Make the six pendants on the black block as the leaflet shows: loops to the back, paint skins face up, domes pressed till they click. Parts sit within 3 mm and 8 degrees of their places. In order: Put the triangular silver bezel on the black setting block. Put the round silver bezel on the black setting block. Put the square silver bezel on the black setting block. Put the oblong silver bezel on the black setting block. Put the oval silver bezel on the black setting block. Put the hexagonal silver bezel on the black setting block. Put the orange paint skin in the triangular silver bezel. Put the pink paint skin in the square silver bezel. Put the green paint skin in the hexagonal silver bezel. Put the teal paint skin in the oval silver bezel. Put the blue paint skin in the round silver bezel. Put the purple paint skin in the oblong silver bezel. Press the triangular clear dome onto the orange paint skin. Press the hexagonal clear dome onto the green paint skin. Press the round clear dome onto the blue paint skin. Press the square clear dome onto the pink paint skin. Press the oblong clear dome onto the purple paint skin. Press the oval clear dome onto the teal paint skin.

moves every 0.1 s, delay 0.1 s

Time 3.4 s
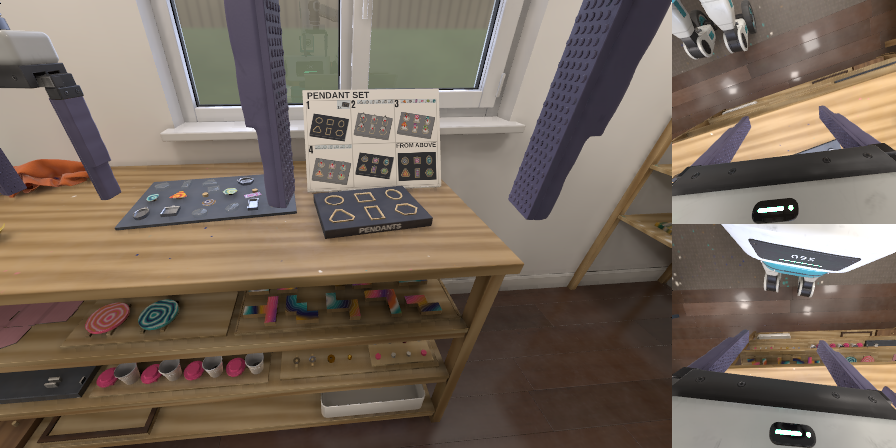C533 R509518285500600500400500510128e572471249 L409541333500600500400500510128e390490262 E505533

hold
R500498500 L500498500
R500494500e500494500 L500494500e500494500
R500489500e500488500 L500489500e500488500
R500484500e500483500 L500484500e499483500
R500480500e500480500 L500479500e500480500
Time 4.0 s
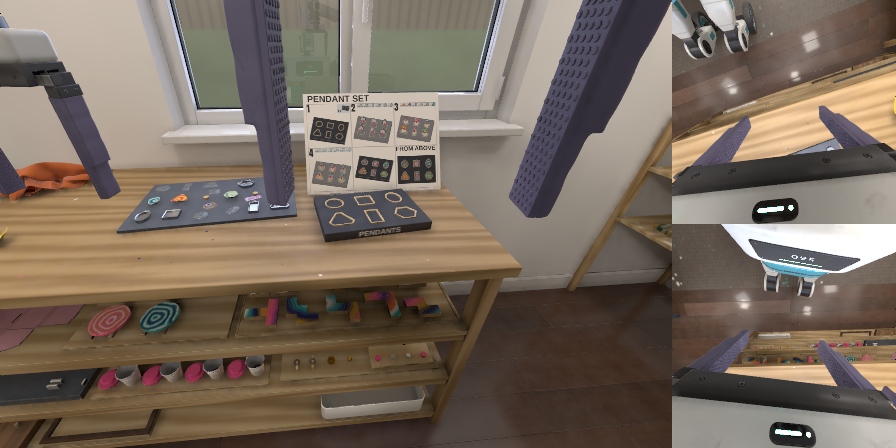C533 R509518285500600500400500510128e572471249 L409540333500600500400500510128e390490262 E505533

R500475500e499479500 L500475500e502478500
R500475500e499480500 L500476500e502478500
R500479500e500480500 L500479500e500480500
R500481500e500480500 L500480500e500480500
R500480500e500480500 L500480500e500480500
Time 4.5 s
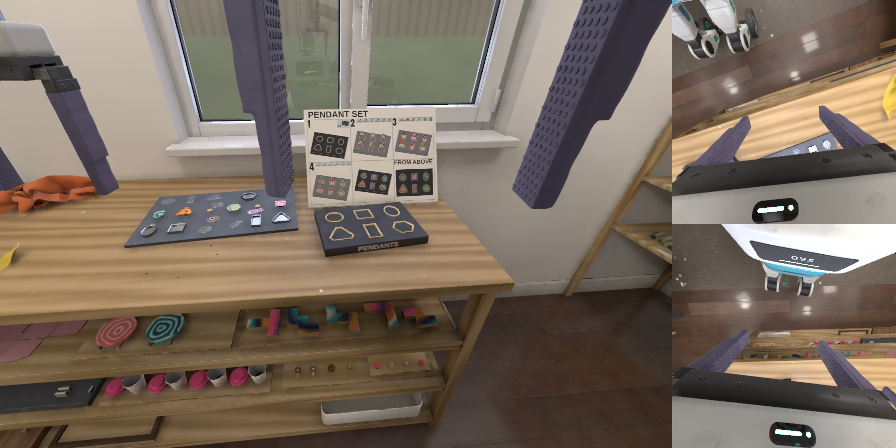C533 R509517285500600500400500510128e571471249 L409539333500600500400500510128e391489262 E505533

R500479500e500480500 L500479500e500480500
R500480500e500480500 L500481500e499480500
R500480500e500480500 L500481500e500480500
R500480500e500480500 L500480500e500480500
R500481500e500480500 L500480500e500480500
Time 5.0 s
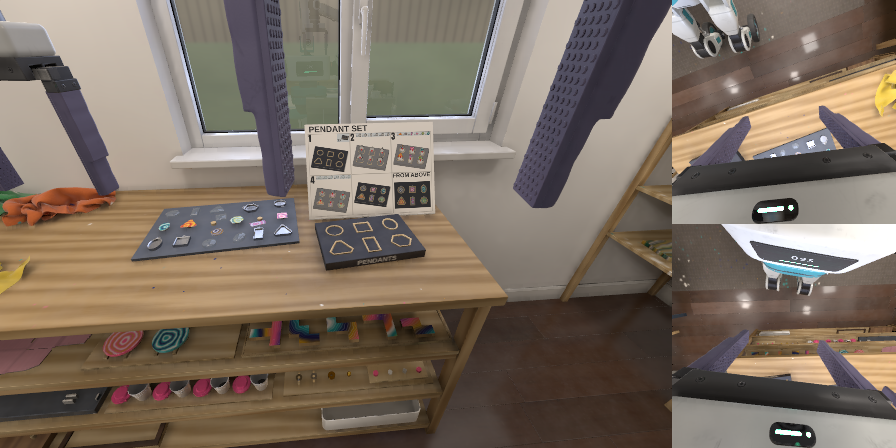C533 R509517285500600500400500510128e571471249 L410539333500600500400500510128e391489262 E505533

R500481500e500480500 L500481500e499480500
R500480500e500480500 L500480500e500480500
R500480500e500480500 L500480500e500480500
R500480500e500480500 L500480500e500480500
R500480500e500480500 L500481500e500480500
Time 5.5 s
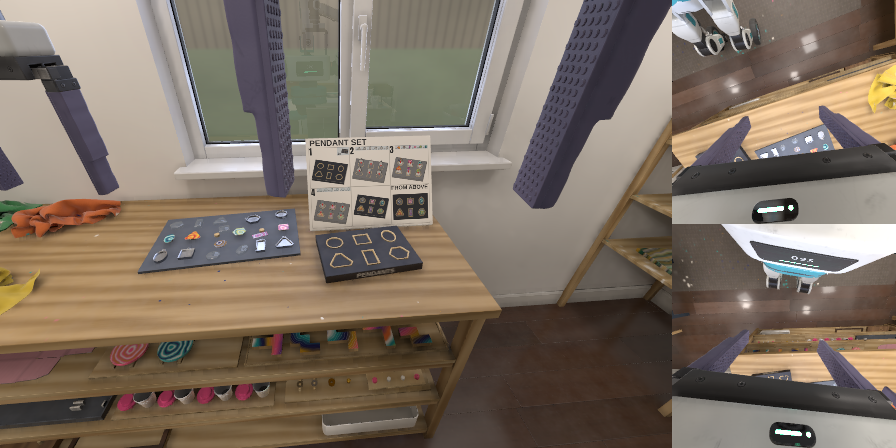C533 R509517285500600500400500510128e571471249 L409539333500600500400500510128e391489262 E505533

R500481500e500480500 L500481500e500480500
R500482500e501480500 L500482500e499481500
R500485500e502480500 L500485500e498482500
R500491500e502486500 L500491500e498487500
R500497500
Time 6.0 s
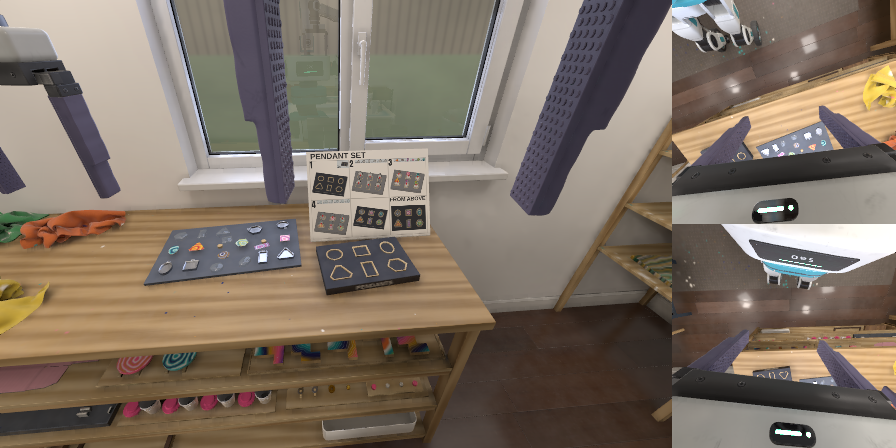C533 R509519285500600500400500510128e572471249 L410541333500600500400500510128e390490262 E505533

L500499500
hold
hold
hold
hold
B506500504
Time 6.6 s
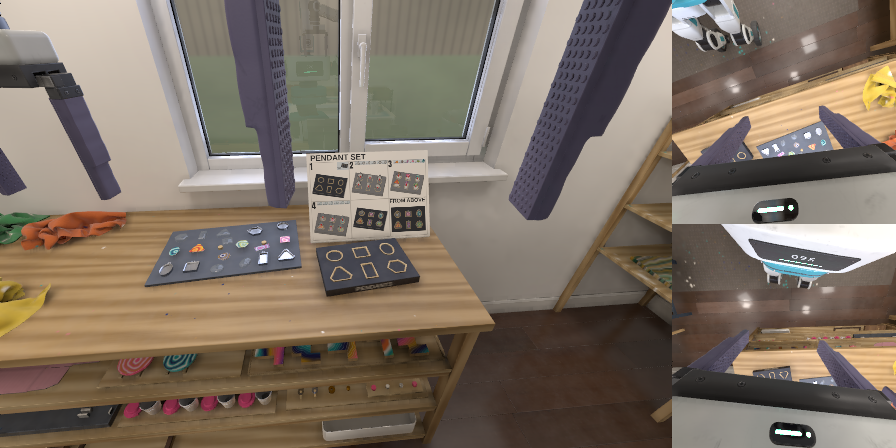C533 R509518285500600500400500510128e572471249 L410541333500600500400500510128e390490262 E505533

B517500511
B529500519
B540501526
L499501502 B550502532
R499500501 B557502536
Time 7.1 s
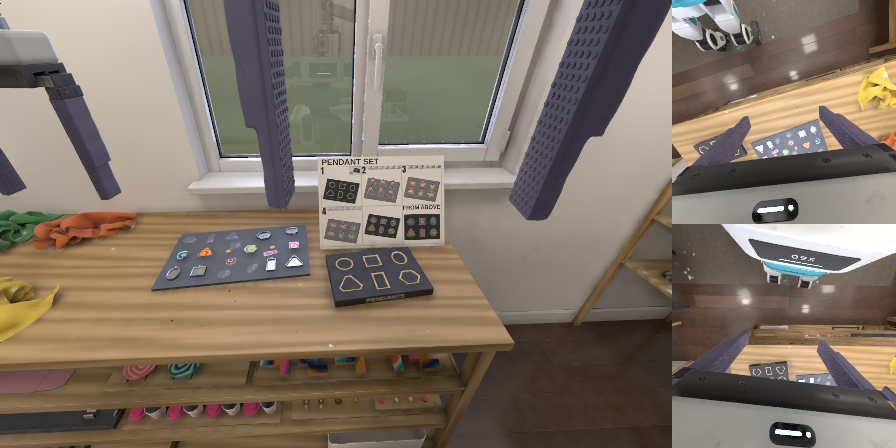C533 R509518285500600500400500510128e572471253 L409540333500600500400500510128e389490264 E505533

L499501501 B561502540
B563502542
B563503542
B561503540
B557502537
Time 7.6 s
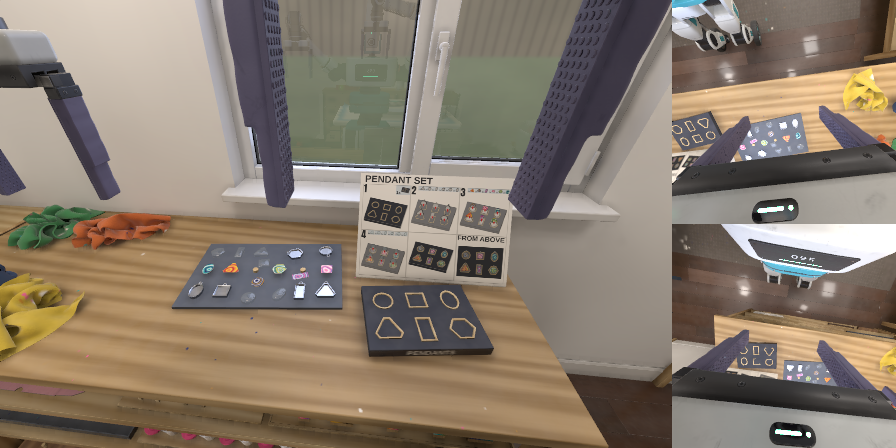C533 R509518285500600500400500510128e571471253 L409541333500600500400500510128e389490263 E505533

B550501533
B542501527
B532501521
B520500513
L500499499 B508500505
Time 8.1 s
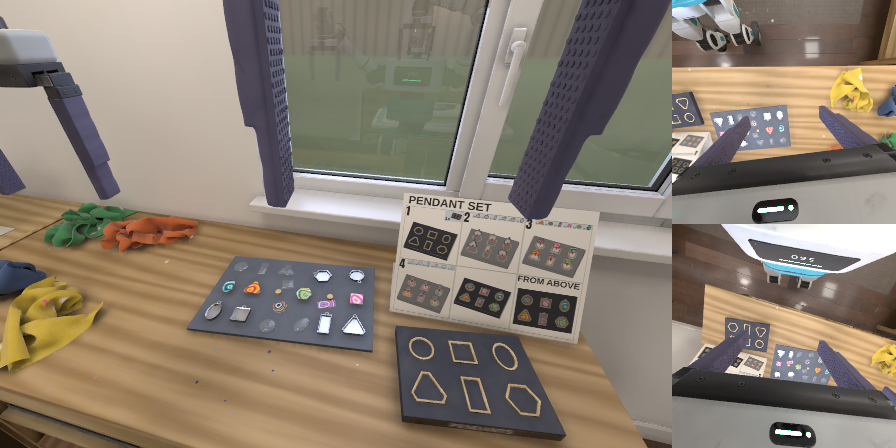C533 R509518285500600500400500510128e572471249 L409541332500600500400500510128e390490262 E505533

B501500495
R501499498 B499500484
B499500472
L502501502 B500500460
B501500450
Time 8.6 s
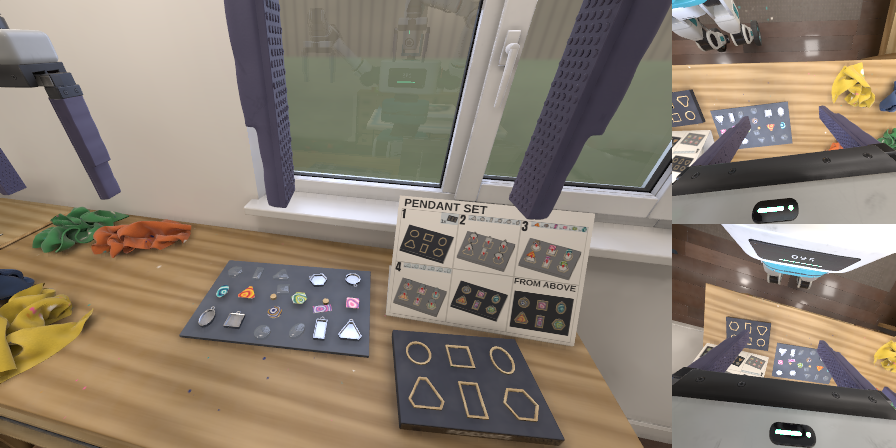C533 R509518285500600500400500510128e573471248 L409541333500600500400500510128e391490264 E505533

B501500441
R501500500 B500500434
B500500429
L501499500 B500500426
B500500425
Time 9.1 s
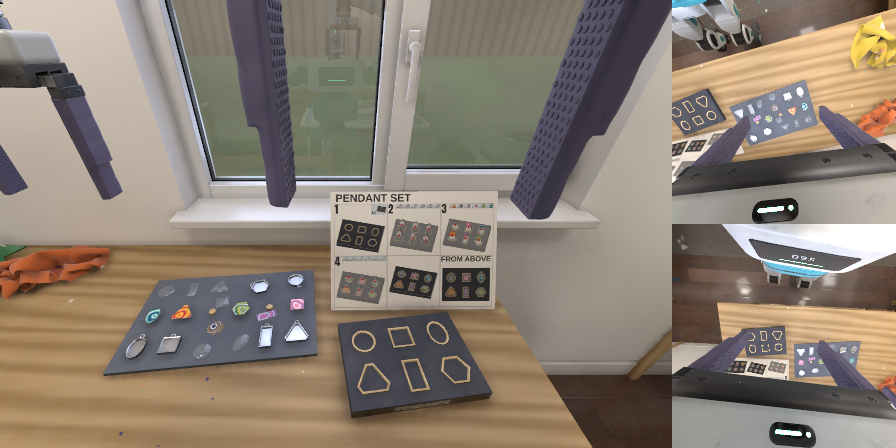C533 R509518285500600500400500510128e573471247 L410541333500600500400500510128e392490266 E505533

B500500425
B500500428
B500500433
B500500440
B500500449
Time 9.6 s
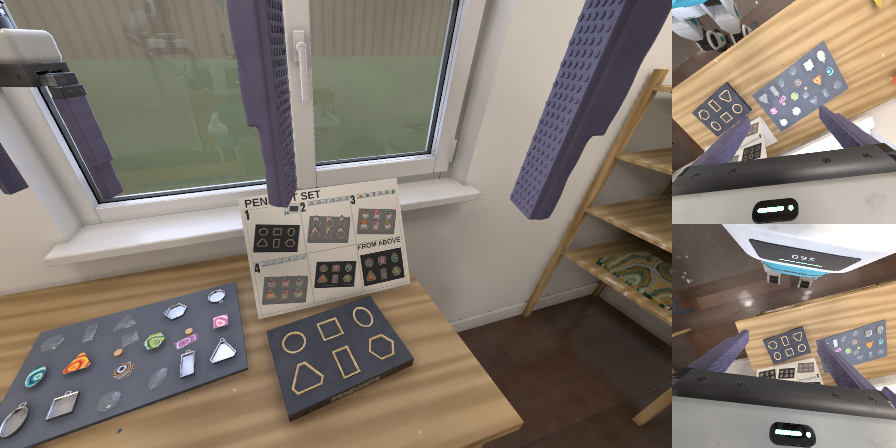C533 R509518285500600500400500510128e573471247 L410540333500600500400500510128e392490265 E505533

B500500459
L499500499 B500500470
B500500481
R499500500 L498500499
hold
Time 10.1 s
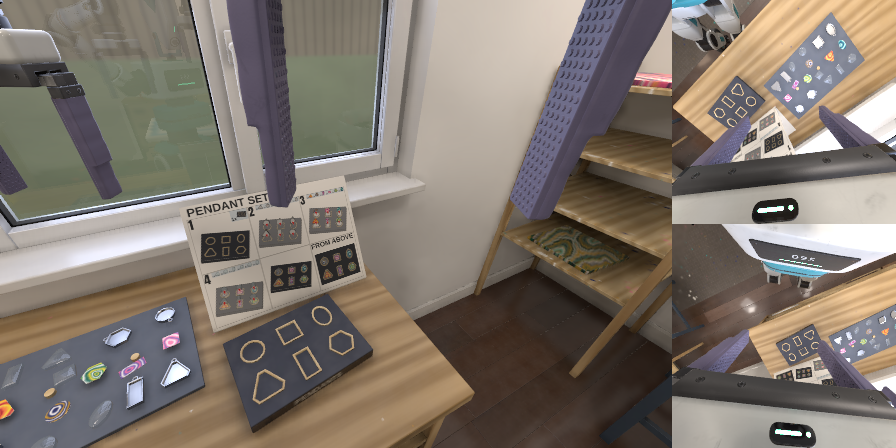C533 R509518285500600500400500510128e572471249 L410540333500600500400500510128e390490262 E505533

hold
hold
R500500500
L500500500
hold
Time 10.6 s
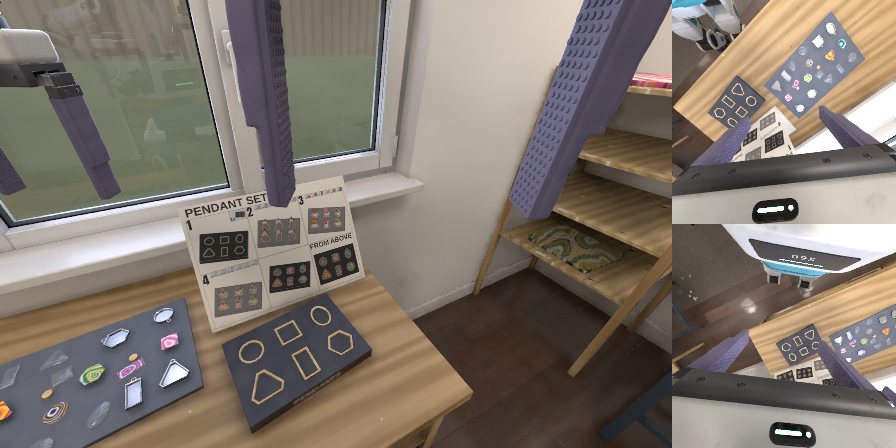C533 R509518285500600500400500510128e572471249 L409540333500600500400500510128e390490262 E505533

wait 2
E510504
E535513
E568525
E597535
E610540
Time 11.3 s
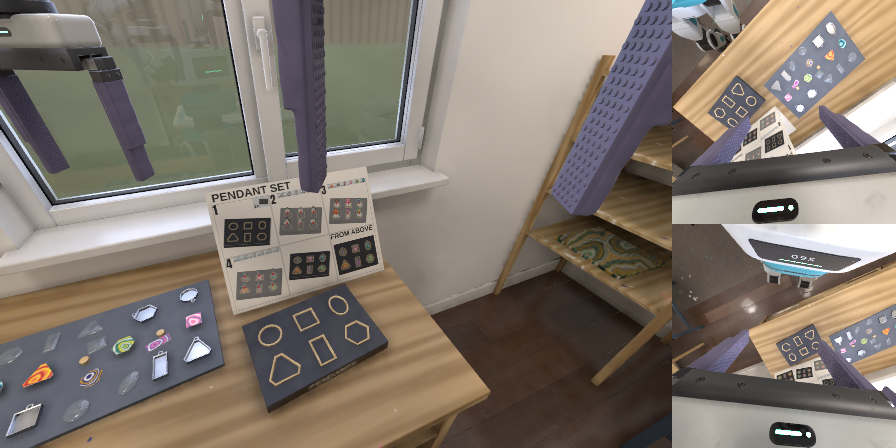C537 R519517283500600500404500527128e575470237 L430539347500600500404500527128e398488281 E516537

E603537
E577528
hold
hold
hold
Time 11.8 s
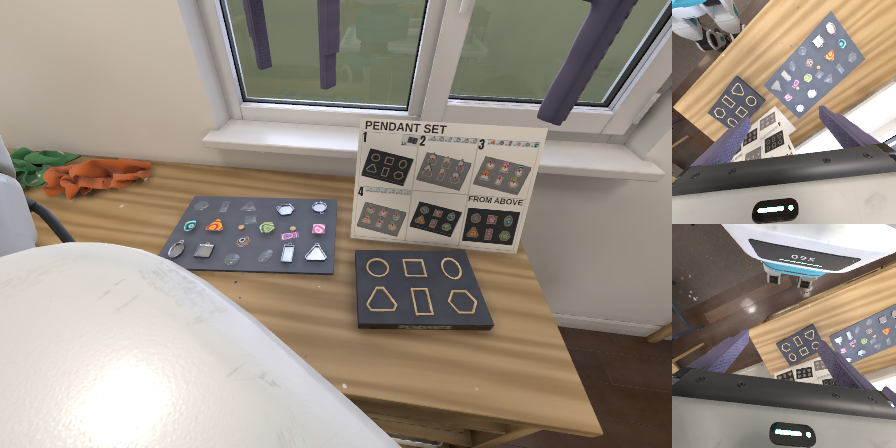C546 R541513271500600500425500566128e571466205 L488536368500600500425500566128e431485321 E541546

hold
hold
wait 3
L496500501500499500500
L490501503500497500500
L482502505501496500500
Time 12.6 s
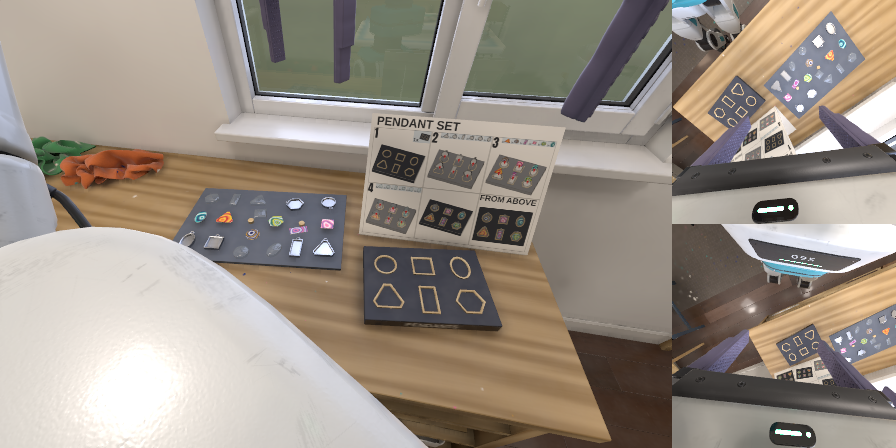C546 R541513270500600500425500567128e571466204 L488536368500600500425500566128e431485322 E542546

L475503506501494500500e483502495
L468505507501492501500e480503493
L462508507500491501500e476506493
L458513506500491501500e472510493
L456517503499490500500e470514493
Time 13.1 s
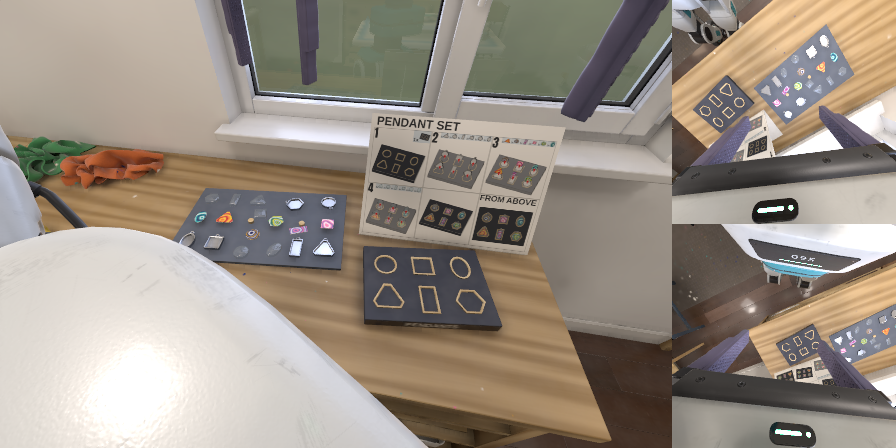C546 R541513270500600500425500567128e571466204 L471539372499600501416499555128e418489319 E542546

L456522500498490500500e469518492
L457528498497490500500e469521493
L461535495495491500500e470526494
L468541491494493499500e473530496
L477546487494495499500e476534497
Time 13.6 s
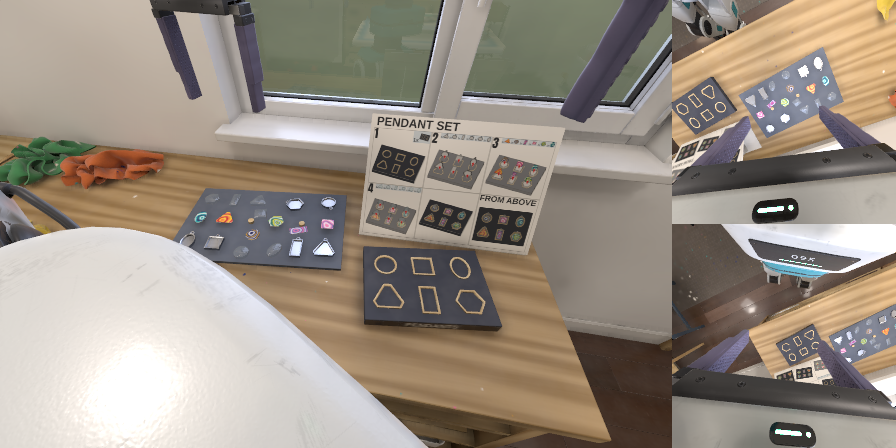C546 R541513270500600500425500567128e571466204 L449554371501600496408503539128e401503315 E542546

L488548484493497499500e480537499
L498549482493499498500e486539503
L508549481493501498500e491539505
L518546481494503499500e498541510
L525542482496505499500e503538512
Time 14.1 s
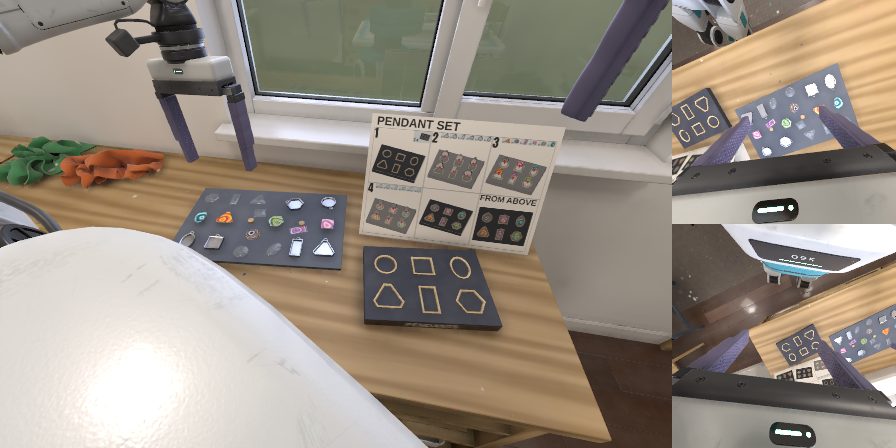C546 R541513270500600500425500567128e571466204 L447581362505598483407511536128e394524317 E542546

L531537484498506499500e508535514
L534532487500506500500e512533515
Re499499500 L536526489501506500500e516527516
L537520492503505500500e518519516
L537515494505505501500e520515516
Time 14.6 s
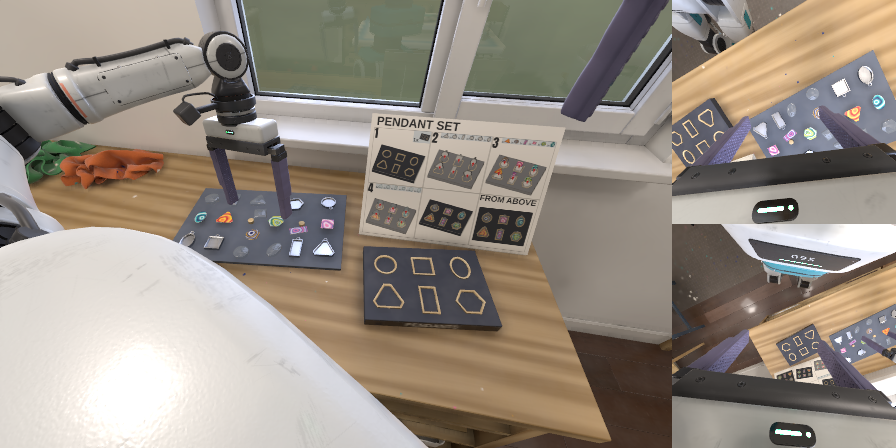C546 R541513270500600500425500567128e571466204 L465599354504598481412512545128e401540325 E542546

L534512495506505501500e521511515
L531508497506504500500e520508513
L528505498506504500500e517505511
L525503498506504500500e517504510
L522501499506503500500e516501509
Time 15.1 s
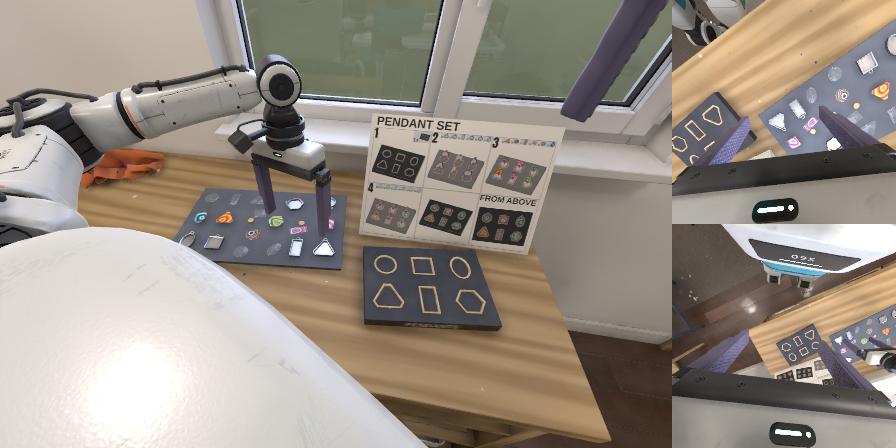C546 R541513270500600500425500567128e571466204 L482604352500600492416504554128e412545333 E542546

L518500499505502500500e512499507
L513499500504502500500e509499505
L509499500502502500500e505500503
L504500500501501500500e504499502
hold
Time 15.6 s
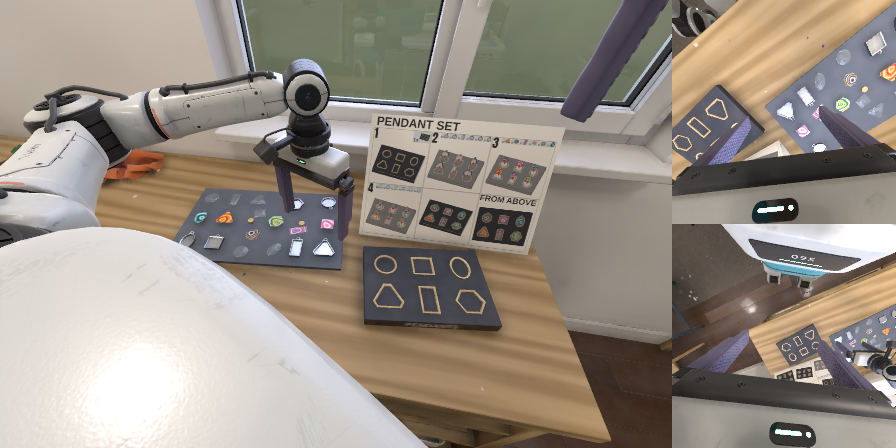C546 R541513270500600500425500567128e571466204 L490604352500600500418500557128e417545335 E542546

hold
L501507501500500499491
L503517504500500499469
L504531508
L506541511500500500460
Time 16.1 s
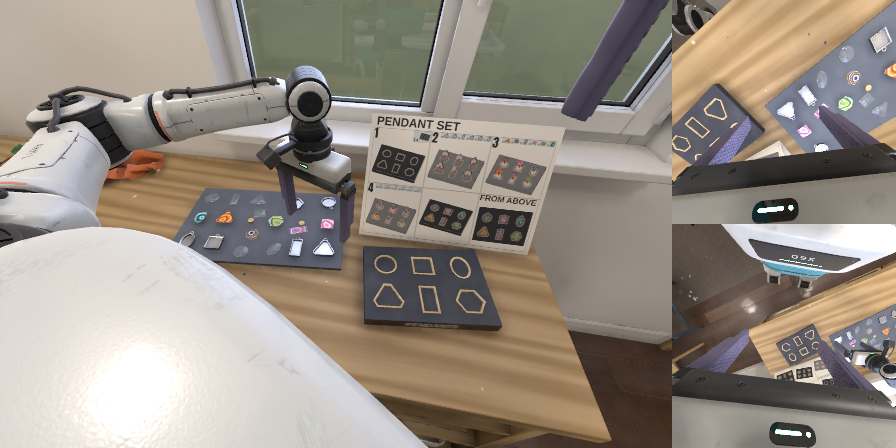C546 R541513270500600500425500567128e571466204 L491609353500600500418500557127e418547335 E542546

L505541511500499500460
L505535509501500500460
L503524506501500500477
L502514503
L501506502
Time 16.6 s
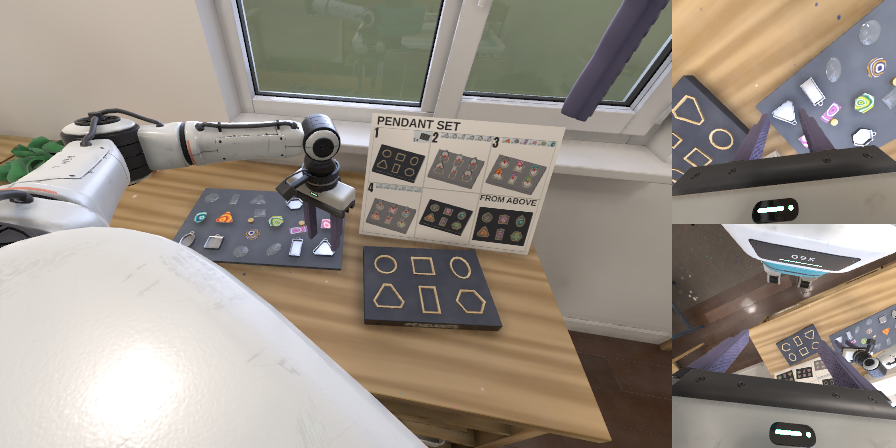C546 R541513270500600500425500567128e571466204 L493627357500600500418500557055e422552336 E542546

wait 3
L500500500
hold
hold
L500505500
L501509499
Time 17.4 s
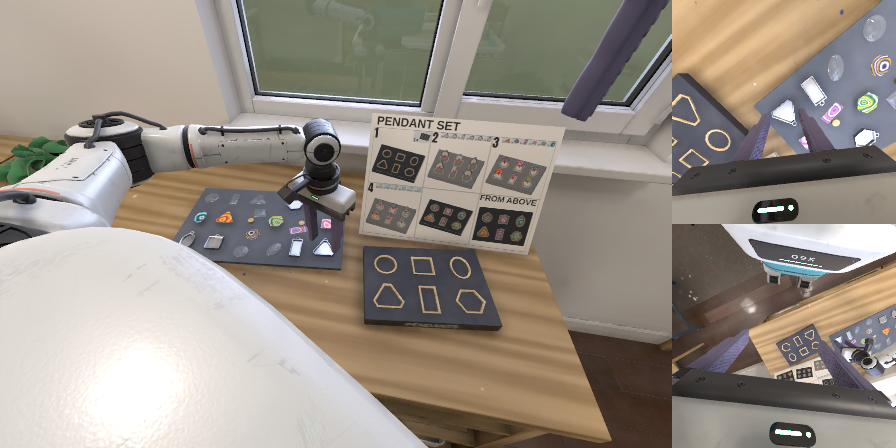C546 R541513270500600500425500567128e571466204 L493629358500600500418500557055e422553336 E542546

L501511499
L501511499
L501509499
L500506500
hold
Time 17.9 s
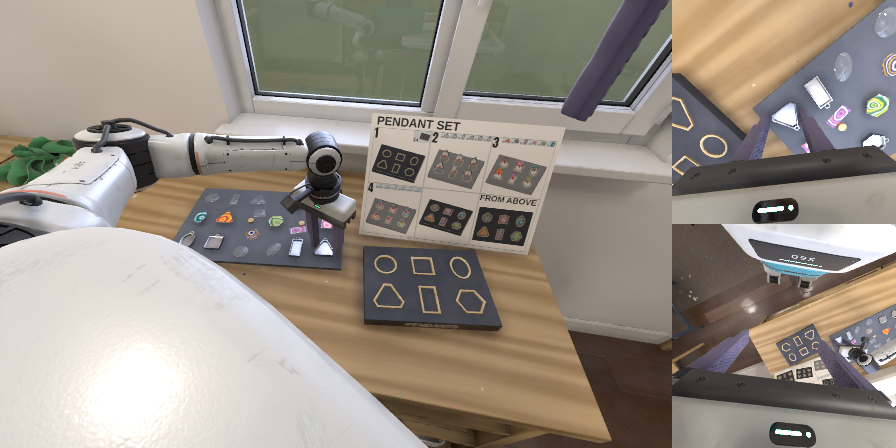C546 R541513270500600500425500567128e571466204 L494634357500600500418500557055e423555336 E542546

L500502500
L500501500500500500460
L500500500500500500460
L500500500500500500460
hold
hold
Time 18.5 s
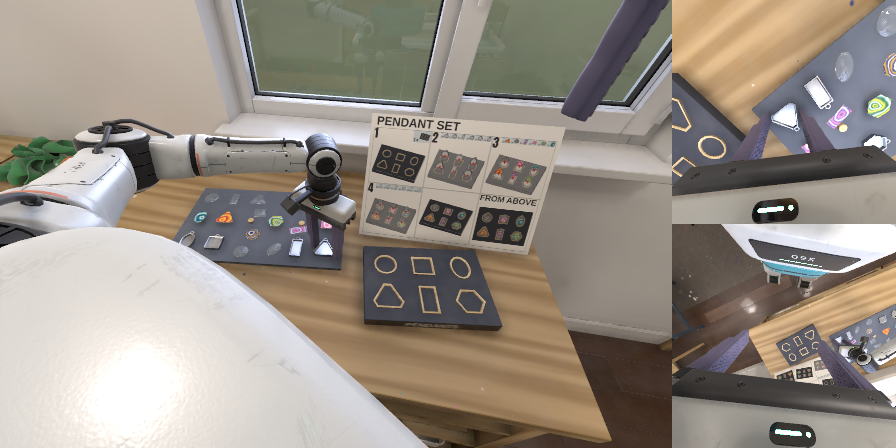C546 R541513270500600500425500567128e571466204 L494634357500600500418500557047e423555336 E542546

L500500500500500499490
L500500500500500499490
L500500500500500500490
hold
hold
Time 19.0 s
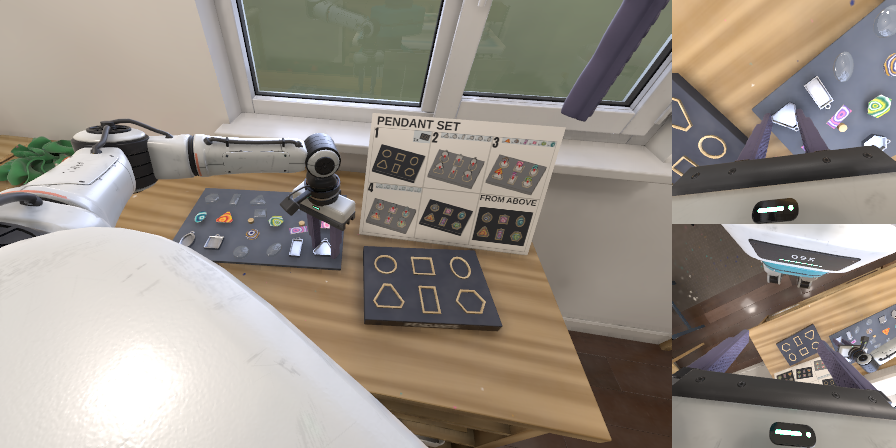C546 R541513270500600500425500567128e571466204 L494634357500600500418500557045e423555336 E542546

hold
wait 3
L500493500
L501485499
L507475493
L515470485
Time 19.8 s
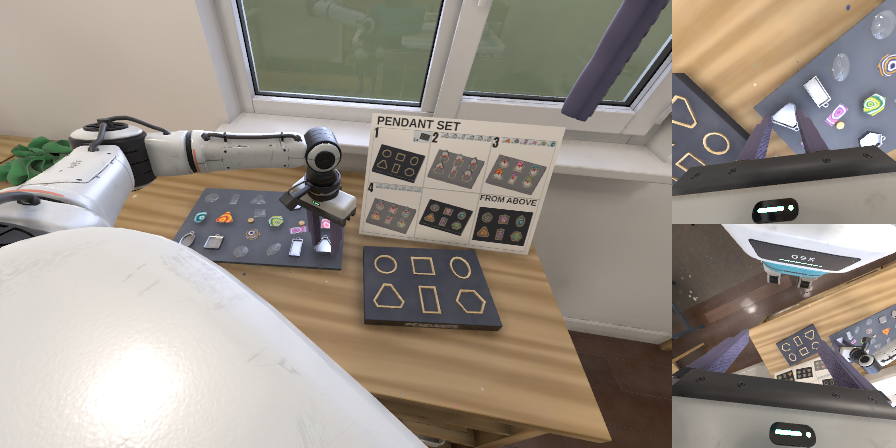C546 R541513270500600500425500567128e571466204 L495628356501600500418500557045e423553336 E542546

L526476475e517498507
L534487467e526504508
L538495463499499500500e534508508
L538500462
L537503463500499500500
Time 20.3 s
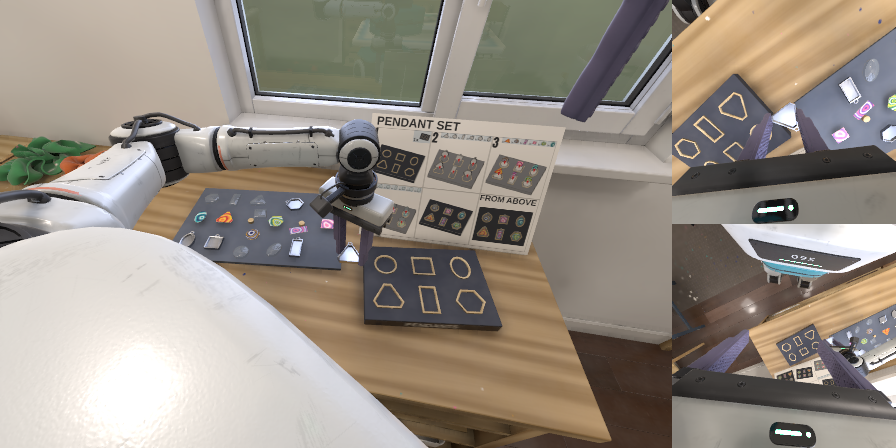C546 R541513270500600500425500567128e571466204 L513621338500600500417500556045e437556340 E542546

L535506466
L530508471
L523510478499499499500
L515508485
L508505491
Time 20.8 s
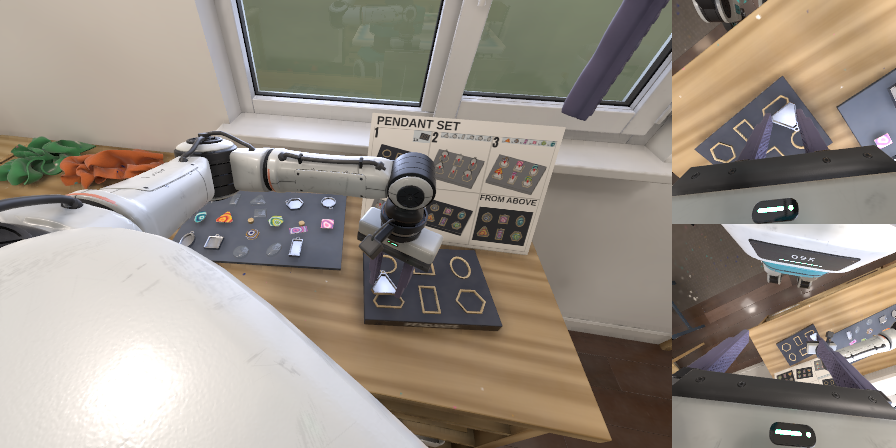C546 R541513270500600500425500567128e571466204 L527625324500600500416500555045e453562339 E542546

L504503496
hold
hold
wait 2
L500503500
L501507499
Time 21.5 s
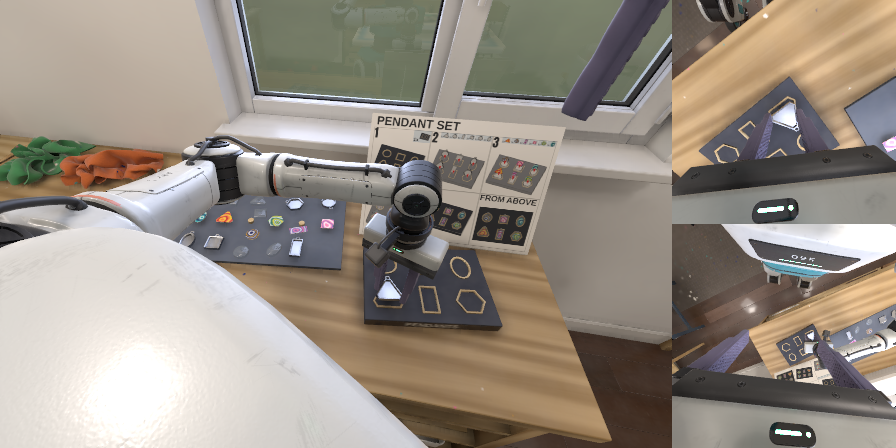C546 R541513270500600500425500567128e571466204 L528626323501600500416501555045e454563339 E542546

L502509499
L501508499
L500505499
L500503500
L500502500
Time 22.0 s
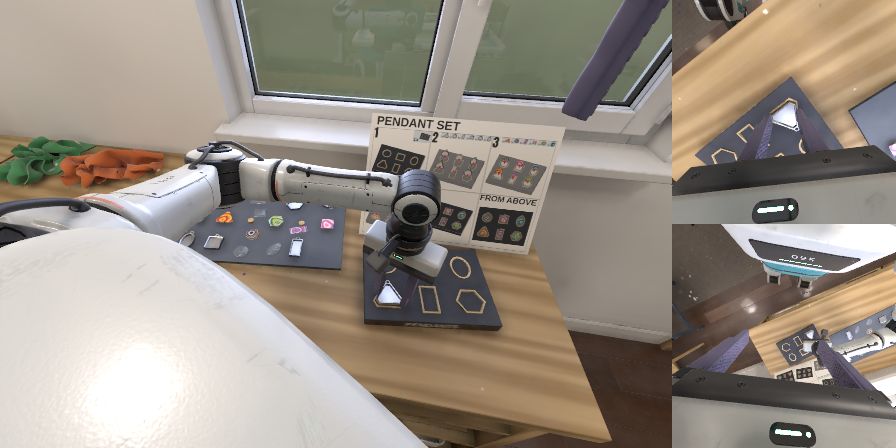C546 R541513270500600500425500567128e571466204 L529630323501600500416501555045e454564338 E542546

hold
L500501500
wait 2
L500501500500501500510
L500501500500501500508
L500501500500500500500
hold
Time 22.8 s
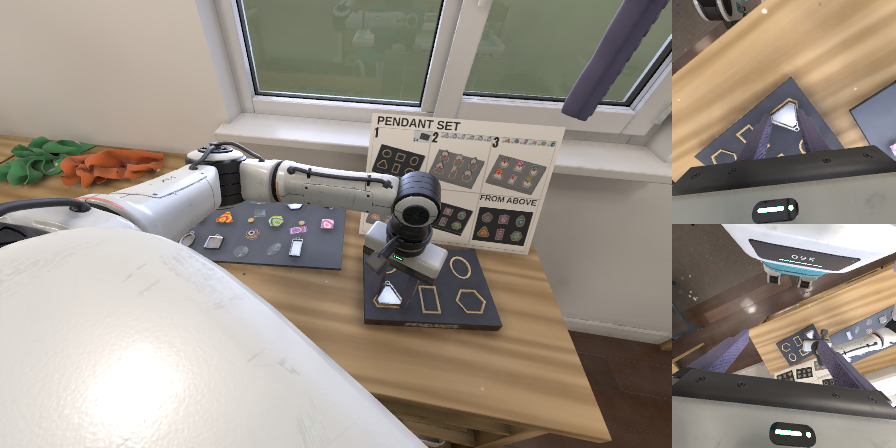C546 R541513270500600500425500567128e571466204 L528631323500600500417500556055e455564338 E542546

L500496500
L500488500
L494481509500501500500
L483478523500504501500
L474482537500511500500
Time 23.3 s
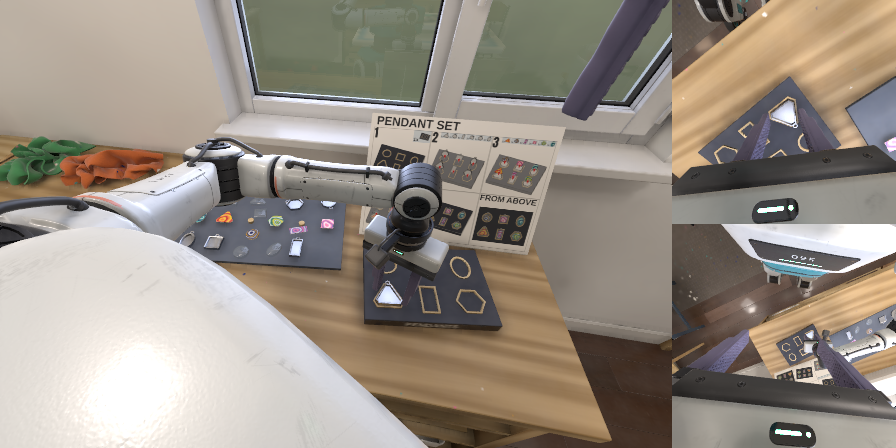C546 R541513270500600500425500567128e571466204 L526625326500600500418500557053e451561339 E542546

L467491546500521500500e463481503
L464498550500529500500e464481501
L464500552500535500500
L465500553500539501497
L468500554501540500500
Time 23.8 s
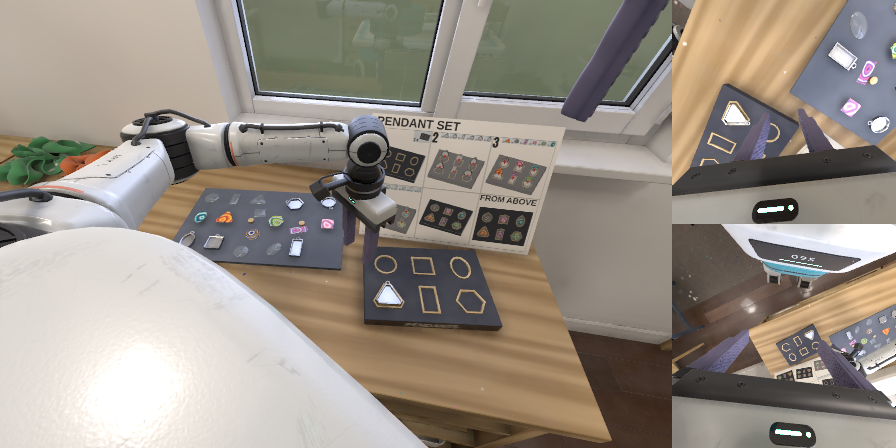C546 R541513270500600500425500567128e571466204 L508621352500600499455501589053e433552340 E542546

L473500556501540500500
L478500559501540500500
L485502560501539500500
L491505559502538500500
L495509553502535500500
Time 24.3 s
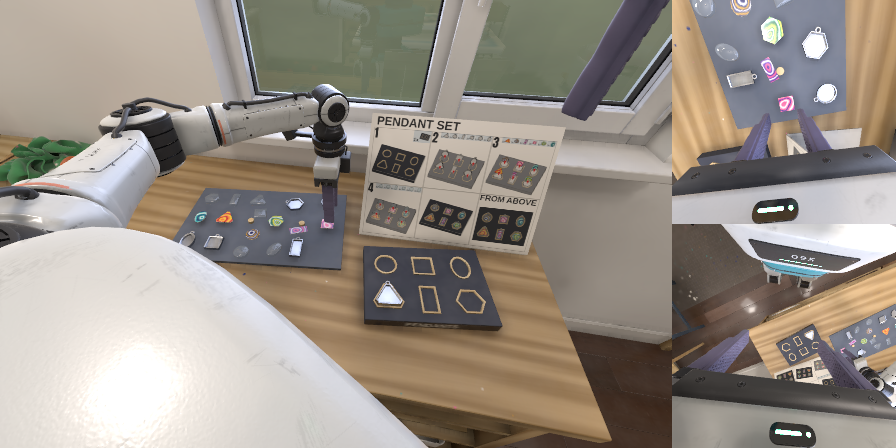C546 R541513270500600500425500567128e571466204 L496622384501600498527501596050e437550341 E542546

L497513543502529500500
L498513530502521500500
L500510519502514500500
L501506510502508501500
hold
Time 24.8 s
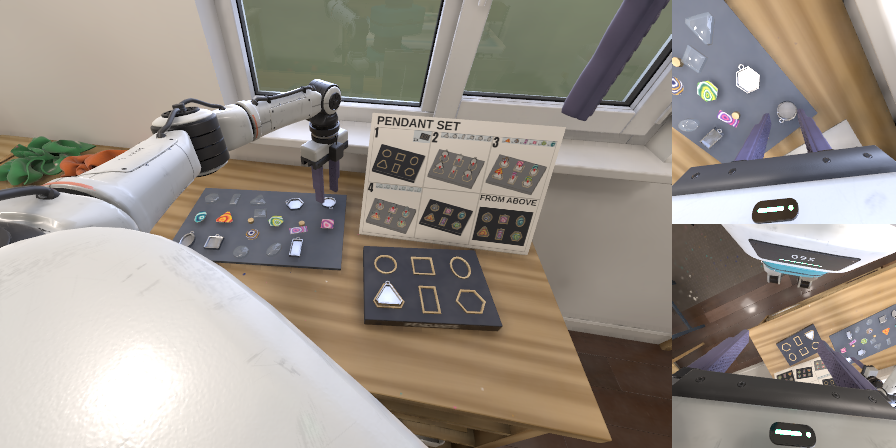C546 R541513270500600500425500567128e571466204 L494627401501600499564500577050e450552342 E542546

hold
L500501500
hold
hold
hold
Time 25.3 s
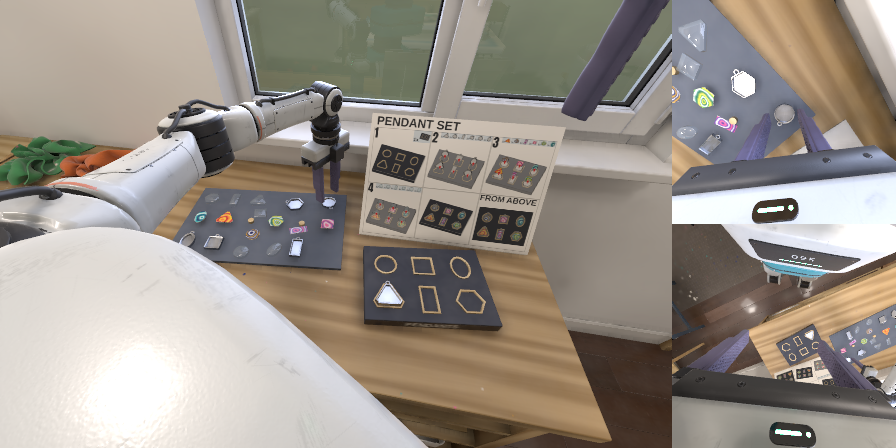C546 R541513270500600500425500567128e571466204 L494628402500600500565500576050e450552342 E542546

L501505500
L501510499
L501512499
L501512500
L501510500
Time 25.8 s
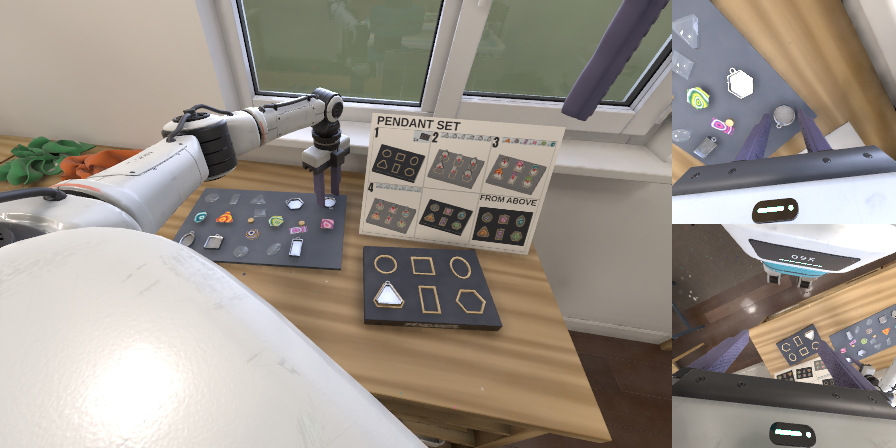C546 R541513270500600500425500567128e571466204 L495633402500600500565500576050e451554341 E542546

L501506500
L500503500
L500502500
hold
hold
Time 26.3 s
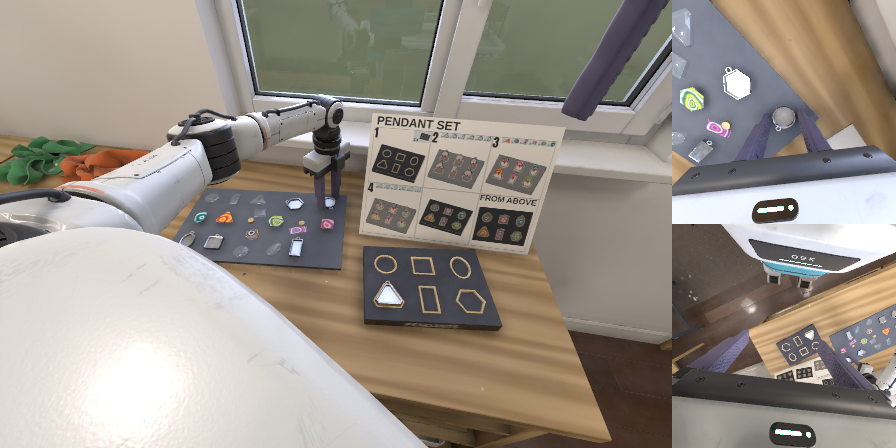C546 R541513270500600500425500567128e571466204 L495635402500600500565500576050e452555341 E542546

L500500500500501500460
L500500500500501500460
L500500500500500500460
hold
L500500500500500500460
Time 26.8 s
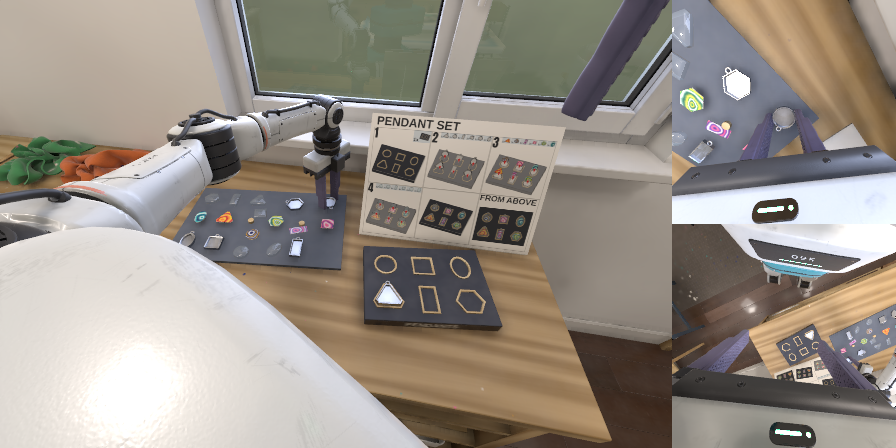C546 R541513270500600500425500567128e571466204 L495635402500600500565500576040e452555341 E542546

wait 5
L500495500
L500489500500499500500
L501480498500497500500e493489502
L502474495499493500500e491486502
L504475487499483500500
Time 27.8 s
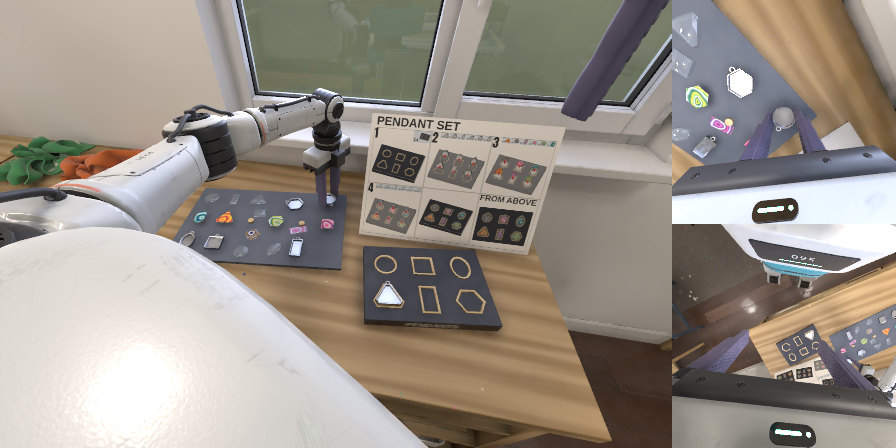C546 R541513270500600500425500567128e571466204 L495629401500600501563500578040e449551342 E542546

L507480478499473500500
L511488472500465500500
L514496469499459500500
L516500467499457500500
L517500468499457499500
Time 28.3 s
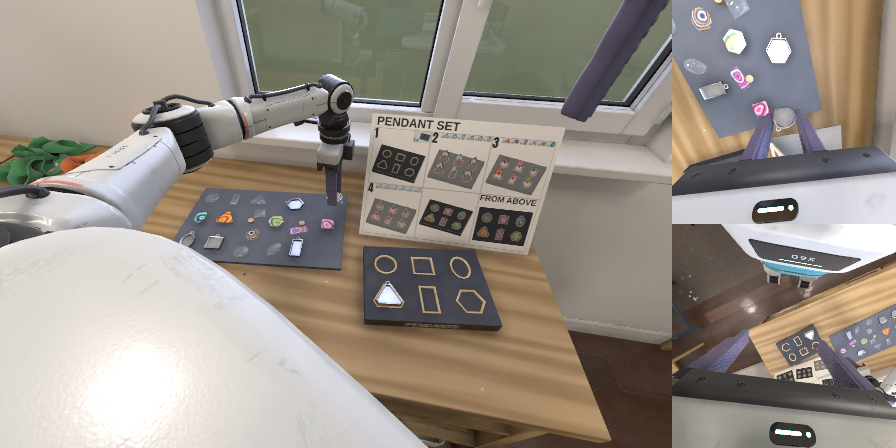C546 R541513270500600500425500567128e571466204 L501621388500600501507499600040e441551341 E542546

L518500469499457499500e497502499
L519500470499457500500e503501500
L520500470499458500500
L520500470499458500500
L520501471499457500500
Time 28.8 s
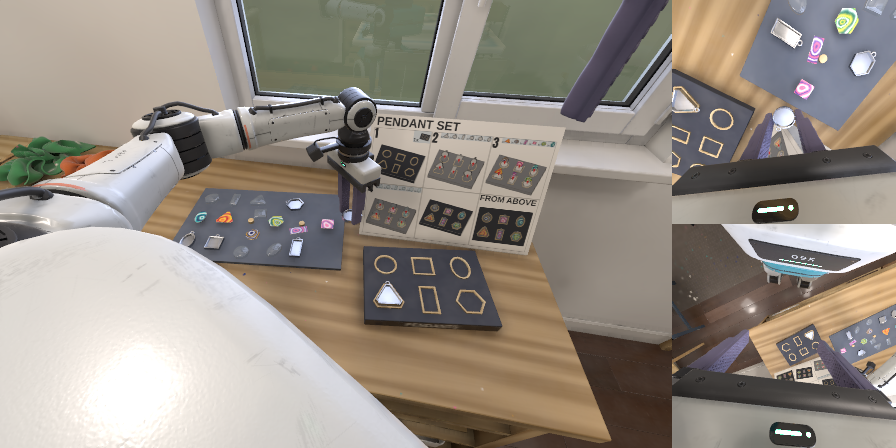C546 R541513270500600500425500567128e571466204 L511621371500600501433500574040e442553341 E542546

L521501471499457500500
L520502471500457500500
L520503471500457499500e512507499
L520505472499458499500e513506499
L518507474499461500500
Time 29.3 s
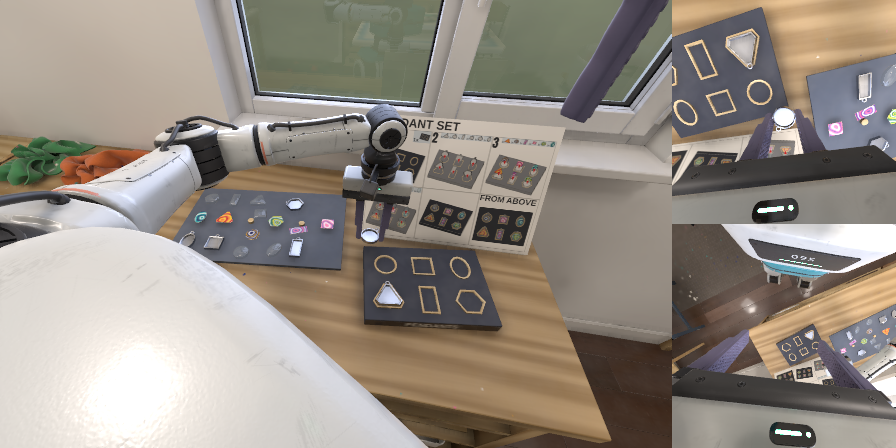C546 R541513270500600500425500567128e571466204 L522622354500600500400500502040e449558340 E542546

L515508478499466500500
L512507483500473499500
L508506489500482499500
L505504493500489500500
L502502497500495500500
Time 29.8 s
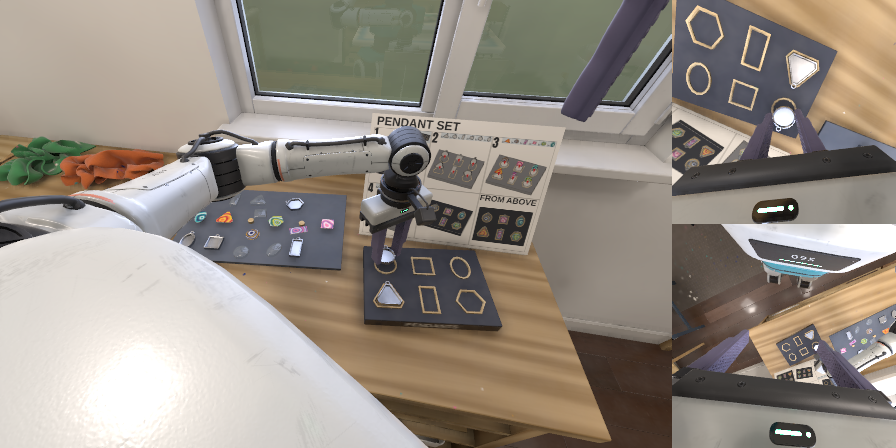C546 R541513270500600500425500567128e571466204 L529626345501600500412500453040e454562339 E542546

hold
L500500500500500500500
hold
hold
L500503500
L500507500500499500500
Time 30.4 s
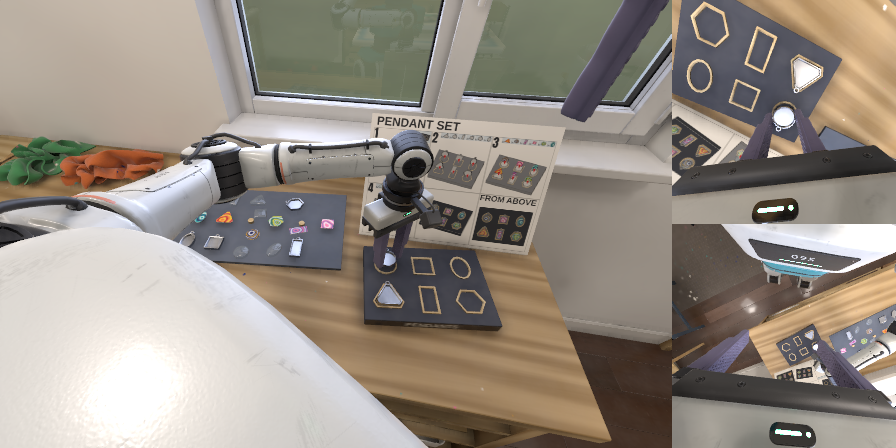C546 R541513270500600500425500567128e571466204 L529626344500600500413500450040e454562339 E542546

L499509500
L499508500
L500506500
L500504500
hold
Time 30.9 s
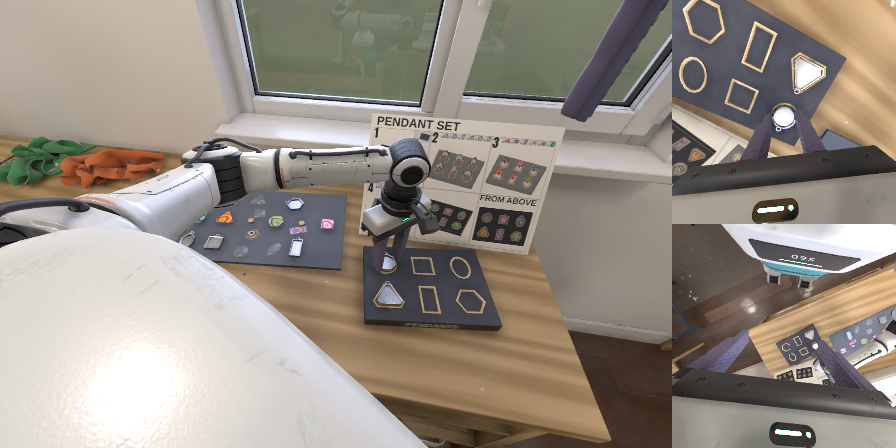C546 R541513270500600500425500567128e571466204 L529630344500600500414500449040e454564338 E542546

L500501500
hold
hold
L500500500500500500510
L500500500500500500508
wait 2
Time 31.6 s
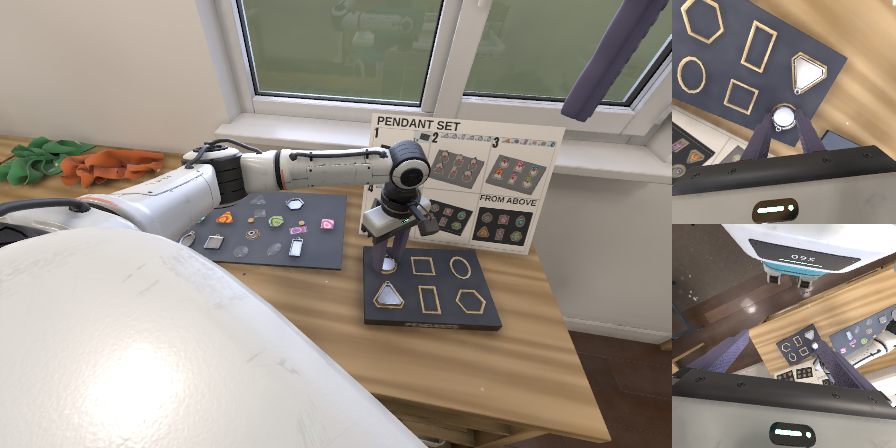C546 R541513270500600500425500567128e571466204 L529631344500600500414500449050e454564338 E542546

L500499500
L500492500
L497485500
L483480503
L467479506500502500500
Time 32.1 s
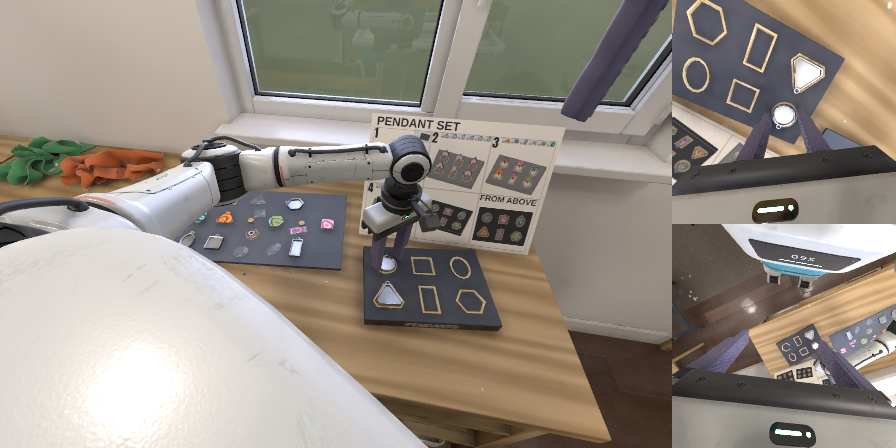C546 R541513270500600500425500567128e571466204 L527626344500600500414500449048e451562339 E542546

L453486508500505500500
L445495509500507501500
L442499510499508501500
L442500510499510500500e446479488
L442500510500511500500
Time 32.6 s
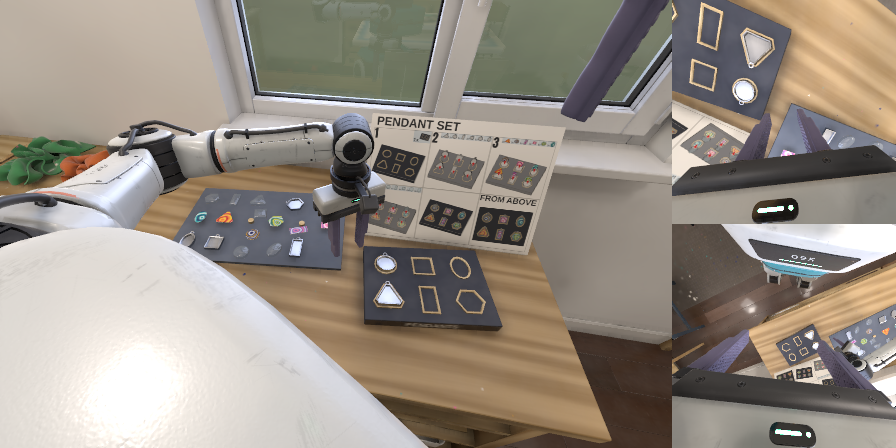C546 R541513270500600500425500567128e571466204 L500621350501600500408501460048e422553336 E542546

L442500510500510501500
L442500511499510501500
L442500511499510500500
L442500510500510500500
L442500510500511501500
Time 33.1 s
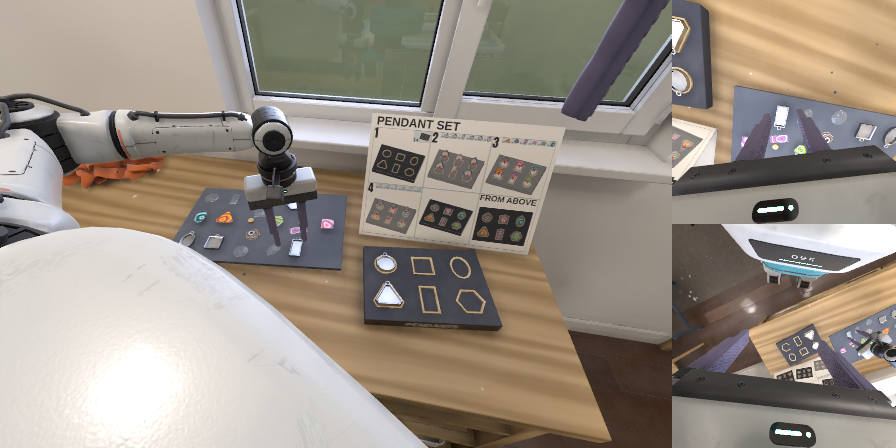C546 R541513270500600500425500567128e571466204 L468621356501600500402501479048e398538323 E542546

L442501510500511501500
L442501510500510500500
L443504510500510500500
L447508510500510501500
L456512508500509501500e494493490
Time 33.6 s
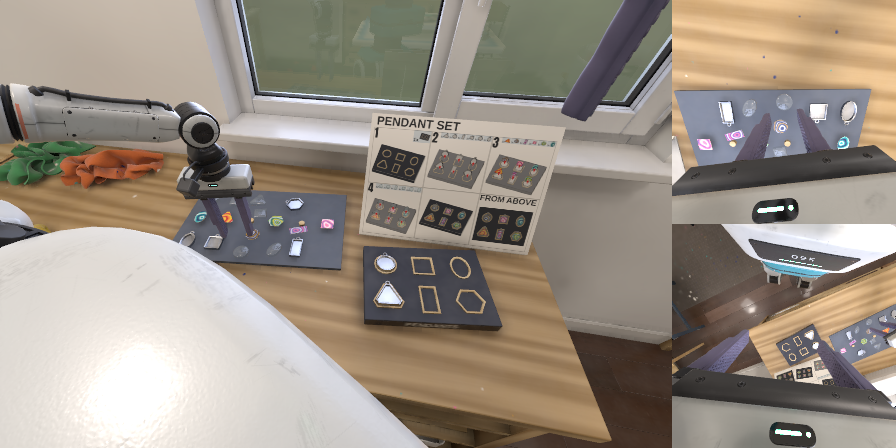C546 R541513270500600500425500567128e571466204 L436623361501600500400501498048e388524311 E542546

L466514506500507500500
L479511504500504500500
L488508502500502501500
L495504501
L498501500
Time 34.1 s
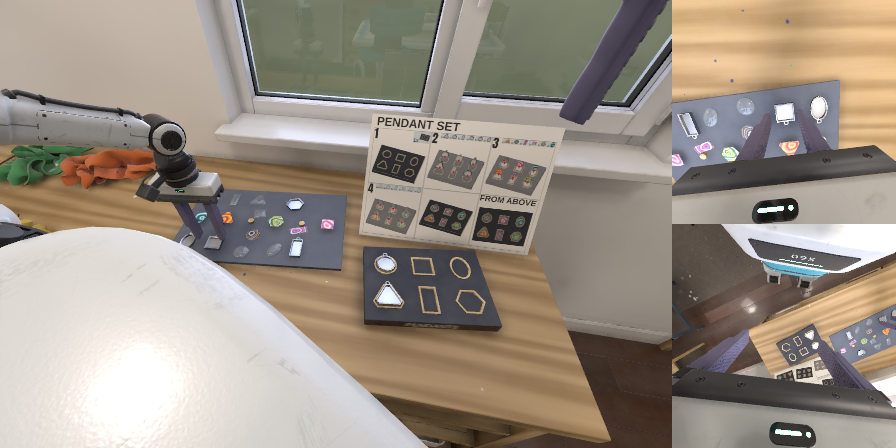C546 R541514270500600500425500567128e571466204 L423629364500600500400500508048e387524309 E542546

hold
hold
hold
L501505500
L501510500500501500500
L501511500
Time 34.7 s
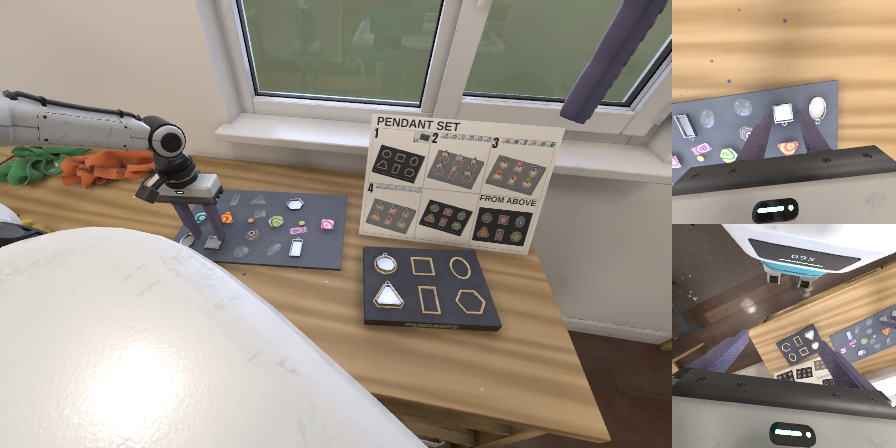C546 R541514270500600500425500567128e571466204 L423630364500600500400500508048e388524310 E542546

L501510500
L501508500
L500506500
L500504500
hold
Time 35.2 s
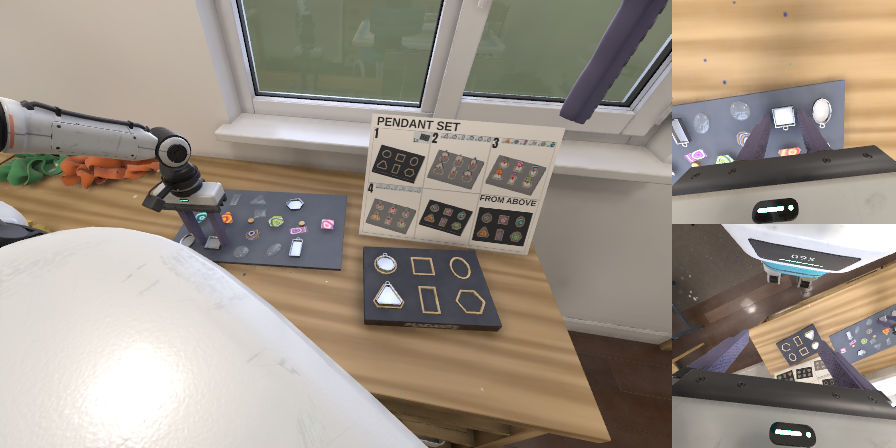C546 R541514270500600500425500567128e571466204 L423635364500600500400500509048e389526311 E542546

hold
L500500500500500500460
L500500500500500500460
L500500500500500500460
hold
L500500500500500500463
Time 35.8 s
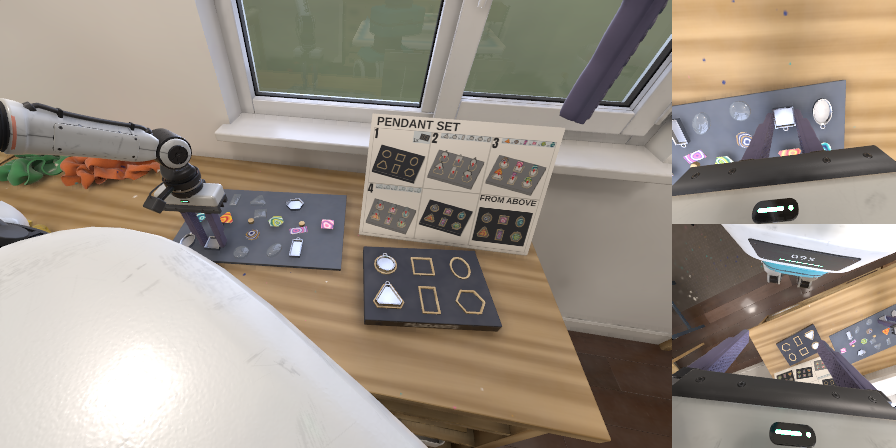C546 R541514270500600500425500567128e571466204 L423635364500600500400500509037e389526311 E542546

L500500500
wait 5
L500493500
L502484500
L512474498
L524469496
L539477494
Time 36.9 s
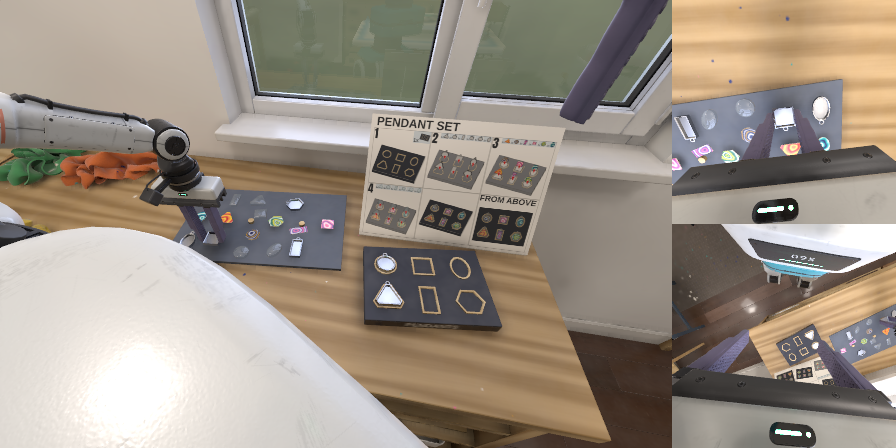C546 R541514270500600500425500567128e571466204 L427626363500600500400500508037e388524309 E542546

L551488492
L557496491
L557499491
L557500491
L557500492
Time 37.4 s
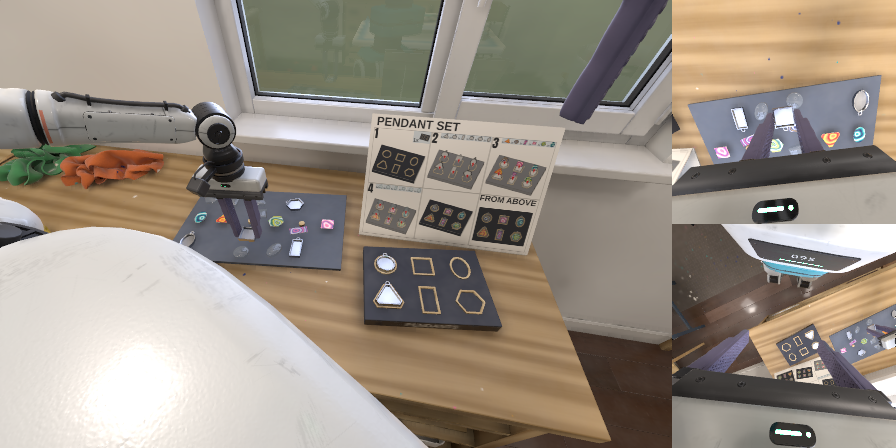C546 R541514270500600500425500567128e571466204 L455621358500600500400500509037e396535321 E542546

L557500492500499499500
L557500491
L557500491e541527524
L557500491e545523522
L557500491
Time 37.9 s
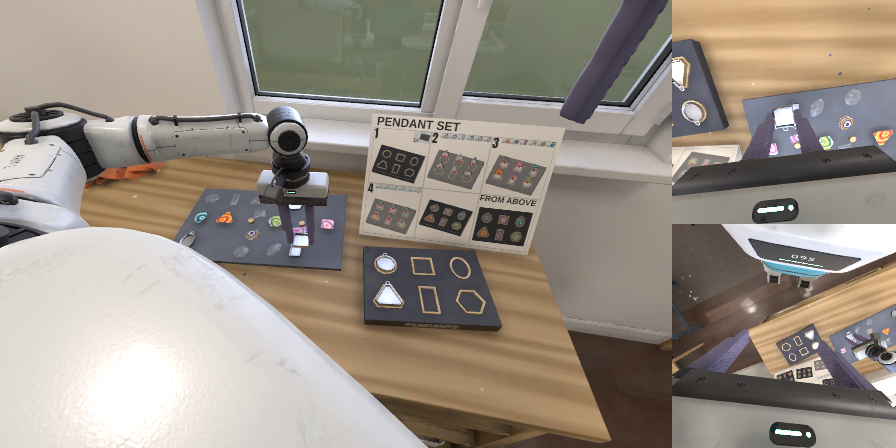C546 R541513270500600500425500567128e571466204 L486621353500600500400500508037e417551334 E542546

L557501491
L557500492
L557500492501499499500
L557500491
L556500491
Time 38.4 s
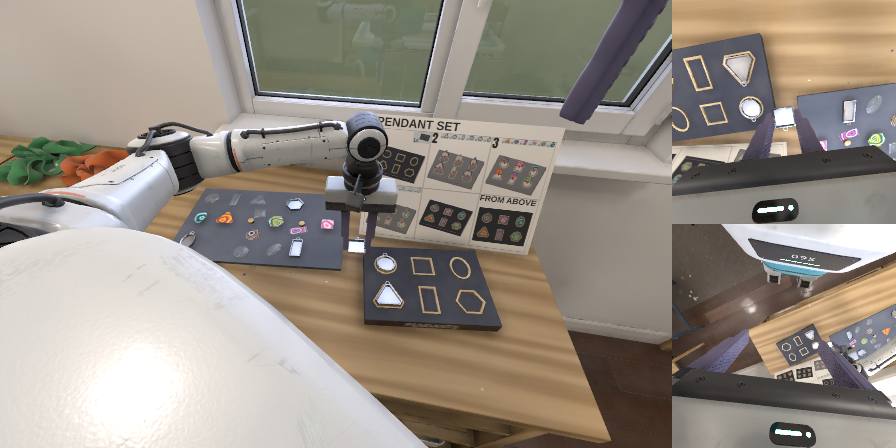C546 R541514270500600500425500567128e571466204 L518622348500600500400500507037e446560339 E542546

L555502491e554501499
L552505492
L544508494
L534510495
L522509497
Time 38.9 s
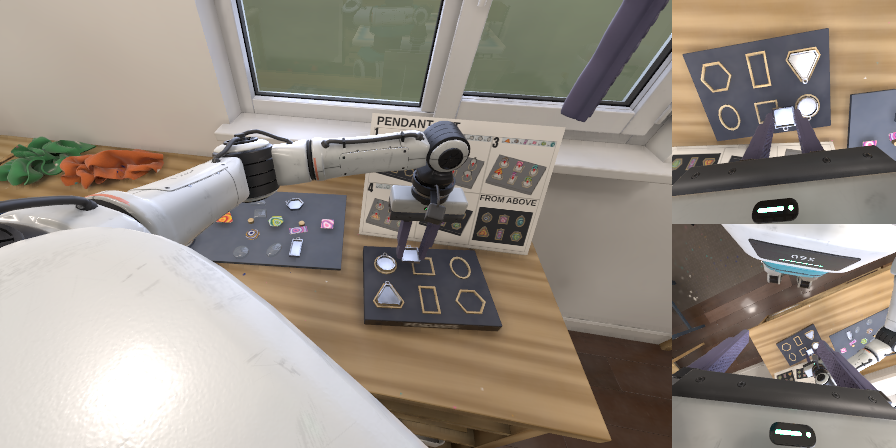C546 R541513270500600500425500567128e571466204 L545624344500600500400500507037e472561336 E542546

L513506498
L506503500
L501502500500500500500
hold
hold
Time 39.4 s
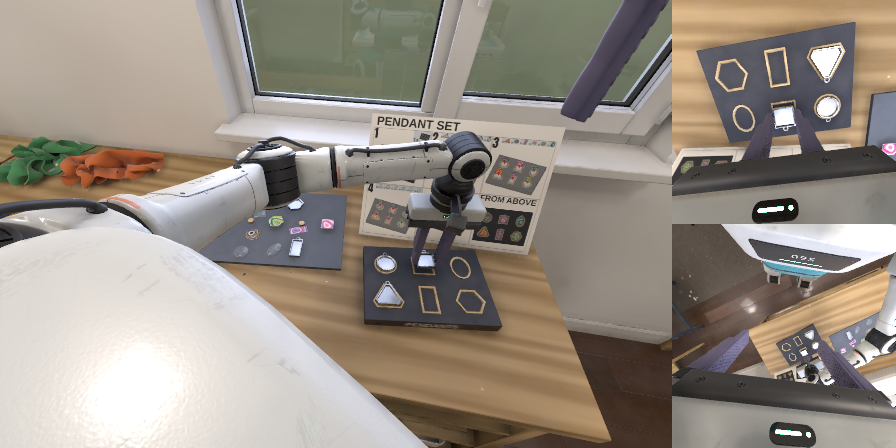C546 R541513270500600500425500567128e571466204 L550626343501600500400501507037e475562335 E542546

hold
L500503500
L500507500
L499509500
L499507500500499500500
L500505500
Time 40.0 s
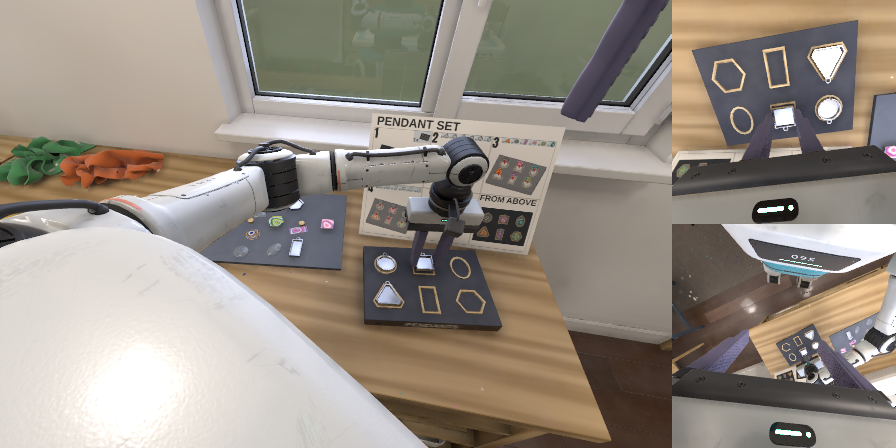C546 R541513270500600500425500567128e571466204 L550629343500600500400500506037e475563334 E542546

L500504500
hold
L500501500
hold
hold
L500501500500500500510
L500501500500500500508
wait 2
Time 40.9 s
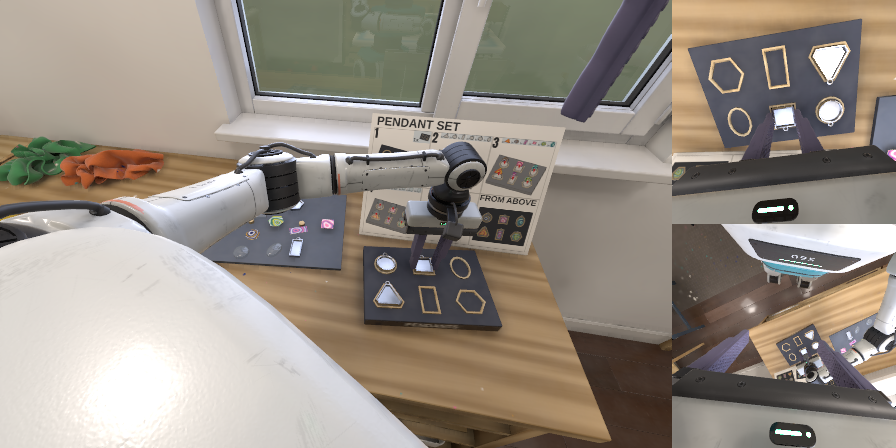C546 R541513270500600500425500567128e571466204 L550631343500600500400500506037e475564334 E542546

hold
hold
L500496500
L500489500
L492482502
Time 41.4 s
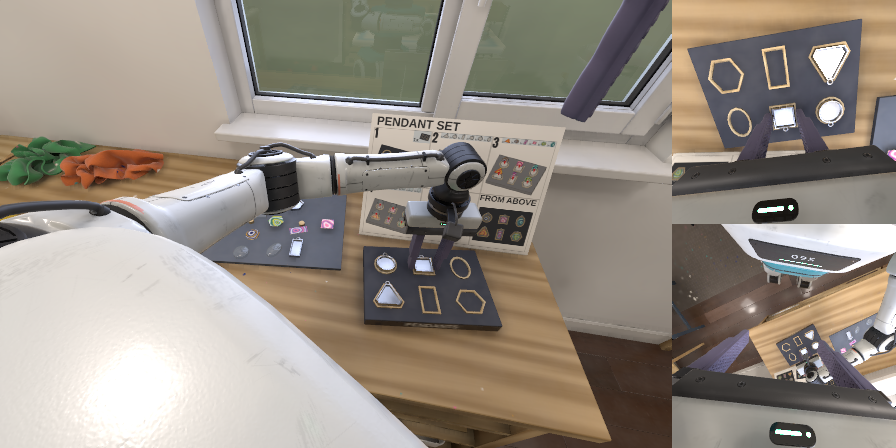C546 R541513270500600500425500567128e571466204 L550630343500600500400500506045e475563334 E542546

L478478505
L464481508500500500497
L453490510
L447497511499501501494e450493508
L446500511e448493504
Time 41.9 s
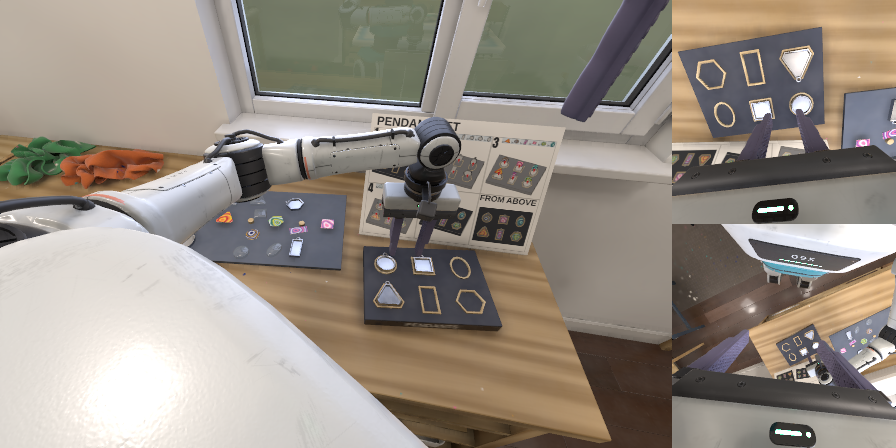C546 R541513270500600500425500567128e571466204 L532621347501600501400501506044e454560340 E542546

L446500511e449493500
L446500511
L446500512500501500496
L446501512
L447503511
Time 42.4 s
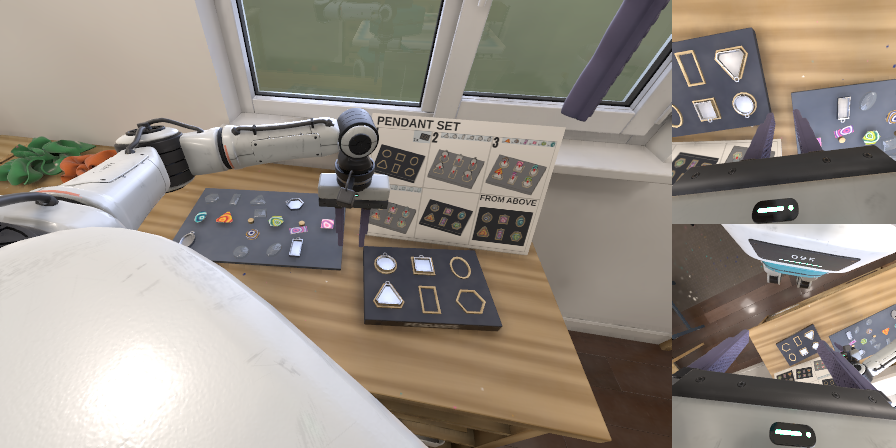C546 R541513270500600500425500567128e571466204 L502621354501600501400501507035e426554337 E542546

L449506511499500501500
L455510509
L464513508
L474512505
L484509503
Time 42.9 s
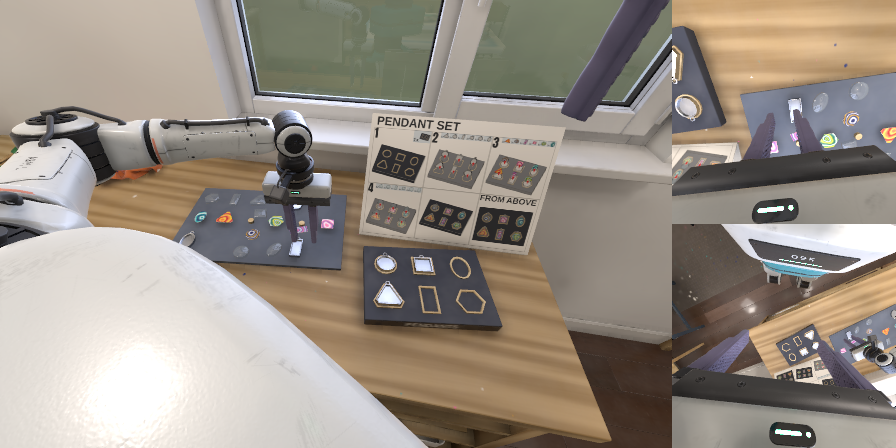C546 R541513270500600500425500567128e571466204 L479626359500600500400500508035e409548330 E542546

L492505502
hold
L500501500500501500500
hold
L500500500
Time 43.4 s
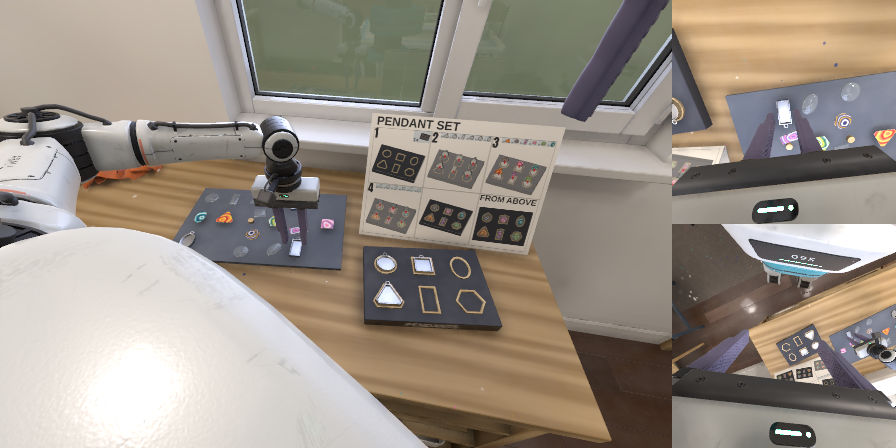C546 R541513270500600500425500567128e571466204 L475628359500600500400500509035e408547329 E542546

hold
hold
L500505500
L500510500
L500512500
L499511500
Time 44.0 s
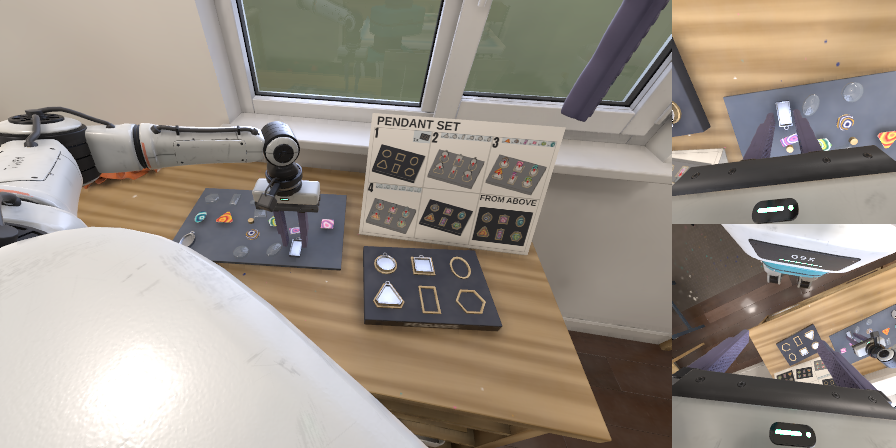C546 R541513270500600500425500567128e571466204 L475631360500600500400500509035e408548329 E542546

L500509500
L500506500
L500503500
L500502500
hold
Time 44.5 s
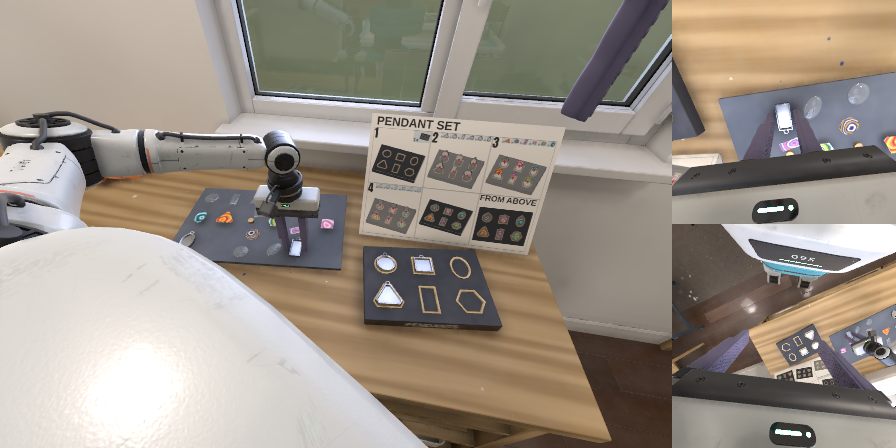C546 R541513270500600500425500567128e571466204 L475634359500600500400500509035e408549329 E542546

L500500500500500500465
hold
hold
hold
hold
hold
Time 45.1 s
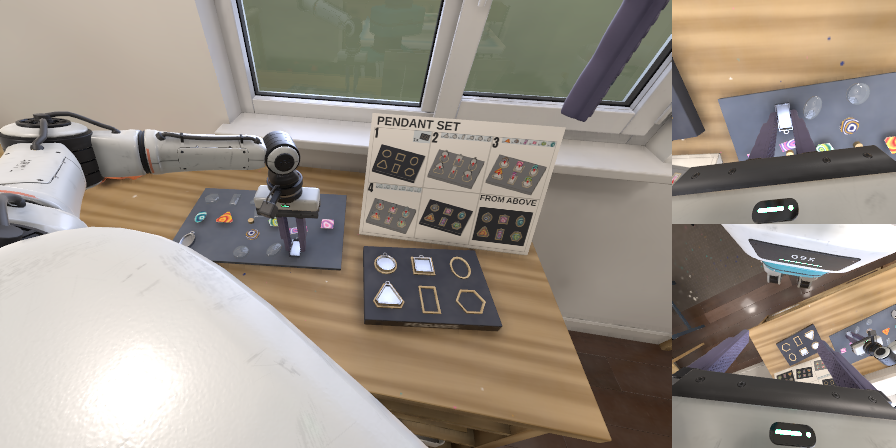C546 R541513270500600500425500567128e571466204 L475634359500600500400500509025e409549329 E542546

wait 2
L500492500
L502483499
L512474494
L525470487
L539478480500499501500e526508514
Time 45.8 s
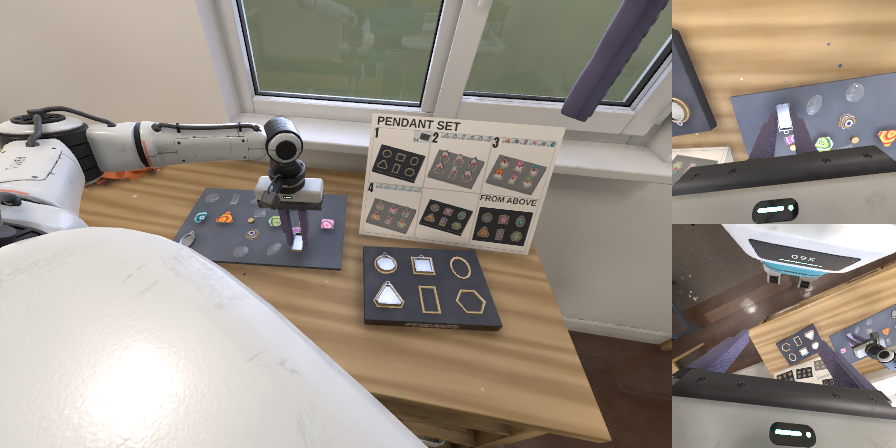C546 R541513270500600500425500567128e571466204 L481624357501600500400501509025e410549331 E542546

L549489476
L554496474
L554499473
L554500473
L554500473500500499500
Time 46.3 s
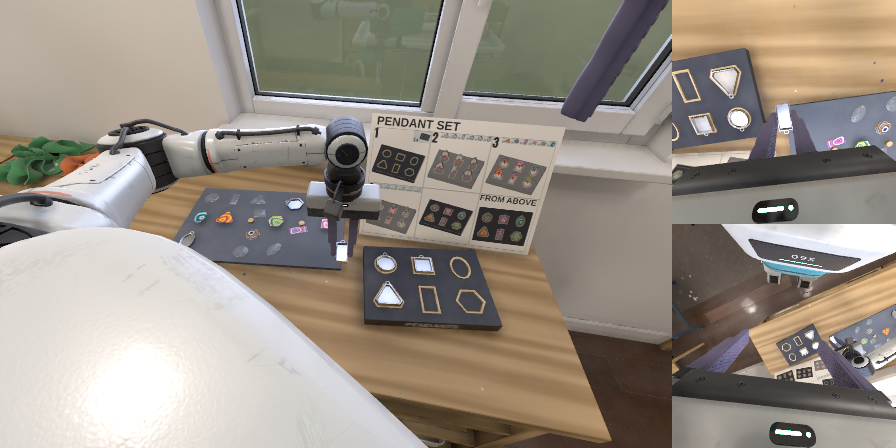C546 R541513270500600500425500567128e571466204 L509621342499600500400499508025e435558338 E542546

L554500473
L553501473500499499500e554508500
L552503474
L550505475
L542508479
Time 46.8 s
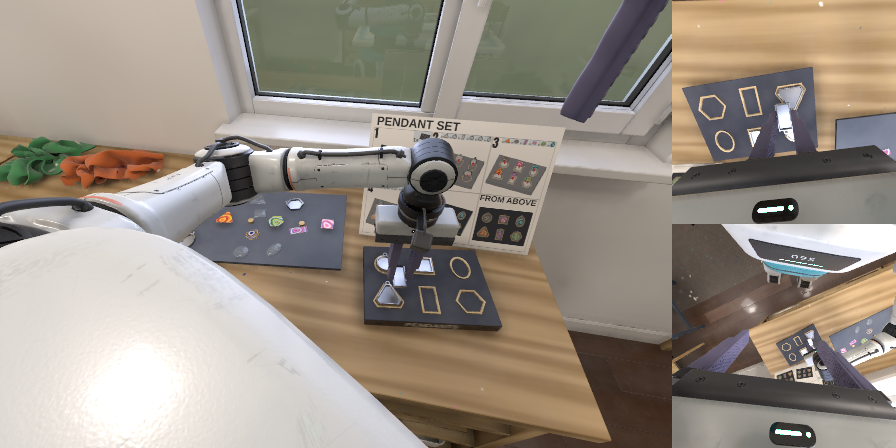C546 R541513270500600500425500567128e571466204 L538623328500600500400500506025e464564337 E542546

L532510483
L521508489
L512506494
L505503498
L501501499
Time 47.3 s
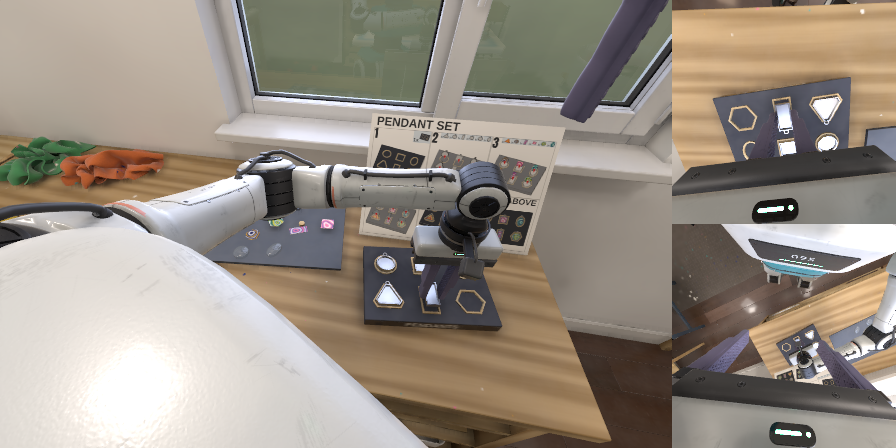C546 R541513270500600500425500567128e571466204 L549626322500600500400500507025e475566333 E542546

L500500500
hold
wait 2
L500504500
L500508500
L499509500500499501500
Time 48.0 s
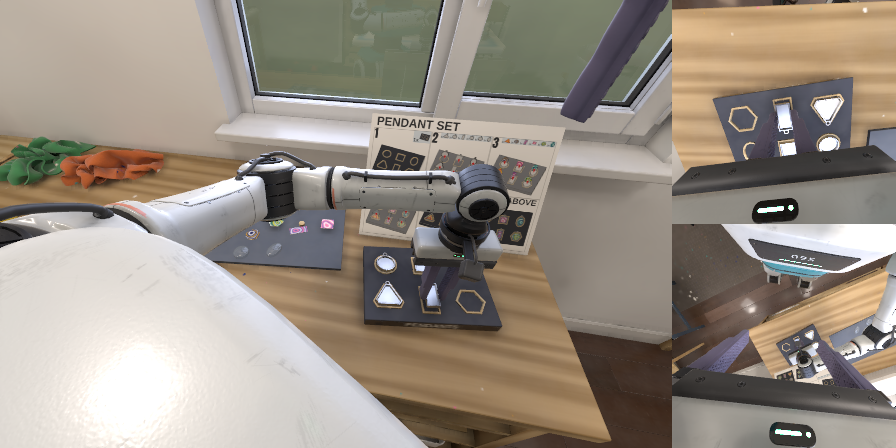C546 R541513270500600500425500567128e571466204 L549628322500600500400500507025e474567333 E542546

L500507500
L500505500
L500503500
L500502500
hold
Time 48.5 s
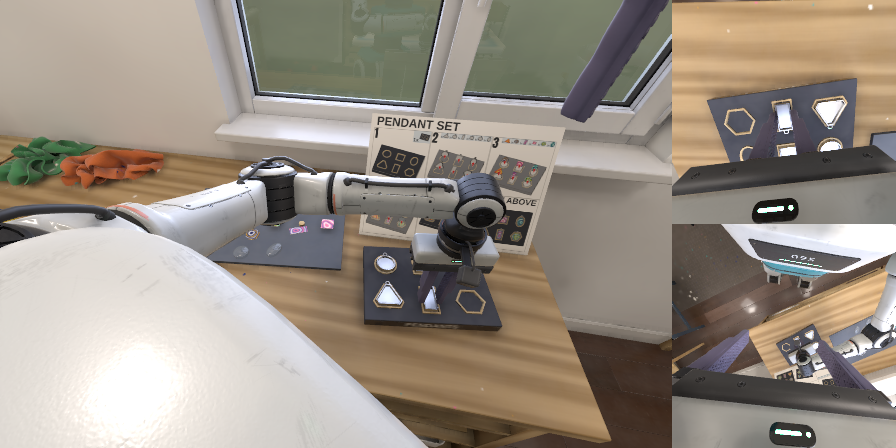C546 R541513270500600500425500567128e571466204 L549631322500600500400500506025e475568332 E542546

hold
L500501500500500500510
L500501500500500500508
hold
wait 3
L500496500
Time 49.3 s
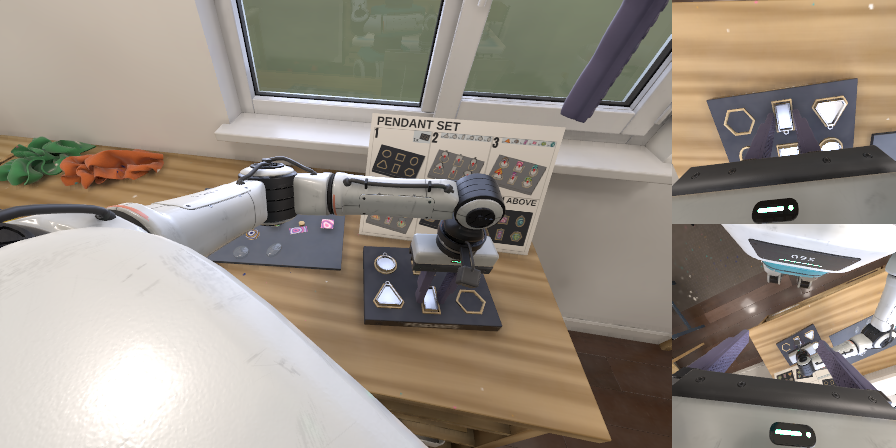C546 R541513270500600500425500567128e571466204 L549631322500600500400500506033e474568332 E542546

L500488500
L491482503
L475478507e477489512
L460482512500501500503
L449491515
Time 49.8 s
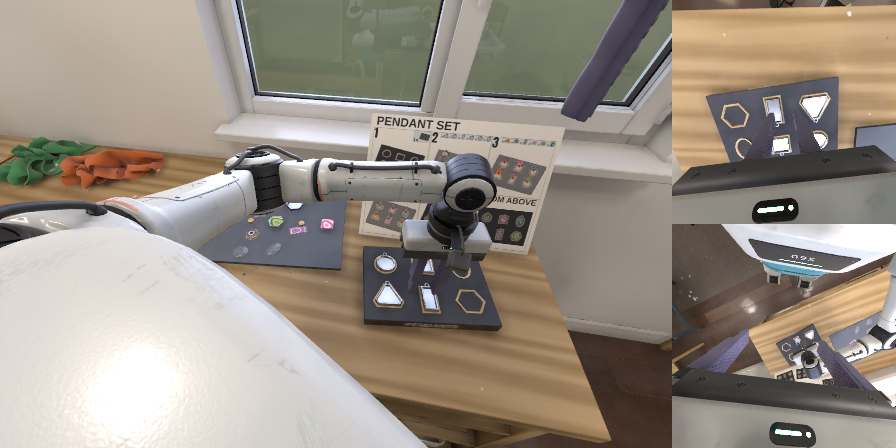C546 R541513270500600500425500567128e571466204 L539622325500600501400500506033e465564337 E542546

L443498516499501500506
L442500517500502501500
L442500517500502501508
L442500516
L442500517499502501510
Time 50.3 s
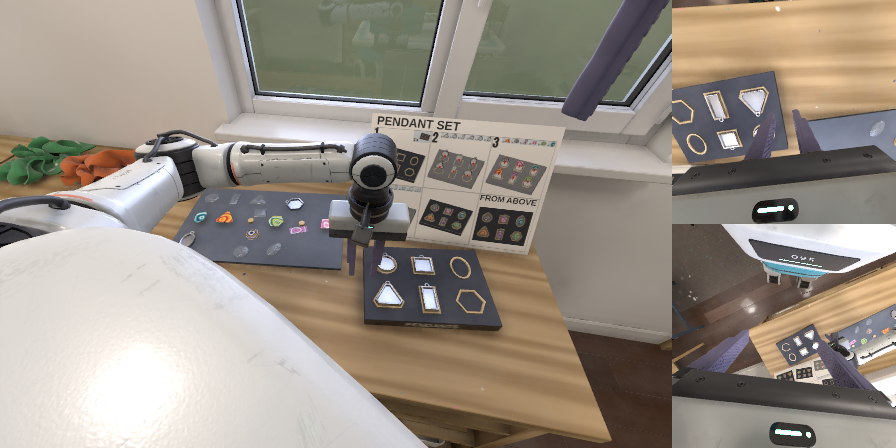C546 R541513270500600500425500567128e571466204 L507621334501600501400501509041e432559337 E542546

L442500517
L443501517500502501500
L443500517
L442500517500501500500
L442500517500502500500
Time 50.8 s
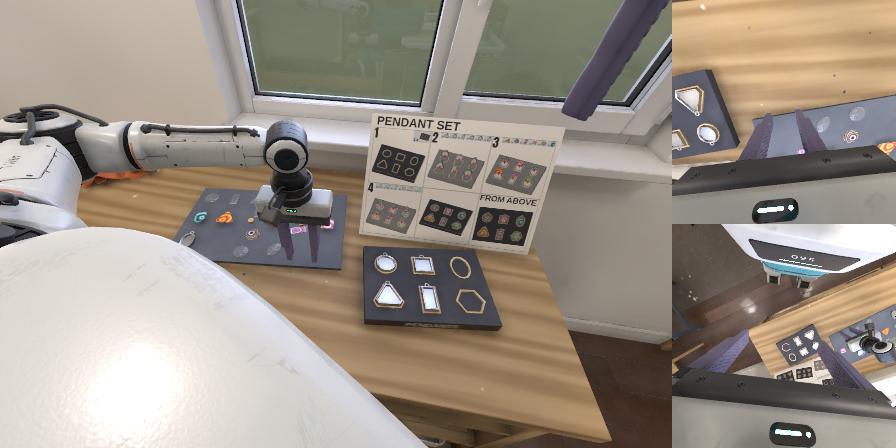C546 R541513270500600500425500567128e571466204 L475621344501600500401501512043e403543326 E542546

L443500517
L443500517500502501500
L443500517e480471474
L443500517500501500500e483476474
L442500517500502500500
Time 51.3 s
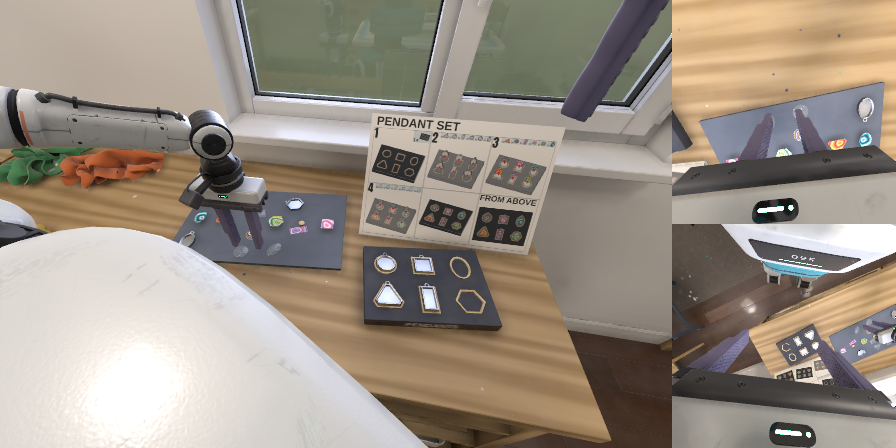C546 R541513270500600500425500567128e571466204 L444621354501600500401501515043e389525311 E542546

L442500516
L443502516500502501500
L445506516
L451509514500502501500
L461512511
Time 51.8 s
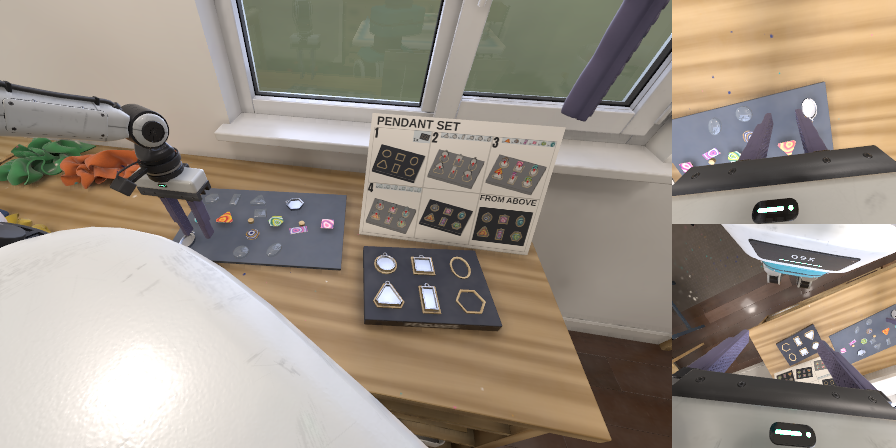C546 R541513270500600500425500567128e571466204 L414624362500600500402500519043e385519304 E542546

L473512508
L484510505
L492506503
hold
hold
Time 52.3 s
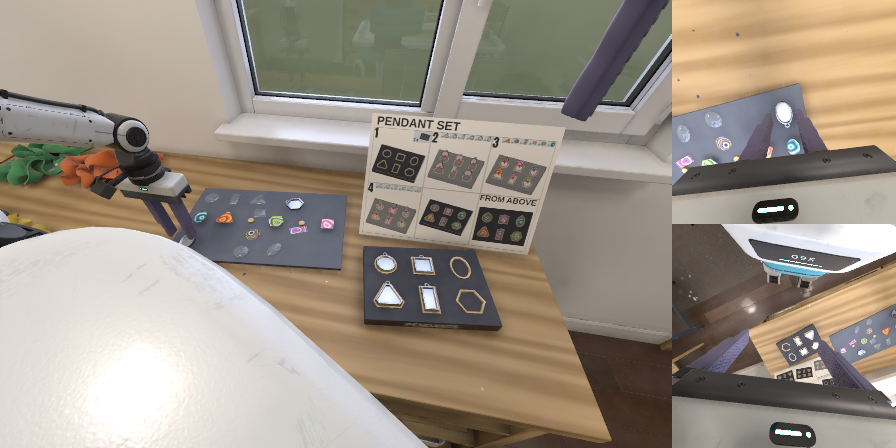C546 R541513270500600500425500567128e571466204 L405628365500600500402500519043e386520305 E542546

L500500500
hold
hold
L500505500500501500500
L501510501
L501512501500501500500
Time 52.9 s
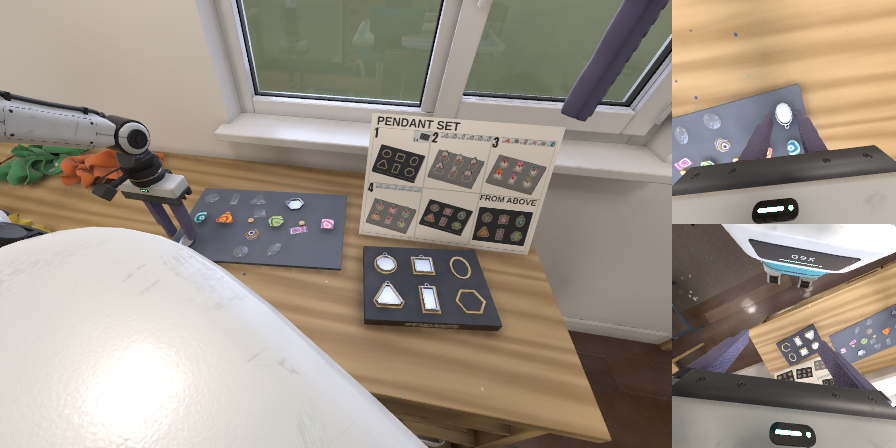C546 R541513270500600500425500567128e571466204 L406630365500600500402500520043e386521306 E542546

L500511500500501500500
L500509500
L500506500
L500503500
L500502500
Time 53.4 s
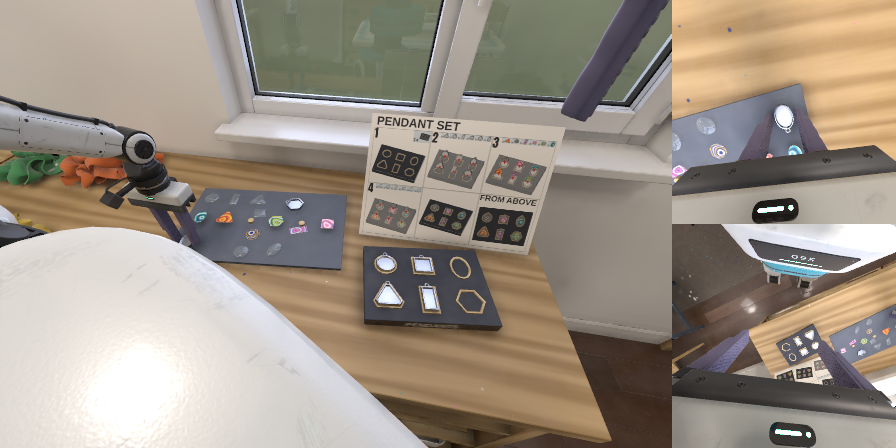C546 R541513270500600500425500567128e571466204 L406634365500600500402500521043e387522308 E542546

hold
hold
L500500500500501500460
L500500500500501500460
L500500500500500500460
hold
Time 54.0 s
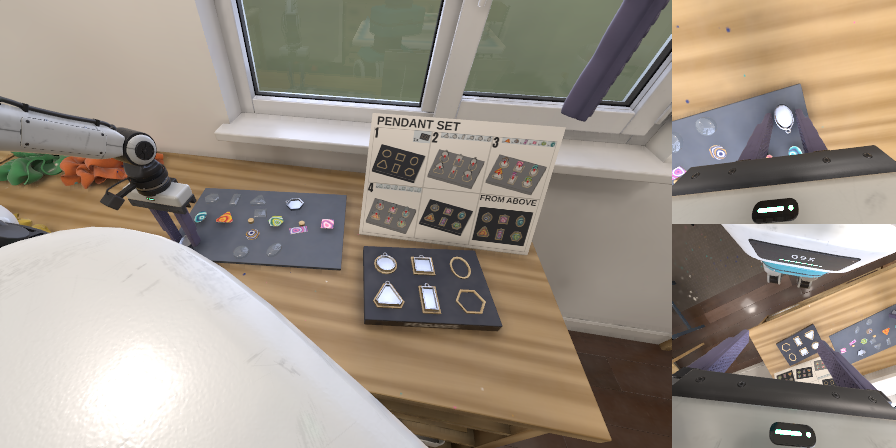C546 R541513270500600500425500567128e571466204 L405635365500600500402500522043e387522308 E542546

L500500500500500500460
hold
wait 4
L500492500
L503482500
L514473498
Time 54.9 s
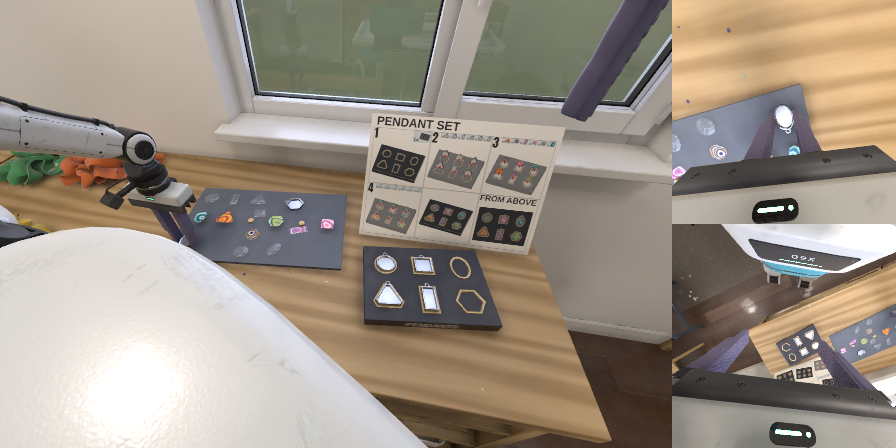C546 R541513270500600500425500567128e571466204 L406632365500600500402500522033e386521306 E542546

L529469496
L544477494
L556490492
L561498492
L562500492
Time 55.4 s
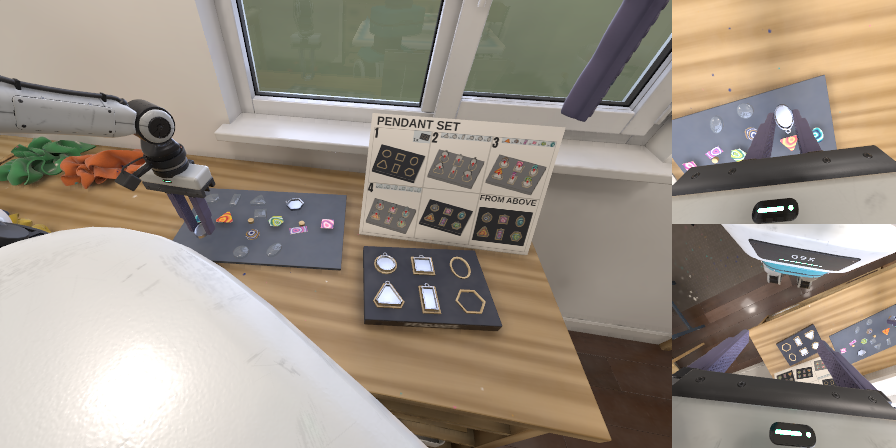C546 R541513270500600500425500567128e571466204 L427621362499600500402499522033e388522309 E542546

L562500492500499499500
L562500492
L562500492
L562500492
L562500492e535533529
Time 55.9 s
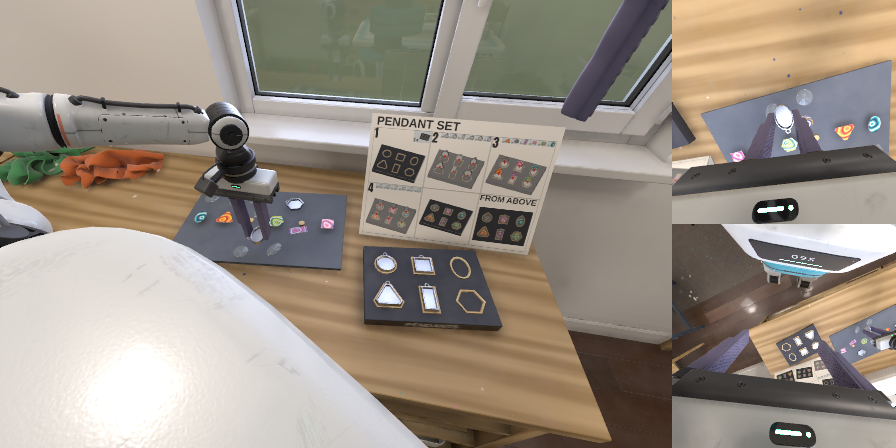C546 R541513270500600500425500567128e571466204 L461621358500600500402500521033e399539324 E542546

L562500492e542531528
L561500492
L561501491
L561500492
L562500492
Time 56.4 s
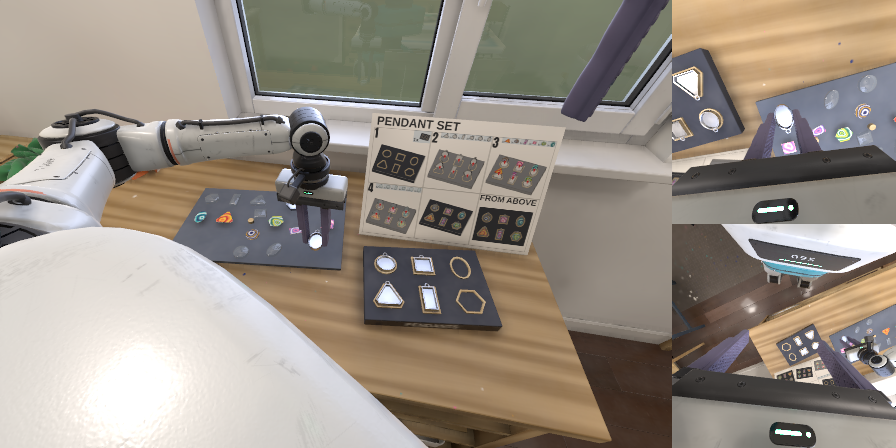C546 R541513270500600500425500567128e571466204 L496621353500600500402500521033e426555337 E542546

L562500492
L562500491e558509507
L561500491500499499500
L561499492
L561500492
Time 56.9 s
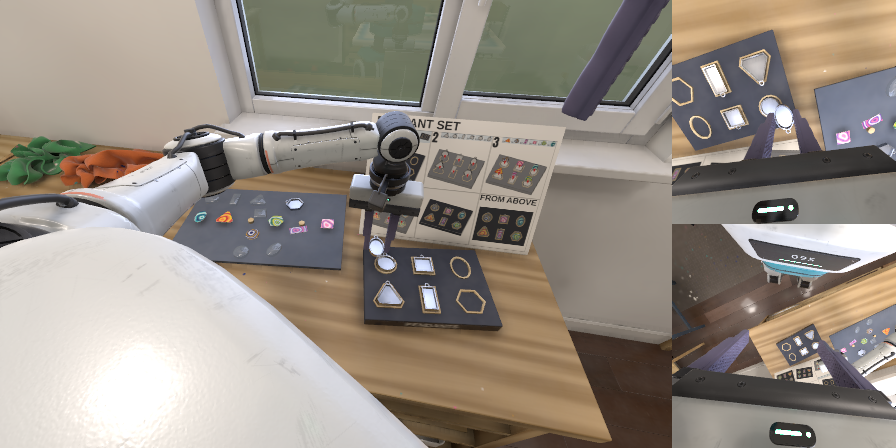C546 R541513270500600500425500567128e571466204 L529621348499600499402499520033e459560339 E542546

L562501492
L561503493
L557505493
L548508494
L537511496
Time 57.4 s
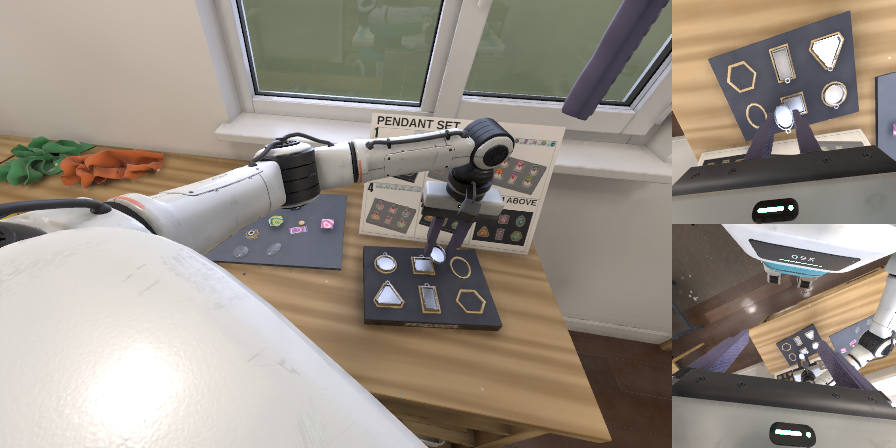C546 R541513270500600500425500567128e571466204 L562622343499600499402499520033e491558329 E542546

L524510498
L514507500501500499500
L506504501
hold
hold
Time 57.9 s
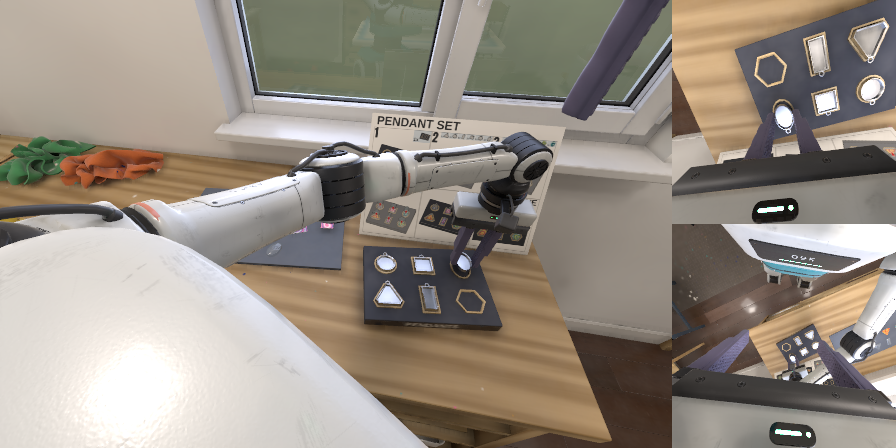C546 R541513270500600500425500567128e571466204 L571626342500600500402500520033e498557323 E542546

hold
hold
L500504500
L500508500
L500508500
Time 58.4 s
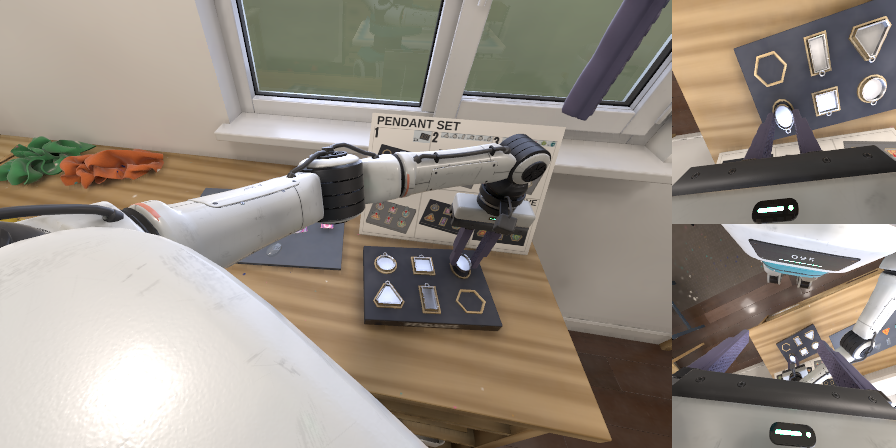C546 R541513270500600500425500567128e571466204 L571628342500600500402500520033e499558323 E542546

L500507500
L500506499
L500504499
L500502500
hold
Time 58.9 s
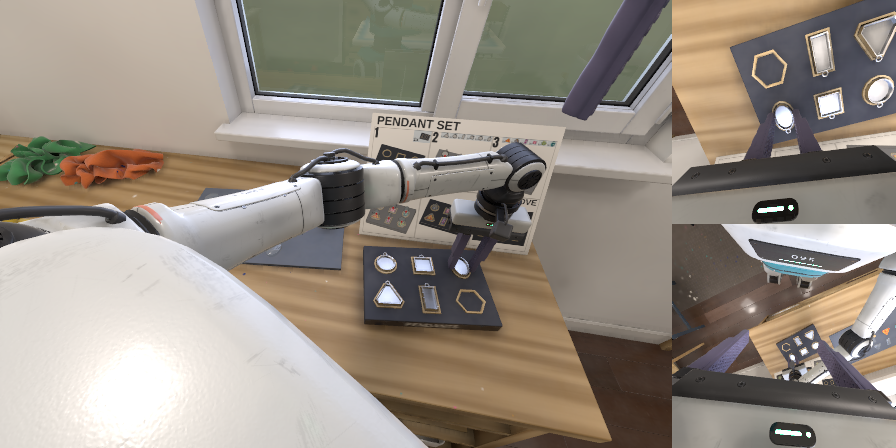C546 R541513270500600500425500567128e571466204 L571630342500600500402500520033e499559323 E542546

hold
L500502500500499500510
L500502500500499500508
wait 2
L500496500
L500489500
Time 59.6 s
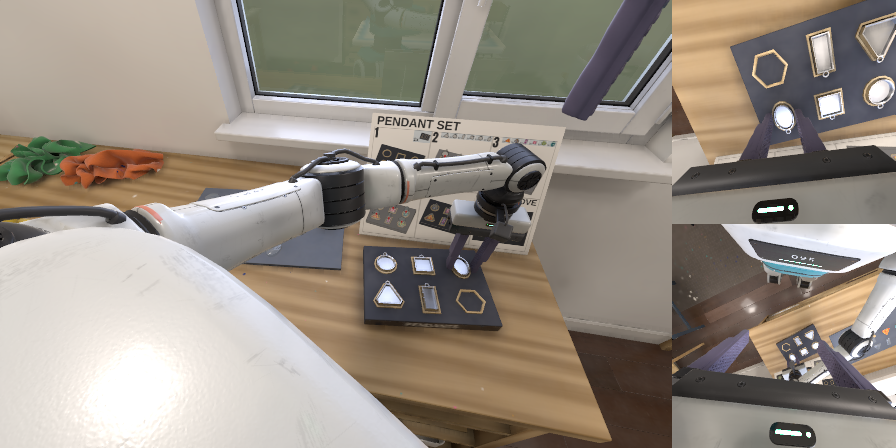C546 R541513270500600500425500567128e571466204 L571631342500600500402500519041e499559323 E542546

L492482504e490492511
L478478509500499500500e475492521
L464481515500496500503
L453490519499493500500
L448497521499491500506
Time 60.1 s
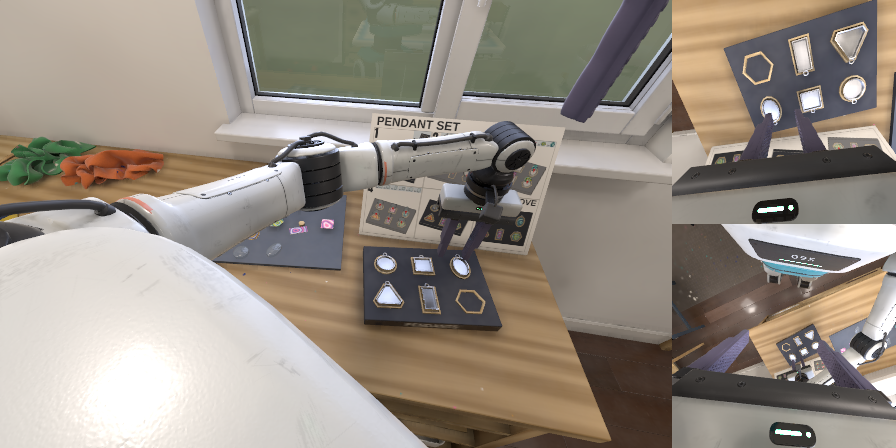C546 R541513270500600500425500567128e571466204 L560622347500600501401500515041e483558333 E542546

L447499522499489501500
L446500522499488501503
L446501522500487501500
L447501523500487501500
L448500523499488500500e454495504
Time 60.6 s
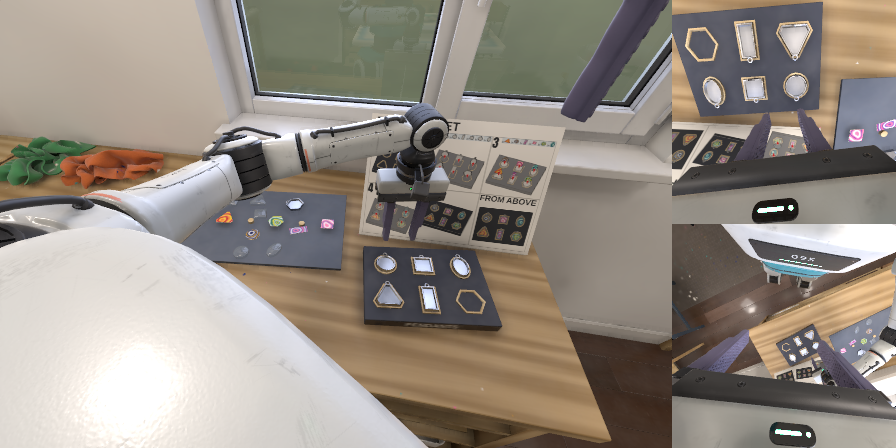C546 R541513270500600500425500567128e571466204 L531621359500600501400500493050e456560339 E542546

L448500524499488500500e456492502
L449500526500487501500
L450500527500487501503
L451500529500487500500
L453501532500488500500
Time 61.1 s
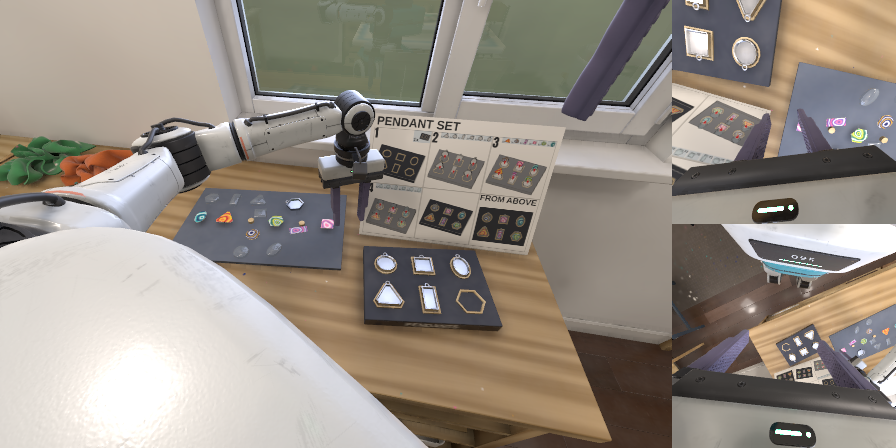C546 R541513270500600500425500567128e571466204 L502621373500600500405500469050e434556339 E542546

L455500535500488501500
L457502536500488501500
L459506536500488500500
L464510532500489500500
L471512526501491500500e500498501
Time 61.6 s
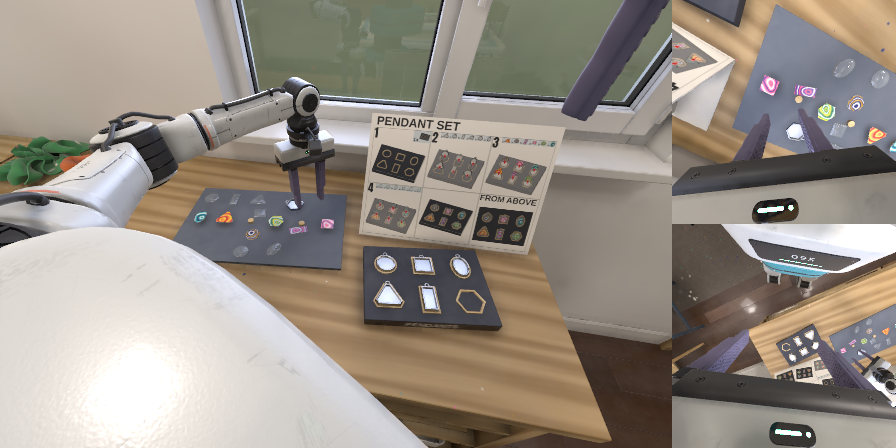C546 R541513270500600500425500567128e571466204 L479623393500600499415500448053e428555338 E542546

L480512518501493501500
L488508511501496501500
L495506506501498500500
L498503502
hold
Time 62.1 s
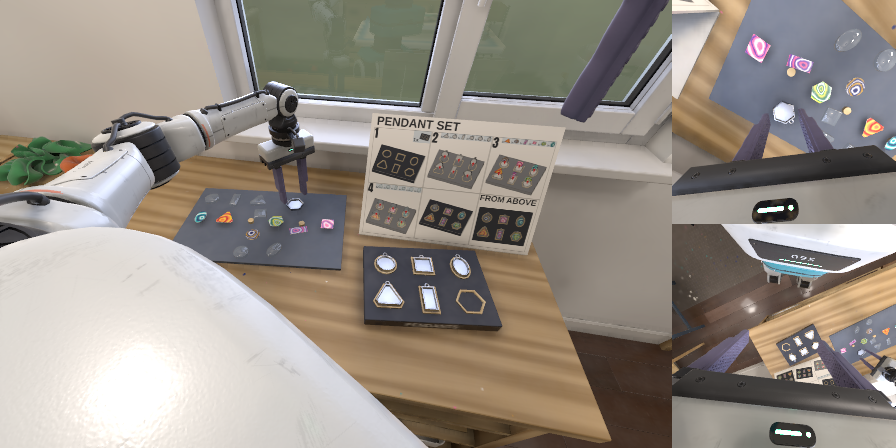C546 R541513270500600500425500567128e571466204 L471628400500600500420500440053e429555338 E542546

hold
hold
hold
L500505500
L500510500
L501512500
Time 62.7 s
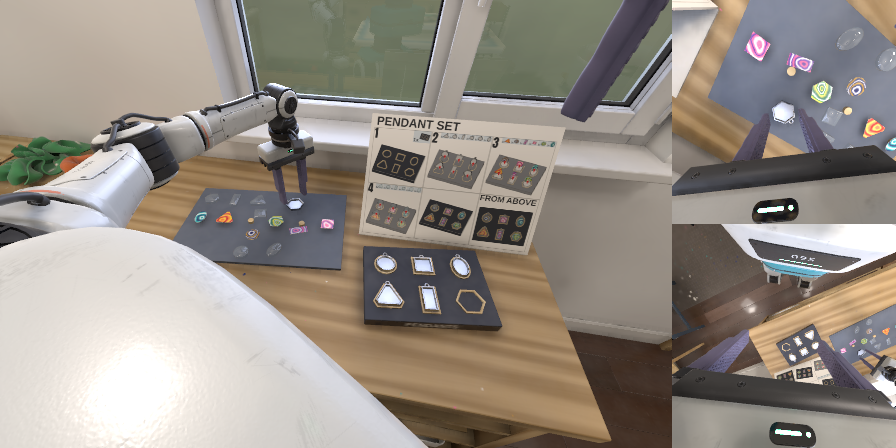C546 R541513270500600500425500567128e571466204 L471629400500600500420500440053e429556338 E542546

L501511500
L500509500
L500506500
L500503500
L500502500
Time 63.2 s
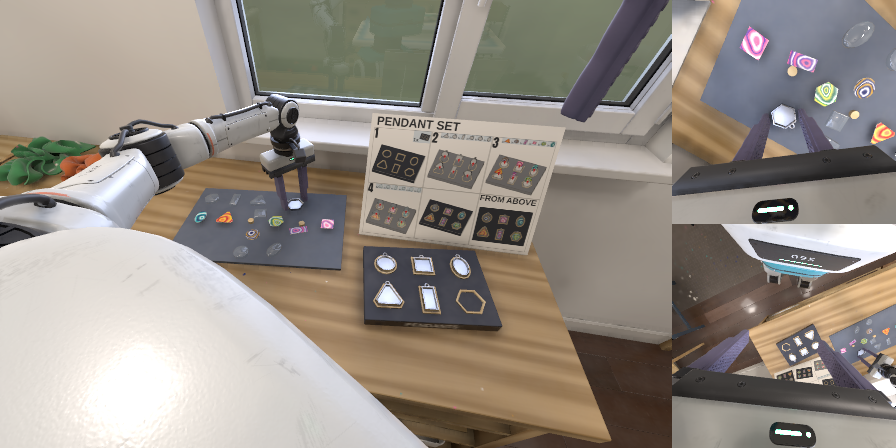C546 R541513270500600500425500567128e571466204 L471634400500600500420500440053e430557337 E542546

hold
L500500500500500500460
L500499500500500500460
L500499500500500500460
L500500500
L500500500500500500460
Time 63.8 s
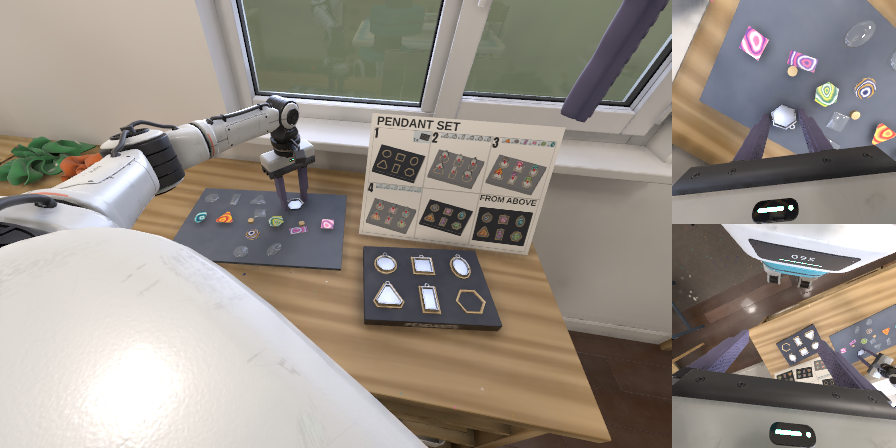C546 R541513270500600500425500567128e571466204 L471634400500600500420500440042e430557337 E542546

L500500500500500500490
L500500500500500500490
L500500500500500500490
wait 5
L500492500
L502483499
L511473491500501500500
L523469482500504500500
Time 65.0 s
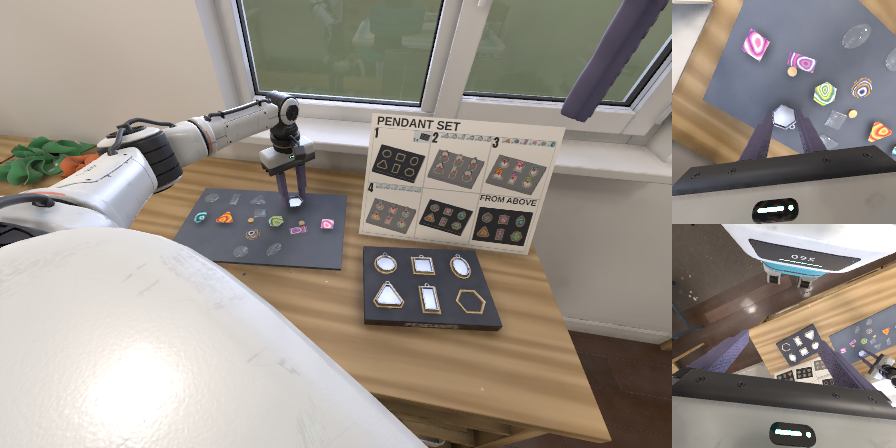C546 R541513270500600500425500567128e571466204 L472629399500600500420500440042e428555337 E542546

L536478472499508500500
L545490465499512500500e509500503
L549497462499515500500e513503503
L549499461499517500500e518506503
L549500461500518500500e522508503
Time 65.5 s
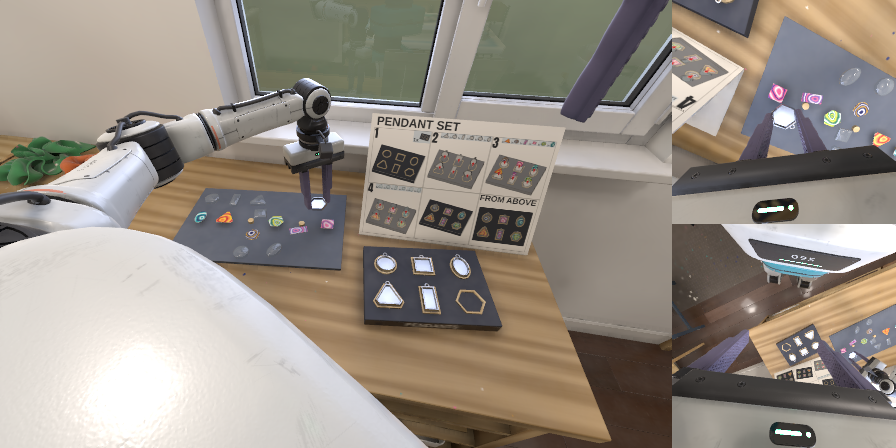C546 R541513270500600500425500567128e571466204 L494621382500600500409500458042e433556339 E542546

L549500461500519500500e526507503
L549500461499519500500e531507503
L549500462499519500500e534507502
L549500462500518500500e537507500
L549500462500518499500e539506498
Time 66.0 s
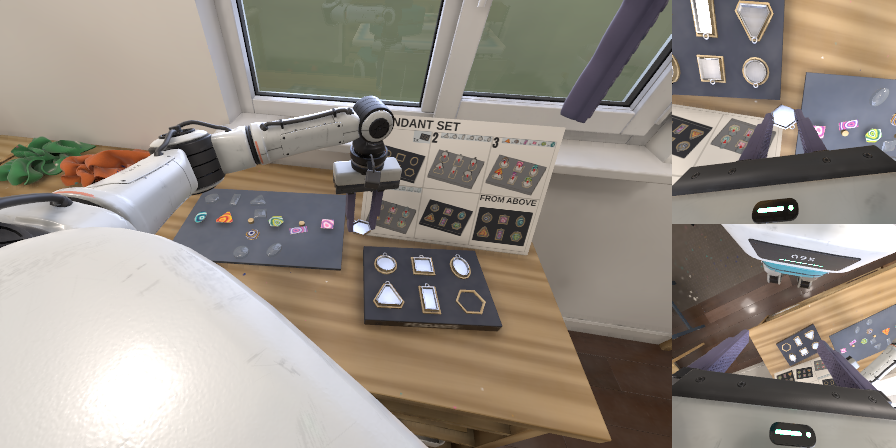C546 R541513270500600500425500567128e571466204 L521621360499600500400499493042e451559340 E542546

L549500461500518499500e541504496
L549500462500518499500
L549500462500519500500
L549501462500519500500
L548502462500518499500
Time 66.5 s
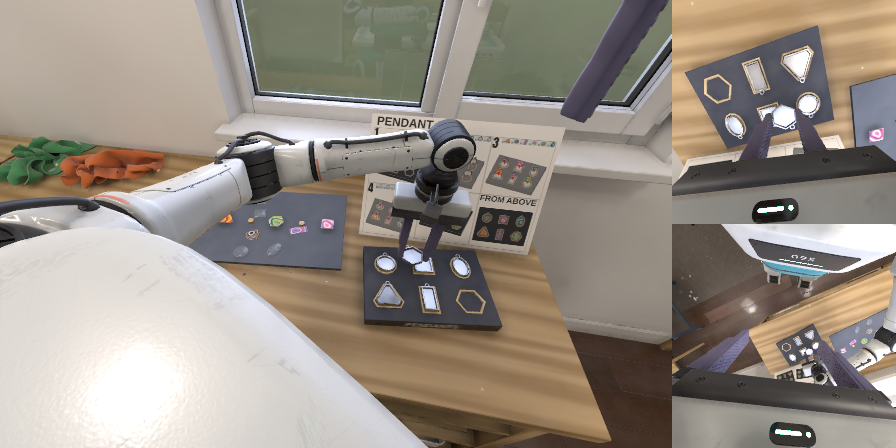C546 R541513270500600500425500567128e571466204 L548621339499600500404499528042e476561335 E542546

L545505464500517499500
L538507470500514499500
L530509477500511499500e527497485
L519509486500508499500
L511506492500505499500
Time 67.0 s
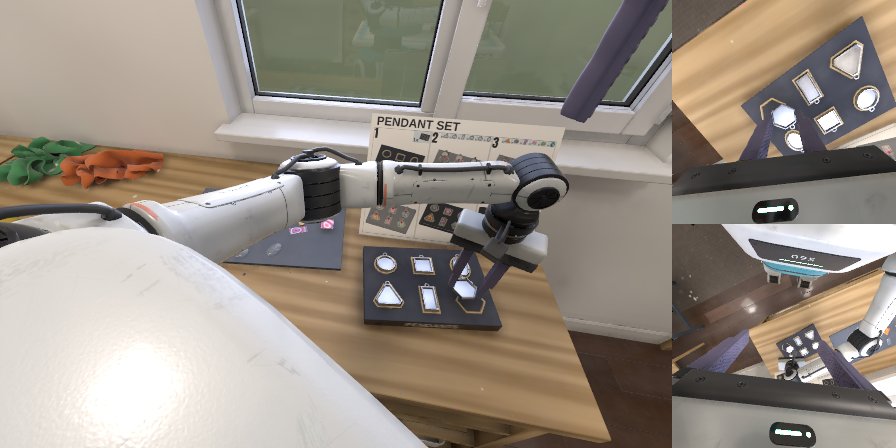C546 R541513270500600500425500567128e571466204 L568625322500600500415500553042e494561326 E542546

L505503496
hold
hold
hold
hold
L499504500
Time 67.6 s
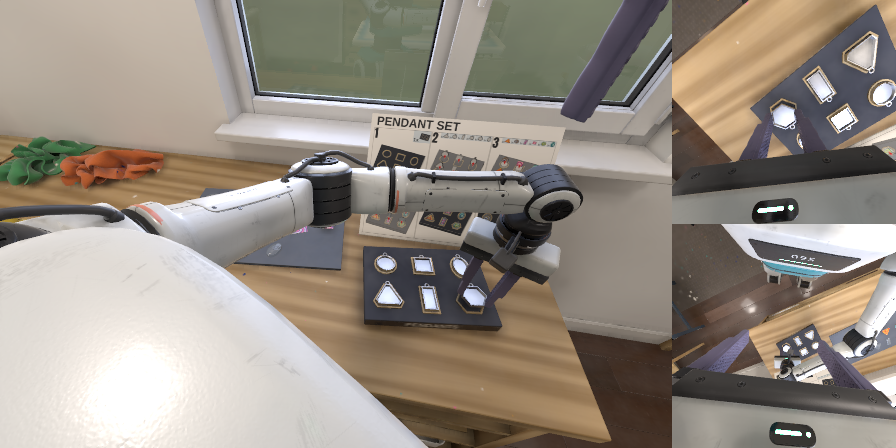C546 R541513270500600500425500567128e571466204 L570626321501600500417500555042e495561325 E542546

L499508500
L500508500
L500507500
L500506500
L500504500
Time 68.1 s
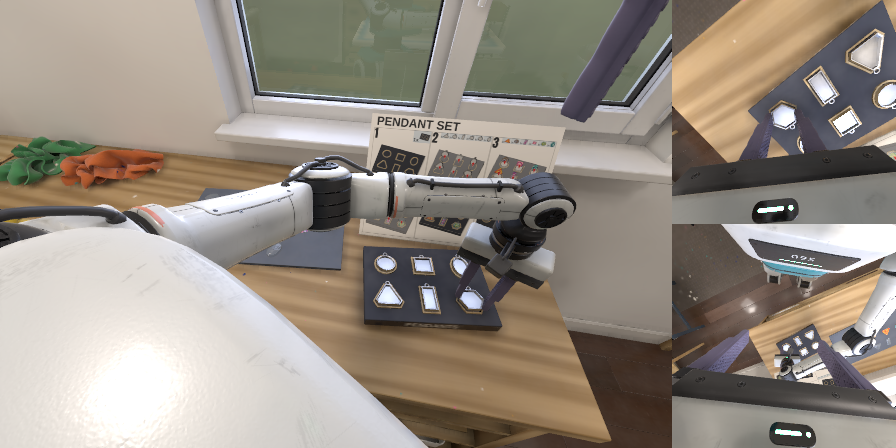C546 R541513270500600500425500567128e571466204 L570630321500600500417500555042e494563324 E542546

hold
L500501500
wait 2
L500502500500500501510
L500502500500500501508
L500502500500500500500
hold
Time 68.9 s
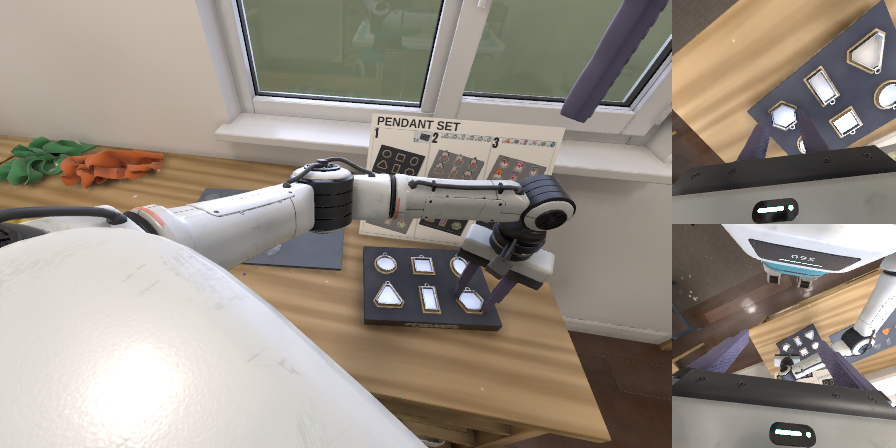C546 R541513270500600500425500567128e571466204 L570631321500600500417500555050e495563324 E542546

L500495500
L500487500
L491481504
L474479512
L458483518
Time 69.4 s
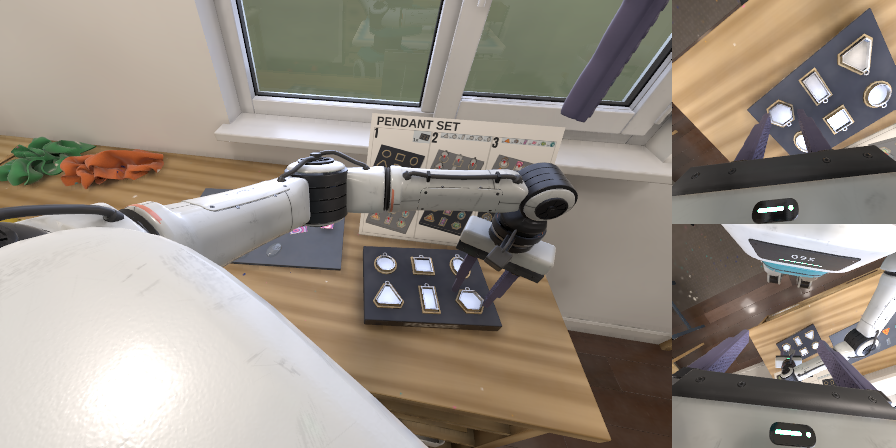C546 R541513270500600500425500567128e571466204 L565624323500600500417500555050e490561328 E542546

L448491522
L443498524e445501521
L442500525e442496518
L441500525
L441500525499501501500
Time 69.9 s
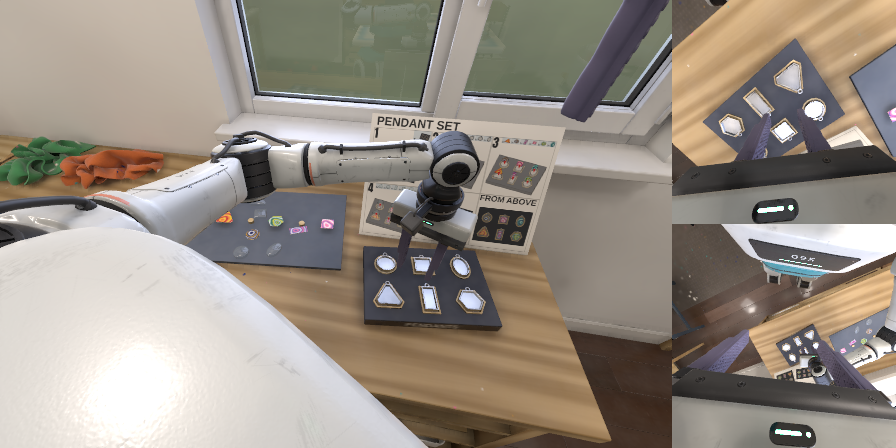C546 R541513270500600500425500567128e571466204 L535621336501600500417500555050e459560339 E542546

L442501525
L442501525
L442500524
L442500525
L442500525500501501500
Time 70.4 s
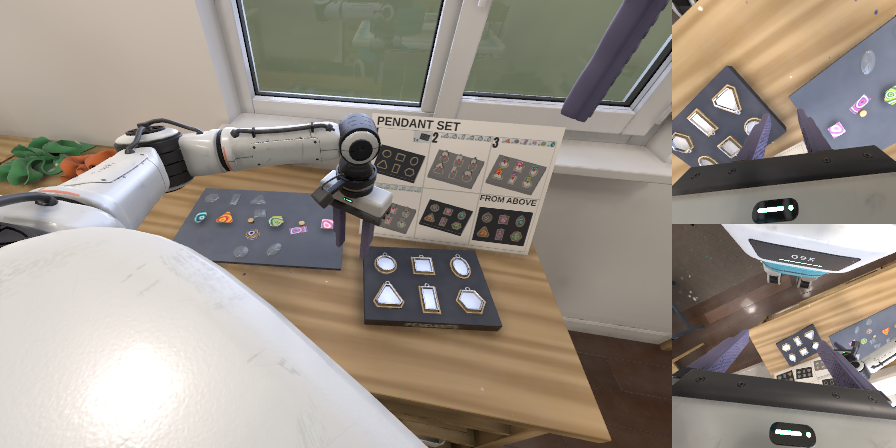C546 R541513270500600500425500567128e571466204 L503621350501600500417501556050e428555337 E542546

L442500525
L443500525
L443500525
L442500525
L442500525
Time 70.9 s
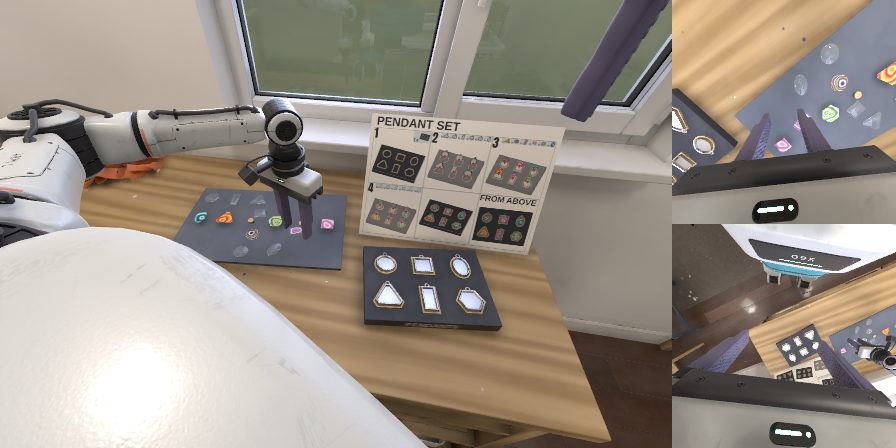C546 R541513270500600500425500567128e571466204 L471621364500600500418500557050e406544328 E542546

L442500525
L443500525
L443502524
L444505523500501500500
L451508521
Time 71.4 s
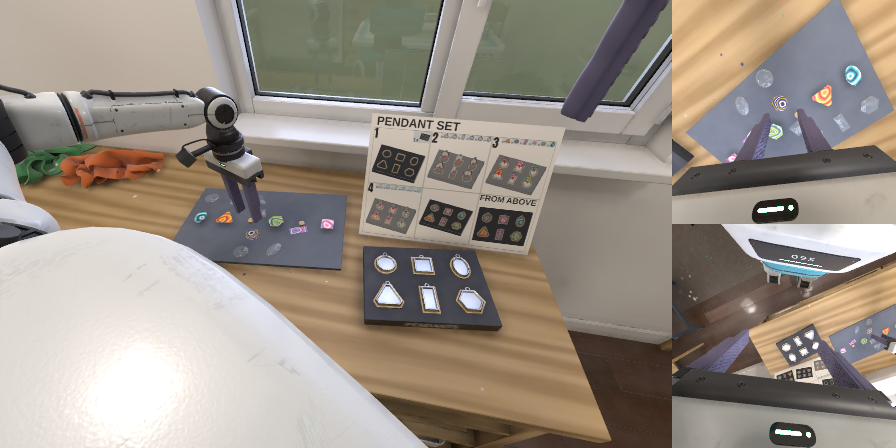C546 R541513270500600500425500567128e571466204 L439622378501600499418501557050e396535320 E542546

L461510518
L472511513501500501500
L483509507
L491506503
hold
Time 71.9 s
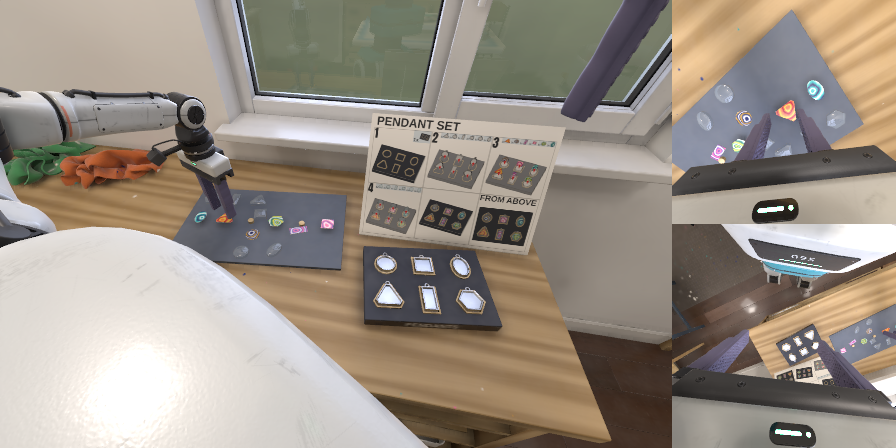C546 R541513270500600500425500567128e571466204 L426627384500600500418500558050e395535320 E542546

hold
hold
hold
hold
L501505501
L501510501
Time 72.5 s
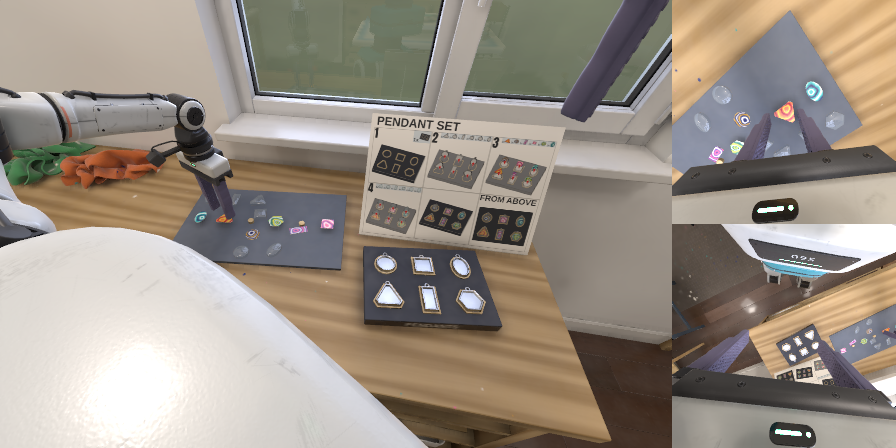C546 R541513270500600500425500567128e571466204 L426628384500600500418500557050e395535320 E542546

L501512500
L500511500
L500509500
L500507500
L500504500
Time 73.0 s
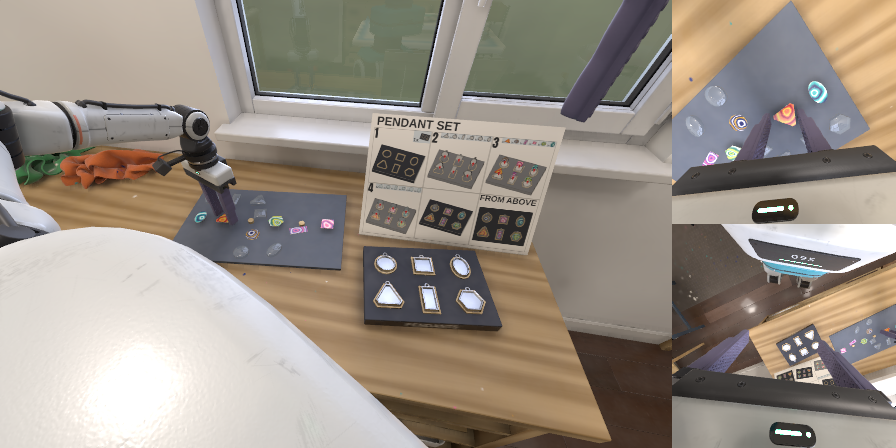C546 R541513270500600500425500567128e571466204 L426633384500600500418500557050e397537321 E542546

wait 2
L500500500500500500460
L500500500500500500460
L500500500500500500460
hold
L500500500500500500460
L500500500500500500490
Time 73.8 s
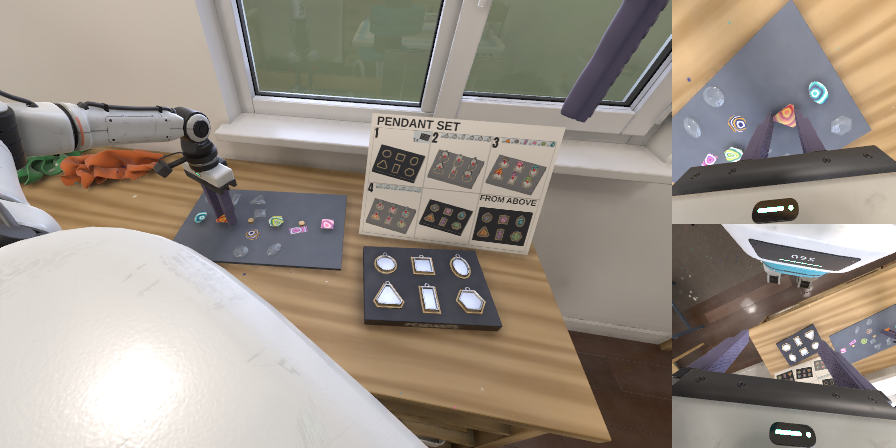C546 R541513270500600500425500567128e571466204 L426634384500600500418500557039e397537321 E542546

L500500500500500500490
L500500500500500500490
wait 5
L500492500
L502484499
L512475494
L523471486
L536479478
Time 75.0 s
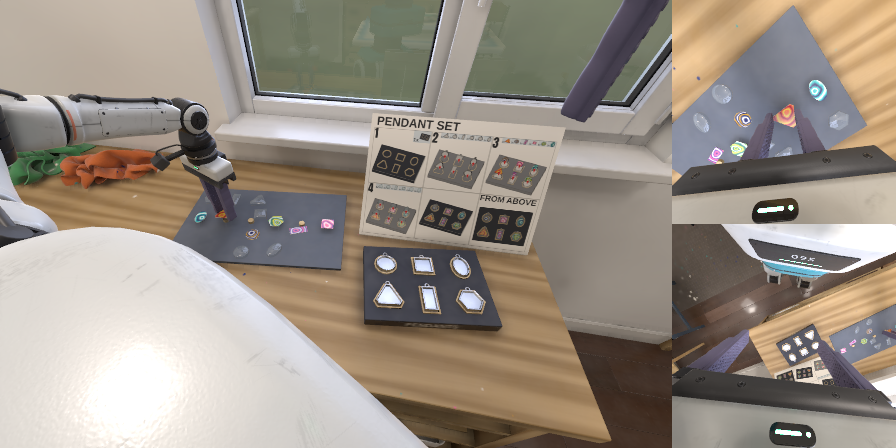C546 R541513270500600500425500567128e571466204 L430625382500600501418500557039e395534319 E542546

L546490473
L551497470
L551500470
L551501470
L551501470499499500500
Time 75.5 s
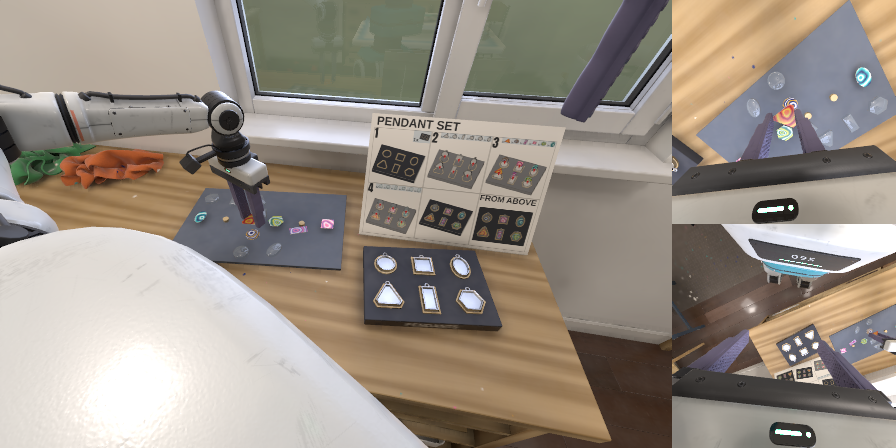C546 R541513270500600500425500567128e571466204 L455621367499600500418499557039e398538323 E542546

L551500470e520516517
L551500470
L551499471500500499500
L550501469
L550500470
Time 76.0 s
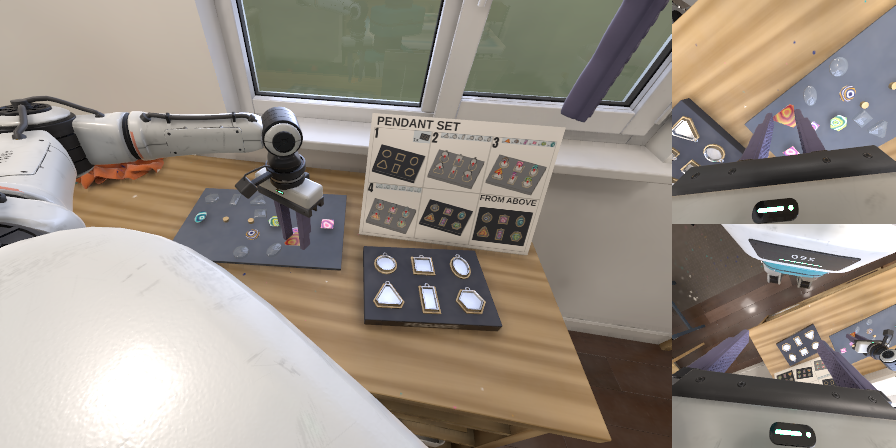C546 R541513270500600500425500567128e571466204 L483621350500600500418500557039e413548332 E542546

L551500470
L551501470
L550501470
L549503471
L547505472
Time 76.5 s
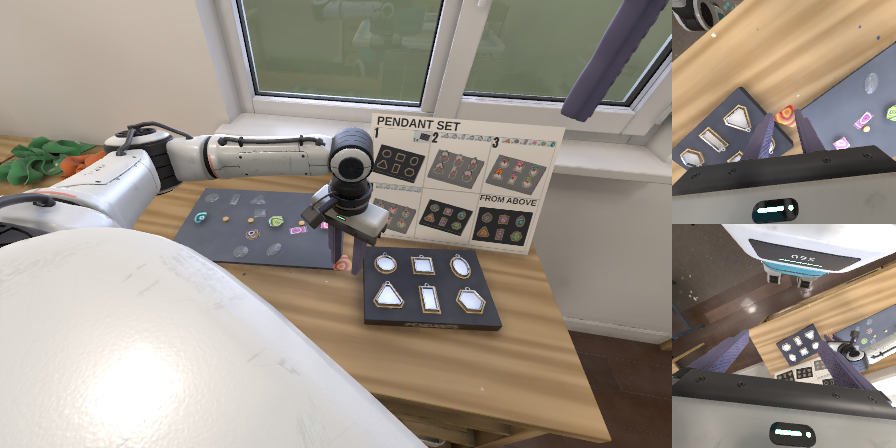C546 R541513270500600500425500567128e571466204 L511621333499600500417500557039e439560339 E542546

L540508477500499499500e542510500
L530510482
L520509488
L511506493
L505503497
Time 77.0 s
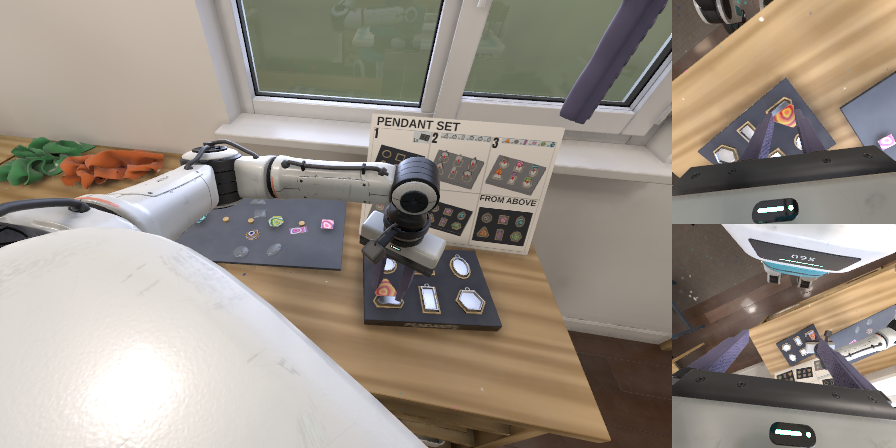C546 R541514270500600500425500567128e571466204 L528626323500600500417500556039e455565338 E542546

hold
hold
hold
hold
L499503500
L499506500
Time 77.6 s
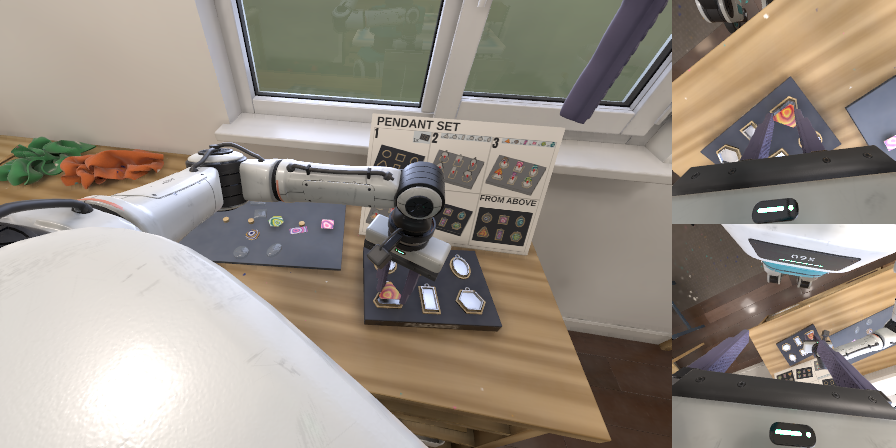C546 R541513270500600500425500567128e571466204 L528627323500600500417500556039e455565338 E542546

L500506501
L500505501
L500504500
L500503500
hold
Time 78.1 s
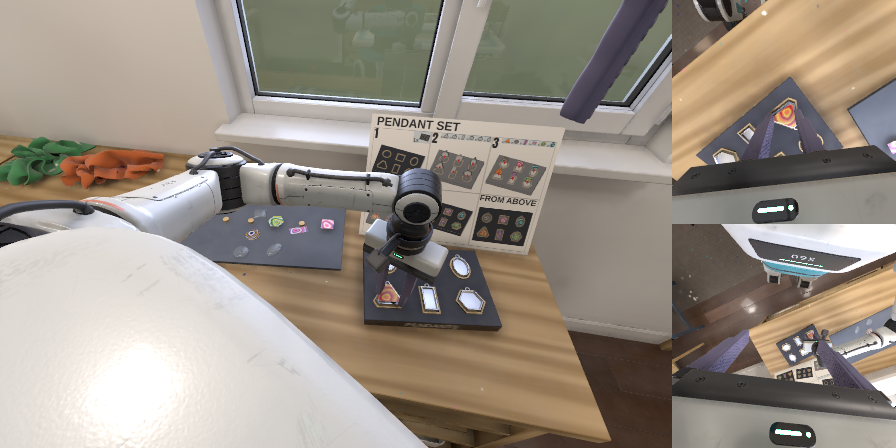C546 R541513270500600500425500567128e571466204 L528630323500600500417500556039e454566337 E542546

hold
hold
L500500500500500501510
L500500500500500501508
L500500500500500500500
hold
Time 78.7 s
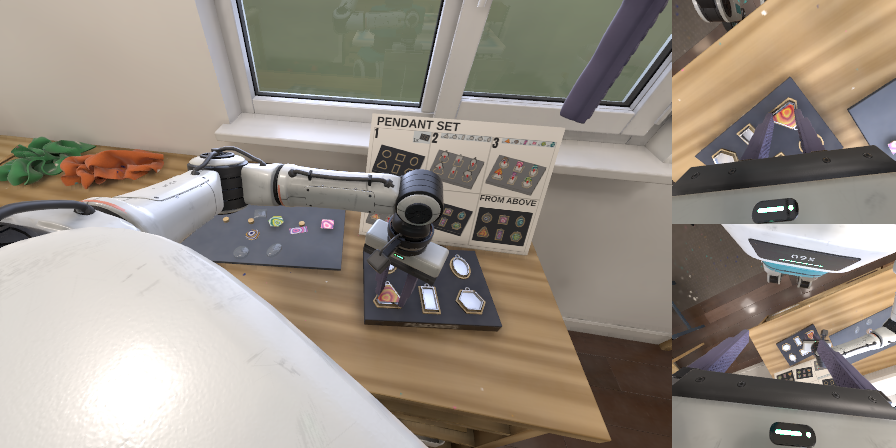C546 R541513270500600500425500567128e571466204 L528630323500600500417500556043e455566337 E542546

hold
hold
L500496500
L500490500
L495484508
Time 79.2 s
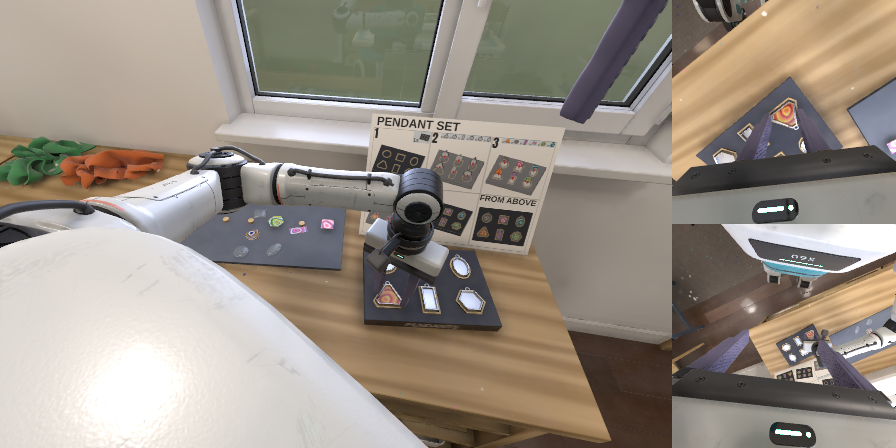C546 R541513270500600500425500567128e571466204 L528628323500600500417500556047e455566337 E542546

L487482521500499500500
L479485534500496500500
L474492543500492500500
L471497547500489500497
L470500548500487500500
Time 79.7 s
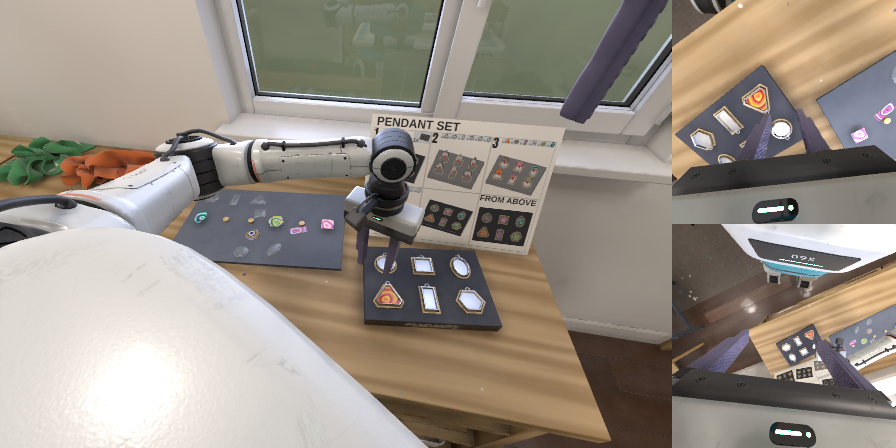C546 R541513270500600500425500567128e571466204 L517621342500600500411500546047e442560339 E542546

L470500548500486500500
L470500548501485501500e481489500
L471502547501486501497
L473505545501486500500
L475509540500488500500
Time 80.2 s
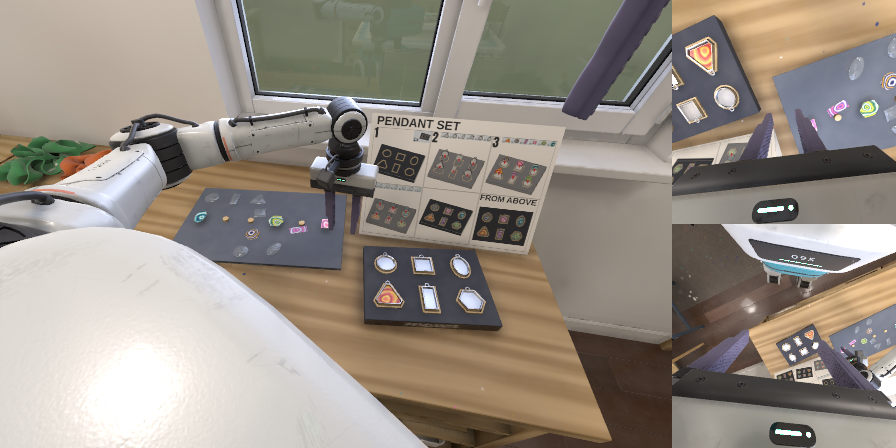C546 R541513270500600500425500567128e571466204 L501622368500600500402500521041e432555339 E542546

L479511533501490500500
L486511523501492500500
L492508514501495500500
L496505507
hold
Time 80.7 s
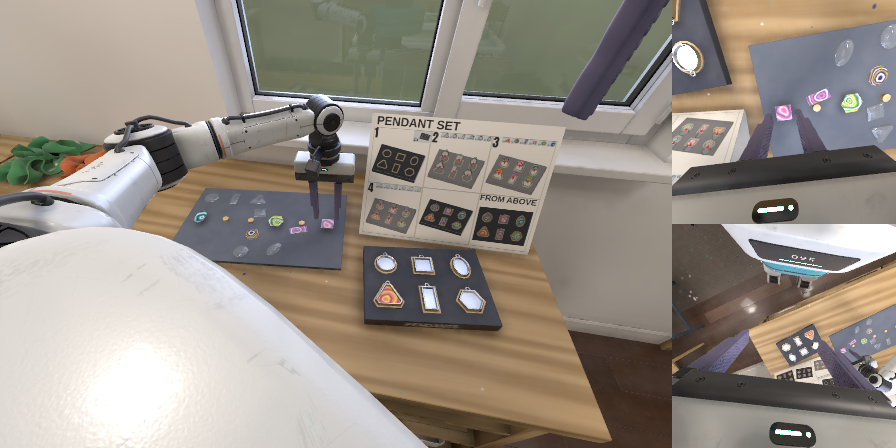C546 R541513270500600500425500567128e571466204 L494627379500600500400500508041e431556338 E542546

hold
L500500500
hold
L500500500500499500500
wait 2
L501505500
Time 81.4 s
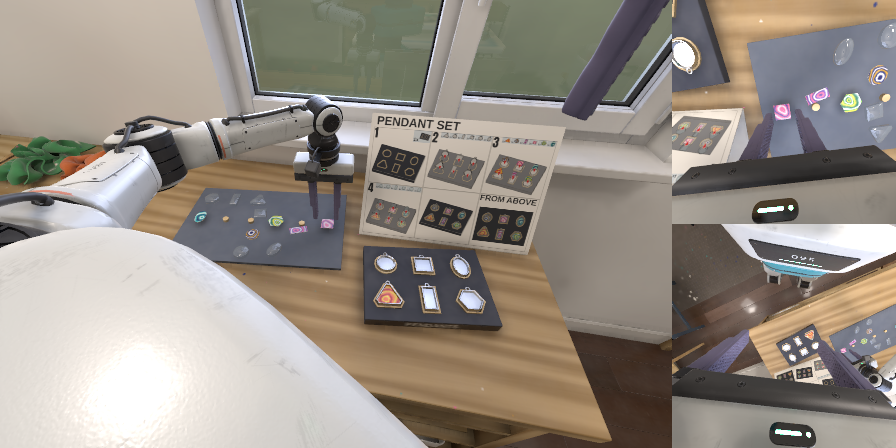C546 R541513270500600500425500567128e571466204 L494627379500600500400500508041e431556338 E542546

L502510499
L502512499
L501511500
L500509500
L500507500
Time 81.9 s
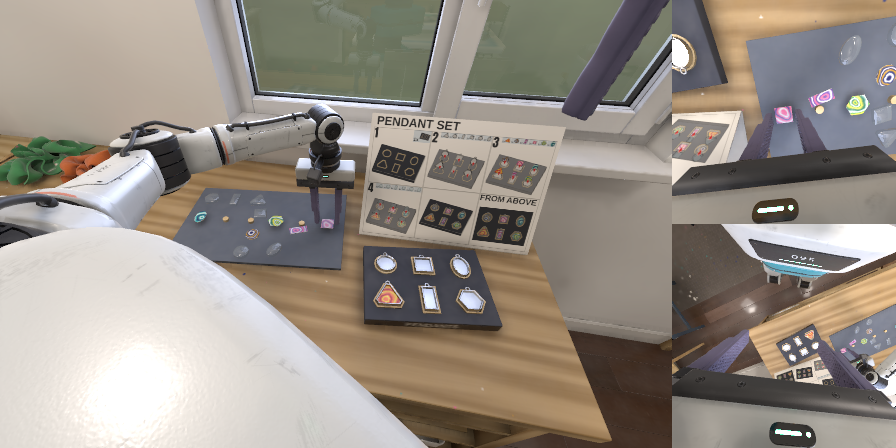C546 R541513270500600500425500567128e571466204 L494632379500600500400500508041e432558338 E542546

L500504500
hold
hold
L501500500500500500460
hold
L500500500
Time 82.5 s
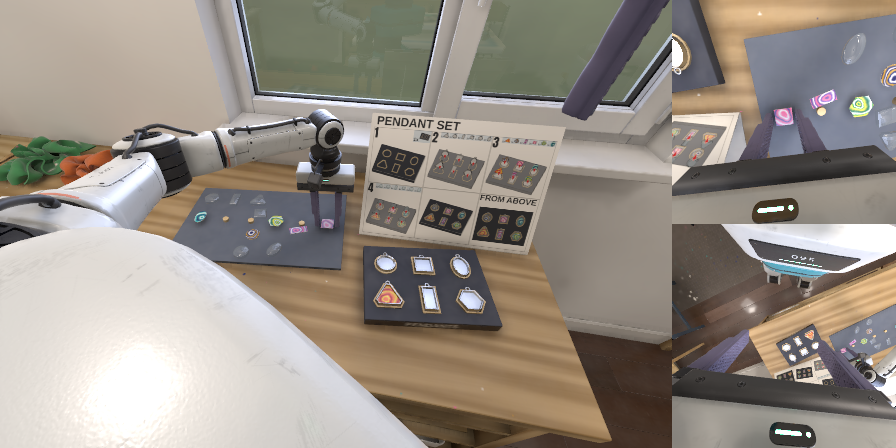C546 R541513270500600500425500567128e571466204 L495633379500600500400500508041e433559338 E542546

hold
hold
hold
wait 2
L500493500
L502484499
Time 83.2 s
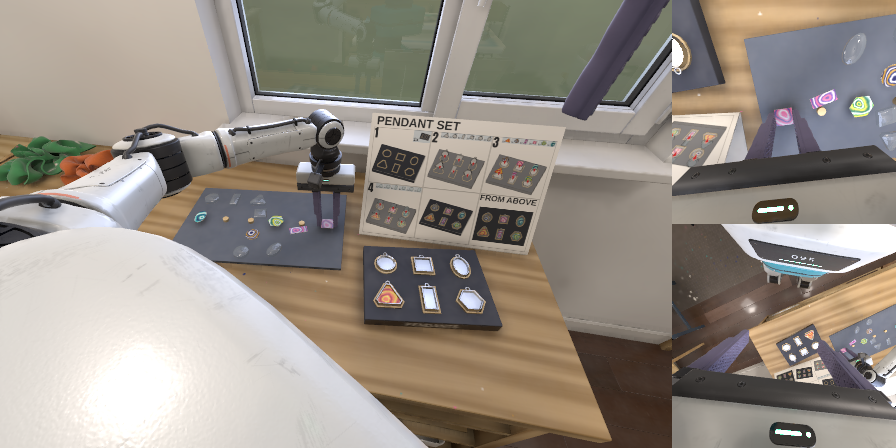C546 R541513270500600500425500567128e571466204 L495632379500600500400500508031e432558338 E542546

L511475493
L522471486
L535478478e519496505
L544490471e529501505
L549497469e534506503
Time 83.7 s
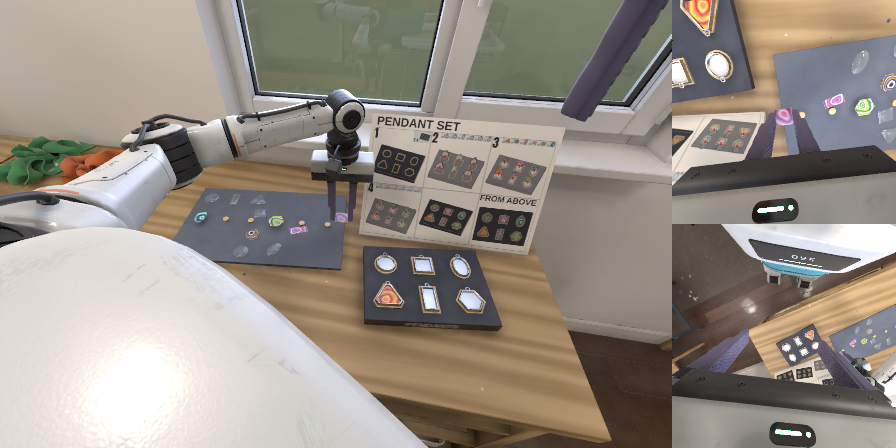C546 R541513270500600500425500567128e571466204 L509621370500600500400500508031e440557340 E542546

L549500469500499500500e537508501
L549500469e539507499
L548501469e540505497
L547503470e540505495
L545506472500499499500e539504493
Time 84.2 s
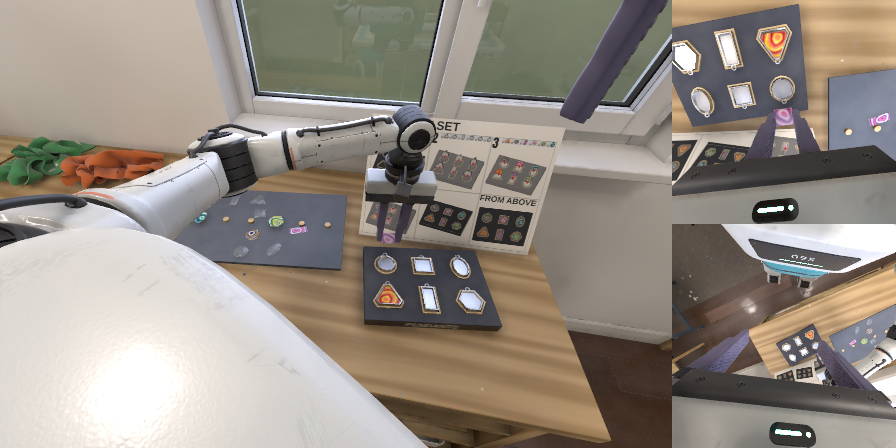C546 R541513270500600500425500567128e571466204 L536622353499600500400499507031e462560339 E542546

L538508476e534506491
L529509481e526506491
L519509487e517504494
L511506493
L505503497
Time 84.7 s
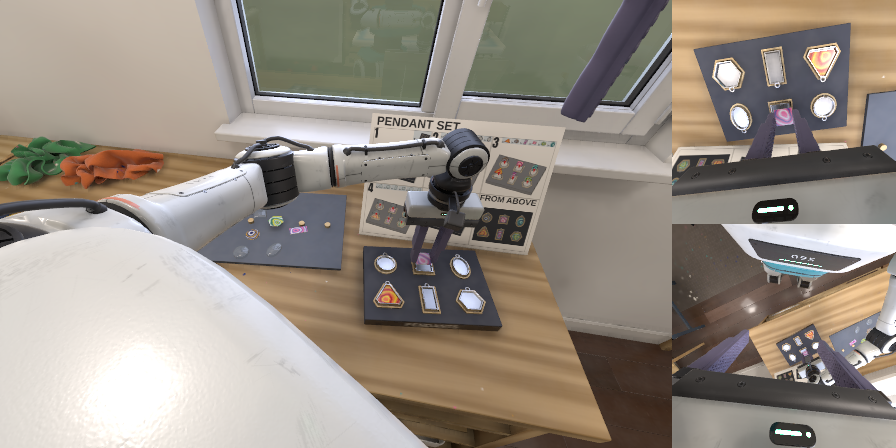C546 R541513270500600500425500567128e571466204 L550626343500600500400500506031e475562335 E542546

L501501499
hold
hold
hold
L500503500
L500506500
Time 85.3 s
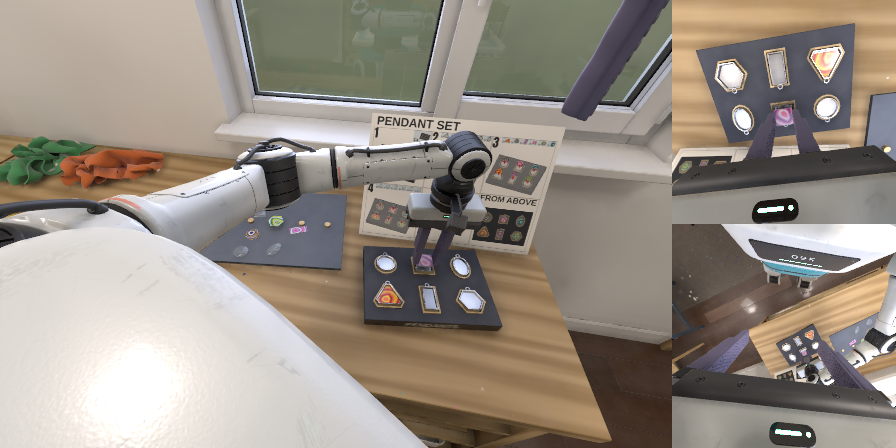C546 R541513270500600500425500567128e571466204 L550627343500600500400500506031e475562335 E542546

L500506500
L500505501
L500504501
L500503500
hold
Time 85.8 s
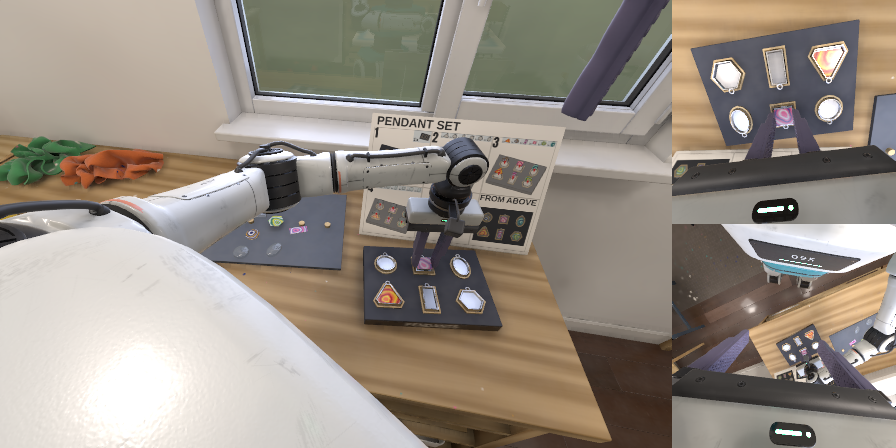C546 R541513270500600500425500567128e571466204 L550629343500600500400500506031e475563334 E542546

hold
hold
L500500500500500500510
L500500500500500500508
hold
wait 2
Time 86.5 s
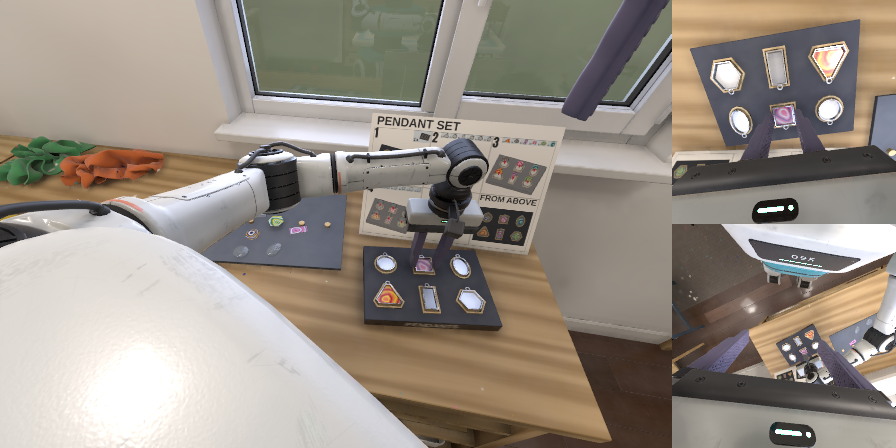C546 R541513270500600500425500567128e571466204 L550629343500600500400500506039e475563334 E542546

hold
L500496500
L500489500
L490483504500499500500
L474481511
L458486518500497501503
L449493522499495501500
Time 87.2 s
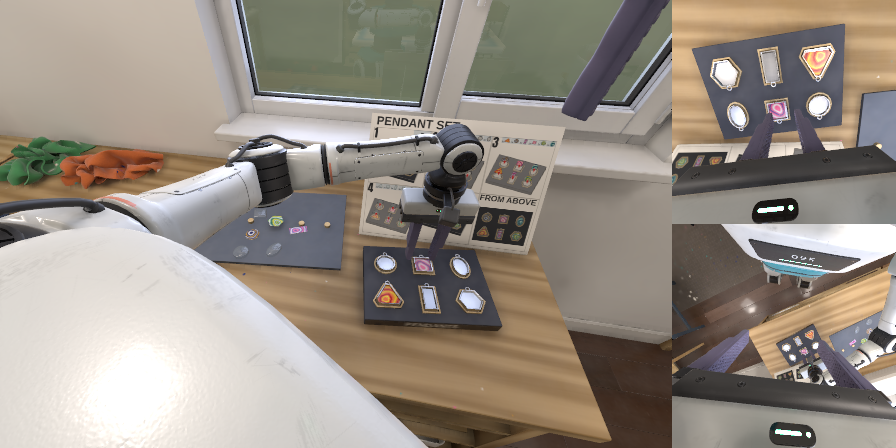C546 R541513270500600500425500567128e571466204 L542622347500600500400500505039e465561338 E542546

L446498523499493500504
L445500523500491500500e447494503
L444500523500490501506e450491500
L445500523499490501500e453490497
L445500523499491500500
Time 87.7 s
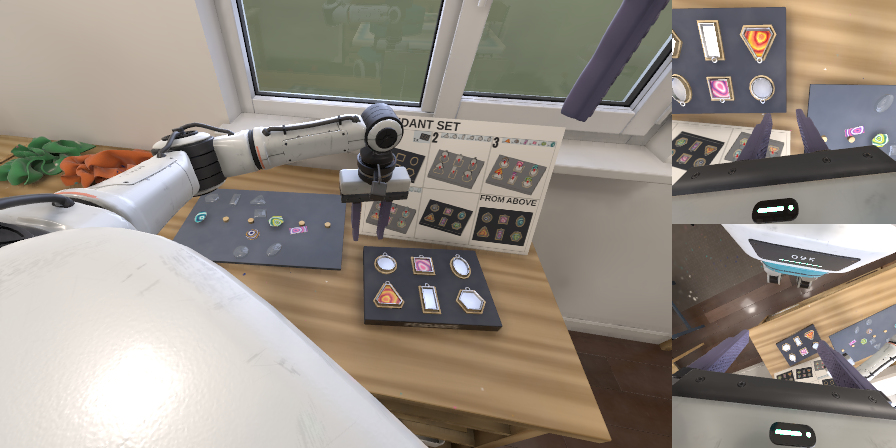C546 R541513270500600500425500567128e571466204 L512621360500600500401500489045e437558339 E542546

L445500523500491500500
L445500524500490501500
L445500524500490501500
L445502523500491500500
L447505522500491500500
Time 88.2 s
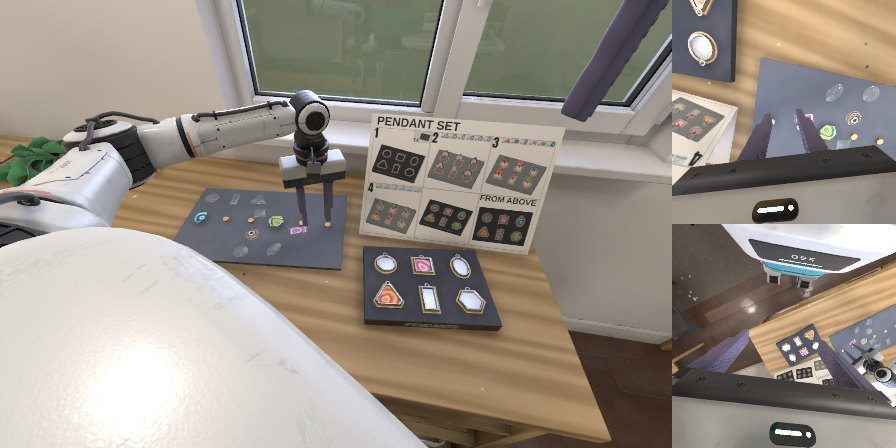C546 R541513270500600500425500567128e571466204 L482621373500600500404500471045e416551333 E542546

L453508520500491501500
L462511516500493501500
L473511512500495500500
L483509507500497500500
L492505503
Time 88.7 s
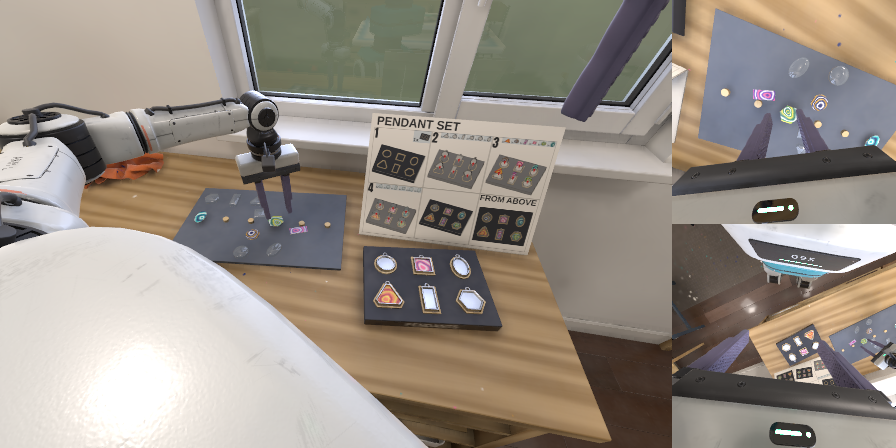C546 R541513270500600500425500567128e571466204 L461626382500600500409500459045e408548329 E542546

L497502501501499501500
hold
L500500500500500500500
hold
hold
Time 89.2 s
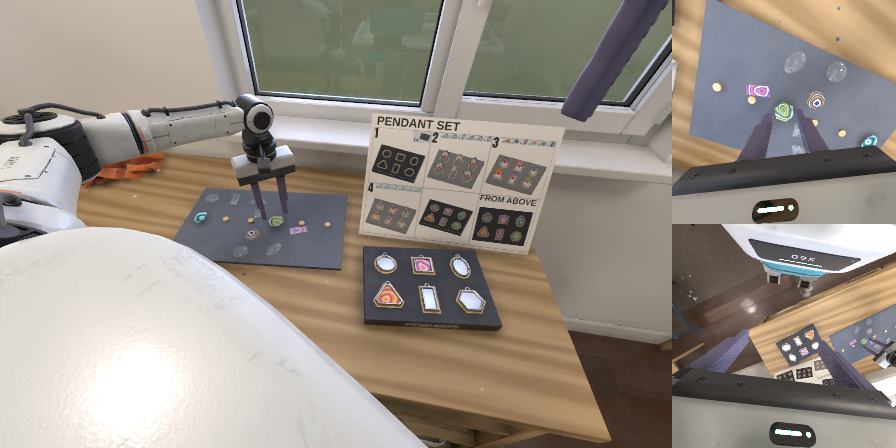C546 R541513270500600500425500567128e571466204 L460627382500600500409500458045e408547329 E542546

hold
L500505500
L500510500
L500513500
L500512499500499500500
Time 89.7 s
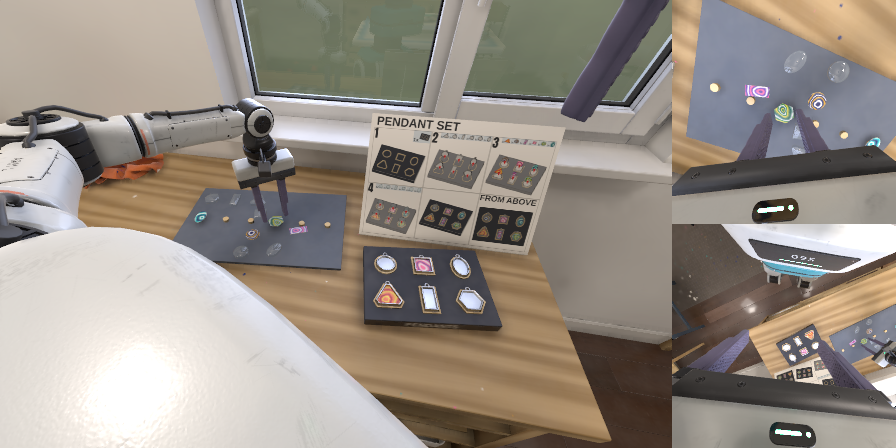C546 R541513270500600500425500567128e571466204 L460631382500600500409500458045e408549329 E542546

L500509499
L500506500
L500504500
hold
hold
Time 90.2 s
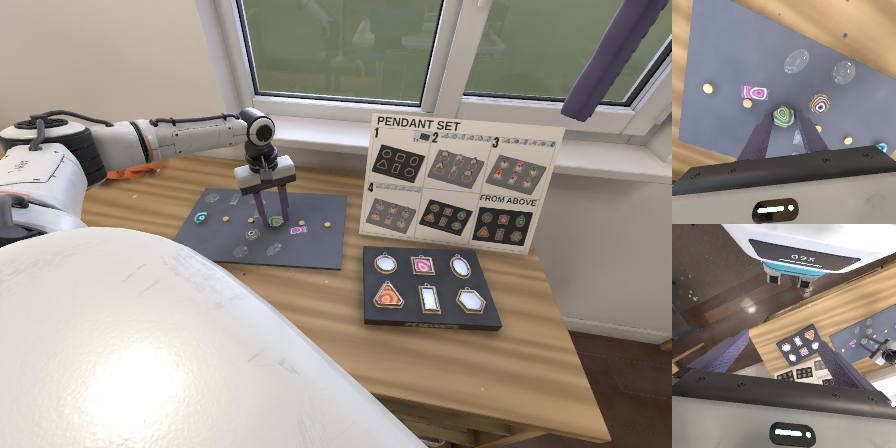C546 R541513270500600500425500567128e571466204 L460634382500600500410500457045e409550329 E542546

L500500500500500500460
L500500500500500500460
L500500500500500500460
hold
hold
L500500500500500500490
L500500500500500500490
L500500500500500500490
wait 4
L500492500
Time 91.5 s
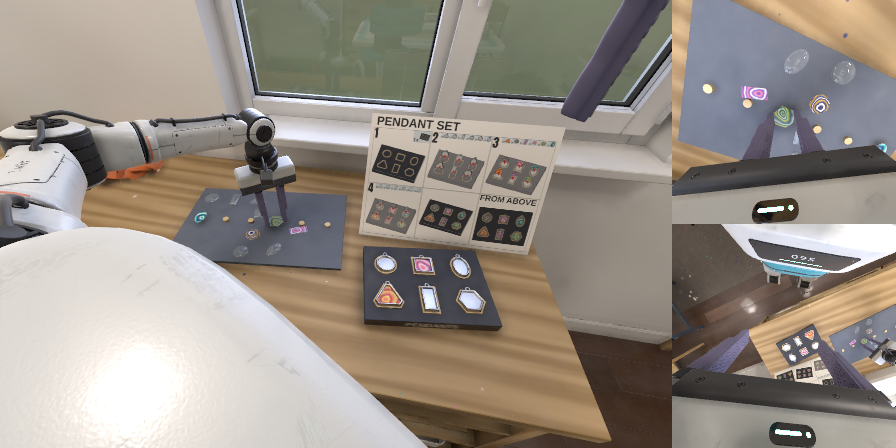C546 R541513270500600500425500567128e571466204 L460634382500600500410500457036e409550329 E542546

L503483499
L513474493
L526471486
L540479479e513502508
L550491473e520506511
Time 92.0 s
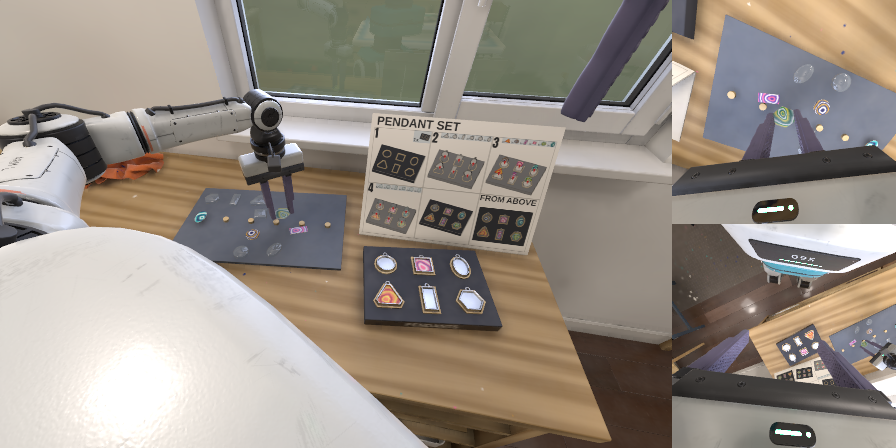C546 R541513270500600500425500567128e571466204 L471622376500600500410500457036e411548331 E542546

L554498470e527514512
L554500470e531516512
L554500470
L554499471
L554500470
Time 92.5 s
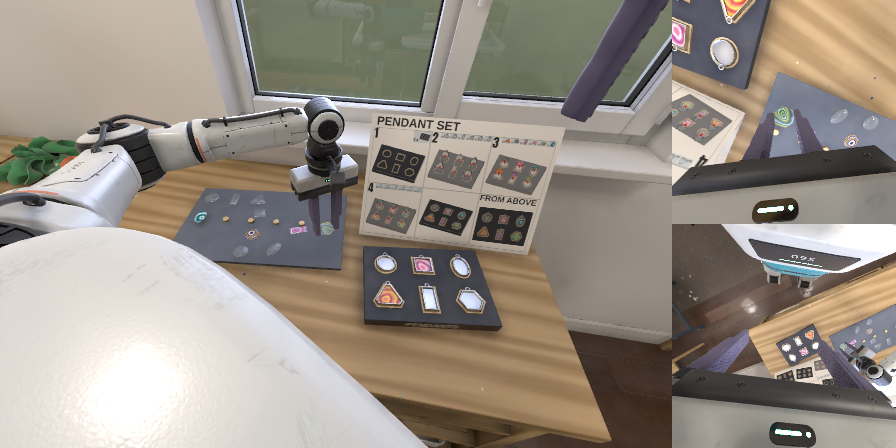C546 R541513270500600500425500567128e571466204 L500621360499600500410500457036e429556337 E542546

L555501470
L554501470
L554500471500499499500e549509501
L554500471e550504499
L554500470
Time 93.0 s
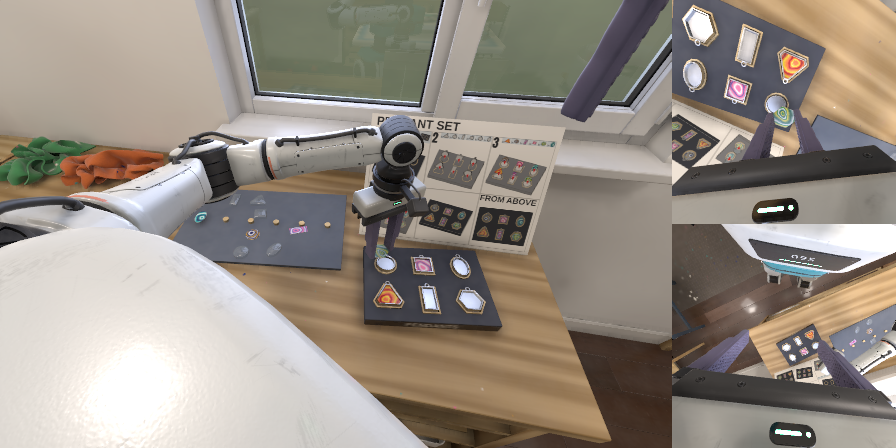C546 R541513270500600500425500567128e571466204 L530621343499600500410499456036e456562339 E542546

L554500470
L554500471
L553502472
L550506472
L542509477
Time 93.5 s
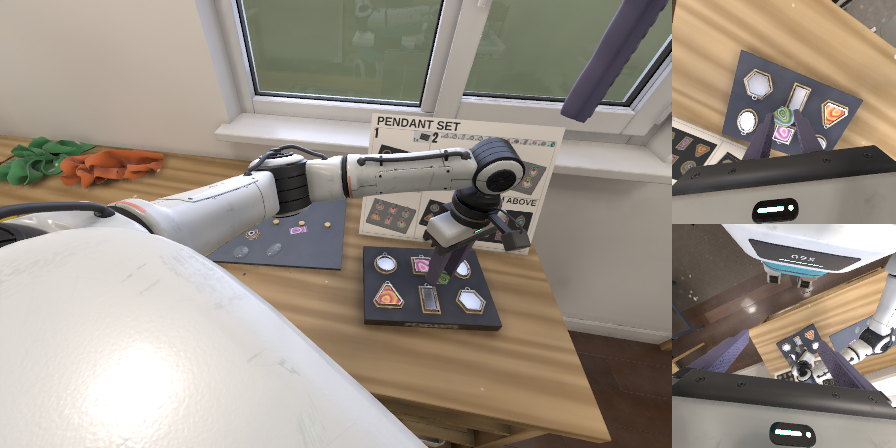C546 R541513270500600500425500567128e571466204 L559623327499600500410499456036e485564330 E542546

L533510483
L521509489
L512506493
L505503497
hold
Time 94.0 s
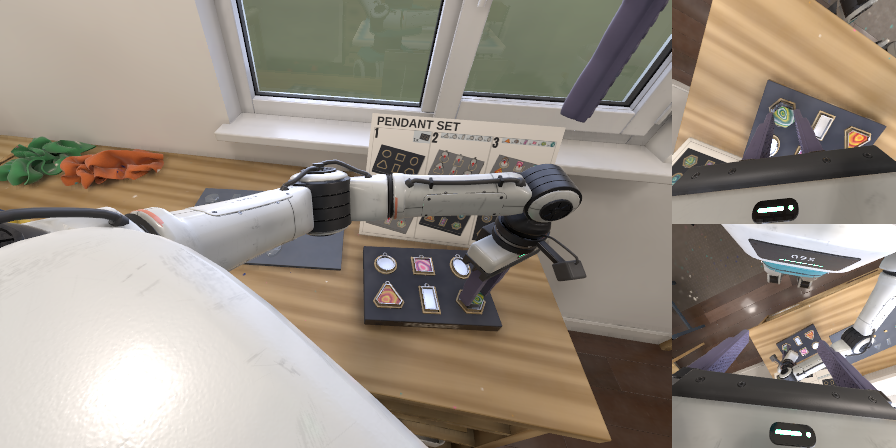C546 R541513270500600500425500567128e571466204 L570626321500600500410500456036e495564323 E542546

hold
L500500500
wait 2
L501503500
L501506500
L500506500500499500500
L500505500
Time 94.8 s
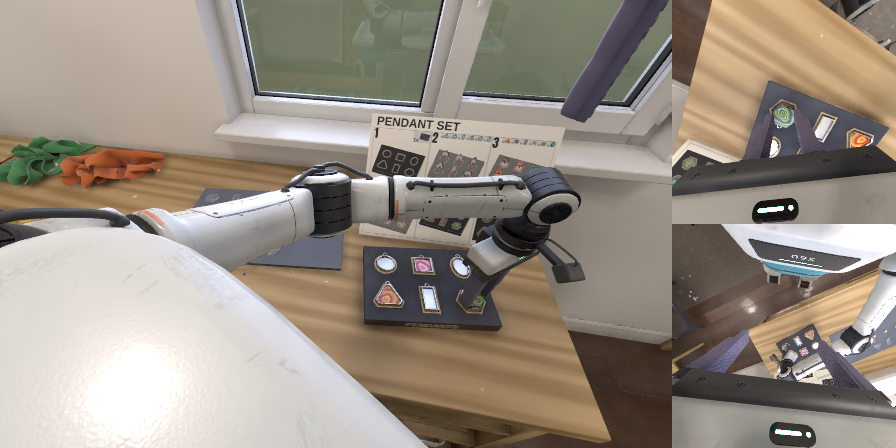C546 R541513270500600500425500567128e571466204 L570628321500600500410500456036e495565323 E542546

L500504500e501498501
hold
L500501501
hold
hold
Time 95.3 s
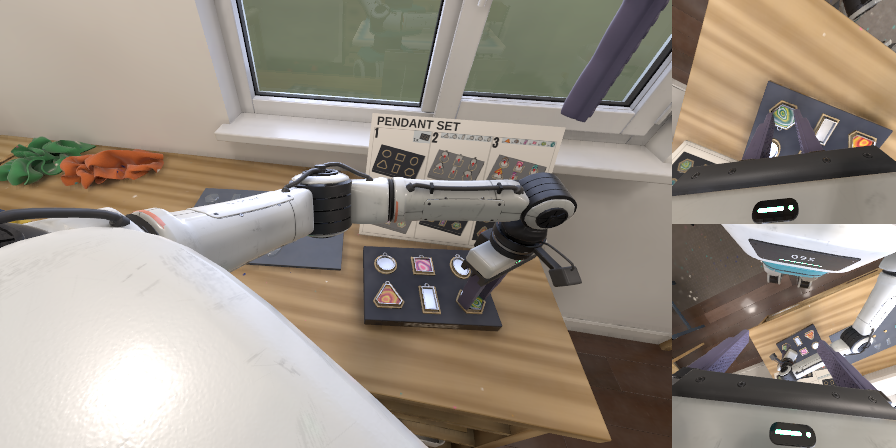C546 R541513270500600500425500567128e571466204 L570630321500600500411500455036e495565323 E542546

L500500500500500500510
L500500500500500501508
hold
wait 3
L500499500
L500493500
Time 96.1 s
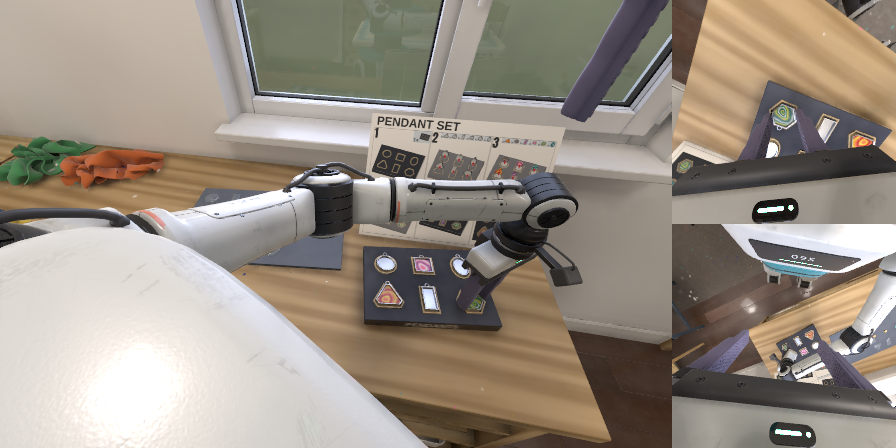C546 R541513270500600500425500567128e571466204 L570630321499600500411499455044e495564323 E542546

L497485501
L483482507
L466483514500501500497
L453489519500502500500
L447496521499503500500
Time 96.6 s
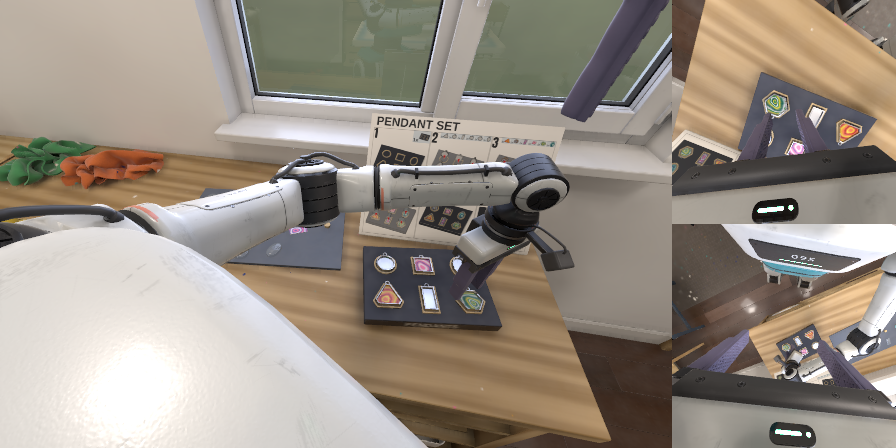C546 R541513270500600500425500567128e571466204 L560622325501600501410501456044e482564331 E542546

L445500521499504501497e446500519
L444501521499504501497e446495516
L444500522500504501500e446496511
L444501522500504501500e446496506
L444500522499504501500e446491503
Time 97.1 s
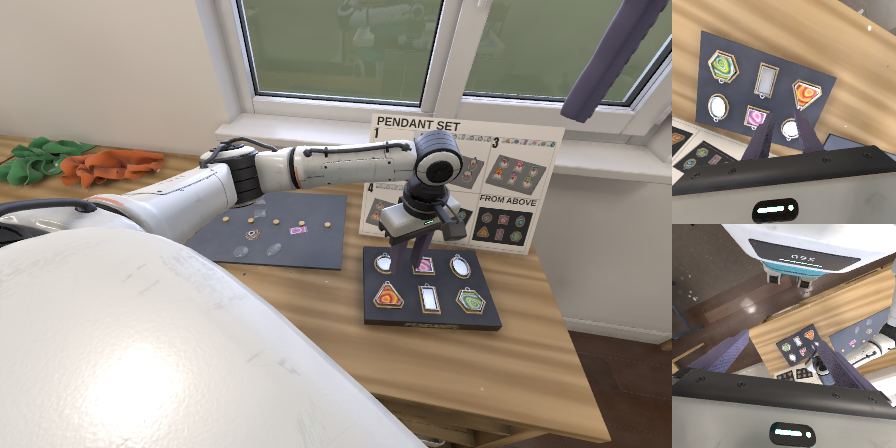C546 R541513270500600500425500567128e571466204 L530621337501600501407501463038e452563339 E542546

L444500522499504501500
L445500522500504501500
L445501522500505501500
L445500521499505501500
L445500522499504501500
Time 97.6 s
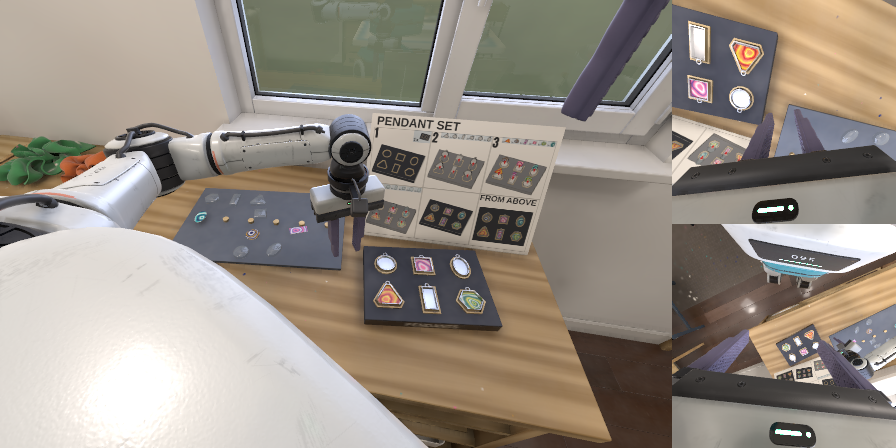C546 R541513270500600500425500567128e571466204 L499621349500600500404501471038e422555335 E542546

L445500522500504501500
L445500522500504500500
L445500521500504500500
L445500522500504501500
L445500522500504501500
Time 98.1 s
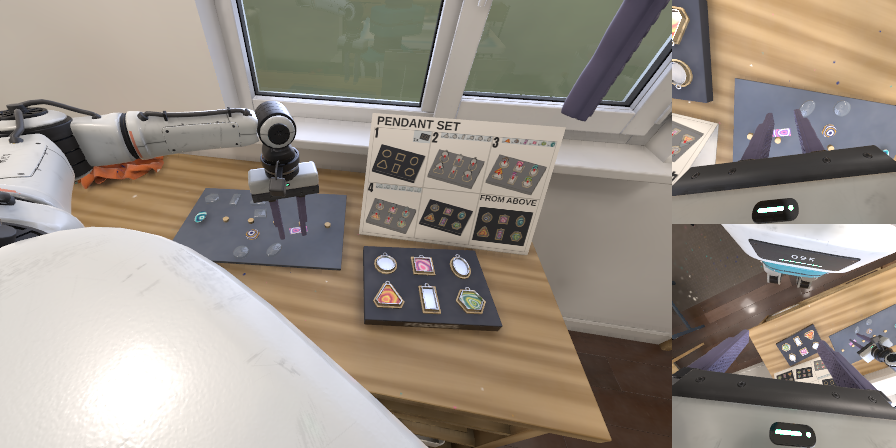C546 R541513270500600500425500567128e571466204 L469621362500600500402500479038e402542326 E542546

L445499522500504500500
L445499522500504500500
L445500522500504500500
L445501522500505501500
L445501521500505501500
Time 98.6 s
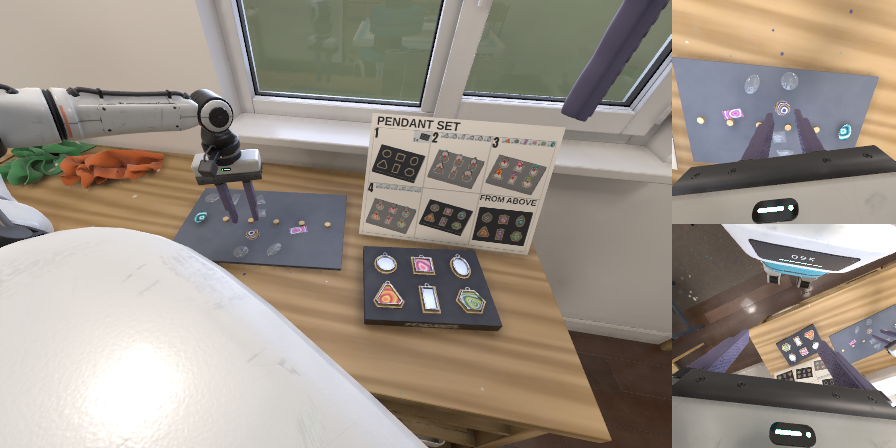C546 R541513270500600500425500567128e571466204 L438621374500600500401500487038e393531318 E542546

L447503521501504500500
L449506520501504500500
L458510517500504501500
L468512513500503501500
L479510508
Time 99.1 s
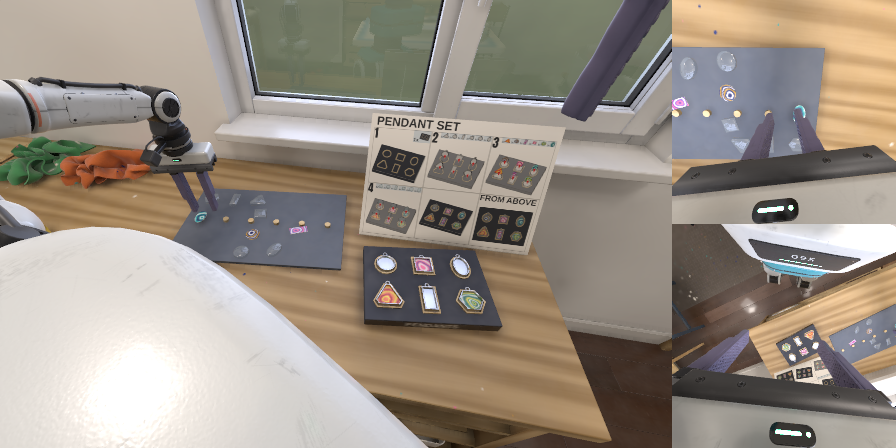C546 R541513270500600500425500567128e571466204 L412624385500600499400500494038e393531317 E542546

L488507505501501501500
L495504502
hold
hold
hold
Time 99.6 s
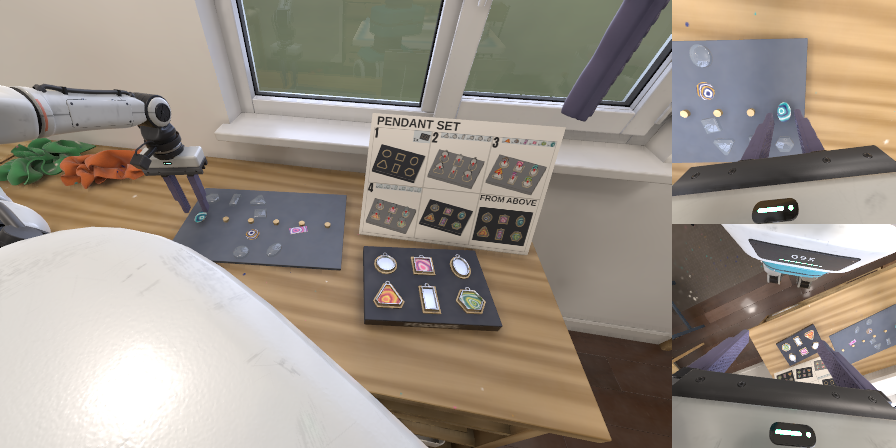C546 R541513270500600500425500567128e571466204 L407627386500600500400500496038e393532318 E542546

hold
L500505500
L500510500
L500513500
L500511500
L500509500
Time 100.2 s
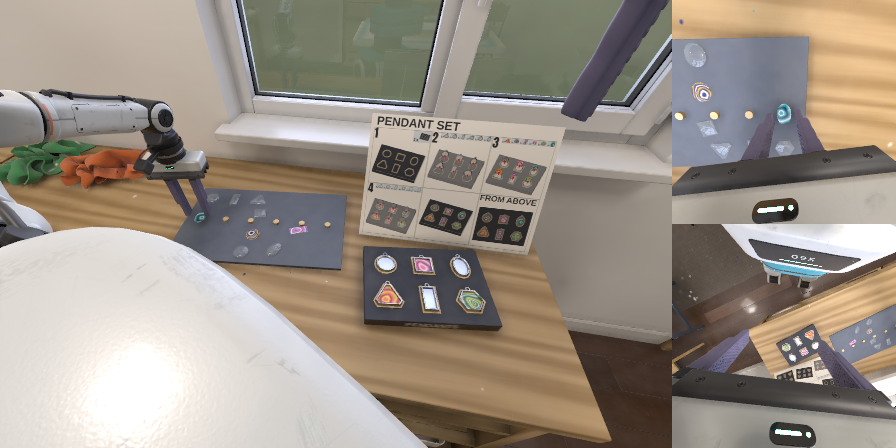C546 R541513270500600500425500567128e571466204 L407631386500600500400500496038e394534319 E542546

L500506500
L500504500
L500502500
hold
L500500500500500500462
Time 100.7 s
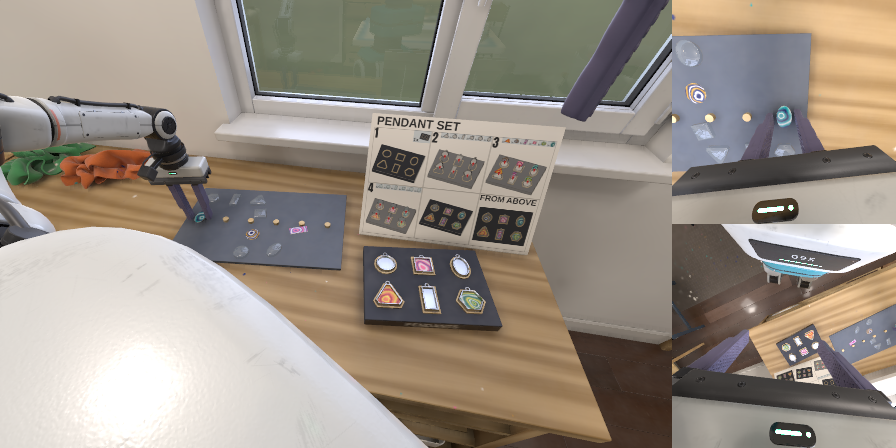C546 R541513270500600500425500567128e571466204 L407634386500600500400500496038e395534319 E542546

hold
hold
hold
hold
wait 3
L500492500
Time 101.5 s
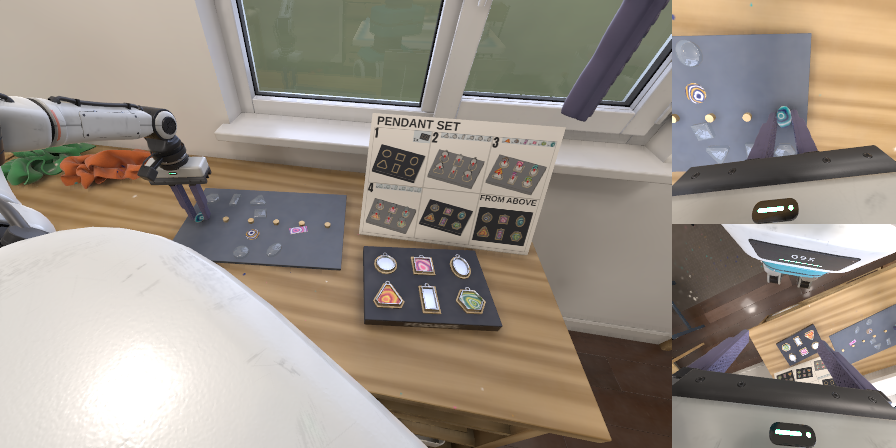C546 R541513270500600500425500567128e571466204 L407634386500600500400500496027e395534319 E542546

L502483499
L514474496
L530470492
L545478489
L556491486499499500500
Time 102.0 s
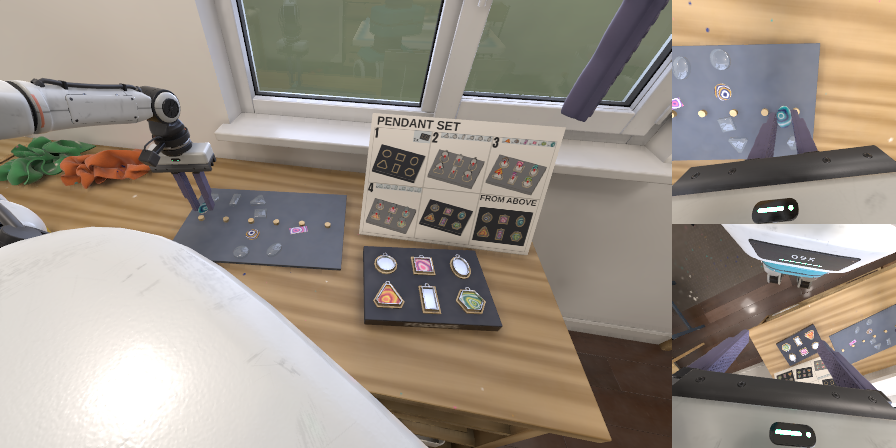C546 R541513270500600500425500567128e571466204 L419621383499600501400499496027e393530317 E542546

L561499484
L561500484
L561500484500500499500
L561500484
L561501484e521520518
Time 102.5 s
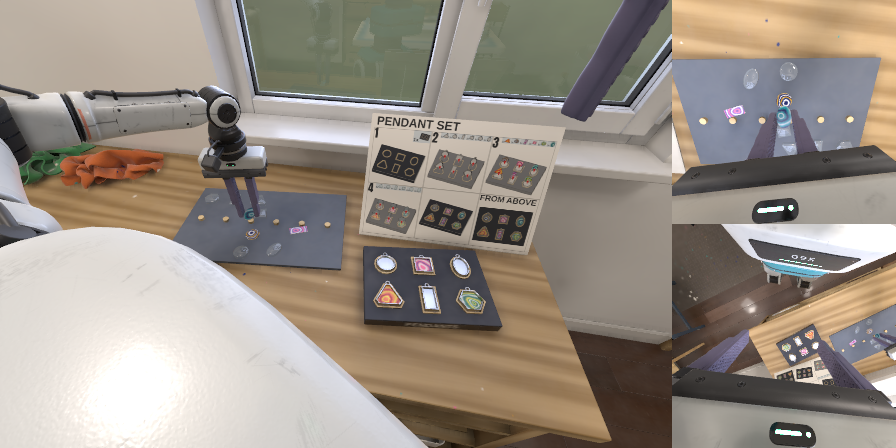C546 R541513270500600500425500567128e571466204 L453621374499600500400499495027e399540324 E542546

L561501484e528522520
L561499485e532523520
L560501483e536523519
L561500484e540521518
L561501484500499499500
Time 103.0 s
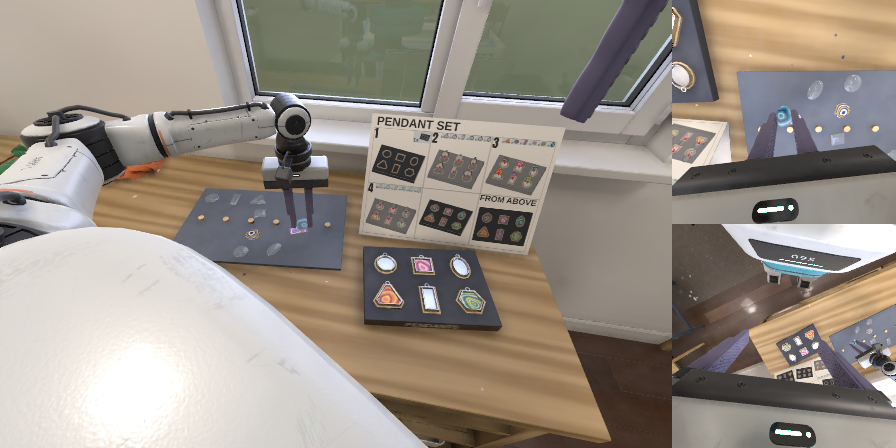C546 R541513270500600500425500567128e571466204 L486621365499600500400499495027e418552334 E542546

L561500484
L560500484
L560500484
L561500484
L561500484
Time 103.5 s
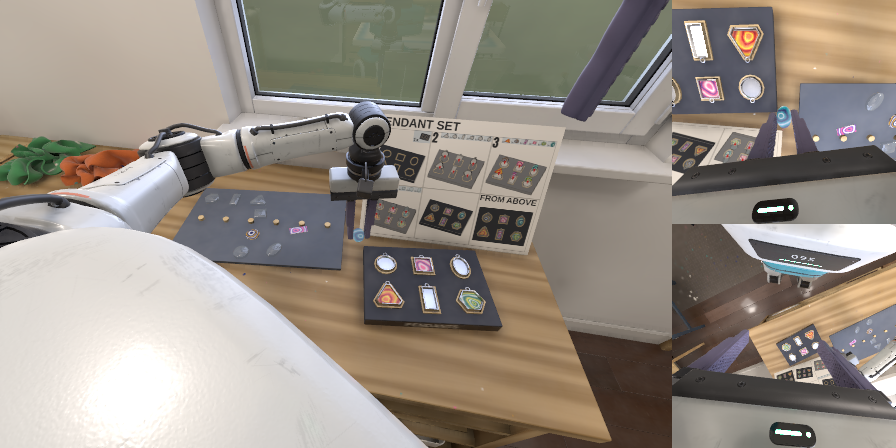C546 R541513270500600500425500567128e571466204 L520621356500600500400500494027e447560339 E542546

L561500484e557502497
L561500484e558499493
L561500484e558495489
L559503485
L556505486501499499500
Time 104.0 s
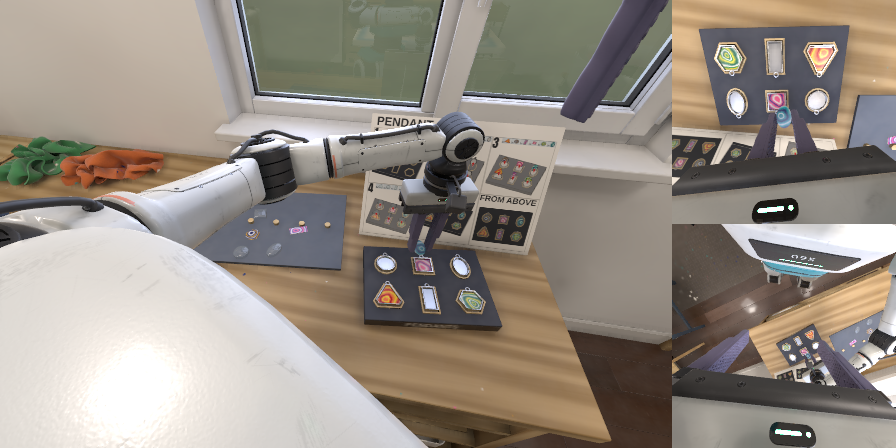C546 R541513270500600500425500567128e571466204 L553622347499600499400499493027e480559334 E542546

L547509488
L537510491
L524509494
L514507498
L506504500
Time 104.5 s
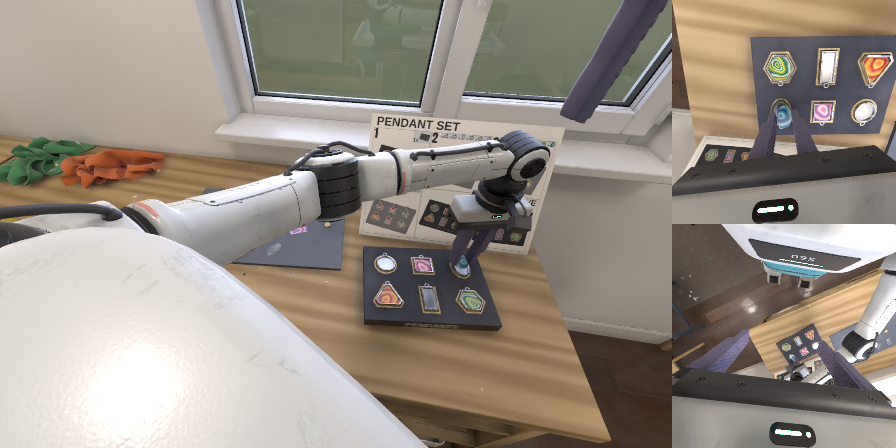C546 R541513270500600500425500567128e571466204 L571626342500600500400500493027e498558323 E542546

hold
hold
hold
hold
L500503500
L500506500
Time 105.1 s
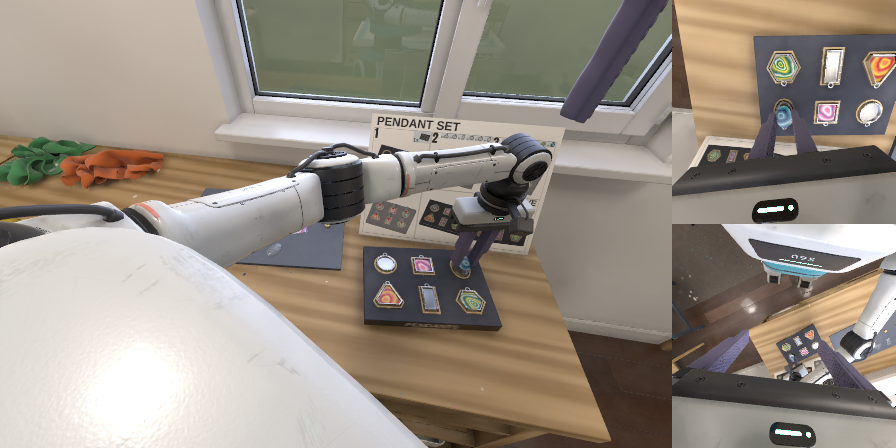C546 R541513270500600500425500567128e571466204 L571627342500600500400500493027e498558323 E542546

L500506499
L500505499
L500504500
L500503500
hold
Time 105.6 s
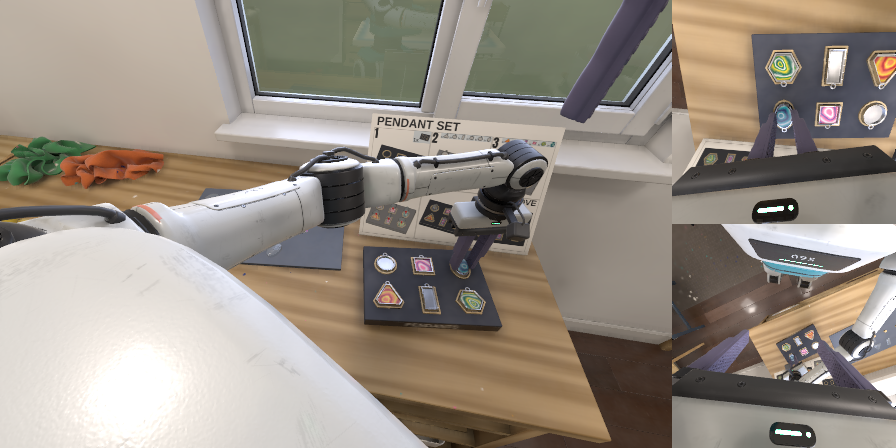C546 R541513270500600500425500567128e571466204 L571629342500600500400500493027e499559323 E542546

L500501500
hold
hold
L500500500500500500510
L500500500500500500508
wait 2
L500499500
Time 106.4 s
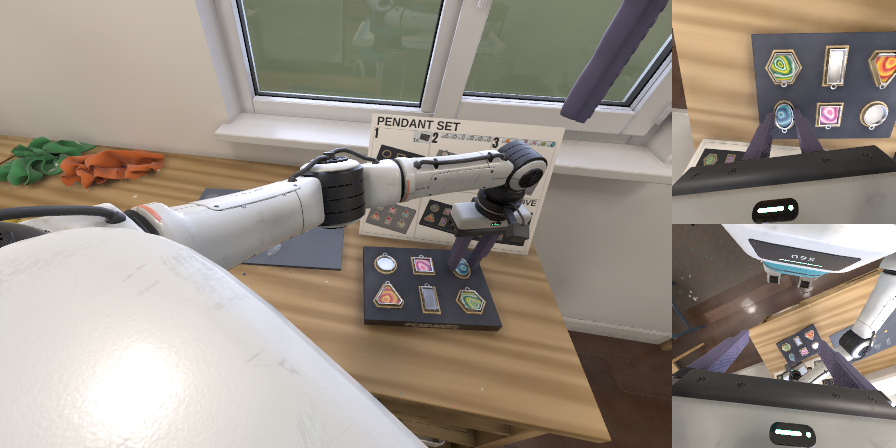C546 R541513270500600500425500567128e571466204 L571630342500600500400500493035e499559323 E542546

L500492500
L497484501
L481482505500501500500
L461483509500502500503
L447490512499504500500e446505529
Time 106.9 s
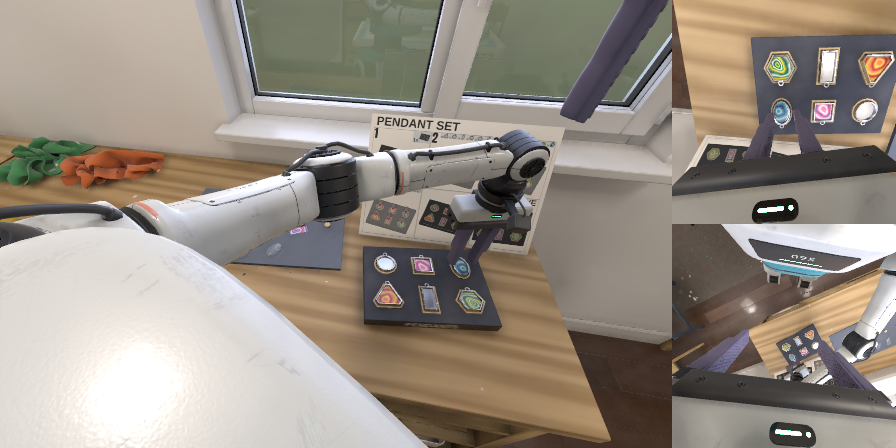C546 R541513270500600500425500567128e571466204 L565623343500600501400500494035e489559330 E542546

L441496514499506501506e442503525
L438500514499508501500
L438501514499509501508
L437500514499510501500
L438500514499510501500
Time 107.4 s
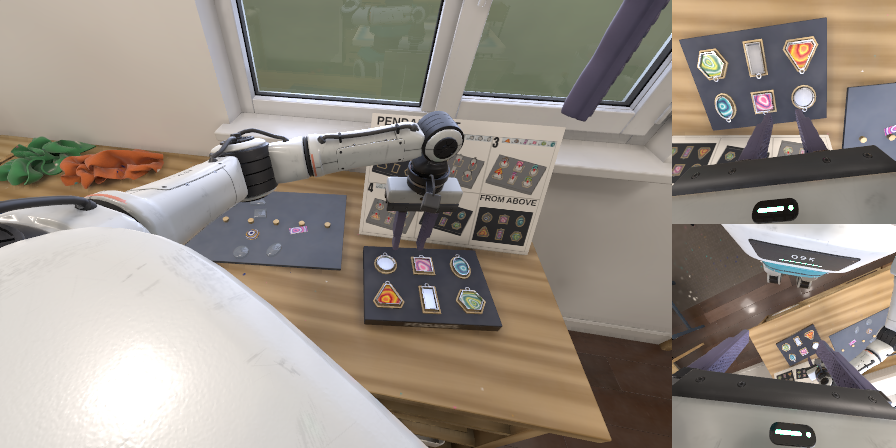C546 R541513270500600500425500567128e571466204 L533621351501600501400500507043e456560339 E542546

L438501514499510501500
L438501514499510501500
L438500515500509501500
L438500514500509501500e446481489
L439500514499510500500
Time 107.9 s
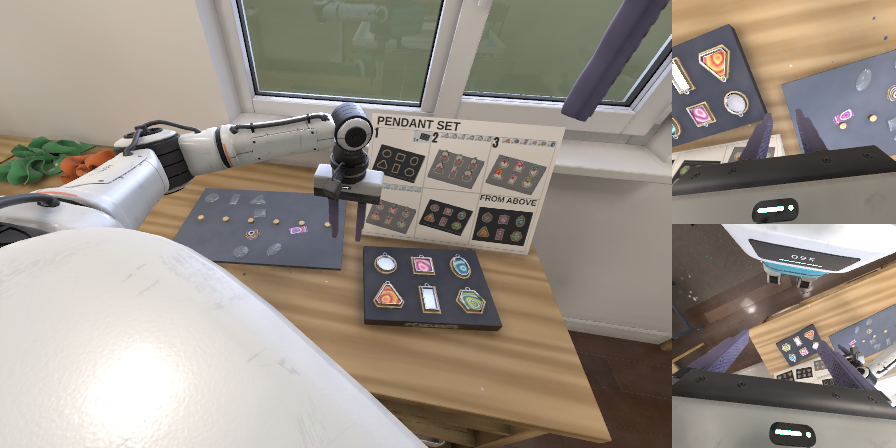C546 R541513270500600500425500567128e571466204 L500621359500600501403500526043e424554336 E542546

L439500514499510500500
L439500514500509501500
L439501514500509501500
L441504514500509501500
L445508513500509500500
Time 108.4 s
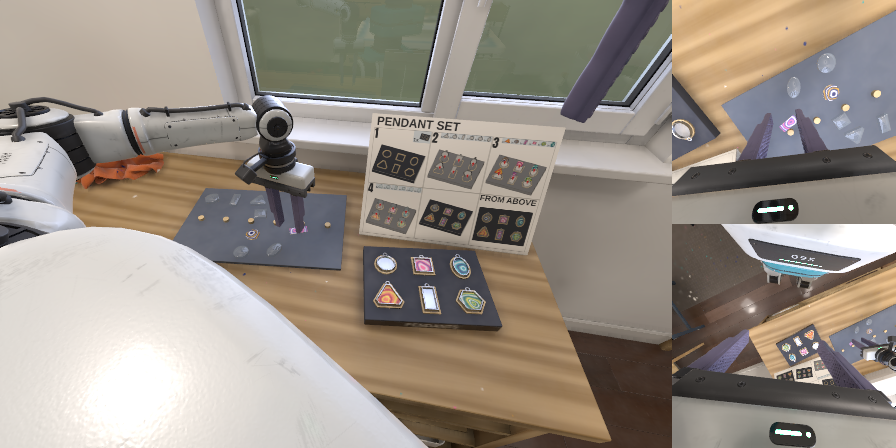C546 R541513270500600500425500567128e571466204 L466622367500600500410500543043e402542326 E542546

L454512510500508500500
L465515508500506501500
L478513505500504501500
L488509503500502500500
L495505501500501500500
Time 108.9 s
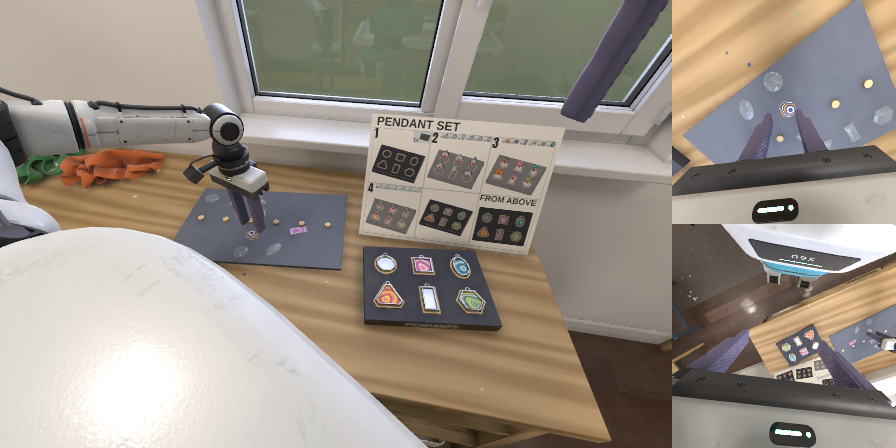C546 R541513270500600500425500567128e571466204 L446628372500600500415500553043e396536321 E542546

hold
L500500500
hold
hold
L500505500
L500511500
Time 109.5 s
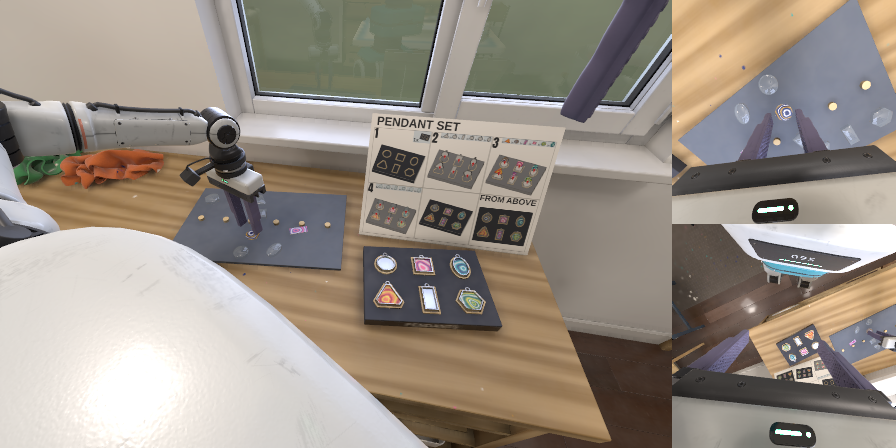C546 R541513270500600500425500567128e571466204 L445630372500600500416500554043e396537321 E542546

L501513500
L500512500
L499509500
L500506500
L500504500
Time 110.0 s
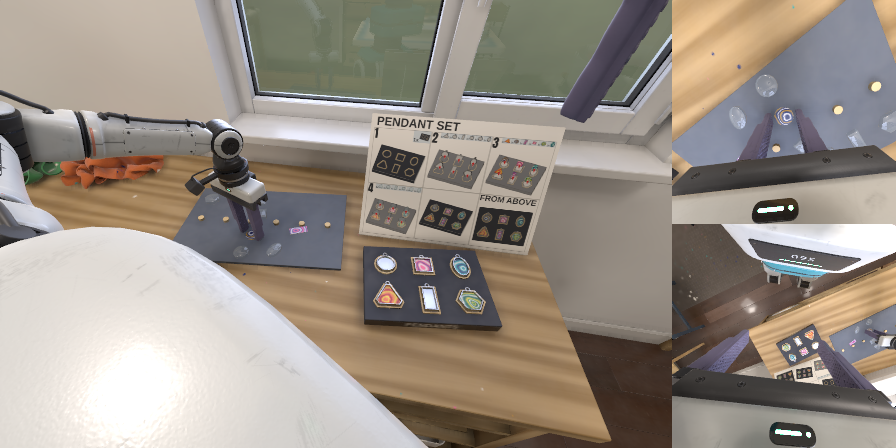C546 R541513270500600500425500567128e571466204 L446635372500600500416500554043e398539322 E542546

L500502500
hold
L501500500500500500460
L501500500500500500460
L500500500500500500460
L500500500500500500465
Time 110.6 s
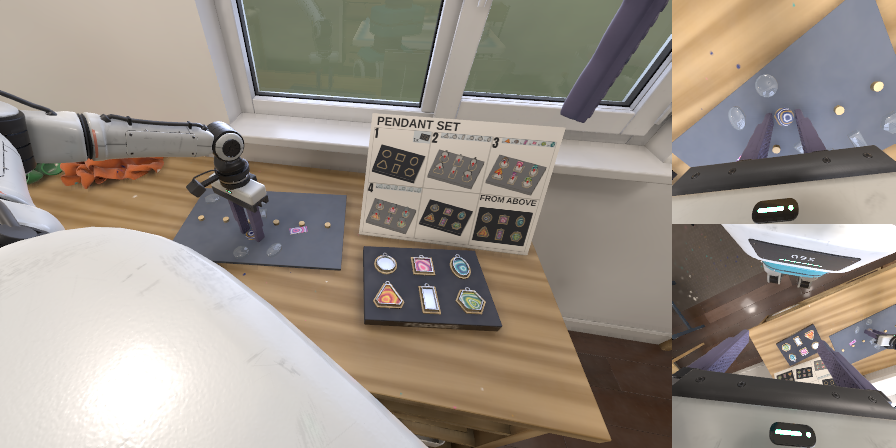C546 R541513270500600500425500567128e571466204 L446636372500600500416500554035e398539322 E542546

hold
hold
L500493500
L501484499500499500500
L509473497500497500500
L520467494500495500500
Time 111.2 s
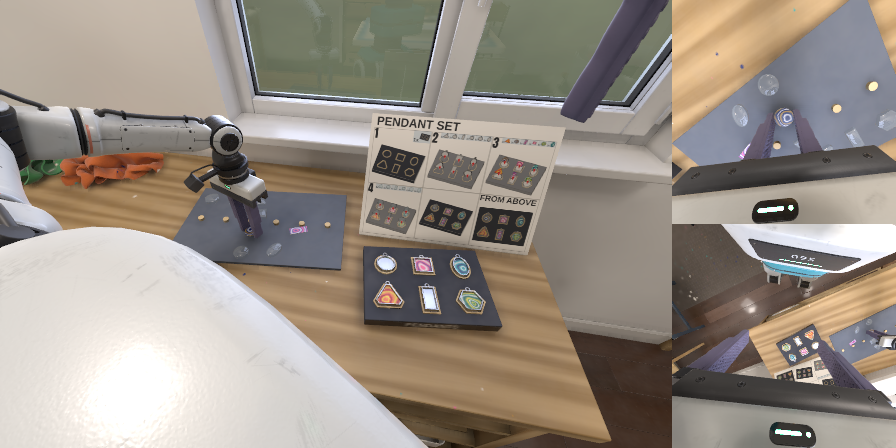C546 R541513270500600500425500567128e571466204 L447629371500600500415500552034e397537321 E542546

L534474489500488500500
L547485485500481500500
L553494484500476500500
L554499483499472500500e528521520
L554500483499470500500
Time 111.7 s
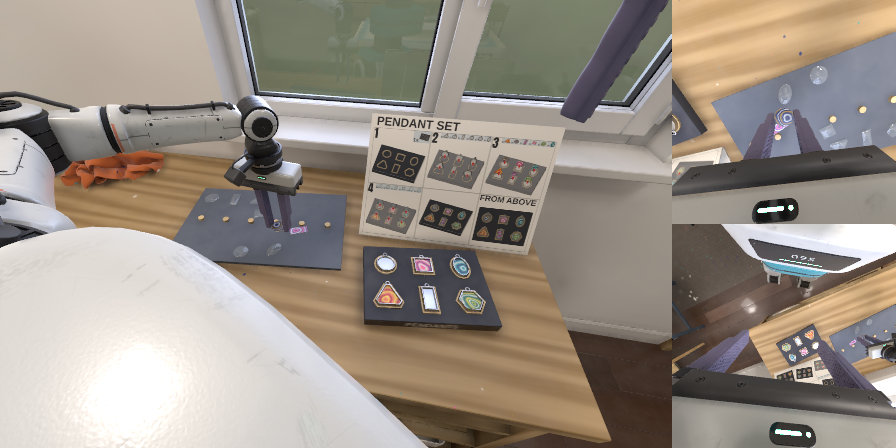C546 R541513270500600500425500567128e571466204 L472621363499600500401499517034e406545329 E542546

L554500483500471500500
L554501483500471499500
L554500483500470499500
L553500483500470499500
L553501483501470500500
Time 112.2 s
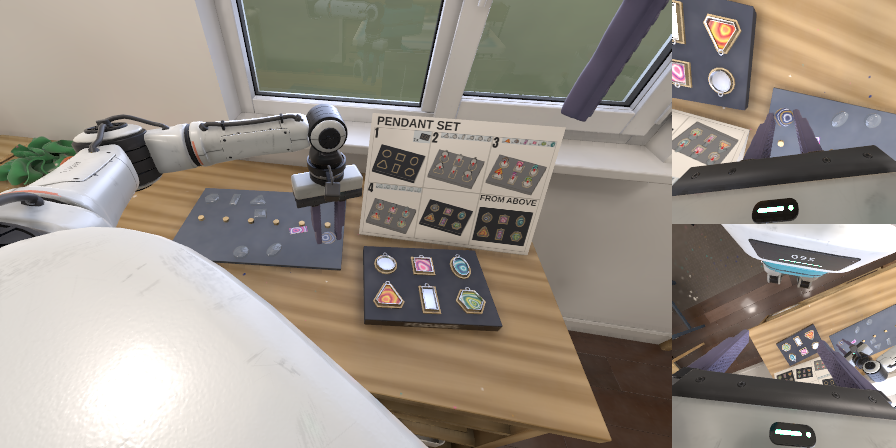C546 R541513270500600500425500567128e571466204 L501621354500600499408500462034e428556337 E542546

L552503483501471500500
L549507484500473499500
L541509487500476499500
L532510490500481499500
L522508493501488499500
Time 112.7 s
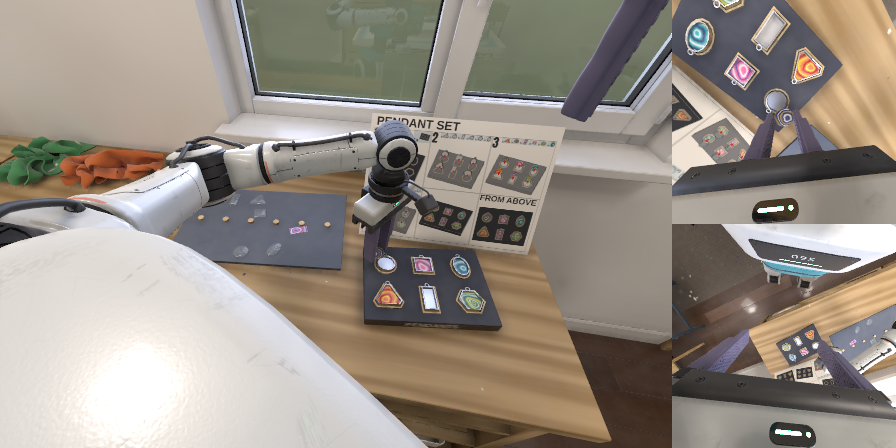C546 R541513270500600500425500567128e571466204 L526625346500600499435499424034e451565338 E542546

L512506496501493499500
L505503498500496500500
hold
hold
hold
hold
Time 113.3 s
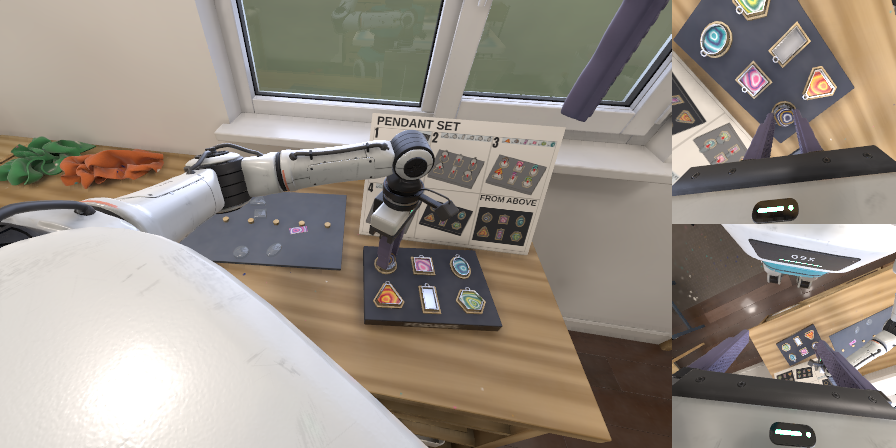C546 R541513270500600500425500567128e571466204 L529626344500600500441500419034e455566337 E542546

L500503501e499497501
L500505501
L500506500
L500506500
L500504500
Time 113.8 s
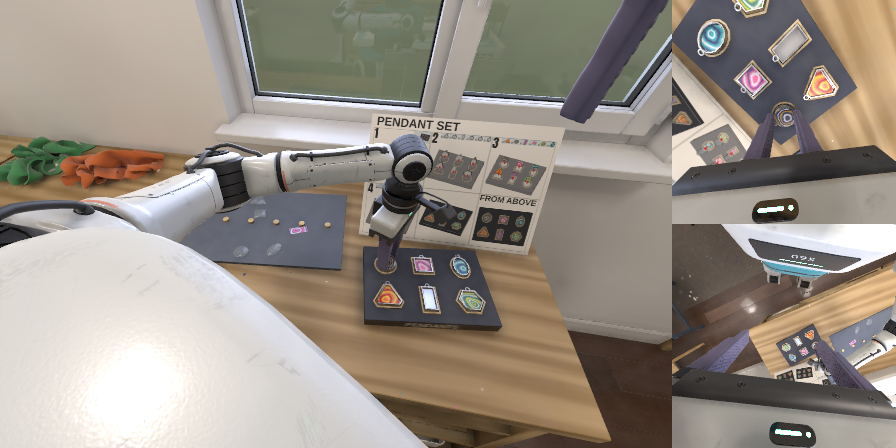C546 R541513270500600500425500567128e571466204 L529629345500600500441500419034e455566337 E542546

L500502500
hold
L500501500
hold
hold
hold
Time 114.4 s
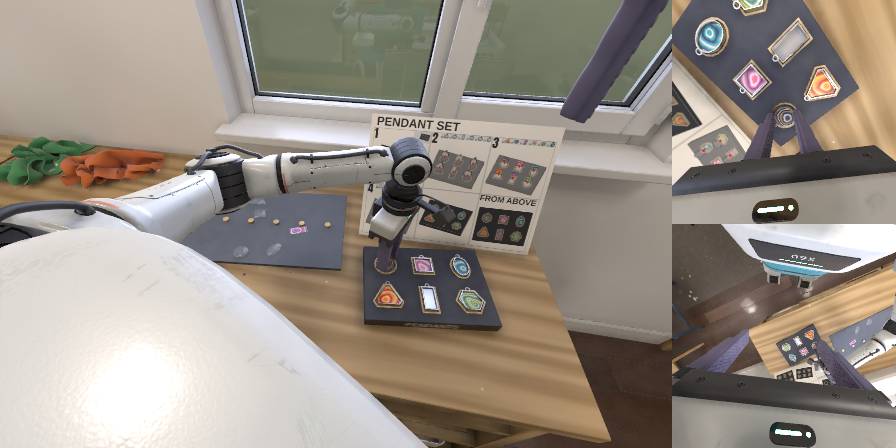C546 R541513270500600500425500567128e571466204 L529630345500600500441500419034e454566337 E542546

L500500500500501500510
L500500500500501500508
L500500500500500500500
hold
hold
hold
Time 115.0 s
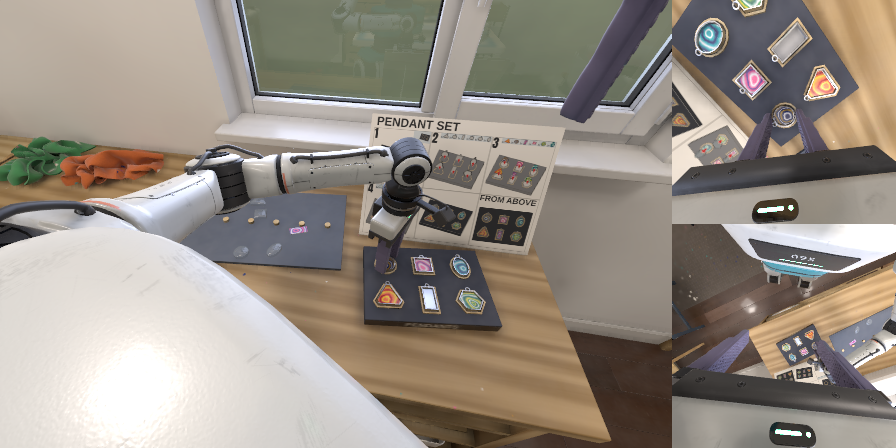C546 R541513270500600500425500567128e571466204 L529630345500600500440500420042e454566337 E542546

L500498500
L500495500
L499490501500502500500
L497485502500505500500
L492484504500512500504
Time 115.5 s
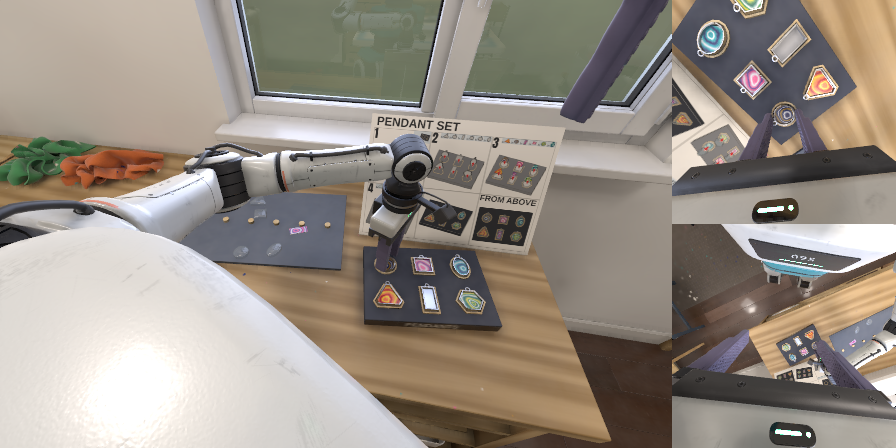C546 R541513270500600500425500567128e571466204 L529627345500600500439500421042e454565338 E542546

L486488507500523500500
L481493510500532500507
L479496512499539500500
L479498512500543500504
L479499512500544500500
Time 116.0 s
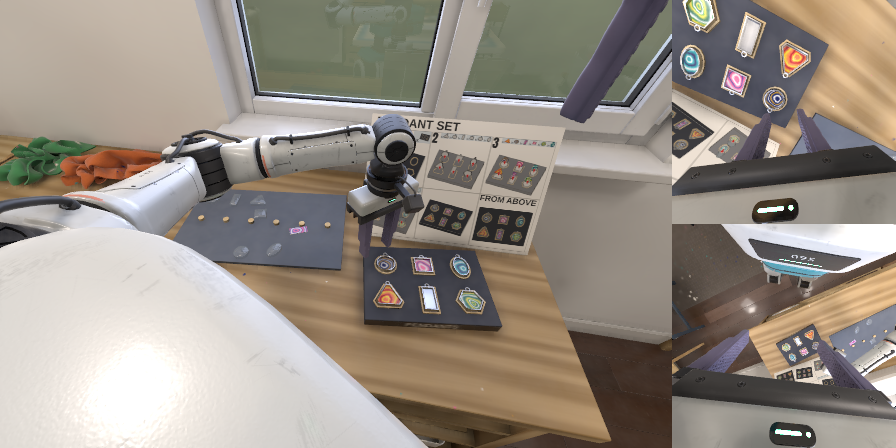C546 R541513270500600500425500567128e571466204 L520622350500600500406500465053e444560339 E542546

L479500512500544501500e482490501
L479500512500544501500e482488501
L479500512500544500500
L479499512500543500500
L478500512500543501503
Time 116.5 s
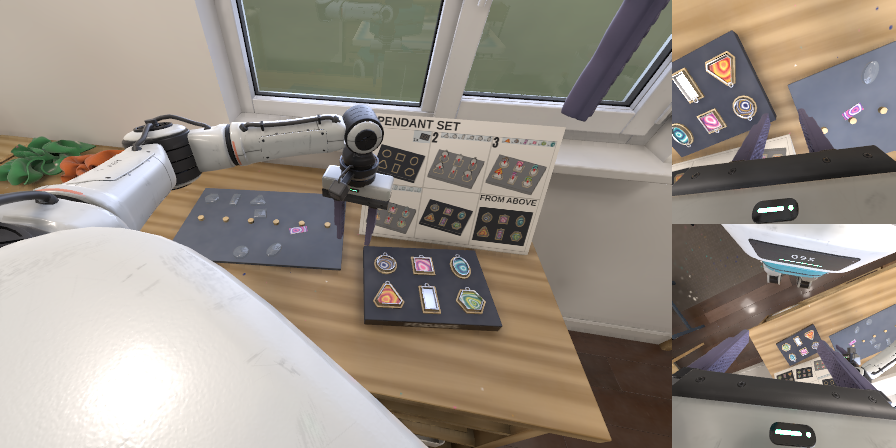C546 R541513270500600500425500567128e571466204 L508621357500600500411500546053e434555339 E542546

L479500512500544501500
L479500512500544500500
L478500512500544500500
L479500512500544500503
L479501512500544500503
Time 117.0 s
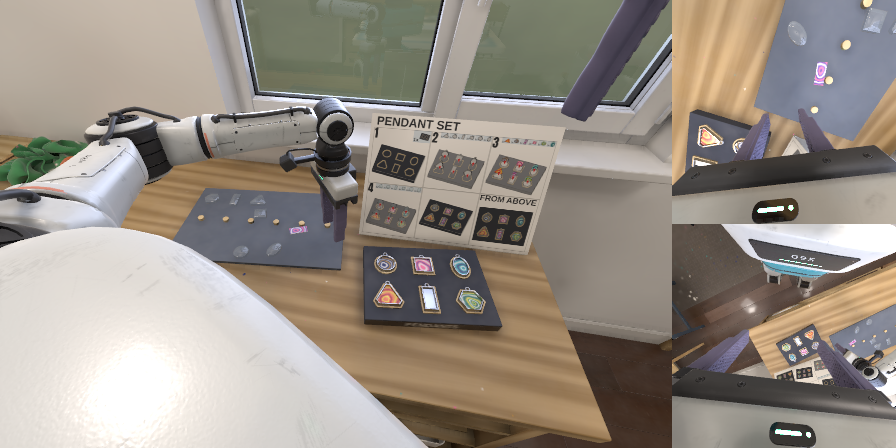C546 R541513270500600500425500567128e571466204 L496621363500600500475500597053e425551337 E542546

L479502512500544500503
L479503512500544500503
L480504511500544500500e488493496
L480506511500544501500e489493496
L480508512501543500500
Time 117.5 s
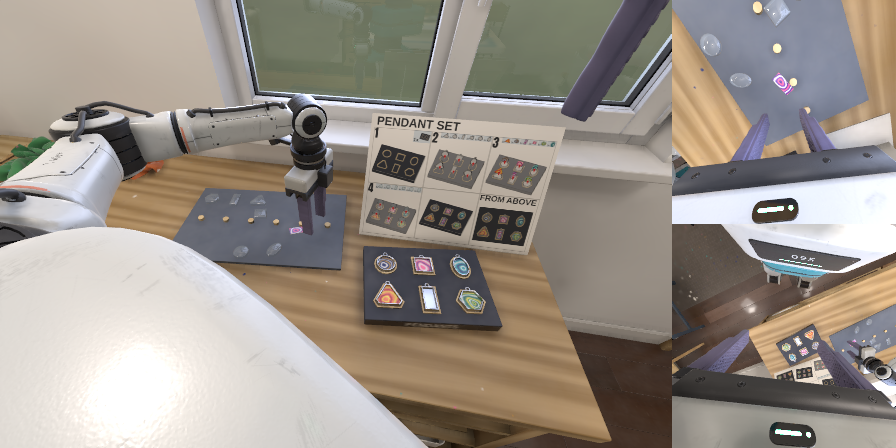C546 R541513270500600500425500567128e571466204 L485623370500600499555500583056e418548335 E542546

L481510511500542500500
L484510509500538500500
L488510507500532500500
L491508505501523500500
L494505503501515500500
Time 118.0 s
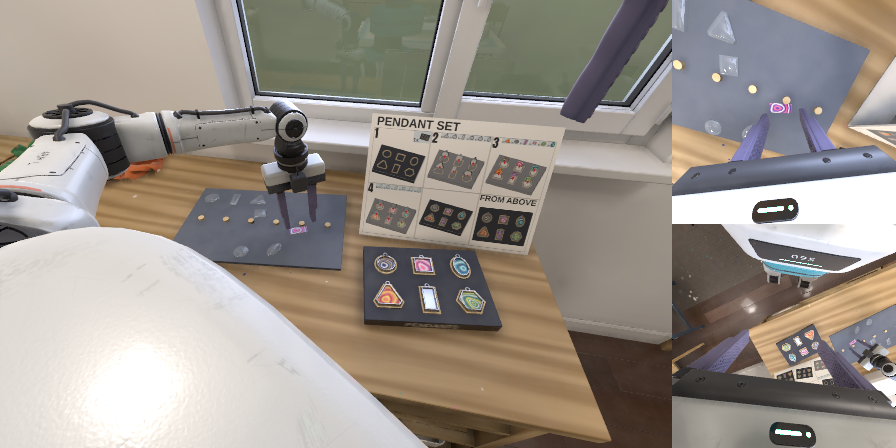C546 R541513270500600500425500567128e571466204 L476628375500600499596500528056e415548333 E542546

L497503501500508500500
hold
hold
hold
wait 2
L500505501
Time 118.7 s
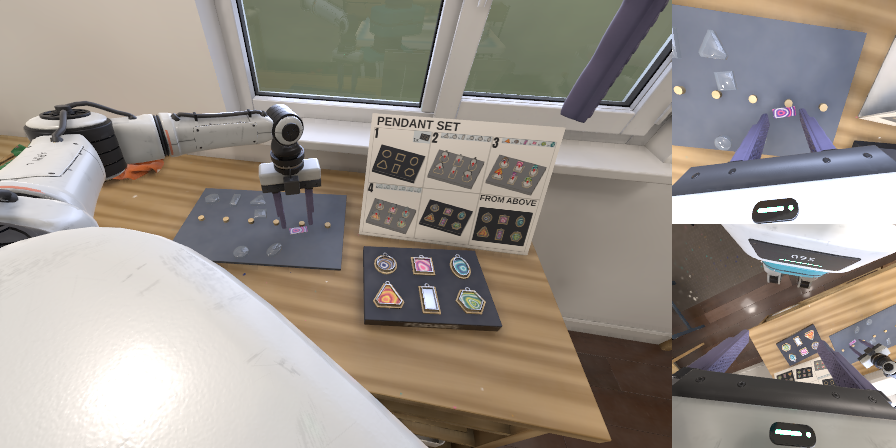C546 R541513270500600500425500567128e571466204 L475629375500600500598500518056e415548333 E542546

L500510501
L500512500
L501511500
L500509500
L500506500
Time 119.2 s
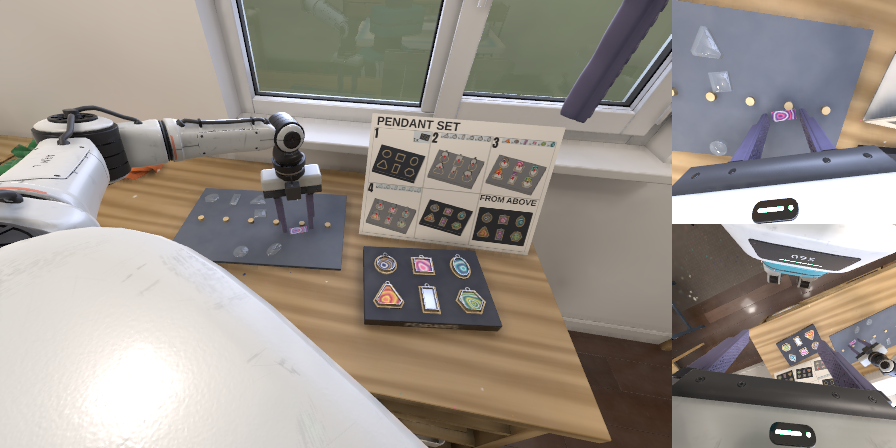C546 R541513270500600500425500567128e571466204 L475634375500600500598500519056e416550333 E542546

L501503500
L501502500
hold
hold
L500500500500500500460
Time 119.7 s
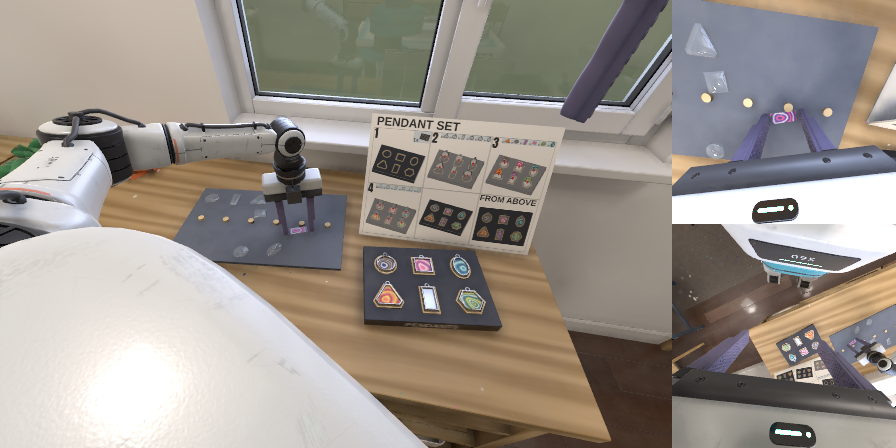C546 R541513270500600500425500567128e571466204 L475636376500600500598500519056e416551334 E542546

L500500500500500500460
L500500500500500500460
L500500500500500500460
L500500500500500500490
L500500500500500500490
L500500500500500500490
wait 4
L500492500
L501483499500499500500
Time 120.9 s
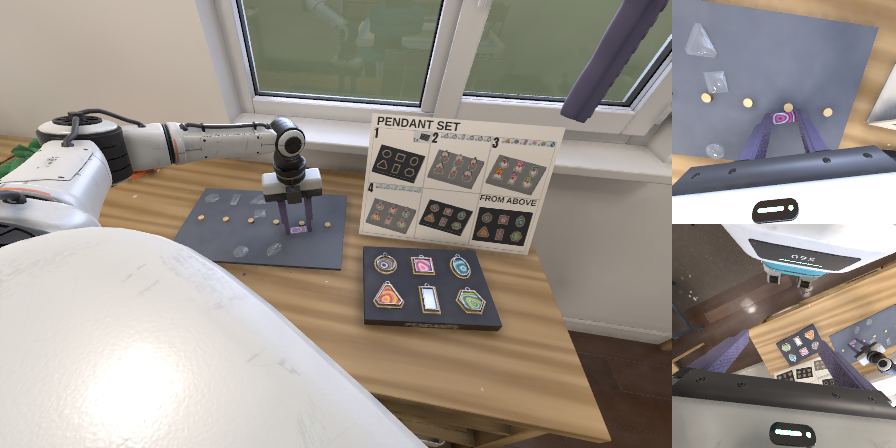C546 R541513270500600500425500567128e571466204 L475636375500600500598500519045e416550333 E542546

L508473494500498500500
L518468487500496500500
L531474478500489500500
L542486470499483500500e521502510
L546495467499479501500
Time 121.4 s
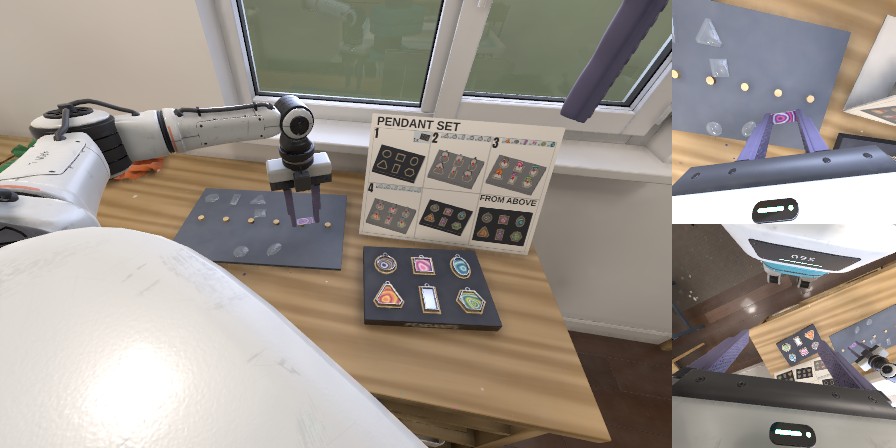C546 R541513270500600500425500567128e571466204 L486622368500600500595499531045e420549336 E542546

L547498467500476500500
L547500466500474500500
L547500466500474499500
L548500466500474499500
L547501466499474500500
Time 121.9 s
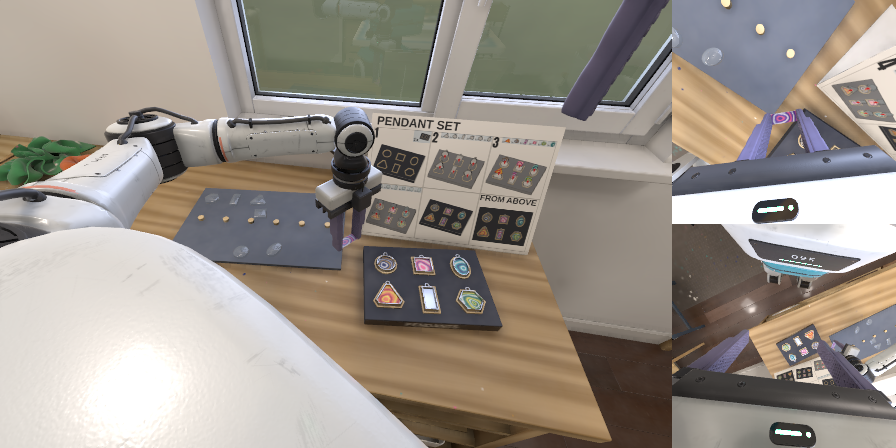C546 R541513270500600500425500567128e571466204 L511621349500600501571500570045e439555340 E542546

L547501466499474500500
L547501466500474500500e547508498
L546503467500474499500
L544505469500475499500
L536509474500479499500
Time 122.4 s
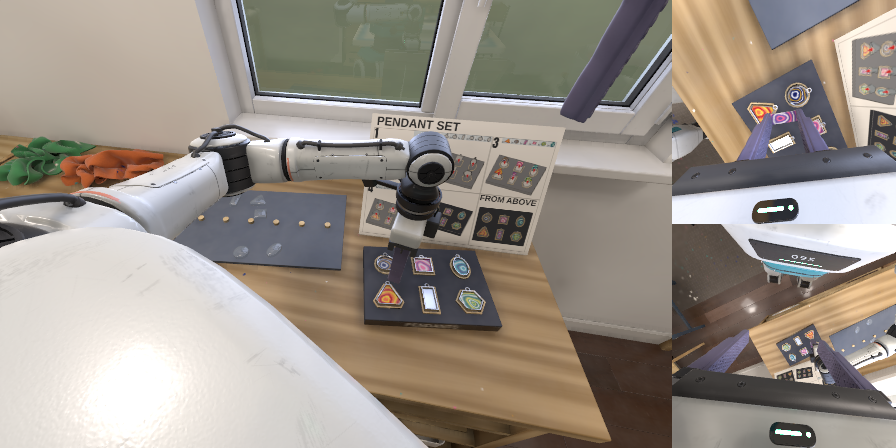C546 R541513270500600500425500567128e571466204 L537622331500600500529500596045e465561338 E542546

L528510480500484500500
L518509487500489500500
L510506492500494499500
L504503497500497499500
hold
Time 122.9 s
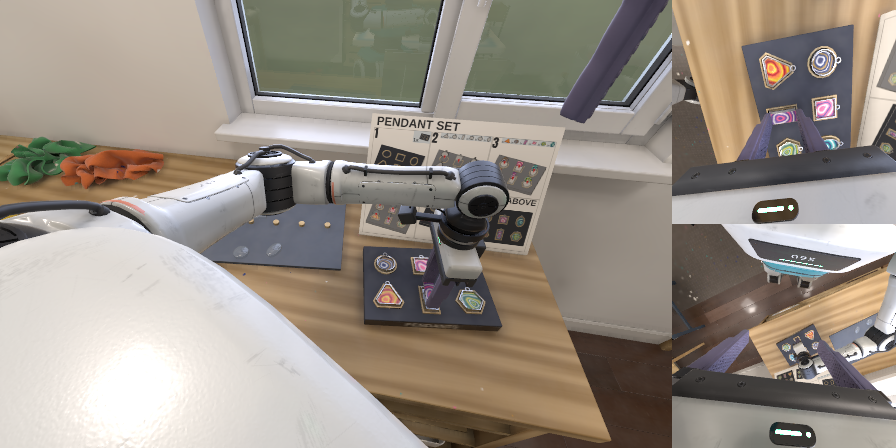C546 R541513270500600500425500567128e571466204 L548627322500600500507500600045e474565334 E542546

hold
L500500500
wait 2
L500503500
L500506500
L500506500
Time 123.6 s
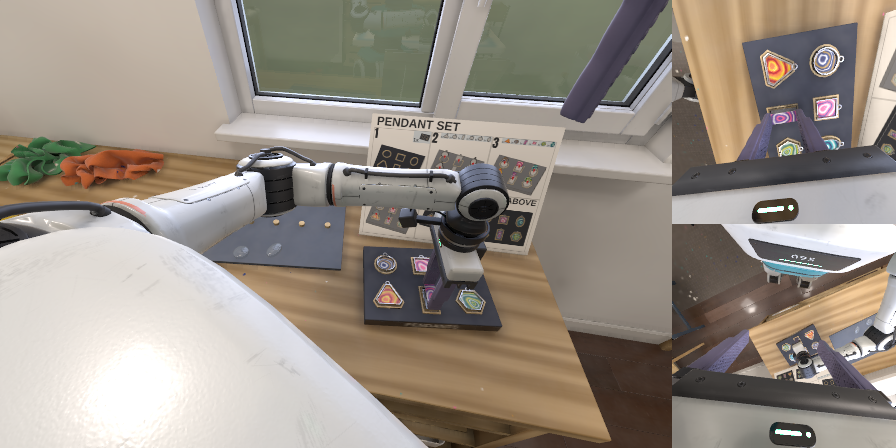C546 R541513270500600500425500567128e571466204 L548628322500600500506500600045e474565334 E542546

L500505500
L500504500
hold
L500501500
hold
hold
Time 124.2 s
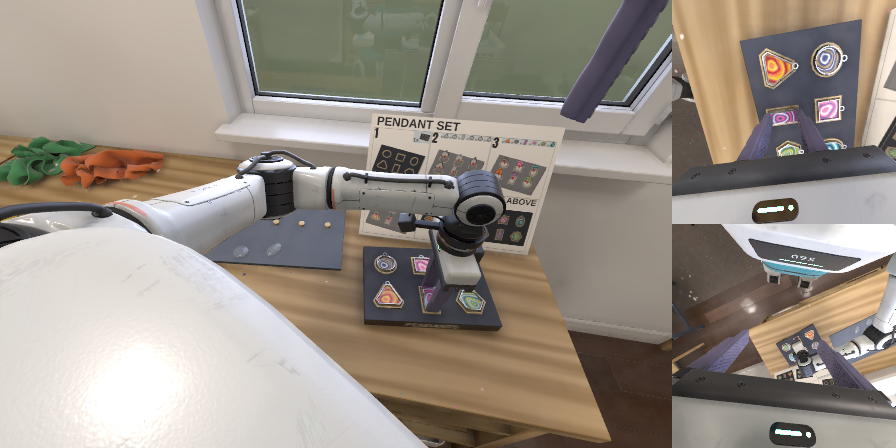C546 R541513270500600500425500567128e571466204 L549630322500600500506500600045e474566333 E542546

hold
L500500500500500500510
L500500500500500500508
hold
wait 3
L500496500
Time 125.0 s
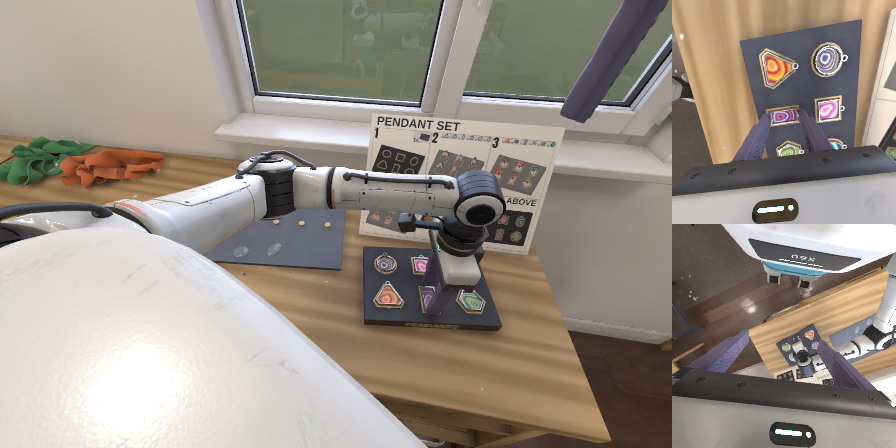C546 R541513270500600500425500567128e571466204 L549630322500600500506500600053e474566333 E542546

L500489500
L493483506
L479482516
L466486526
L458493533
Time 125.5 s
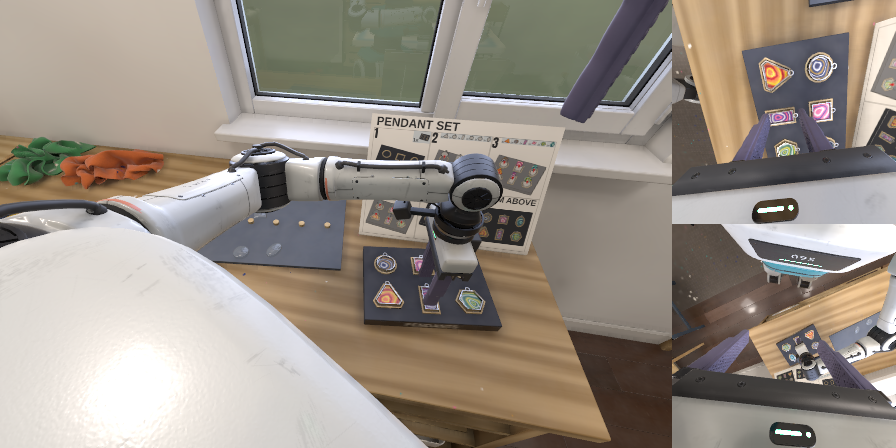C546 R541513270500600500425500567128e571466204 L542623327500600500506500600053e466562337 E542546

L455498535e454490509
L454499535
L454499535500501501497
L454500536
L454501536
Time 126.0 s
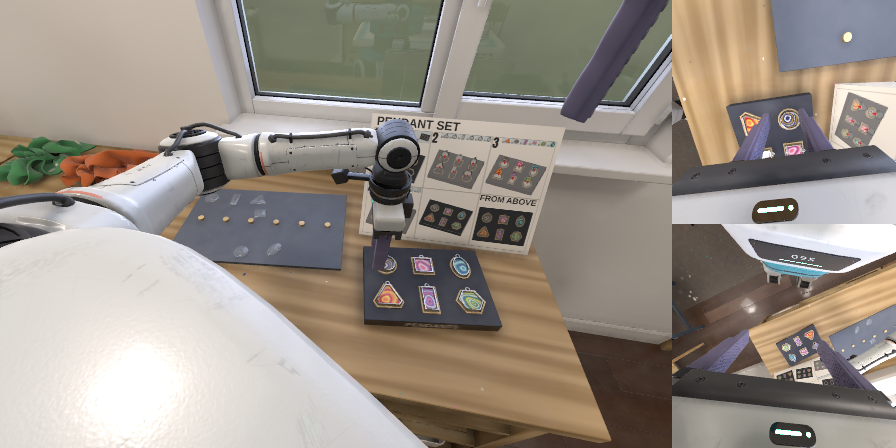C546 R541513270500600500425500567128e571466204 L518621346500600500507500600053e441557340 E542546

L454500536
L454500535
L454500536
L455500536
L455500536
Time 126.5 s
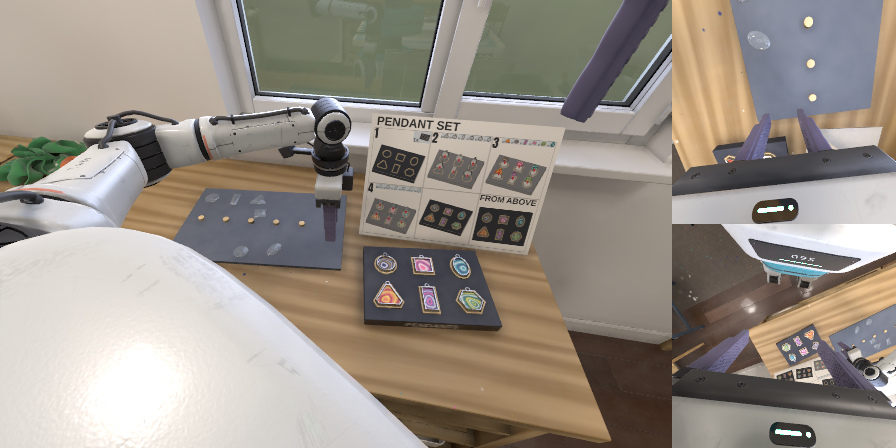C546 R541513270500600500425500567128e571466204 L492621367500600500507500600050e422552336 E542546

L454500535501501500500
L454500536
L454500536e488490496
L454500536
L455501535
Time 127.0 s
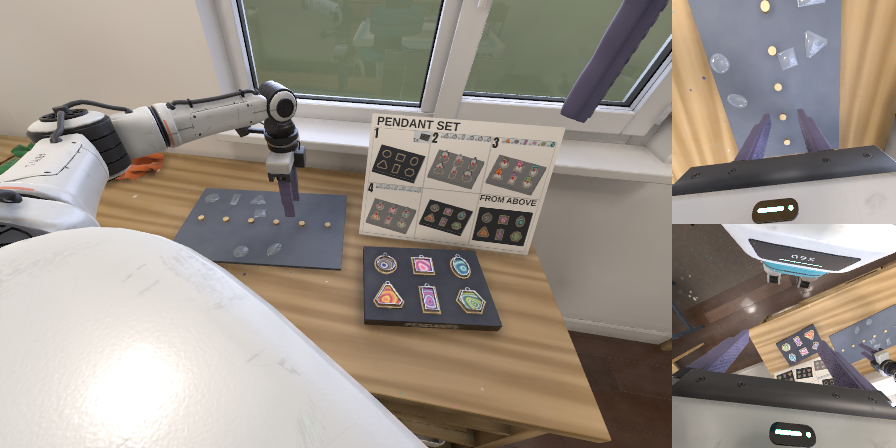C546 R541513270500600500425500567128e571466204 L467621386500600500508500600050e414547333 E542546

L456506534
L461510530
L470513524
L479512517
L487509510
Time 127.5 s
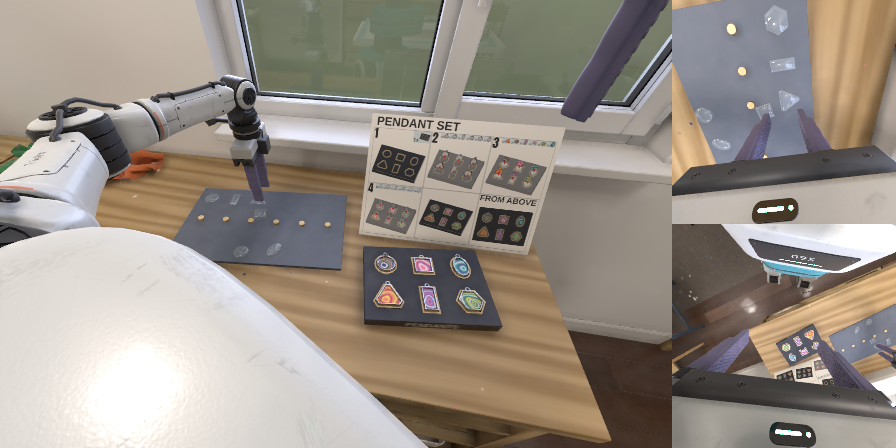C546 R541513270500600500425500567128e571466204 L446626402500600500508500600050e417549334 E542546

L494506506
hold
hold
hold
hold
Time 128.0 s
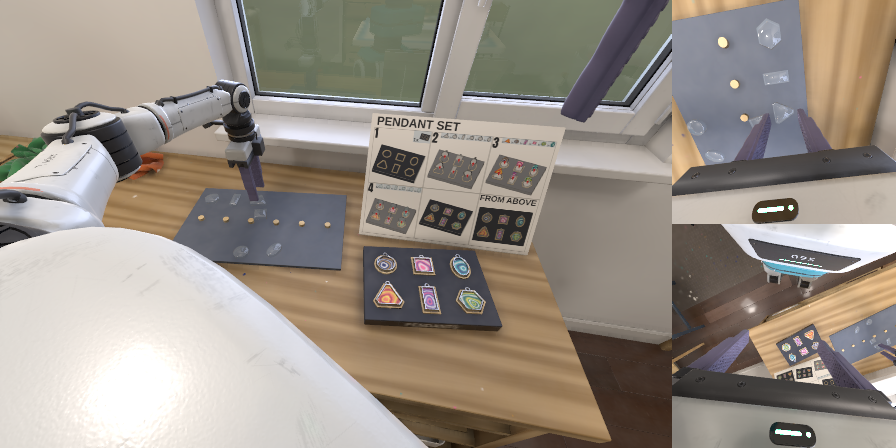C546 R541513270500600500425500567128e571466204 L444628405500600500508500600050e418550335 E542546

hold
L500505500
L500510500
L500512500
L500512500500501500500
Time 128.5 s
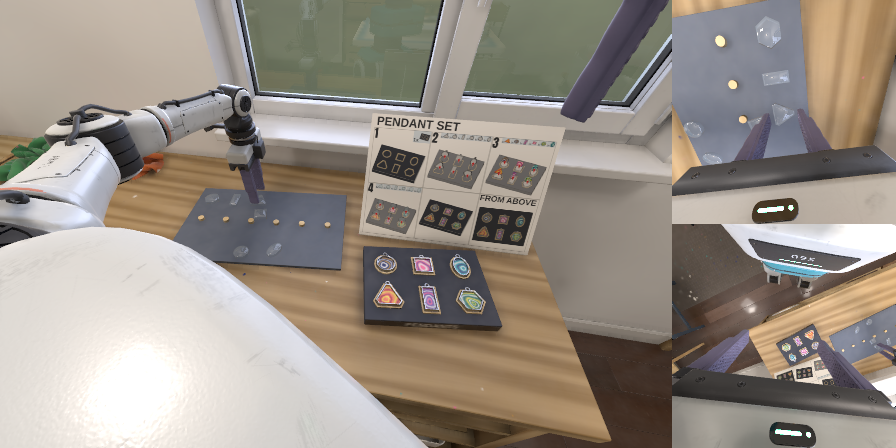C546 R541513270500600500425500567128e571466204 L444631405500600500508500600050e419551335 E542546

L500509500
L500506500
hold
L500502500
L500501500500500500460
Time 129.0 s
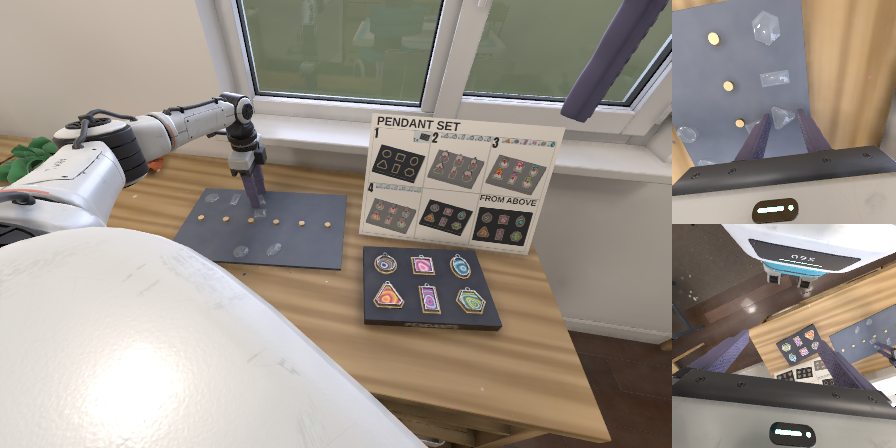C546 R541513270500600500425500567128e571466204 L444634405500600500509500600050e419552335 E542546

L500500500500500500460
L501500500500500500460
hold
L500500500500500500460
hold
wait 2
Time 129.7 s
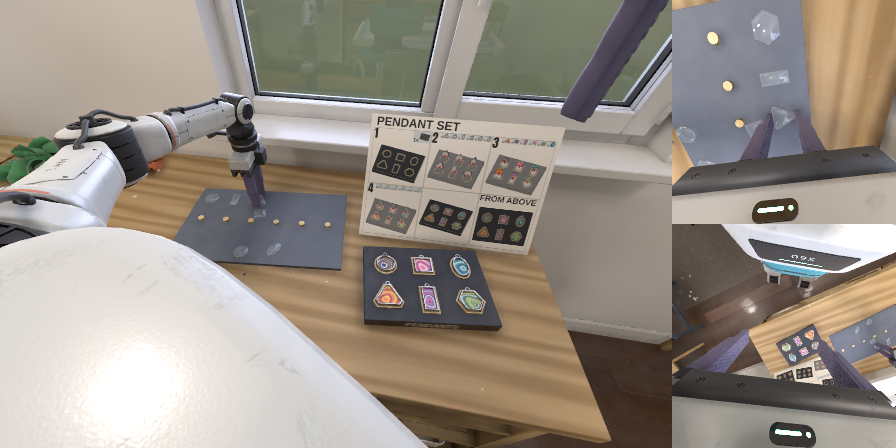C546 R541513270500600500425500567128e571466204 L444634405500600500509500600040e420552335 E542546

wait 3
L500493500
L501484499
L509474492
L518469483
L529477472499500500500
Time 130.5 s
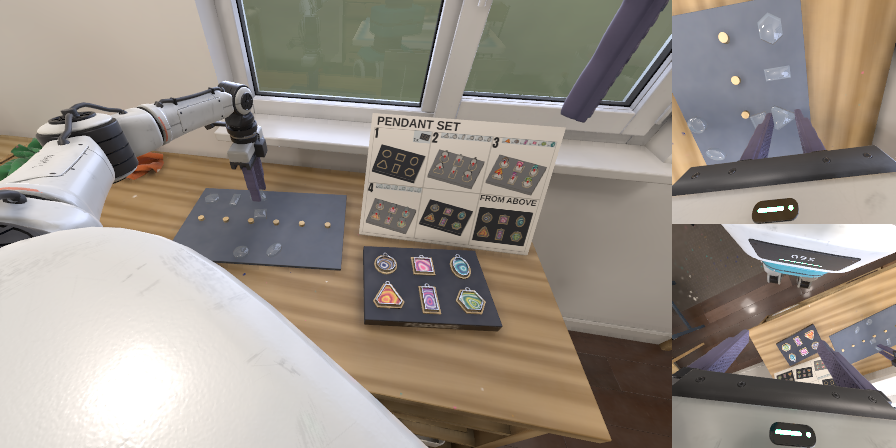C546 R541513270500600500425500567128e571466204 L448624401500600501509499600040e415548333 E542546

L537489464
L541497461e494496497
L542499461e499497500
L542500460
L542501460499499500500
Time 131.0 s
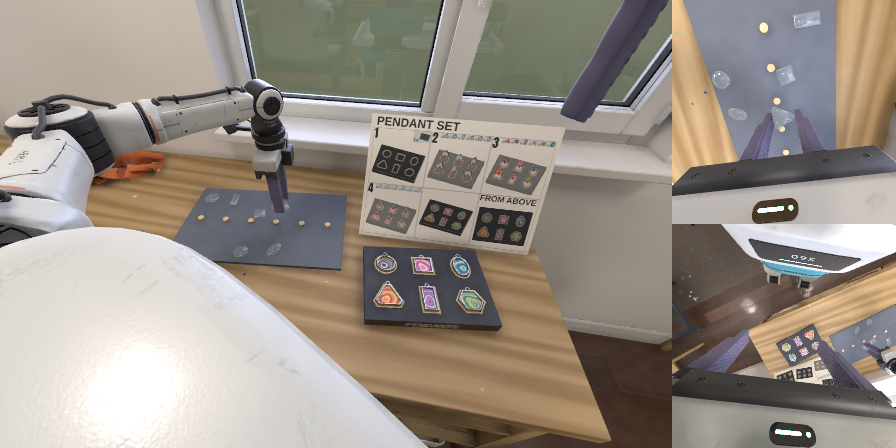C546 R541513270500600500425500567128e571466204 L470621380499600501509499600040e412546332 E542546

L542501460
L542500460
L542500460499500499500
L542500461
L542501461
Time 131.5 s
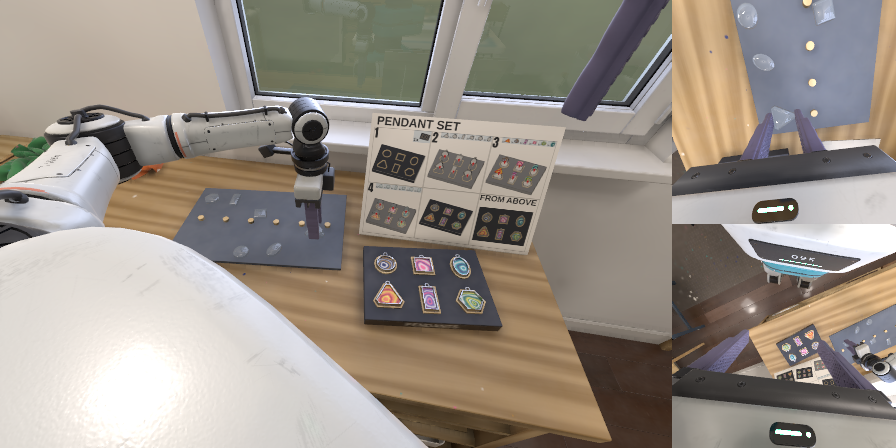C546 R541513270500600500425500567128e571466204 L493621358500600500508500600040e421552336 E542546

L542500461e530510509
L542500461
L541500461
L540502462
L538504464
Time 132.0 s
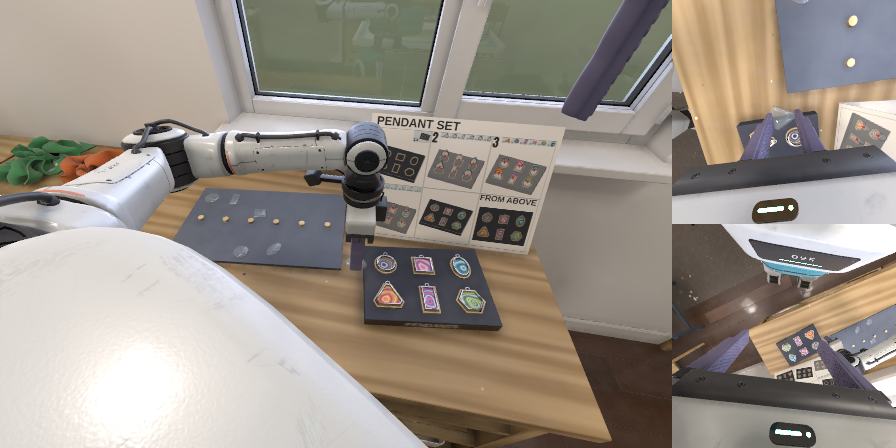C546 R541513270500600500425500567128e571466204 L515621337500600500508500600040e440559339 E542546

L532507469
L526508476
L517506484500499499500
L509504490
L504502496
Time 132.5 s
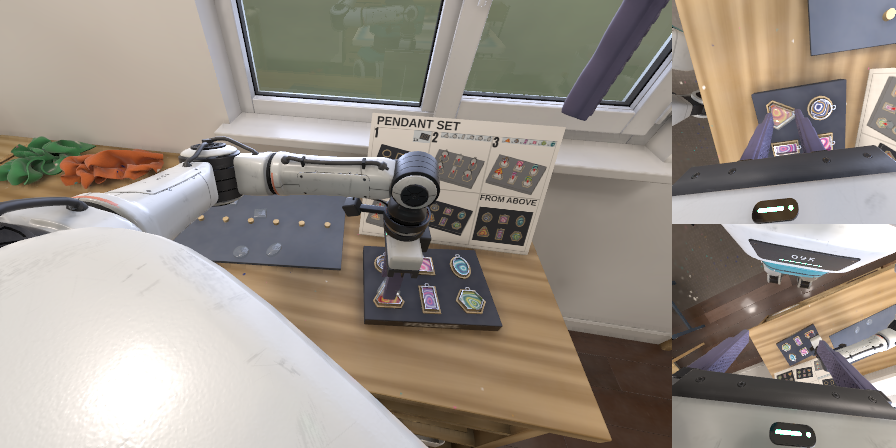C546 R541513270500600500425500567128e571466204 L527625325500600500507500600040e454564338 E542546

hold
hold
L500500500
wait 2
L500504500
L500507500
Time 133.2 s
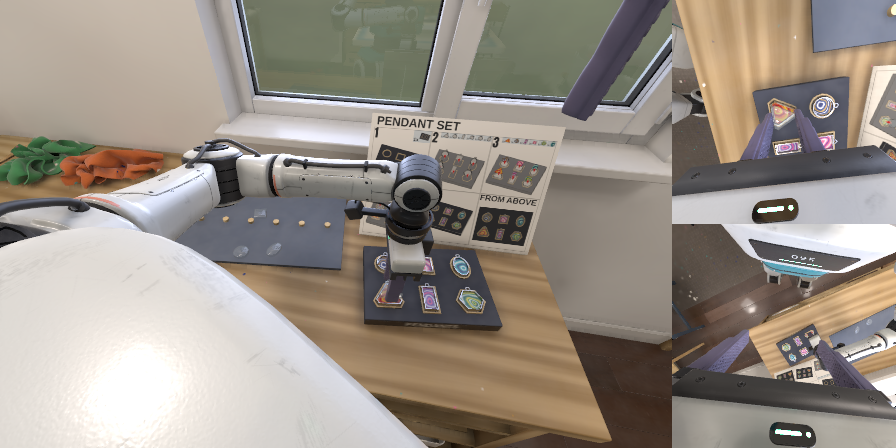C546 R541513270500600500425500567128e571466204 L528625325500600500507500600040e454564338 E542546

L500507499
L500505499
L500504500
L500505500
L500506500
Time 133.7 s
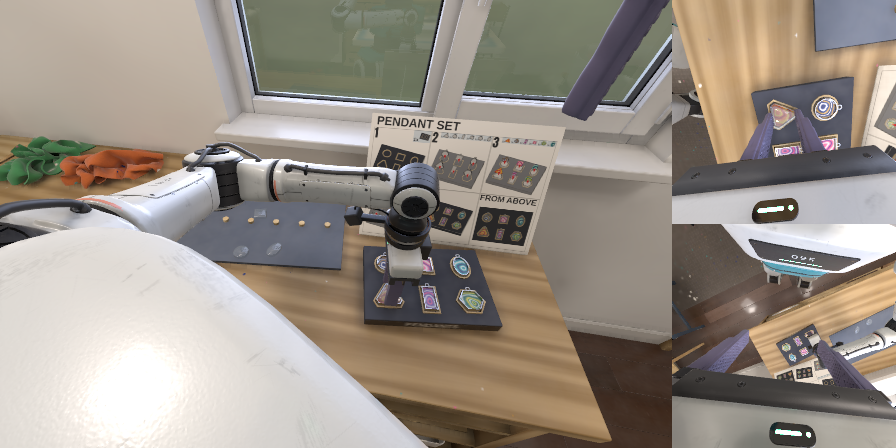C546 R541513270500600500425500567128e571466204 L528629324500600500507500600040e454565338 E542546

L500507500
L500510500
L500513500
hold
L500512500
hold
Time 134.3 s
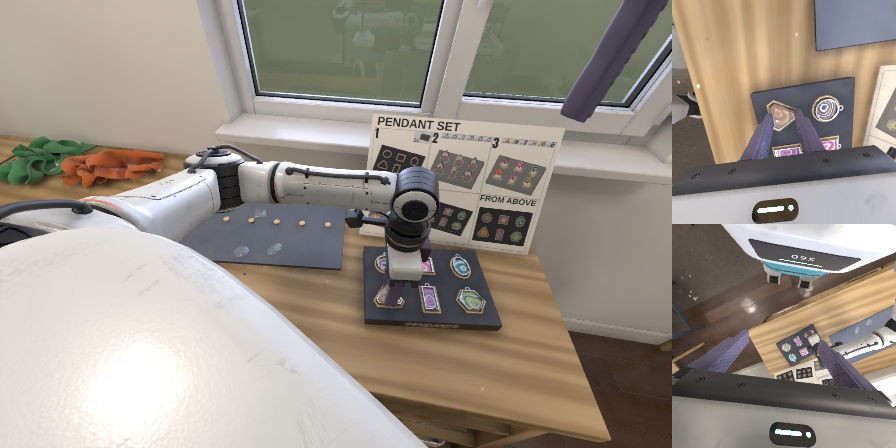C546 R541513270500600500425500567128e571466205 L528629325500600501507499600040e454566338 E542546

hold
L500507500
L500502500499500500510
L500501500500500500508
L500501500500501500500
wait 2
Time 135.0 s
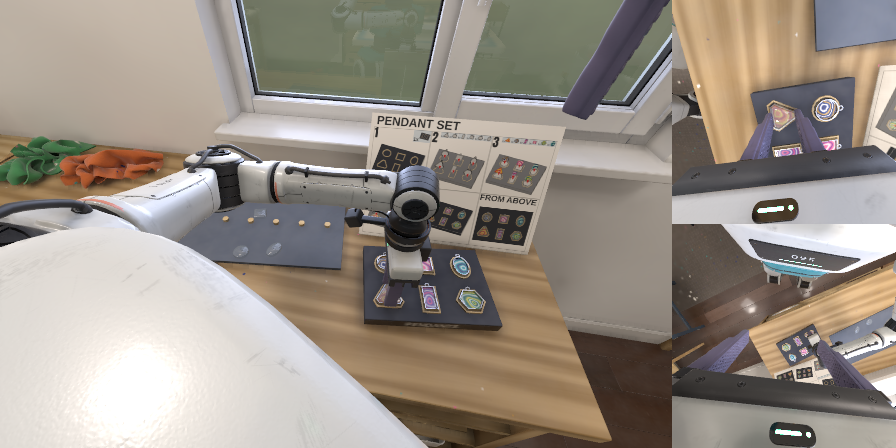C546 R541513270500600500425500567128e571466204 L528629325500600500508500600050e454566337 E542546

hold
L500499500
L500498500
L498495502
L488485509e488487505
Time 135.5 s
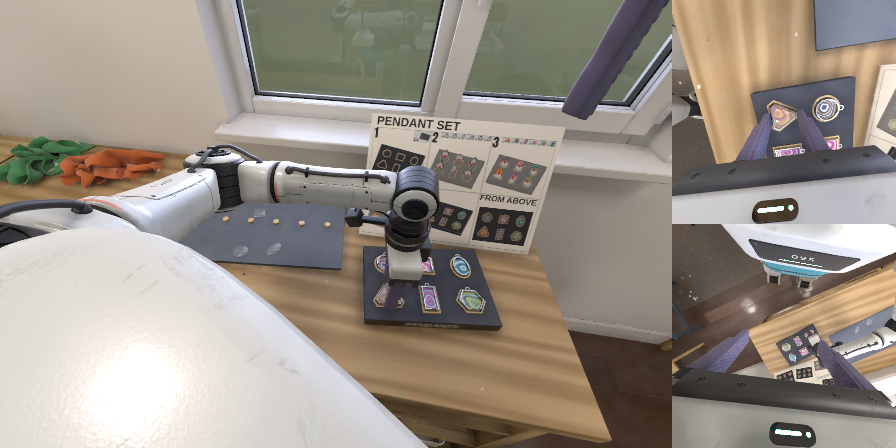C546 R541513270500600500425500567128e571466204 L528629324500600500508500600048e453565338 E542546

L476477517
L463482525
L455492530
L452498532
L452500532
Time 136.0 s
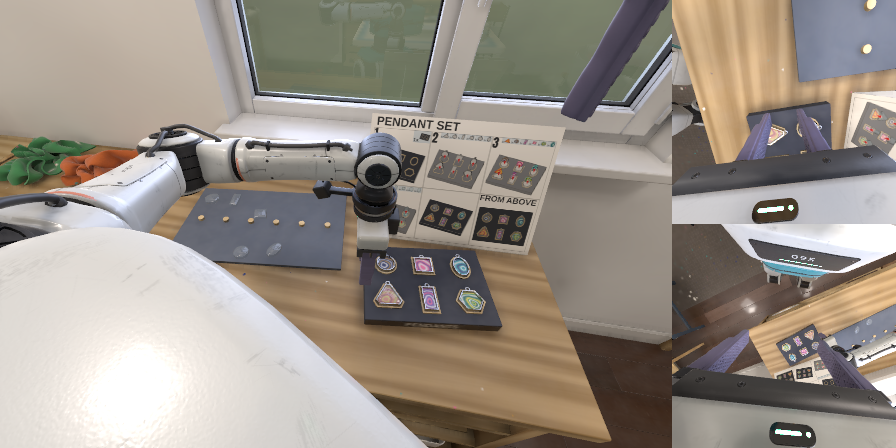C546 R541513270500600500425500567128e571466204 L510621337500600500508500600048e432556338 E542546

L452500532
L452500533
L452500533
L452500533
L452500533
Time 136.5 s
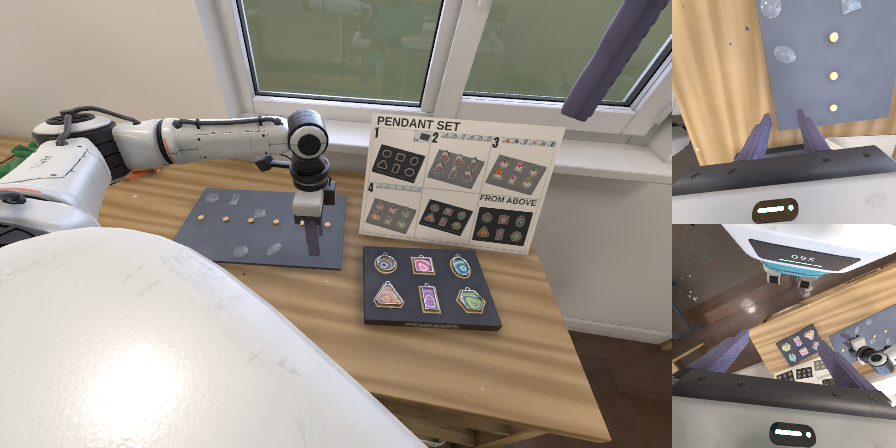C546 R541513270500600500425500567128e571466204 L483621355500600500508500600048e410547331 E542546

L452500533
L452500533
L452500533
L452500532
L452500532
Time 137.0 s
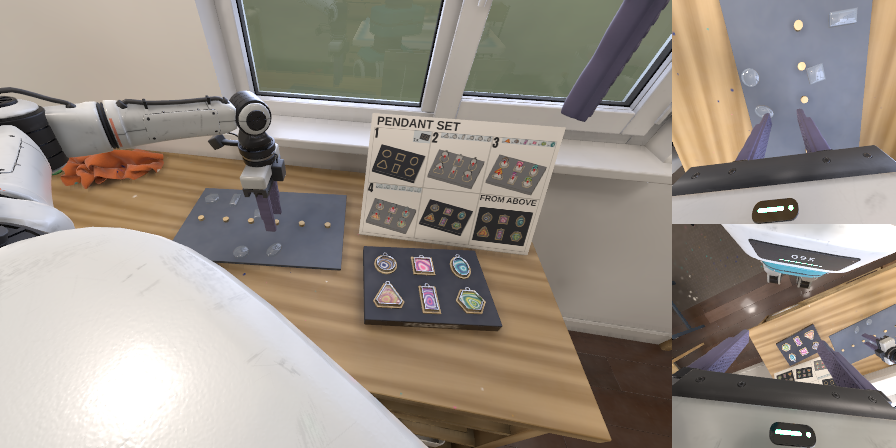C546 R541513270500600500425500567128e571466204 L457621373500600499508501600048e400540325 E542546

L452500533
L452500533
L453500533
L453501533501501501500
L454504532
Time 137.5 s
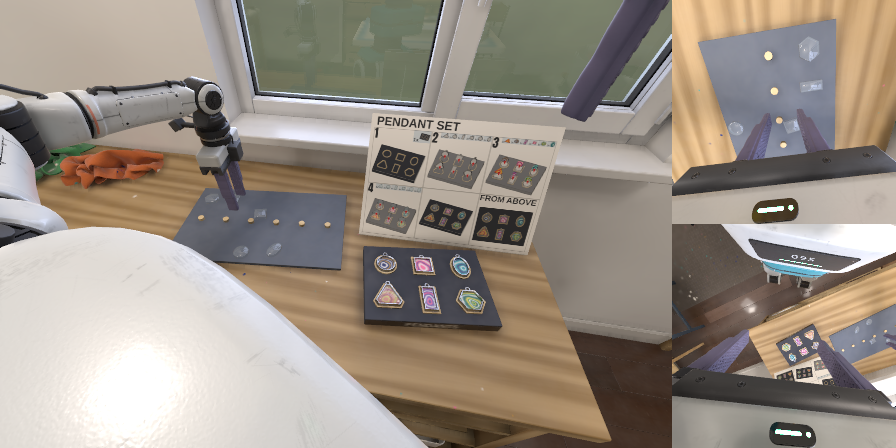C546 R541513270500600500425500567128e571466204 L431621392501600499508501600048e401540325 E542546

L456507531
L464511525e520511515
L473514520
L482511514501500501500
L490508507
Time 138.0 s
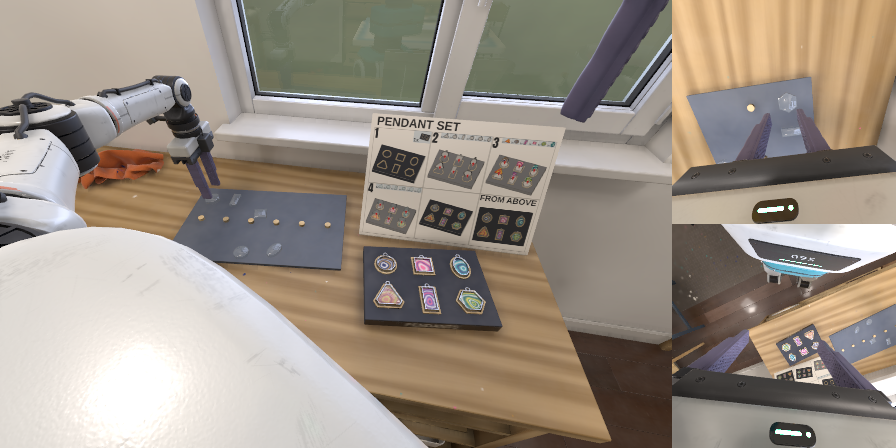C546 R541513270500600500425500567128e571466204 L411626405501600499508501600048e412547332 E542546

L496504504
hold
hold
hold
hold
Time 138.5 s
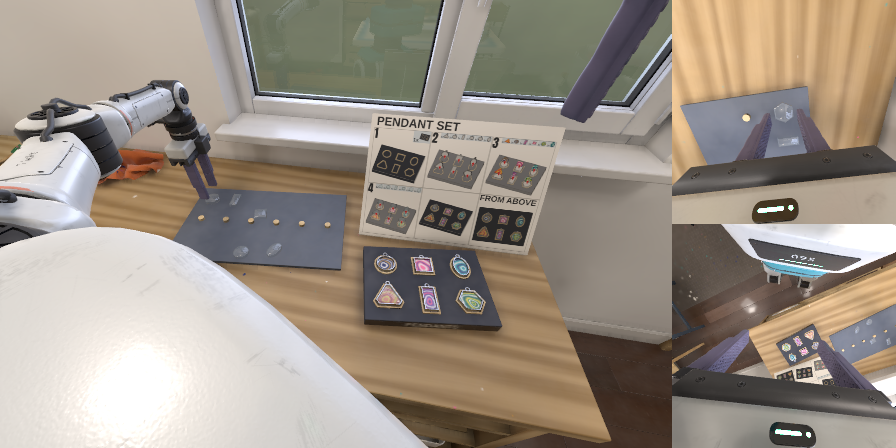C546 R541513270500600500425500567128e571466204 L409628407500600500508500600048e413547333 E542546

L500505500
L500510500
L501512500
L501512500
L501509500
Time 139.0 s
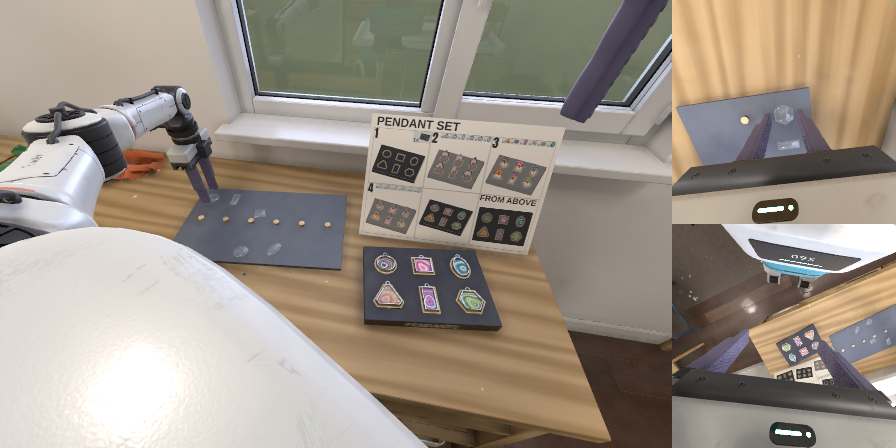C546 R541513270500600500425500567128e571466204 L409632406500600500508500600048e415550333 E542546

L500506500
L500503501
L500502501
hold
hold
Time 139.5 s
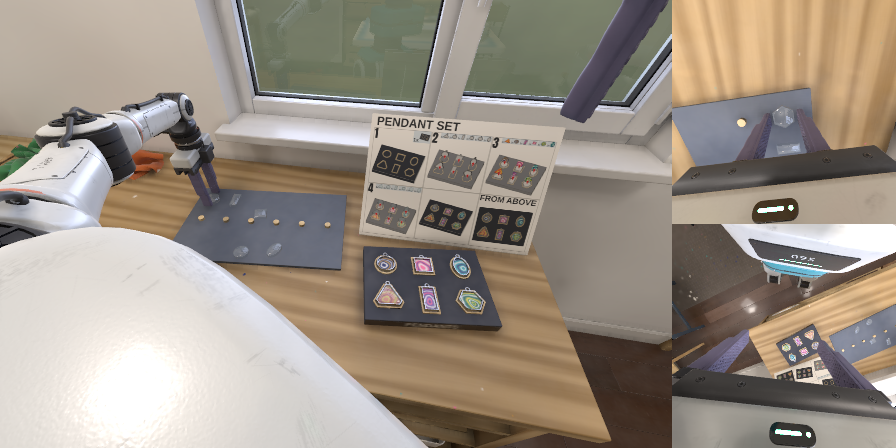C546 R541513270500600500425500567128e571466204 L409634407500600500508500600048e416551334 E542546

L500500500500500500460
L500500500500500500460
L500500500500500500460
hold
hold
L500500500500500500490
L500500500500500500490
L500500500500500500490
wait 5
L500492500
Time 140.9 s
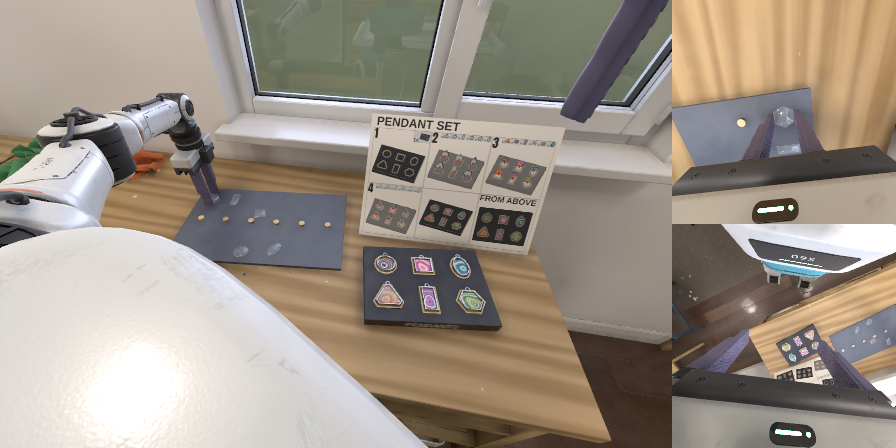C546 R541513270500600500425500567128e571466204 L409634407500600500508500600037e416551334 E542546

L502483499
L513473493
L526469486
L539477478
L550489473
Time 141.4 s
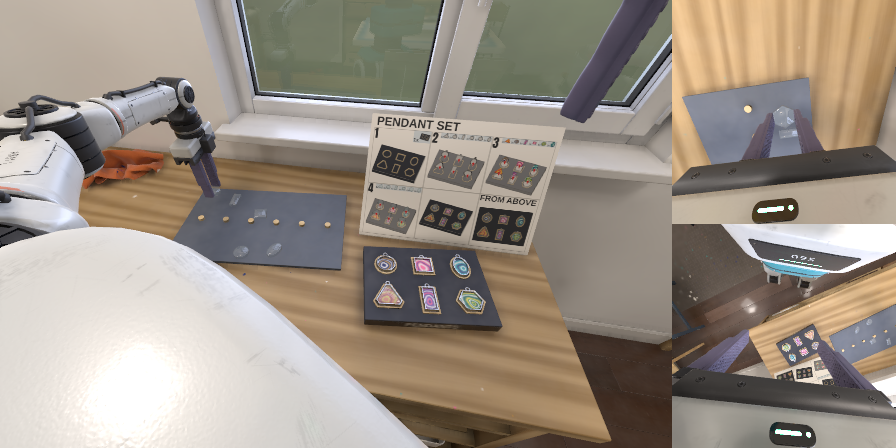C546 R541513270500600500425500567128e571466204 L417623403499600501508499600037e405543328 E542546

L556497471
L557500471
L557501470
L556501470
L556501471
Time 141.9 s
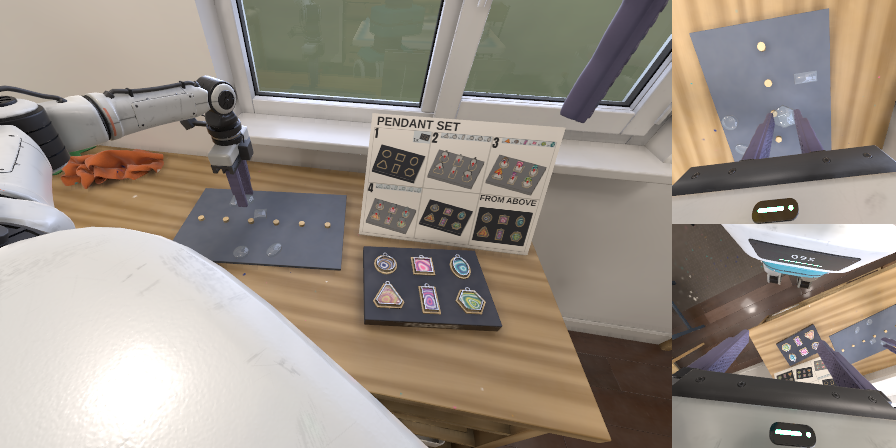C546 R541513270500600500425500567128e571466204 L447621387499600501508500600037e403542327 E542546

L556500471e514506510
L556500471
L556500471
L555501471499499499500
L555500472
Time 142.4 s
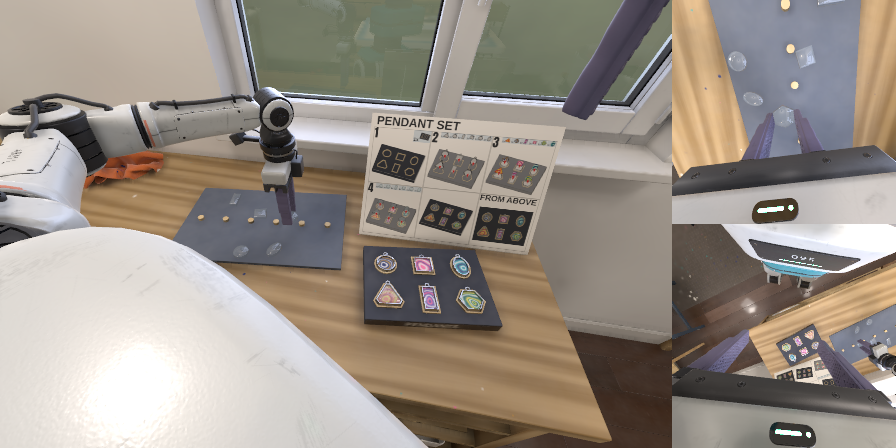C546 R541513270500600500425500567128e571466204 L477621370499600500508500600037e414548333 E542546

L556500471
L556500470500500500500
L555500471
L555500472
L555500471
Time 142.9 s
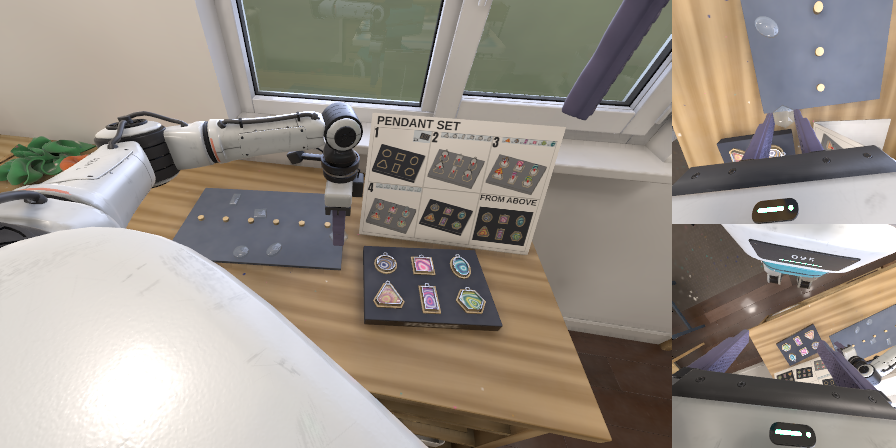C546 R541513270500600500425500567128e571466204 L508621354500600500507500600037e437556339 E542546

L555500471e551507503
L555500471
L555500471
L555501471
L555500472
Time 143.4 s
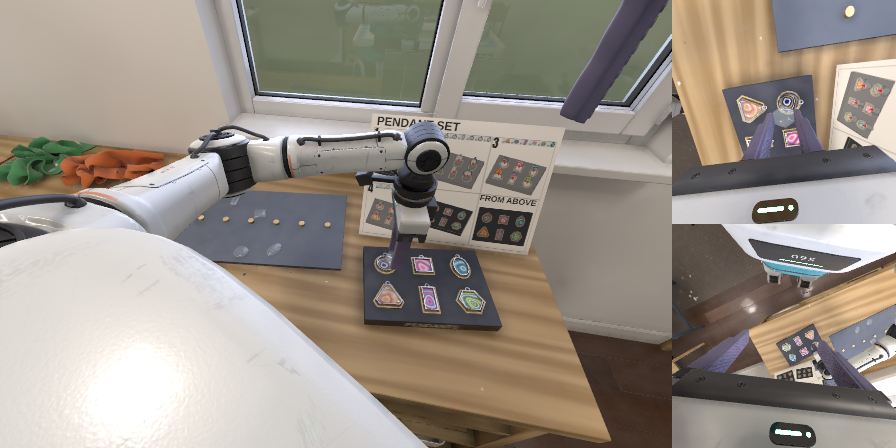C546 R541513270500600500425500567128e571466204 L538622338499600500507500600037e467561338 E542546

L554501472500499499500
L551503473
L543506477
L534508483
L522507489
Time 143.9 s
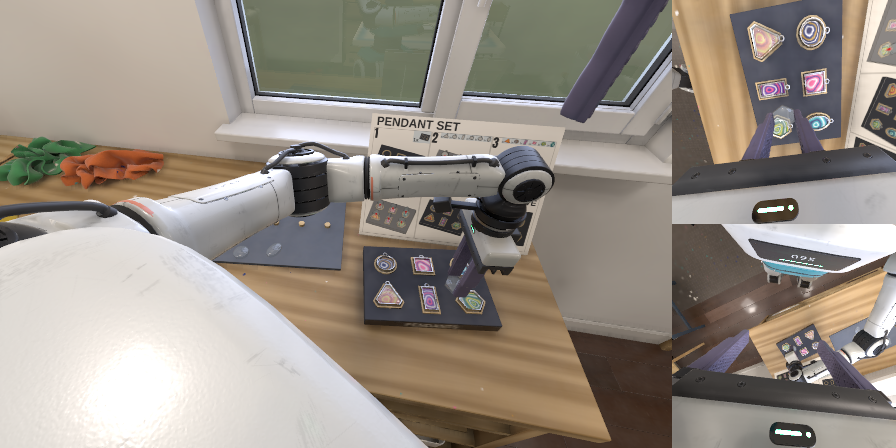C546 R541513270500600500425500567128e571466204 L565623323499600499506501600037e492561327 E542546

L513504493
L506502498
hold
hold
hold
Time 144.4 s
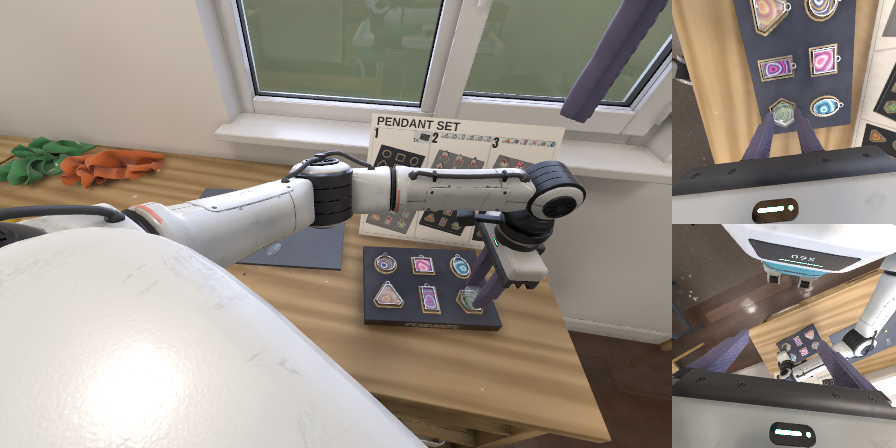C546 R541513270500600500425500567128e571466204 L570625321500600500506500600037e495561325 E542546

hold
L500504499
L500507499
L500507500e501500500
L500505500e500498501
L499504500
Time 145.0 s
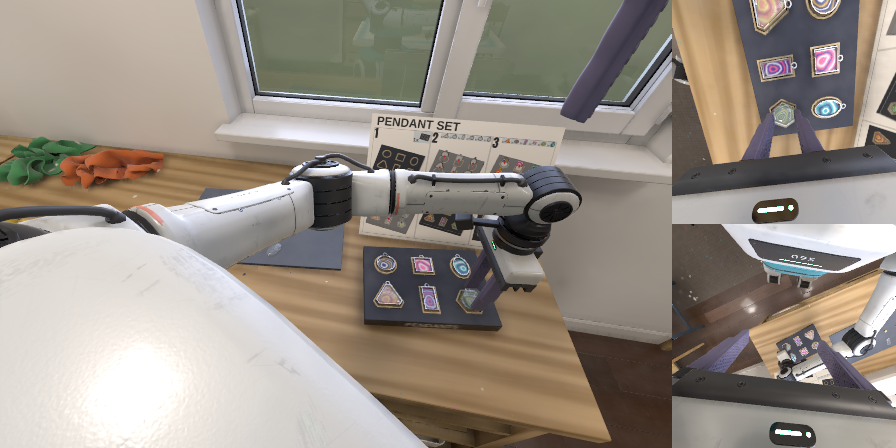C546 R541513270500600500425500567128e571466204 L570628321500600500506500600037e495561325 E542546

L499504500
L500506500
L500507500
L500509500
L500512500
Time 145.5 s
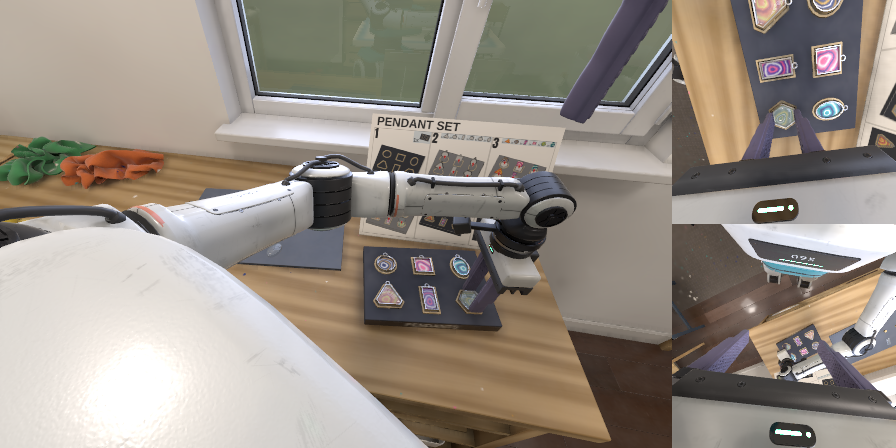C546 R541513270500600500425500567128e571466204 L570629321500600500506500600037e495562324 E542546

L500513500
hold
hold
L500506500
L500502500500500500510
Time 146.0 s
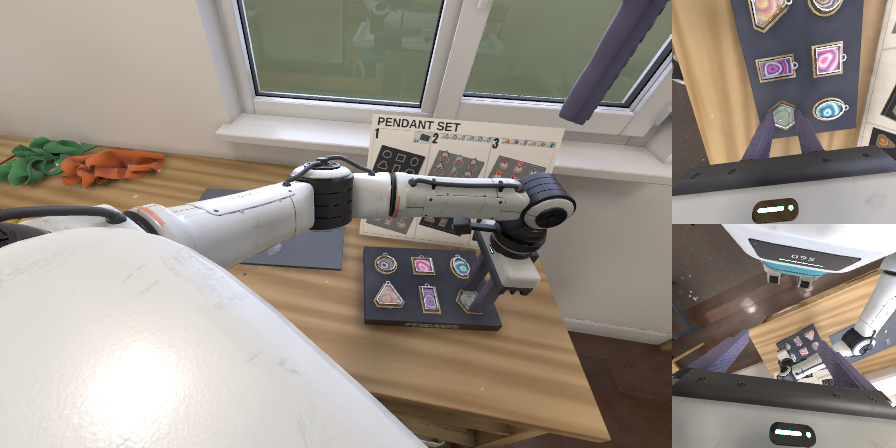C546 R541514270500600500425500567128e571466205 L570630321500600500506500600037e495562324 E542546

L500501500500500500508
hold
hold
hold
L500497500
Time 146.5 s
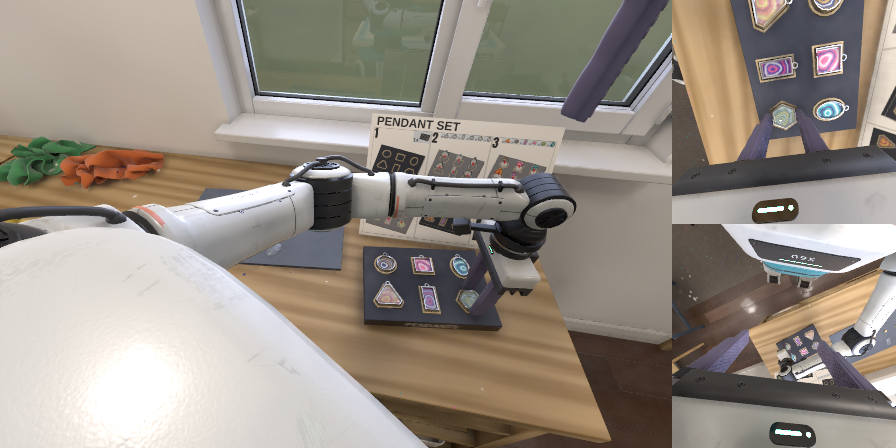C546 R541513270500600500425500567128e571466204 L570630321500600500506500600045e495562324 E542546

L498494501
L486484505
L470477508
L456483512500499500500
L447493514
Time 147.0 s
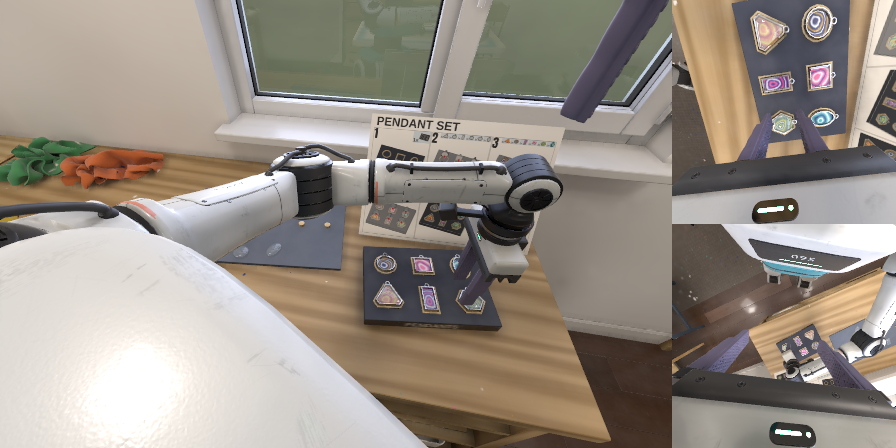C546 R541513270500600500425500567128e571466204 L558622324501600500506500600045e483561332 E542546

L443498515500499501500
L442499515499498501500
L442500515499498501500e443496512
L442501515e442492508
L442501515499499501500
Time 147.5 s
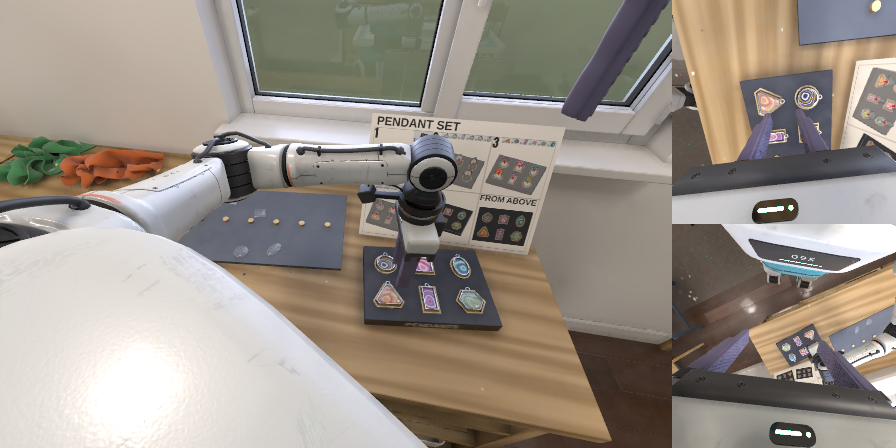C546 R541513270500600500425500567128e571466204 L527621333501600501503499600045e452560339 E542546

L442500516499498501500
L443500516500498501500
L443500515500498501500
L443501515
L443500515499499501500
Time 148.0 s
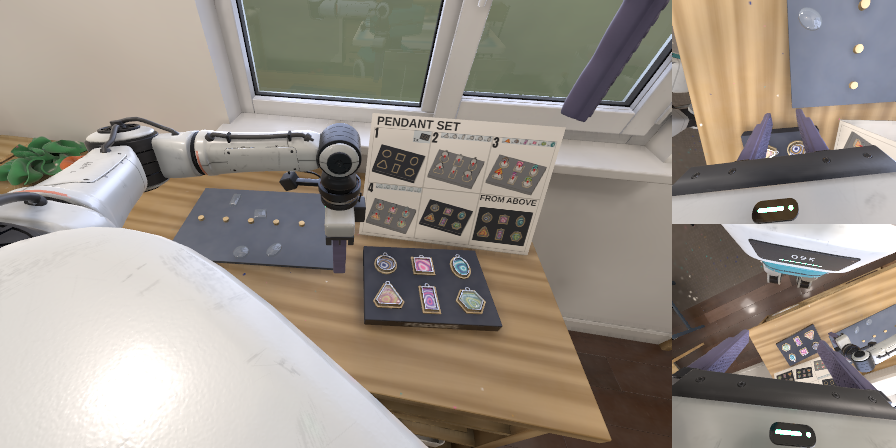C546 R541513270500600500425500567128e571466204 L495621342500600500500500600045e420553335 E542546

L443500515500498501500
L443500516
L443500515500499500500
L444501515499498500500
L445504515
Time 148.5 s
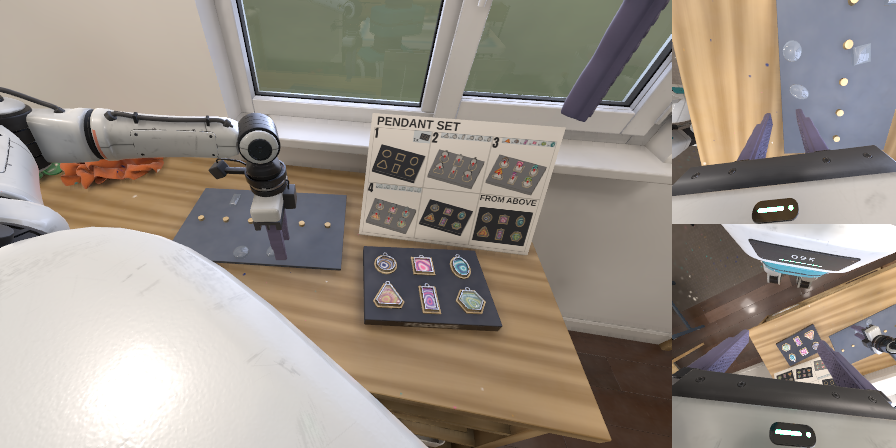C546 R541513270500600500425500567128e571466204 L464621350500600500497500600045e397536321 E542546

L448507515500498501500
L457511512
L467513509
L478511506
L488507503
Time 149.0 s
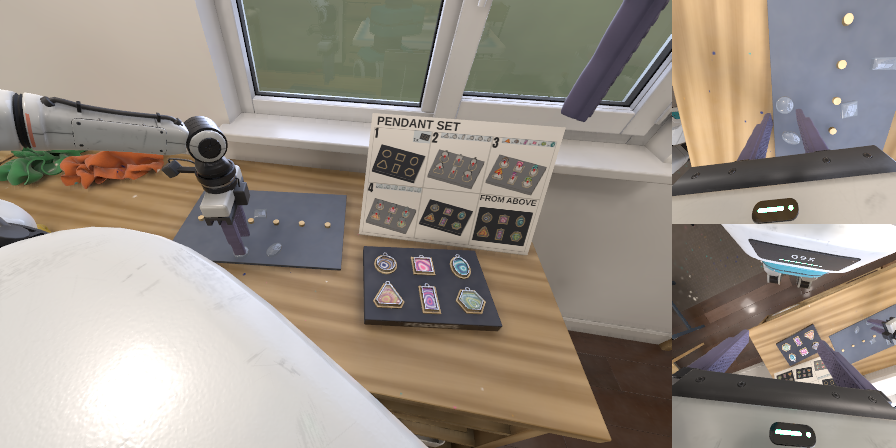C546 R541513270500600500425500567128e571466204 L443627356500600500495500600045e390527314 E542546

L495503501
L498501501500499500500
hold
hold
hold
L501505499
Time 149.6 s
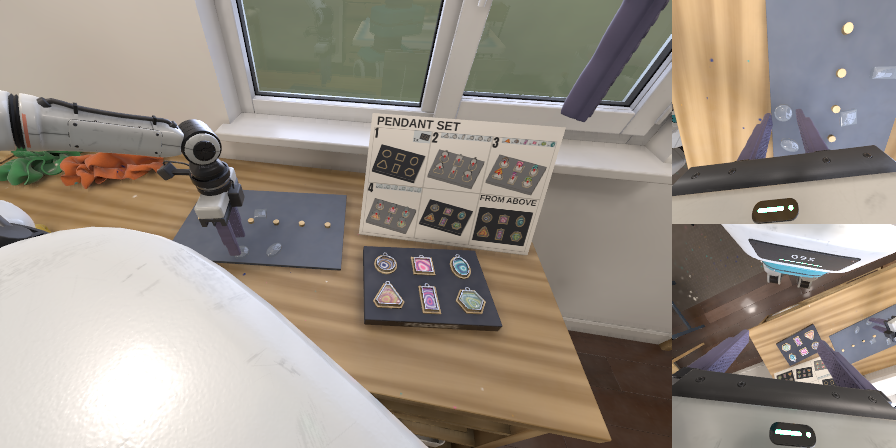C546 R541513270500600500425500567128e571466204 L441628357500600500495500600045e390527313 E542546

L501510499
L500512500
L500512500
L500509500
L500506500
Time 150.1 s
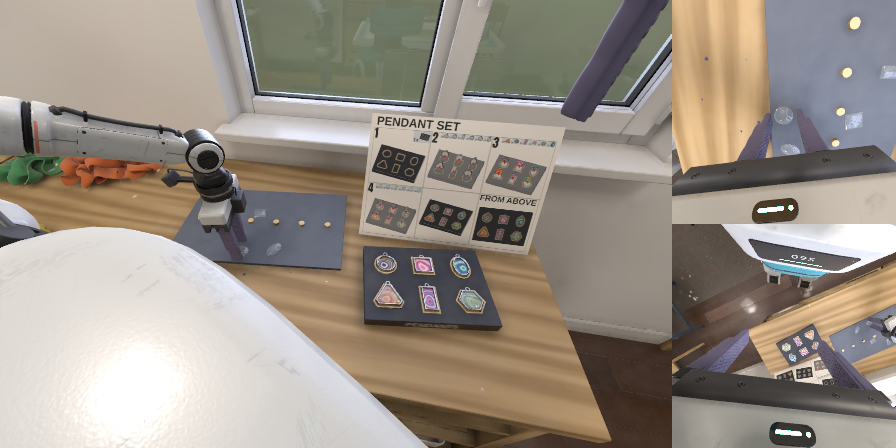C546 R541513270500600500425500567128e571466204 L442633356500600499495501600045e391529315 E542546

L500503500
L500502500
hold
L500500500500500500460
L500500500500500500460
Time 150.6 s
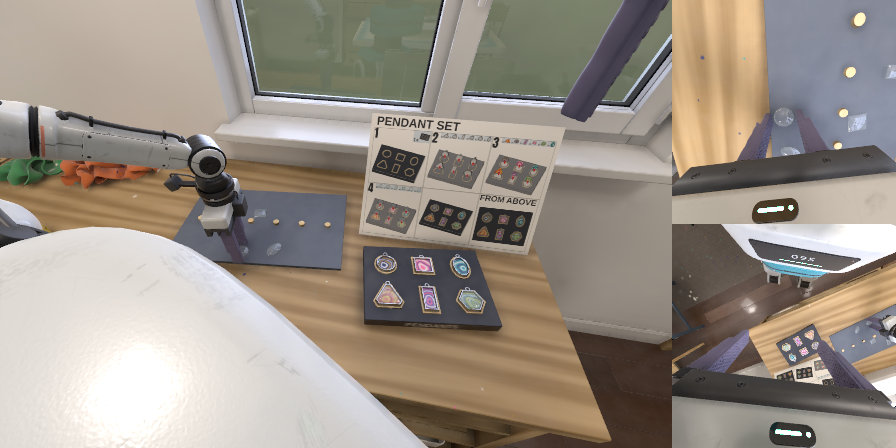C546 R541513270500600500425500567128e571466204 L442634356500600500495500600045e391529315 E542546

L500500500500500500460
L500500500500500500461
hold
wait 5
L499493500
L501484500
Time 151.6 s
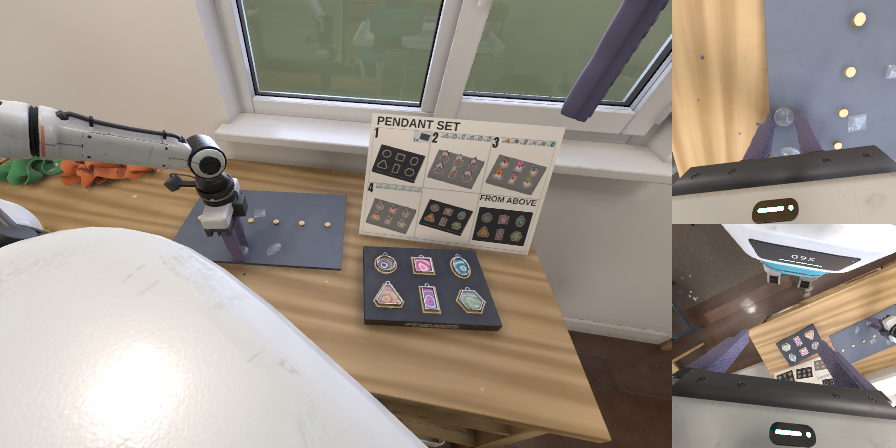C546 R541513270500600500425500567128e571466204 L442634356500600500495500600035e391529315 E542546

L511474499
L524470497
L538477495500499500500
L550488494
L555496493500499500500
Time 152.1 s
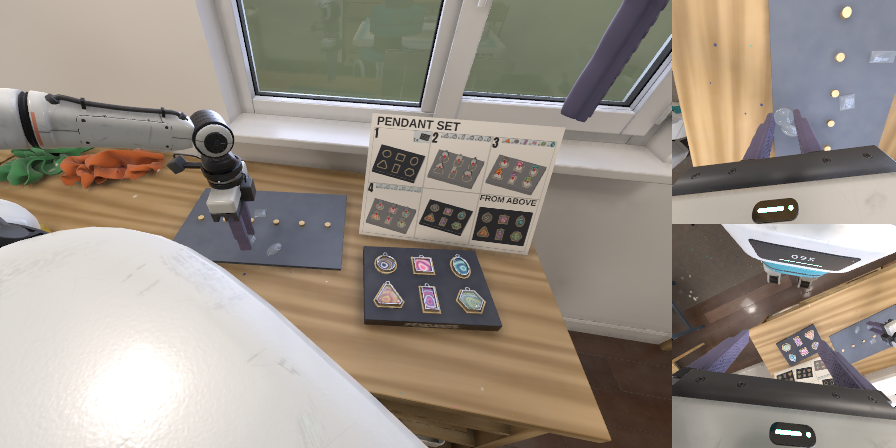C546 R541513270500600500425500567128e571466204 L454622355500600500494500600035e394533319 E542546

L556499493500498500500
L555500493500498500500e535529527
L555501493
L556500493501499500500
L555501492500498500500
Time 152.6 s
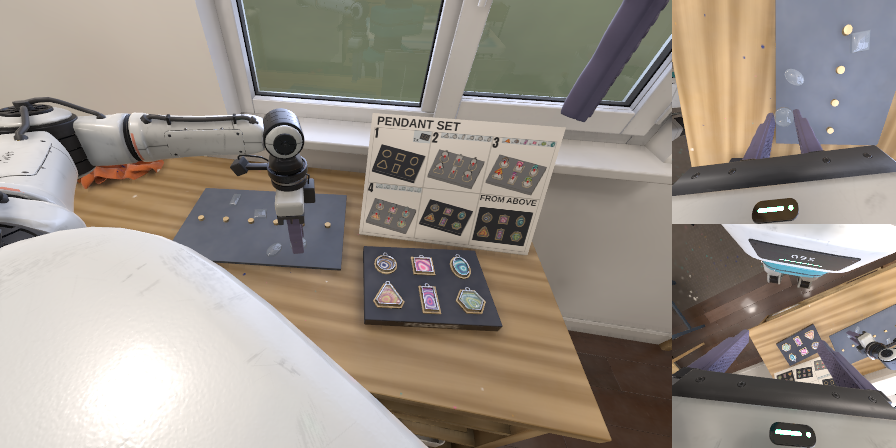C546 R541513270500600500425500567128e571466204 L485621351499600500491500600035e415550333 E542546

L555500493500498499500
L555501494
L554503493500499499500
L552504493500498500500
L544506494
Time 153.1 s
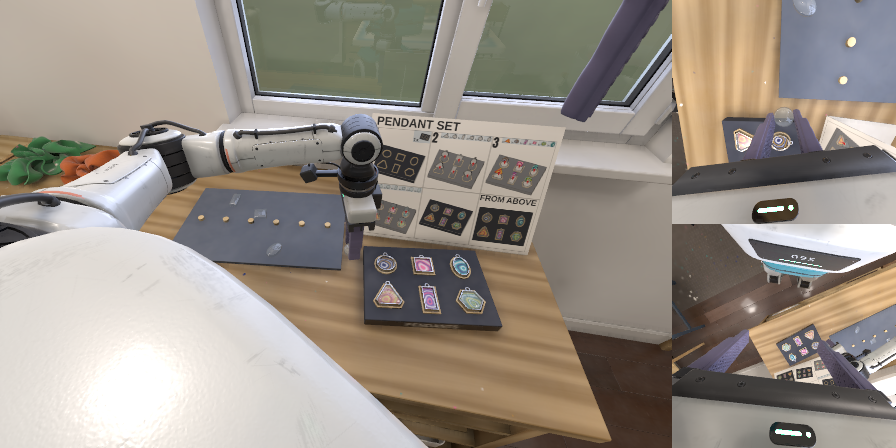C546 R541513270500600500425500567128e571466204 L515622347500600499488501599035e444560339 E542546

L534507496501499499500
L522506498
L513504498
hold
hold
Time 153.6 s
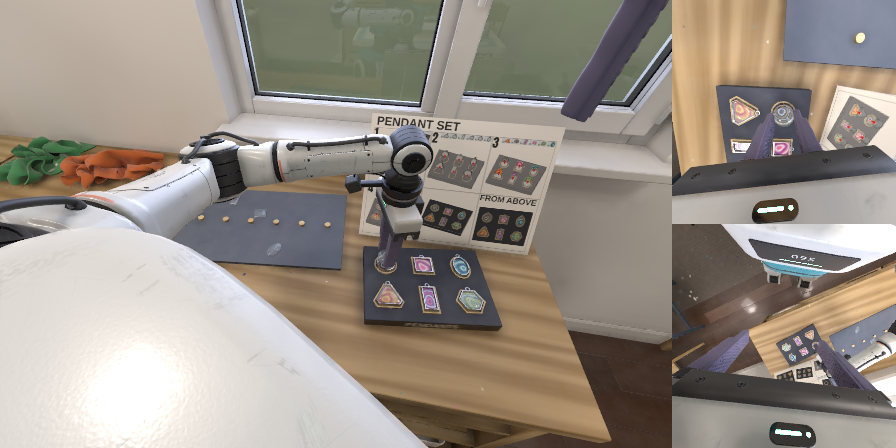C546 R541513270500600500425500567128e571466204 L529625345500600500487500599035e454562339 E542546

L500500500
hold
hold
L500503500
L500507500
L499508500
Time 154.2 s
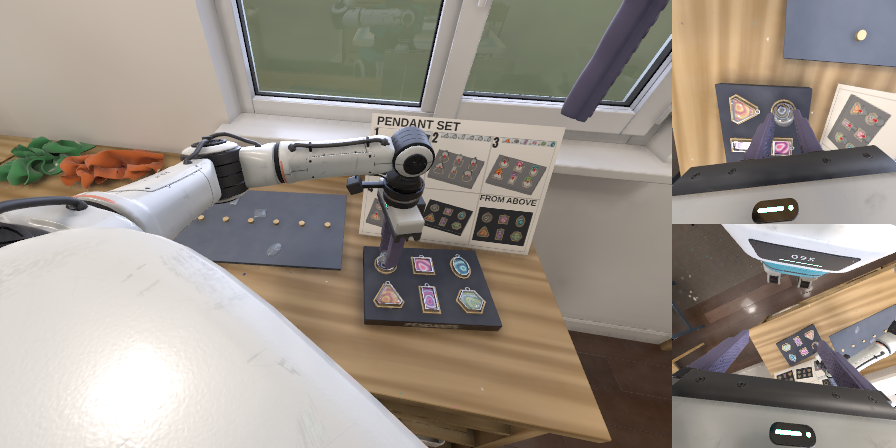C546 R541513270500600500425500567128e571466204 L529626345500600500487500599035e454563339 E542546

L500506500
L500504500
L500504500
L500506500
L500507500
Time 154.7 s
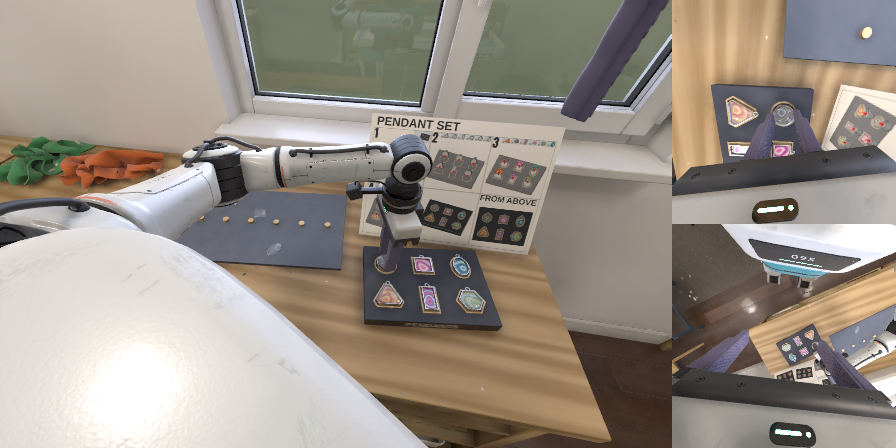C546 R541513270500600500425500567128e571466204 L529629345500600500487500599035e454564338 E542546

L500509500
L500512500e500501500
L500512500
hold
hold
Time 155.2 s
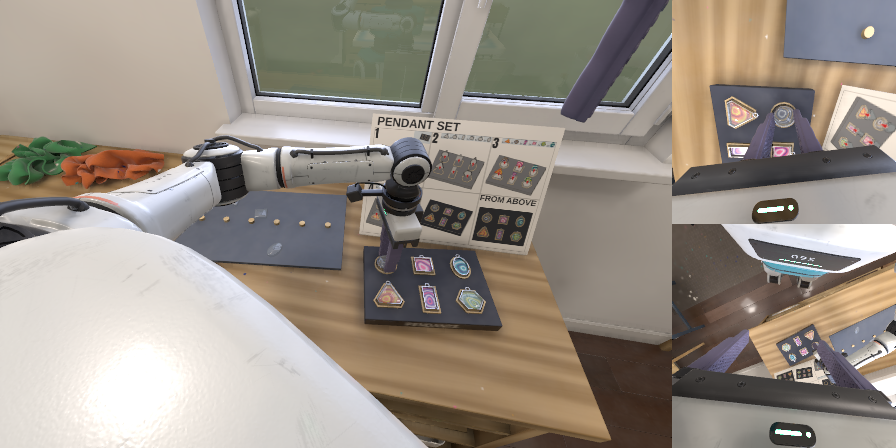C546 R541513270500600500425500567128e571466205 L529629345500600500487500599035e454563339 E542546

L500506500
L500502500500500500510
L500501500500500500508
hold
L500500500
hold
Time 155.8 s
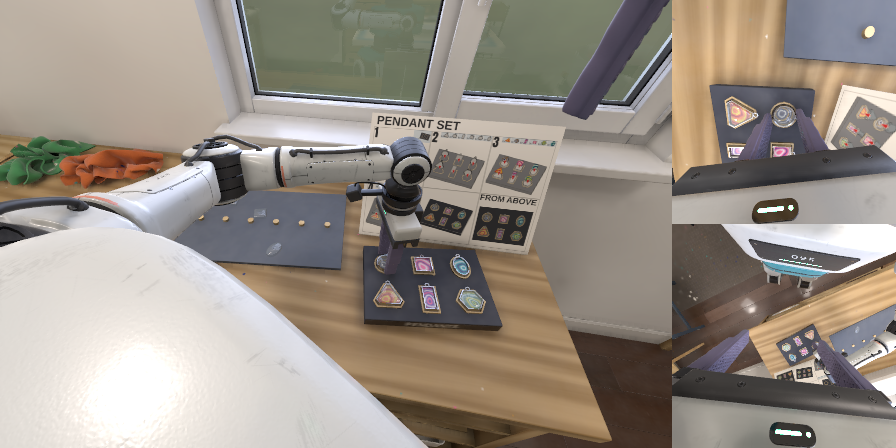C546 R541513270500600500425500567128e571466204 L529629345500600500487500599045e454563338 E542546

L500497501
L498494502
L487485507
L474477514
L461482522
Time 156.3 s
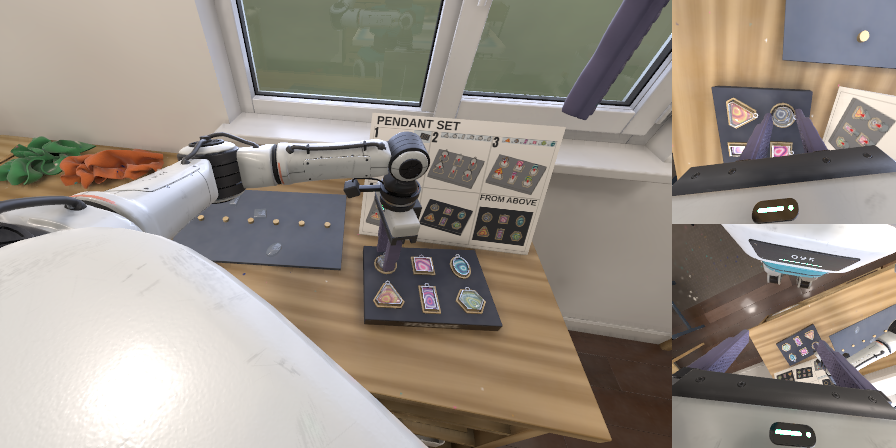C546 R541513270500600500425500567128e571466204 L525625347500600500487500599043e448560340 E542546

L452492526
L449498527
L449499528
L449500528500501501500
L449500529
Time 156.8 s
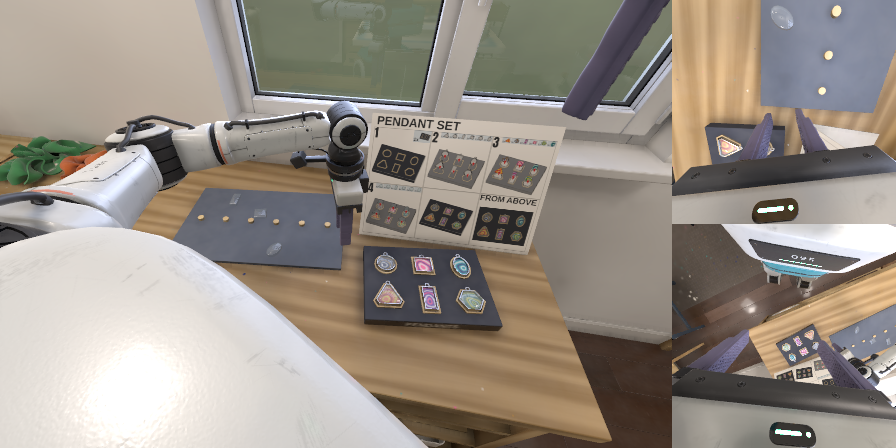C546 R541513270500600500425500567128e571466204 L499621362500600500487500599043e425554337 E542546

L449501528
L449500529500500500500
L449500528e476485490
L449501528500501500500e479486490
L451504527e484489492
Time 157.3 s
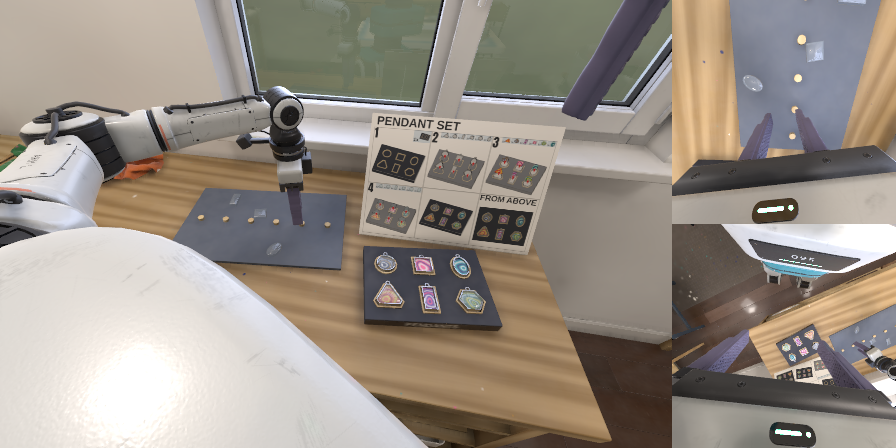C546 R541513270500600500425500567128e571466204 L471621377500600500488500599043e410547331 E542546

L453508526
L461511522
L470513516
L481511510
L489507506
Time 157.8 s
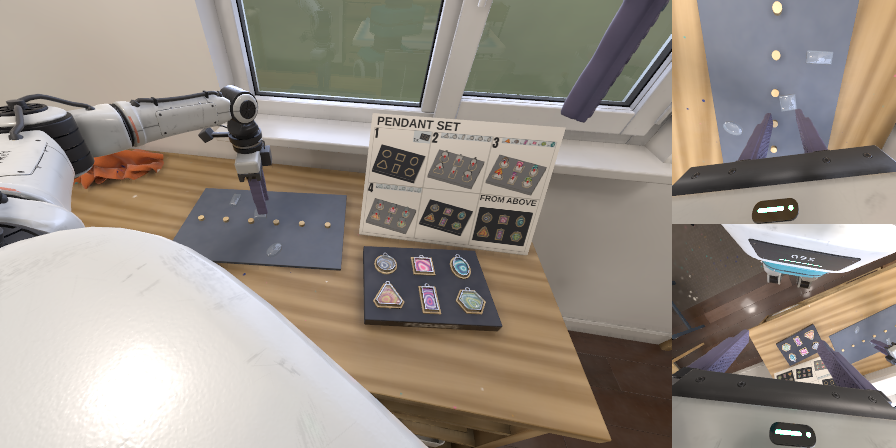C546 R541513270500600500425500567128e571466204 L449626389500600499489501599043e407545329 E542546

L496504503
hold
L500500500
hold
hold
L499505500
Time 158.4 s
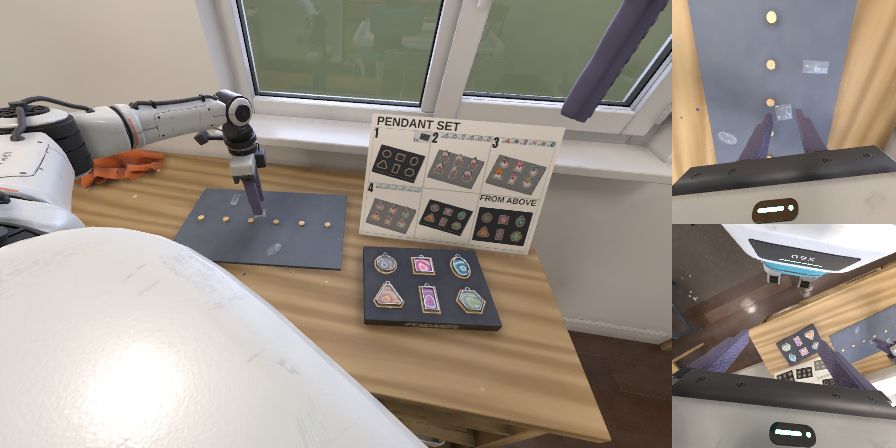C546 R541513270500600500425500567128e571466204 L448628390500600500489500599043e407545329 E542546

L499510500500501500500
L500513500
L500511500
L500509500
L500506500
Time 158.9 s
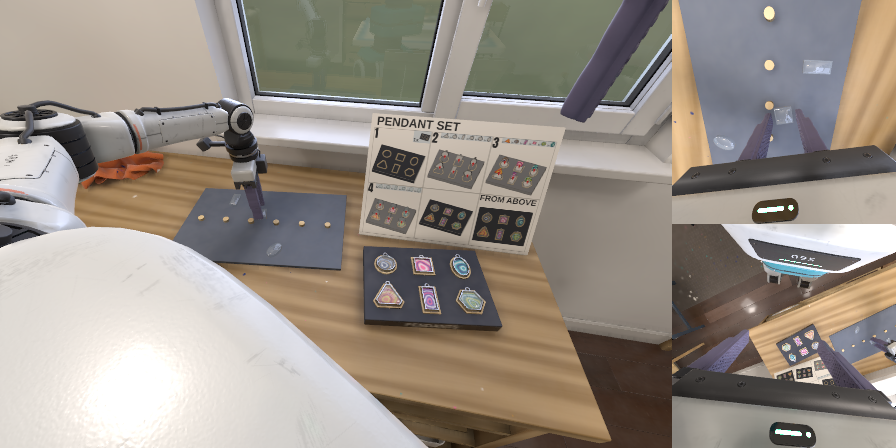C546 R541513270500600500425500567128e571466204 L447633390500600500489500599043e408547329 E542546

L501504500
hold
hold
L499500500500500500460
L499500500500500500460
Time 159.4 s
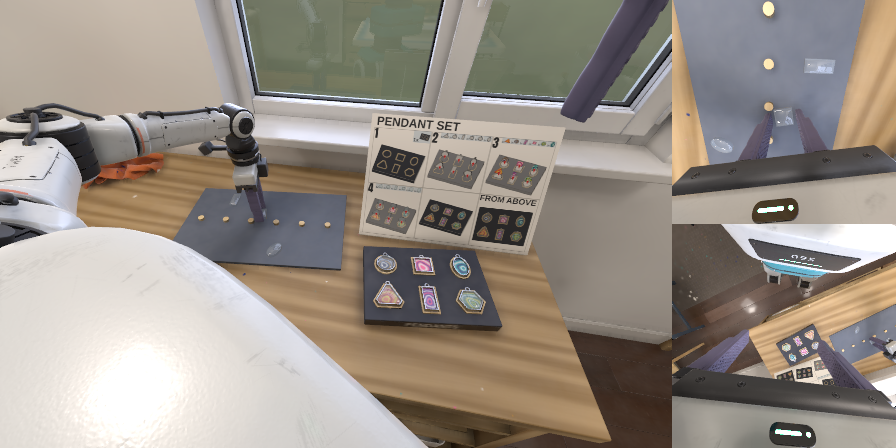C546 R541513270500600500425500567128e571466204 L447635390500600500490500599043e408547329 E542546

L500500500500500500460
hold
hold
L500500500500500500490
L500500500500500500490
L500500500500500500490
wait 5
L500492500
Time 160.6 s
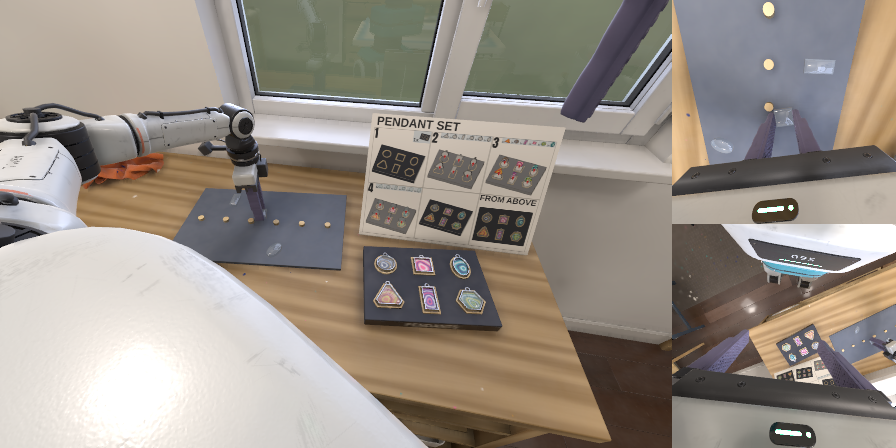C546 R541513270500600500425500567128e571466204 L447635390500600500490500599032e408547329 E542546

L502483499
L513473495
L526469488
L540477481500501501500
L552490477500502500500
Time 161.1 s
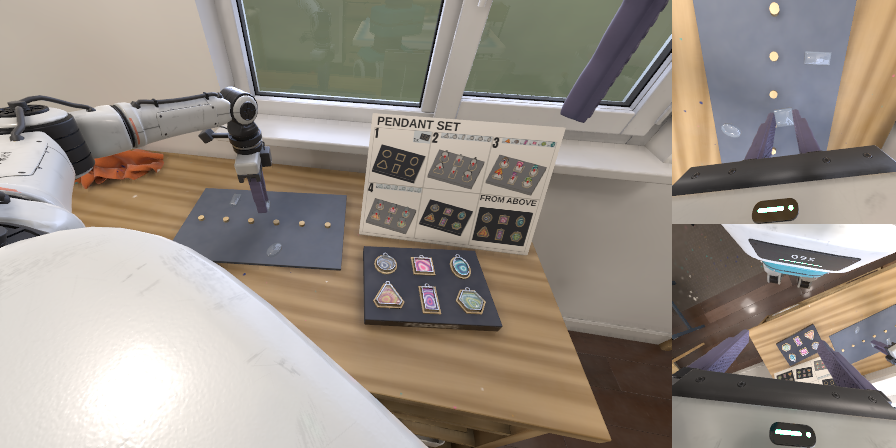C546 R541513270500600500425500567128e571466204 L455623387500600501490499599032e408545330 E542546

L557498475499503500500
L557499475499503500500
L557500474500503500500e529510513
L556500474500503499500
L556500474499503499500
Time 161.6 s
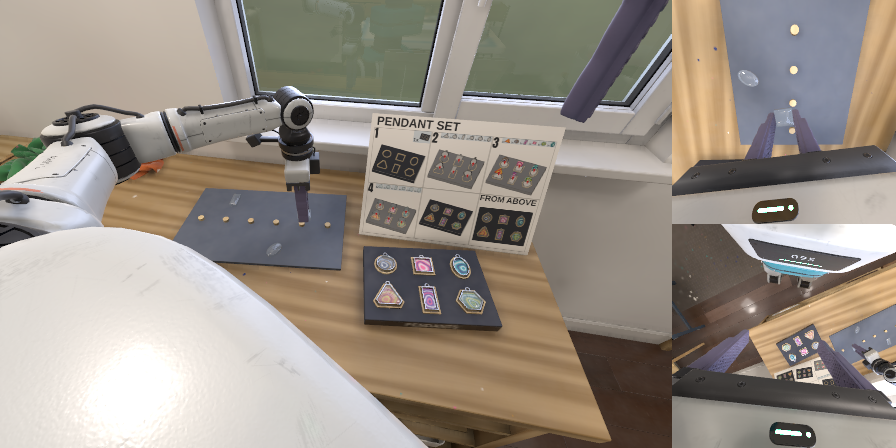C546 R541513270500600500425500567128e571466204 L486621372499600501495499600032e423552336 E542546

L556501474499503500500
L557501475500503500500
L557500475500502499500
L556500475500502499500
L556500475500503500500
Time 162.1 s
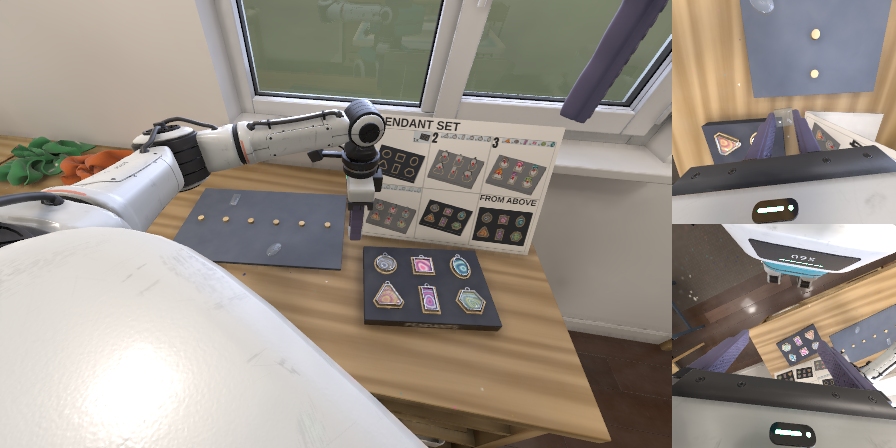C546 R541513270500600500425500567128e571466204 L517621358500600500500500600032e447559340 E542546

L555502475500503500500e551502498
L553504476501503499500
L544506480
L534507484500502499500
L523506490
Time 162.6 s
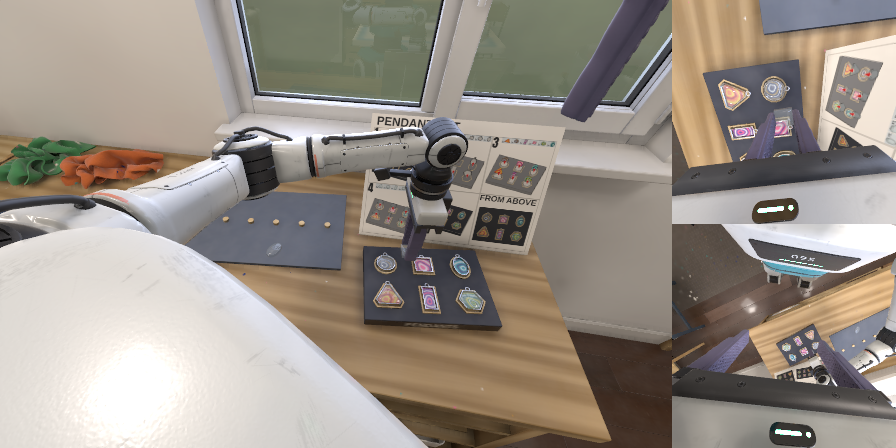C546 R541513270500600500425500567128e571466204 L544623346499600500504500600032e472560337 E542546

L514505494
hold
hold
L500500500
hold
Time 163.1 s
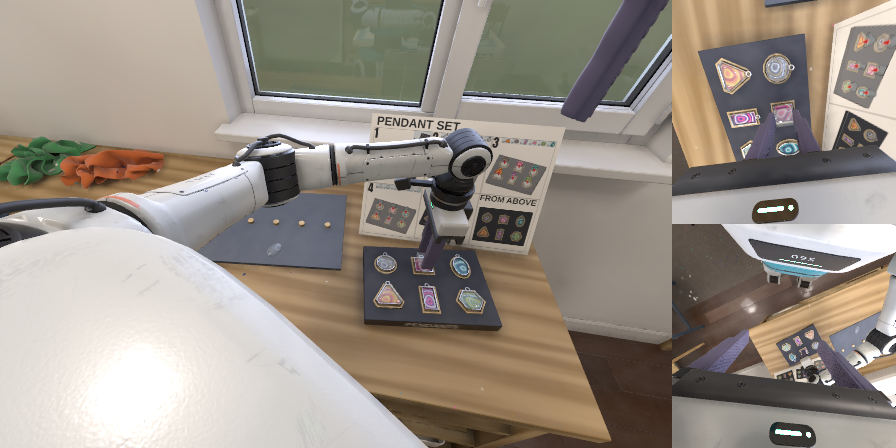C546 R541513270500600500425500567128e571466204 L550625343500600500505500600032e475561335 E542546

hold
hold
L500503500
L500507500
L500507500
L500505500
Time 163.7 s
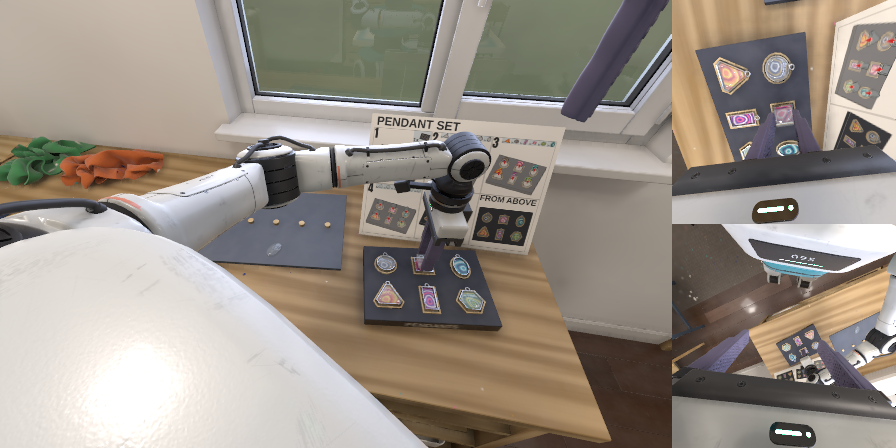C546 R541513270500600500425500567128e571466204 L550627343500600500505500600032e475562335 E542546

L499505500
L499505500
L500506500
L500507500
L500509500
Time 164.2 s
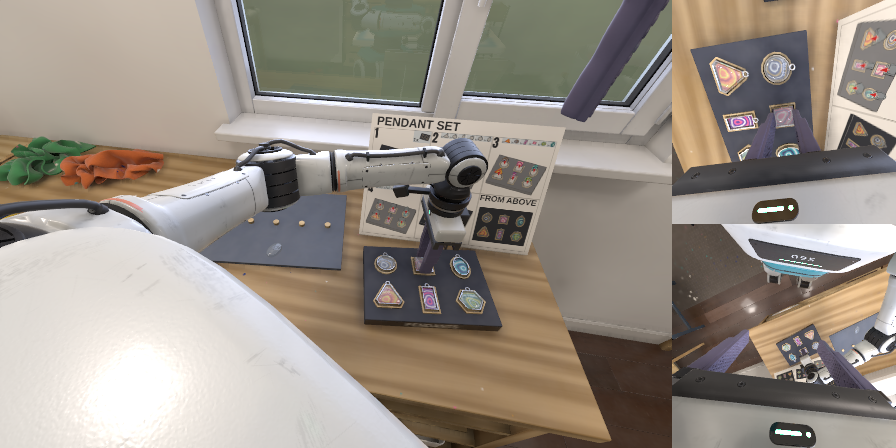C546 R541513270500600500425500567128e571466204 L550629343500600500505500600032e475563335 E542546

L500512500
hold
L500512500
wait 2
L500506500
L500502500500501501510
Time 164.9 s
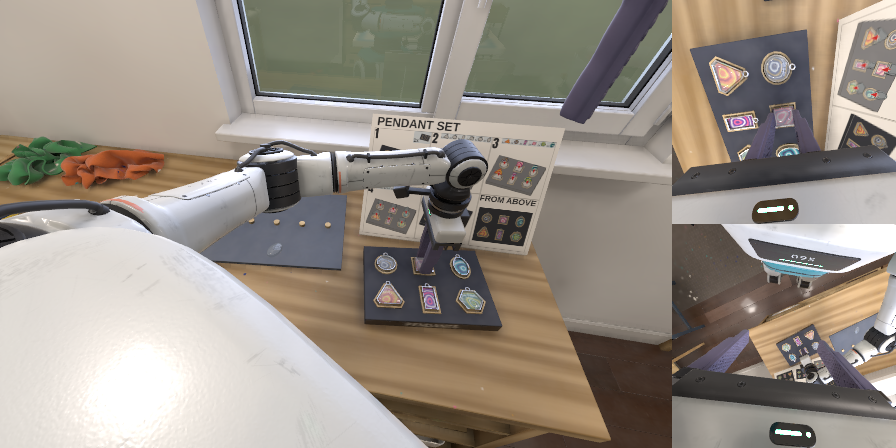C546 R541513270500600500425500567128e571466205 L550630344500600500505500600032e476563335 E542546

L500501500500501500508
L500501500500500500500
hold
hold
L500498500
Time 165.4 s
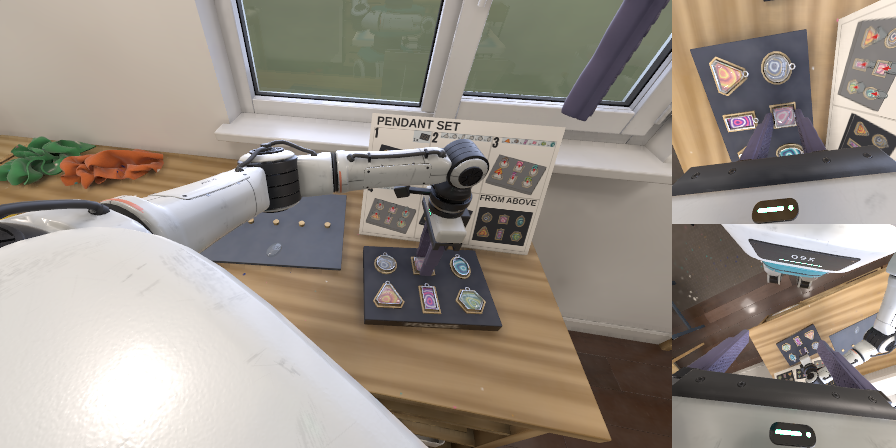C546 R541513270500600500425500567128e571466204 L550630343499600500506500600040e476563334 E542546

L498493501
L486483507500498500500
L471477515500496500497
L457483521500492500500
L448493525500487500500e452494510
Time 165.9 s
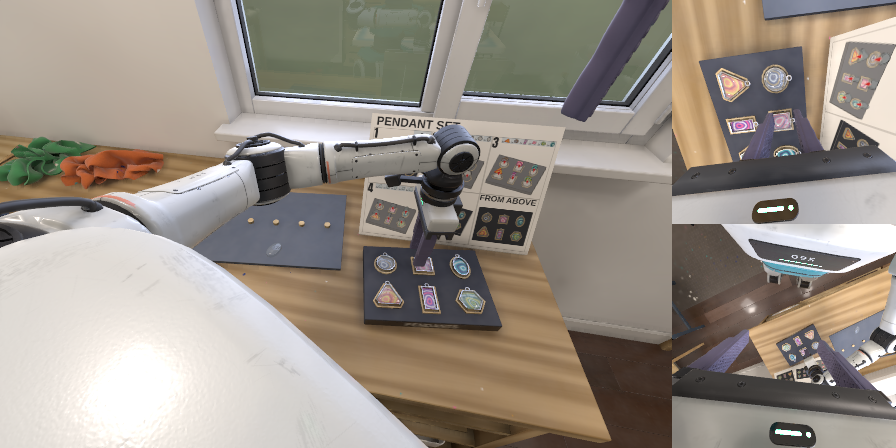C546 R541513270500600500425500567128e571466204 L541622348500600501501499600037e464560338 E542546

L446498526499482500500e450494506
L446499527499480500495e452495502
L445501527500480501500e454494499
L445501527500479501500
L446500527499479500500
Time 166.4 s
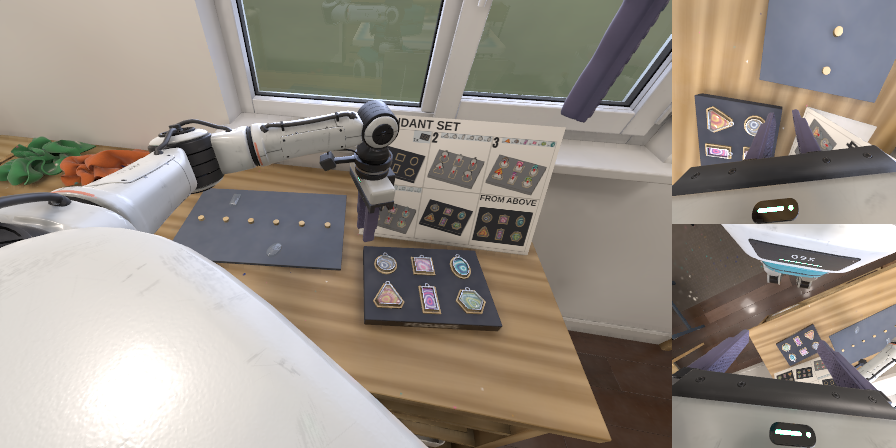C546 R541513270500600500425500567128e571466204 L511621363500600500467500594032e437557339 E542546

L446499527500479500500
L445500527500479501500
L446500527500480501497
L446500527500480500497
L445500527500479500497
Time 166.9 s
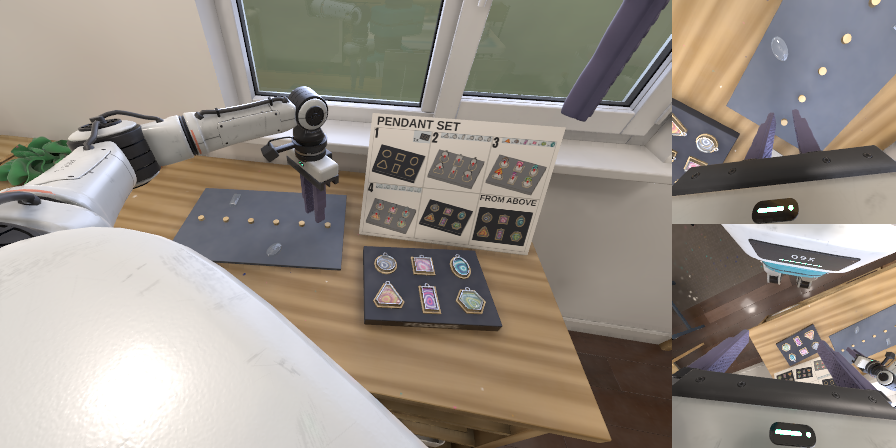C546 R541513270500600500425500567128e571466204 L481621378500600500433500574032e418551334 E542546

L445500527500479500500
L446500527500479501500
L446500527500479501500
L446500527501480500500
L447504526501480500500
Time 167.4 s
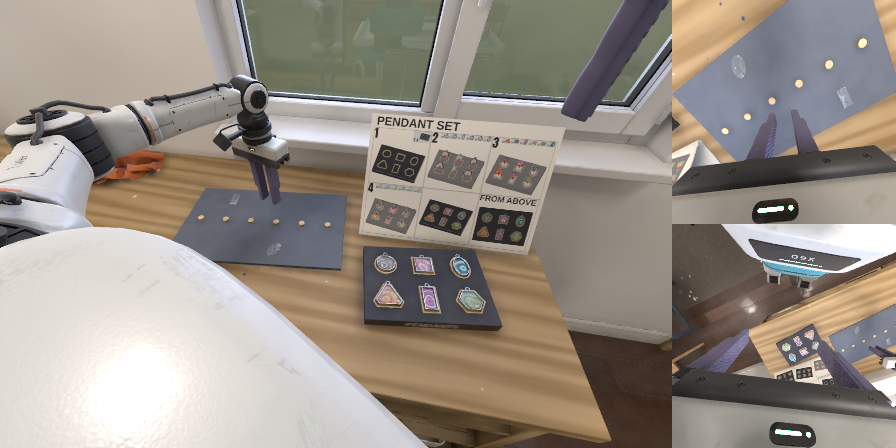C546 R541513270500600500425500567128e571466204 L451621393500600499409501541029e409547330 E542546

L450507525501481501500
L459511521500484501500e507502504
L469513516500487501500e509502505
L480511511501491501500
L489509506501495501500
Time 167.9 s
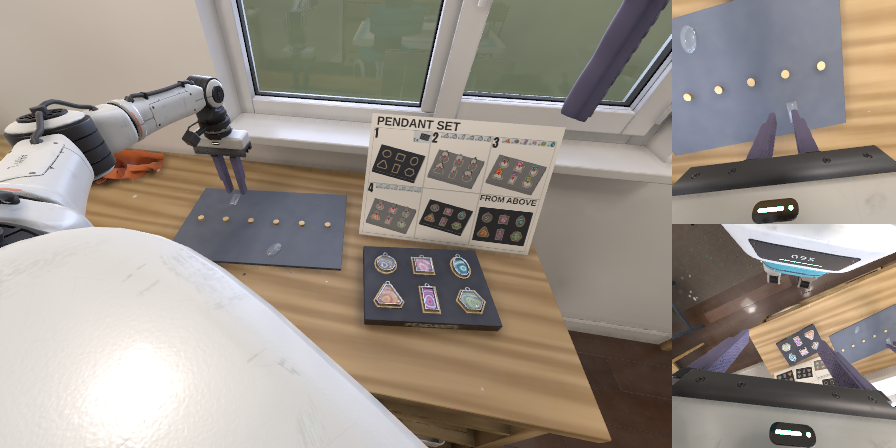C546 R541513270500600500425500567128e571466204 L428626404500600499401500512029e412548332 E542546

hold
L499501501
hold
L500500500
hold
hold
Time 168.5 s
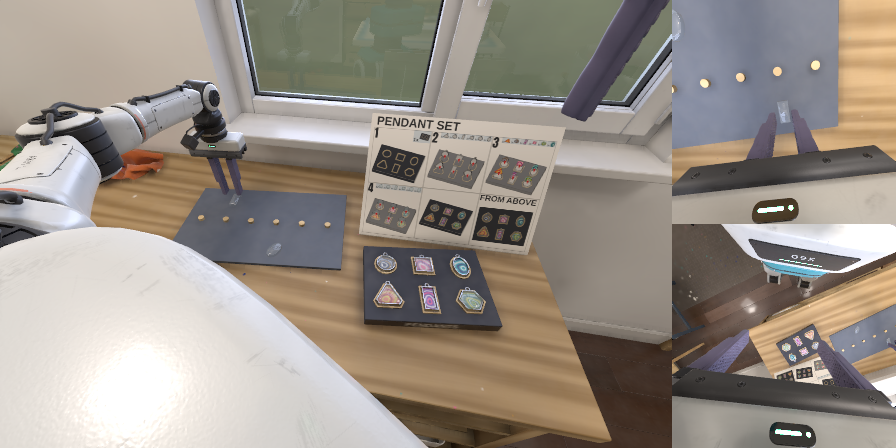C546 R541513270500600500425500567128e571466204 L427628405499600500400499509029e413549332 E542546

L500505500
L500510500
L500512500
L500512500500499500500
L500509500
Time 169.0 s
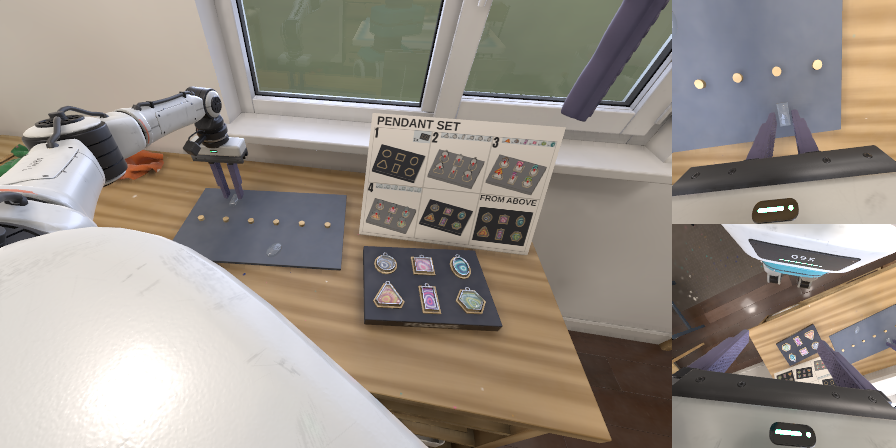C546 R541513270500600500425500567128e571466204 L426632405499600500400499508029e414551333 E542546

L500506500
hold
L501502500
L501501500500500500471
hold
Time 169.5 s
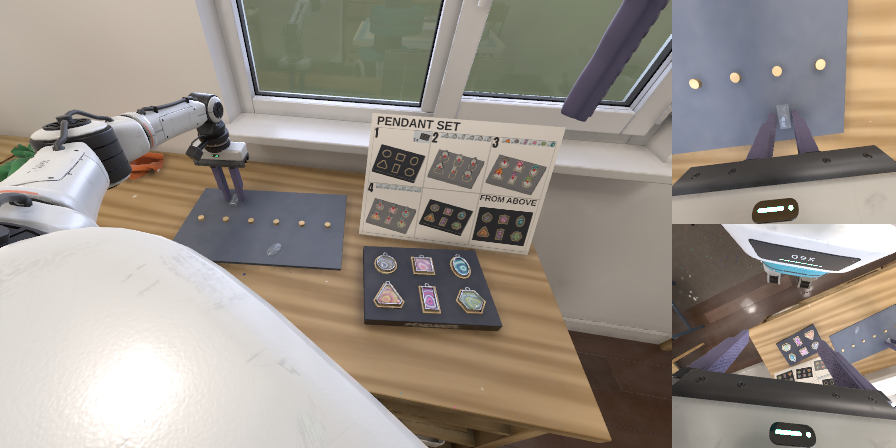C546 R541513270500600500425500567128e571466204 L427634405499600500400499508029e415551333 E542546

hold
hold
hold
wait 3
L500492500
L501483499
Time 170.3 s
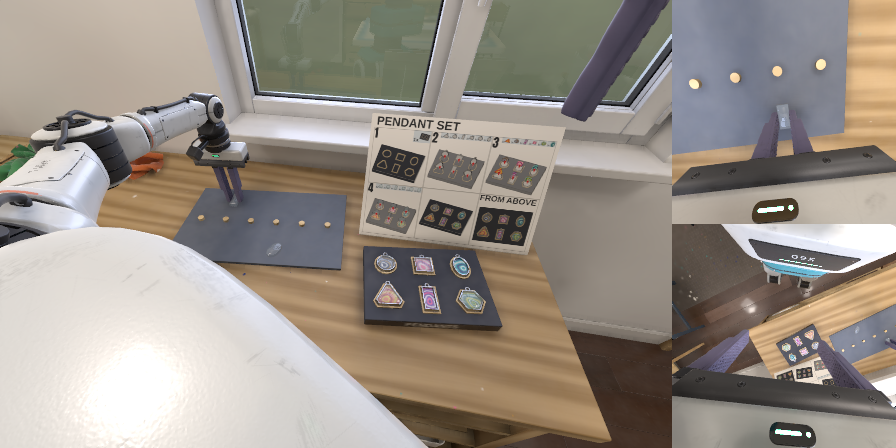C546 R541513270500600500425500567128e571466204 L427634405499600500400499508020e414551332 E542546

L510474493
L522470485
L535477476
L545489470
L549497467499500499500
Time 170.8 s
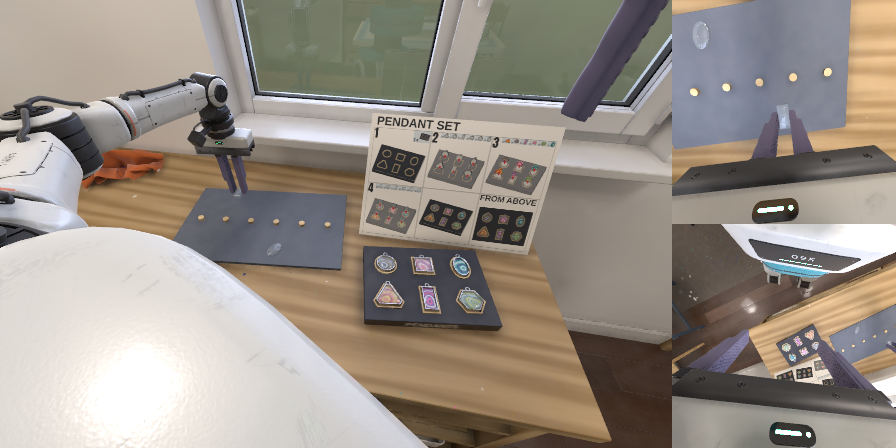C546 R541513270500600500425500567128e571466204 L438621397499600501400499508020e407545329 E542546

L550499466
L550500466
L550501466
L550501467
L550501467499499499500e518508510
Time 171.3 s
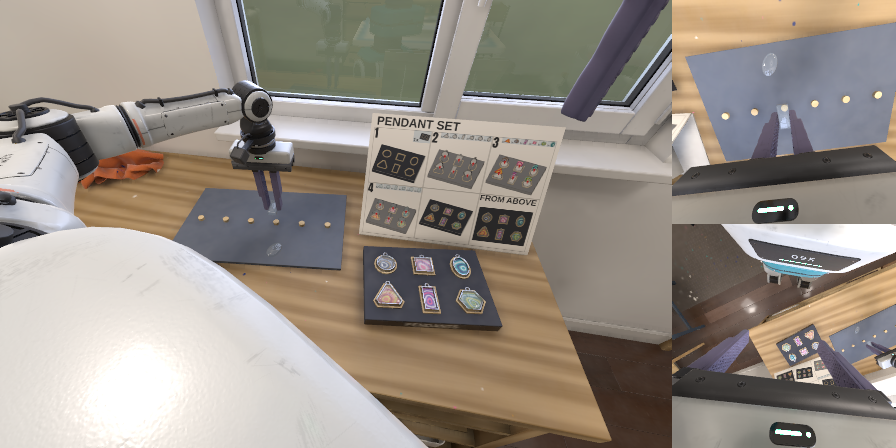C546 R541513270500600500425500567128e571466204 L466621379499600501400499508020e410548330 E542546

L550500467
L550500467
L550501466500500500500
L550500467
L549500467
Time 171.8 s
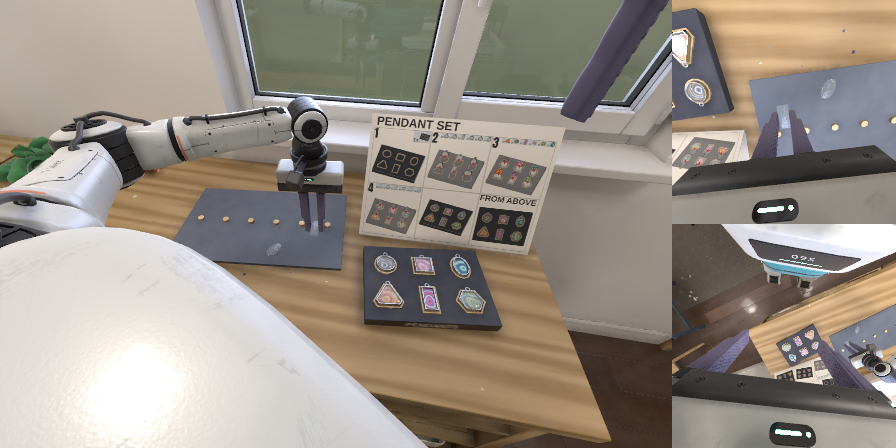C546 R541513270500600500425500567128e571466204 L493621360500600500400500507020e424555336 E542546

L549500467
L550500467
L550500467e546511504
L549501467500499499500e547508502
L549500468
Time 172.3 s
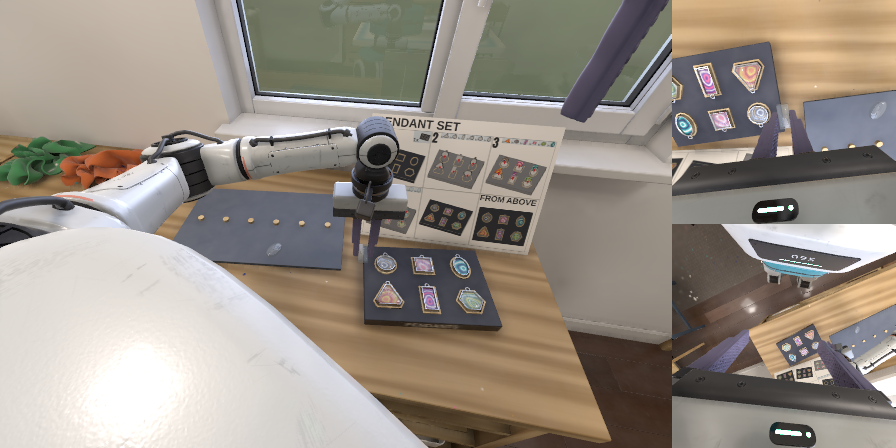C546 R541513270500600500425500567128e571466204 L520622342499600500400499507020e449563339 E542546

L548502468
L546504470
L539506474
L531507479
L520506486
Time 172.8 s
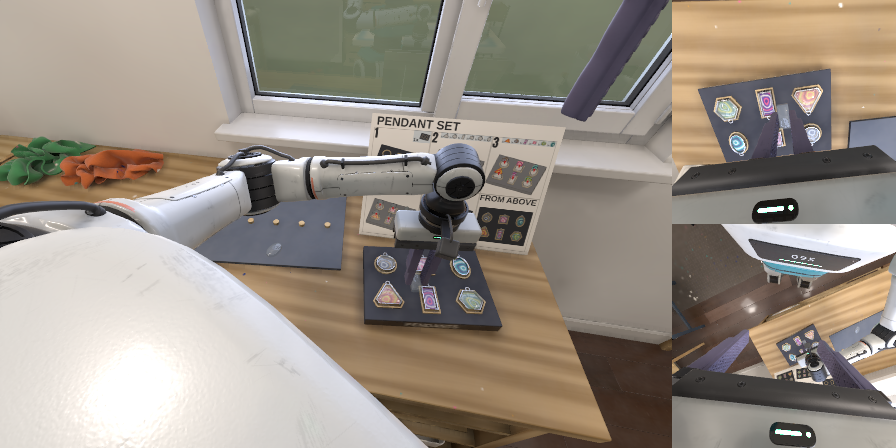C546 R541513270500600500425500567128e571466204 L544623325500600500400500506020e472567334 E542546

L512504493
L505502497
hold
L500500500
hold
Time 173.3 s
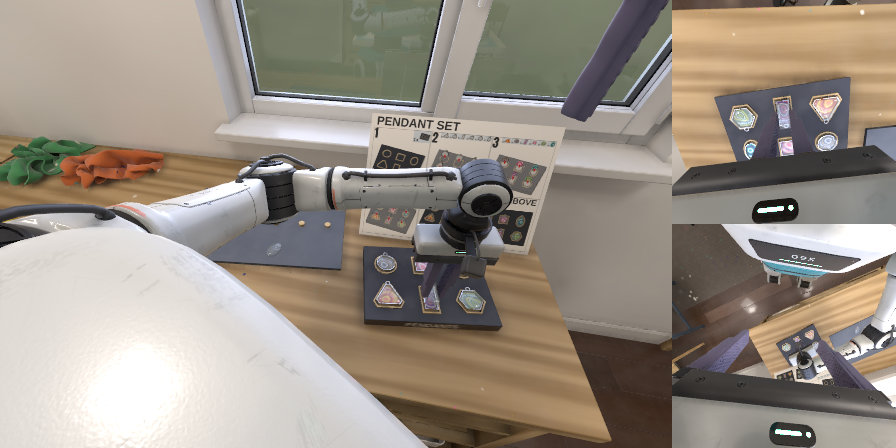C546 R541513270500600500425500567128e571466204 L549625322500600500400500506020e475567333 E542546

hold
L500503500500499501500
L500507500
L500507499
L500506499
L499505500
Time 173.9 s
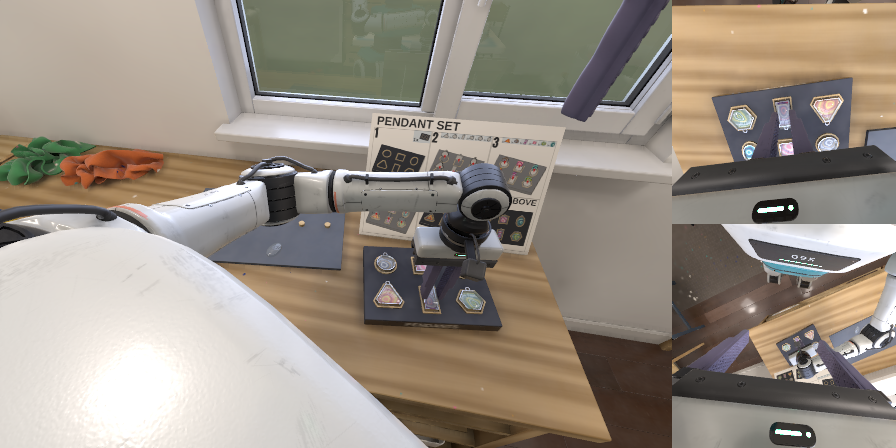C546 R541513270500600500425500567128e571466204 L549627322500600500400500505020e475568332 E542546

L499504500
L500505500
L500507500
L500509500
L500512500
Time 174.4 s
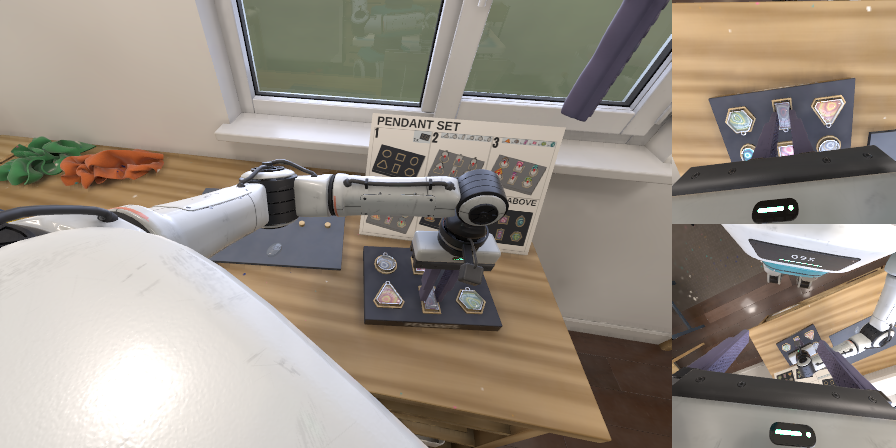C546 R541513270500600500425500567128e571466205 L549629323500600500400500505020e475569332 E542546

L500512500
hold
hold
L500506500
L500502500500500500510
L500501500500500500508
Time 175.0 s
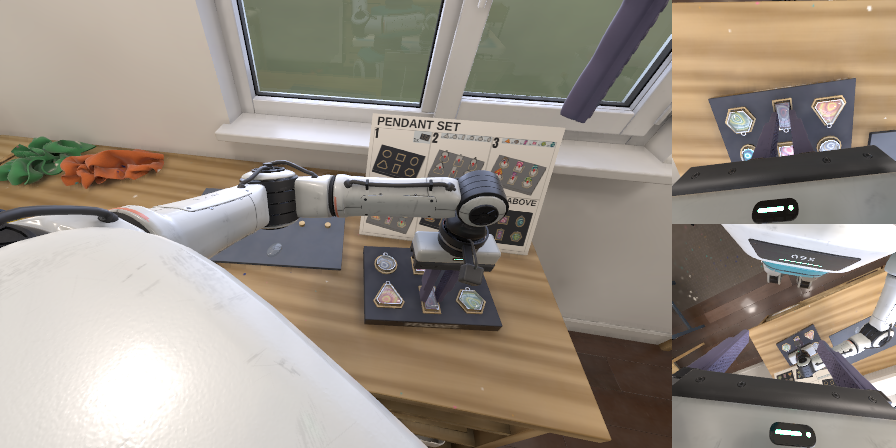C546 R541513270500600500425500567128e571466204 L549629322499600500400499505020e475569332 E542546

hold
hold
L500499500
L500497500
L498494502e497494504
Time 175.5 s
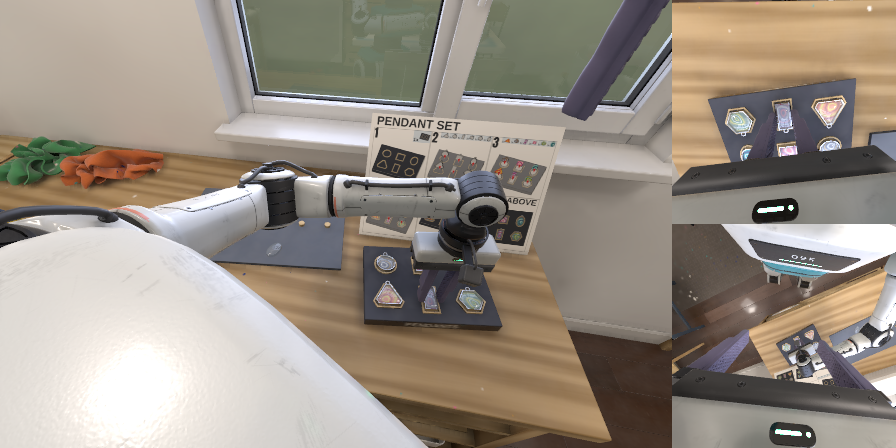C546 R541513270500600500425500567128e571466204 L549629322499600500400499505028e475569332 E542546

L486485506
L471477511499501500503
L458482517499503500500
L449492521500505500506
L445499522500507500500
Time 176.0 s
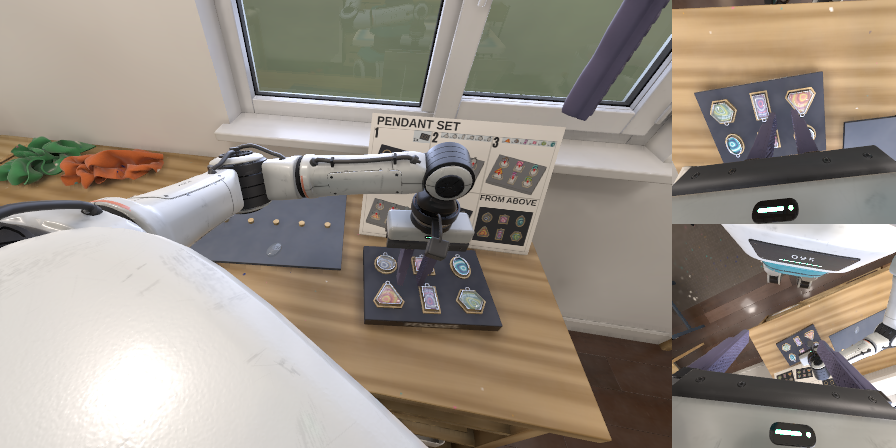C546 R541513270500600500425500567128e571466204 L531621329500600500400500509028e457565337 E542546

L445500523500508501508
L445500522499508501500
L446500522499508501500e446481496
L446500522500508501500
L445500522500507501500
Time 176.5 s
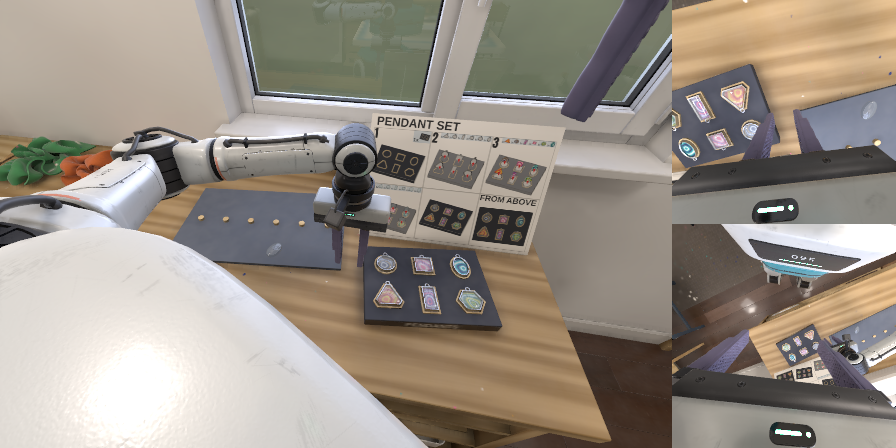C546 R541513270500600500425500567128e571466204 L501621342500600500403500525036e426557336 E542546

L445500523500507500500
L446501523500508500503
L447504521500508501500
L450507520500507501500
L459511517500506500500
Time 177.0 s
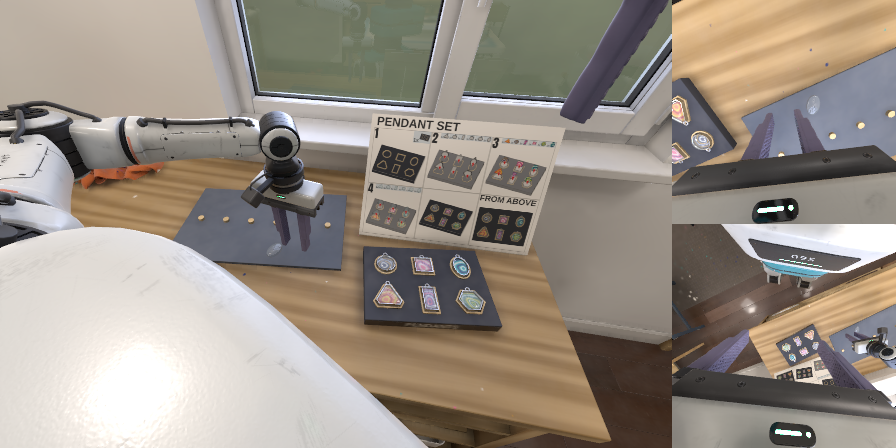C546 R541513270500600500425500567128e571466204 L472623354500600500408500538039e403543327 E542546

L468513513500505500500
L479511509500504501500
L488507505500502501500
L495504502
hold
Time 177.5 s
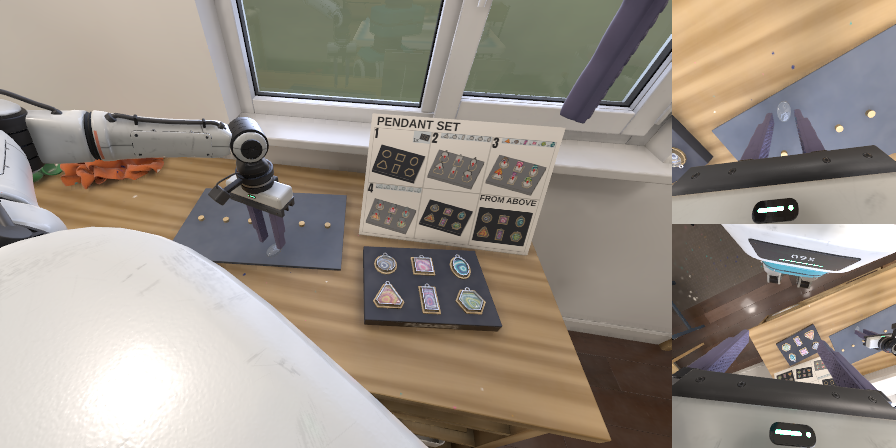C546 R541513270500600500425500567128e571466204 L462628358500600500410500544039e399539323 E542546

hold
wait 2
L501505500
L501510499
L501512499
L501511499
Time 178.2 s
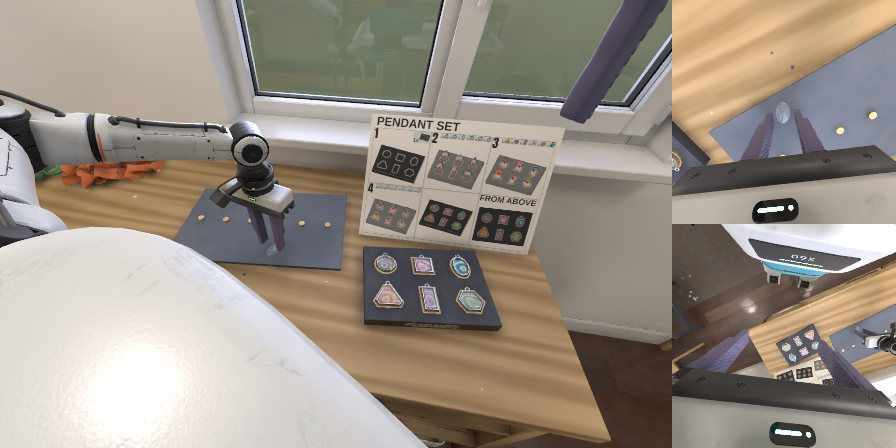C546 R541513270500600500425500567128e571466204 L462631358500600500410500544039e399541324 E542546

L500509499
L500506500
L500504500
hold
hold
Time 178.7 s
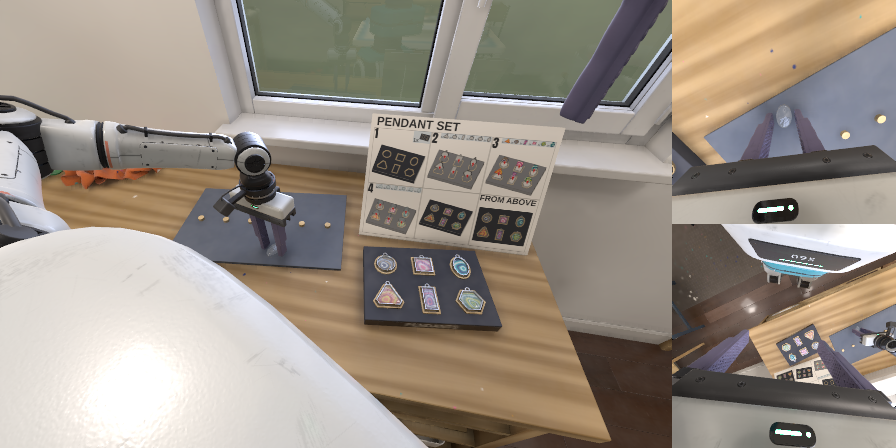C546 R541513270500600500425500567128e571466204 L462634358500600500410500544039e400542324 E542546

L500500500500500500461
hold
hold
hold
hold
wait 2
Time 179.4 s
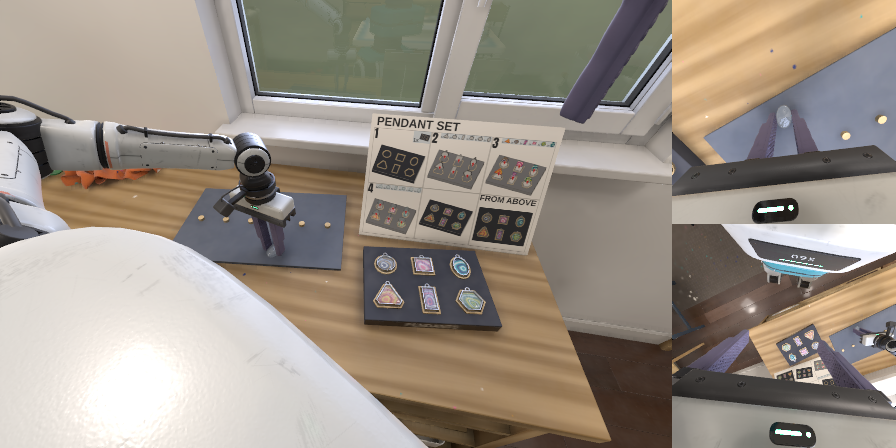C546 R541513270500600500425500567128e571466204 L462635358500600500410500544028e400542324 E542546

hold
L500492500
L502483500
L513474498
L528470496500499500500
L544478494500496500500
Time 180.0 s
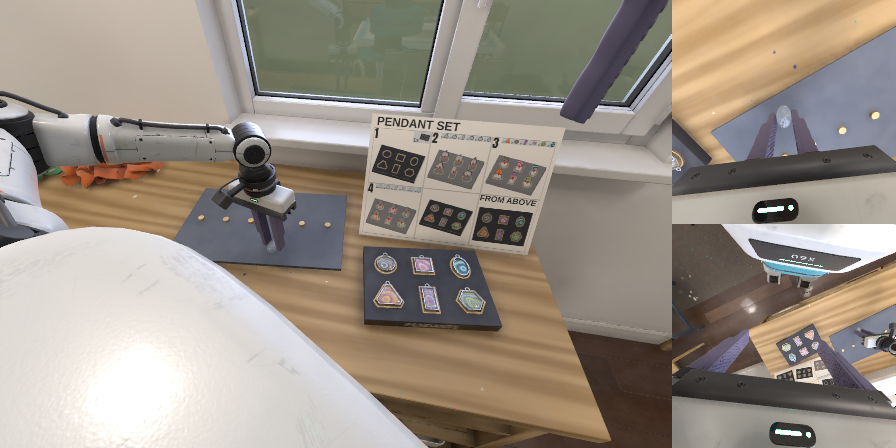C546 R541513270500600500425500567128e571466204 L466626358500600500410500543028e402542325 E542546

L555489493500494500500
L560497492500493500500e546528524
L561500492500492500500e552524522
L561500492500491500500
L560500491500491499500
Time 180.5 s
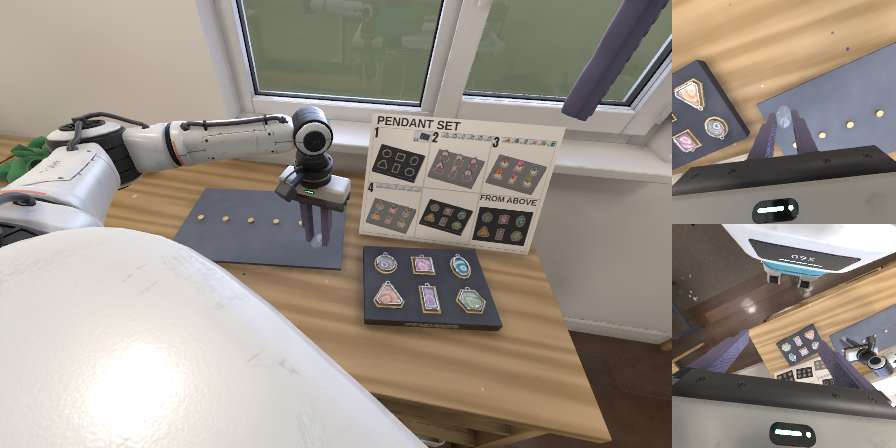C546 R541513270500600500425500567128e571466204 L497621353499600500405499531028e427556337 E542546

L560500491501491499500
L560500492501491500500
L561500492500491500500
L561500491500491499500
L560500491501492499500e557499493
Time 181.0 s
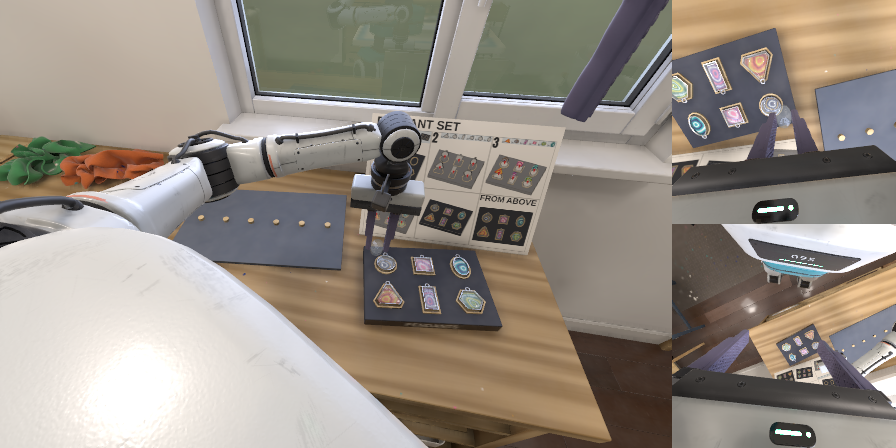C546 R541513270500600500425500567128e571466204 L530621348499600499401499514028e460563338 E542546

L560501492501492499500e557495489
L560502493501491499500
L557504493501492499500
L548506494501493498500
L537507495501495498500
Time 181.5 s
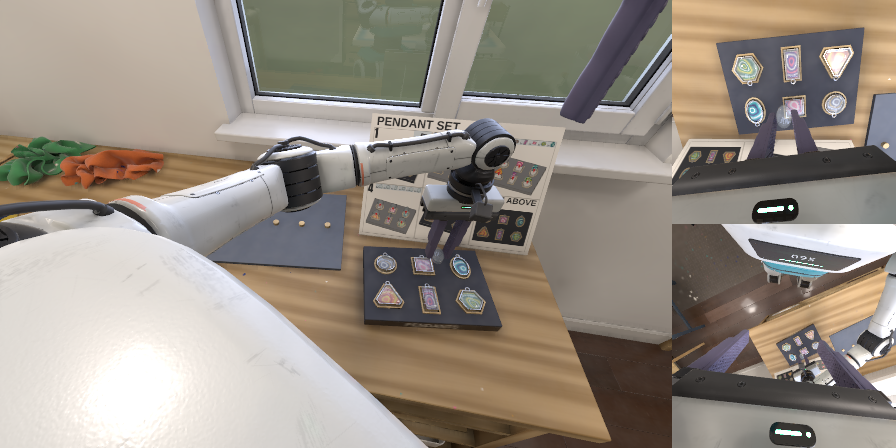C546 R541513270500600500425500567128e571466204 L562623343498600499400498498028e491559328 E542546

L524506498501497499500
L514505500501498499500
L507503501
hold
hold
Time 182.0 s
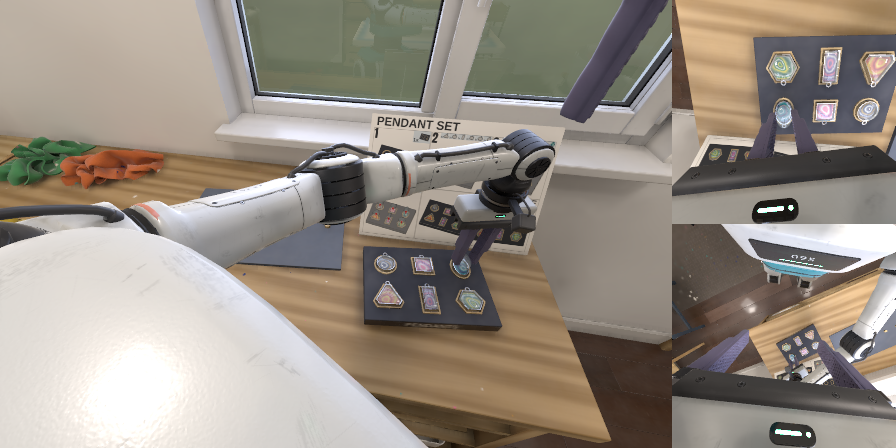C546 R541513270500600500425500567128e571466204 L571625342500600500400500493028e499558323 E542546

hold
hold
L500504500
L500507500
L500507499
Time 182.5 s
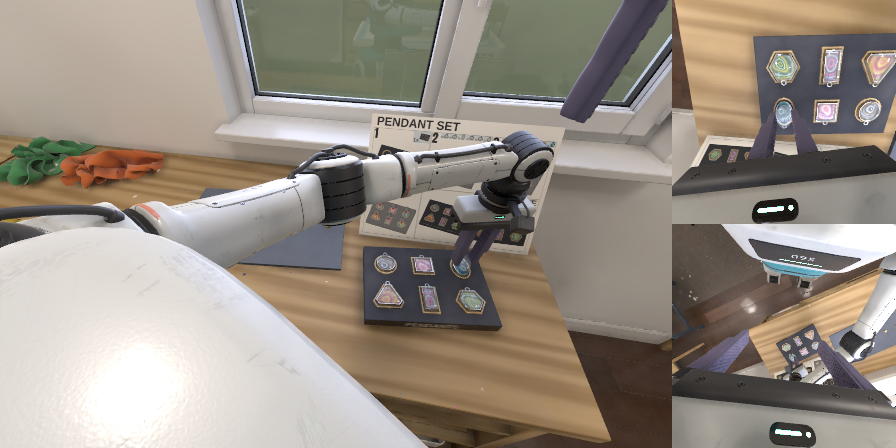C546 R541513270500600500425500567128e571466204 L571627342500600500400500493028e499558323 E542546

L500506499500499500500
L500505500
L500504500
L500505500
L500507500
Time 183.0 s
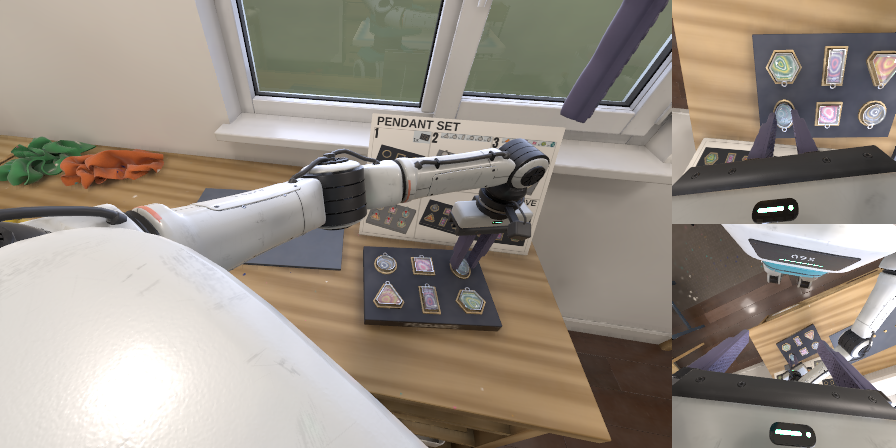C546 R541513270500600500425500567128e571466204 L571629342500600500400500493028e499560322 E542546

L499509500
L499512500
L499513500
hold
hold
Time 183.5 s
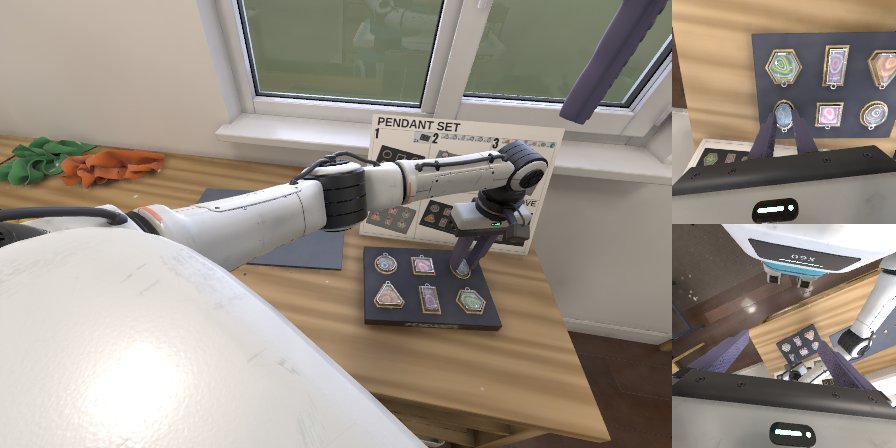C546 R541513270500600500425500567128e571466205 L572630342500600501400500493028e500560322 E542546

L500507500
L500502500499500500510
L500501500499500500508
hold
hold
hold
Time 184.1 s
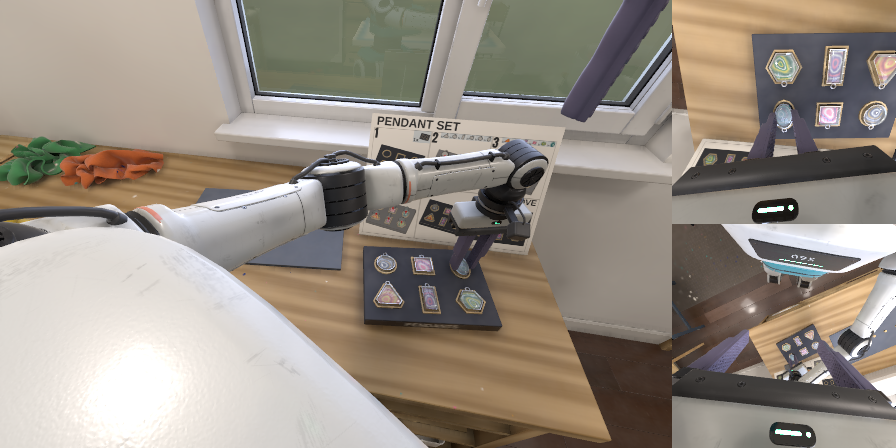C546 R541513270500600500425500567128e571466204 L571630342500600500400500492036e499560322 E542546

hold
L500498501
L500492500
L499483500500500500504
L495470498
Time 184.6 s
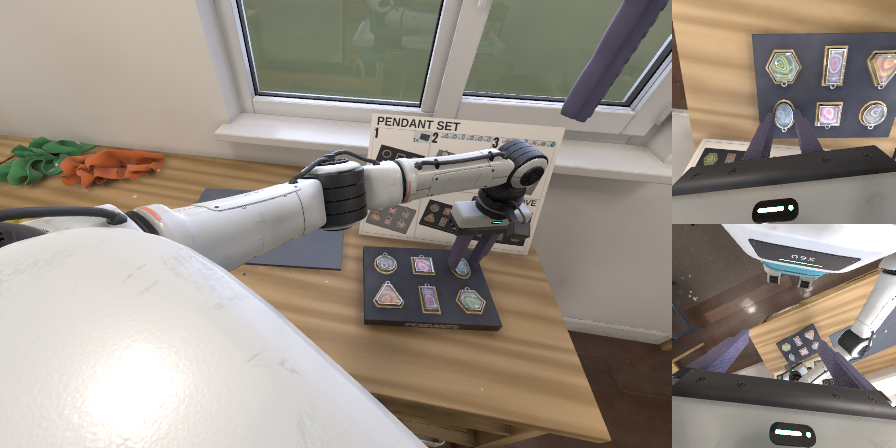C546 R541513270500600500425500567128e571466204 L571627342500600500400500493036e499559323 E542546

L490459494500500500528e486486516
L479457488
L467460482500500500536
L461464479e463490523
L461469478499500501528e465478522
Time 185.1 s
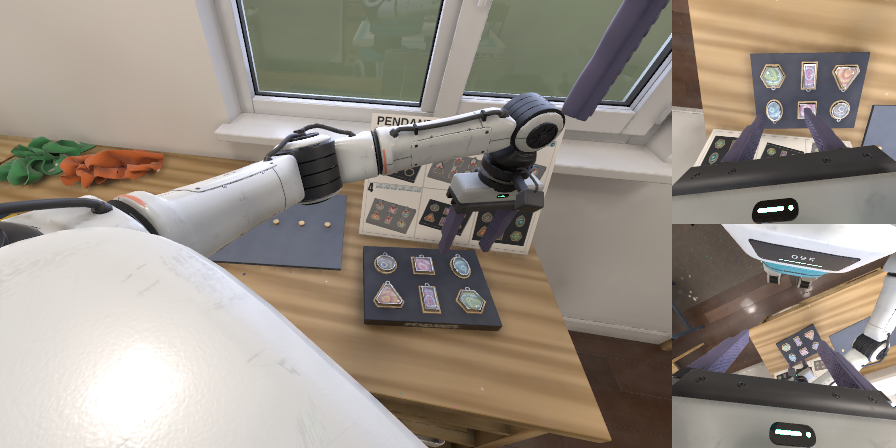C546 R541513270500600500425500567128e571466204 L560606336501600501400501493089e484553334 E542546

L465475480e472476517
L472481484499500502518e477478512
L481487489e484480508
L489492493e492487504
L495497497
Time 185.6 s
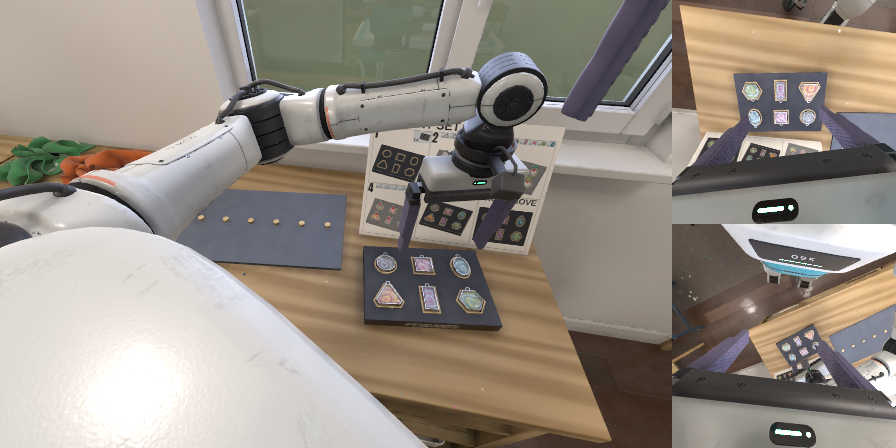C546 R541513270500600500425500567128e571466204 L545595328500600501400500493128e473543340 E542546

hold
L500501500499500500500
hold
L500500500
hold
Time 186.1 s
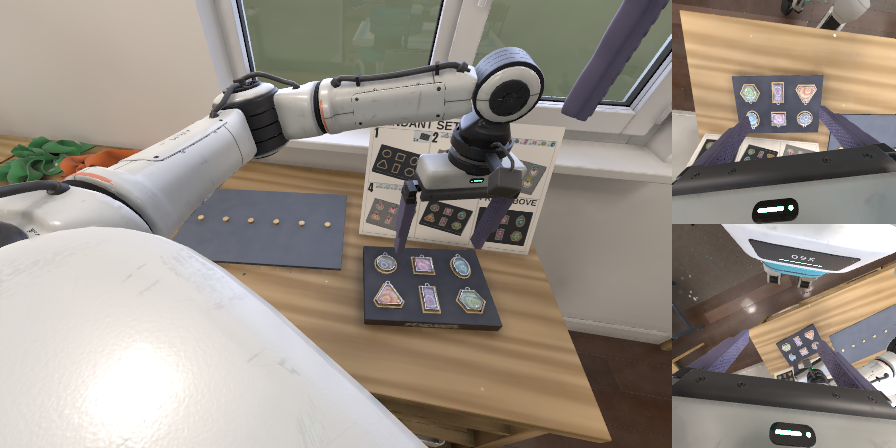C546 R541513270500600500425500567128e571466204 L545594327500600500400500493128e472543340 E542546

hold
hold
hold
hold
hold
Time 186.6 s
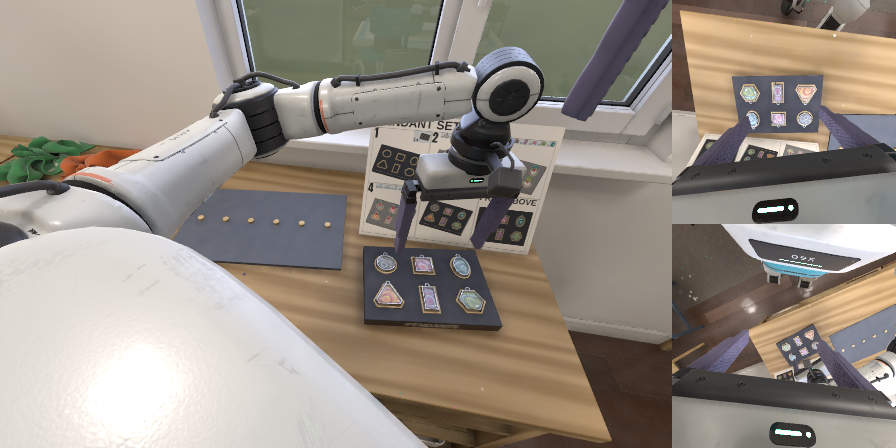C546 R541513270500600500425500567128e571466204 L544594327500600500400500493128e472543340 E542546

hold
hold
hold
hold
hold
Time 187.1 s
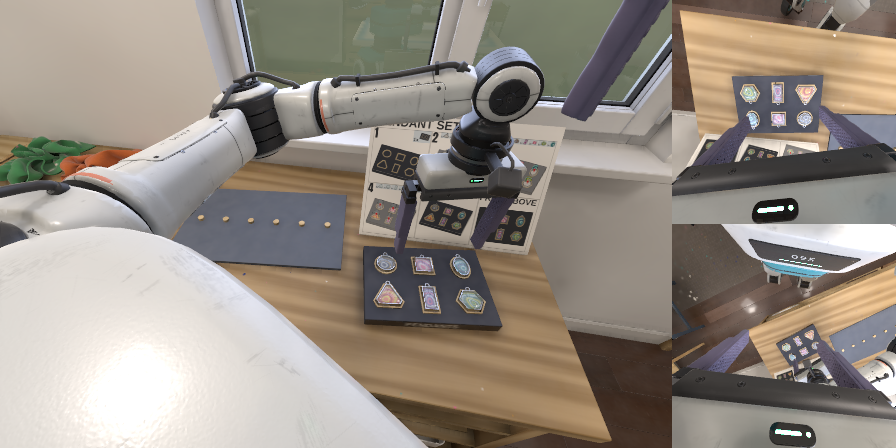C546 R541513270500600500425500567128e571466204 L544594327500600500400500493128e472543340 E542546

done
